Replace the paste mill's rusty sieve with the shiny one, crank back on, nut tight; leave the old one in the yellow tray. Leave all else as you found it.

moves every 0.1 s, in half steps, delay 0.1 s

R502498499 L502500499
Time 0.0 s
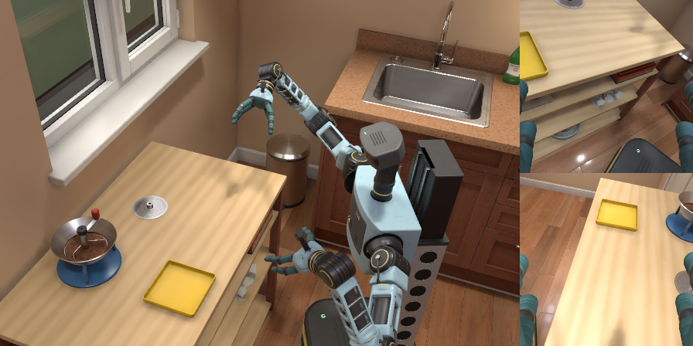C538 R503762652473545415404485523112t519434631i519566631m481566631r481434631e569794706 L529772514457549576577475559112t519566631i519434631m481434631r481566631e586813461

R502496499 L503498501
R503490501e500492500 L503490501e500492500
R503482501e500482500 L503482501e500482500
R503472501e500472500 L502472499e500472500
R502462499e500462500 L502462499e500462500
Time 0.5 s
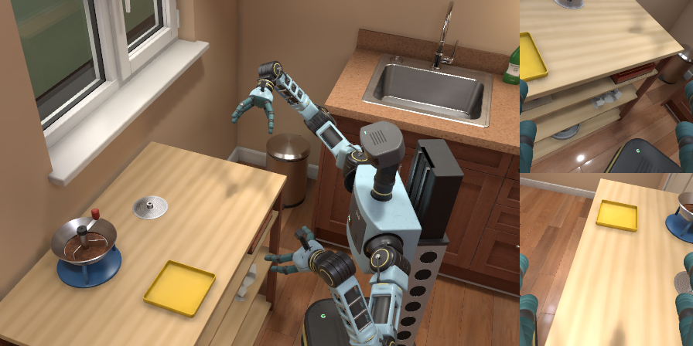C538 R503760652473545415404485523112t519434631i519566631m481566631r481434631e569792706 L529771514457549576577475559112t519566631i519434631m481434631r481566631e586812461

R502452499e497454499 L502452499e500452500
R502442499e497446499 L503442501e500444500
R503434501e494440497 L503434501e499436498
R503436501e494442497 L503436501e499436498
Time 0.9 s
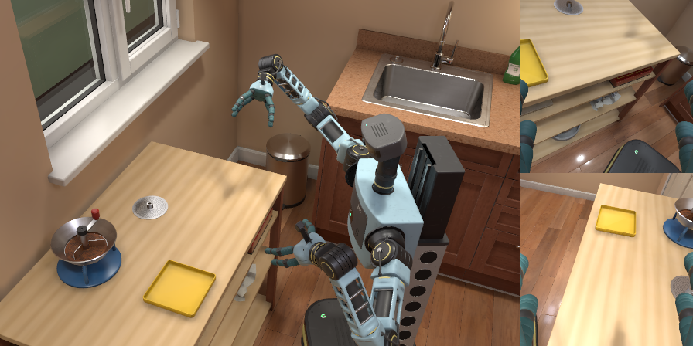C538 R503753652473545415404485523112t519434631i519566631m481566631r481434631e569785705 L529764514457549576577475559112t519566631i519434631m481434631r481566631e586804461

R503442501e496446497 L502440499e500442500
R502442499e497446499 L502442499e500444500
R502444499e500444500 L502444499e500444500
R503442501e499444498 L503444501e500444500
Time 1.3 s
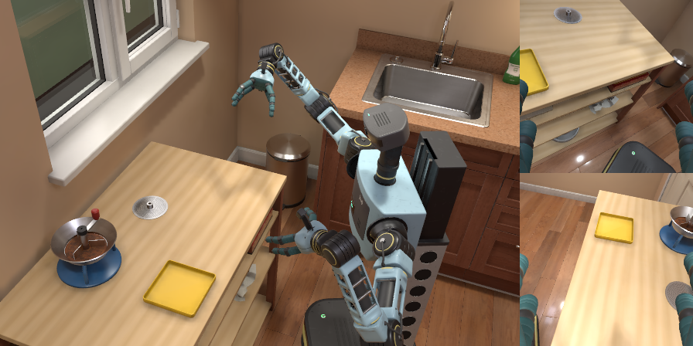C538 R503742652473545415404485523112t519434631i519566631m481566631r481434631e568775705 L529753514458549576577475559112t519566631i519434631m481434631r481566631e586794461

R503446501e499448498 L503448501e500448500
R503452501e500454500 L503452501e500454500
R502452499e497452499 L502450499e500452500
R502450499e500452500 L502450499e500450500
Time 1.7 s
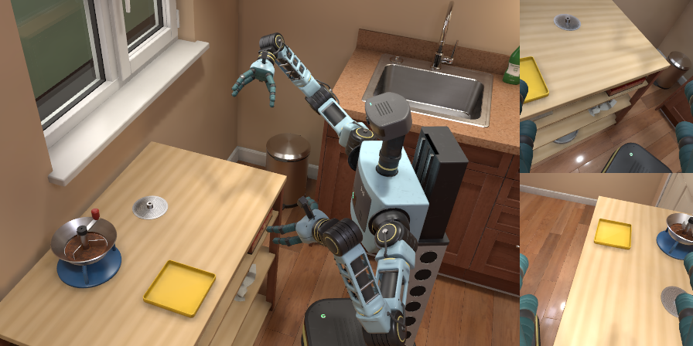C538 R503733652473545415404485523112t519434631i519566631m481566631r481434631e568766705 L529744514458549576577475559112t519566631i519434631m481434631r481566631e586785460

R503448501e500450500 L502448499e500450500
R503450501e500450500 L503450501e498450501
R503450501e500450500 L503450501e498452501
R502450499e500450500 L503450501e500452500
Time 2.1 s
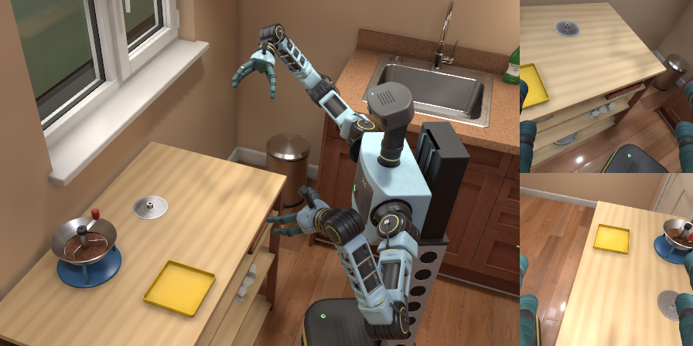C538 R503725652473545415404485523112t519434631i519566631m481566631r481434631e568758705 L529736514457549576577475559112t519566631i519434631m481434631r481566631e586776460

R502450499e500450500 L503450501e500452500
R504448500e497450499 L503448501e500448500
R504448500e500450500 L504448498e500450500
R503450501e500450500 L504450498e500450500
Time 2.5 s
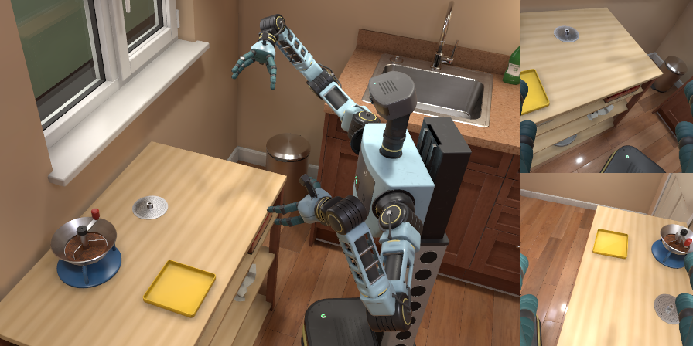C538 R503716652473545415404485523112t519434631i519566631m481566631r481434631e568749705 L529727514457549576577475559112t519566631i519434631m481434631r481566631e586768461

R503448501e497450499 L502450499e500450500
R502448499e497448499 L503448501e500448500
R502448499e500448500 L503448501e498448501
R502446499e500446500 L503446501e498448501
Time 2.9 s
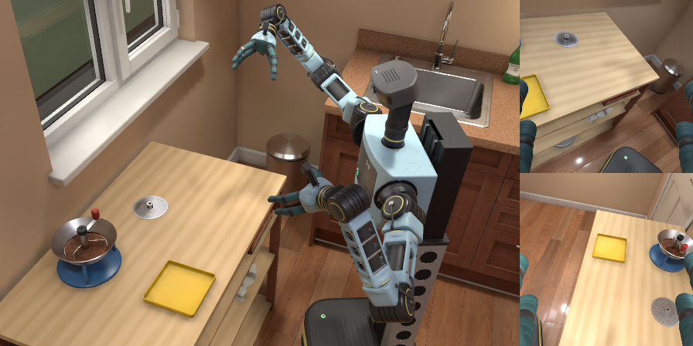C538 R503709652473545415404485523112t519434631i519566631m481566631r481434631e568741705 L529720514457549576577475559112t519566631i519434631m481434631r481566631e586759460

R504442500e499444498 L503444501e500444500
R504446500e499448498 L503448501e500448500
R503452501e500454500 L502452499e500454500
R503452501e498452501 L504450498e498452501
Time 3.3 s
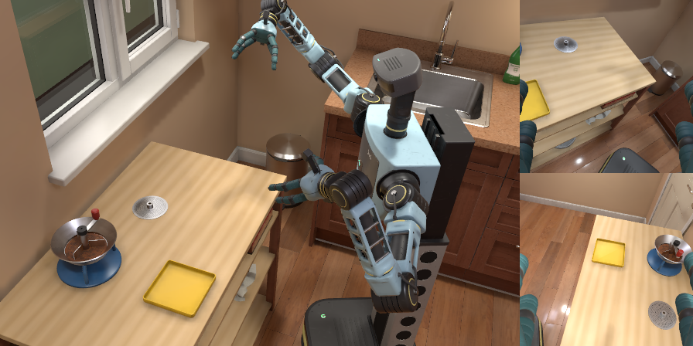C538 R503698652473545415404485523112t519434631i519566631m481566631r481434631e568732705 L529709514458549576577475559112t519566631i519434631m481434631r481566631e586750460

R503450501e501450502 L502450499e498452501
R503452501e504450503 L503454501e499454503
R503460501e506454503 L503462501e499462503
R502470499e505468502 L504470500
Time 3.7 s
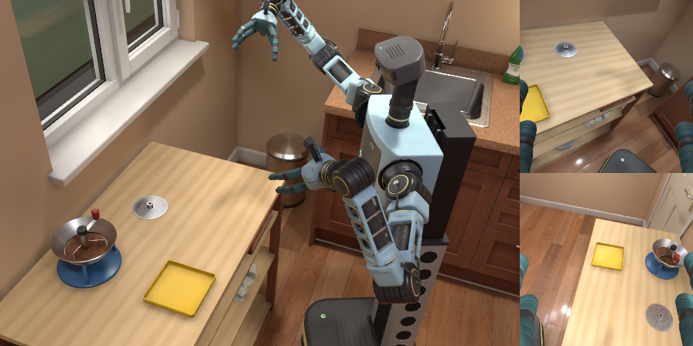C538 R503690652473545415404485523112t519434631i519566631m481566631r481434631e568723705 L529701514457549576577475559112t519566631i519434631m481434631r481566631e586742461

R502482499e503480501 L504480500e500482500
hold
hold
hold
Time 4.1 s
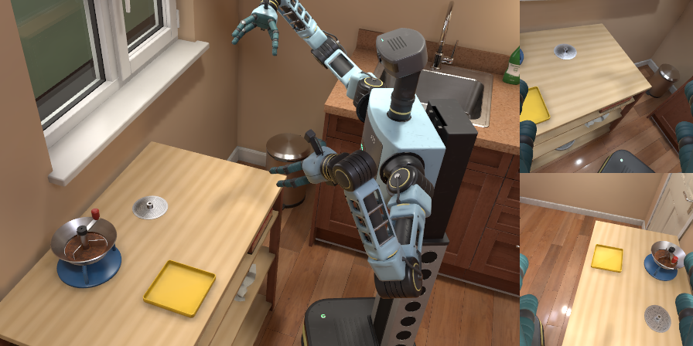C538 R503687652473545415404485523112t519434631i519566631m481566631r481434631e569719706 L529698514457549576577475559112t519566631i519434631m481434631r481566631e586738461

hold
B501500502
B503500507
B505499515
L499500498 B509499524
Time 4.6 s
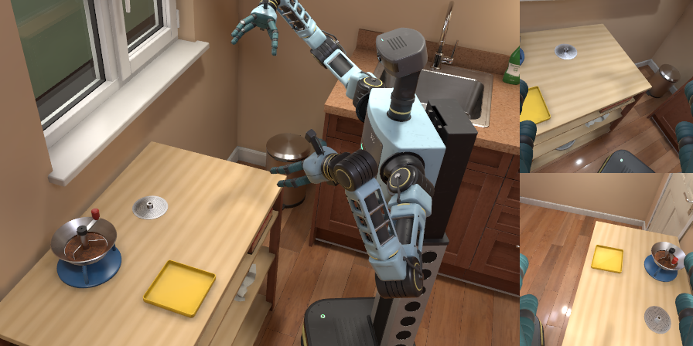C538 R502687651473545415404485522112t519434631i519566631m481566631r481434631e567719705 L530697513457549576576475560112t519566631i519434631m481434631r481566631e587738461

B512499533
B515499541
B518498548
B521498555
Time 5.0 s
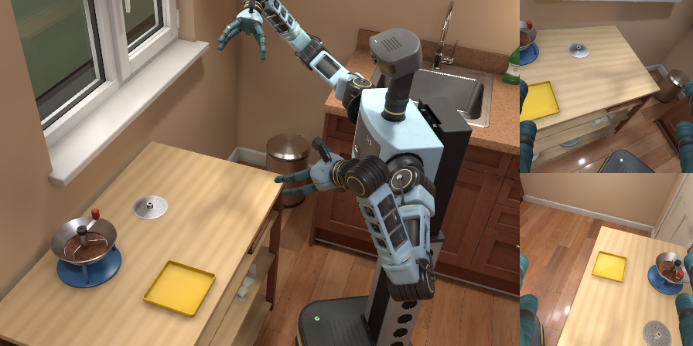C538 R493687642480545413402485515112t519434631i519566631m481566631r481434631e551719700 L531697507451549572571475566112t519566631i519434631m481434631r481566631e594738458

R504498500 B523498561
B525499567
B526499571
B528499575
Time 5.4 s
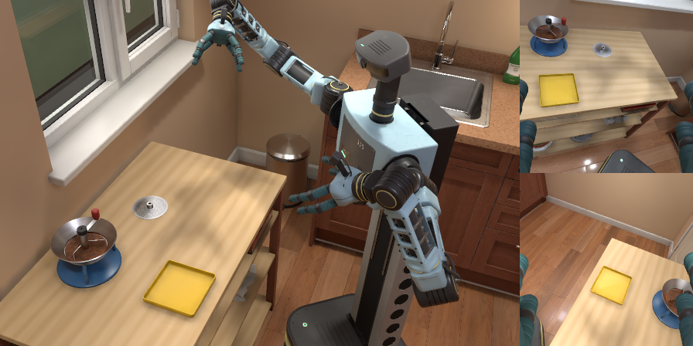C538 R474687616498545411401485495112t519434631i519566631m481566631r481434631e522719685 L538697490438549561557475579112t519566631i519434631m481434631r481566631e608738456

B529498578
B530498580
B530498581
B530499581
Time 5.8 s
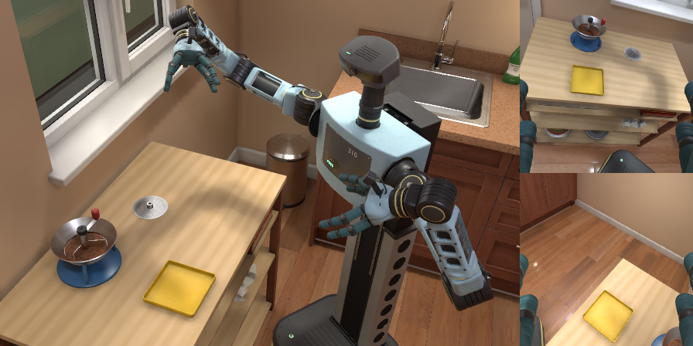C538 R458687580519545413405485472112t519434631i519566631m481566631r481434631e488719659 L550697473425549544537475590112t519566631i519434631m481434631r481566631e626738456

B530499581
B529499579
B528498576
B527498572
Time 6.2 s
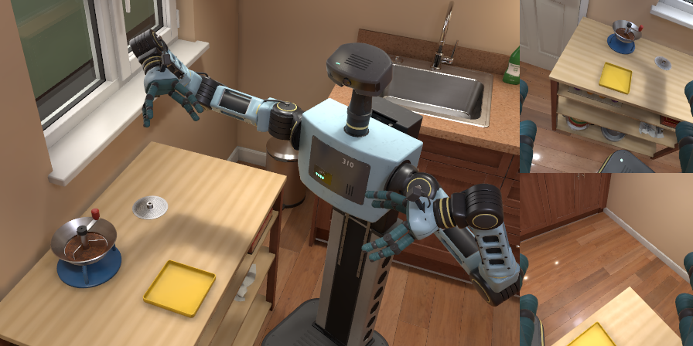C538 R452687545538545419414485452112t519434631i519566631m481566631r481434631e461719624 L564697460417549527516475595112t519566631i519434631m481434631r481566631e645738461

B525498568
B523499563
B521499557
B519499550
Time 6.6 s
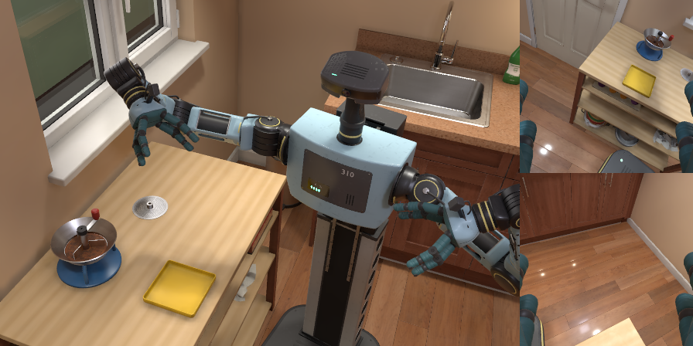C538 R454687505556545430428485433112t519434631i519566631m481566631r481434631e445719590 L583697450413549507493475597112t519566631i519434631m481434631r481566631e659738469

B516498542
B513498535
B509499527
B506500518
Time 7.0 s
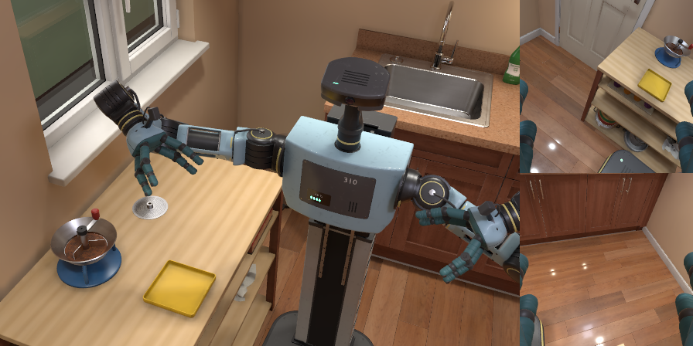C538 R459687483565545438437485424112t519434631i519566631m481566631r481434631e439719567 L595697446413549495480475595112t519566631i519434631m481434631r481566631e667738475

B503500509
hold
hold
hold
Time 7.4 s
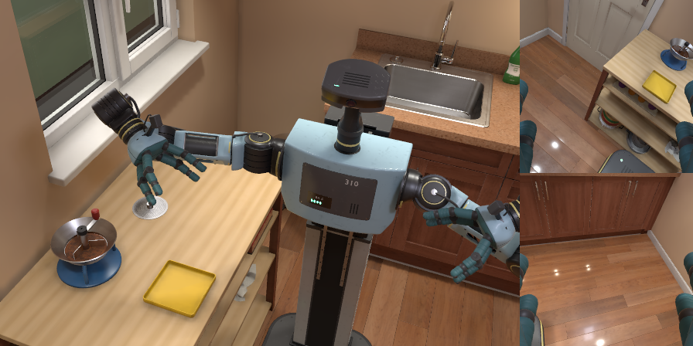C538 R461686478567545441440485421112t519434631i519566631m481566631r481434631e438719560 L598697446413549492477475594112t519566631i519434631m481434631r481566631e669738477

hold
hold
hold
hold
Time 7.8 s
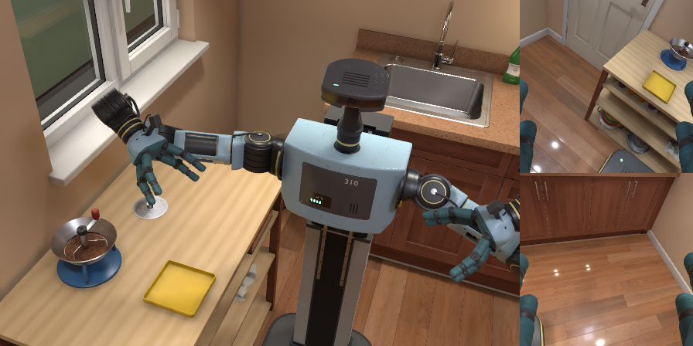C538 R461687479567545441440485421112t519434631i519566631m481566631r481434631e438719560 L598697446413549492477475594112t519566631i519434631m481434631r481566631e669738477

hold
hold
R499500503
R496504500504504495500
R487512496512512489500
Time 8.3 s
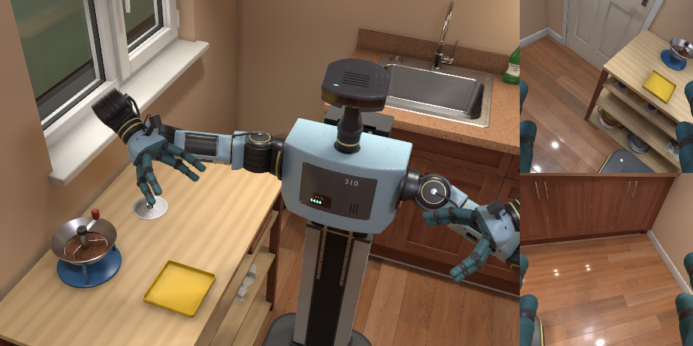C538 R461687479567545441440485421112t519434631i519566631m481566631r481434631e438719560 L598697446413549492477475594112t519566631i519434631m481434631r481566631e669738477

R474522493522522482500e498514496
R459536490534532474500e498522496
R443550487545542465500e498526496
R430562487554552456500e497524504
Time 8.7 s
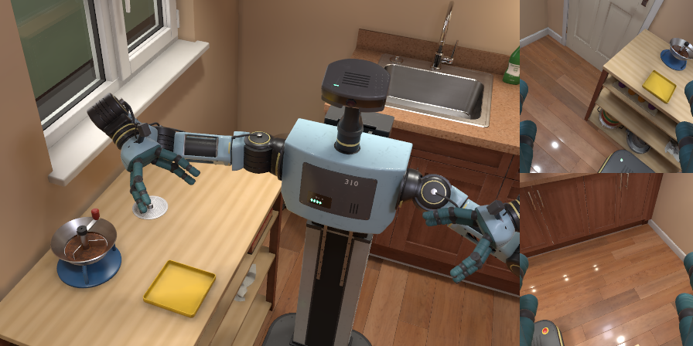C538 R456691477564546438429504430112t519434631i519566631m481566631r481434631e438721561 L598697446413549492477475594112t519566631i519434631m481434631r481566631e669738477

R418576489563562447500e497530506
R407590494570572439500e498536510 Le500498500
R397604502577584431500e502540512
R388618511583594425500e503540519
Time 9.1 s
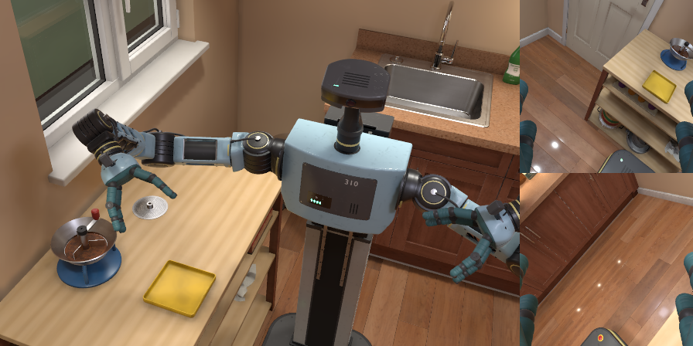C538 R441704474556551434419549469112t519434631i519566631m481566631r481434631e438726562 L598697446413549492477475594112t519566631i519434631m481434631r481566631e669738477

R380630524587604421500e503540519
R376640539588614418500e504540525
R377646557590624417500e506536533
R378650577590632417500e508534537
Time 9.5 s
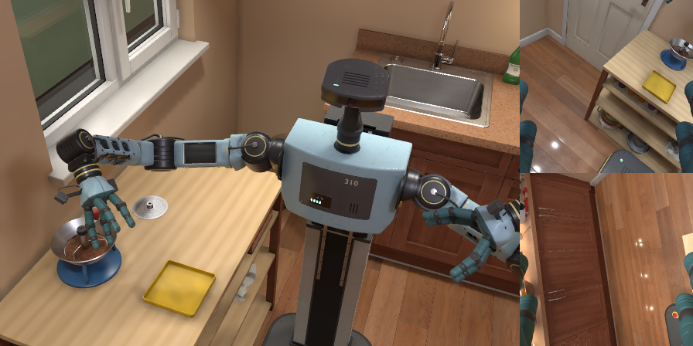C538 R423724477544560433447577535112t519434631i519566631m481566631r481434631e438732565 L598697446413549492477475594112t519566631i519434631m481434631r481566631e669738477

R382648595588638418500e507526535
R387644613584644423500e510522540
R395634629581648431500e510516542
R406622641576650438500e510514540
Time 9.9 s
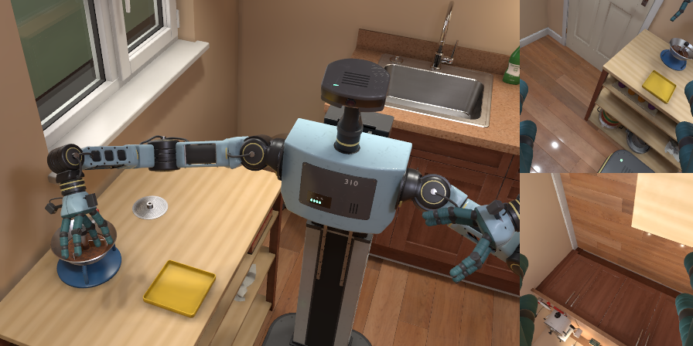C538 R400752494524578443544544578112t519434631i519566631m481566631r481434631e440738572 L598697446413549492477475594112t519566631i519434631m481434631r481566631e670738478

R416608647572648447500e510508537
R429594650566644457500e509500538
R440576649561638466500e509496536
R448560644555630476500e509492534
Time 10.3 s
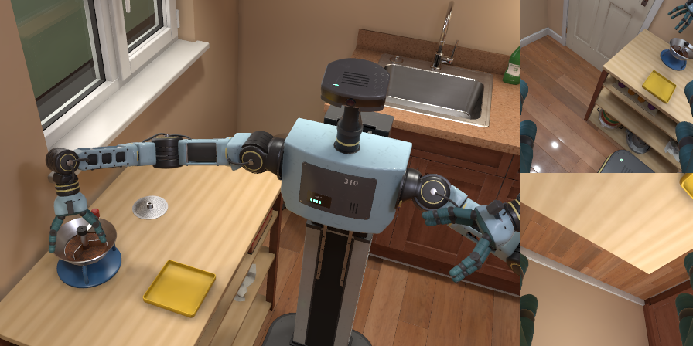C538 R385771519511592463598497521112t519434631i519566631m481566631r481434631e441740578 L598697446413549492477475594112t519566631i519434631m481434631r481566631e670738478

R459546634550620483500e508490528 Le495504494
R466534621543606491500e502490521
R473522604537592497500e506492520
R480514587531576500500e503490514
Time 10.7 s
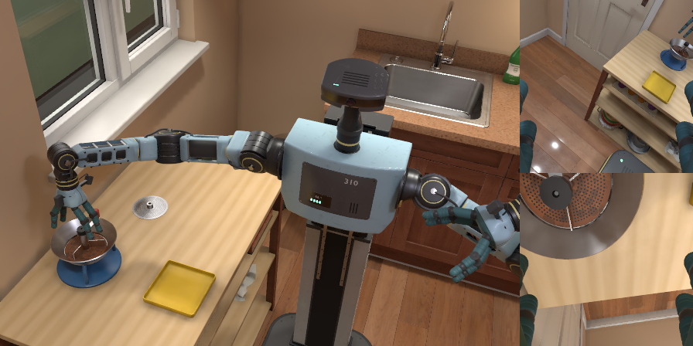C538 R377779542503599486587490452112t519434631i519566631m481566631r481434631e443739583 L598697446413549492477475594112t519566631i519434631m481434631r481566631e669738477

R487508570525560501500e500490509
R492504549517542502500e499492507
R496500531510526502500
hold
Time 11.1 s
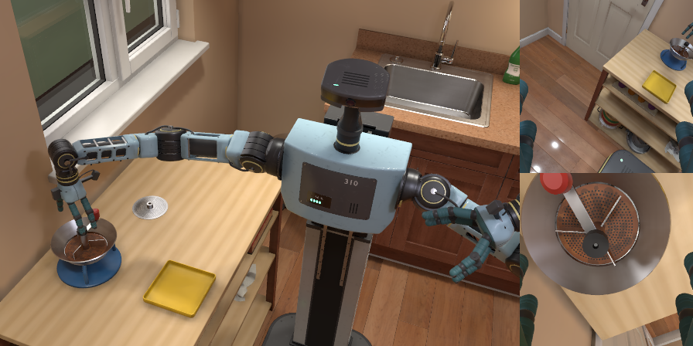C538 R375781553500600498566499425112t519434631i519566631m481566631r481434631e443737585 L598697446413549492477475594112t519566631i519434631m481434631r481566631e669738477

R501498506
hold
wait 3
R504498503
R505496502
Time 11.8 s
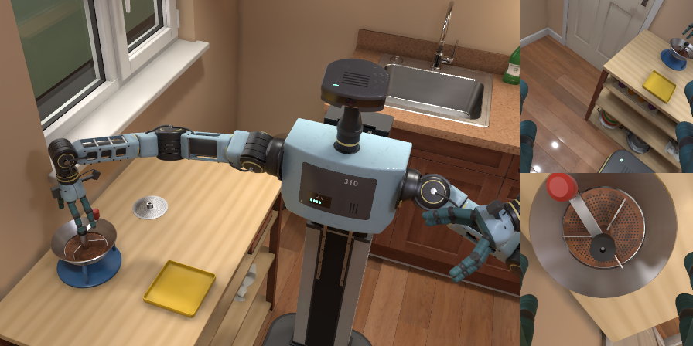C538 R374781554500600500563500423112t519434631i519566631m481566631r481434631e443737586 L598697446413549492477475594112t519566631i519434631m481434631r481566631e669738477

hold
R504498503
hold
hold
hold
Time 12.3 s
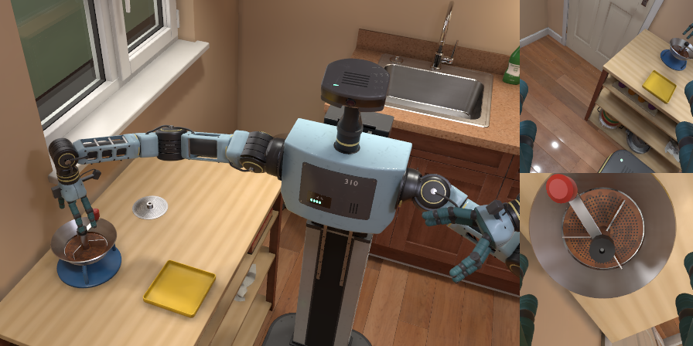C538 R375781554500600500563500423112t519434631i519566631m481566631r481434631e443738586 L598697446413549492477475594112t519566631i519434631m481434631r481566631e669738477

Rt500509500i500498499m500498499r500502499
Rt500517502i500490502m500491502r500509502
Rt500529503i500479505m500479505r500521505
Rt500530501i500478505m500478505r500522505
Rt500525498i500480503m500480503r500520503
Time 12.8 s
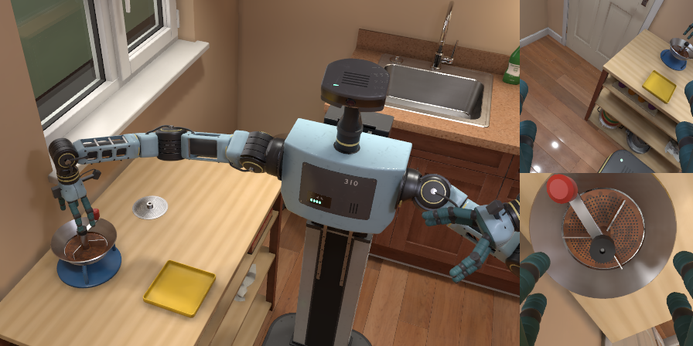C538 R375781554500600500563500423083t519455634i519554634m481555634r481445634e443738586 L598697446413549492477475594112t519566631i519434631m481434631r481566631e669738477

Rt500514497i500487500m500487500r500513500
Ri500491499m500491499r500509499
Ri500492499m500492499r500508499
Ri500492498m500492498r500508498
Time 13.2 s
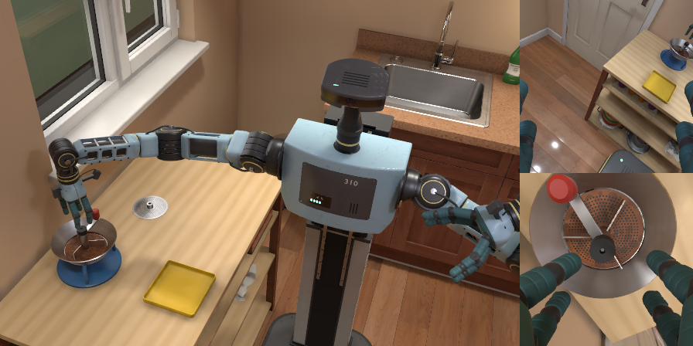C538 R375781554500600500563500423048t519474631i519538635m481539635r481461635e443738586 L598697446413549492477475594112t519566631i519434631m481434631r481566631e669738477

Ri500493498m500493498r500507498
Ri500494498m500493498r500507498
Ri500494497m500494497r500507497
Ri500495498m500495498
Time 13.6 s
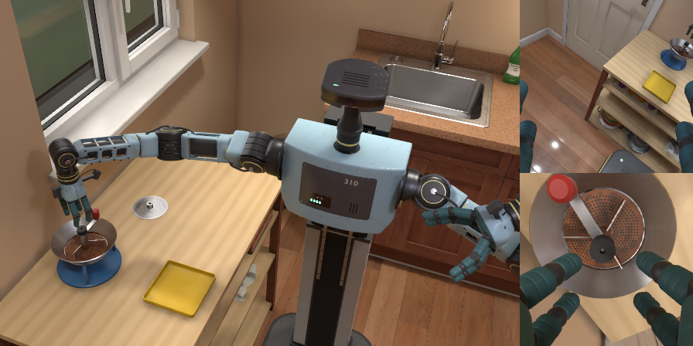C538 R375781554500600500563500423039t519475631i519530633m481530633r481470633e443738586 L598697446413549492477475594112t519566631i519434631m481434631r481566631e669738477

hold
R503502501
R504508503
R504518507
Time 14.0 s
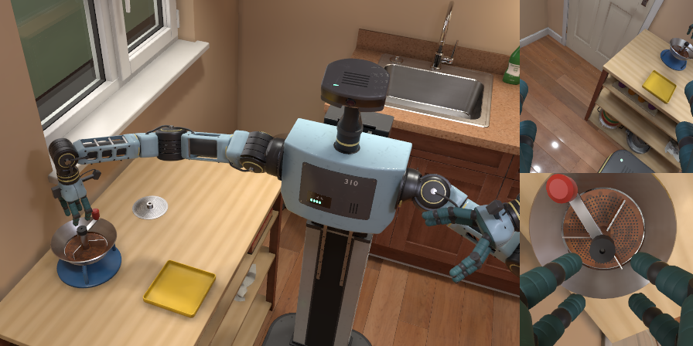C538 R375781554500600500563500423035t519475631i519526631m481526631r481475631e443738586 L598697446413549492477475594112t519566631i519434631m481434631r481566631e669738477

R505532509
R506544511
R505552509m500499500
R504554507
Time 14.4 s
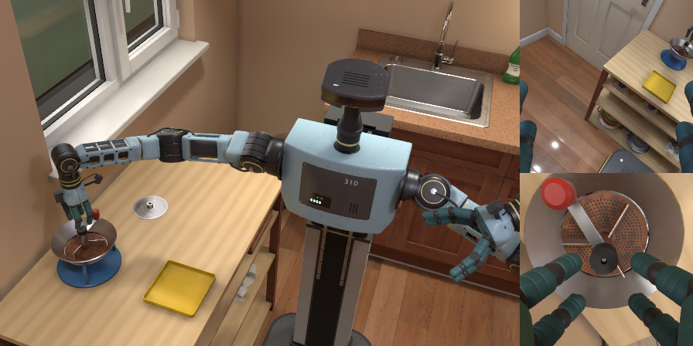C538 R375787556500600500563500423035t519475631i519526631m481526631r481475631e444740587 L598697446413549492477475594112t519566631i519434631m481434631r481566631e669738477

R502552504
R504546503
R503534501
R503522501
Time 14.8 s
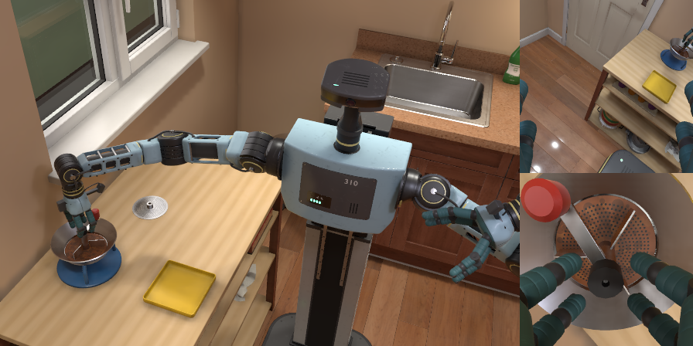C538 R375796556500600500563500423035t519475631i519526631m481525631r481475631e445742587 L598697446413549492477475594112t519566631i519434631m481434631r481566631e669738477

hold
hold
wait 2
Rt500505500i500494500m500494500r500505500
hold
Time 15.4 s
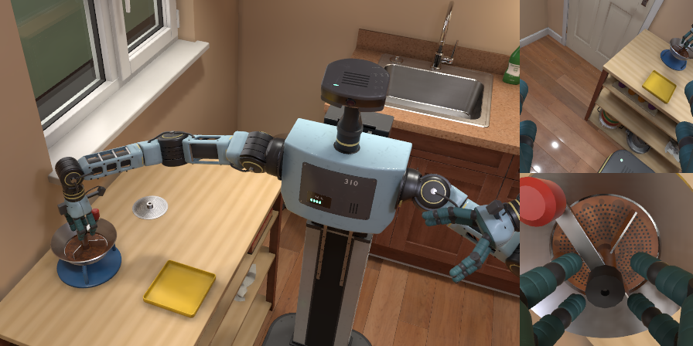C538 R375798556500600500563500423035t519475631i519526631m481525631r481475631e445743587 L598697446413549492477475594112t519566631i519434631m481434631r481566631e669738477

Rt500505500m500494500
Rt500505500i500494500m500494500r500505500
Rt500505500i500494500m500494500r500505500
Rt500505500i500494500m500494500
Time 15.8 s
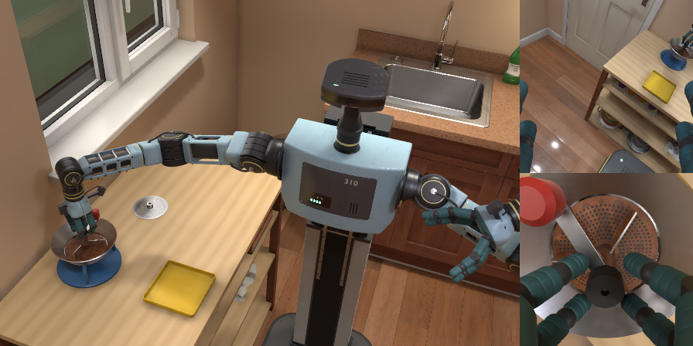C538 R375798556500600500563500423023t519480631i519520631m481519631r481480631e445743587 L598697446413549492477475594112t519566631i519434631m481434631r481566631e669738477

Rt500505500i500494500m500494500r500505500
Rt500505500i500494500m500494500r500505500
Rt500505500i500494500m500494500
Rt500505500i500494500m500499500r500505500
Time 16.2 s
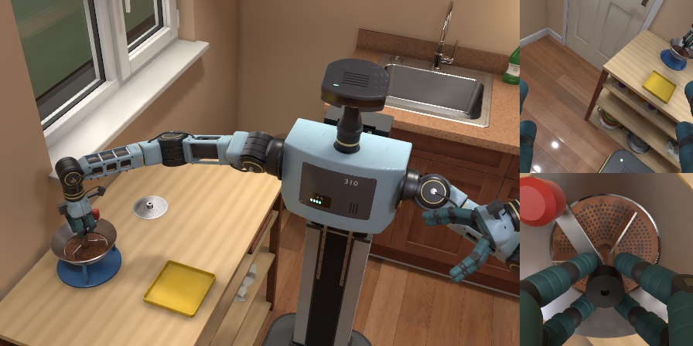C538 R375798556500600500563500423012t519486631i519514631m481513631r481484631e445743587 L598697446413549492477475594112t519566631i519434631m481434631r481566631e669738477

Rt500505500i500494500r500499500
Rt500505500i500494500m500500499r500499500
Rt500506500r500499500
Rt500502499i500495498m500493498r500506499
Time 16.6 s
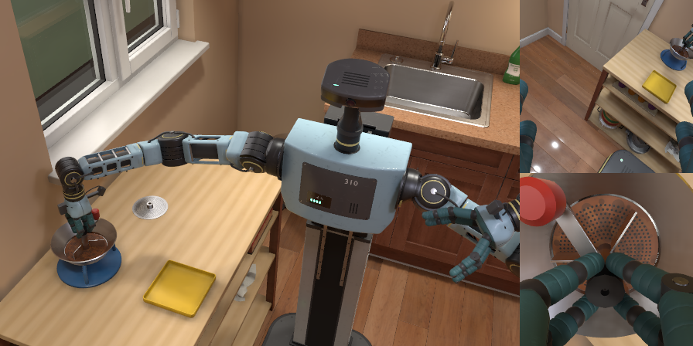C538 R375798556500600500563500423000t519492631i519507632m481512632r481486631e445743587 L598697446413549492477475594112t519566631i519434631m481434631r481566631e669738477

Rt500505497i500490495m500488496r500512496
Rt500508494i500485491m500483492r500516493
R501498502500476500500t500505497i500490494m500488495r500511495
R501498502500434500500r500510496
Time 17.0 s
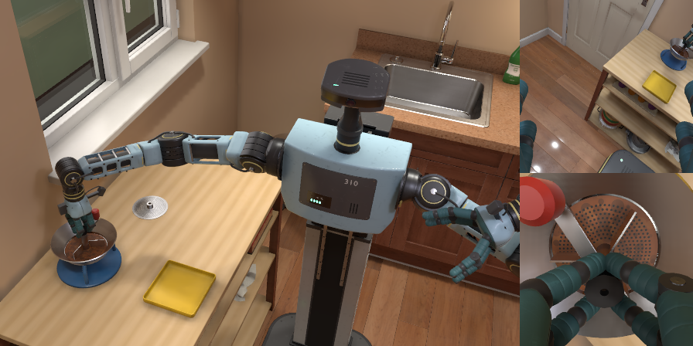C538 R375798556500600500563500423000t519493630i519506631m481510631r481488631e445743587 L598697446413549492477475594112t519566631i519434631m481434631r481566631e669738477

R502496504500396500500
R502496504501374502500i500489495r500511496
R501496502501366502500t499504498i500488494m500490495r500513495
R504496503500364500500t499506497i500486493m500490495r500512495
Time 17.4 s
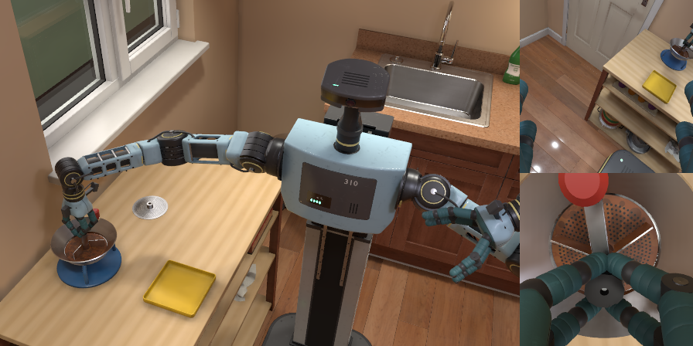C538 R375798556500600500592500462000t520494630i519506631m481505630r481491630e445742588 L597697446413549492477475594112t519566631i519434631m481434631r481566631e669738477

R504496503500364500500t499505498i500485493m500492496r500512495
R502494504500364500500
R501494502498364501500
R501494502498364501500
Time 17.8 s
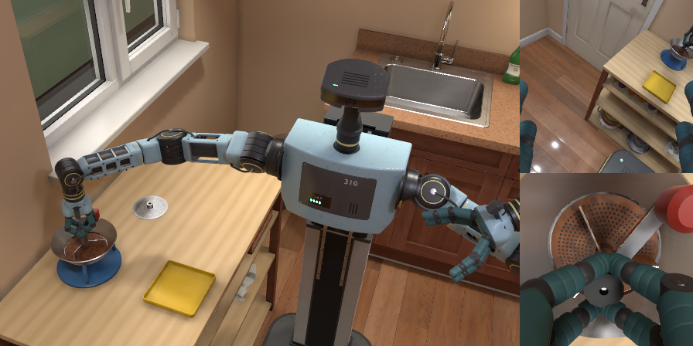C538 R375799556500600501592499539000t520497629i519505630m481501628r481492630e445741588 L597697446413549492477475594112t519566631i519434631m481434631r481566631e669738477

R503496501498364501500
R503496501500362500500
R503496501500362500500
R503496501500364500500
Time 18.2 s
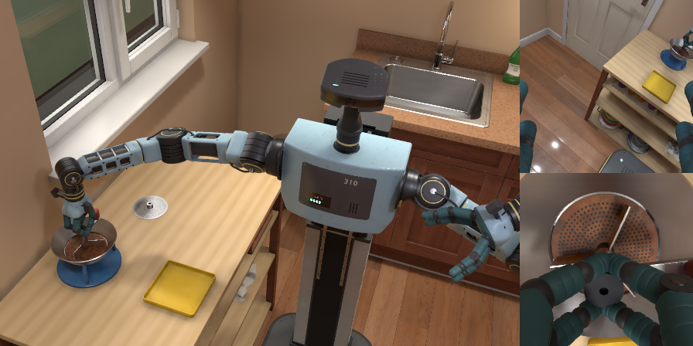C538 R375799556500600500546500589000t520497629i519505631m481502628r481492630e445740588 L597697446413549492477475594112t519566631i519434631m481434631r481566631e669738477

R504496500500364500500
R504496500500364500500
R504496500500364500500
R504496500500364500500
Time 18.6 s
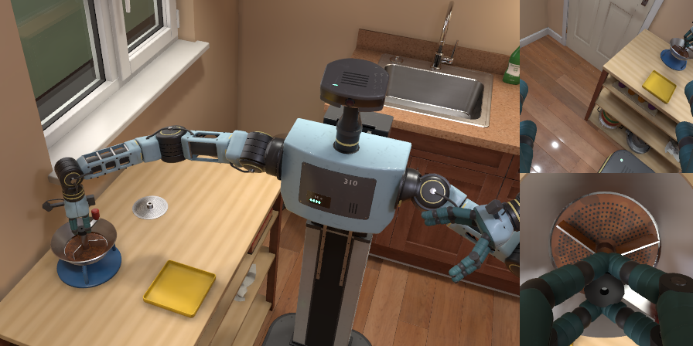C538 R375798556500600501459500591000t520497629i519505631m481502629r481493630e445739588 L597697446413549492477475594112t519566631i519434631m481434631r481566631e669738477

R506496499500364500500
R506496499499364498500
R507496501499364498500
R507496501500364500500
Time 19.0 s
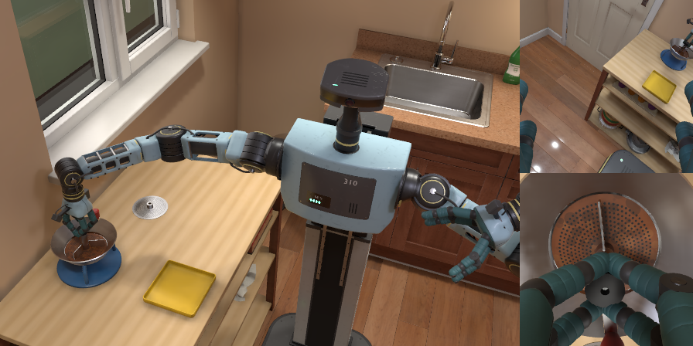C538 R375798556500600500406500535000t520497629i519505631m481502629r481493630e444739588 L597697446413549492477475594112t519566631i519434631m481434631r481566631e669738477

R507496501500388500500
R507496501500430500500
hold
hold
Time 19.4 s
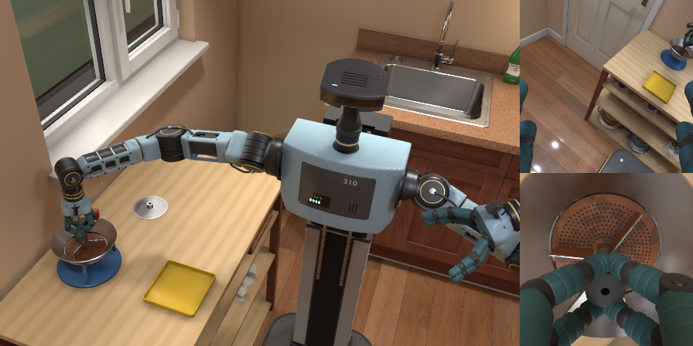C538 R375798556500600500405500470000t520497629i519505631m481503629r481493630e445739589 L597697446413549492477475594112t519566631i519434631m481434631r481566631e669738477

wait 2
Rt499505498m500491496
Rt499500500i500492496m500497498r500505497
Rt499491502i500504499m500508501r500495500
Rt499484502i500513500m500515502r500489501
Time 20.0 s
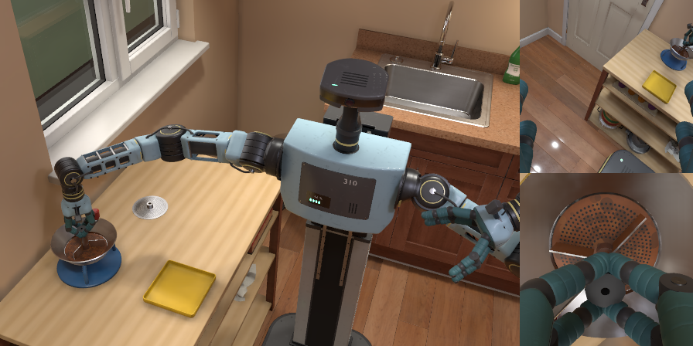C538 R375798556500600500406500465000t520497629i519505631m481503629r481493630e445739589 L597697446413549492477475594112t519566631i519434631m481434631r481566631e669738477

R505496502t499484502i500514500m500517502r500487501
Rt499486501i500513500m500517502r500489501
Rt500495500m500513501r500495501
Rt500499500i500502500m500504500
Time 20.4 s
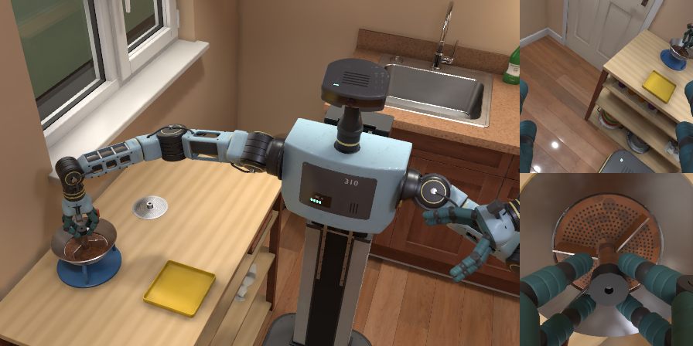C538 R375798556500600500406500465021t519481631i519518631m481518631r481482631e445738588 L598697446413549492477475594112t519566631i519434631m481434631r481566631e669738477

R502498504500508500500t500502500i500499500m500499500
R504498503500544500500m500496500
R504498503500586500500
R503498501500616500500
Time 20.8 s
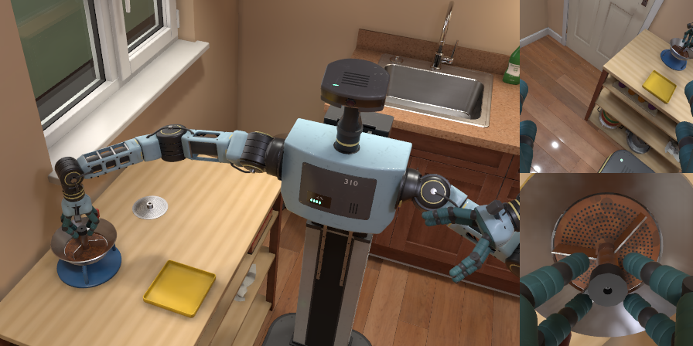C538 R375798556500600500404500473023t519480631i519520631m481521631r481480631e445739589 L598697446413549492477475594112t519566631i519434631m481434631r481566631e669738477

R503498501500630500500
R501498502500634500500
R501498502500636500500
R501498502500636500500
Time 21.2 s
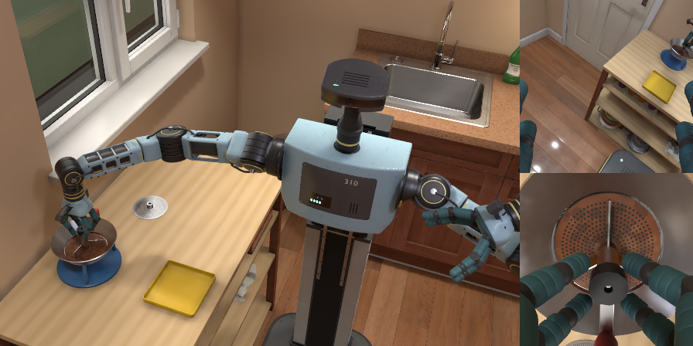C538 R375798556500600500409500542022t519481631i519519631m481519631r481480631e445739588 L598697446413549492477475594112t519566631i519434631m481434631r481566631e669738477

R503498501500636500500
R503500501500636500500
R503500501500634500500
R503498501500634500500
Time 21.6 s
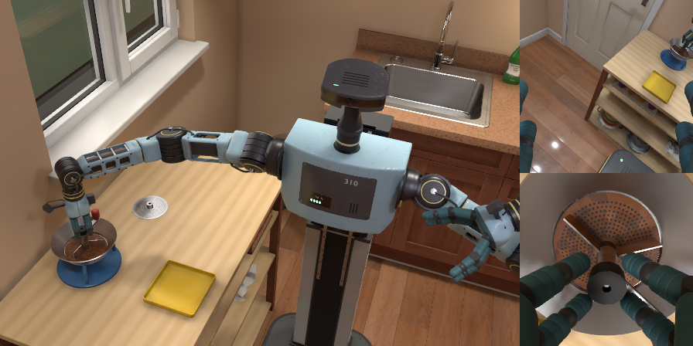C538 R375798556500600500467500594022t519481631i519519631m481519631r481480631e445740588 L598697446413549492477475594112t519566631i519434631m481434631r481566631e669738477

R503498501501634502500
R503498501501636502500
R501498502500636500500
R501498502500636500500e499496498
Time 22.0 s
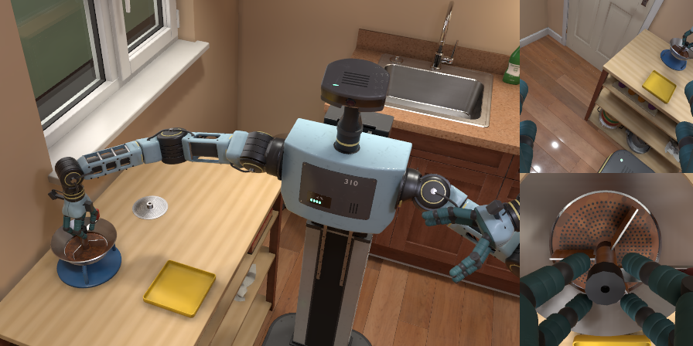C538 R375798556500600500543500590022t519481631i519519631m481519631r481480631e445741588 L598697446413549492477475594112t519566631i519434631m481434631r481566631e669738477

R503498501500636500500
R503498501500636500500
R503498501500634500500
R503498501500634500500
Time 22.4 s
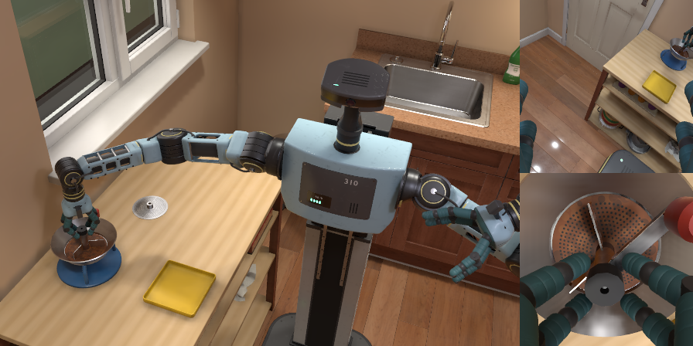C538 R375798556500600500595500532022t519481631i519519631m481519631r481480631e445741588 L598697446413549492477475594112t519566631i519434631m481434631r481566631e669738477

R501498502500634500500
R501498502500636500500
R502498504500636500500
R504498503500636500500
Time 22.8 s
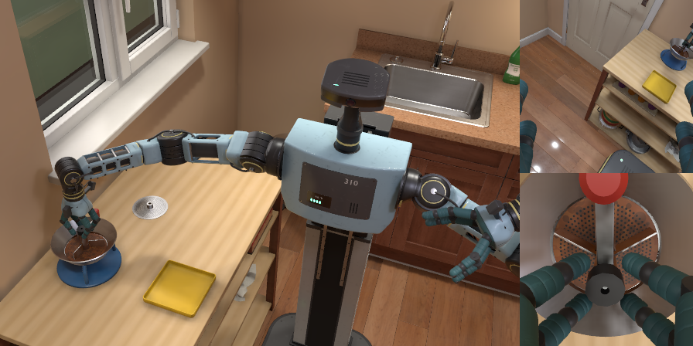C538 R375798556500600500589500455022t519481631i519519631m481519631r481480631e445742587 L598697446413549492477475594112t519566631i519434631m481434631r481566631e669738477

R503498501500636500500
R503498501500636500500
R503498501500634500500
R503500501500634500500
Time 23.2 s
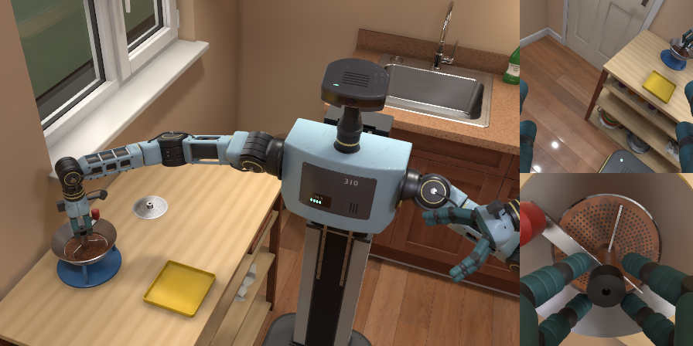C538 R375798556500600500530500405022t519481631i519519631m481519631r481480631e445743587 L598697446413549492477475594112t519566631i519434631m481434631r481566631e669738477

R501500502500634500500
R501498502498636501500
R501498502498628501500
R503498501500592500500
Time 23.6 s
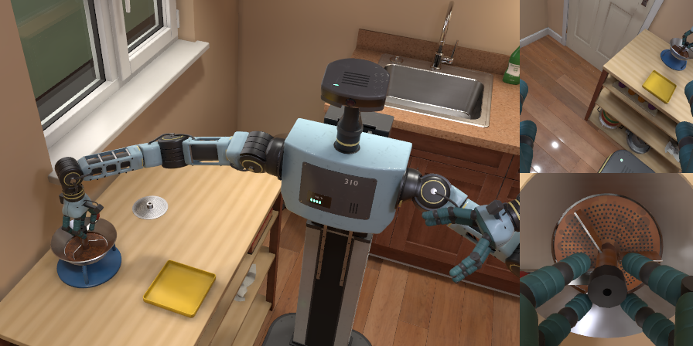C538 R375798556500600500454500411022t519481631i519519631m481519631r481480631e445745586 L598697446413549492477475594112t519566631i519434631m481434631r481566631e669738477

R503498501500550500500
hold
hold
hold
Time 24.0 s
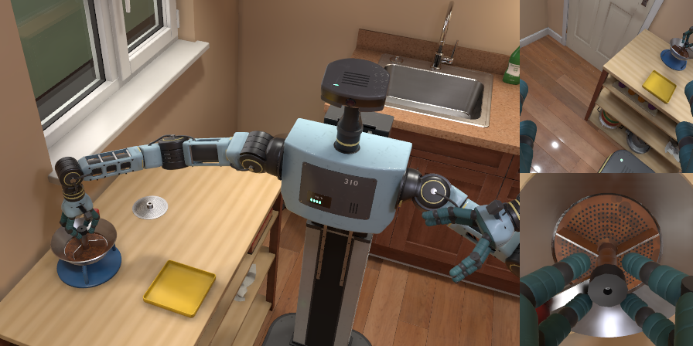C538 R375798556500600500422500437022t519481631i519519631m481519631r481480631e445746586 L598697446413549492477475594112t519566631i519434631m481434631r481566631e669738477

hold
Rt500505500i500496501m500495500r500506500
hold
Rt500505500i500496500m500495500
Rt500505500i500494500m500495500r500506500
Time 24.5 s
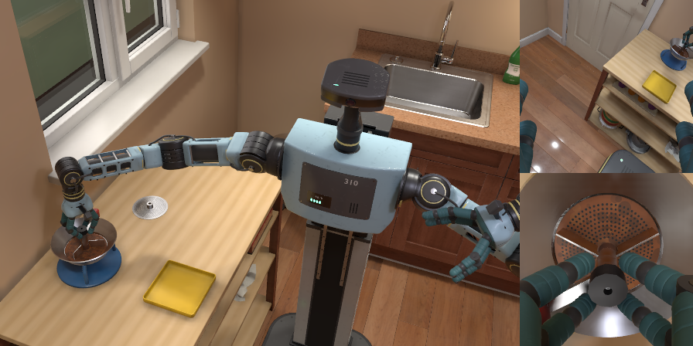C538 R375798556500600500422500437016t519485631i519517631m481516631r481485631e445746586 L598697446413549492477475594112t519566631i519434631m481434631r481566631e669738477

Rt500505500i500494500m500495500
Rt500508497i500487495m500488495r500513495
Rt500517491i500474485m500474485r500526485
Rt500500501i500499500m500498500r500501500
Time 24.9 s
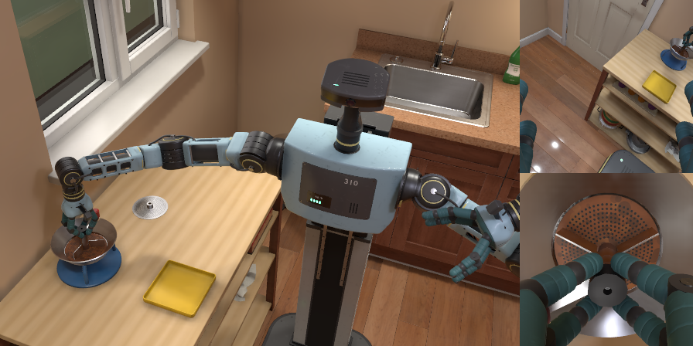C538 R375798556500600500422500437003t519491630i519510630m481511631r481490631e445746586 L597697446413549492477475594112t519566631i519434631m481434631r481566631e669738477

R504496503500476500500t500497501i500501501r500501500
R504496503500434500500t499501500i500496499m500493497r500508497
R503498501500396500500t500509496i500486493m500483492r500517492
R503498501500376500500t500499501i500501501m500499500r500501500
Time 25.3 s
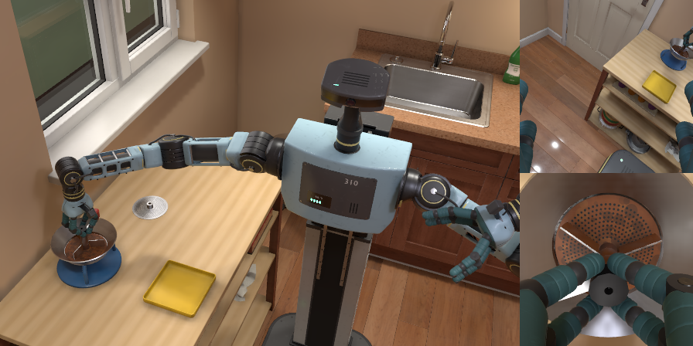C538 R375798556500600500431500427001t519491630i519509630m481511631r481490631e445745586 L598697446413549492477475594112t519566631i519434631m481434631r481566631e669738477

R503496501500368500500t500496502i500503501r500497501
R504496500500364500500i500504502m500503502r500495502
R504498500500364500500t499496501
R505498502500364500500t500499501m500502501r500497501
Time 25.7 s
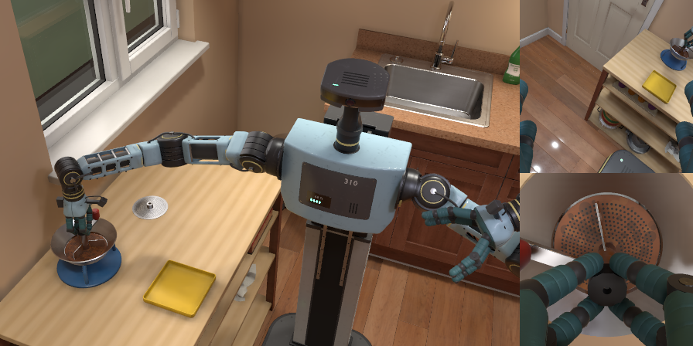C538 R375798556500600500499500400004t519490631i519510631m481509631r481491631e445743587 L597697446413549492477475594112t519566631i519434631m481434631r481566631e669738477

R505498502500366500500m500503501r500498501
R504498503500366500500t500501500i500499500
R504498503500364500500
R504498503500364500500r500501500
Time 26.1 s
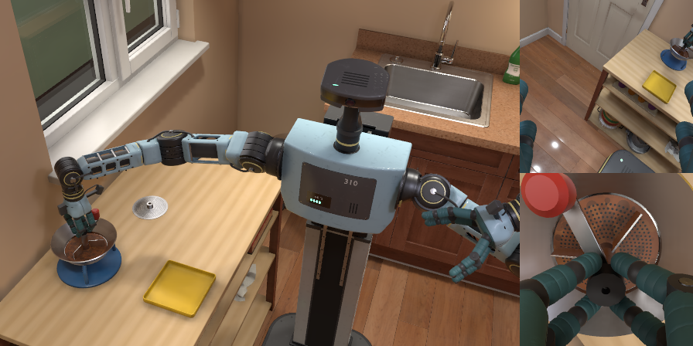C538 R375798556500600500570500429006t519489632i519511632m481510631r481488632e445742587 L597697446413549492477475594112t519566631i519434631m481434631r481566631e669738477

R504498503500364500500t500501499r500502499
R503498501500364500500
R503498501500366500500r500502499
R503498501498366501500r500502499
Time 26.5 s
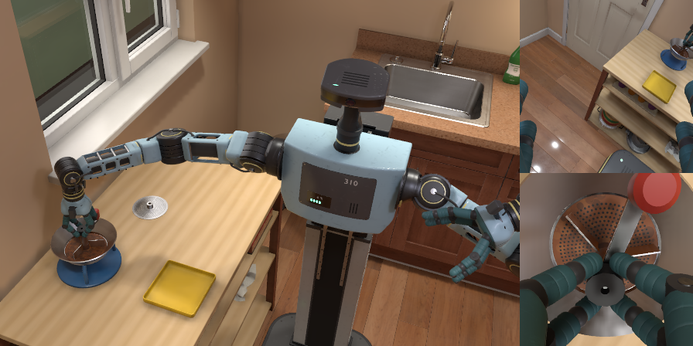C538 R375798556501600500600499501004t519490631i519510631m481511631r481489632e445741588 L597697446413549492477475594112t519566631i519434631m481434631r481566631e669738477

R503498501498366501500
R503498501498364501500r500503499
R503498501501364502500t499500500
R503498501501364502500m500499500
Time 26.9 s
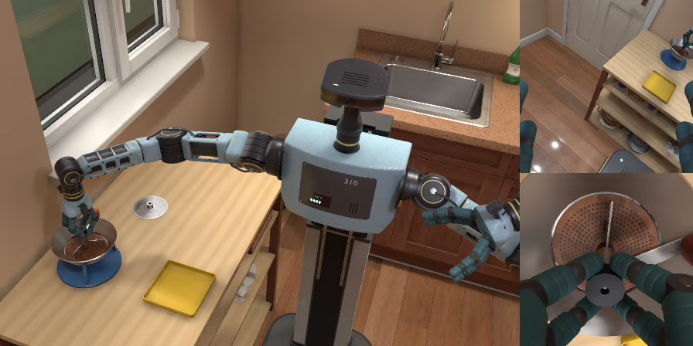C538 R375798556500600500570500571004t519490631i519510631m481512632r481489631e445740588 L597697446413549492477475594112t519566631i519434631m481434631r481566631e669738477

R504498500500364500500r500503499
R504498500500364500500
R505498502500366500500m500498499
R505496502500366500500
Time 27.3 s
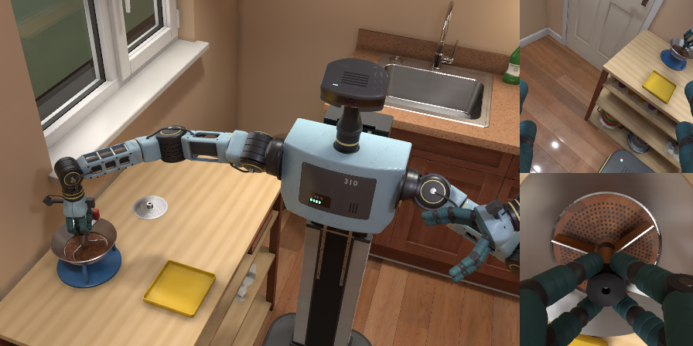C538 R375798556500600500488500599004t519490631i519510631m481512632r481490631e444739588 L597697446413549492477475594112t519566631i519434631m481434631r481566631e669738477

R505496502500366500500t499500501
R504498503500364500500i500500499m500498499
R504498503500364500500i500499499m500497499
R504498503500364500500t499499500
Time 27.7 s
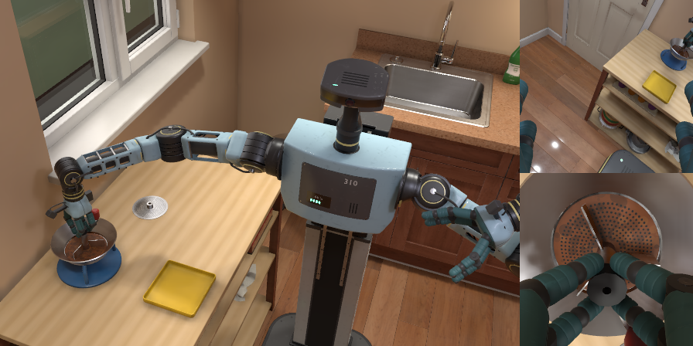C538 R375798556500600500421500562004t518491631i519511631m481511631r481491631e444739588 L597697446413549492477475594112t519566631i519434631m481434631r481566631e669738477

R504498503500364500500
R504498503500366500500
R504498503500388500500r500501500
R504498503500430500500m500496499
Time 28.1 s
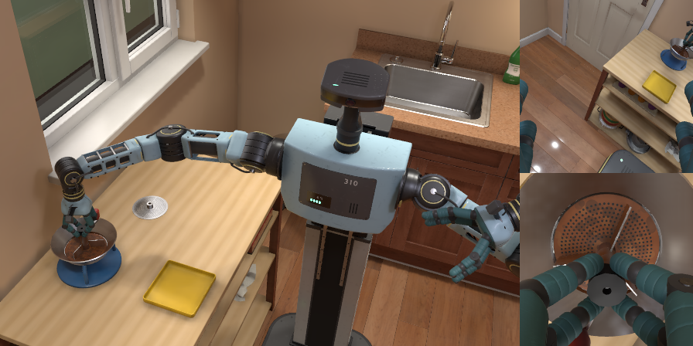C538 R375798556500600500401500488004t518490631i519510631m481511631r481491631e445738588 L597697446413549492477475594112t519566631i519434631m481434631r481566631e669738477

hold
hold
Rt500498501r500500499
Rm500496498r500499500
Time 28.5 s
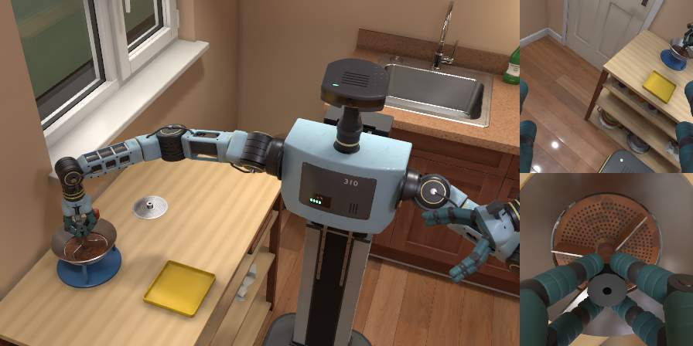C538 R375798556500600500406500467004t518491631i519510631m481511632r481491631e444738589 L597697446413549492477475594112t519566631i519434631m481434631r481566631e669738477

Rt500492500i500504500m500502498r500493500
Rt500488500i500509500m500507498r500488500
Rt500487499i500511499m500508498
Rt500495499m500508499r500494500
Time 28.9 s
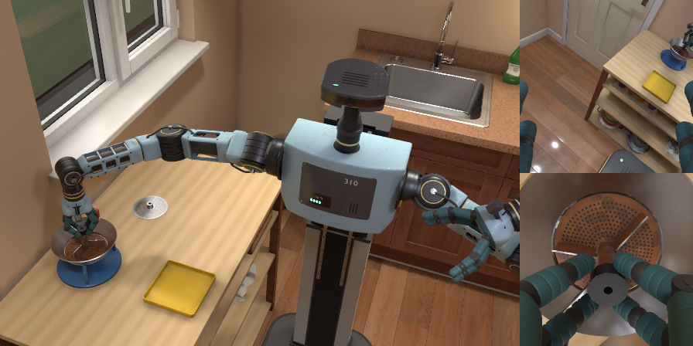C538 R375798556500600500406500467017t518482631i519515631m481514630r481484631e445738589 L598697446413549492477475594112t519566631i519434631m481434631r481566631e669738477

R502498499500508500500t500501500i500503500m500504501r500499500
R502498499500544500500
R503498501500586500500i500498501
R503498501500616500500
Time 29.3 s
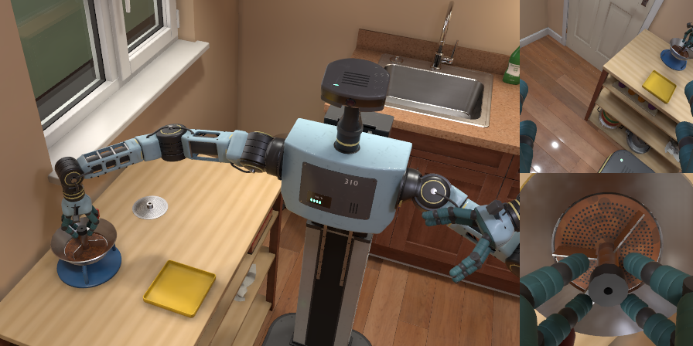C538 R375798556500600500402500480024t518480631i519520631m481519630r481481631e444738588 L598697446413549492477475594112t519566631i519434631m481434631r481566631e669738477

R504498503500630500500i500499500
R501498502500634500500
R501498502500636500500
R501498502500636500500
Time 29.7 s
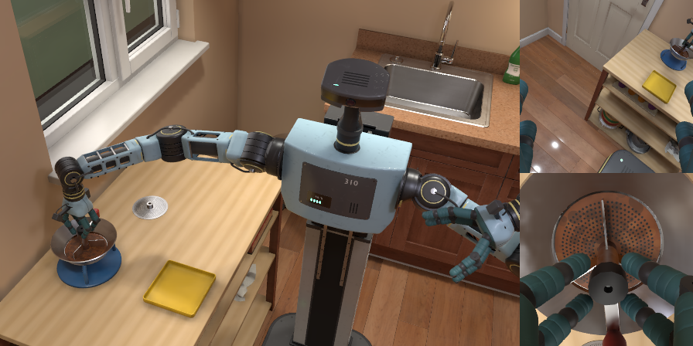C538 R375798556500600500410500543022t518481631i519519631m481519631r481481631e444739588 L598697446413549492477475594112t519566631i519434631m481434631r481566631e669738477

R503498501500634500500
R503498501501634502500
R503498501501634502500
R503498501500636500500
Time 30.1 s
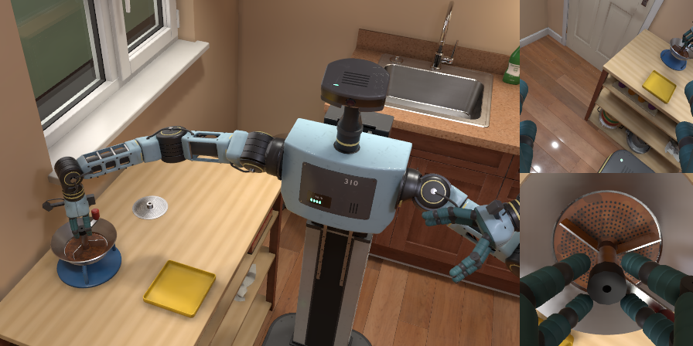C538 R375798556500600500477500597022t518481631i519519631m481519631r481481631e445739588 L598697446413549492477475594112t519566631i519434631m481434631r481566631e669738477

R503498501498636501500
R501498502500636500500
R501498502500634500500
R501498502500634500500
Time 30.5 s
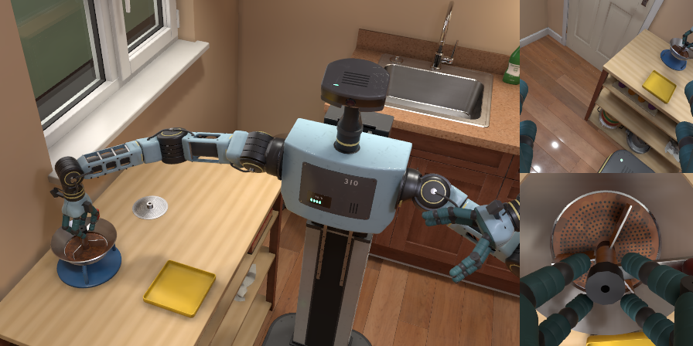C538 R375798556500600500553500585022t518481631i519519631m481519631r481481631e445741588 L598697446413549492477475594112t519566631i519434631m481434631r481566631e669738477

R503498501500634500500
R503498501500636500500
R503498501500636500500
R504500503500634500500
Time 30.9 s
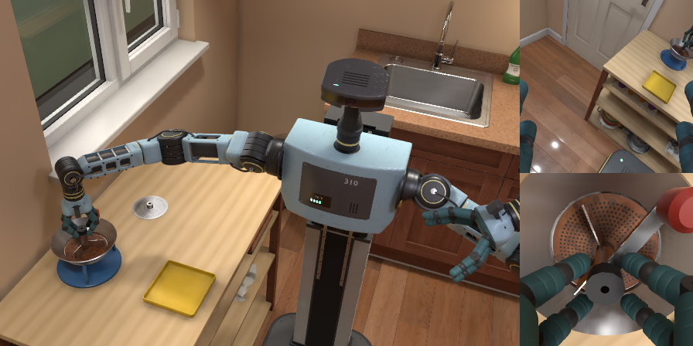C538 R375798556500600500598500522022t518481631i519519631m481519631r481481631e445742588 L598697446413549492477475594112t519566631i519434631m481434631r481566631e669738477

R504500503500634500500
R503498501500634500500
R501498502500636500500e499498498
R501498502500636500500
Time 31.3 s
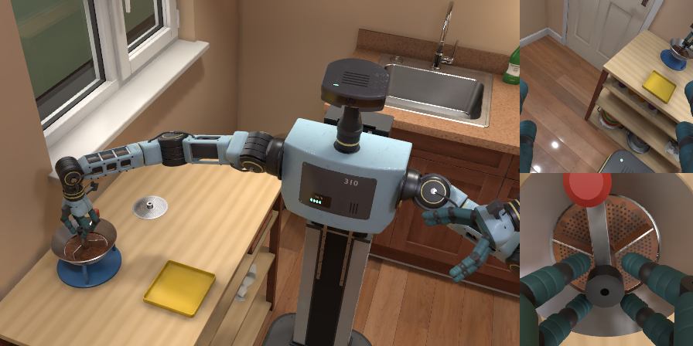C538 R375798556500600500589500455022t518481631i519519631m481519631r481481631e445743587 L598697446413549492477475594112t519566631i519434631m481434631r481566631e669738477

R501498502500636500500
R503498501500634500500
R503498501500634500500
R503498501500634500500
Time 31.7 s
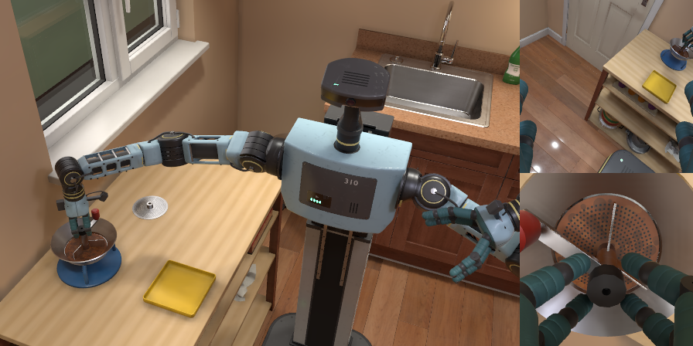C538 R375798556500600500520500402022t518481631i519519631m481519631r481481631e445743587 L598697446413549492477475594112t519566631i519434631m481434631r481566631e669738477

R503498501498636501500
R503498501498636501500
R501498502500628500500
R501498502500590500500
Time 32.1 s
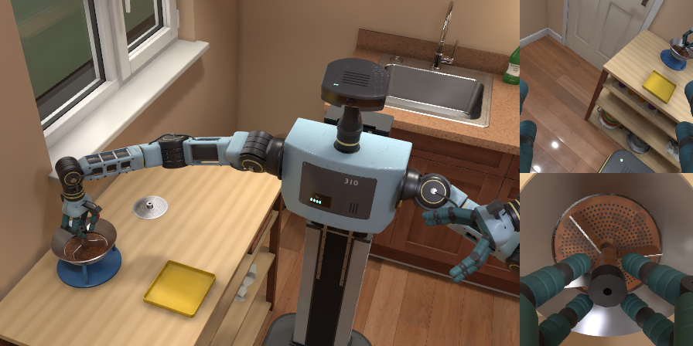C538 R375798556500600500445500417022t518481631i519519631m481519631r481481631e445745587 L598697446413549492477475594112t519566631i519434631m481434631r481566631e669738477

R502500504500548500500
hold
hold
R503498501
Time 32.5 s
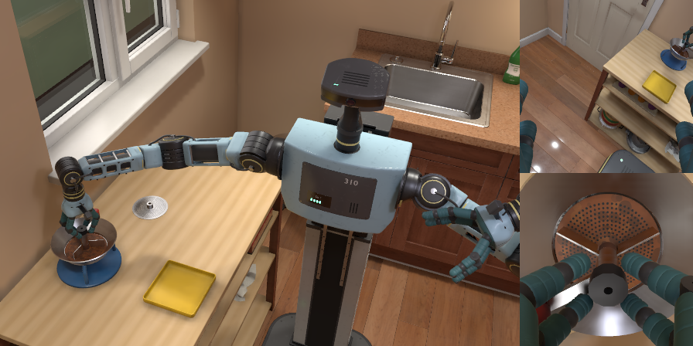C538 R375798556500600500423500437022t518481631i519519631m481519631r481481631e446746586 L598697446413549492477475594112t519566631i519434631m481434631r481566631e669738477

hold
Rt500505500i500495500m500496500r500504500
hold
Rt500505500m500496500r500504500
Rt500505500i500495500m500496500r500504500
Rt500505500i500495500m500496500r500504500
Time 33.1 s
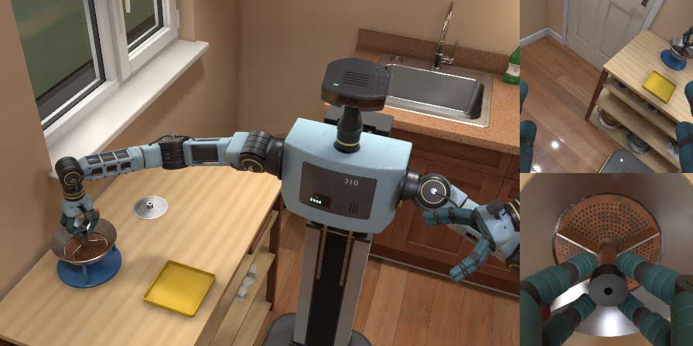C538 R375798556500600500422500437014t518485631i519515631m481516631r481484631e446746586 L598697446413549492477475594112t519566631i519434631m481434631r481566631e669738477

Rm500496500r500504500
Rt500501500i500499500m500498500r500502500
Rt500504498i500493497m500494498r500506498
R503498501500478500500t500507496i500488494m500489495r500511495
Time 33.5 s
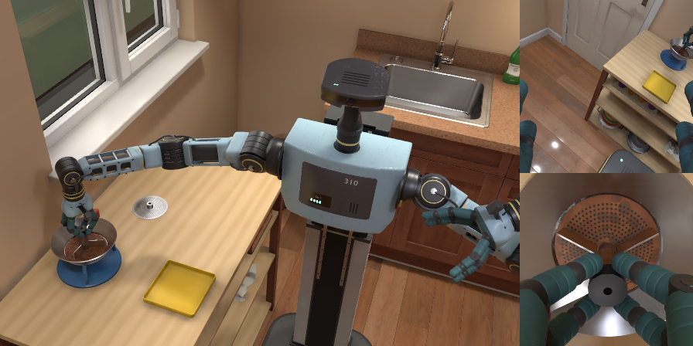C538 R375798556500600500422500437006t518490631i519512631m481513631r481488631e446746586 L598697446413549492477475594112t519566631i519434631m481434631r481566631e669738477

R503498501500436500500t500506497i500490496m500491496r500508496
R503498501500396500500i500492496m500491496r500509496
R503496501500374500500t500505498i500491496m500489495r500511495
R504496503500368500500t500509496i500486493m500486493r500514493
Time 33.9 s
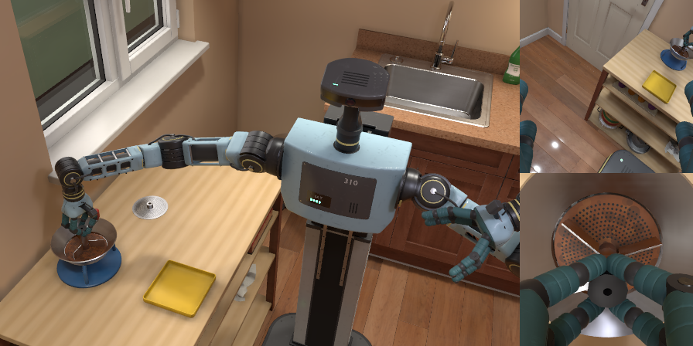C538 R375798556500600500437500422000t518494629i519507629m481509629r481491629e445745586 L597697446413549492477475594112t519566631i519434631m481434631r481566631e669738477

R504496503500366500500t500510495i500484492m500484492r500516492
R504496503500366500500
R504494500500364500500t500507497i500486494m500487494r500513494
R505494502500364500500t499505498i500489495m500490495r500510495
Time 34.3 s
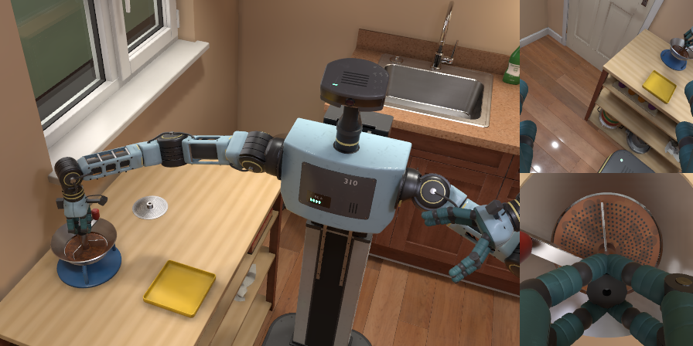C538 R375798556500600500519500402000t519496628i519505628m481506628r481494628e445743587 L597697446413549492477475594112t519566631i519434631m481434631r481566631e669738477

R505494502500364500500t499504499i500491496m500491496r500509496
R504496503500366500500t499503499i500493497m500493497r500508497
R504496503500366500500t499502500i500495498m500495498r500506498
R504496503498366501500t499500500i500497499m500497499r500504499
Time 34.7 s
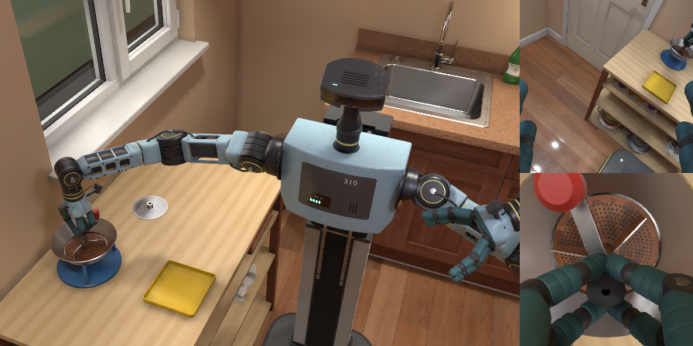C538 R375798556500600500583500444000t519495629i519505629m481506629r481493629e445742588 L597697446413549492477475594112t519566631i519434631m481434631r481566631e669738477

R504496503498364501500t499499500i500498499m500499499r500502499
R504496503500364500500t499499500i500499500m500500501r500501500
R503496501501364502500t500498500i500501500m500501500
R503496501501366502500t500498501i500501501m500501501r500500501
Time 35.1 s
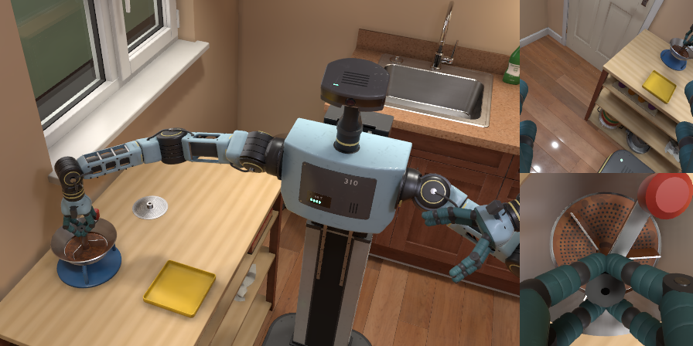C538 R375798556500600500598500520000t519494629i519505629m481507629r481492630e445740588 L597697446413549492477475594112t519566631i519434631m481434631r481566631e669738477

R503498501500366500500i500502500m500502500
R503498501500366500500m500501500r500501500
R503498501500364500500
R503498501500364500500m500501500r500501499
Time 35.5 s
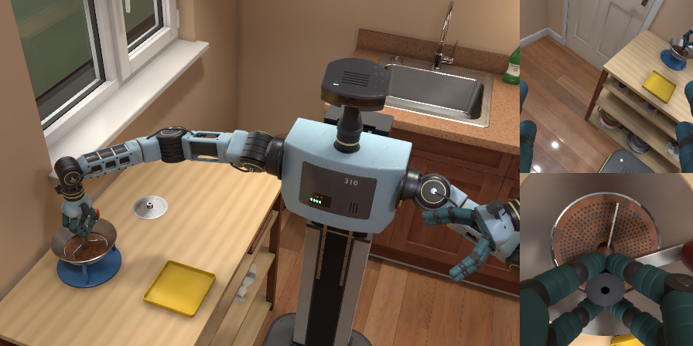C538 R375798556500600500555500583000t519492630i519507630m481508630r481491631e445739588 L597697446413549492477475594112t519566631i519434631m481434631r481566631e669738477

R505498502500364500500
R505498502500366500500i500499500
R505498502500366500500t499501500i500497500m500499500r500503499
R504498503500366500500i500496499m500498500r500504499
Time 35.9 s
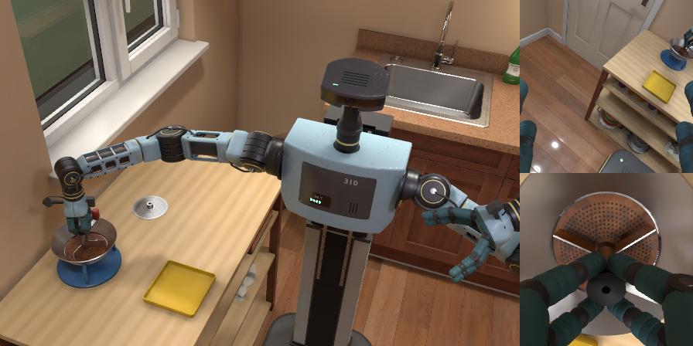C538 R375798556500600500479500598000t519492630i519508630m481508629r481491630e445739588 L597697446413549492477475594112t519566631i519434631m481434631r481566631e669738477

R504498503500364500500t499502499m500497499r500504498
R504498503500364500500t500501500i500497499m500499500r500503499
R505498502499364498500t499500500i500498499r500501499
R505498502499366498500t500499500i500499500m500501500
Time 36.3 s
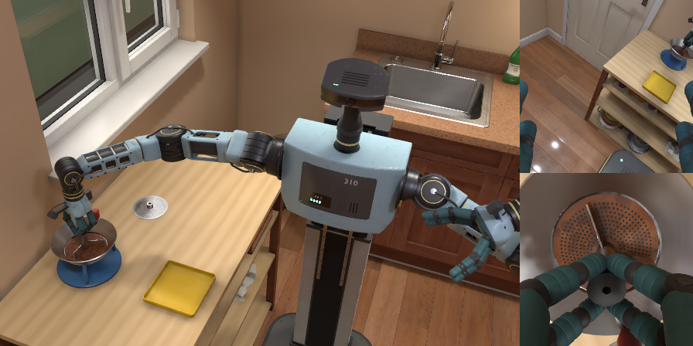C538 R375798556500600500416499554000t519493630i519508630m481508630r481492630e444738588 L598697446413549492477475594112t519566631i519434631m481434631r481566631e669738477

R504498503500366500500r500499500
R504498503500388500500i500499500m500501500
R504498503500430500500
Rt499500500i500497499m500499500r500502500
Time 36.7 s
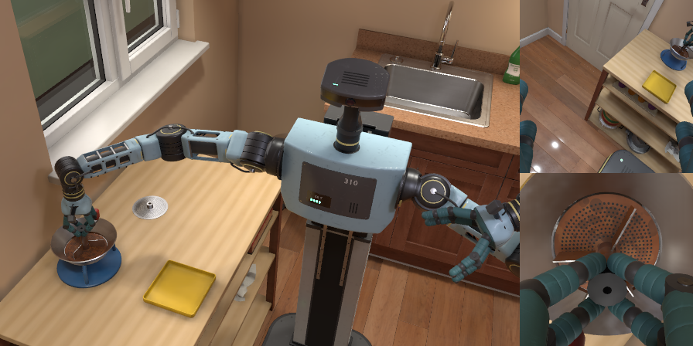C538 R375798556500600500402500481000t519492630i519509631m481509630r481491630e445738589 L597697446413549492477475594112t519566631i519434631m481434631r481566631e669738477

Rt499501500i500495498m500497499r500504499
Rt500502500m500496499
hold
Rt500501499i500496498m500498499r500502499
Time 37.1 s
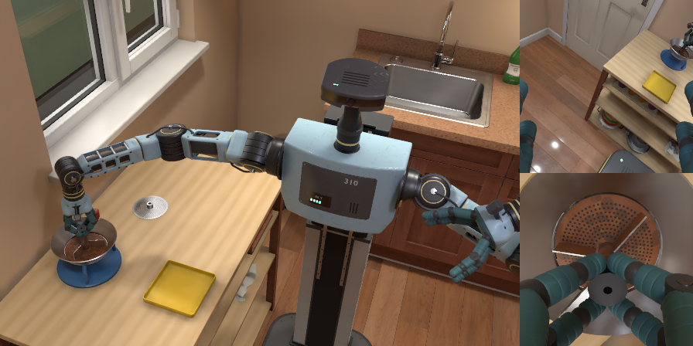C538 R375798556500600500405500468000t519493630i519508630m481509630r481492630e444738588 L598697446413549492477475594112t519566631i519434631m481434631r481566631e669738477

Rt500498500i500500499m500501500r500499500
Rt500492500i500506500m500506500r500493500
Rt500489501i500510501m500510501r500489501
Rt500489501i500510501m500510501r500489501
Rt500494501i500509501m500509501r500493501
Ri500504500m500504500
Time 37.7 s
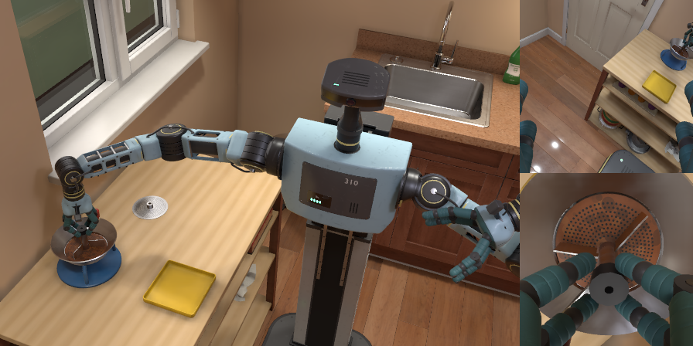C538 R375798556500600500405500468013t519485631i519514631m481514630r481486630e444738589 L598697446413549492477475594112t519566631i519434631m481434631r481566631e669738477

Ri500501500m500501500
R503498501500506500500
R503498501500544500500
R503498501500586500500
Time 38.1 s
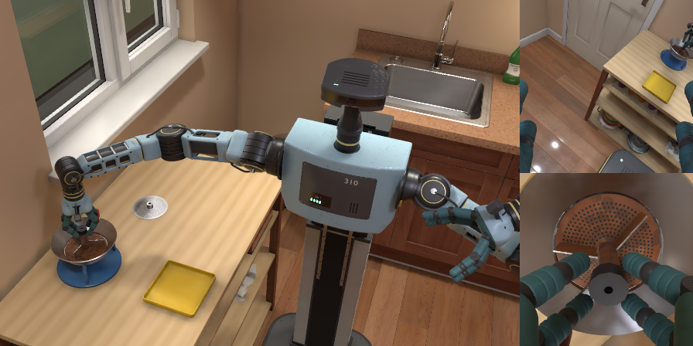C538 R375798556500600500405500468023t519481631i519520631m481520631r481481631e444738589 L598697446413549492477475594112t519566631i519434631m481434631r481566631e669738477

R503498501500616500500
R501498502500628500500
R501498502500632500500
R501498502500634500500
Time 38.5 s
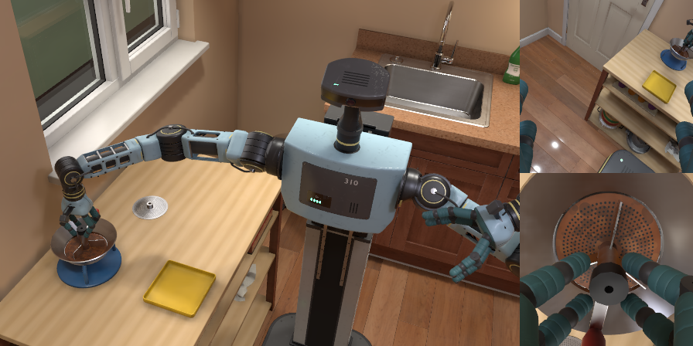C538 R375798556501600500403500525022t519481631i519519631m481519631r481481631e444738588 L598697446413549492477475594112t519566631i519434631m481434631r481566631e669738477

R503500501501636502500
R503500501501636502500
R503498501500636500500
R501498502500634500500
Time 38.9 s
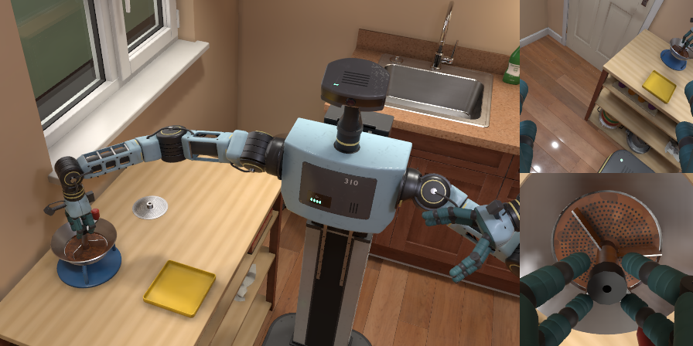C538 R375798556500600500450500587022t519481631i519519631m481519631r481481631e445739588 L598697446413549492477475594112t519566631i519434631m481434631r481566631e669738477

R501498502500634500500
R503498501500634500500
R503498501500634500500
R503498501500636500500
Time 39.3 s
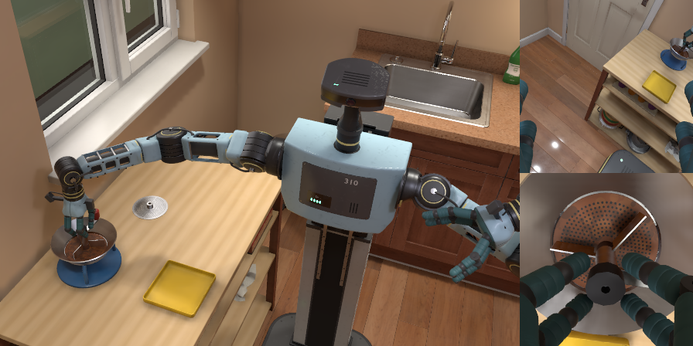C538 R375798556500600500526500597022t519481631i519519631m481519631r481481631e445740588 L598697446413549492477475594112t519566631i519434631m481434631r481566631e669738477

R503498501501636502500
R503498501501634502500
R503498501500634500500
R501498502500634500500
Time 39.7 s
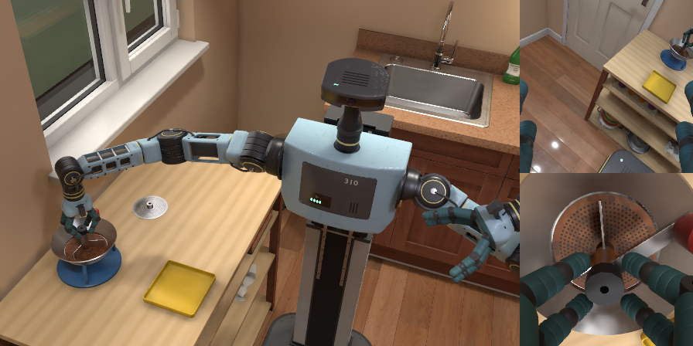C538 R375798556500600500587500549022t519481631i519519631m481519631r481481631e445741588 L598697446413549492477475594112t519566631i519434631m481434631r481566631e669738477

R501498502500636500500
R503498501500634500500
R503498501500634500500
R504498503500634500500
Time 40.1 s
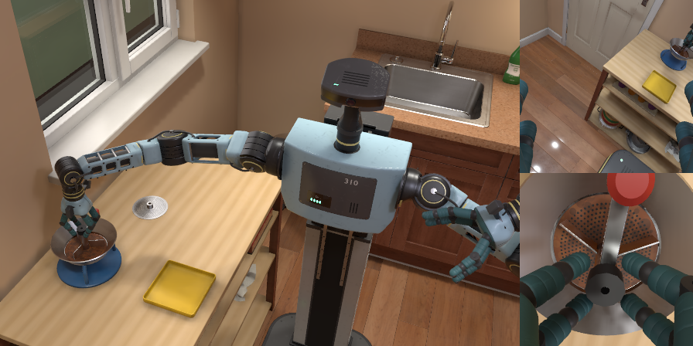C538 R375798556500600500598500482022t519481631i519519631m481519631r481481631e445742587 L598697446413549492477475594112t519566631i519434631m481434631r481566631e669738477

R503498501500636500500
R501500502500636500500
R501500502500634500500
R503498501498634501500e501504502
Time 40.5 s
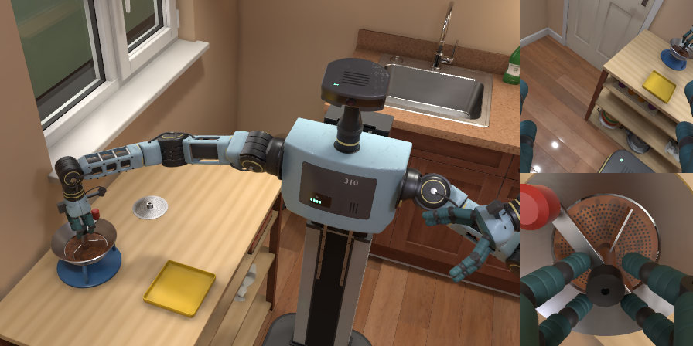C538 R375798556500600500548500412022t519481631i519519631m481519631r481481631e445744587 L598697446413549492477475594112t519566631i519434631m481434631r481566631e669738477

R504498503498634501500
R504498503500636500500
R502498504500636500500
R501498502500628500500
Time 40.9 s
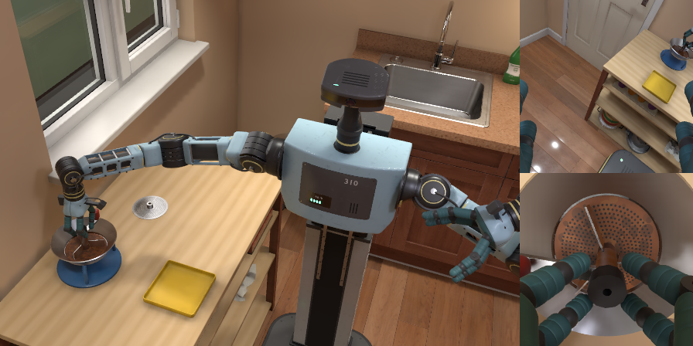C538 R375798556500600500472500404022t519481631i519519631m481519631r481481631e445745587 L598697446413549492477475594112t519566631i519434631m481434631r481566631e669738477

R502498499500590500500
R503500501500548500500
hold
hold
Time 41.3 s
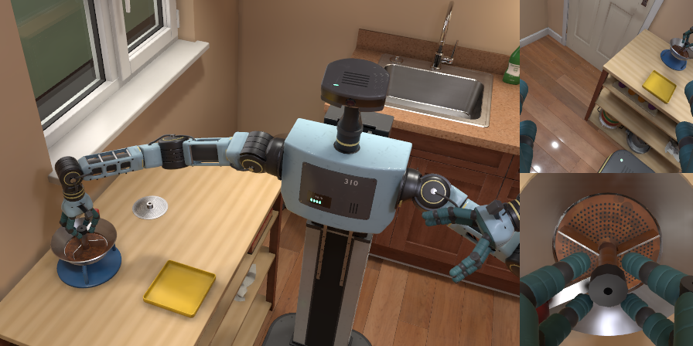C538 R375798556500600500424500435022t519481631i519519631m481519631r481481631e445745586 L598697446413549492477475594112t519566631i519434631m481434631r481566631e669738477

hold
hold
Rt500506500i500495500m500495500r500505500
hold
Rt500506500i500495500r500505500
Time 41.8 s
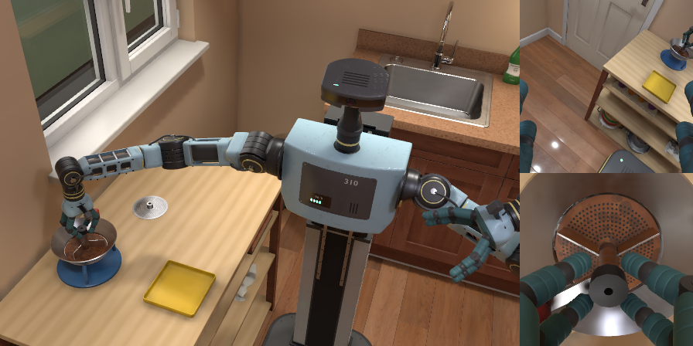C538 R375798556500600500423500437021t519482631i519519631m481519631r481481631e445746586 L598697446413549492477475594112t519566631i519434631m481434631r481566631e669738477

Rt500505500i500495500m500495500r500505500
Ri500495500m500495500r500505500
Rt500501500i500498500m500498500r500502500
Rt500505498i500492497m500493497r500508497
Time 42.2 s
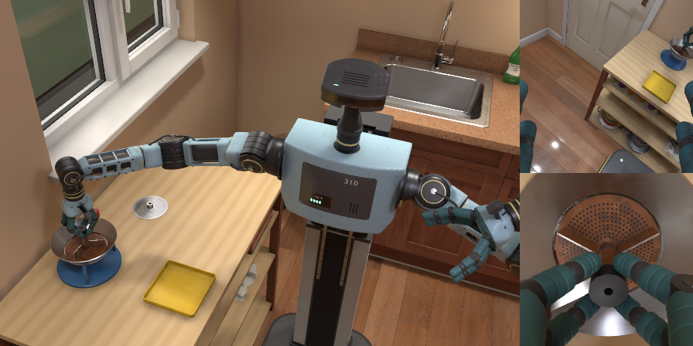C538 R375798556500600500423500437007t519489631i519512631m481513631r481488631e445746586 L598697446413549492477475594112t519566631i519434631m481434631r481566631e669738477

Rt500501500i500498500m500497500r500502500
R503498501500476500500i500498500m500497500
R503496501500432500500i500499500m500499500r500501500
R503498501500392500500t500504498i500493497m500494497r500507497
R501498502500370500500t499500500i500498500m500498500r500502500
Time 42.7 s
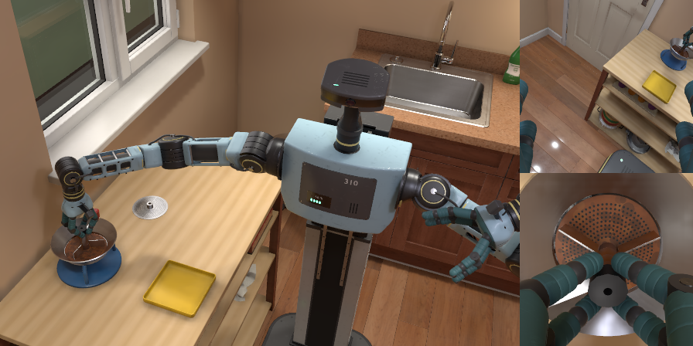C538 R375798556500600500432500427005t519490631i519512631m481511631r481489632e445745586 L598697446413549492477475594112t519566631i519434631m481434631r481566631e669738477

R503498501500362500500i500499500r500501500
R504496500500360500500
R504496500500360500500t500498500
R504498503500360500500m500501501
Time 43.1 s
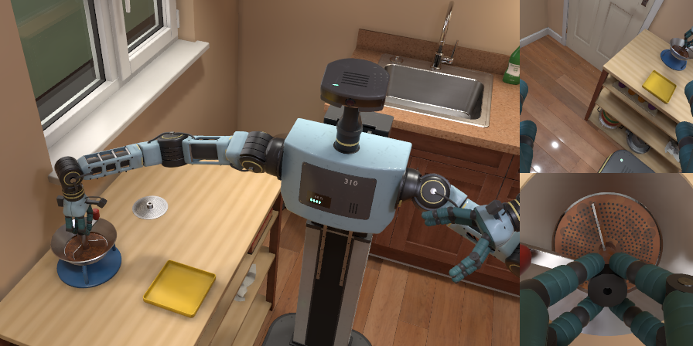C538 R375798556500600500503500400003t518491631i519510631m481509631r481490631e445743587 L597697446413549492477475594112t519566631i519434631m481434631r481566631e669738477

R505498502500360500500t500499500
R505498502500360500500
R505498502500360500500m500502501
R504498503500360500500m500503500
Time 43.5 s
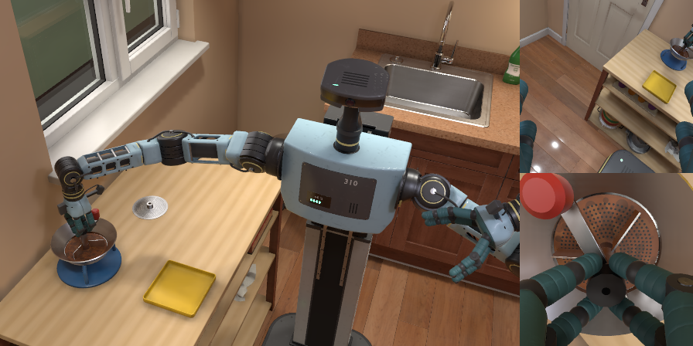C538 R375798556500600500575500434004t518489631i519510631m481509631r481490631e445742588 L597697446413549492477475594112t519566631i519434631m481434631r481566631e669738477

R504498503500360500500
R503498501500360500500
R503498501500360500500
R503496501500360500500t500501500
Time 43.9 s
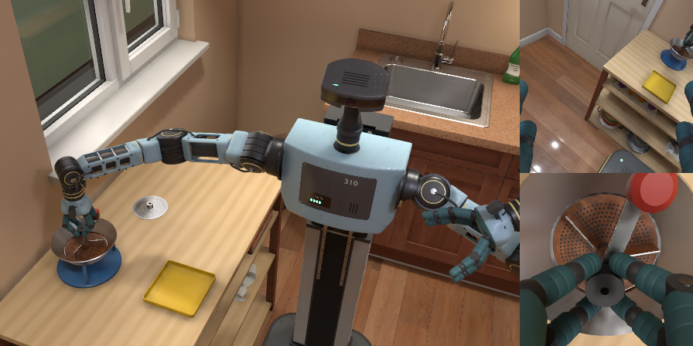C538 R375798556500600500600500510004t518489631i519510631m481511631r481489632e445741588 L598697446413549492477475594112t519566631i519434631m481434631r481566631e669738477

R503496501500360500500
R503498501500360500500r500502499
R503498501498358501500m500499500
R503498501498358501500
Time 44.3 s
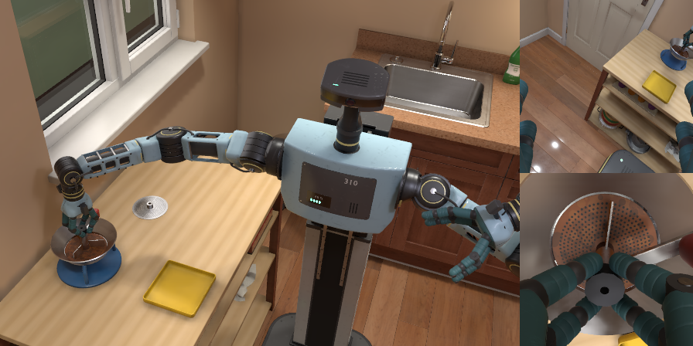C538 R375798556500600500569499573004t519490631i519510631m481512631r481489632e444740588 L597697446413549492477475594112t519566631i519434631m481434631r481566631e669738477

R503498501498360501500r500502499
R504498500500360500500m500498500
R504498500500360500500
R505496502500360500500m500498499
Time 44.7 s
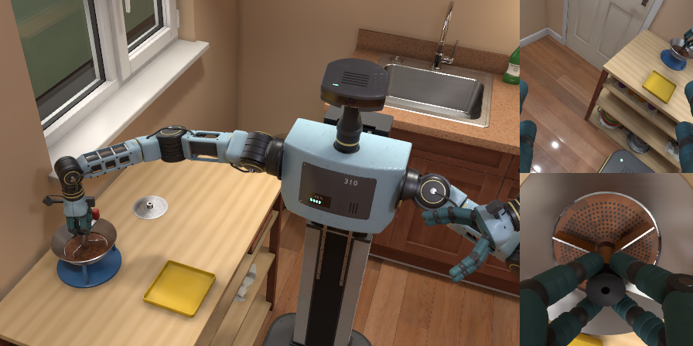C538 R375798556500600500483500599003t519490631i519510631m481511631r481490631e444739588 L597697446413549492477475594112t519566631i519434631m481434631r481566631e669738477

R504496503500360500500
R504498503500360500500m500498499
R503498501500360500500
R503498501500360500500
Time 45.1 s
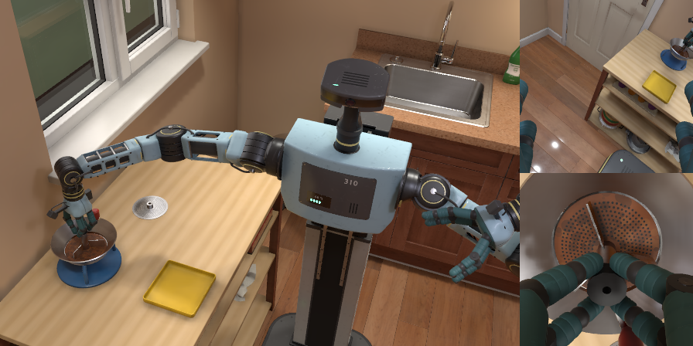C538 R375797556500600500422500563004t519490631i519510631m481510631r481491631e444738588 L597697446413549492477475594112t519566631i519434631m481434631r481566631e669738477

R503498501500384500500
R503498501500428500500
Rt499499500
R504498503500490500500r500499500
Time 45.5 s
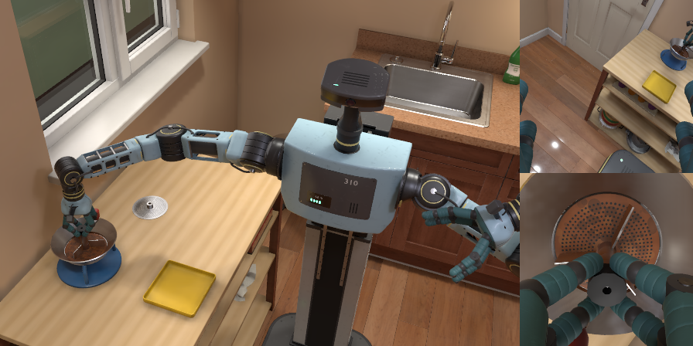C538 R375797556500600500401500490004t519490631i519510631m481510631r481491631e444738588 L598697446413549492477475594112t519566631i519434631m481434631r481566631e669738477

Ri500499499
hold
Rt500495500i500505499m500503499r500494501
Rt500481499i500519499m500517499r500480500
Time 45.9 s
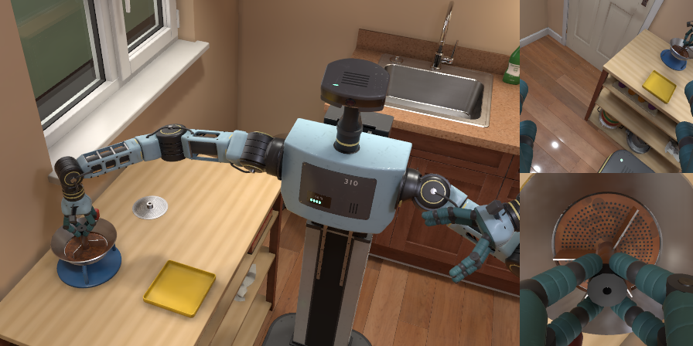C538 R375798556500600500401500485004t518490631i519510631m481510631r481490631e444738588 L597697446413549492477475594112t519566631i519434631m481434631r481566631e669738477

Rt500476499i500524499m500523499r500477500
Rt500484500i500519500r500484500
Rt500495500i500508500m500509500r500494500
Rt501502501i500500501m500501501
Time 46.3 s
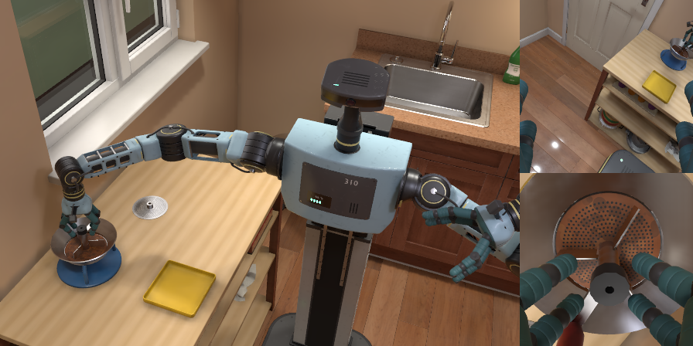C538 R375797556500600500401500485044t518469631i519529630m481529631r481471631e444738589 L598697446413549492477475594112t519566631i519434631m481434631r481566631e669738477

hold
hold
R503498501498504501500t500501500m500499500
R503498501498530501500
R501498502500562500500
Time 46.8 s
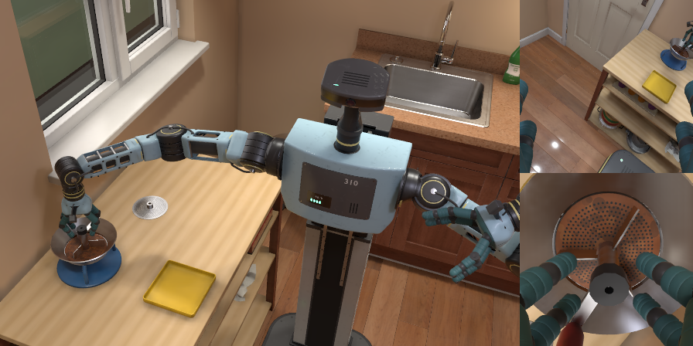C538 R375797556500600500401500486043t519471631i519530631m481530631r481471631e445738589 L598697446413549492477475594112t519566631i519434631m481434631r481566631e669738477

R501498502500586500500
R501498502500596500500
R503498501500600500500
R503498501498598501500
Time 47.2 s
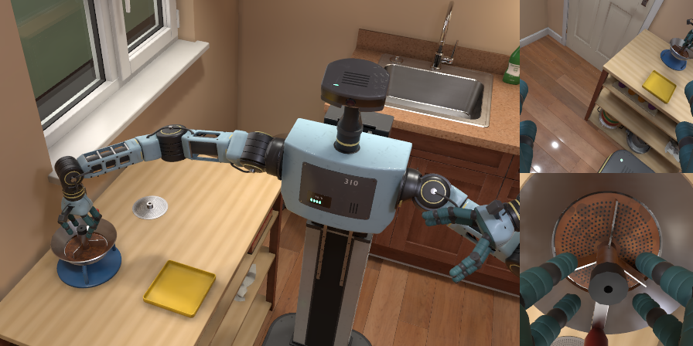C538 R375797556500600500404500528042t519471631i519530631m481529631r481471631e444739588 L598697446413549492477475594112t519566631i519434631m481434631r481566631e669738477

R502498499497572504500
R502496499493544508500
R502494499488524515500
R500492500481518524500
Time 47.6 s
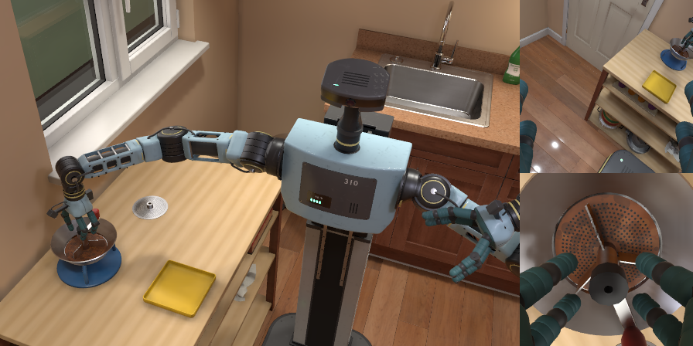C538 R375797556498600499426499567042t519471631i519529631m481529631r481471631e445740589 L598697446413549492477475594112t519566631i519434631m481434631r481566631e669738477

R500492500477518530500
R498490501475520533500
R498490501475520533500
R498490501473520534500
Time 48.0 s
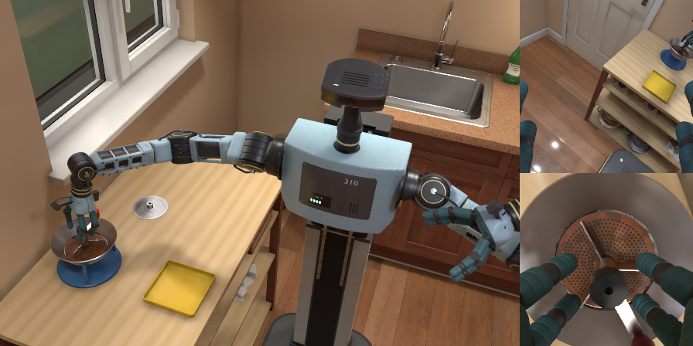C538 R374796555482598488434497575042t519471631i519529631m481529631r481471631e452749597 L598697446413549492477475594112t519566631i519434631m481434631r481566631e669738477

R498492501473520534500
R501492502473520534500
R501494502475520533500
R501496502476518533500
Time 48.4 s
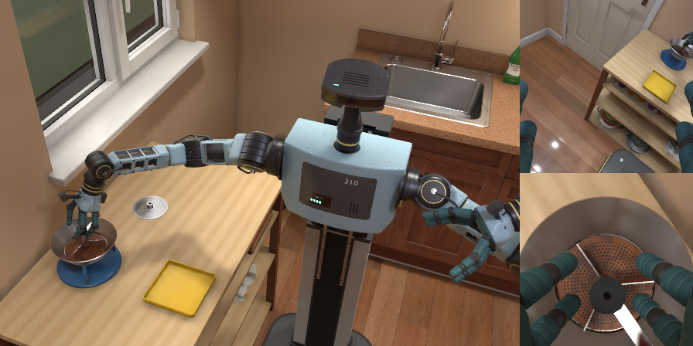C538 R373795555461589477444497583042t519471631i519529631m481529631r481471631e461758603 L598697446413549492477475594112t519566631i519434631m481434631r481566631e669738477

R501496502480516526500
R501496502485512519500
R501498502490506512500
hold
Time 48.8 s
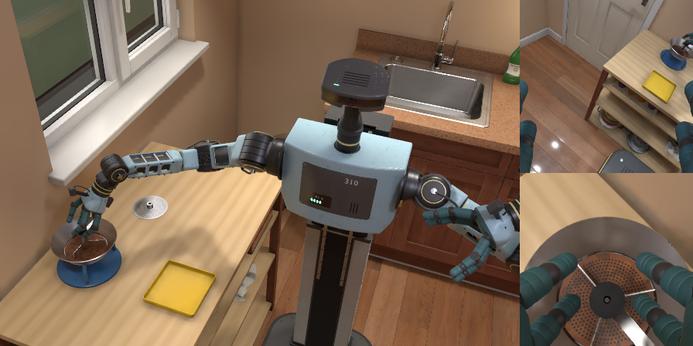C538 R373794555445579471453499588042t519471631i519529631m481529631r481471631e470764605 L598697446413549492477475594112t519566631i519434631m481434631r481566631e669738477

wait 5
R501500502
hold
hold
hold
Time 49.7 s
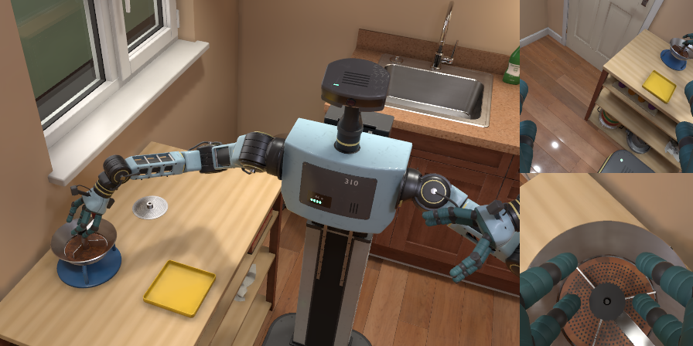C538 R373794555443577470454500589042t519471631i519529631m481529631r481471631e471765606 L598697446413549492477475594112t519566631i519434631m481434631r481566631e669738477

Rm500488500r500512500
Rm500484498r500516498
Rm500484497r500516497
Rm500484496r500516496
Rm500482494r500518494
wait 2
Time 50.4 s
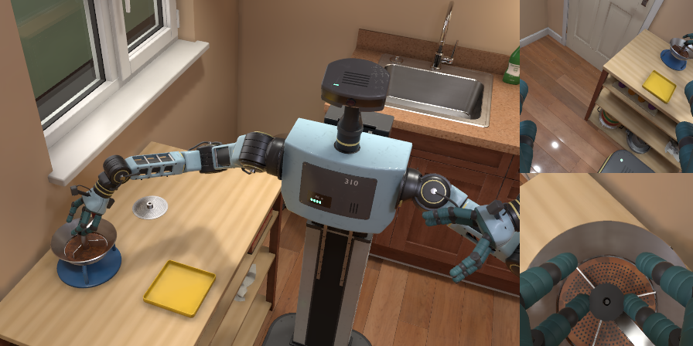C538 R373794555443577470454500589042t519471631i519529631m481519631r481481631e471765606 L598697446413549492477475594112t519566631i519434631m481434631r481566631e669738477

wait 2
R501496502
R501490502
R501482502
R501478502
R501480502
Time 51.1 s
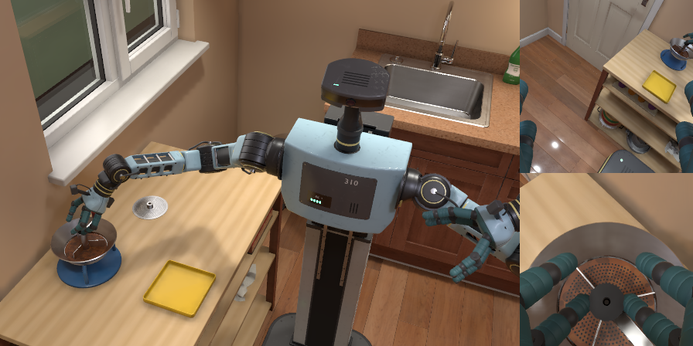C538 R373793555443577470454500589042t519471631i519529631m481519631r481481631e471765606 L598697446413549492477475594112t519566631i519434631m481434631r481566631e669738477

R501484502
hold
hold
hold
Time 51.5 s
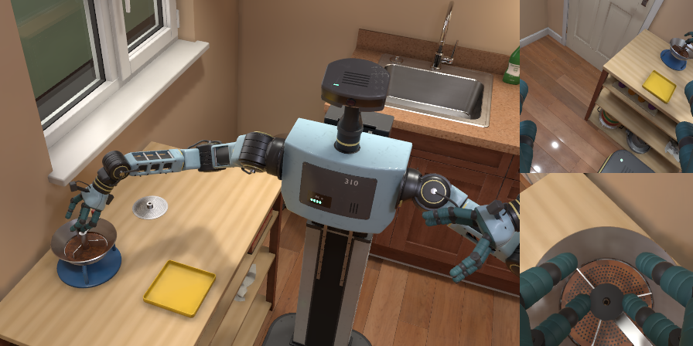C538 R373790555443577470454500589042t519471631i519529631m481519631r481481631e470764606 L598697446413549492477475594112t519566631i519434631m481434631r481566631e669738477

hold
R504490503
R505482506
R517470516m500489496r500515494
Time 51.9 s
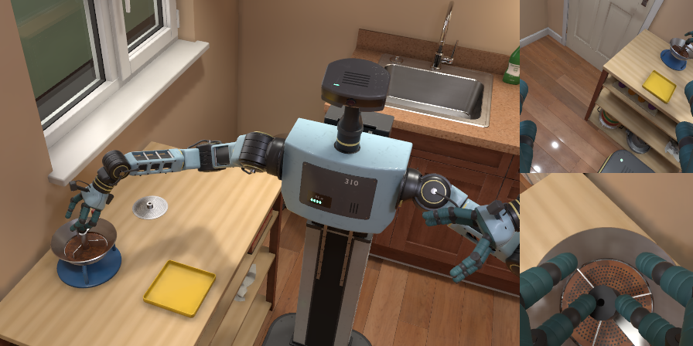C538 R373790555443577470454500589042t519471631i519529631m481514630r481483631e470764606 L598697446413549492477475594112t519566631i519434631m481434631r481566631e669738477

R531466529500502500500
R552466548
R570476565
R582498575500502500500
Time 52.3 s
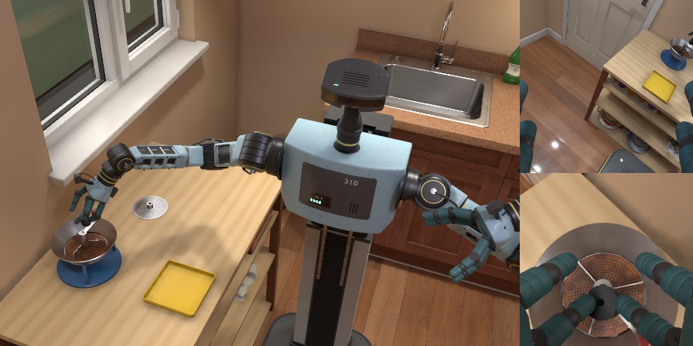C538 R377785559443576471454500589042t519471631i519529631m481514630r481483631e474764609 L597697446413549492477475594112t519566631i519434631m481434631r481566631e669738477

R586524579
R580554576
R573580568499502498500
R562600558
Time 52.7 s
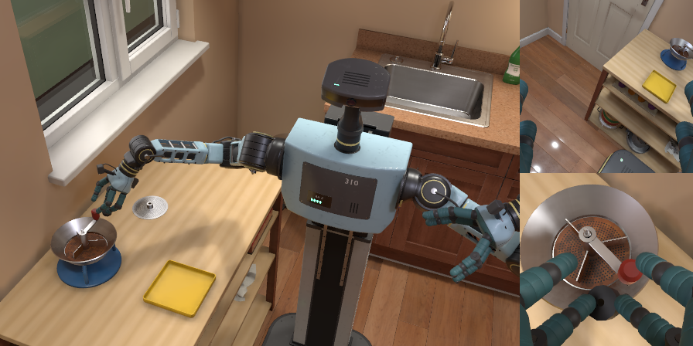C538 R389786570442576471455500589042t519471631i519529631m481514630r481483631e490767614 L598697446413549492477475594112t519566631i519434631m481434631r481566631e669738477

R555612550501502497500
R544620542502502499500
R535622533
R525620523e538526473
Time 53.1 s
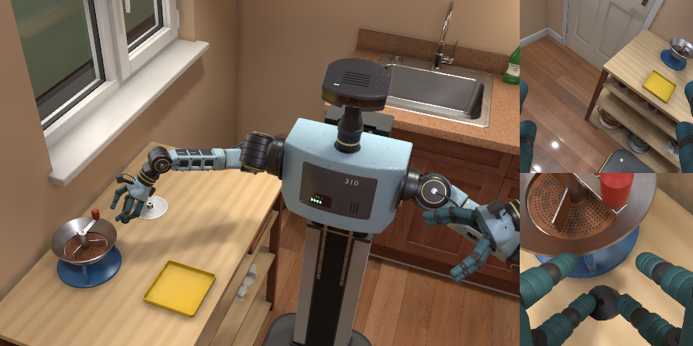C538 R400805580442577472456500590042t519471631i519529631m481514630r481483631e506771614 L598697447413549492477475594112t519566631i519434631m481434631r481566631e669738477

R517610516e522526473
R511592508
R507570505
R504546503
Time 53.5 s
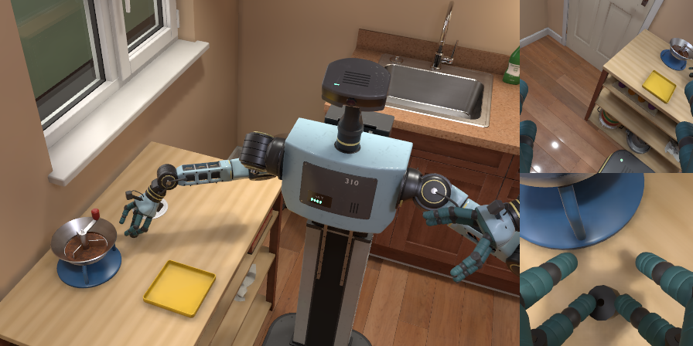C538 R404824584442576472456500590042t519471631i519529631m481514630r481483631e511775610 L598697446413549492477475594112t519566631i519434631m481434631r481566631e669738477

R502526504
R501520502
Rm500486495r500513495
Rm500487495r500513495
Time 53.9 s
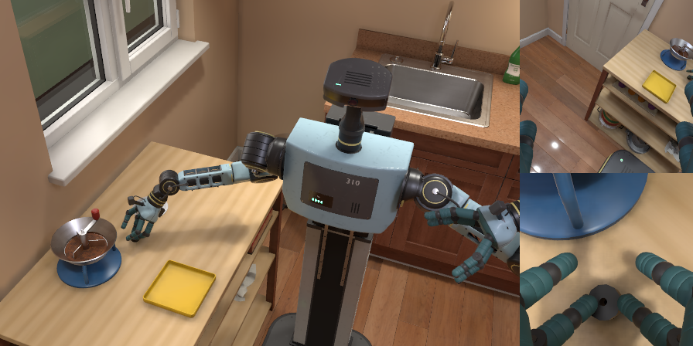C538 R404828584441576472456500590042t519471631i519529631m481517630r481485629e511776609 L599698446413549492477475594112t519566631i519434631m481434631r481566631e669738477

Rm500486495
hold
hold
R499516503
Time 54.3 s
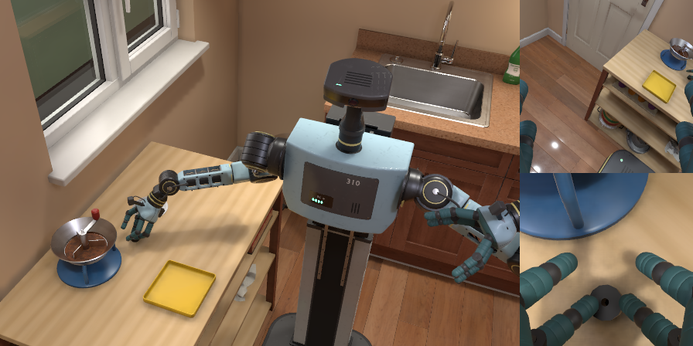C538 R404828583442576472456500590042t519471631i519529631m481518631r481486629e511776609 L599698446413549492477475594112t519566631i519434631m481434631r481566631e669738477

R499512503
R499508503
R499504503
R499502503
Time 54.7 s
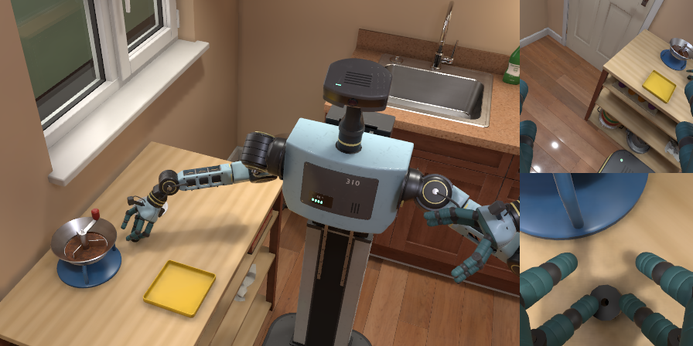C538 R404828584442577472456500590042t519471631i519529631m481518631r481486629e511776609 L598698446413549492477475594112t519566631i519434631m481434631r481566631e669738477

R499500503
hold
hold
hold
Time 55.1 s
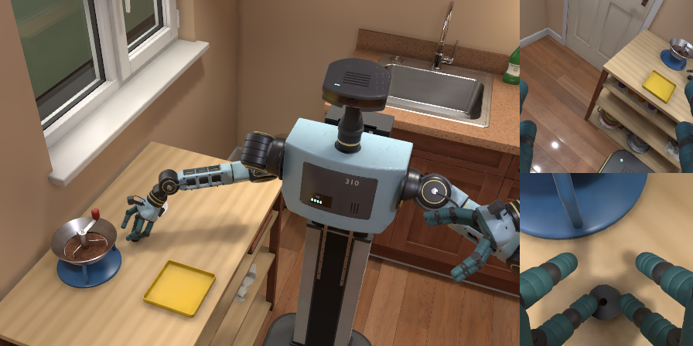C538 R404828584442577472456500590042t519471631i519529631m481516630r481485630e511776609 L598697446413549492477475594112t519566631i519434631m481434631r481566631e669738477

Rm500512500r500488500
Rm500511499r500490499
Rr500491498
Rm500511499r500490498
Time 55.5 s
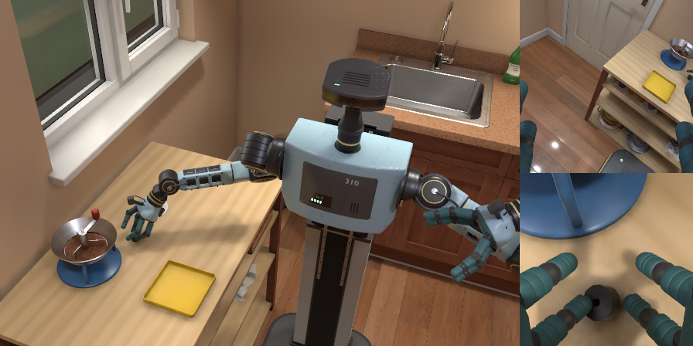C538 R404828584442577472456500590042t519471631i519529631m481524630r481478629e511776609 L598697446413549492477475594112t519566631i519434631m481434631r481566631e669738477

Rm500505500r500488498
Rm500502501r500492501
Rm500499501r500498503
Rr500503503
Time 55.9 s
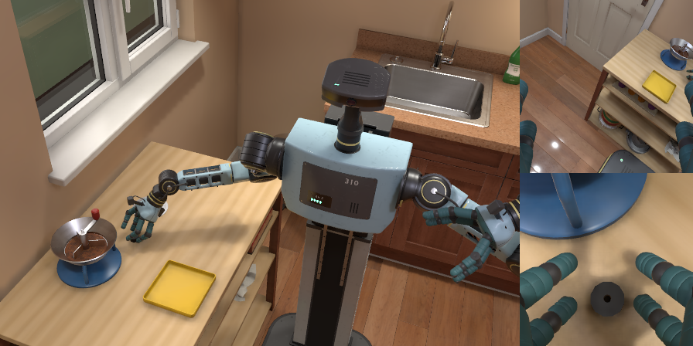C538 R404828584442577472456500590042t519471631i519529631m481530630r481468628e511776609 L598697446413549492477475594112t519566631i519434631m481434631r481566631e669738477

Rm500499501
Rr500503501
hold
hold
R500492500r500500501
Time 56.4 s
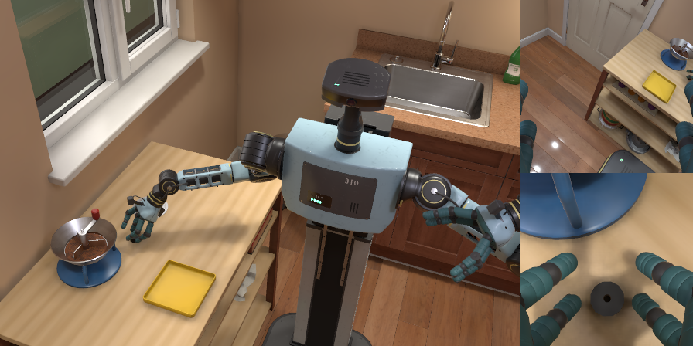C538 R404828584442577472456500590042t519471631i519529631m481529631r481471630e511776609 L598697446413549492477475594112t519566631i519434631m481434631r481566631e669738477

R500480500
R499458498
R496438497501498497500
R490414494504494495500e476478524
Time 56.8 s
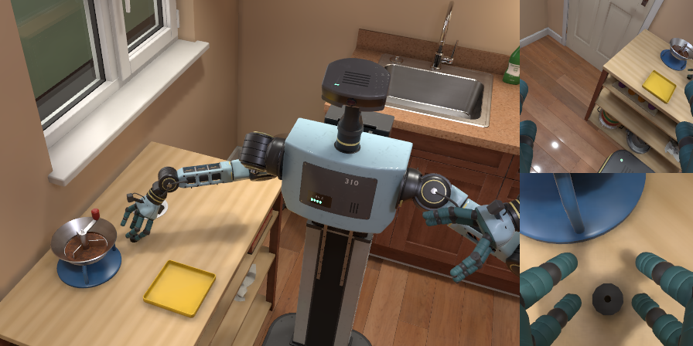C538 R404825584442577472456500590042t519471631i519529631m481529631r481471631e511775610 L598697446413549492477475594112t519566631i519434631m481434631r481566631e669738477

R483398489507488492500e458468531
R475386482512482489500e433472523
R468384474517478485500e412472517
R461390468519474481500e391470507
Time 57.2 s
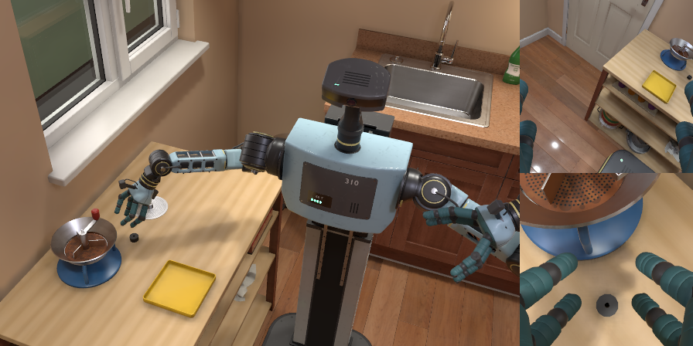C538 R401806582448581472450498587042t519471631i519529631m481529631r481471631e505771614 L598697447413549492477475594112t519566631i519434631m481434631r481566631e669738477

R457400466521472480500e376468495
R454418463522470477500e374460487
R454434463525468478500
R455452460524468476500
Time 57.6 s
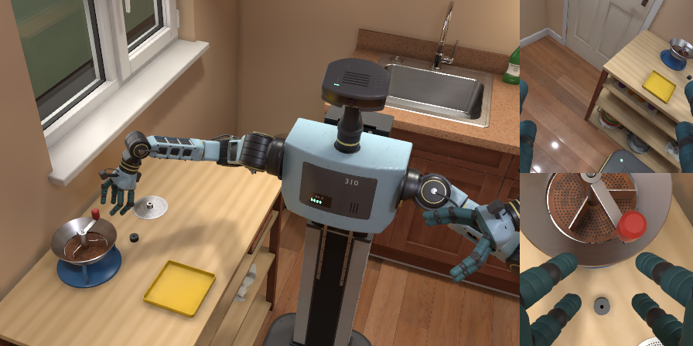C538 R394791576463590475436494576042t519471631i519529631m481529631r481471631e486765614 L598697446413549492477475594112t519566631i519434631m481434631r481566631e669738477

R456466462525468478500
R456478462525468478500
R456488462523468479500
R455500460523468479500
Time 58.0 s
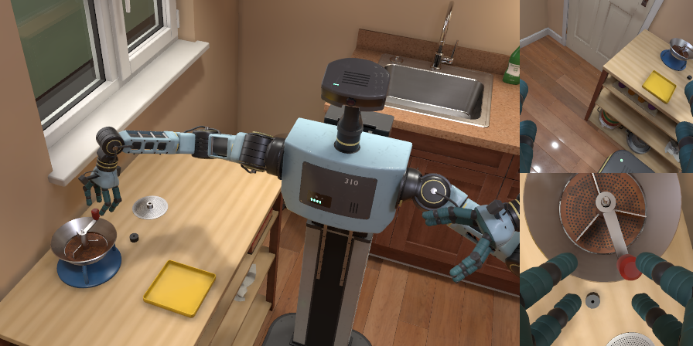C538 R387785569480597484421494562042t519471631i519529631m481529631r481471631e467754610 L598697446413549492477475594112t519566631i519434631m481434631r481566631e669738477

R456512462523468479500
R459524465521470480500
R466530470519474484500
R476528479514482488500
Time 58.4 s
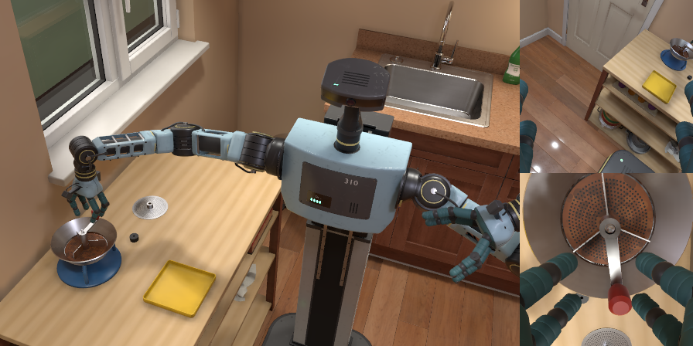C538 R380788563495600494411499545042t519471631i519529631m481529631r481471631e452744600 L598697446413549492477475594112t519566631i519434631m481434631r481566631e669738477

R483522489510488493500
R491514496505494497500
hold
hold
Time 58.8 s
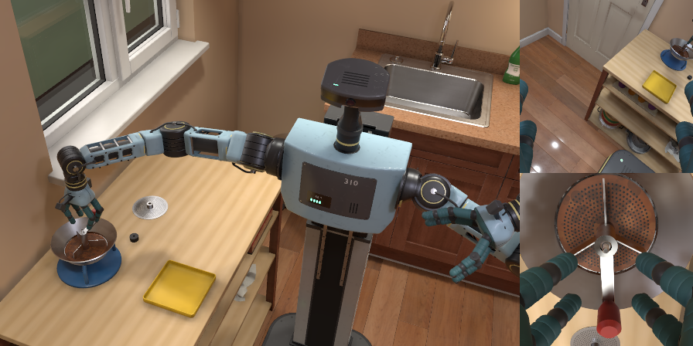C538 R377792561501600500408501539042t519471631i519529631m481529631r481471631e446738593 L597697446413549492477475594112t519566631i519434631m481434631r481566631e669738477

hold
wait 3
R503496501
hold
hold
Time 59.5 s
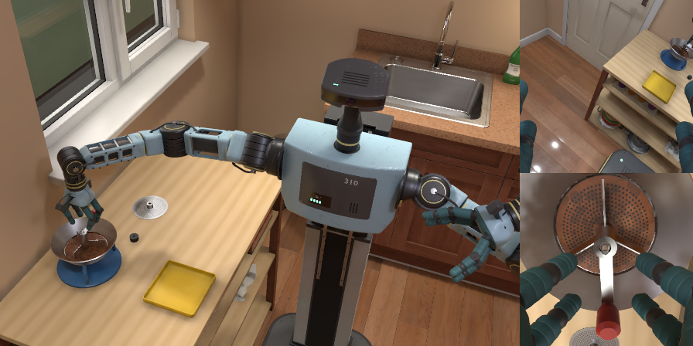C538 R377792561500600500408500539042t519471631i519529631m481529631r481471631e446738592 L598697446413549492477475594112t519566631i519434631m481434631r481566631e669738477

hold
R503504501500498500500
R503510501500496500500
R504522503500494500500
R504532503
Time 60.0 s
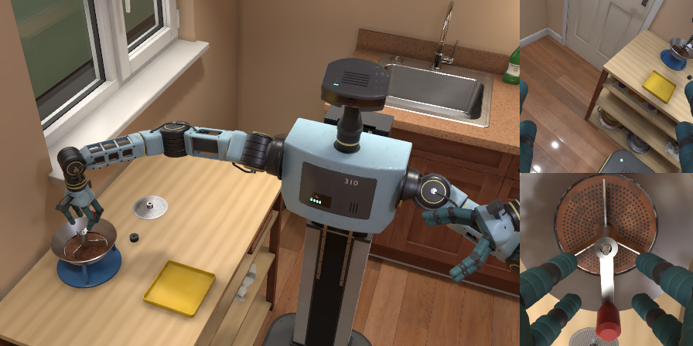C538 R377793561500600500408500538042t519471631i519529631m481529631r481471631e446738592 L598697446413549492477475594112t519566631i519434631m481434631r481566631e669738477

R504538503500496500500
R501538502
R501532502
R501522502
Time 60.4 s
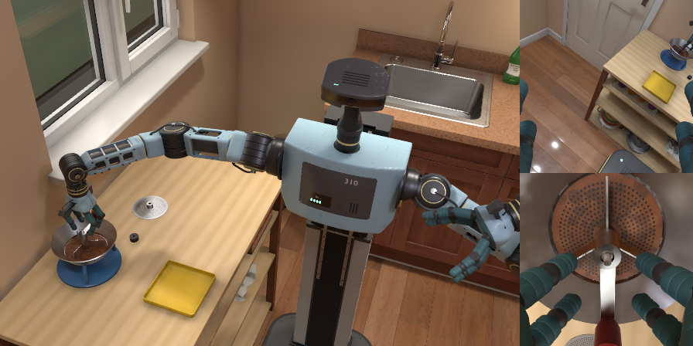C538 R377799561500600500407500536042t519471631i519529631m481529631r481471631e446738592 L598697446413549492477475594112t519566631i519434631m481434631r481566631e669738477

R503512501
hold
hold
hold
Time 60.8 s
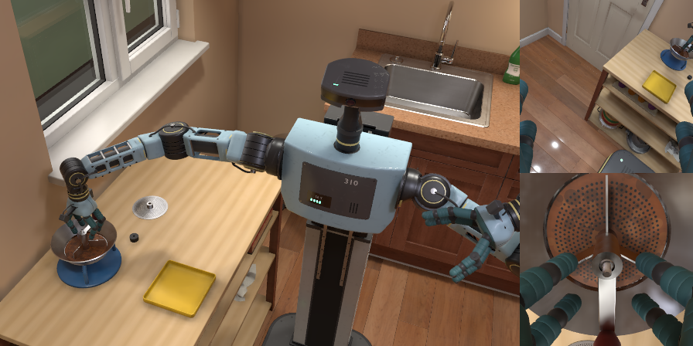C538 R377802561500600500407500536042t519471631i519529631m481529631r481471631e446739592 L598697446413549492477475594112t519566631i519434631m481434631r481566631e669738477

Rt500509500i500492500m500492500r500508500
Rt500522498i500486499m500486499r500514499
Rt500524497i500481496m500482496r500519495
Rt500522495i500481495m500482495r500519494
Rt500525491i500481493m500483494r500518494
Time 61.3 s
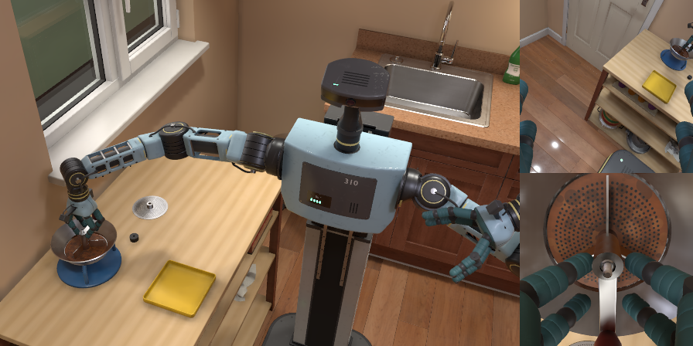C538 R377802560500600500406500535017t519486631i519519631m481518630r481482631e446739592 L598697446413549492477475594112t519566631i519434631m481434631r481566631e669738477

Rt500526489i500481492m500482492r500516494
Rm500482491r500517492
Rt499523489i500479492m500481491
Ri500478491
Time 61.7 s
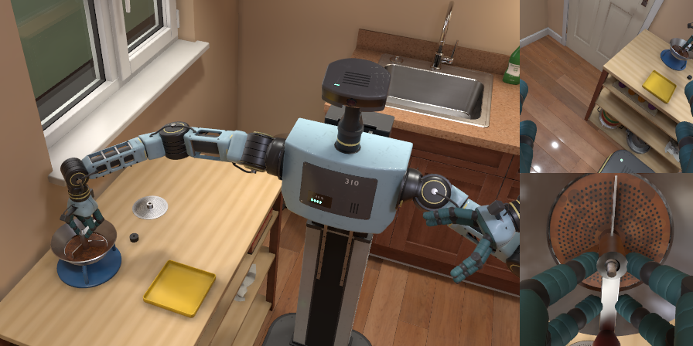C538 R377802560501600500406501535015t519489632i519520631m481514629r481489629e446739592 L598697446413549492477475594112t519566631i519434631m481434631r481566631e669738477

hold
hold
R497492504
R497482504
R497464504
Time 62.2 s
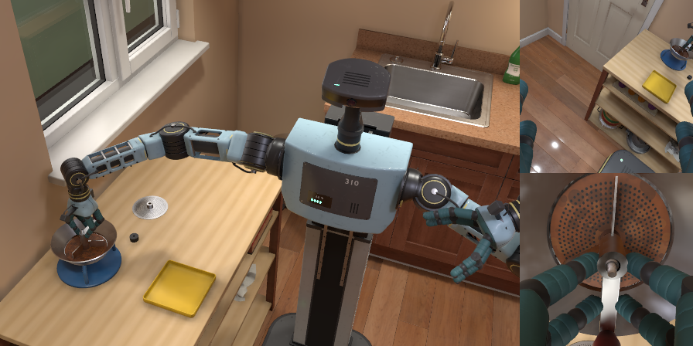C538 R377802560501600500406501535015t519489632i519520631m481514629r481490629e446739592 L598697446413549492477475594112t519566631i519434631m481434631r481566631e669738477

R497446504
R497430504
R498420505
R499418507499502503500
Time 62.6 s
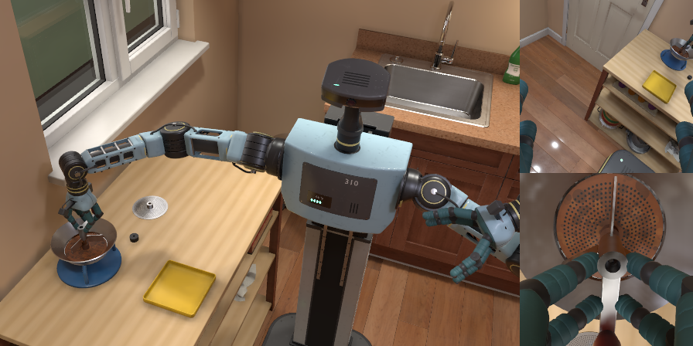C538 R377795560501600500406501535015t519489632i519520631m481514629r481490628e446738593 L598697446413549492477475594112t519566631i519434631m481434631r481566631e669738477

R501424511497504504500
R504440521493508508500
R508454532489512513500
R510478549482520518500
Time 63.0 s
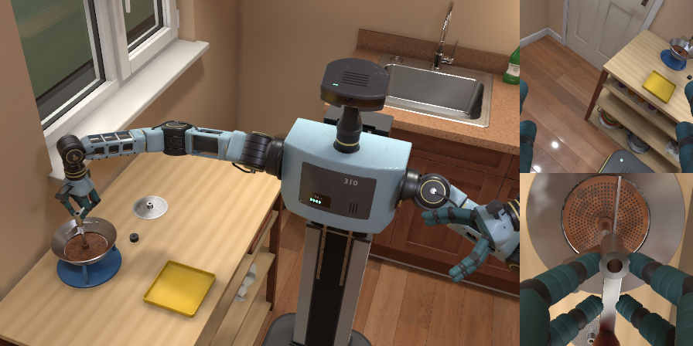C538 R377782562498600498407499537015t519491632i519521631m481515630r481490628e447738594 L597697446413549492477475594112t519566631i519434631m481434631r481566631e669738477

R511496560477524521500
R510510567474526525500
R512516570474528525500
R514518570473528525500
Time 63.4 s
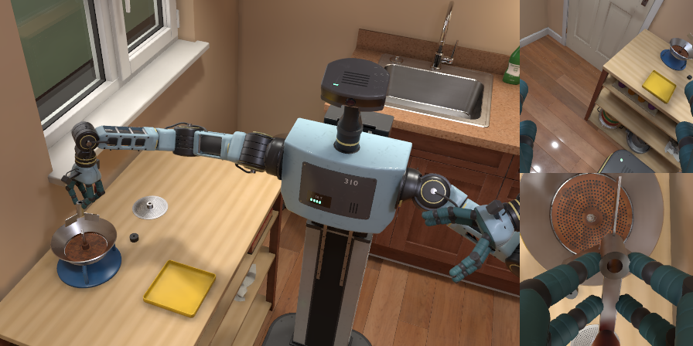C538 R378781570486598486413494549015t519491632i519522631m481515630r481490628e455747602 L598697447413549492477475594112t519566631i519434631m481434631r481566631e669738477

R514518570473528525500
R514520570473528525500
R514520570473528525500
R514522570473528525500
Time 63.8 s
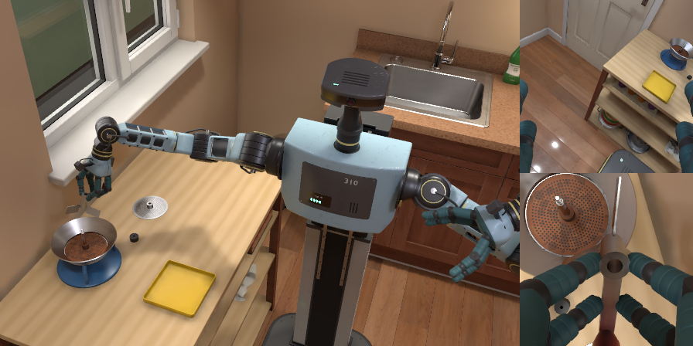C538 R379784580471592476422491562015t519491632i519522631m481515630r481490628e468758609 L597697446413549492477475594112t519566631i519434631m481434631r481566631e669738477

R513524568473528525500
R512532566474526525500
R512544562476524524500
R509564552481522519500
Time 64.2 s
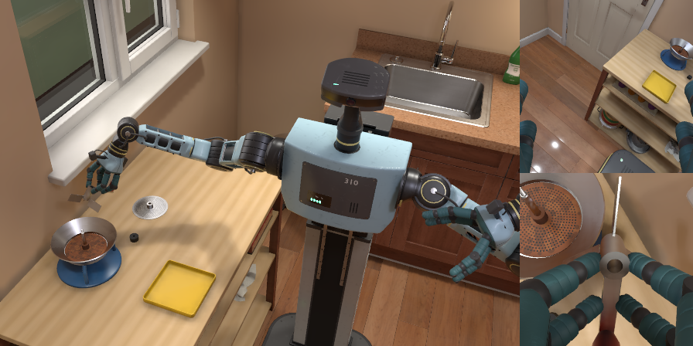C538 R381788593451581467436492576015t519491632i519522631m481515630r481490628e480767610 L598697447413549492477475594112t519566631i519434631m481434631r481566631e669738477

R508584541484518517500
R507604530489514513500e536546465
R507616521491510509500e524542463
R505616513e513534464
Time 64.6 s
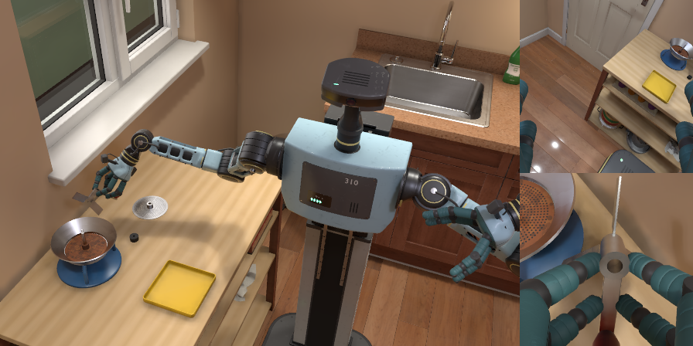C538 R381801601439571465446494584015t519491632i519522631m481515630r481490628e489775606 L598697447413549492477475594112t519566631i519434631m481434631r481566631e669738477

R503606510497504504500
R504584507
R503560505
R502536504500502500500
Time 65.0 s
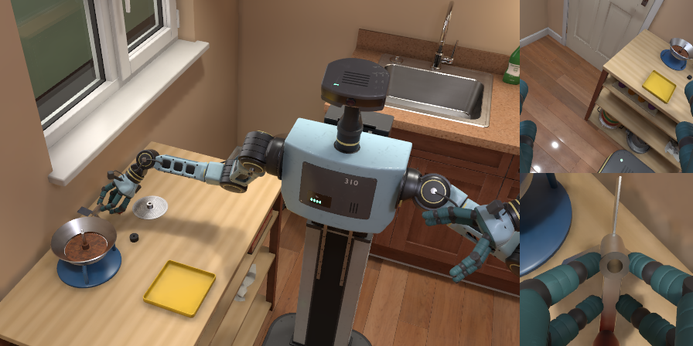C538 R382820603436568465448495585015t519491632i519522631m481515630r481490628e490780601 L598697447413549492477475594112t519566631i519434631m481434631r481566631e669738477

R501522502
hold
hold
hold
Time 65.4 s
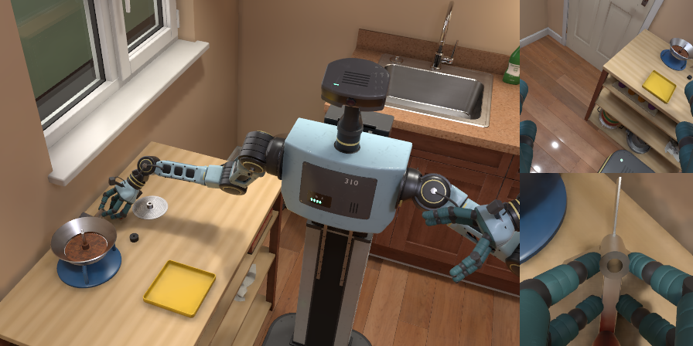C538 R382824603435568465449495586015t519491632i519522631m481515630r481490628e490781600 L598697447413549492477475594112t519566631i519434631m481434631r481566631e669738477

hold
Rt500506497i500498499m500500499r500497499
Rt500482499i500512500m500511500r500491499
Rt500486497i500514500m500510499r500492498
Rt500488495i500514499m500510498r500492497
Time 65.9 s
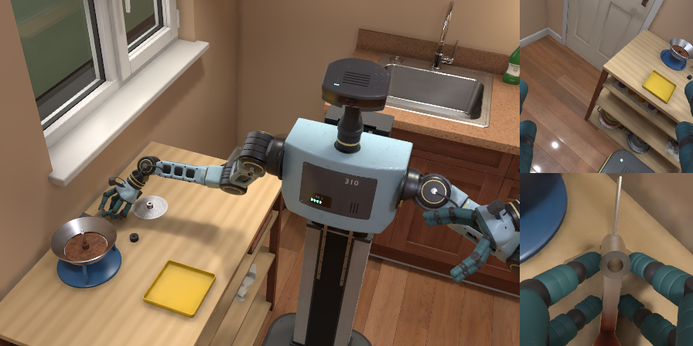C538 R382825603436568466449495586019t519489631i519524631m481517629r481488628e490781600 L598697446413549492477475594112t519566631i519434631m481434631r481566631e669738477

R500500500t500485498i500504499m500510500r500486501
Rt500492502i500497500m500505502r500488504
Rt500495503i500494500r500493504
Rt500501502i500495500m500500502r500496503
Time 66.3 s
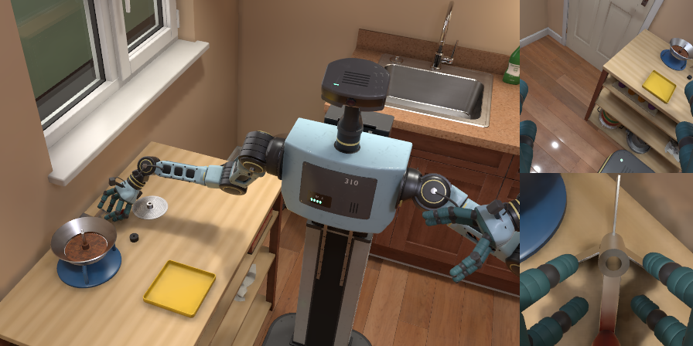C538 R382825603436568466449495586048t519470629i519534631m481529629r481475628e490781600 L598697447413549492477475594112t519566631i519434631m481434631r481566631e669738477

Rt500502501i500497500r500499502
hold
Rt500501500
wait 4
R500500500
hold
hold
R500492500t500499500
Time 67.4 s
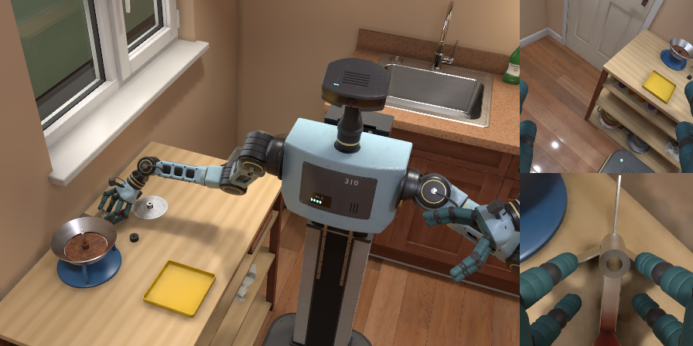C538 R382825603436568465449495586041t519472631i519529631m481529631r481471631e490781600 L598697447413549492477475594112t519566631i519434631m481434631r481566631e669738477

R500482500
R500464500
R500446496e505496509
R498430488e503494510
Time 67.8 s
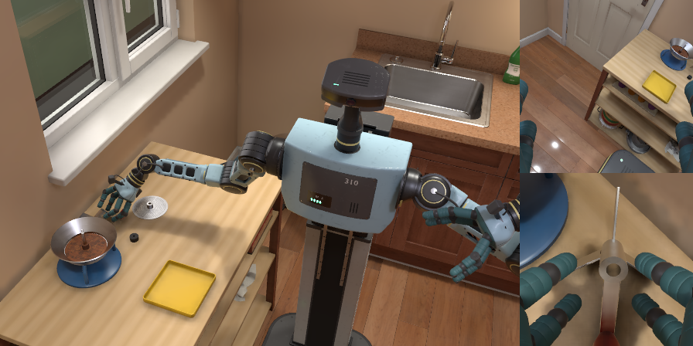C538 R382821603436568466449495586042t519471631i519529631m481529631r481471631e490780601 L598697447413549492477475594112t519566631i519434631m481434631r481566631e669738477

R496418475499500498500e499492512
R491410457501500497500e495490512
R488410438500502496500e486490507
R486416421499502494500e477490503
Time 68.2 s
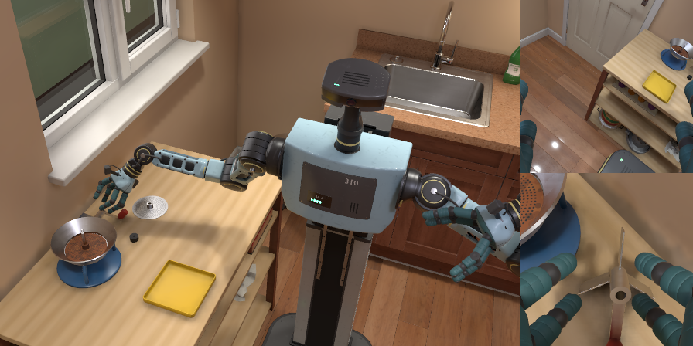C538 R381807598436569466449495586042t519471631i519529631m481529631r481471631e490779603 L598697447413549492477475594112t519566631i519434631m481434631r481566631e669738477

R484424409501502493500e467490497
R481436399501502493500
R480448391501502493500
R480458387500504491500
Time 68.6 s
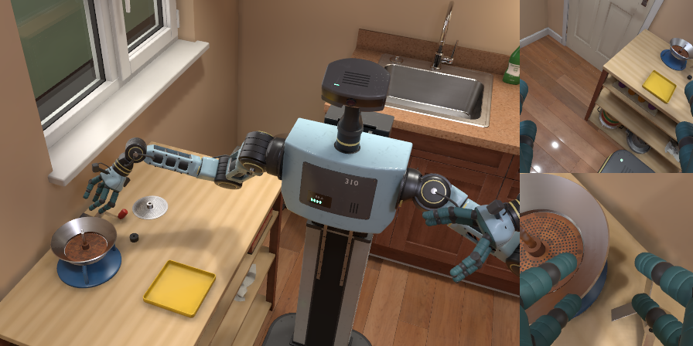C538 R378795582439572468450497587042t519471631i519529631m481529631r481471631e486777603 L598697446413549492477475594112t519566631i519434631m481434631r481566631e669738477

R479466385500504491500e443490473
R481476393500502491500e446490470
R482484405501502493500e451492471
R488494430e464492478
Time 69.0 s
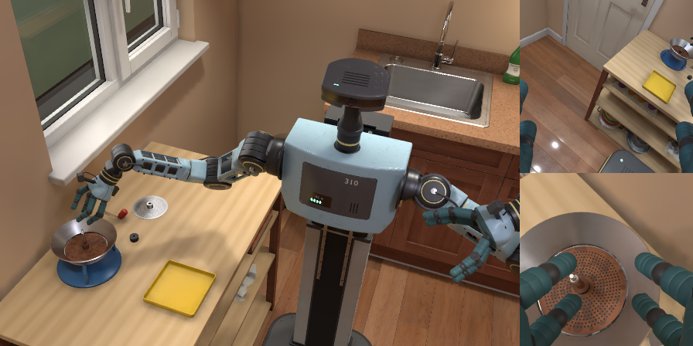C538 R374790563442575469452499588042t519471631i519529631m481529631r481471631e476775599 L598697446413549492477475594112t519566631i519434631m481434631r481566631e669738477

R491500453e478496484
R496500475499500498500
hold
hold
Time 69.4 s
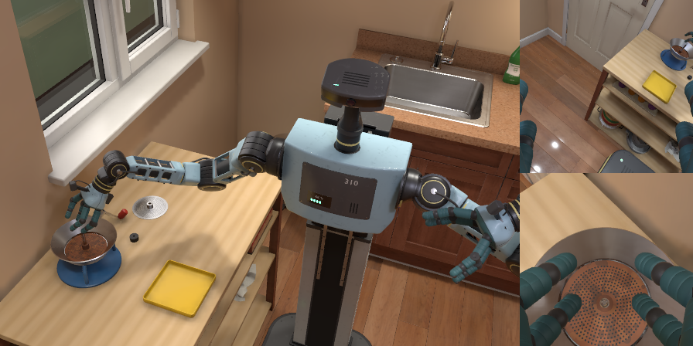C538 R372790555443576470453499588042t519471631i519529631m481529631r481471631e471774596 L598697446413549492477475594112t519566631i519434631m481434631r481566631e669738477

hold
R503508501
R503518501
R503534501
R501548502
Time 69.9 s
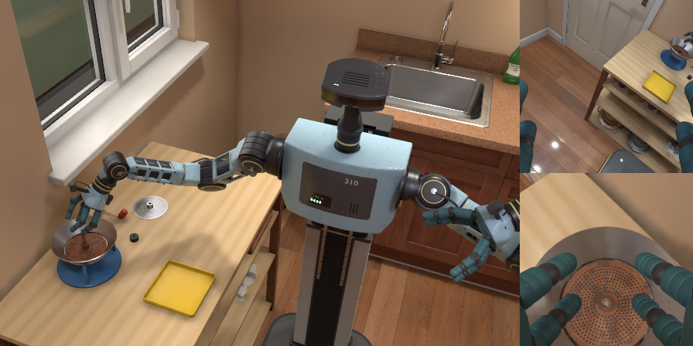C538 R373791555443577470453500588042t519471631i519529631m481529631r481471631e472775595 L598697446413549492477475594112t519566631i519434631m481434631r481566631e669738477

R501560502
R503566501
R503566501e518518491
R503564501e517518489
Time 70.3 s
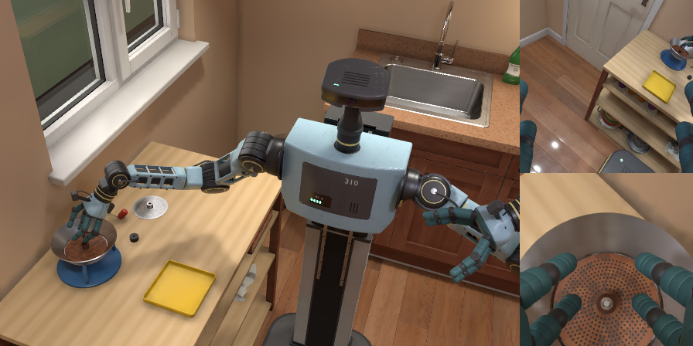C538 R372799555443577470453500588042t519471631i519529631m481529631r481471631e474776595 L598697446413549492477475594112t519566631i519434631m481434631r481566631e669738477

R501550502
R501536502
R502520504
hold
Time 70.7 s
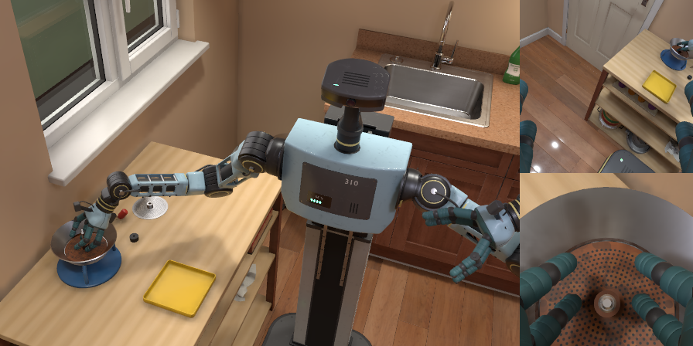C538 R373809555443577470453500588042t519471631i519529631m481529631r481471631e476779593 L598697446413549492477475594112t519566631i519434631m481434631r481566631e669738477

hold
hold
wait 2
Rm500488501r500512501
Rm500484498r500516498
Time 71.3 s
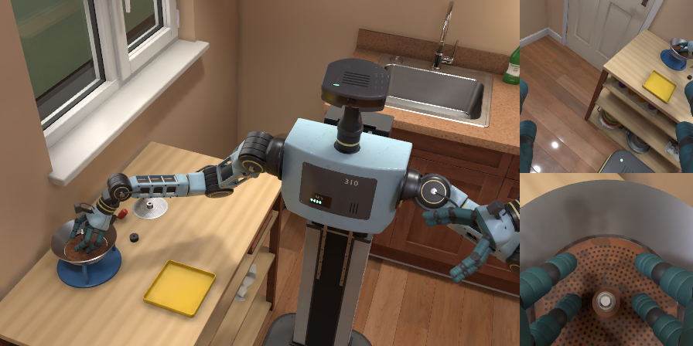C538 R373811555443577470453500588042t519471631i519529631m481529631r481472631e476779593 L598697446413549492477475594112t519566631i519434631m481434631r481566631e669738477

Rm500484497r500517497
Rm500483495r500517495
Rm500484495r500517494
Rm500483494r500519492
hold
Rm500483493r500518492
hold
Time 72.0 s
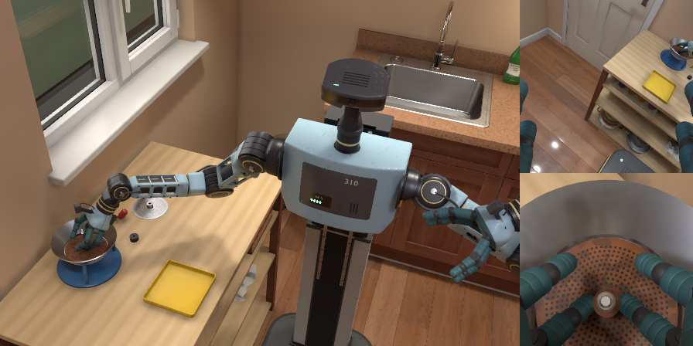C538 R373811555443577470453500588042t519471631i519529631m481516631r481484631e476779593 L598697446413549492477475594112t519566631i519434631m481434631r481566631e669738477

hold
R503492501
R503480501
R501462502
R501444502
R503426501
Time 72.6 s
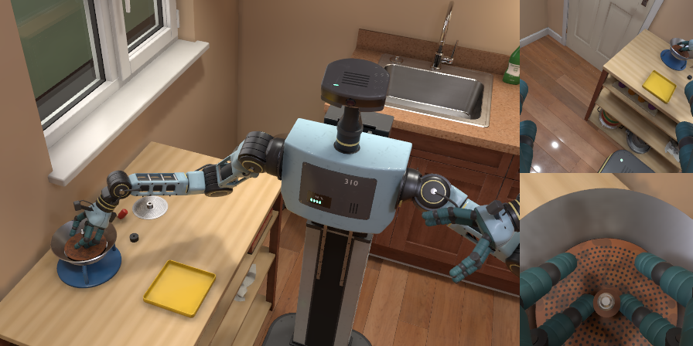C538 R373808555443577470453500588042t519471631i519529631m481516631r481484631e476778594 L598697446413549492477475594112t519566631i519434631m481434631r481566631e669738477

R503416501e482484505
R506412499500498500500e481484503
R512418498500496500500
R531432491500490500500
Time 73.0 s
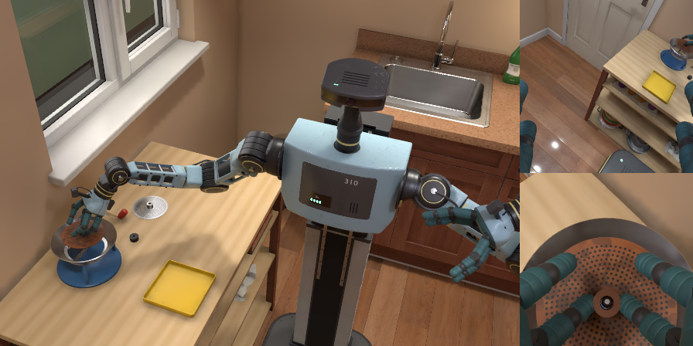C538 R373794555443577469452500588042t519471631i519529631m481516631r481484631e473776595 L598697446413549492477475594112t519566631i519434631m481434631r481566631e669738477

R554450483500482500500
R581476474500472500500
R601498468500464500500
R614518463500460500500e570526518
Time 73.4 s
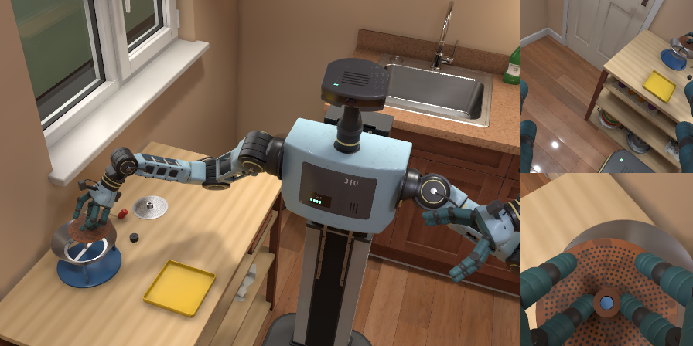C538 R383786551447576464443499582042t519471631i519529631m481516631r481484630e475775598 L598697446413549492477475594112t519566631i519434631m481434631r481566631e669738477

R619528461499458498500
R621536460499456498500
R621542460499456498500
R619546461499458498500
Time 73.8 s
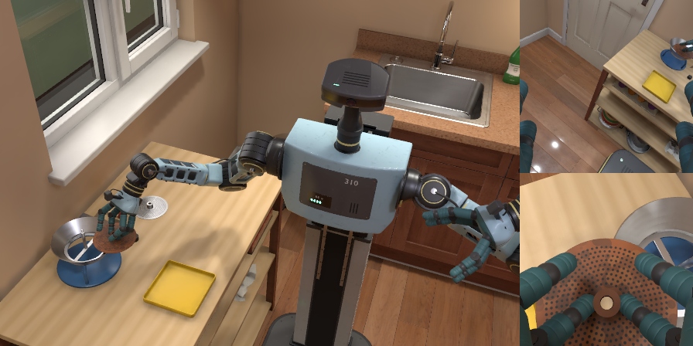C538 R402791544457577452425499566042t519471631i519529631m481516631r481484630e487779601 L598697446413549492477475594112t519566631i519434631m481434631r481566631e669738477

R618550459499458498500e580508510
R617554460499458498500e579504509
R617556460499458498500e576500508
R615558461499458498500e572496508
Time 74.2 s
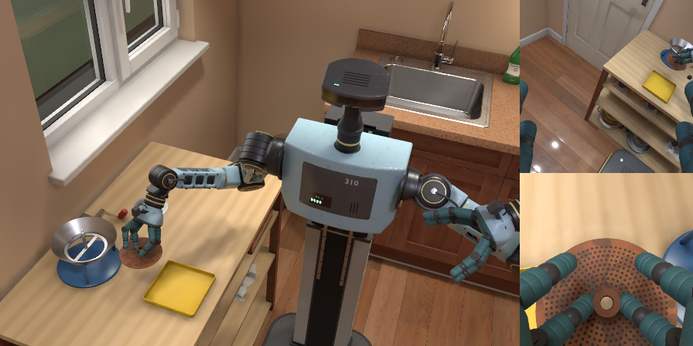C538 R422800537469577444411499546042t519471631i519529631m481516631r481484630e501780603 L598697446413549492477475594112t519566631i519434631m481434631r481566631e669738477

R612556460499458498500
R605554464499462498500
R592548468499466498500
R571536477499474498500
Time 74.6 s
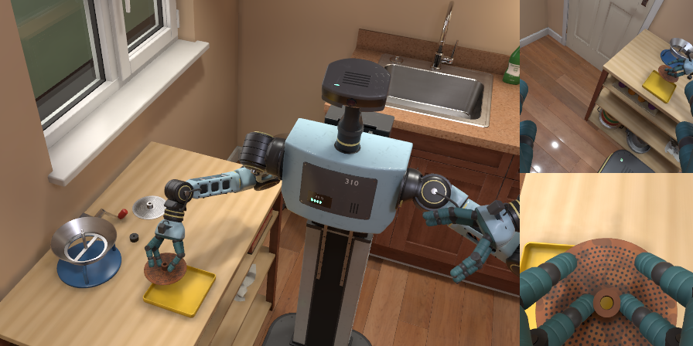C538 R439808531482577439404499528042t519471631i519529631m481516631r481484631e512779605 L598697446413549492477475594112t519566631i519434631m481434631r481566631e669738477

R548524484499482498500
R528514492
hold
hold
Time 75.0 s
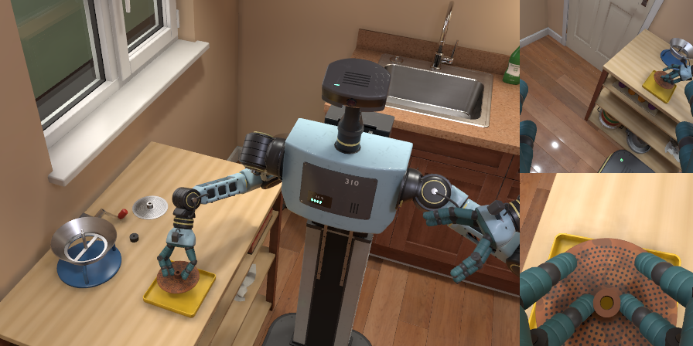C538 R449813527489577437401499516042t519471631i519529631m481516631r481484630e517778606 L598697446413549492477475594112t519566631i519434631m481434631r481566631e669738477

hold
hold
hold
hold
hold
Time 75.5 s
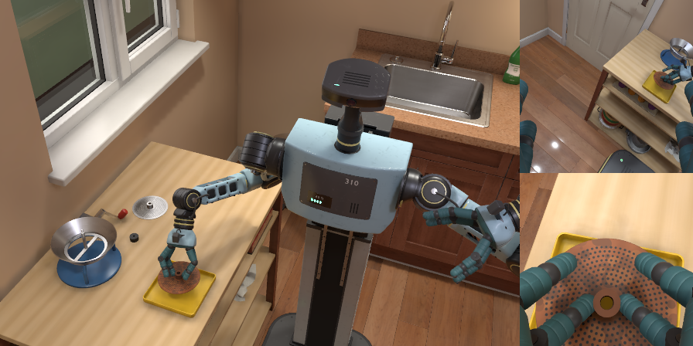C538 R449813527490577436401500515042t519471631i519529631m481516631r481484630e517778606 L598697446413549492477475594112t519566631i519434631m481434631r481566631e669738477

hold
R499510503
R500522504
R499542507e513506491
R500558509e514506488
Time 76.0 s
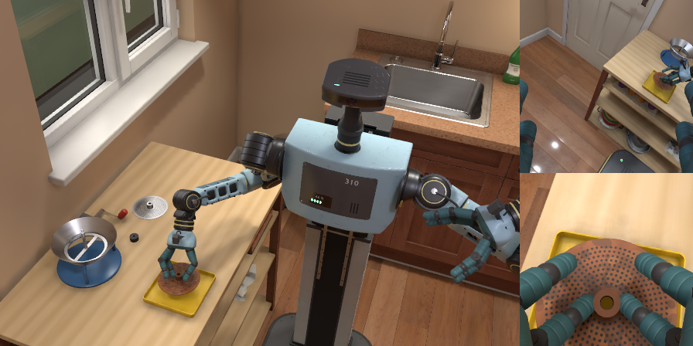C538 R449816527490577436401500515042t519471631i519529631m481516631r481484630e517778606 L598697446413549492477475594112t519566631i519434631m481434631r481566631e669738477

R501564506e513508486
R503560505
R502546504
R501530502
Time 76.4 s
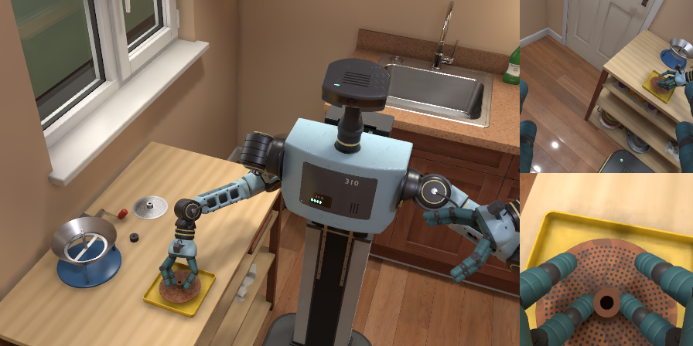C538 R449825528490576436401500515042t519471631i519529631m481516631r481484630e519779604 L598697446413549492477475594112t519566631i519434631m481434631r481566631e669738477

R499514503
R499506503
hold
hold
Rm500503499r500498499
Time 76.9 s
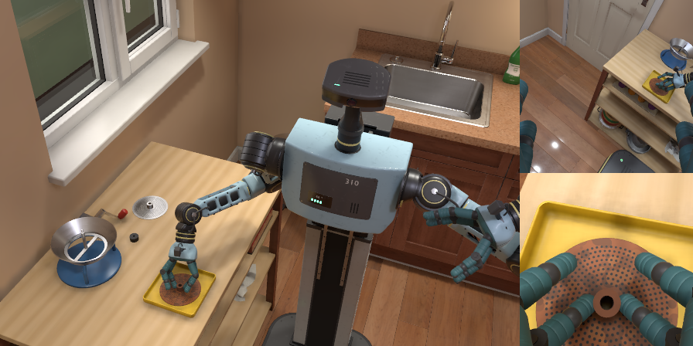C538 R450829528490577436401500515042t519471631i519529631m481516631r481484630e520779603 L598697446413549492477475594112t519566631i519434631m481434631r481566631e669738477

Rm500512499r500489499
Rm500511499
Rm500513499r500489499
Rm500508500r500491500
Rm500503501r500496501
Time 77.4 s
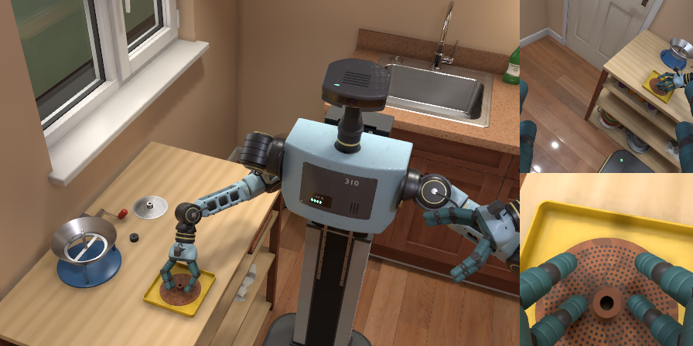C538 R449829528490577437401500515042t519471631i519529631m481527630r481475630e520779603 L598697446413549492477475594112t519566631i519434631m481434631r481566631e669738477

Rm500499501
Rm500498501r500501501
Rr500501501
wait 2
R501492502
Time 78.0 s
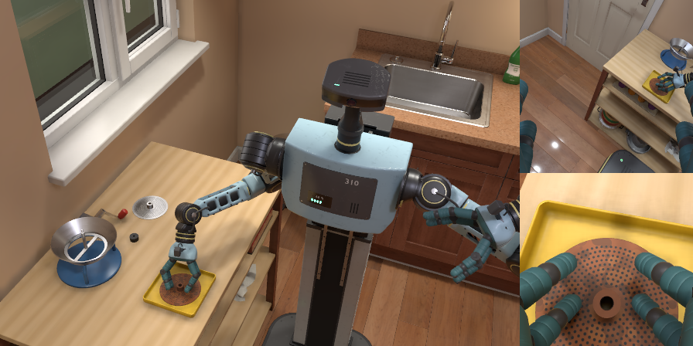C538 R449829528490577436401500515042t519471631i519529631m481529631r481471631e520779603 L598697446413549492477475594112t519566631i519434631m481434631r481566631e669738477

R499482503
R496470513500504500500
R489462526500510500500
R481460550500520500500
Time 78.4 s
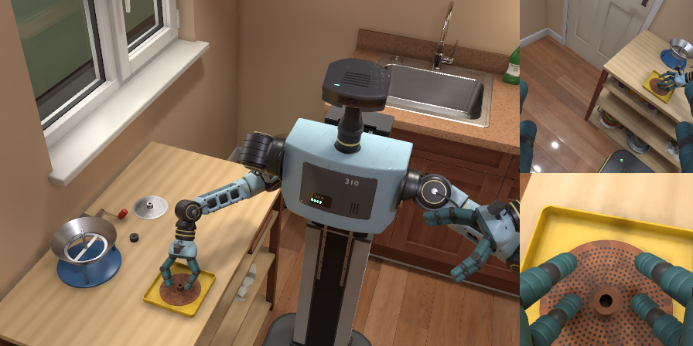C538 R449826529490577437401500516042t519471631i519529631m481529631r481471631e520779604 L598697446413549492477475594112t519566631i519434631m481434631r481566631e669738477

R473466570499530498500e536482508
R466476590500538500500
R462486601500542500500r500499500
R460494609500546500500
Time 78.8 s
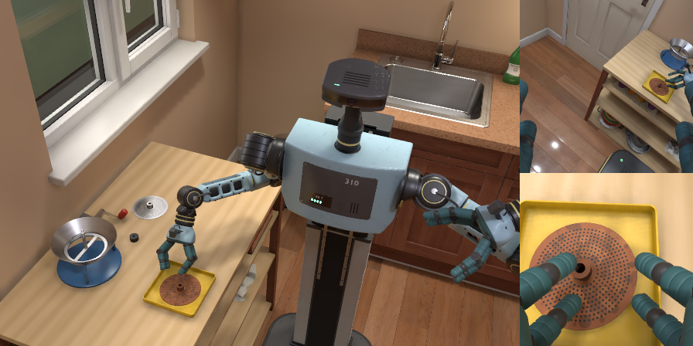C538 R444820541478577439406500534042t519471631i519529631m481529631r481471631e525776606 L598697446413549492477475594112t519566631i519434631m481434631r481566631e669738477

R459498612500548500500
R457500612500548500500
R457500612501548502500e526494493
R457500612501548502500e519498493
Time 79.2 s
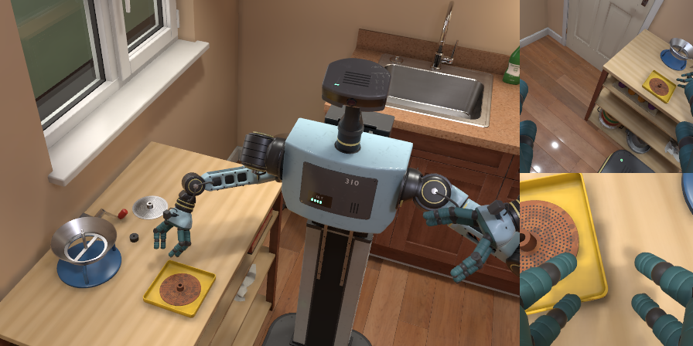C538 R437819560463577447418501558042t519471631i519529631m481529631r481471631e531772607 L598697446413549492477475594112t519566631i519434631m481434631r481566631e669738477

R456498611501548502500e512500492
R456498611500548500500e504500495
R456498611500548500500e497502499
R456500611500548500500e491506500
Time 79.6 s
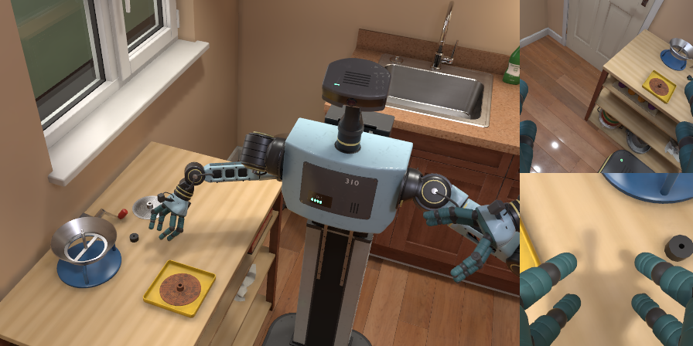C538 R429819579450576459437501578042t519471631i519529631m481529631r481471631e533772606 L598697446413549492477475594112t519566631i519434631m481434631r481566631e669738477

R456500611500548500500
R456500611501548502500
R456498611503548501500
R455498609503548501500
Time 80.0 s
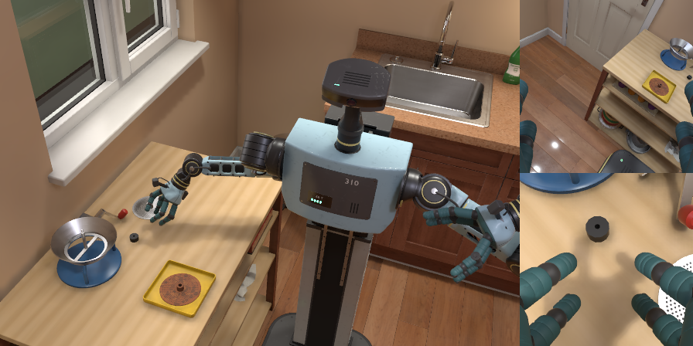C538 R422819598441576474461501592042t519471631i519529631m481529631r481471631e531773606 L598697446413549492477475594112t519566631i519434631m481434631r481566631e669738477

R454498607502548499500
R457498599500546500500
R462500587500540500500e464512501
R471500567500530500500e471512497
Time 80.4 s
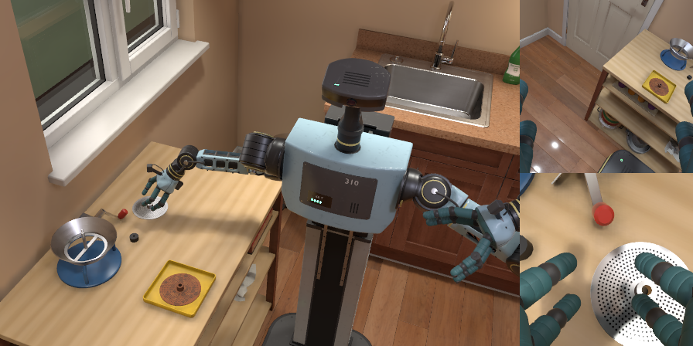C538 R415818616436577491487501599042t519471631i519529631m481529631r481471631e525774608 L598697447413549492477475594112t519566631i519434631m481434631r481566631e669738477

R479500547503522501500
R489500526
hold
R499500503500502500500
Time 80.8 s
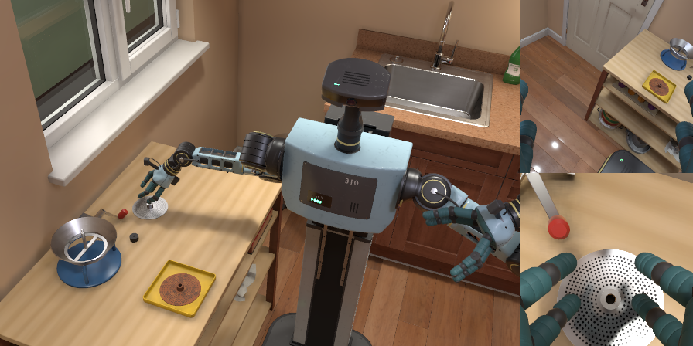C538 R412818624436576499498500600042t519471631i519529631m481529631r481471631e521775608 L598697447413549492477475594112t519566631i519434631m481434631r481566631e669738477

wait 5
R500502500
hold
hold
R498506501
R496514502
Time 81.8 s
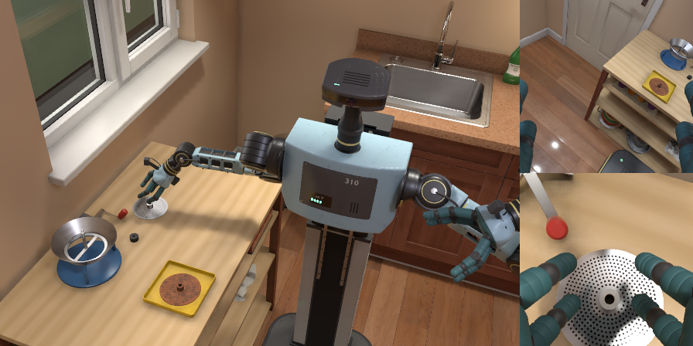C538 R412818624436576499499500600042t519471631i519529631m481529631r481471631e521775608 L598697447413549492477475594112t519566631i519434631m481434631r481566631e669738477

R493526504
R494536505
R494544505
R496546505
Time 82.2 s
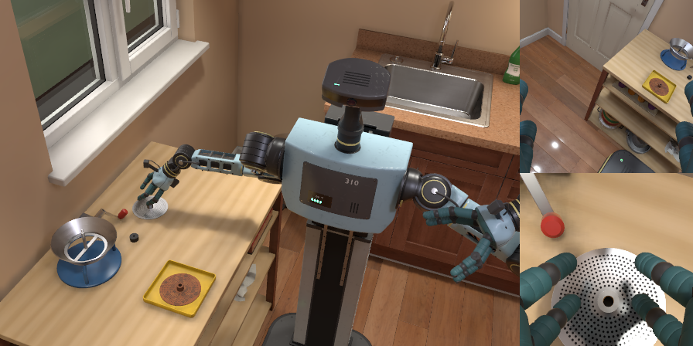C538 R411822625436577499499500600042t519471631i519529631m481529631r481471631e520776607 L598697447413549492477475594112t519566631i519434631m481434631r481566631e669738477

R498538501
R500528500
R500516500
hold
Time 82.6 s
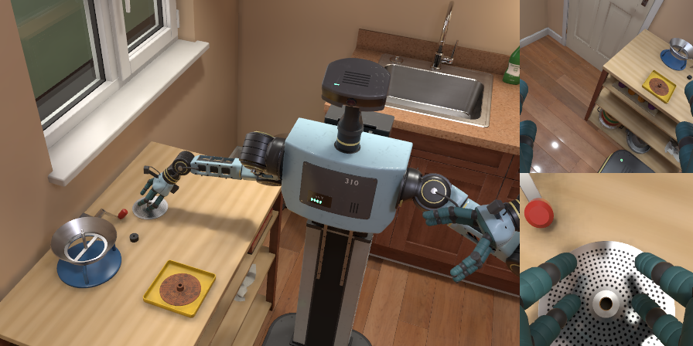C538 R410829625436576499499501600042t519471631i519529631m481529631r481471631e519777606 L598697447413549492477475594112t519566631i519434631m481434631r481566631e669738477

hold
hold
Rm500493500r500508500
Rm500487500r500514500
Rm500484498r500516498
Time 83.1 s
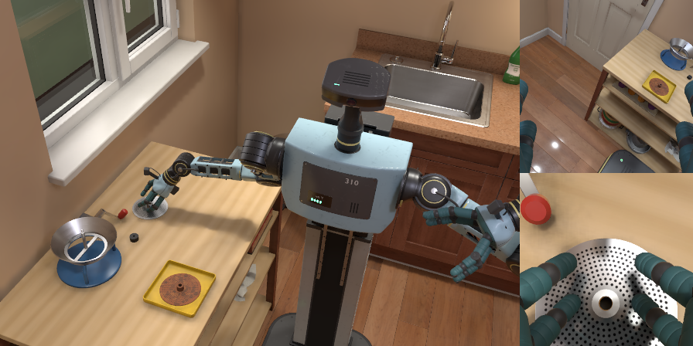C538 R410830625436576499499500600042t519471631i519529631m481528631r481472631e519777606 L598697447413549492477475594112t519566631i519434631m481434631r481566631e669738477

Rm500484497r500516497
Rm500484496r500516495
Rm500483494r500518493
Rm500483493r500518492
hold
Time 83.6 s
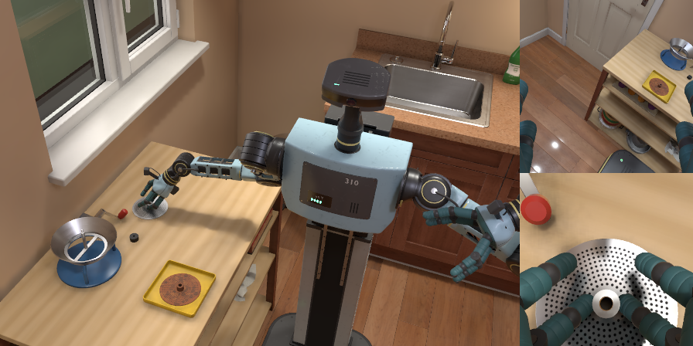C538 R410830625436576499499500600042t519471631i519529631m481516631r481484631e519777606 L598697447413549492477475594112t519566631i519434631m481434631r481566631e669738477

hold
R500492500
R499480498
R495458491500498500500
R491440482500496500500e498492510
R480422465500492500500e491492514
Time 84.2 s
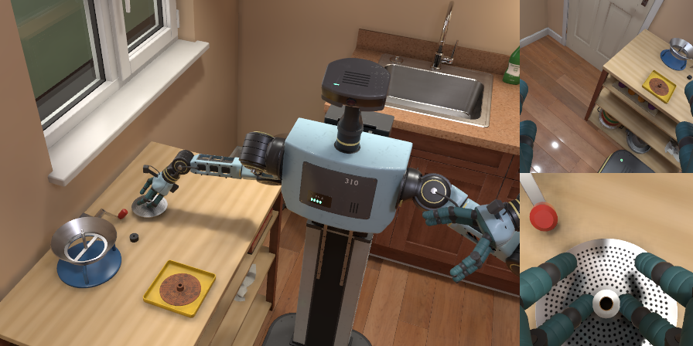C538 R410826624436577499499500600042t519471631i519529631m481516631r481484630e519777606 L598697447413549492477475594112t519566631i519434631m481434631r481566631e669738477

R471414448500490500500e481492515
R460416428500486500500e468490517
R454420416500484500500e456492516
R450426409500480500500e447492514
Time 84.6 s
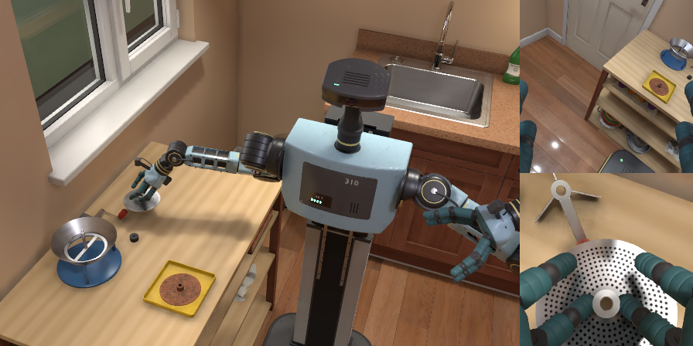C538 R405812615436577495493500600042t519471631i519529631m481516631r481484630e516775609 L598697447413549492477475594112t519566631i519434631m481434631r481566631e669738477

R448428405500480500500e438492512
R448432405500480500500e431492511
R449434402500480500500e425490507
R446440400500480500500e420490503
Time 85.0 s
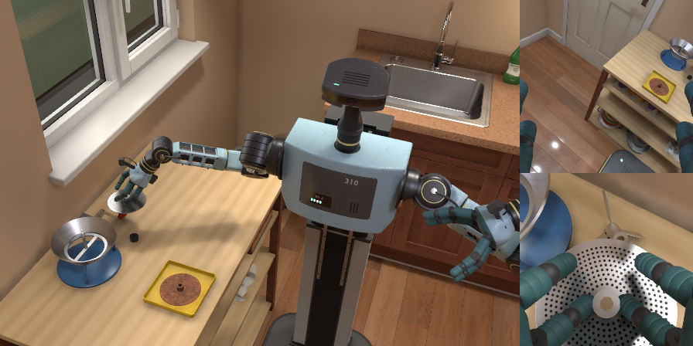C538 R396800599437577488481500598042t519471631i519529631m481516631r481484630e506774611 L598697447413549492477475594112t519566631i519434631m481434631r481566631e669738477

R444446396500478500500e415486497
R443452394498478501500e411486490
R442456393498478501500
R444466392498478501500
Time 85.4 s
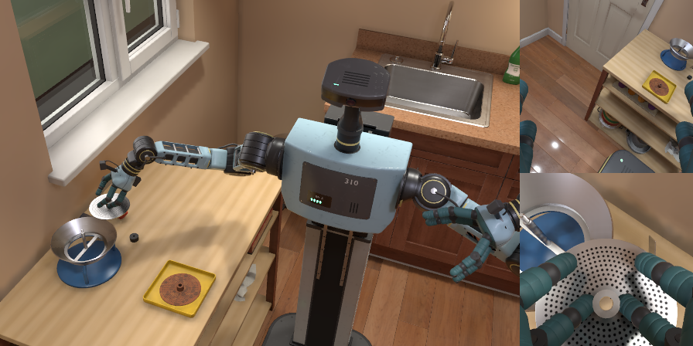C538 R386791581439577480469500595042t519471631i519529631m481516631r481484630e492772611 L598697447413549492477475594112t519566631i519434631m481434631r481566631e669738477

R444474392500478500500
R448484401500480500500
R454494411500482500500
R466500434498486501500
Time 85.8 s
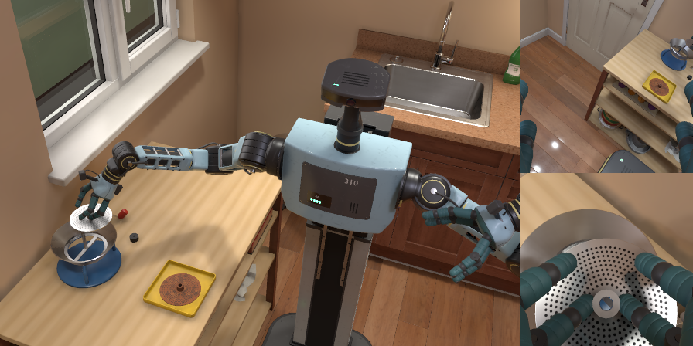C538 R377787563442577473458500591042t519471631i519529631m481516631r481484630e477768607 L598697446413549492477475594112t519566631i519434631m481434631r481566631e669738477

R477502456498490501500
R488502477
hold
hold
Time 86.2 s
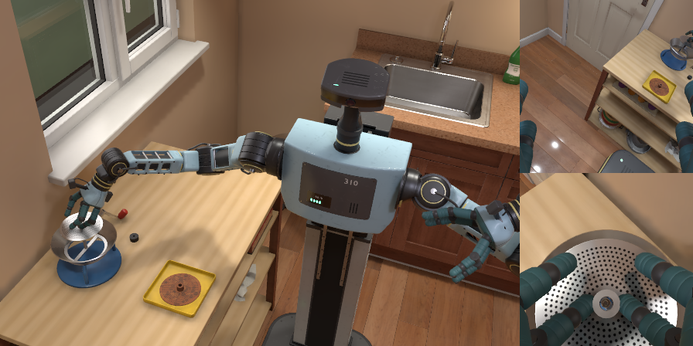C538 R372788555444577470453500588042t519471631i519529631m481516631r481484630e470766604 L598697446413549492477475594112t519566631i519434631m481434631r481566631e669738477

hold
hold
hold
R504496503
hold
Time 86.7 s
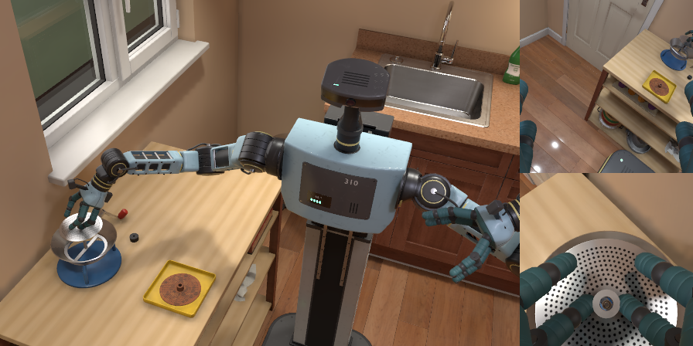C538 R372788555444577470453500588042t519471631i519529631m481516631r481484630e470766604 L598697446413549492477475594112t519566631i519434631m481434631r481566631e669738477

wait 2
R504500503
R504506503
R504516503
R504524503
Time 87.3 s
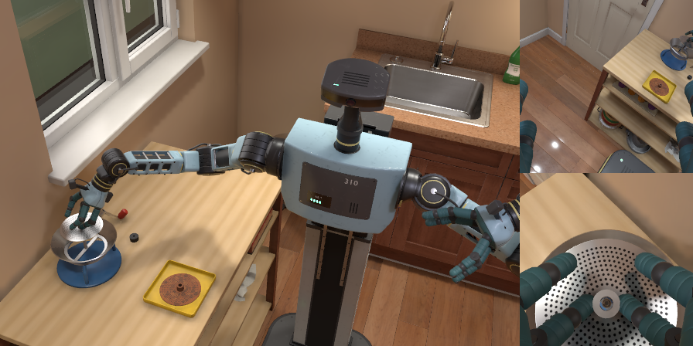C538 R373789555444577470453500588042t519471631i519529631m481516631r481484630e470766604 L598697446413549492477475594112t519566631i519434631m481434631r481566631e669738477

R501532502e510514493
R501538502
R501544502
R503552501
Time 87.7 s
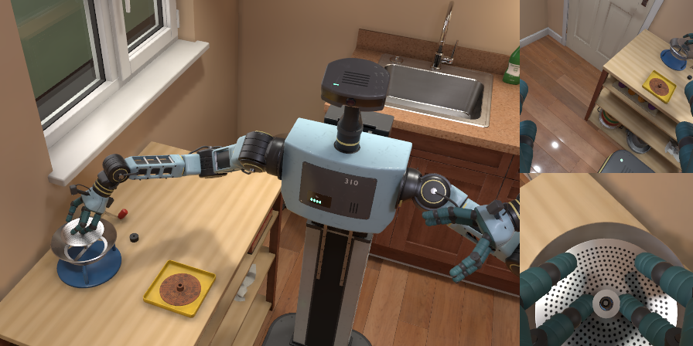C538 R372795555444577470453500588042t519471631i519529631m481516631r481484630e471768603 L598697446413549492477475594112t519566631i519434631m481434631r481566631e669738477

R504558503
R504562503
R504556503
R503548501
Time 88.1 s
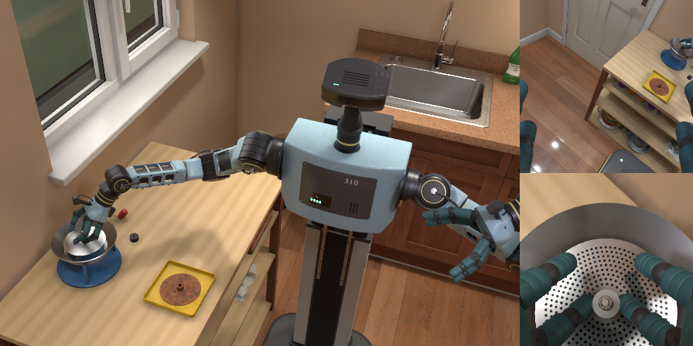C538 R373805555444577470453500588042t519471631i519529631m481516631r481484630e473770602 L598697446413549492477475594112t519566631i519434631m481434631r481566631e669738477

R503536501
R501522502
hold
hold
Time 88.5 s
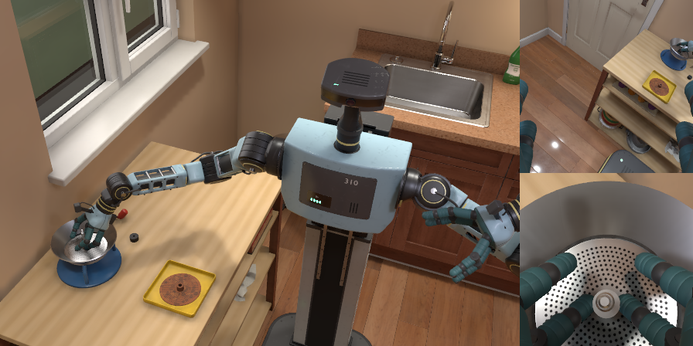C538 R373811555444577470453500588042t519471631i519529631m481516631r481484630e474772601 L598697446413549492477475594112t519566631i519434631m481434631r481566631e669738477

hold
Rm500504500r500497500
Rm500512500r500488500
Rm500511499r500489499
Rm500512499r500489499
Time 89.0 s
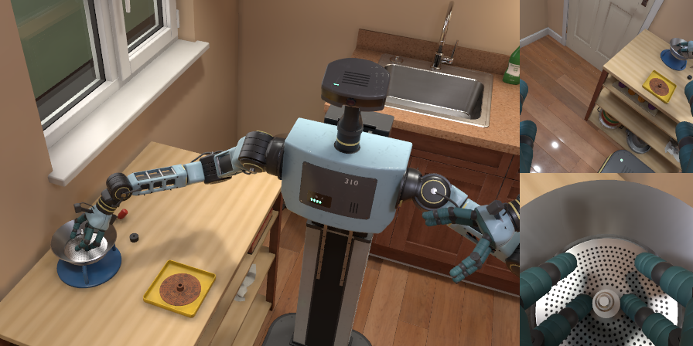C538 R373811555444577470453500588042t519471631i519529631m481521631r481479631e474772601 L598697446413549492477475594112t519566631i519434631m481434631r481566631e669738477

Rm500507500r500493500
Rm500503501r500497501
Rm500500501
Rr500501501
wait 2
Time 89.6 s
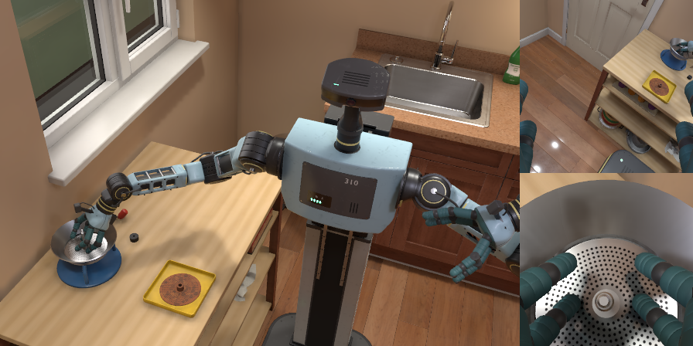C538 R373811555444577470453500588042t519471631i519529631m481529631r481471631e474772601 L598697446413549492477475594112t519566631i519434631m481434631r481566631e669738477

R501492502r500499500
R503480501m500501500r500499500
R503462501
R503444501
R501428502e490488507
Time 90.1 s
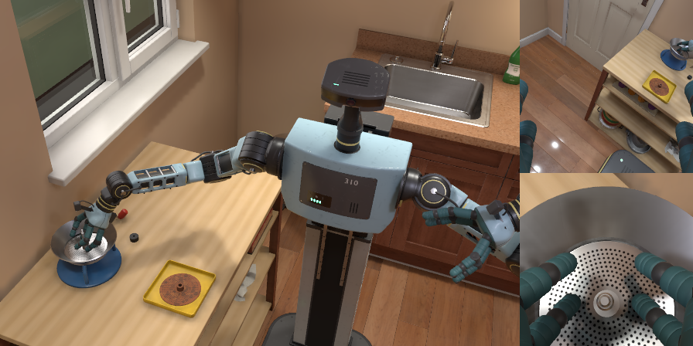C538 R373808555443577470453500588042t519471631i519529631m481529631r481471631e474771602 L598697446413549492477475594112t519566631i519434631m481434631r481566631e669738477

R501418506e488486508
R503420519e494486510
R507432535499500503500
R513458563498500505500
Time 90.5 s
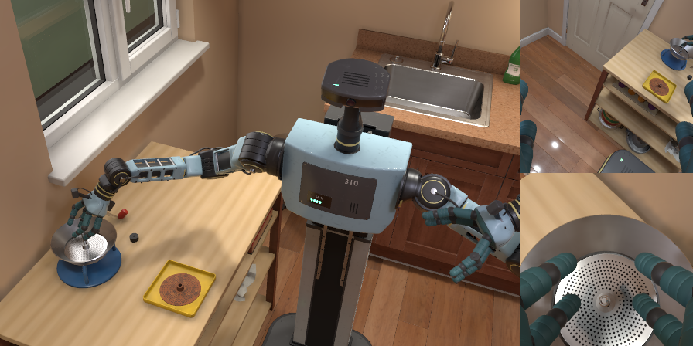C538 R373797555443577469453500588042t519471631i519529631m481529631r481471631e472769603 L598697446413549492477475594112t519566631i519434631m481434631r481566631e669738477

R516482587498500505500
R519506607497500506500
R521524618497500506500
R521538622497502506500
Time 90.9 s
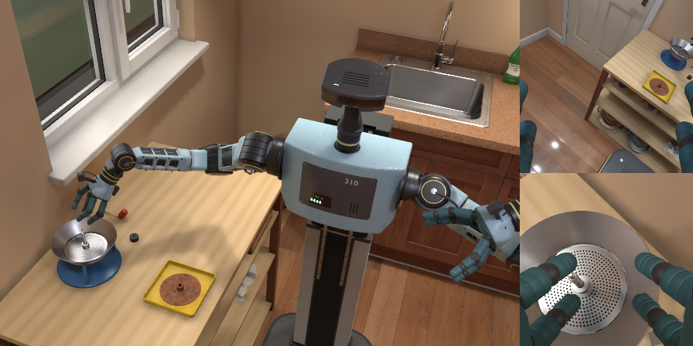C538 R375791568441575468453500588042t519471631i519529631m481529631r481471631e478769607 L598697446413549492477475594112t519566631i519434631m481434631r481566631e669738477

R519548619497502506500e553516511
R520560612498502505500e545518504
R518572604498502505500
R517576588498502505500
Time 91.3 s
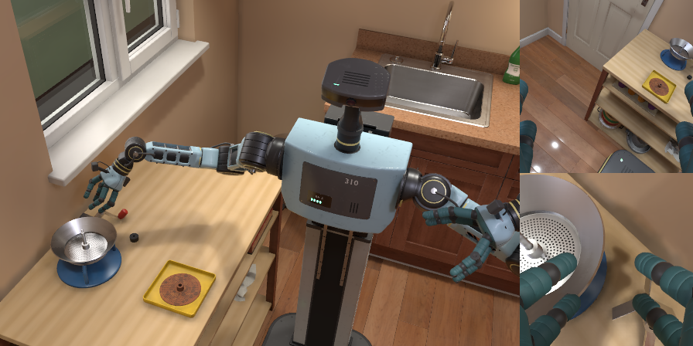C538 R378797586439572467453501588042t519471631i519529631m481529631r481471631e487771610 L598697447413549492477475594112t519566631i519434631m481434631r481566631e669738477

R514574574
R511558555500500504500
R508542537
R504524521
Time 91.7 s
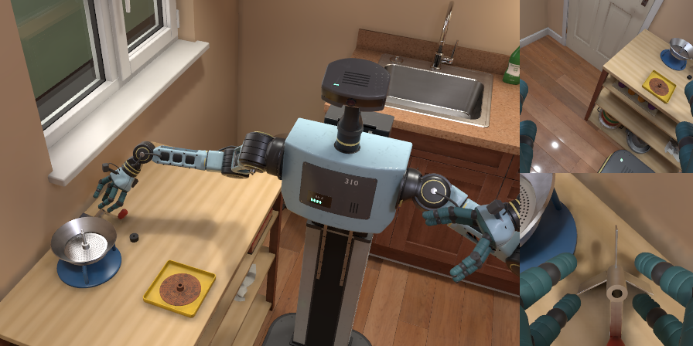C538 R380810602437570466453500588042t519471631i519529631m481529631r481471631e491773609 L598697447413549492477475594112t519566631i519434631m481434631r481566631e669738477

hold
hold
hold
hold
hold
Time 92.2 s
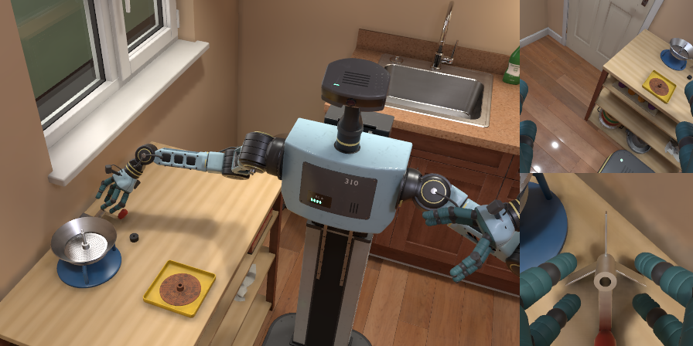C538 R381813604436569466453500588042t519471631i519529631m481529631r481471631e491774609 L598697447413549492477475594112t519566631i519434631m481434631r481566631e669738477

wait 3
R500504500
R500512500
R500526500
R502536499
R502544499
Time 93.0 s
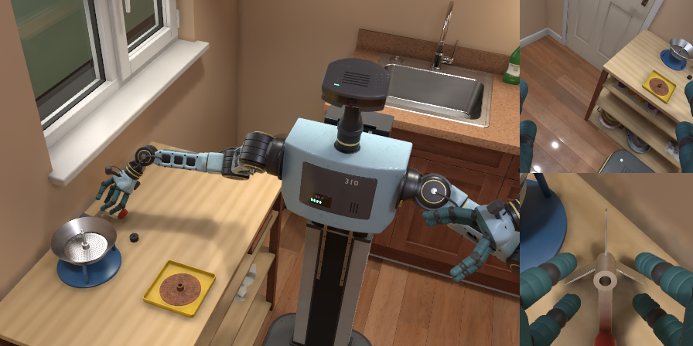C538 R381815604436569466453500588042t519471631i519529631m481529631r481471631e491774609 L598697447413549492477475594112t519566631i519434631m481434631r481566631e669738477

R500544500
R500538500
R500528500
hold
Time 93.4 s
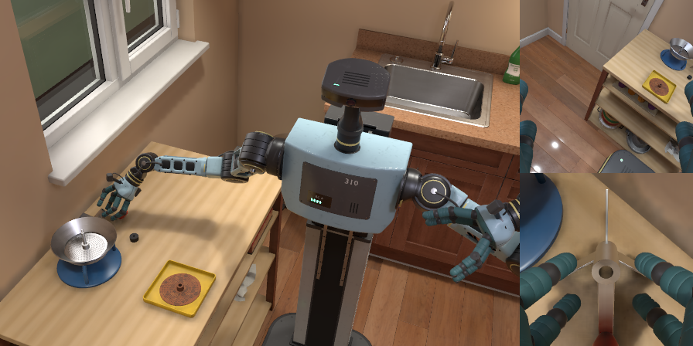C538 R381823604436569466453500588042t519471631i519529631m481529631r481471631e490775607 L598697447413549492477475594112t519566631i519434631m481434631r481566631e669738477

hold
hold
hold
R501500502t500516500i500489501m500489501r500512501
Rt500523498i500482496m500482496r500519496
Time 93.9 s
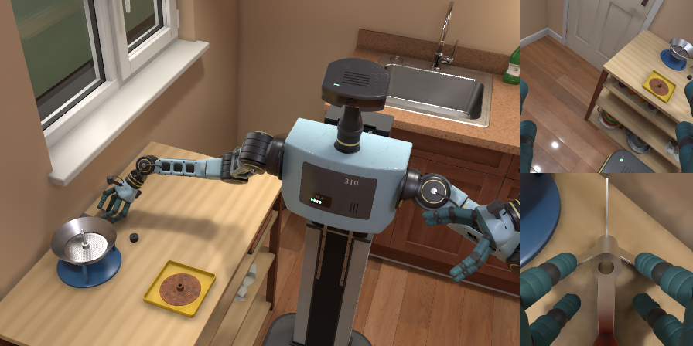C538 R381825604436569467453500588042t519471631i519529631m481529631r481471631e490776606 L598697447413549492477475594112t519566631i519434631m481434631r481566631e669738477

Rt500523497i500482496m500481496r500519496
Rt500521495i500482494m500481494r500519494
Rt499525490i500481492m500484494r500516494
Rt499525489m500483492r500516493
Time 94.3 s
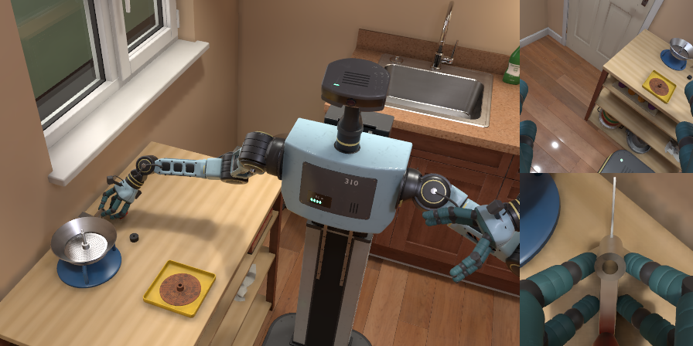C538 R381825604436569467453500588016t519487631i519519630m481514629r481488629e490776606 L598697447413549492477475594112t519566631i519434631m481434631r481566631e669738477

Ri500479492m500481491r500517491
Rt500521489i500477491
Rt500521490
R500500500499500498500r500515492
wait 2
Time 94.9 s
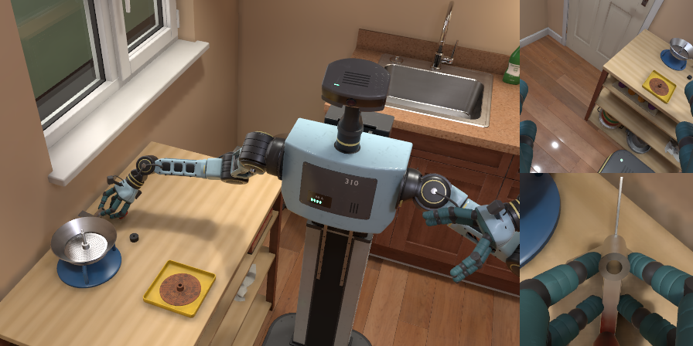C538 R381824604436569466453500588015t519491632i519522631m481515629r481490628e490776606 L598697446413549492477475594112t519566631i519434631m481434631r481566631e669738477

hold
R501492502e501502497
R501480502
R501456497
R500432496502498499500
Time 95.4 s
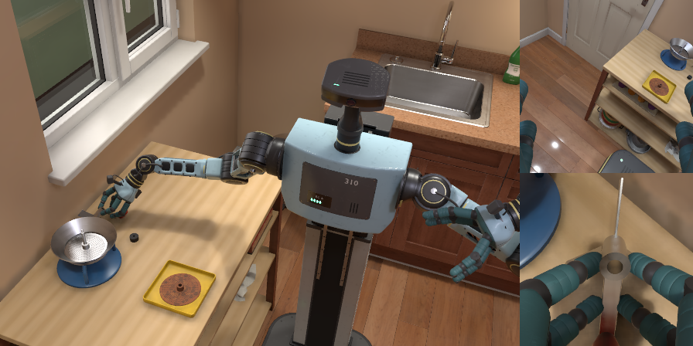C538 R381824604436569466453500588015t519491632i519522631m481515629r481490628e490776606 L598697447413549492477475594112t519566631i519434631m481434631r481566631e669738477

R499406489504494495500
R499386485506492495500e490464532
R500378478509488491500e481456532
R498380470512484489500e470452529
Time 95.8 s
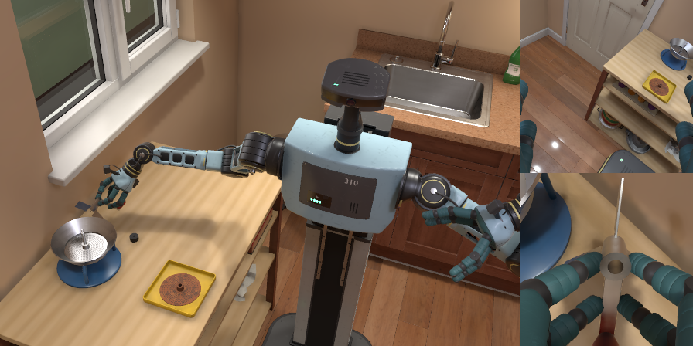C538 R381810603439571466451499587015t519491632i519522631m481515629r481490628e490772611 L598697447413549492477475594112t519566631i519434631m481434631r481566631e669738477

R498396461515480485500
R495414451518476482500e443454512
R495436442520472478500e433460497
R495454437524468476500e428460488
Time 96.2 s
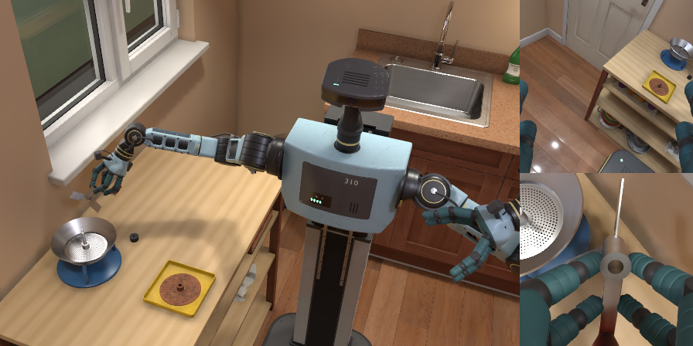C538 R380792597448579467442496582015t519491632i519522631m481515629r481490628e484764615 L598697447413549492477475594112t519566631i519434631m481434631r481566631e669738477

R495468435524468476500e425460482
R495474433526466475500e424464472
R495474435526468475500e423462465
R495474433526468475500
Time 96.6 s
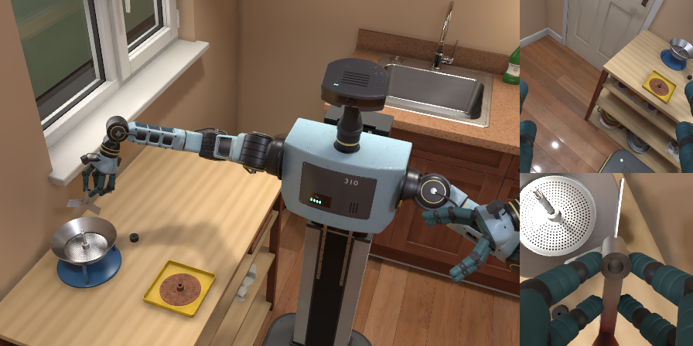C538 R380786586466589470428495569015t519491632i519522631m481515629r481490628e471757612 L598697447413549492477475594112t519566631i519434631m481434631r481566631e669738477

R495476433524468476500
R495476433524468476500
R495478435526466477500
R495482435526468477500
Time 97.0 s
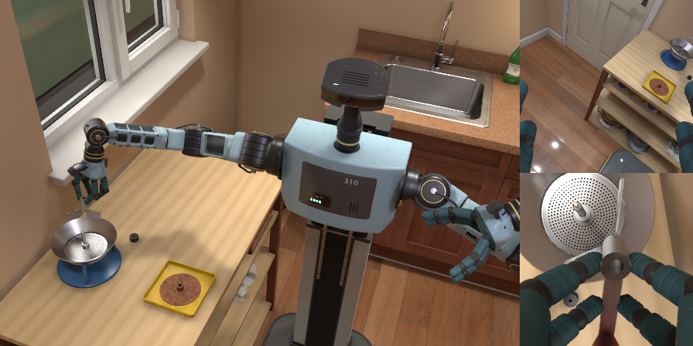C538 R379783574484597479415498553015t519491632i519522631m481515629r481490628e459749605 L597697446413549492477475594112t519566631i519434631m481434631r481566631e669738477

R496488439523470479500
R497492447519474481500
R499496460515480485500
R501498475511486490500
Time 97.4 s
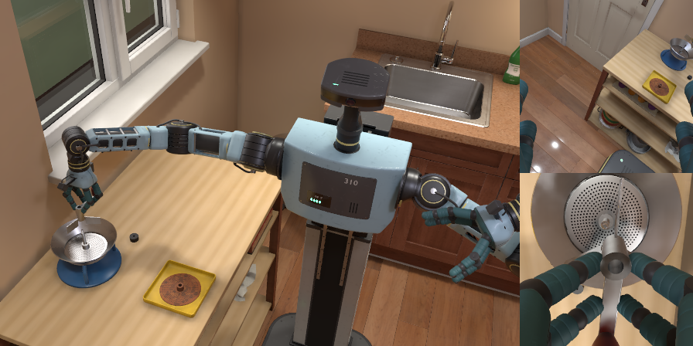C538 R378781564500600492407503537015t519491632i519522631m481515629r481490628e448739596 L597697446413549492477475594112t519566631i519434631m481434631r481566631e669738477

R502498487
hold
hold
hold
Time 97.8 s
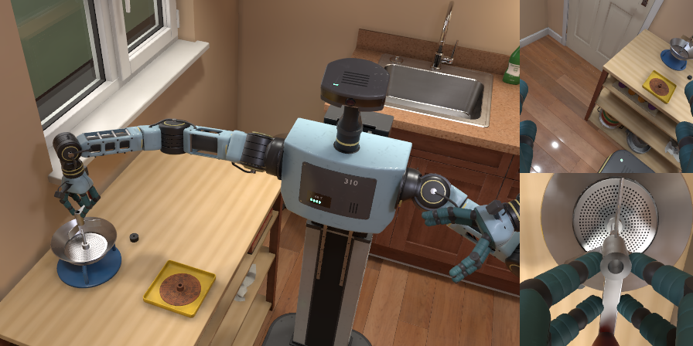C538 R378781561505600497405506531015t519491632i519522631m481515629r481490628e445735592 L597697446413549492477475594112t519566631i519434631m481434631r481566631e669738477

hold
hold
hold
R504496503
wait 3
R504502500501500502500
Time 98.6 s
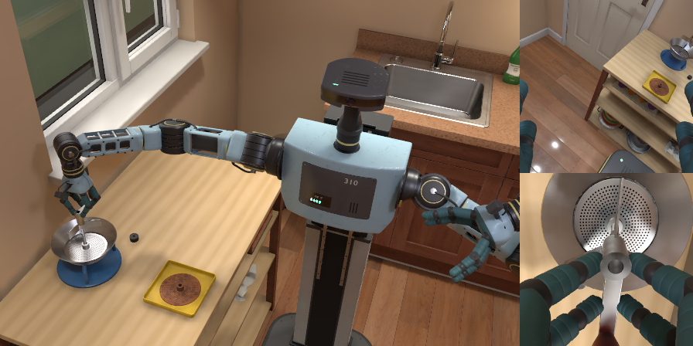C538 R378781561505600497405506531015t519491632i519522631m481515629r481490628e445735592 L597697446413549492477475594112t519566631i519434631m481434631r481566631e669738477

R504508500
R504518500502500504500
R504526500502500504500
R504534500502500504500
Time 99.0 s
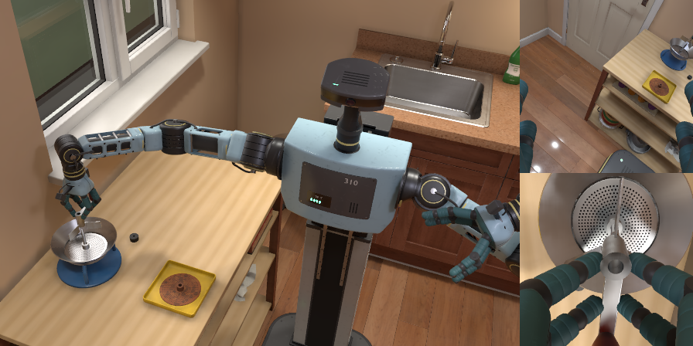C538 R378783560503600497405504531015t519491632i519522631m481515629r481490628e446736592 L597697446413549492477475594112t519566631i519434631m481434631r481566631e669738477

R503538501
R504542503e505520502
R504546503
R503548501
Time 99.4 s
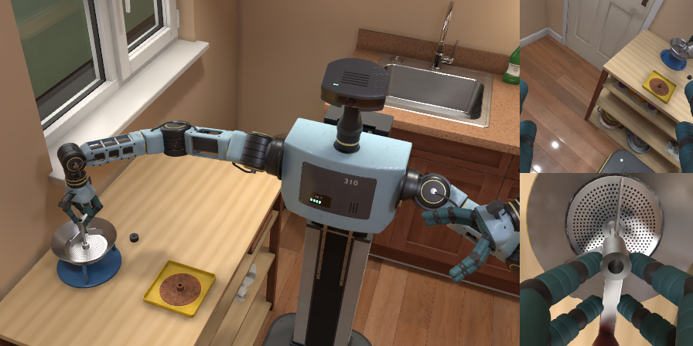C538 R378791560502600498405503531015t519492632i519522631m481515629r481490628e447738593 L597697446413549492477475594112t519566631i519434631m481434631r481566631e669738477

R504550503
R504544503
R504538503
R504528503
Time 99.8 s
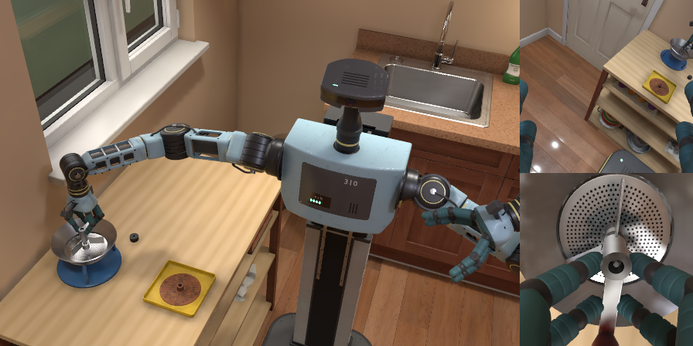C538 R378799560502600498405503531015t519492631i519523631m481515629r481490628e447740593 L597697446413549492477475594112t519566631i519434631m481434631r481566631e669738477

R504518503
hold
hold
hold
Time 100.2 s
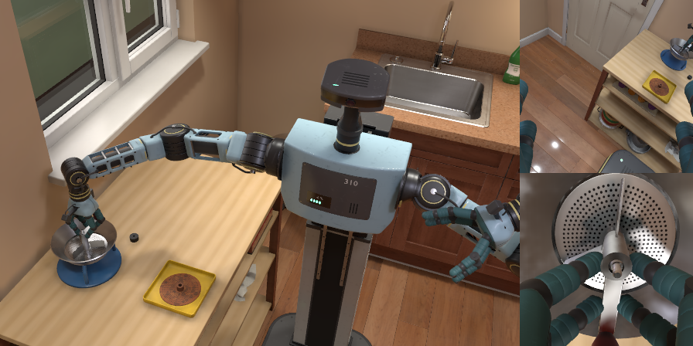C538 R378802560502600498405503531015t519492631i519523631m481515629r481490628e447740592 L598697446413549492477475594112t519566631i519434631m481434631r481566631e669738477

hold
Rt500505497i500497499m500500499r500497499
Rt500482500i500509500m500511500r500491499
Rt500486497i500512500m500510499r500492498
Rt499487495i500514499m500510498r500492497
R501500502t500485499i500504500m500509500r500486501
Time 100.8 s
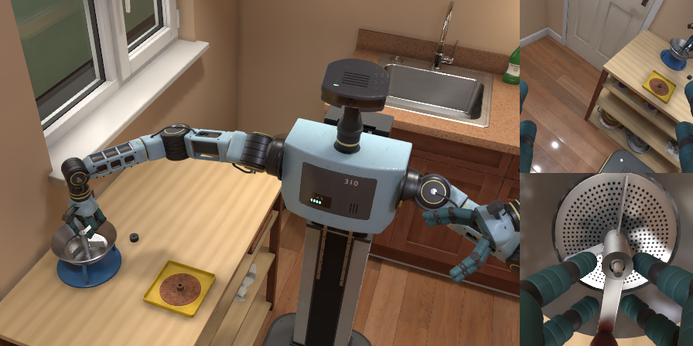C538 R378803560502600498405503532031t519482631i519528631m481522629r481485627e447740592 L598697446413549492477475594112t519566631i519434631m481434631r481566631e669738477

Rt500491502i500497500m500505502r500488503
Rt500495503i500493500r500493503
Rm500500502r500496503
hold
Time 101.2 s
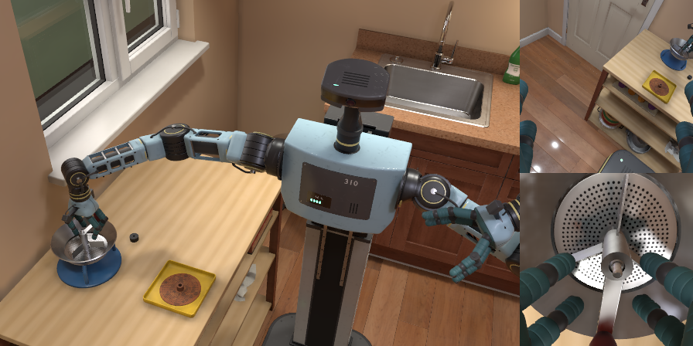C538 R378803560502600498405503532046t519470630i519532631m481529630r481473629e447740592 L598697446413549492477475594112t519566631i519434631m481434631r481566631e669738477

Rr500499502
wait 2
R503490501t500498500i500502500m500503500r500498500
R503480501
R504460503498500501500
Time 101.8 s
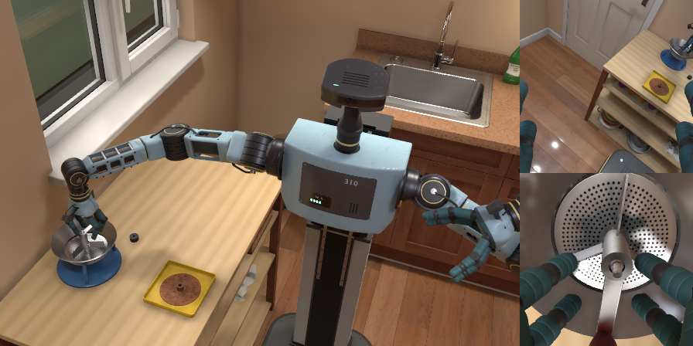C538 R378802560502600498405503531042t519471631i519529631m481529631r481471631e447740592 L598697446413549492477475594112t519566631i519434631m481434631r481566631e669738477

R507444505497502504500m500501500
R515432512494508505500
R522428520488514508500
R531434529482520514500
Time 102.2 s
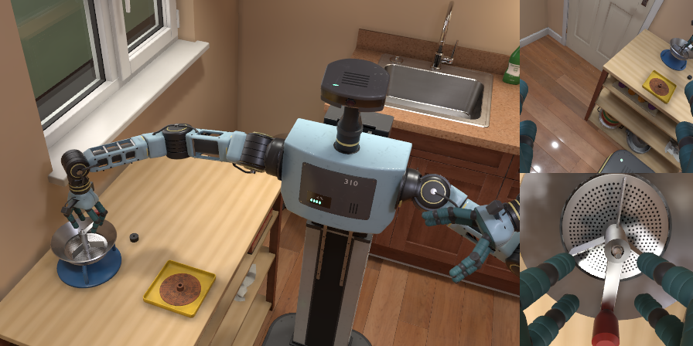C538 R379794561501600496405502533045t519469631i519530631m481531631r481470631e448741595 L597697446413549492477475594112t519566631i519434631m481434631r481566631e669738477

R539448536480524517500
R544468542476528519500
R546484546474530520500
R548500545473532521500
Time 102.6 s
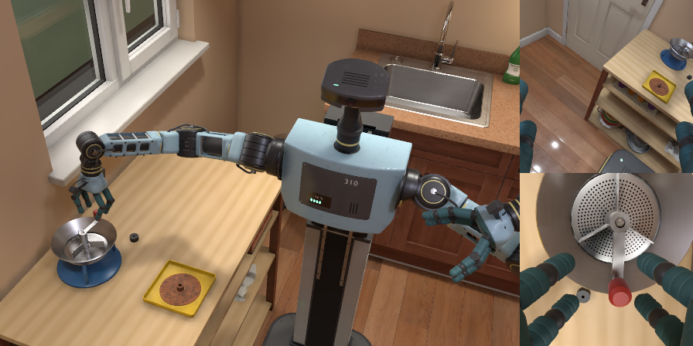C538 R384785566490598486410498544045t519469631i519530631m481531631r481469631e457749604 L598697446413549492477475594112t519566631i519434631m481434631r481566631e669738477

R548510545473532521500
R547524543473530521500
R546536541473530521500
R545554540473528518500
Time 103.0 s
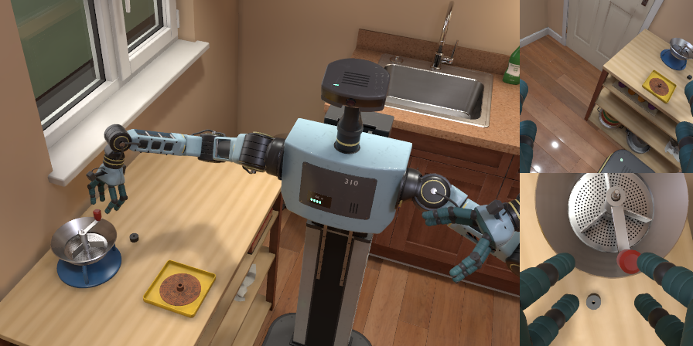C538 R392786573474593474421495561045t519469631i519530631m481531631r481469631e474760612 L598697446413549492477475594112t519566631i519434631m481434631r481566631e669738477

R544572538475528517500
R540594533477524516500e611566476
R535608529479522516500
R529610526482520514500
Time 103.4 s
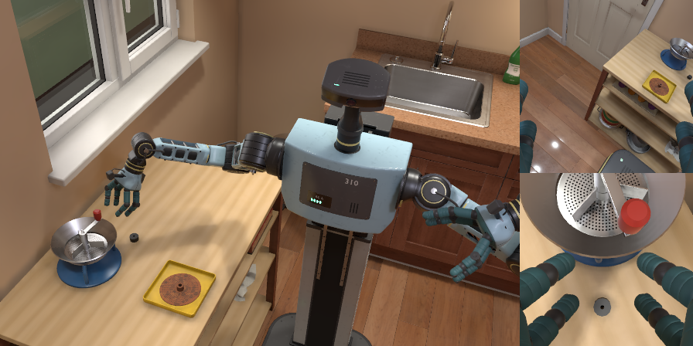C538 R399797579459585466432497574045t519469631i519530631m481531631r481469631e493772612 L598697447413549492477475594112t519566631i519434631m481434631r481566631e669738477

R525600523486516512500
R520578517491512509500
R514554511494508505500
R508530507
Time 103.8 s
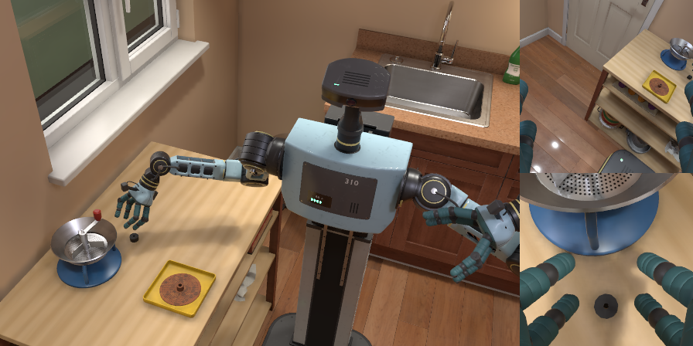C538 R403814583449578463440499580045t519469631i519530631m481531631r481469631e507779606 L598697446413549492477475594112t519566631i519434631m481434631r481566631e669738477

hold
R501506502
hold
hold
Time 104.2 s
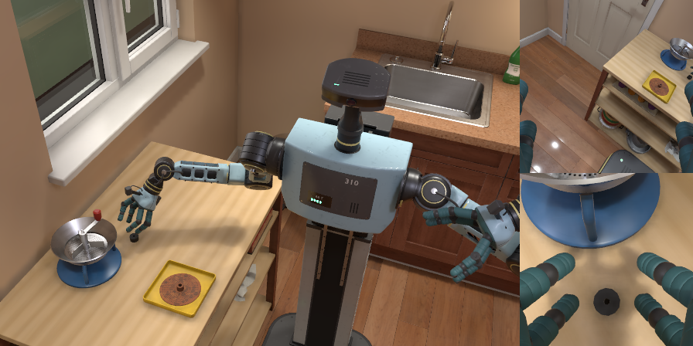C538 R404818583448577463442500581045t519469631i519530631m481531631r481469631e509780604 L598697446413549492477475594112t519566631i519434631m481434631r481566631e669738477

hold
hold
hold
R496500502
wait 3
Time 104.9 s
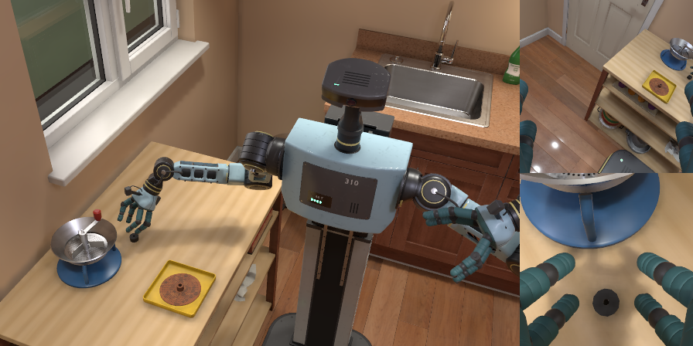C538 R404818583448577463442500581045t519469631i519530631m481531631r481469631e508780604 L598697446413549492477475594112t519566631i519434631m481434631r481566631e669738477

hold
R500506500
R499514498e499508489
R499528498
R499540498
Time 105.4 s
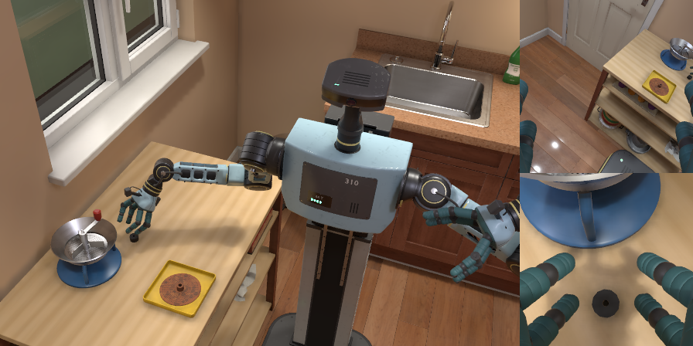C538 R403820583448577463442500581045t519469631i519530631m481531631r481469631e508780604 L598697447413549492477475594112t519566631i519434631m481434631r481566631e669738477

R500548500
R500548500
R501540502
R501530502
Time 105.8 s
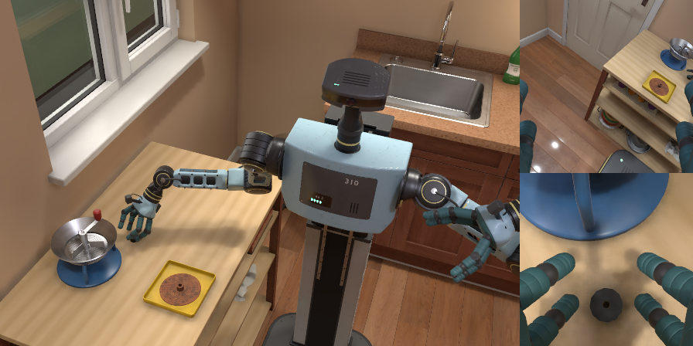C538 R403827583448577463442500581045t519469631i519530631m481531631r481469631e508782602 L598697446413549492477475594112t519566631i519434631m481434631r481566631e669738477

hold
hold
R500502500
hold
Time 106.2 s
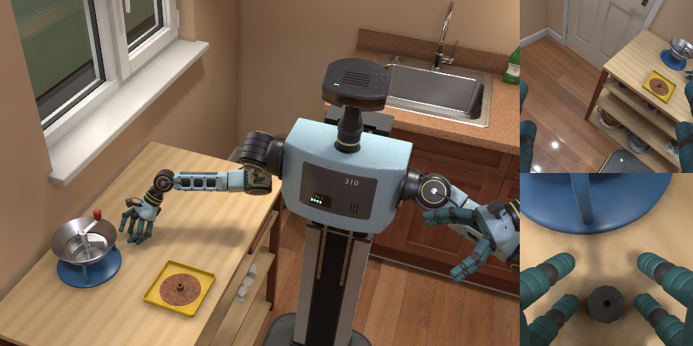C538 R403830583448577463442500581045t519469631i519530631m481531631r481469631e508782601 L598697446413549492477475594112t519566631i519434631m481434631r481566631e669738477

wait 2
Rm500488501r500511501
Rm500484498r500515498
Rm500484498r500516498
Rm500483496r500516496
Rm500483495r500516496
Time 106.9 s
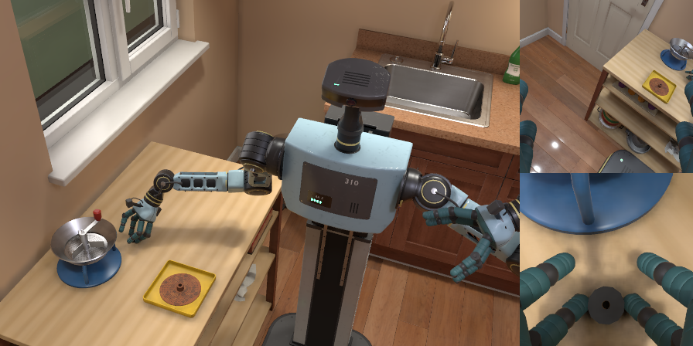C538 R403830583448577463442500581045t519469631i519530631m481521631r481479631e508782601 L598697446413549492477475594112t519566631i519434631m481434631r481566631e669738477

Rm500482494r500517495
Rm500483494
hold
hold
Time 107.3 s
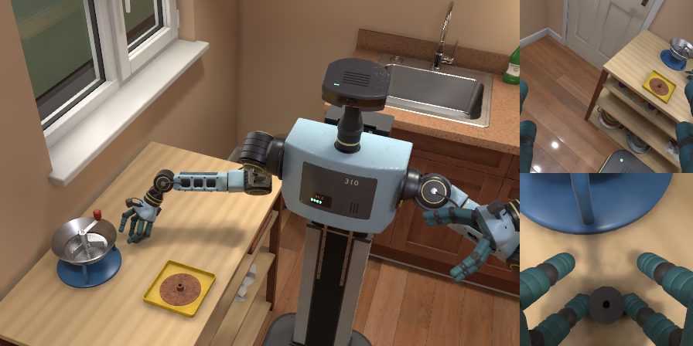C538 R403830583448577463442500581045t519469631i519530631m481520631r481480631e508782601 L598697446413549492477475594112t519566631i519434631m481434631r481566631e669738477

R500490500
R498478501
R497454499e499496507
R496432497e497492511
R492406493500502500500e490488516
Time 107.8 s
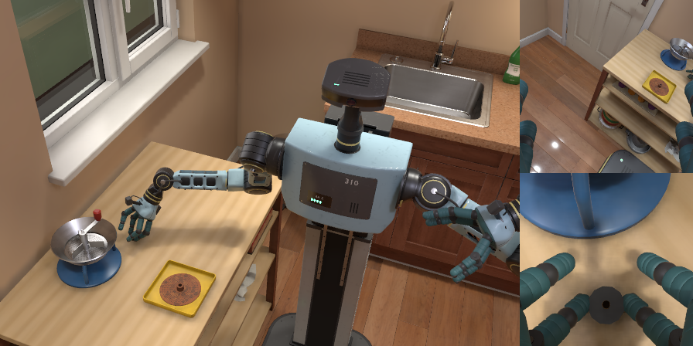C538 R403827583448577463442500581045t519469631i519530631m481520631r481480631e508782602 L598697446413549492477475594112t519566631i519434631m481434631r481566631e669738477

R486388487e480482522
R478378480498504501500e465480525
R471376474e451480523
R462380466500504500500e435478518
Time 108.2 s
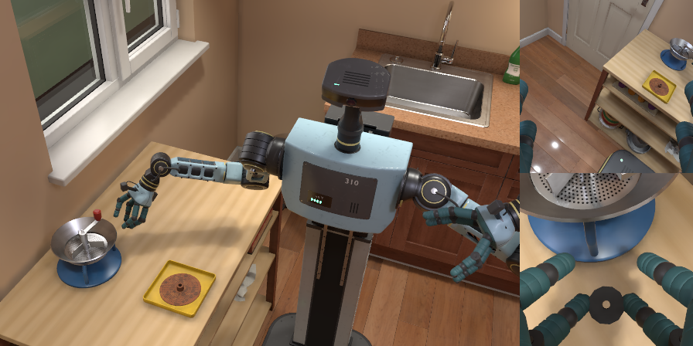C538 R401809581447577464443500582045t519469631i519530631m481520631r481480631e505779605 L598697446413549492477475594112t519566631i519434631m481434631r481566631e669738477

R453386457500506500500e421476512
R443400446500508500500e409476502
R432420438498510501500
R425450429498510501500
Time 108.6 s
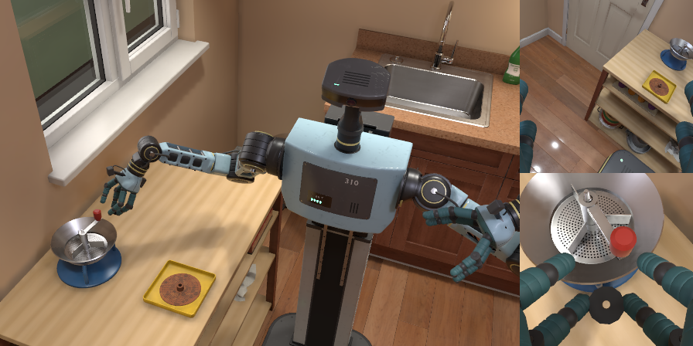C538 R393790574446577465446500584045t519469631i519530631m481520631r481480631e493775607 L598697447413549492477475594112t519566631i519434631m481434631r481566631e669738477

R418478425498510501500
R422506428500510500500
R430524435500510500500
R448530452
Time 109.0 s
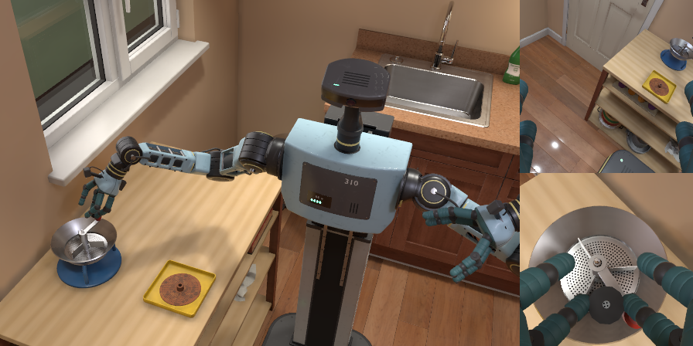C538 R380784562445577468451500587045t519469631i519530631m481520631r481480631e477772604 L598697446413549492477475594112t519566631i519434631m481434631r481566631e669738477

R467526467499504503500
R483516484
R495508494
hold
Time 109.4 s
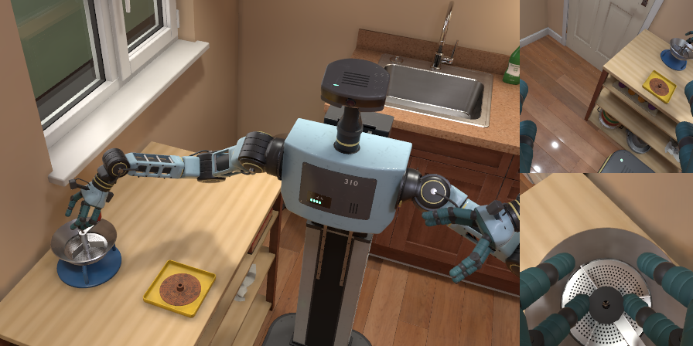C538 R373789555443577470453500588045t519469631i519530631m481520631r481480631e471770600 L598697446413549492477475594112t519566631i519434631m481434631r481566631e669738477

hold
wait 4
R504500503
hold
hold
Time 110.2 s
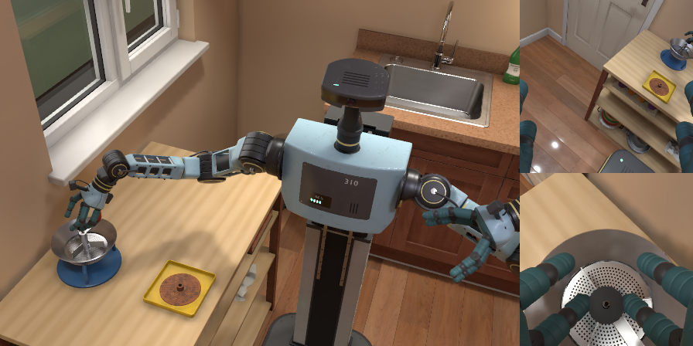C538 R373789555443576470453500588045t519469631i519530631m481520631r481480631e471771600 L598697446413549492477475594112t519566631i519434631m481434631r481566631e669738477

hold
R501500502
R501502502
R501506502
R500508500
R500512500
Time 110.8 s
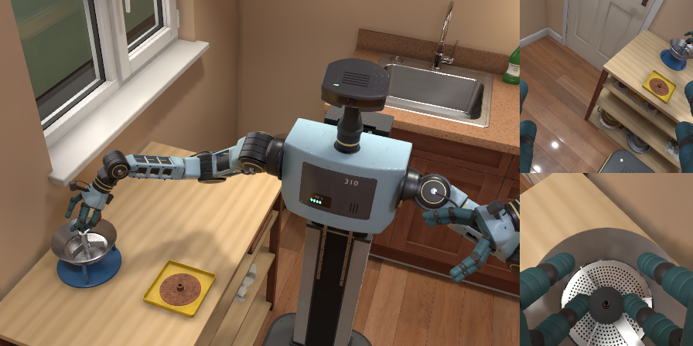C538 R373790555443576470453500588045t519469631i519530631m481520631r481480631e471771600 L598697446413549492477475594112t519566631i519434631m481434631r481566631e669738477

R501514502e503508494
R501514502
R501514502
R501510502
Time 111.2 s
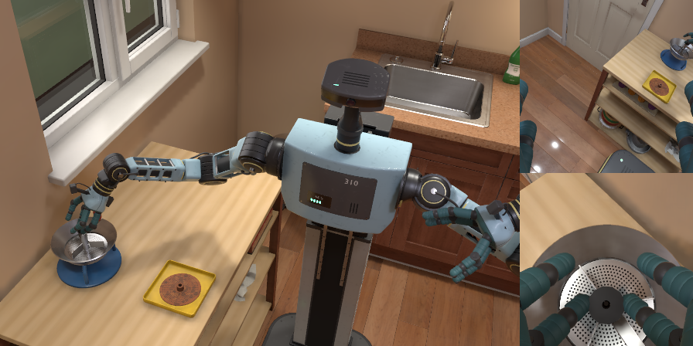C538 R372793555443576470453500589045t519469631i519530631m481520631r481480631e472772599 L598697446413549492477475594112t519566631i519434631m481434631r481566631e669738477

R501508502
hold
hold
hold
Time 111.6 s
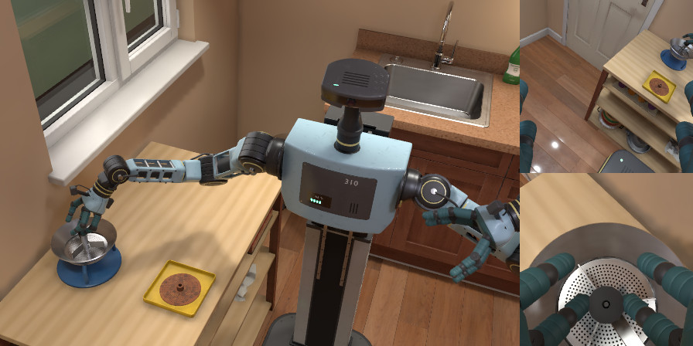C538 R372794555443576470453500588045t519469631i519530631m481520631r481480631e472772599 L598697446413549492477475594112t519566631i519434631m481434631r481566631e669738477

Rm500513500r500489500
Rr500487499
Rm500512499
Rm500508499r500491499
Rm500501500r500499500
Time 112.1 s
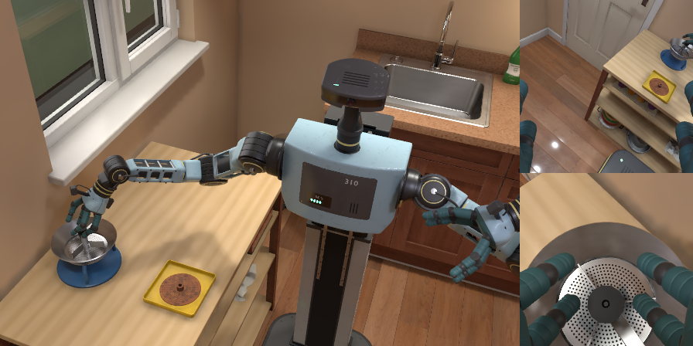C538 R372794555443576470453500588045t519469631i519530631m481531631r481469630e472772599 L598697446413549492477475594112t519566631i519434631m481434631r481566631e669738477

Rm500498501r500503501
Rm500496501
hold
hold
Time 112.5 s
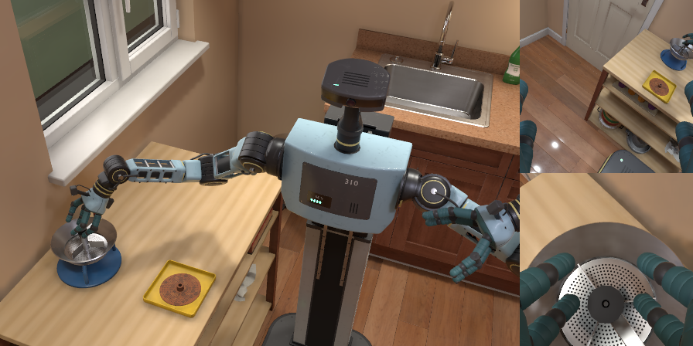C538 R372794555443576470453500588045t519469631i519530631m481530631r481470631e472772599 L598697446413549492477475594112t519566631i519434631m481434631r481566631e669738477

Rr500501500
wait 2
R501500502503500496500t500504500i500495500m500495500r500505500
R501500502506500490500
R501500502510500481500t500504500r500505500
R501500502513500473500t500504500i500495500
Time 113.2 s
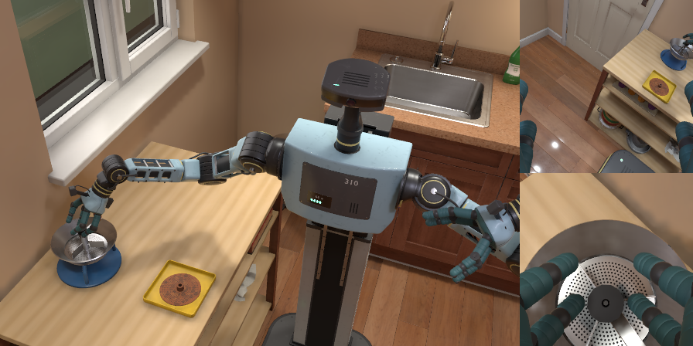C538 R372794555446579471453500588038t519472631i519527631m481525631r481475631e471772599 L598697446413549492477475594112t519566631i519434631m481434631r481566631e669738477

R503500501516500467500i500496499m500495499r500505499
R503502501519500463500t500511497i500483495m500482494r500518494
R503502501521500462500t500504499i500494499m500493498r500507498
R504502503521500462500t500510497i500485495m500484494r500516494
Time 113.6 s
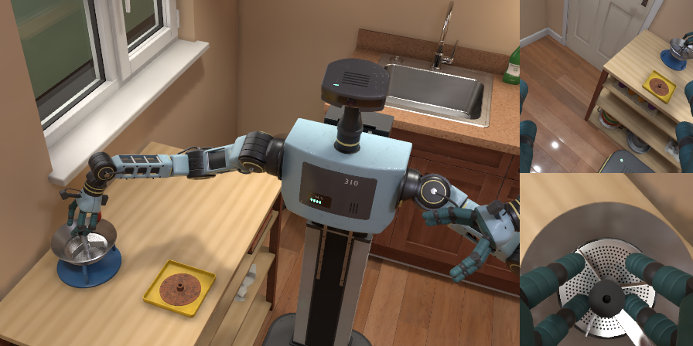C538 R373795555459589478453500588029t519477630i519522630m481520631r481479631e463765597 L598697446413549492477475594112t519566631i519434631m481434631r481566631e669738477

R506502503521500462500t500496502i500507503m500505501r500496501
R506502503519500463500
R507504505519502463500m500507501r500492502
R505502506518502466500m500504501r500496501
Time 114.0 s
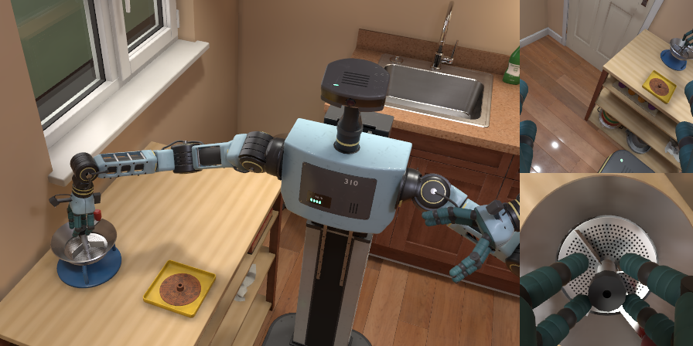C538 R374796555483598491453500588025t519478631i519520631m481522631r481479631e453756593 L598697446413549492477475594112t519566631i519434631m481434631r481566631e669738477

R505502504515500472500m500501500r500499500
R503500505510500481500i500501500m500499500
R503498505506500490500
hold
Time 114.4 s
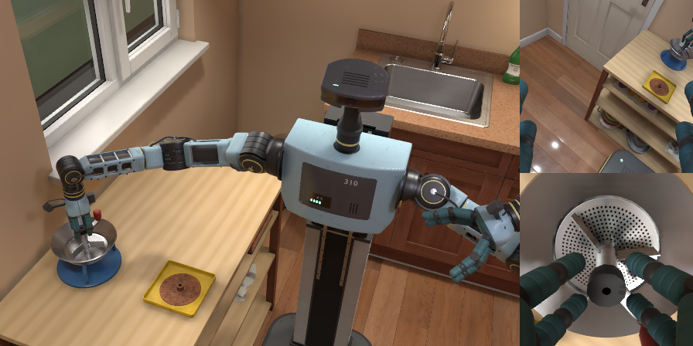C538 R375797556498600499454500589029t519477631i519523631m481524631r481476631e446747587 L598697446413549492477475594112t519566631i519434631m481434631r481566631e669738477

hold
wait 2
Rt500505500i500494500m500495500r500505500
hold
Rt500505500m500495500
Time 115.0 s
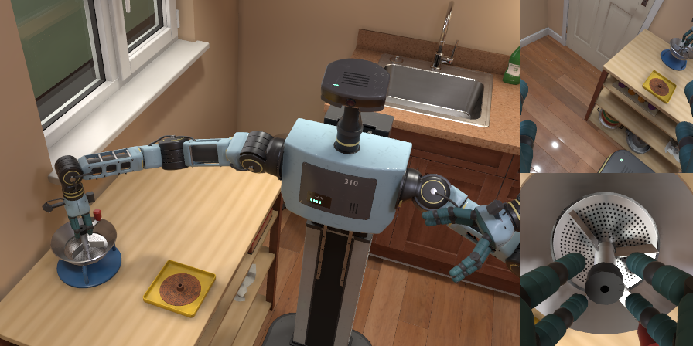C538 R375797556500600500454500589029t519477631i519523631m481523631r481477631e445746586 L598697446413549492477475594112t519566631i519434631m481434631r481566631e669738477

Rt500505500i500494500m500495500r500505500
Rt500505500i500494500m500495500r500505500
Rt500505500i500494500m500495500
Rt500505500i500495500m500495500r500505500
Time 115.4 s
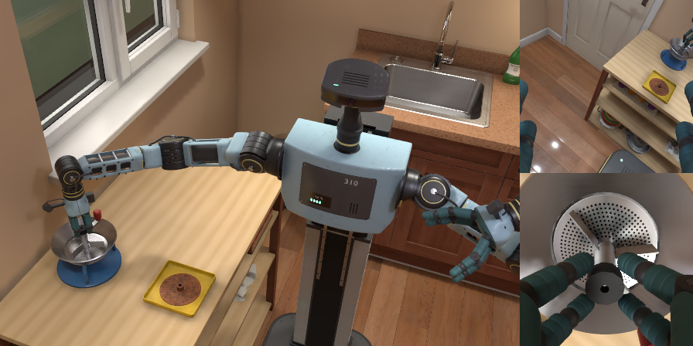C538 R375797556500600500454500589014t519484631i519515631m481517631r481483631e445746586 L598697446413549492477475594112t519566631i519434631m481434631r481566631e669738477

Rt500504500m500495500r500505500
hold
Rt500505498i500491496m500492497r500508497
Rt500510496i500484493m500486494r500514494
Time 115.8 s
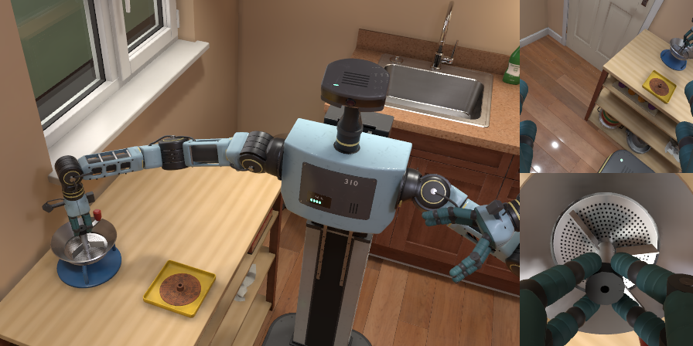C538 R375797556500600500454500589006t519489631i519511632m481511631r481487631e445746586 L598697446413549492477475594112t519566631i519434631m481434631r481566631e669738477

Rm500487494r500514494
R503498501500524500500t500507497i500490495m500491496r500510496
R503498501500568500500t499504498i500494497m500494497r500506497e500510491
R503498501500610500500t499502499i500497499m500497499r500503499
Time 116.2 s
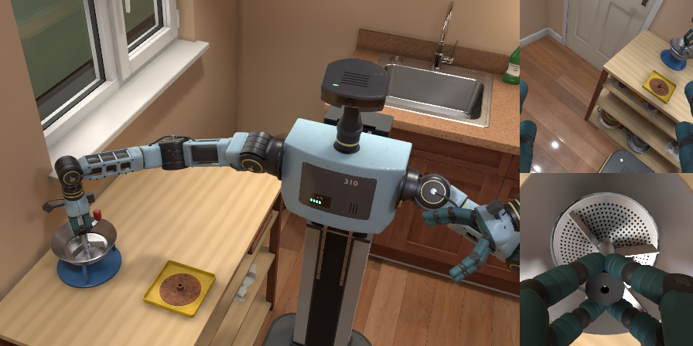C538 R375797556500600500456500590000t519493630i519506629m481506629r481492629e445746586 L598697446413549492477475594112t519566631i519434631m481434631r481566631e669738477

R503498501500632500500i500498499m500499499r500502499
R503498501500638500500
R501498502500640500500m500497499
R501498502500642500500i500496498r500503499e502518487
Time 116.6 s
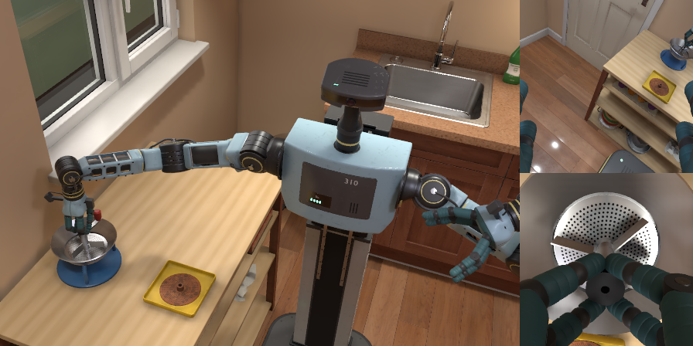C538 R375797556500600500513500599000t519492630i519506630m481508630r481492630e446748584 L598697446413549492477475594112t519566631i519434631m481434631r481566631e669738477

R501498502500642500500t500503499i500495498m500495498r500504498
R501498502500642500500
R501498502500642500500
R501498502500642500500i500496498r500503499
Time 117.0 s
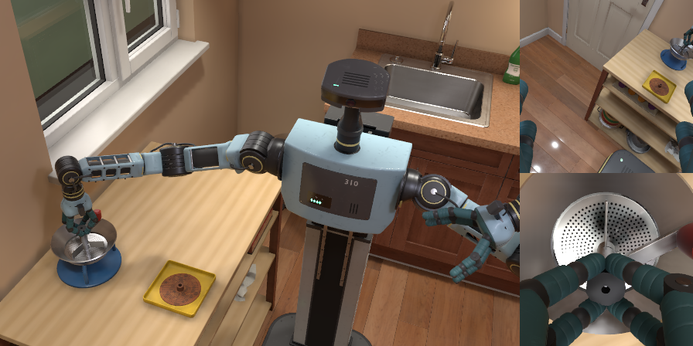C538 R375797556500600500587500549000t519492630i519507630m481508630r481492629e446751582 L598697446413549492477475594112t519566631i519434631m481434631r481566631e669738477

R501498502500642500500m500496498
R501498502500642500500t500502500i500497499m500497499e501500497
R501498502500642500500r500502499
R502498504500642500500i500497499m500498499e500498500
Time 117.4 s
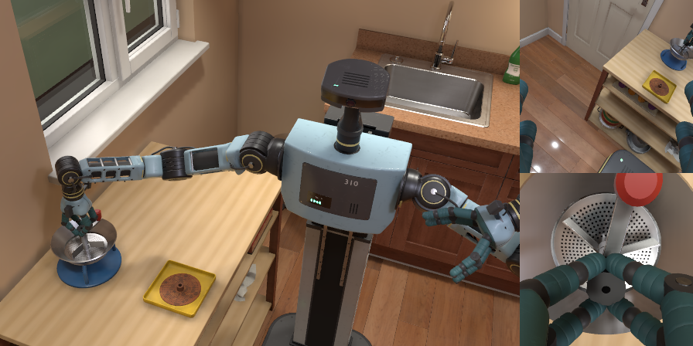C538 R375797556500600500595500468000t519492630i519507630m481508630r481492630e446753581 L598697446413549492477475594112t519566631i519434631m481434631r481566631e669738477

R502498504500642500500t499500500i500498500r500501500
R502498504500640500500i500499500m500499500r500500501e501498502
R502498504500640500500t499499500r500499501
R502498504500642500500i500500499m500499500e499496503
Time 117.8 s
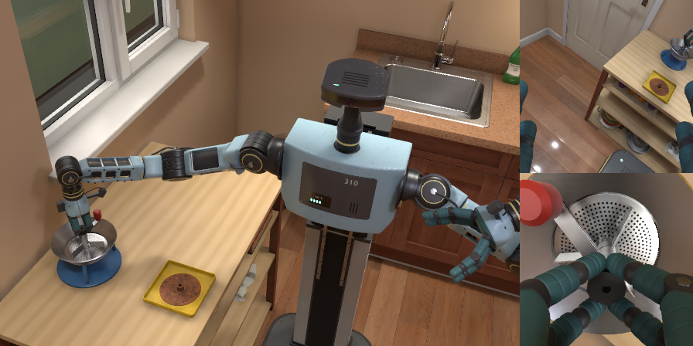C538 R375797556500600500550500413000t519492631i519507630m481508630r481492630e446753581 L598697446413549492477475594112t519566631i519434631m481434631r481566631e669738477

R501500502500642500500i500498500m500499500e499496503
R501500502500642500500i500501500r500498500
R502500504500642500500
R502500504498616501500t500499500
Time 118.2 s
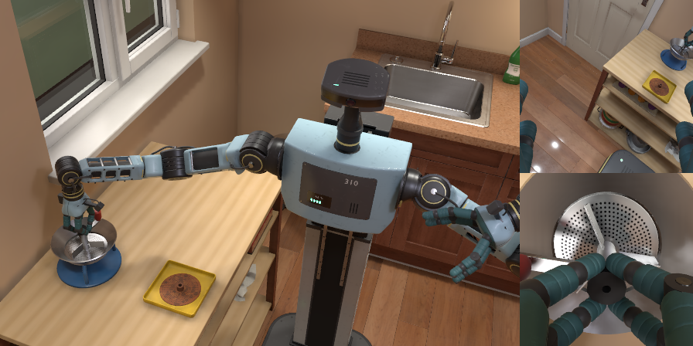C538 R375797556500600500460500408000t519492631i519508631m481509630r481492630e446753581 L598697446413549492477475594112t519566631i519434631m481434631r481566631e669738477

R502500504500572500500m500501500
hold
R501498502500510500500m500499500
Rt500502499i500497499m500496499r500502499
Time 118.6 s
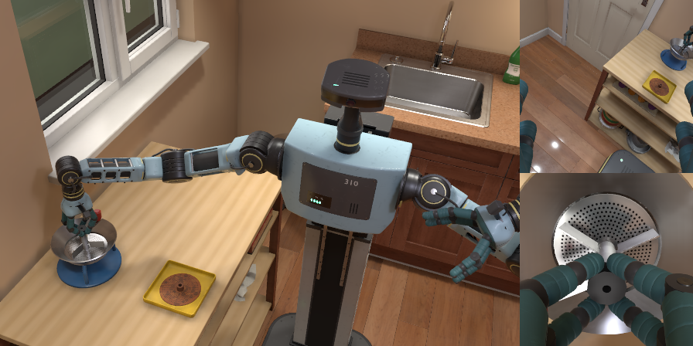C538 R375797556500600500420500440001t519491631i519508630m481509630r481491630e447754580 L598697446413549492477475594112t519566631i519434631m481434631r481566631e669738477

Rt500504499i500495498m500494498r500504499
Rt500503499i500496498m500496498r500503499
Rt500499500i500500499m500500499r500500499
Rt500493500i500507500m500507500r500494500
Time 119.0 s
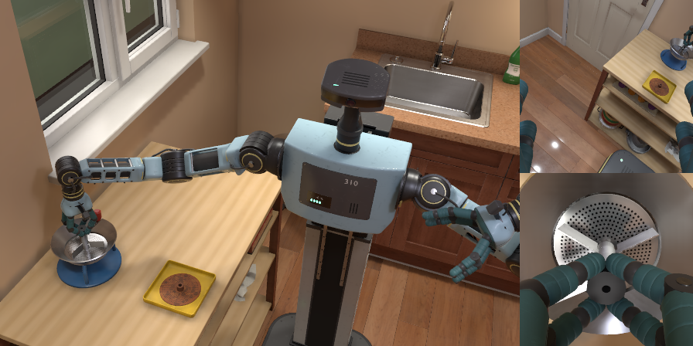C538 R375797556500600500420500440000t519492630i519507630m481508630r481492630e447754580 L598697446413549492477475594112t519566631i519434631m481434631r481566631e669738477

Rt500490501i500511501m500511501r500490501
Rt500490500i500512501m500511501r500490501
Rt500494500i500510501
Rt500498500i500505500m500503500
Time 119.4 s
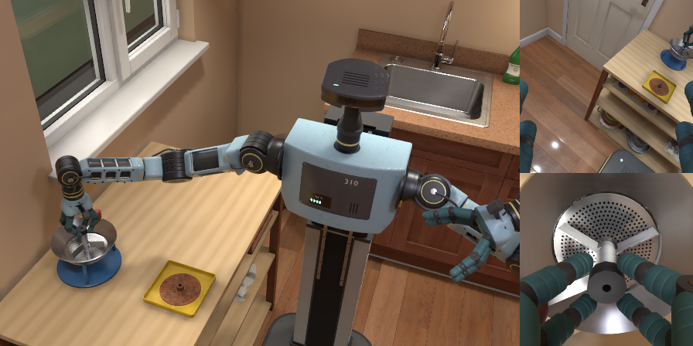C538 R375797556500600500420500440019t519482631i519517631m481517631r481483631e447754580 L598697446413549492477475594112t519566631i519434631m481434631r481566631e669738477

Ri500501500m500501500
R503500501500494500500i500499500
R503500501500458500500
R502498504500416500500
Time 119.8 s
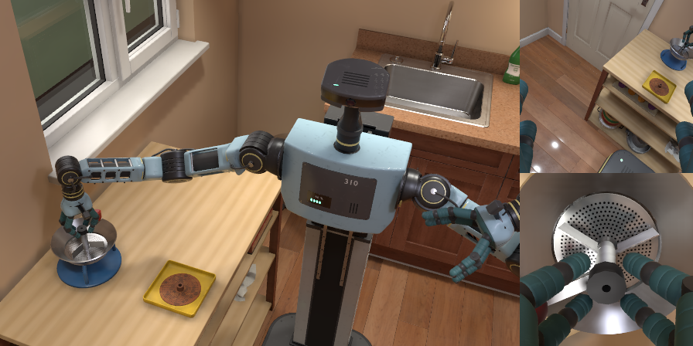C538 R375797556500600500420500440023t519481631i519520631m481519631r481481631e447754580 L598697446413549492477475594112t519566631i519434631m481434631r481566631e669738477

R502498504500384500500
R503498501500372500500
R503498501500368500500
R503498501500366500500e498488510
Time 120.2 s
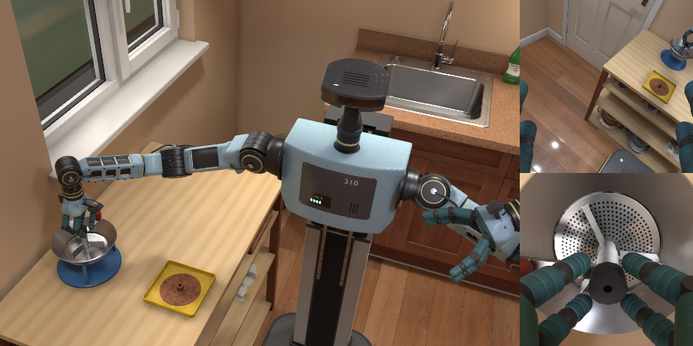C538 R375797556500600500474500403022t519481631i519519631m481519631r481481631e446752582 L598697446413549492477475594112t519566631i519434631m481434631r481566631e669738477

R501498502500366500500
R501498502500366500500
R501498502500368500500
R503498501500368500500
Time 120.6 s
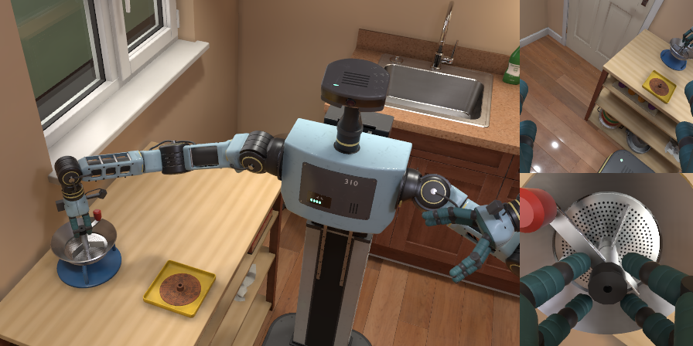C538 R375797556500600500550500414022t519481631i519519631m481519631r481481631e446749584 L598697446413549492477475594112t519566631i519434631m481434631r481566631e669738477

R503498501500366500500
R503498501500366500500
R503498501500366500500
R501498502498368501500
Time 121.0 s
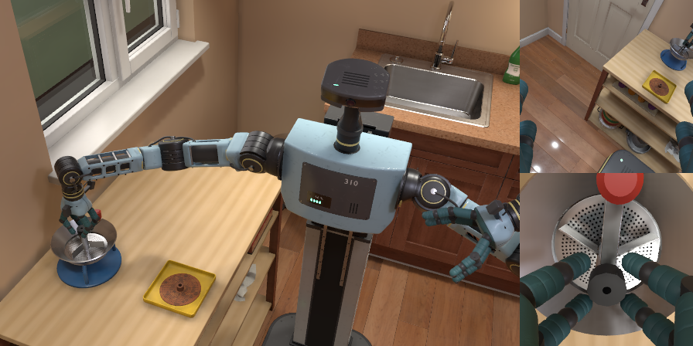C538 R375797556500600501597500474022t519481631i519519631m481519631r481481631e445747585 L598697446413549492477475594112t519566631i519434631m481434631r481566631e669738477

R501498502500368500500
R503498501500366500500
R503498501500366500500
R503498501500366500500
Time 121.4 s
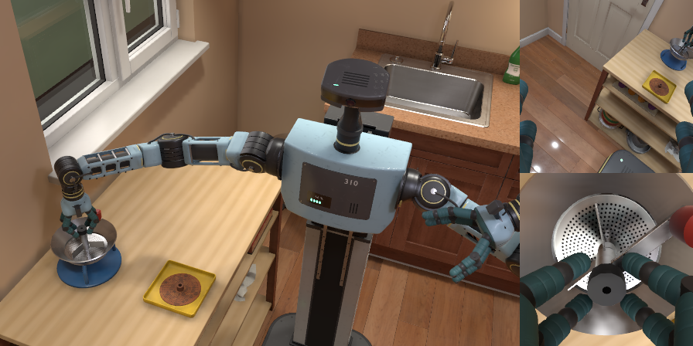C538 R375797556500600500587500549022t519481631i519519631m481519631r481481631e445744586 L598697446413549492477475594112t519566631i519434631m481434631r481566631e669738477

R501498502500368500500
R501498502500368500500
R501498502498366501500
R503498501498366501500
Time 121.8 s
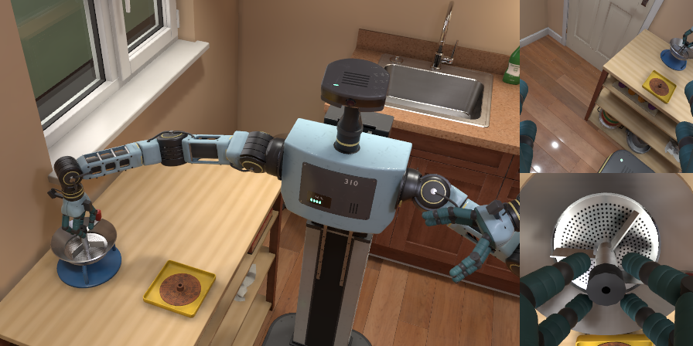C538 R375797556500600500527499596022t519481631i519519631m481519631r481481631e445742587 L598697446413549492477475594112t519566631i519434631m481434631r481566631e669738477

R503498501500366500500
R504498503500366500500
R502498504500366500500
R501498502500368500500
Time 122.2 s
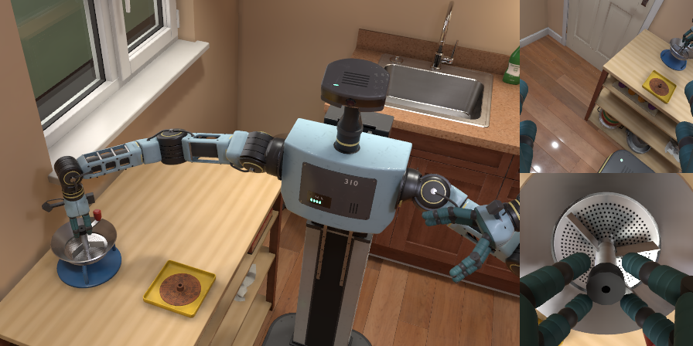C538 R375797556500600500460500592022t519481631i519519631m481519631r481481631e445741587 L598697446413549492477475594112t519566631i519434631m481434631r481566631e669738477

R501498502500368500500
R503498501500366500500
R503498501500366500500
R503498501500374500500
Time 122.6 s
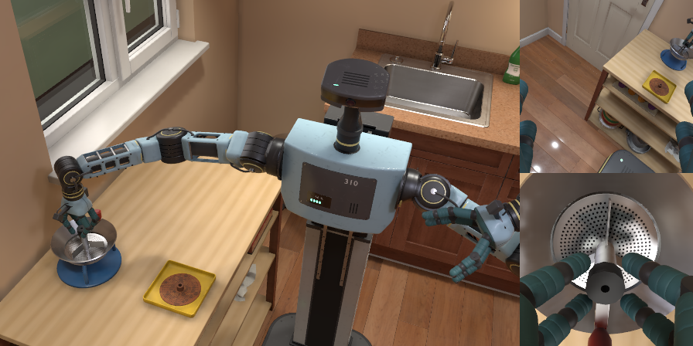C538 R375797556500600500404500527022t519481631i519519631m481519631r481481631e444740588 L598697446413549492477475594112t519566631i519434631m481434631r481566631e669738477

R503498501500410500500
hold
hold
hold
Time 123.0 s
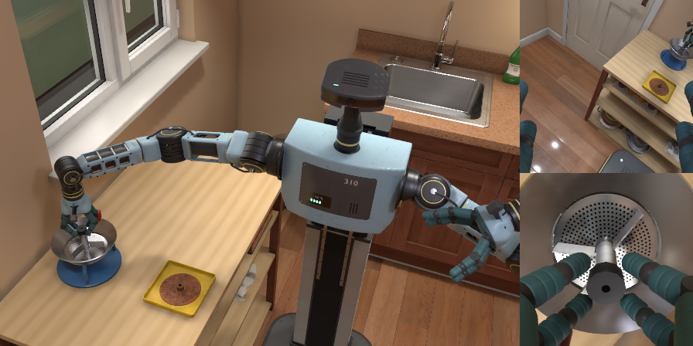C538 R375797556500600500402500480022t519481631i519519631m481519631r481481631e444739588 L598697446413549492477475594112t519566631i519434631m481434631r481566631e669738477

hold
R502500504500500500500
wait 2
R503498501t500505500i500496500m500495500r500504500
hold
Ri500496500
Rt500505500i500496500m500495500r500504500
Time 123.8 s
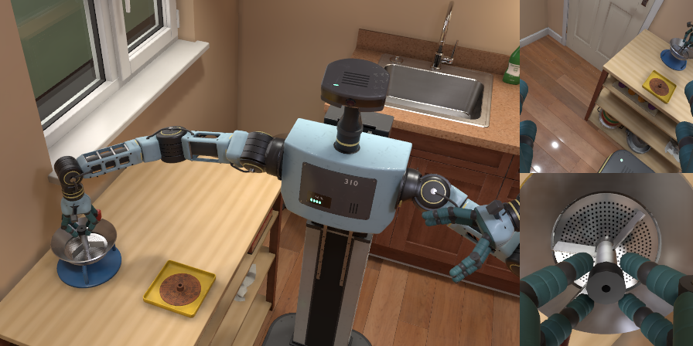C538 R375797556500600500402500478017t519484631i519517631m481516631r481483631e444739588 L598697446413549492477475594112t519566631i519434631m481434631r481566631e669738477

Rt500505500i500496500m500495500r500504500
Ri500496500r500504500
Rt499500500i500496500r500504500
Rt500506497i500491497m500491496r500508497
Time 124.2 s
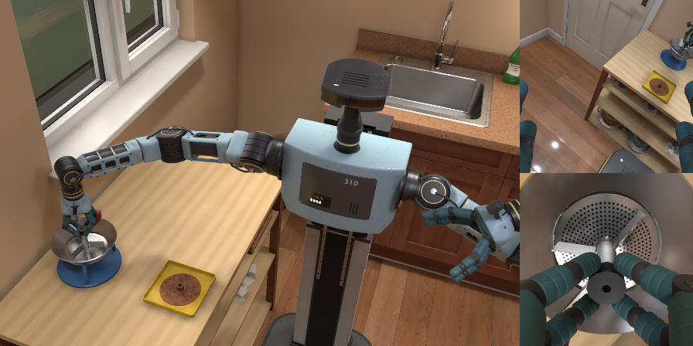C538 R375797556500600500402500478008t519489631i519513631m481512631r481487631e444739588 L598697446413549492477475594112t519566631i519434631m481434631r481566631e669738477

Rt500510495i500487494m500486493r500513494
Rt500511495i500487493m500485493r500512494
R501498502500524500500i500487493m500486493r500512494
R501496502500568500500t499507497i500487494m500488494r500512494
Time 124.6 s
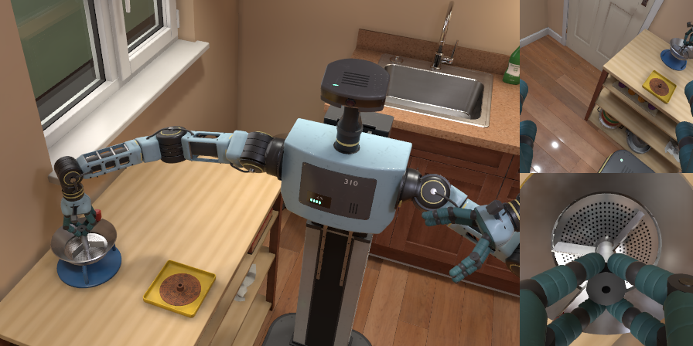C538 R375798556500600500402500478000t519493629i519508629m481506629r481492629e444740588 L597697446413549492477475594112t519566631i519434631m481434631r481566631e669738477

R503496501498608501500i500489494m500489494r500511494
R503496501498632501500i500489494
R503496501498640501500t500509496i500486493m500486493r500514493
R503496501500642500500t500510495i500485492m500485492r500515492
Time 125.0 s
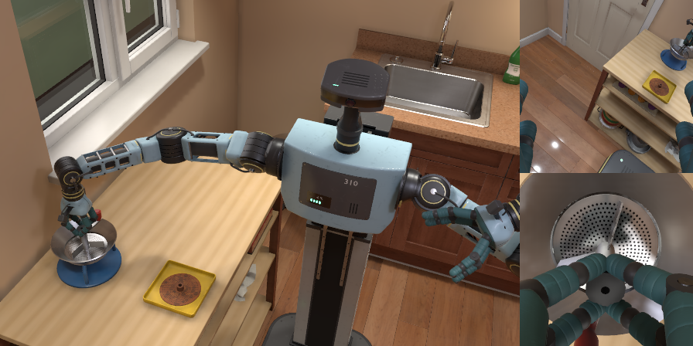C538 R375798556500600500404500529000t519494629i519507629m481505628r481493628e445740588 L597697446413549492477475594112t519566631i519434631m481434631r481566631e669738477

R503496501500642500500i500484491m500484491r500516492e500510496
R503496501500642500500i500485492m500485492r500515492
R503496501500642500500t499506497i500488493m500486493r500514493
R503496501500642500500t499505498i500489494m500488494r500512494
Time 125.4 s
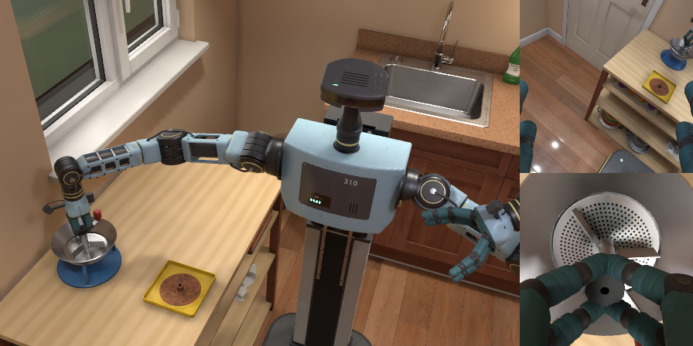C538 R375798556500600500457500590000t520497627i519505628m481505628r481493628e445742587 L597697446413549492477475594112t519566631i519434631m481434631r481566631e669738477

R503496501500642500500i500491495m500489495r500511495
R501496502501642502500t499504499i500491496r500510496
R500496500501642502500t499503499i500492496m500491496r500509496
R500496500501642502500i500493497r500508497
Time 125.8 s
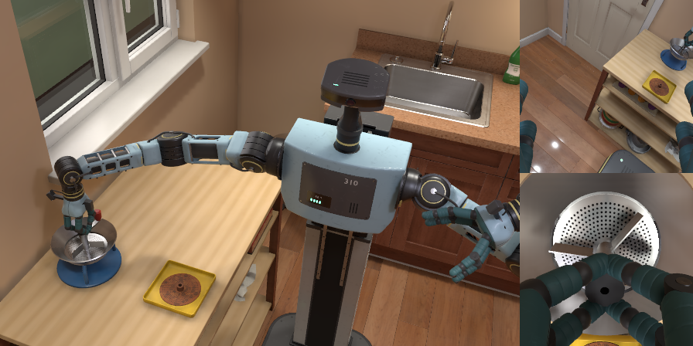C538 R375798556501600500537500593000t520496628i519505628m481505629r481493629e445743587 L598697446413549492477475594112t519566631i519434631m481434631r481566631e669738477

R501496502500642500500t499501500i500495498m500493498r500506498e500516491
R501496502500642500500t499500500i500497498m500495498r500504498
R501496502500642500500t499499501i500498499m500497499r500503499
R501498502500642500500t499498501i500499500m500498500r500501500
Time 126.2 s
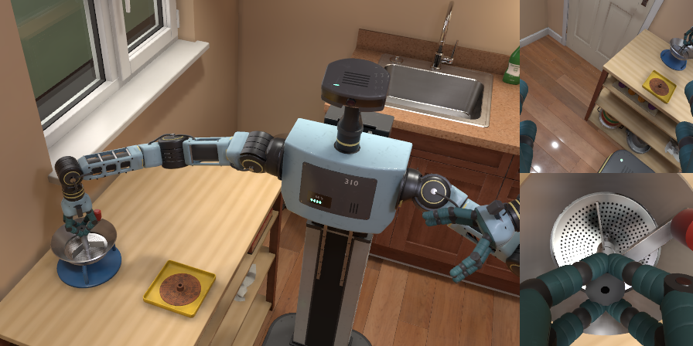C538 R375798556500600500594500535000t520496629i519506629m481506629r481493629e445745586 L598697446413549492477475594112t519566631i519434631m481434631r481566631e669738477

R501498502500642500500t499497501i500500501m500499500r500500501
R499498503500642500500t499497501i500501500m500500501r500499500
R499498503500642500500i500501500r500499500
R502500504500644500500t499498501i500501500m500501500r500499500
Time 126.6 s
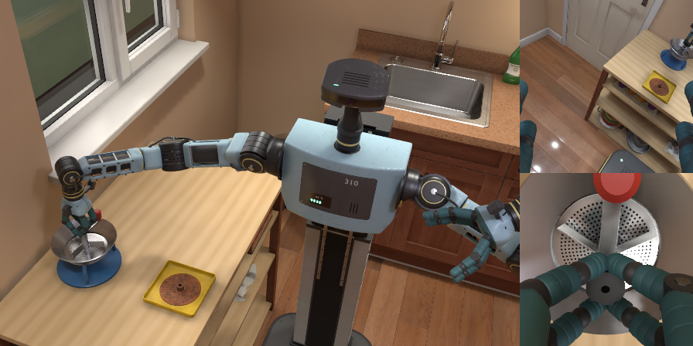C538 R375797556500600500593500464000t519494629i519507630m481507630r481492630e446747585 L598697446413549492477475594112t519566631i519434631m481434631r481566631e669738477

R502500504500644500500e501518488
R501500502500642500500t500498501i500501501r500499501
R501500502500642500500
R501500502500642500500r500498501
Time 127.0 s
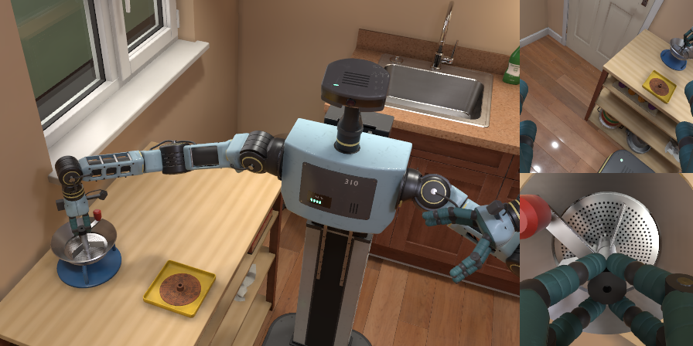C538 R375797556500600500526500403000t519492630i519508630m481509631r481492630e446750584 L598697446413549492477475594112t519566631i519434631m481434631r481566631e669738477

R501500502500642500500
R501500502500642500500e503520480
R501500502500618500500
R501500502500574500500
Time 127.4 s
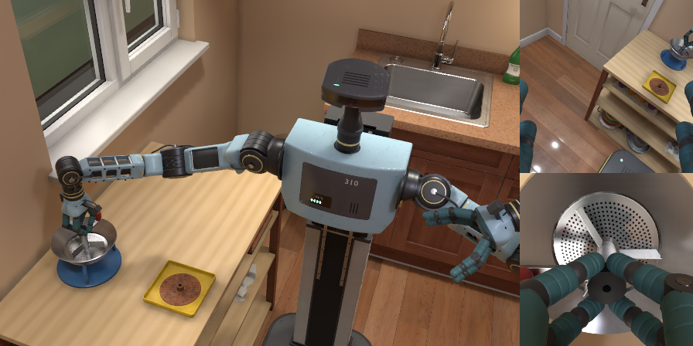C538 R375797556500600500446500416001t519491631i519508631m481509631r481491631e446753581 L598697446413549492477475594112t519566631i519434631m481434631r481566631e669738477

Ri500502500
hold
hold
hold
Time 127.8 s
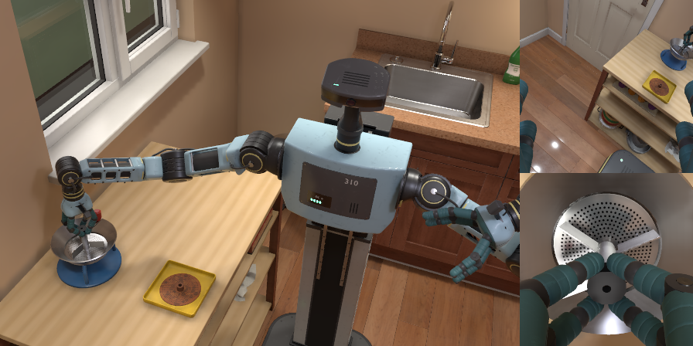C538 R375797556500600500422500437001t519491631i519508630m481509631r481490631e447754580 L598697446413549492477475594112t519566631i519434631m481434631r481566631e669738477

hold
Rt500497500i500503500m500502500r500497500
Rt500493500i500507500m500507500r500494500
Rt500491500i500510501m500509500r500491500
Ri500509501m500509500
Rt500496500
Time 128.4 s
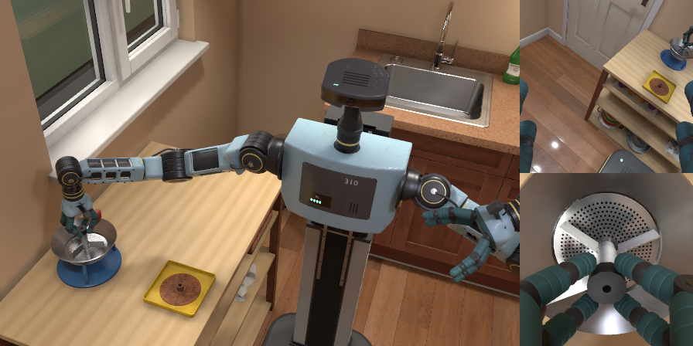C538 R375797556500600500422500437015t519484631i519515631m481515631r481484631e447754580 L598697446413549492477475594112t519566631i519434631m481434631r481566631e669738477

hold
Ri500501500
R501498502498492501500
R501498502500454500500
R501498502500410500500
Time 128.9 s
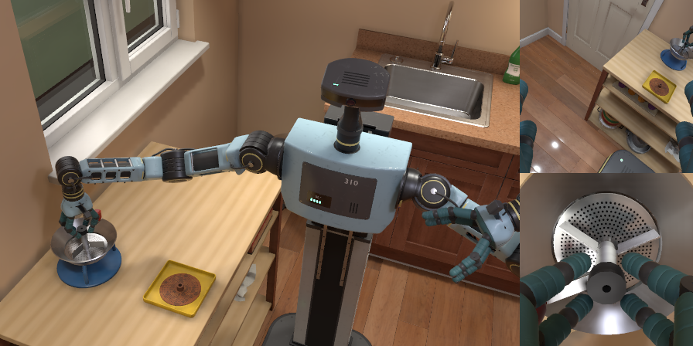C538 R375797556500600500423500437022t519481631i519519631m481519631r481481631e447754580 L598697446413549492477475594112t519566631i519434631m481434631r481566631e669738477

R504498503500378500500
R504500503500364500500
R503498501500358500500
R503498501500358500500
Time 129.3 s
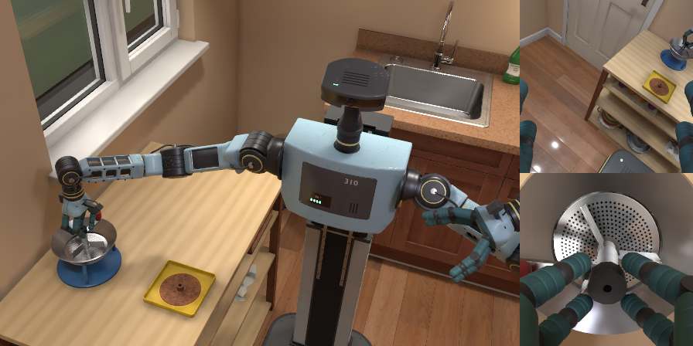C538 R375797556500600500473500404022t519481631i519519631m481519631r481481631e446752582 L598697446413549492477475594112t519566631i519434631m481434631r481566631e669738477

R501498502500358500500e497486508
R501498502500358500500
R501498502500358500500
R503498501500358500500
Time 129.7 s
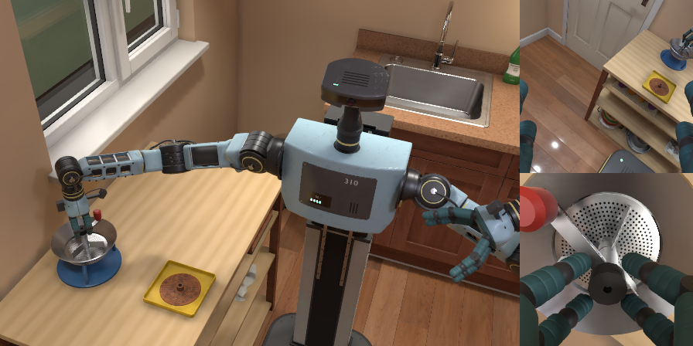C538 R375797556500600500553500415022t519481631i519519631m481519631r481481631e446749584 L598697446413549492477475594112t519566631i519434631m481434631r481566631e669738477

R503498501500358500500
R503498501500358500500
R501498502500358500500
R503498501500358500500
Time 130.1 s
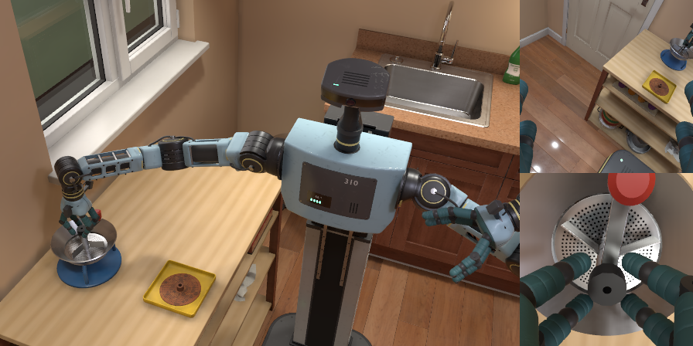C538 R375797556500600500598500482022t519481631i519519631m481519631r481481631e445746585 L598697446413549492477475594112t519566631i519434631m481434631r481566631e669738477

R503498501500358500500
R503498501498358501500
R502498504498358501500
R501498502498358501500
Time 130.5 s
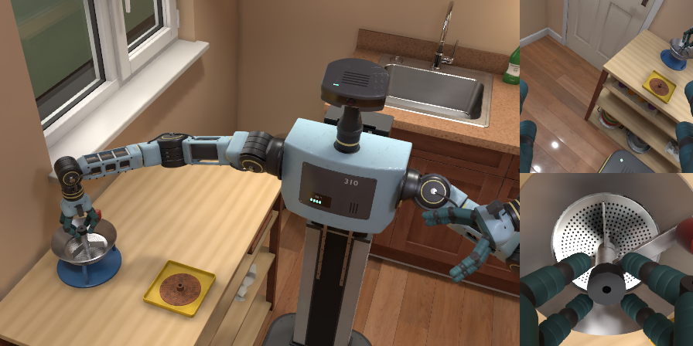C538 R375797556500600500585500552022t519481631i519519631m481519631r481481631e445743586 L598697446413549492477475594112t519566631i519434631m481434631r481566631e669738477

R501498502501358502500
R503498501501358502500
R503498501500358500500
R503498501500358500500
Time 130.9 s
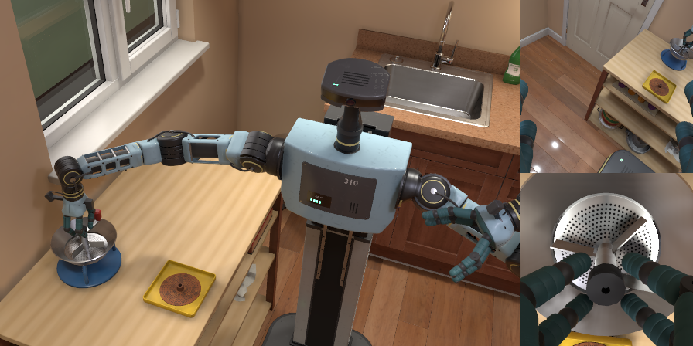C538 R375797556500600500509500600022t519481631i519519631m481519631r481481631e445742587 L598697446413549492477475594112t519566631i519434631m481434631r481566631e669738477

R501498502500358500500
R501498502500358500500
R501498502500358500500
R503498501500358500500
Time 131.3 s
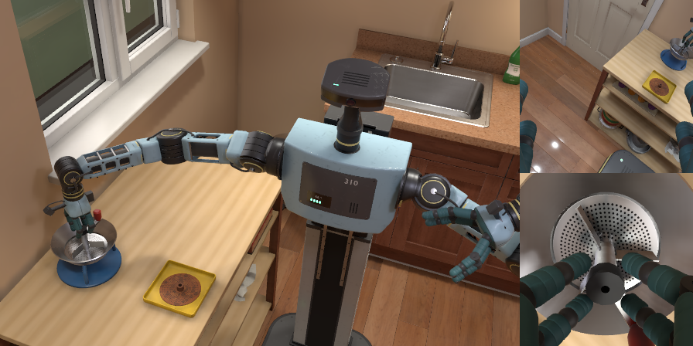C538 R375797556500600500440500580022t519481631i519519631m481519631r481481631e445740588 L598697446413549492477475594112t519566631i519434631m481434631r481566631e669738477

R504498503500358500500
R503498501500364500500
R503498501500404500500
R503498501500448500500
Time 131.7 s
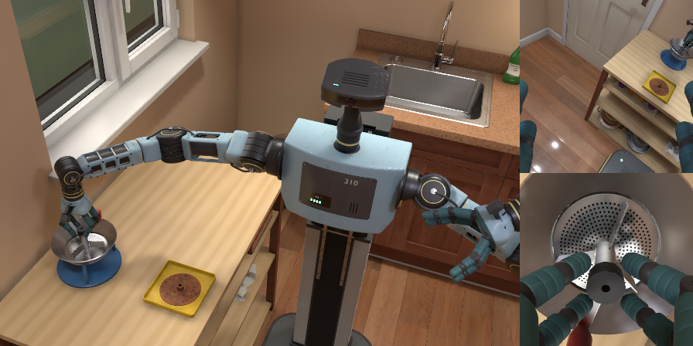C538 R375797556500600500400500510022t519481631i519519631m481519631r481481631e445740588 L598697446413549492477475594112t519566631i519434631m481434631r481566631e669738477

hold
hold
hold
hold
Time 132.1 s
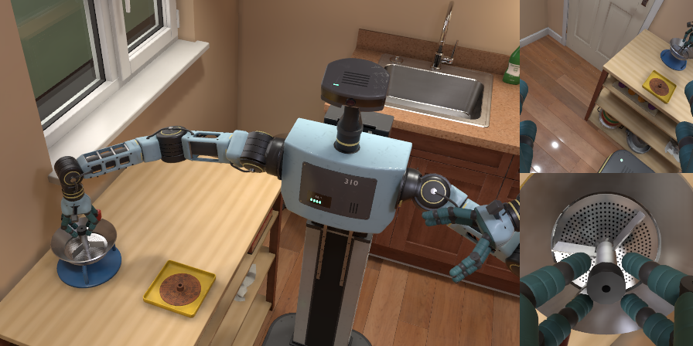C538 R375797556500600500403500477022t519481631i519519631m481519631r481481631e444739588 L598697446413549492477475594112t519566631i519434631m481434631r481566631e669738477

R501500502t500505500i500495500m500496500r500504500
hold
Ri500495500
Rt500505500i500495500m500496500r500504500
Ri500495500m500496500r500504500
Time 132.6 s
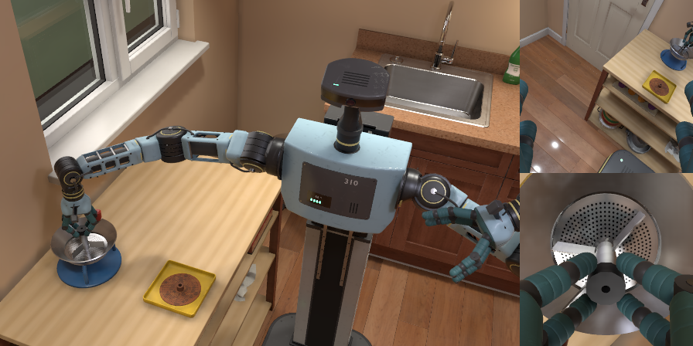C538 R375798556500600500403500477012t519486631i519515631m481516631r481484631e444739588 L598697446413549492477475594112t519566631i519434631m481434631r481566631e669738477

Rm500496500r500504500
Rt500499500m500496500r500504500
Rt500504498i500495497m500496498r500504498
Rt500509496i500488494m500489495r500511495
Rr500510495
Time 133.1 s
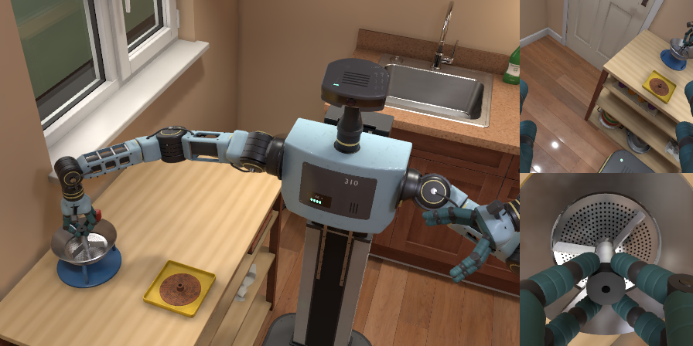C538 R375798556500600500403500477007t519488631i519511631m481512631r481489631e444739588 L598697446413549492477475594112t519566631i519434631m481434631r481566631e669738477

R504496503500524500500t499510496i500486494m500488495r500512495
R504496503500568500500t499509496i500485493m500487494r500514493
R504496503500608500500t499509495i500484491m500487493r500515492
R503496501498632501500t500511495i500482491m500485493r500516492
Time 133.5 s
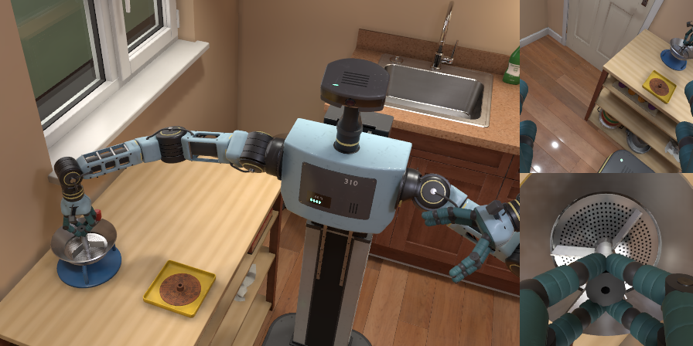C538 R375798556500600500400500491000t519493629i519506629m481506628r481493629e444740588 L597697446413549492477475594112t519566631i519434631m481434631r481566631e669738477

R503496501498640501500i500482490m500485492r500516491
R504494503500642500500i500484491
R503494501500642500500t499507497i500486493m500487494r500514493e499510494
R503496501500642500500t499505498i500489494m500490495r500512494
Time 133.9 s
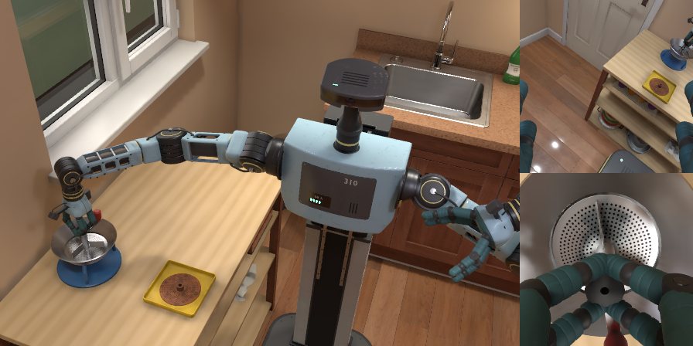C538 R375798556500600500417500556000t520496628i519504628m481505628r481494629e445740588 L597697446413549492477475594112t519566631i519434631m481434631r481566631e669738477

R503496501500642500500t499503499i500491496m500492497r500509496
R503496501500642500500t499502500i500493497m500494498r500507497
R503496501500642500500t499501500i500496498m500496499r500505498
R503496501501642502500t499500501i500497499m500498500r500504499
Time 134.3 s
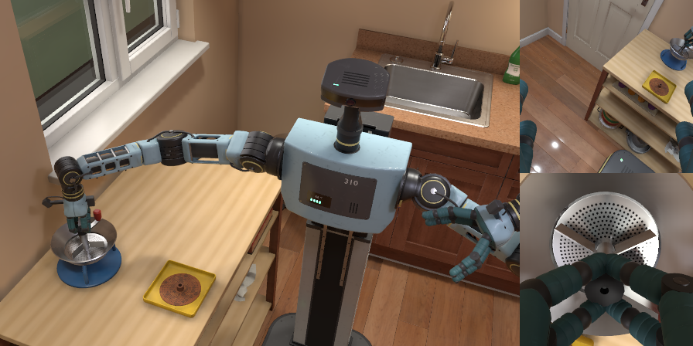C538 R375798556501600500485500599000t520496628i519504629m481506628r481493629e445742587 L598697446413549492477475594112t519566631i519434631m481434631r481566631e669738477

R501496502501644502500t499499501i500499500m500499500r500502500
R500498500501644502500t499498501i500501500m500501500r500501500
R501498502500644500500t499498500m500501500
R501498502500642500500t499497501i500501500
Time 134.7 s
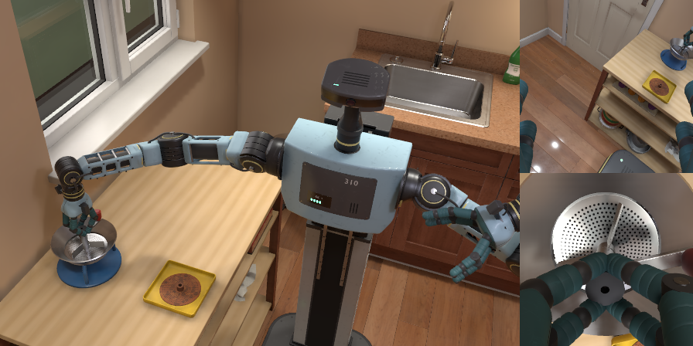C538 R375798556500600500571500570000t519495630i519506630m481507630r481493630e445744587 L598697446413549492477475594112t519566631i519434631m481434631r481566631e669738477

R501498502500642500500i500501500m500501501r500499500e503516492
R501498502500642500500
R501498502500642500500r500499501
R502500504500642500500t500498500i500501500
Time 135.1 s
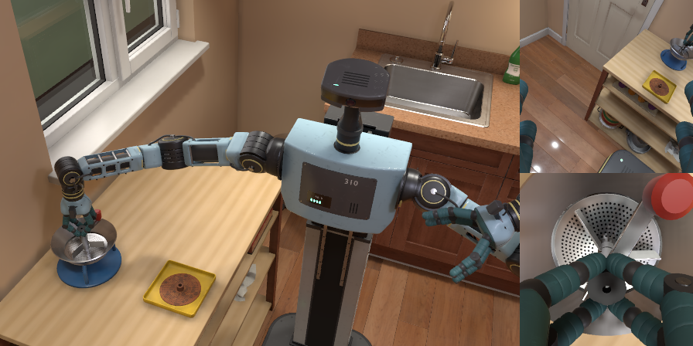C538 R375798556500600500600500494000t519493630i519507630m481509630r481493630e445746586 L598697446413549492477475594112t519566631i519434631m481434631r481566631e669738477

R503500501500642500500
R501500502500642500500r500499500
R503500501500642500500
R502500504500644500500e502520487
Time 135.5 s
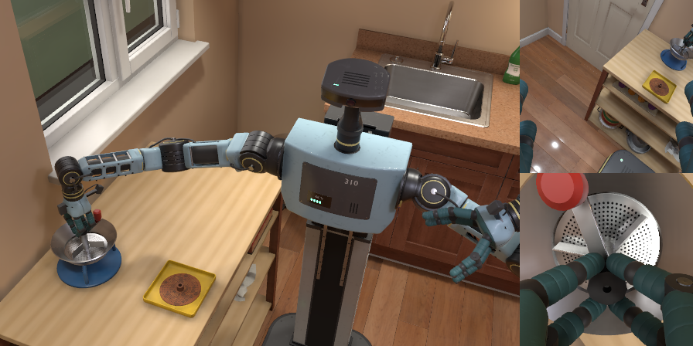C538 R375798556500600500563500422001t519491630i519508630m481509630r481492630e446748585 L598697446413549492477475594112t519566631i519434631m481434631r481566631e669738477

R501500502500644500500t500502499i500498499m500498499r500501499
R501500502500642500500t500503499i500496498m500496498r500503498
R501498502500642500500t500504499i500495498m500495498r500505498
R501498502500642500500t500504499i500493498m500493498r500506498
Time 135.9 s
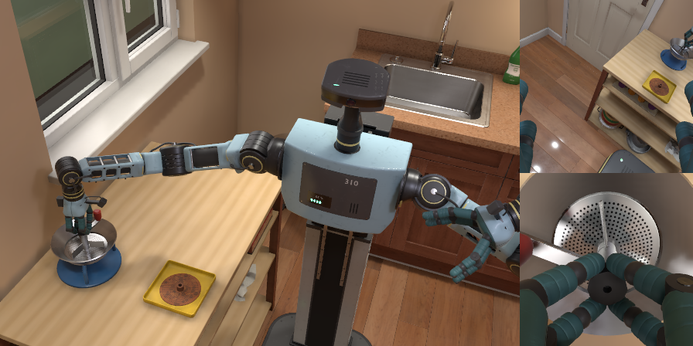C538 R375798556500600500495500400000t519491630i519508630m481509630r481492630e446751583 L598697446413549492477475594112t519566631i519434631m481434631r481566631e669738477

R501498502498618501500m500493498r500506498
R501498502498574501500i500495498m500495498r500505498
Rt499501500i500497499m500497499r500503499
R502498504500510500500i500499499m500499499r500502500
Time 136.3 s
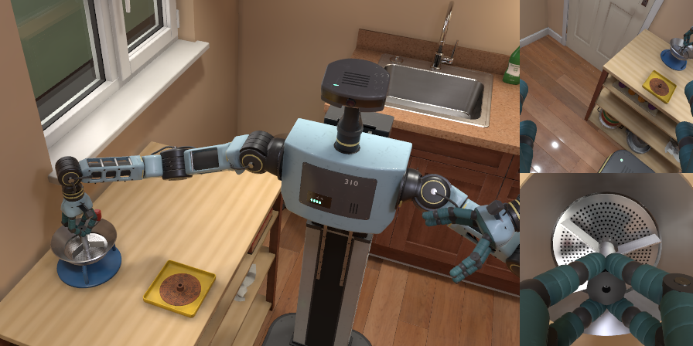C538 R375798556500600500428500431000t519492630i519506630m481507630r481493630e446753581 L598697446413549492477475594112t519566631i519434631m481434631r481566631e669738477

Rt499500500r500501500
Ri500501500m500500499r500501500
Rm500500499r500499500
Rt500497500i500503500m500502500r500497500
Rt500492501i500508501m500507501r500492501
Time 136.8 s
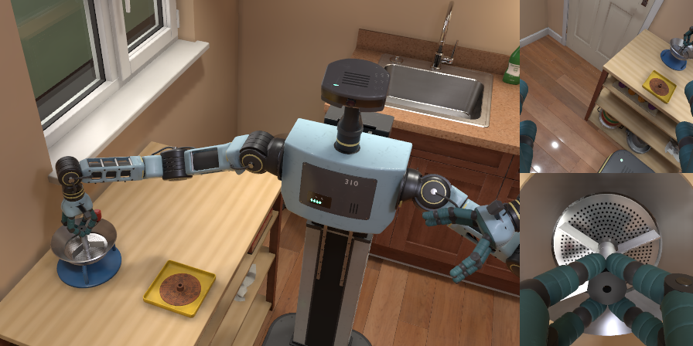C538 R375798556500600500422500438000t519492630i519507630m481509630r481493630e446753581 L598697446413549492477475594112t519566631i519434631m481434631r481566631e669738477

Rt500490501i500511501m500509501r500489501
Rt500491501i500511501m500509501r500489501
R501500502t500495500i500509500r500493500
Ri500504500r500497500
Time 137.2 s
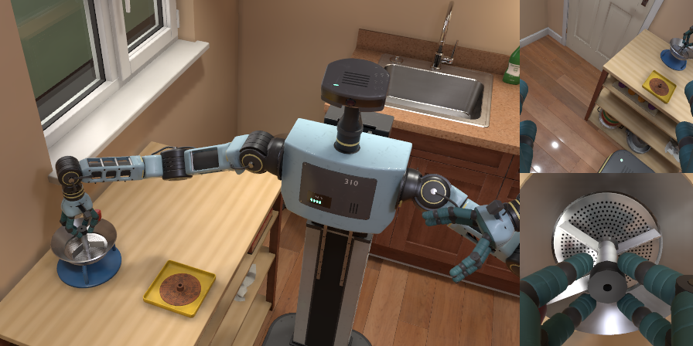C538 R375798556500600500422500437019t519482631i519517631m481517631r481482631e446753581 L598697446413549492477475594112t519566631i519434631m481434631r481566631e669738477

Ri500501500m500501500
R503498501500492500500i500499500
R503498501500454500500
R503498501500410500500e498494505
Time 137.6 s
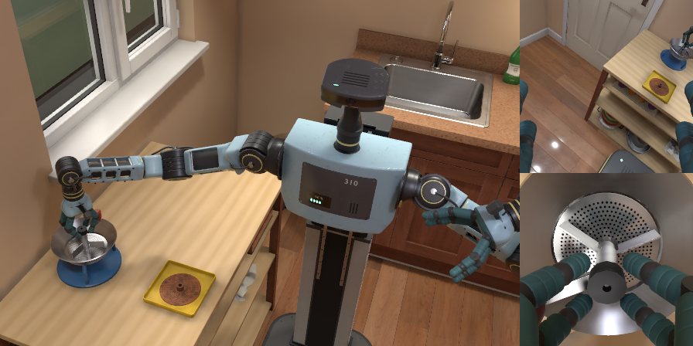C538 R375798556500600500424500435023t519481631i519520631m481519631r481481631e446753581 L598697446413549492477475594112t519566631i519434631m481434631r481566631e669738477

R501498502500378500500
R501498502500364500500
R501498502500358500500
R503498501500358500500
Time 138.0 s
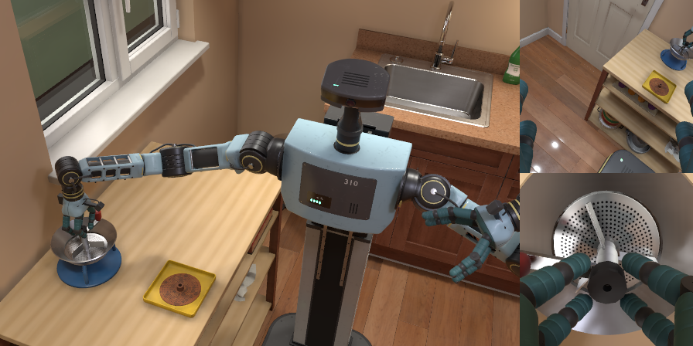C538 R375798556500600500483500402022t519481631i519519631m481519631r481481631e446751582 L598697446413549492477475594112t519566631i519434631m481434631r481566631e669738477

R503498501500358500500
R503498501500358500500
R503498501500358500500
R503498501500358500500
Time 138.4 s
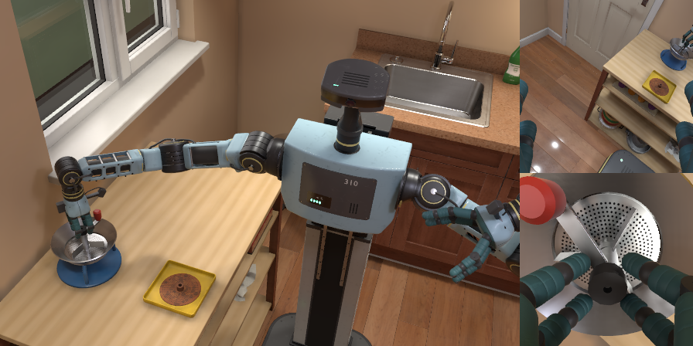C538 R375798556500600500553500415022t519481631i519519631m481519631r481481631e446748584 L598697446413549492477475594112t519566631i519434631m481434631r481566631e669738477

R503498501500358500500
R501498502500358500500
R501498502500358500500
R501498502500358500500
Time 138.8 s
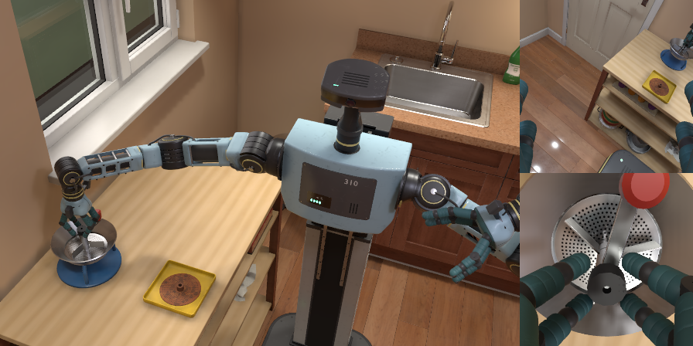C538 R375798556500600500600500492022t519481631i519519631m481519631r481481631e445745586 L598697446413549492477475594112t519566631i519434631m481434631r481566631e669738477

R503498501498358501500
R504498503500358500500
R503498501500358500500
R501498502500358500500
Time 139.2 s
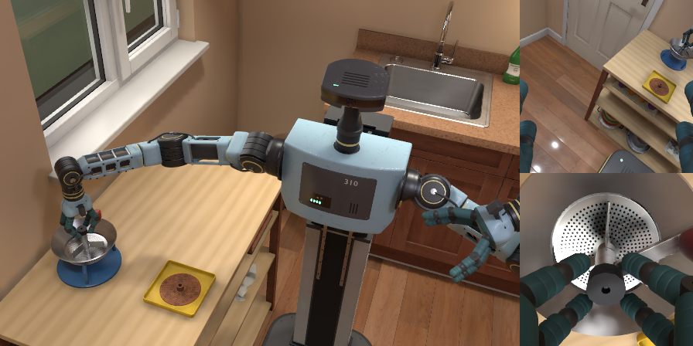C538 R375798556500600500573500569022t519481631i519519631m481519631r481481631e445743587 L598697446413549492477475594112t519566631i519434631m481434631r481566631e669738477

R501498502500358500500
R501498502500358500500
R503498501500358500500
R503498501498366501500
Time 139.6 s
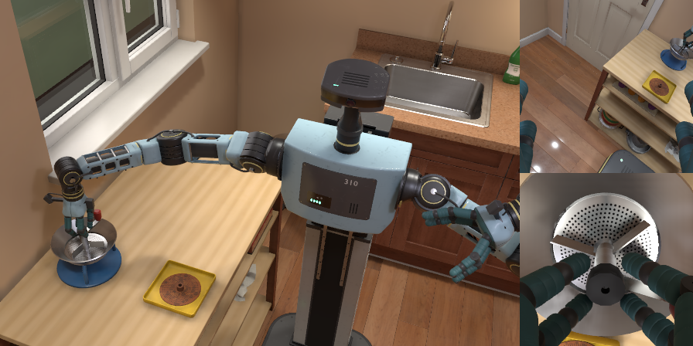C538 R375798556500600501498499600022t519481631i519519631m481519631r481481631e445741587 L598697446413549492477475594112t519566631i519434631m481434631r481566631e669738477

R503498501498404501500
R503498501500448500500
hold
hold
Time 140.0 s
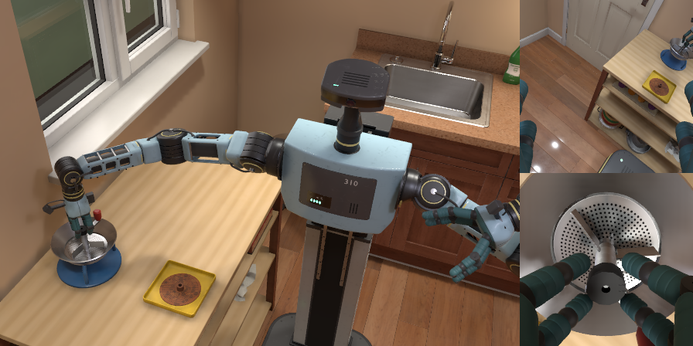C538 R375798556500600500449500586022t519481631i519519631m481519631r481481631e445741588 L598697446413549492477475594112t519566631i519434631m481434631r481566631e669738477

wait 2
Rt500505500i500495500m500495500r500505500
hold
Rt500505500m500495500r500505500
Rt500505500i500495500m500495500r500505500
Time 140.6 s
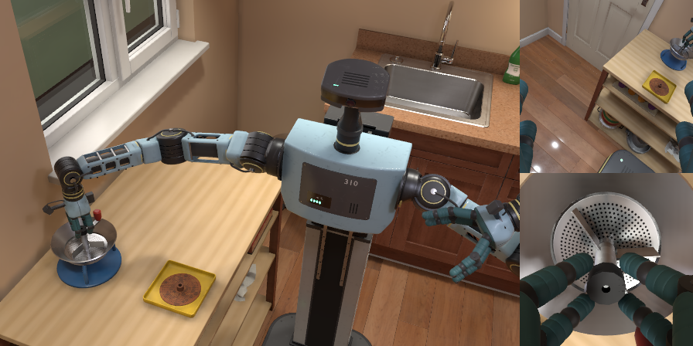C538 R375798556500600500448500585016t519484631i519516631m481516631r481483631e445741588 L598697446413549492477475594112t519566631i519434631m481434631r481566631e669738477

Rt500505500i500495500m500495500r500505500
Rt500505500m500495500r500505500
Rt500505500i500495500m500495500r500505500
Ri500495500m500495500r500506500
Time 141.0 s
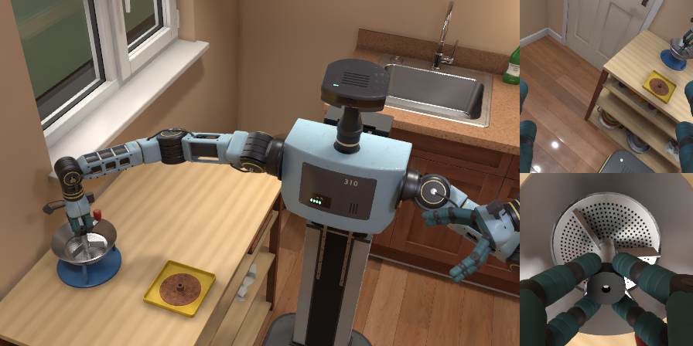C538 R375798556500600500448500585006t519489631i519512631m481511631r481488631e445741588 L598697446413549492477475594112t519566631i519434631m481434631r481566631e669738477

Rt500500499i500494500m500499500r500506500
Rt500499499i500494499r500507499
Rt500504499i500495498m500495498r500505498
R501500502t500509497i500491495m500489495r500509495
Rt500512495i500486492m500484492r500514492
Rr500515492
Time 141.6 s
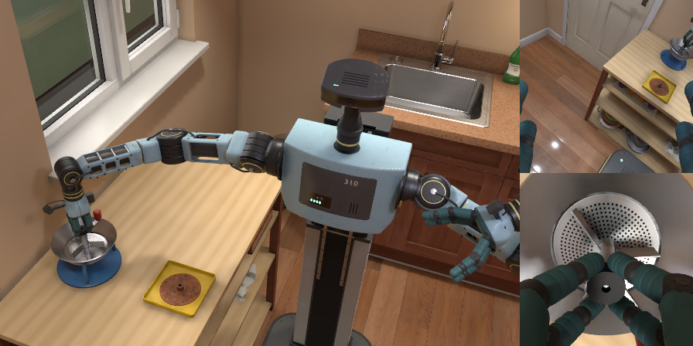C538 R375798556500600500448500585000t519492631i519508631m481508631r481492632e445741587 L598697446413549492477475594112t519566631i519434631m481434631r481566631e669738477

R501498502498524501500i500487493m500486493
R501498502498568501500
R501498502500608500500e502510495
R501498502500632500500
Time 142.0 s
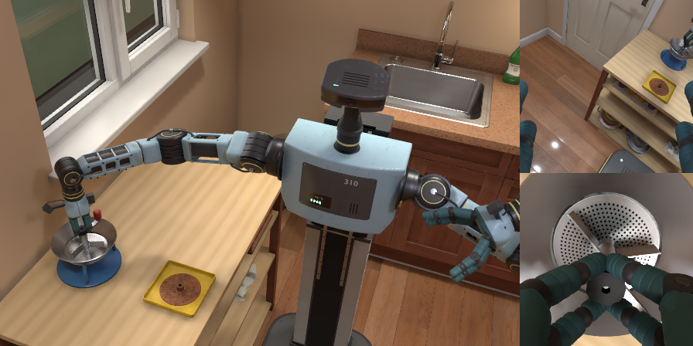C538 R375798556500600500460500592000t519494630i519506630m481506630r481494631e445741588 L598697446413549492477475594112t519566631i519434631m481434631r481566631e669738477

R501498502500640500500
R501498502500642500500
R501498502500642500500
R501498502500642500500
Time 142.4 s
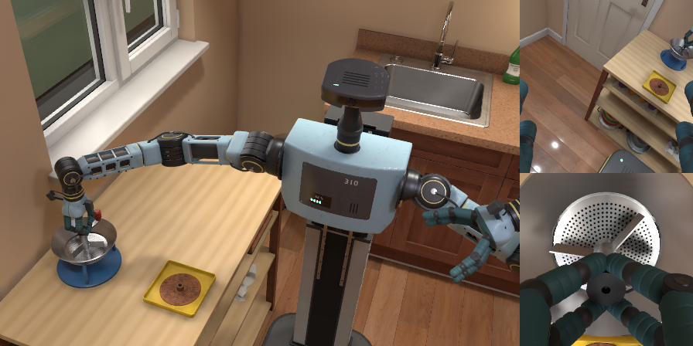C538 R375798556500600500527500596000t519494630i519506630m481507630r481494631e445743587 L598697446413549492477475594112t519566631i519434631m481434631r481566631e669738477

R501498502500642500500
R501498502500642500500
R501498502500642500500
R502498504500640500500e503518494
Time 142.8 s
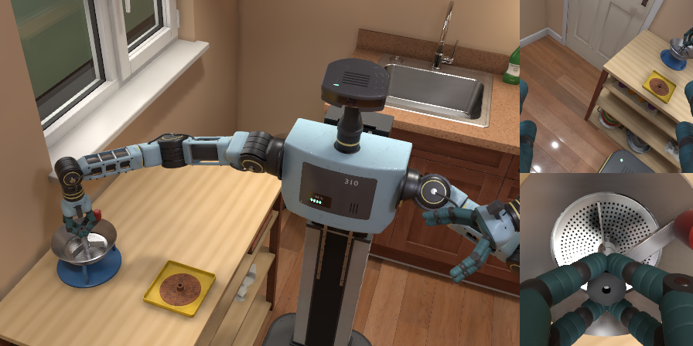C538 R375798556500600500589500545000t519494630i519506630m481507630r481494631e445744586 L598697446413549492477475594112t519566631i519434631m481434631r481566631e669738477

R502496504500616500500
R502498504500572500500
hold
R501496502500510500500
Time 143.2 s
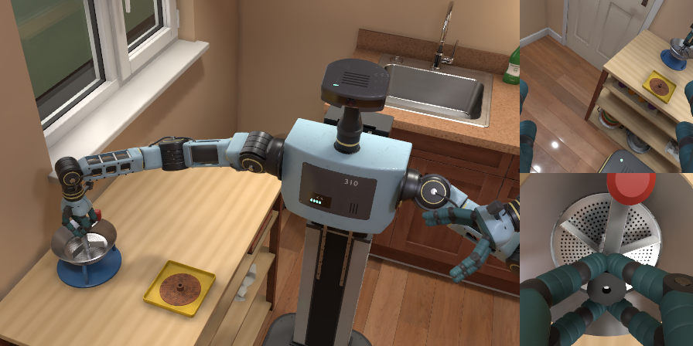C538 R375798556500600500595500468000t519494630i519506630m481507630r481494630e446747585 L598697446413549492477475594112t519566631i519434631m481434631r481566631e669738477

hold
hold
R501496502500546500500
R502498504500584500500
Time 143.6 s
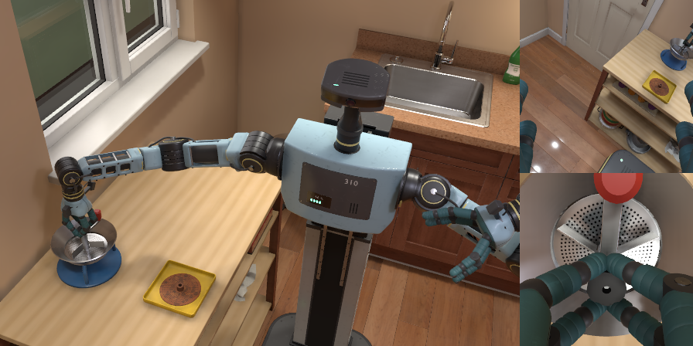C538 R375798556500600500593500464000t519494630i519507630m481507630r481494630e445747585 L598697446413549492477475594112t519566631i519434631m481434631r481566631e669738477

R502498504500580500500
R502496504500548500500
hold
hold
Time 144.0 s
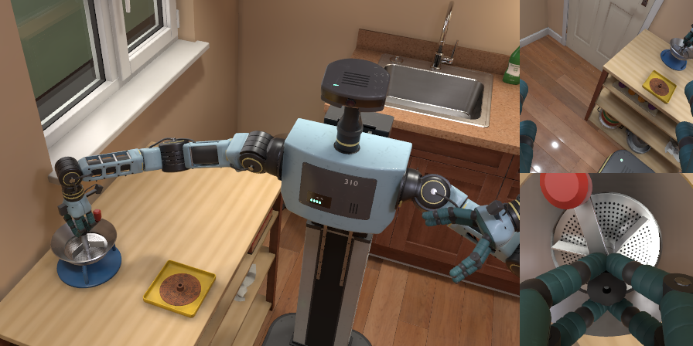C538 R375798556500600500574500432000t519494630i519506630m481507630r481494630e446748585 L598697446413549492477475594112t519566631i519434631m481434631r481566631e669738477

hold
hold
R501496502500534500500
R501496502500564500500
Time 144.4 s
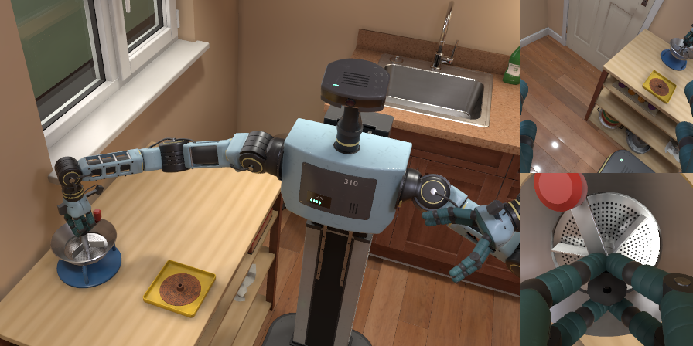C538 R375798556500600500570500429000t519494630i519506630m481507631r481495630e446748585 L598697446413549492477475594112t519566631i519434631m481434631r481566631e669738477

R503496501501560502500
R503496501501536502500
Ri500489495r500510495
hold
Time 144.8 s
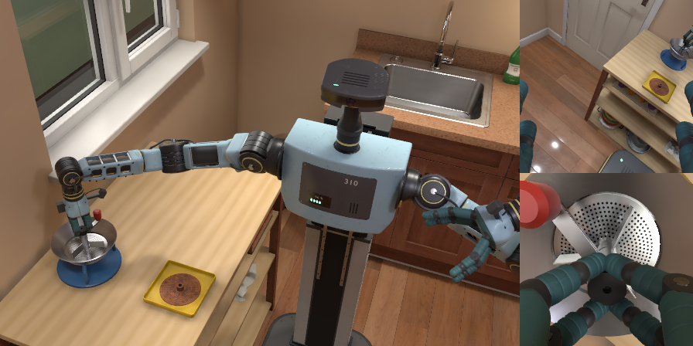C538 R375798556500600500549500413000t519493630i519506630m481508631r481496630e446749584 L598697446413549492477475594112t519566631i519434631m481434631r481566631e669738477

hold
R502496504500502500500
R502496504500514500500m500484493
R501496502500536500500
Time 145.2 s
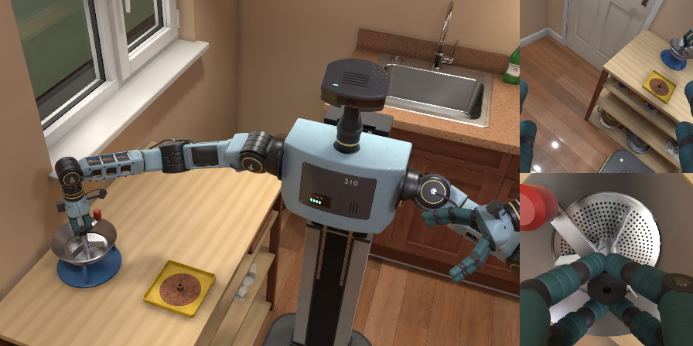C538 R375798556500600500546500411000t519493630i519505630m481508631r481496630e446749585 L597697446413549492477475594112t519566631i519434631m481434631r481566631e669738477

R501498502500544500500
R501496502500534500500
hold
Rm500484492r500510494
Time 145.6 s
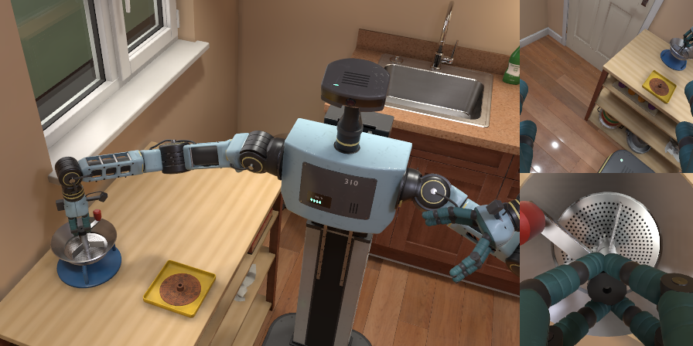C538 R375798556500600500528500404000t519493630i519504630m481509631r481497630e446749584 L598697446413549492477475594112t519566631i519434631m481434631r481566631e669738477

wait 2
Rt499508497i500493496m500486494r500507496
Rt499497499i500504499m500498497r500495499
Rt499486501i500517502m500512500r500482502
Rt500482501i500522502m500516500r500477502
Rt500484501i500525503m500518500r500474503
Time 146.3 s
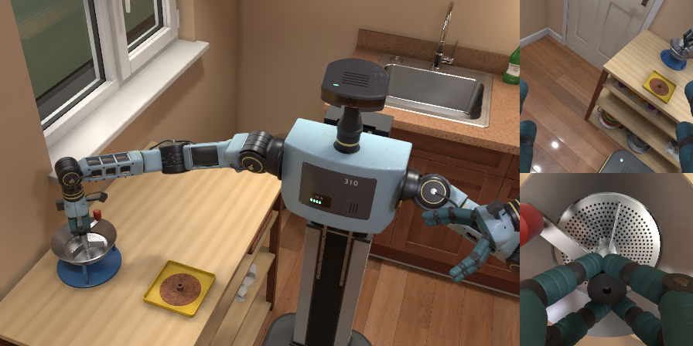C538 R375798556500600500526500404000t519491630i519504629m481510631r481497629e446749584 L598697446413549492477475594112t519566631i519434631m481434631r481566631e669738477

R503494501t500492500i500528503m500511500r500472503
Ri500517501m500504500r500489501
Ri500503500r500499500
R501496502i500497500
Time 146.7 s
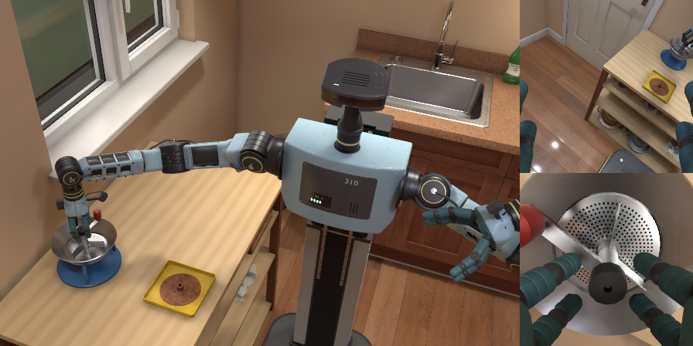C538 R375798556500600500526500403040t519474631i519530631m481527631r481470631e446749584 L598697446413549492477475594112t519566631i519434631m481434631r481566631e669738477

R502488504i500495500
R504474503
R503458501
R509446500499500503500r500501500
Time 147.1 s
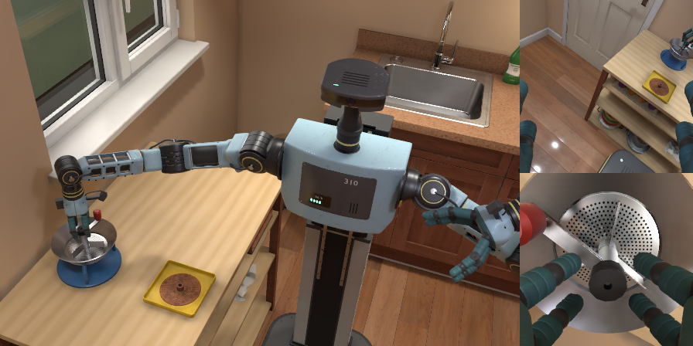C538 R375796556500600500526500403037t518474631i519527631m481526631r481473631e446748584 L598697446413549492477475594112t519566631i519434631m481434631r481566631e669738477

R516438501498500510500i500499500
R530442500499500516500
R542450503499500525500
R553460506499500532500
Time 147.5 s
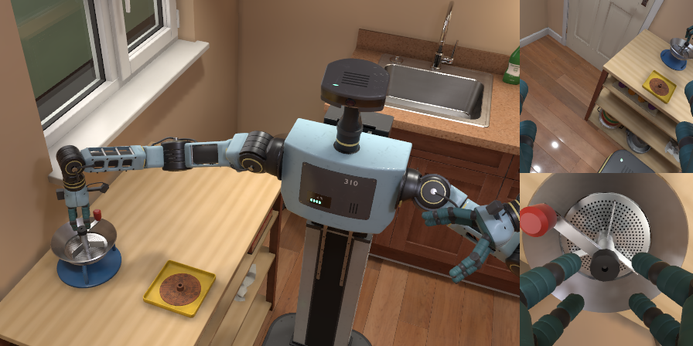C538 R377787556495600500526501403036t518474631i519526631m481526631r481474631e447749587 L597697446413549492477475594112t519566631i519434631m481434631r481566631e669738477

R560466507499500537500e562554558
R565470509498500539500e568542566
R566472506498500539500e569530568
R566474506499500537500e569520563
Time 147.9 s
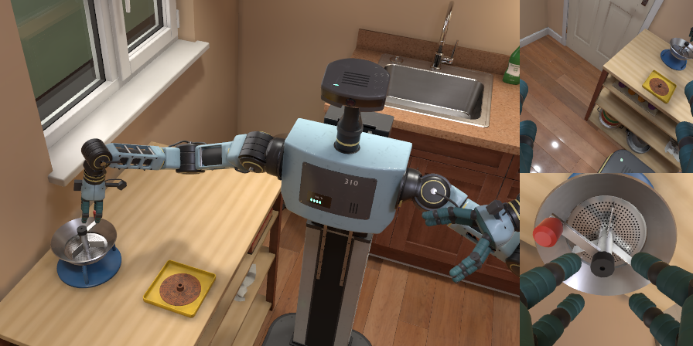C538 R385781556475597499525505403036t518474631i519526631m481526631r481474631e457759596 L598697446413549492477475594112t519566631i519434631m481434631r481566631e669738477

R561476504498500535500e564514554
R549480504499500528500
R537486501499500521500
R523492501499500512500
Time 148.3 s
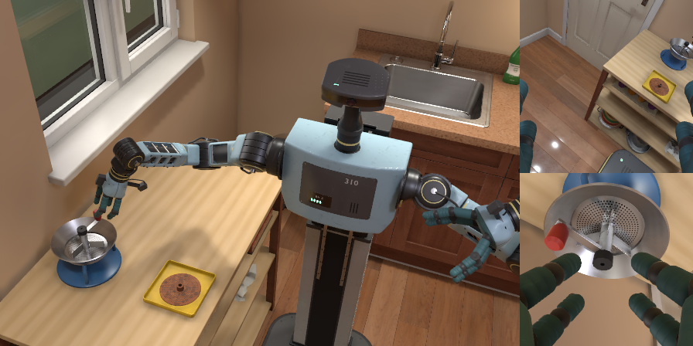C538 R395776557455589498523510403036t518474631i519526631m481526631r481474631e468762606 L598697446413549492477475594112t519566631i519434631m481434631r481566631e669738477

hold
R504498503499500503500
hold
hold
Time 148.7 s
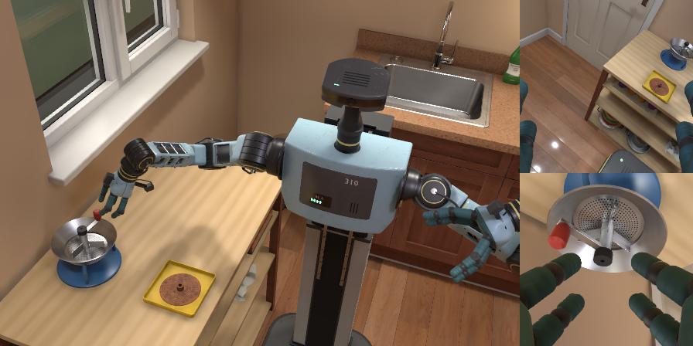C538 R397775557450587498523511403036t518474631i519526631m481526631r481474631e471763607 L598697446413549492477475594112t519566631i519434631m481434631r481566631e669738477

hold
hold
hold
hold
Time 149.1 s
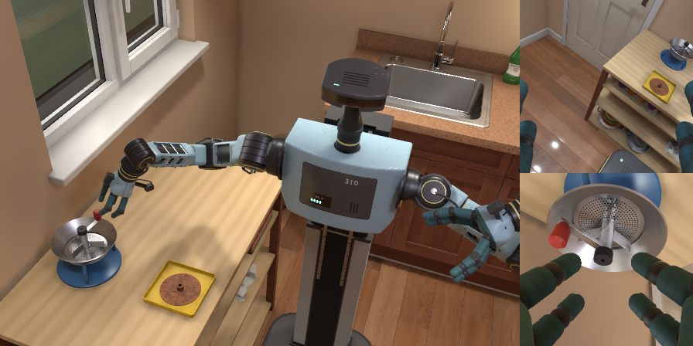C538 R397775557450586498523511403036t518474631i519526631m481526631r481474631e471763607 L598697446413549492477475594112t519566631i519434631m481434631r481566631e669738477

hold
hold
hold
hold
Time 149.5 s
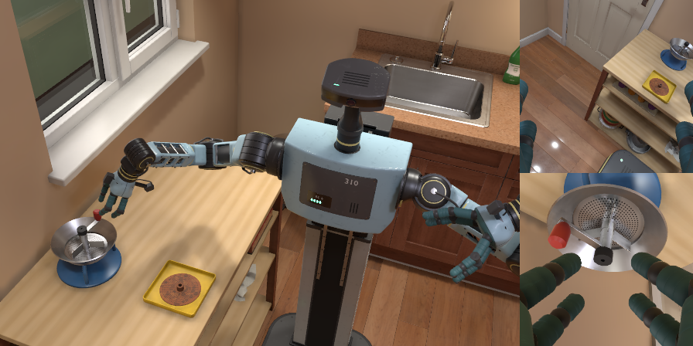C538 R397775557450586498523511403036t518474631i519526631m481526631r481474631e471763607 L598697446413549492477475594112t519566631i519434631m481434631r481566631e669738477

done
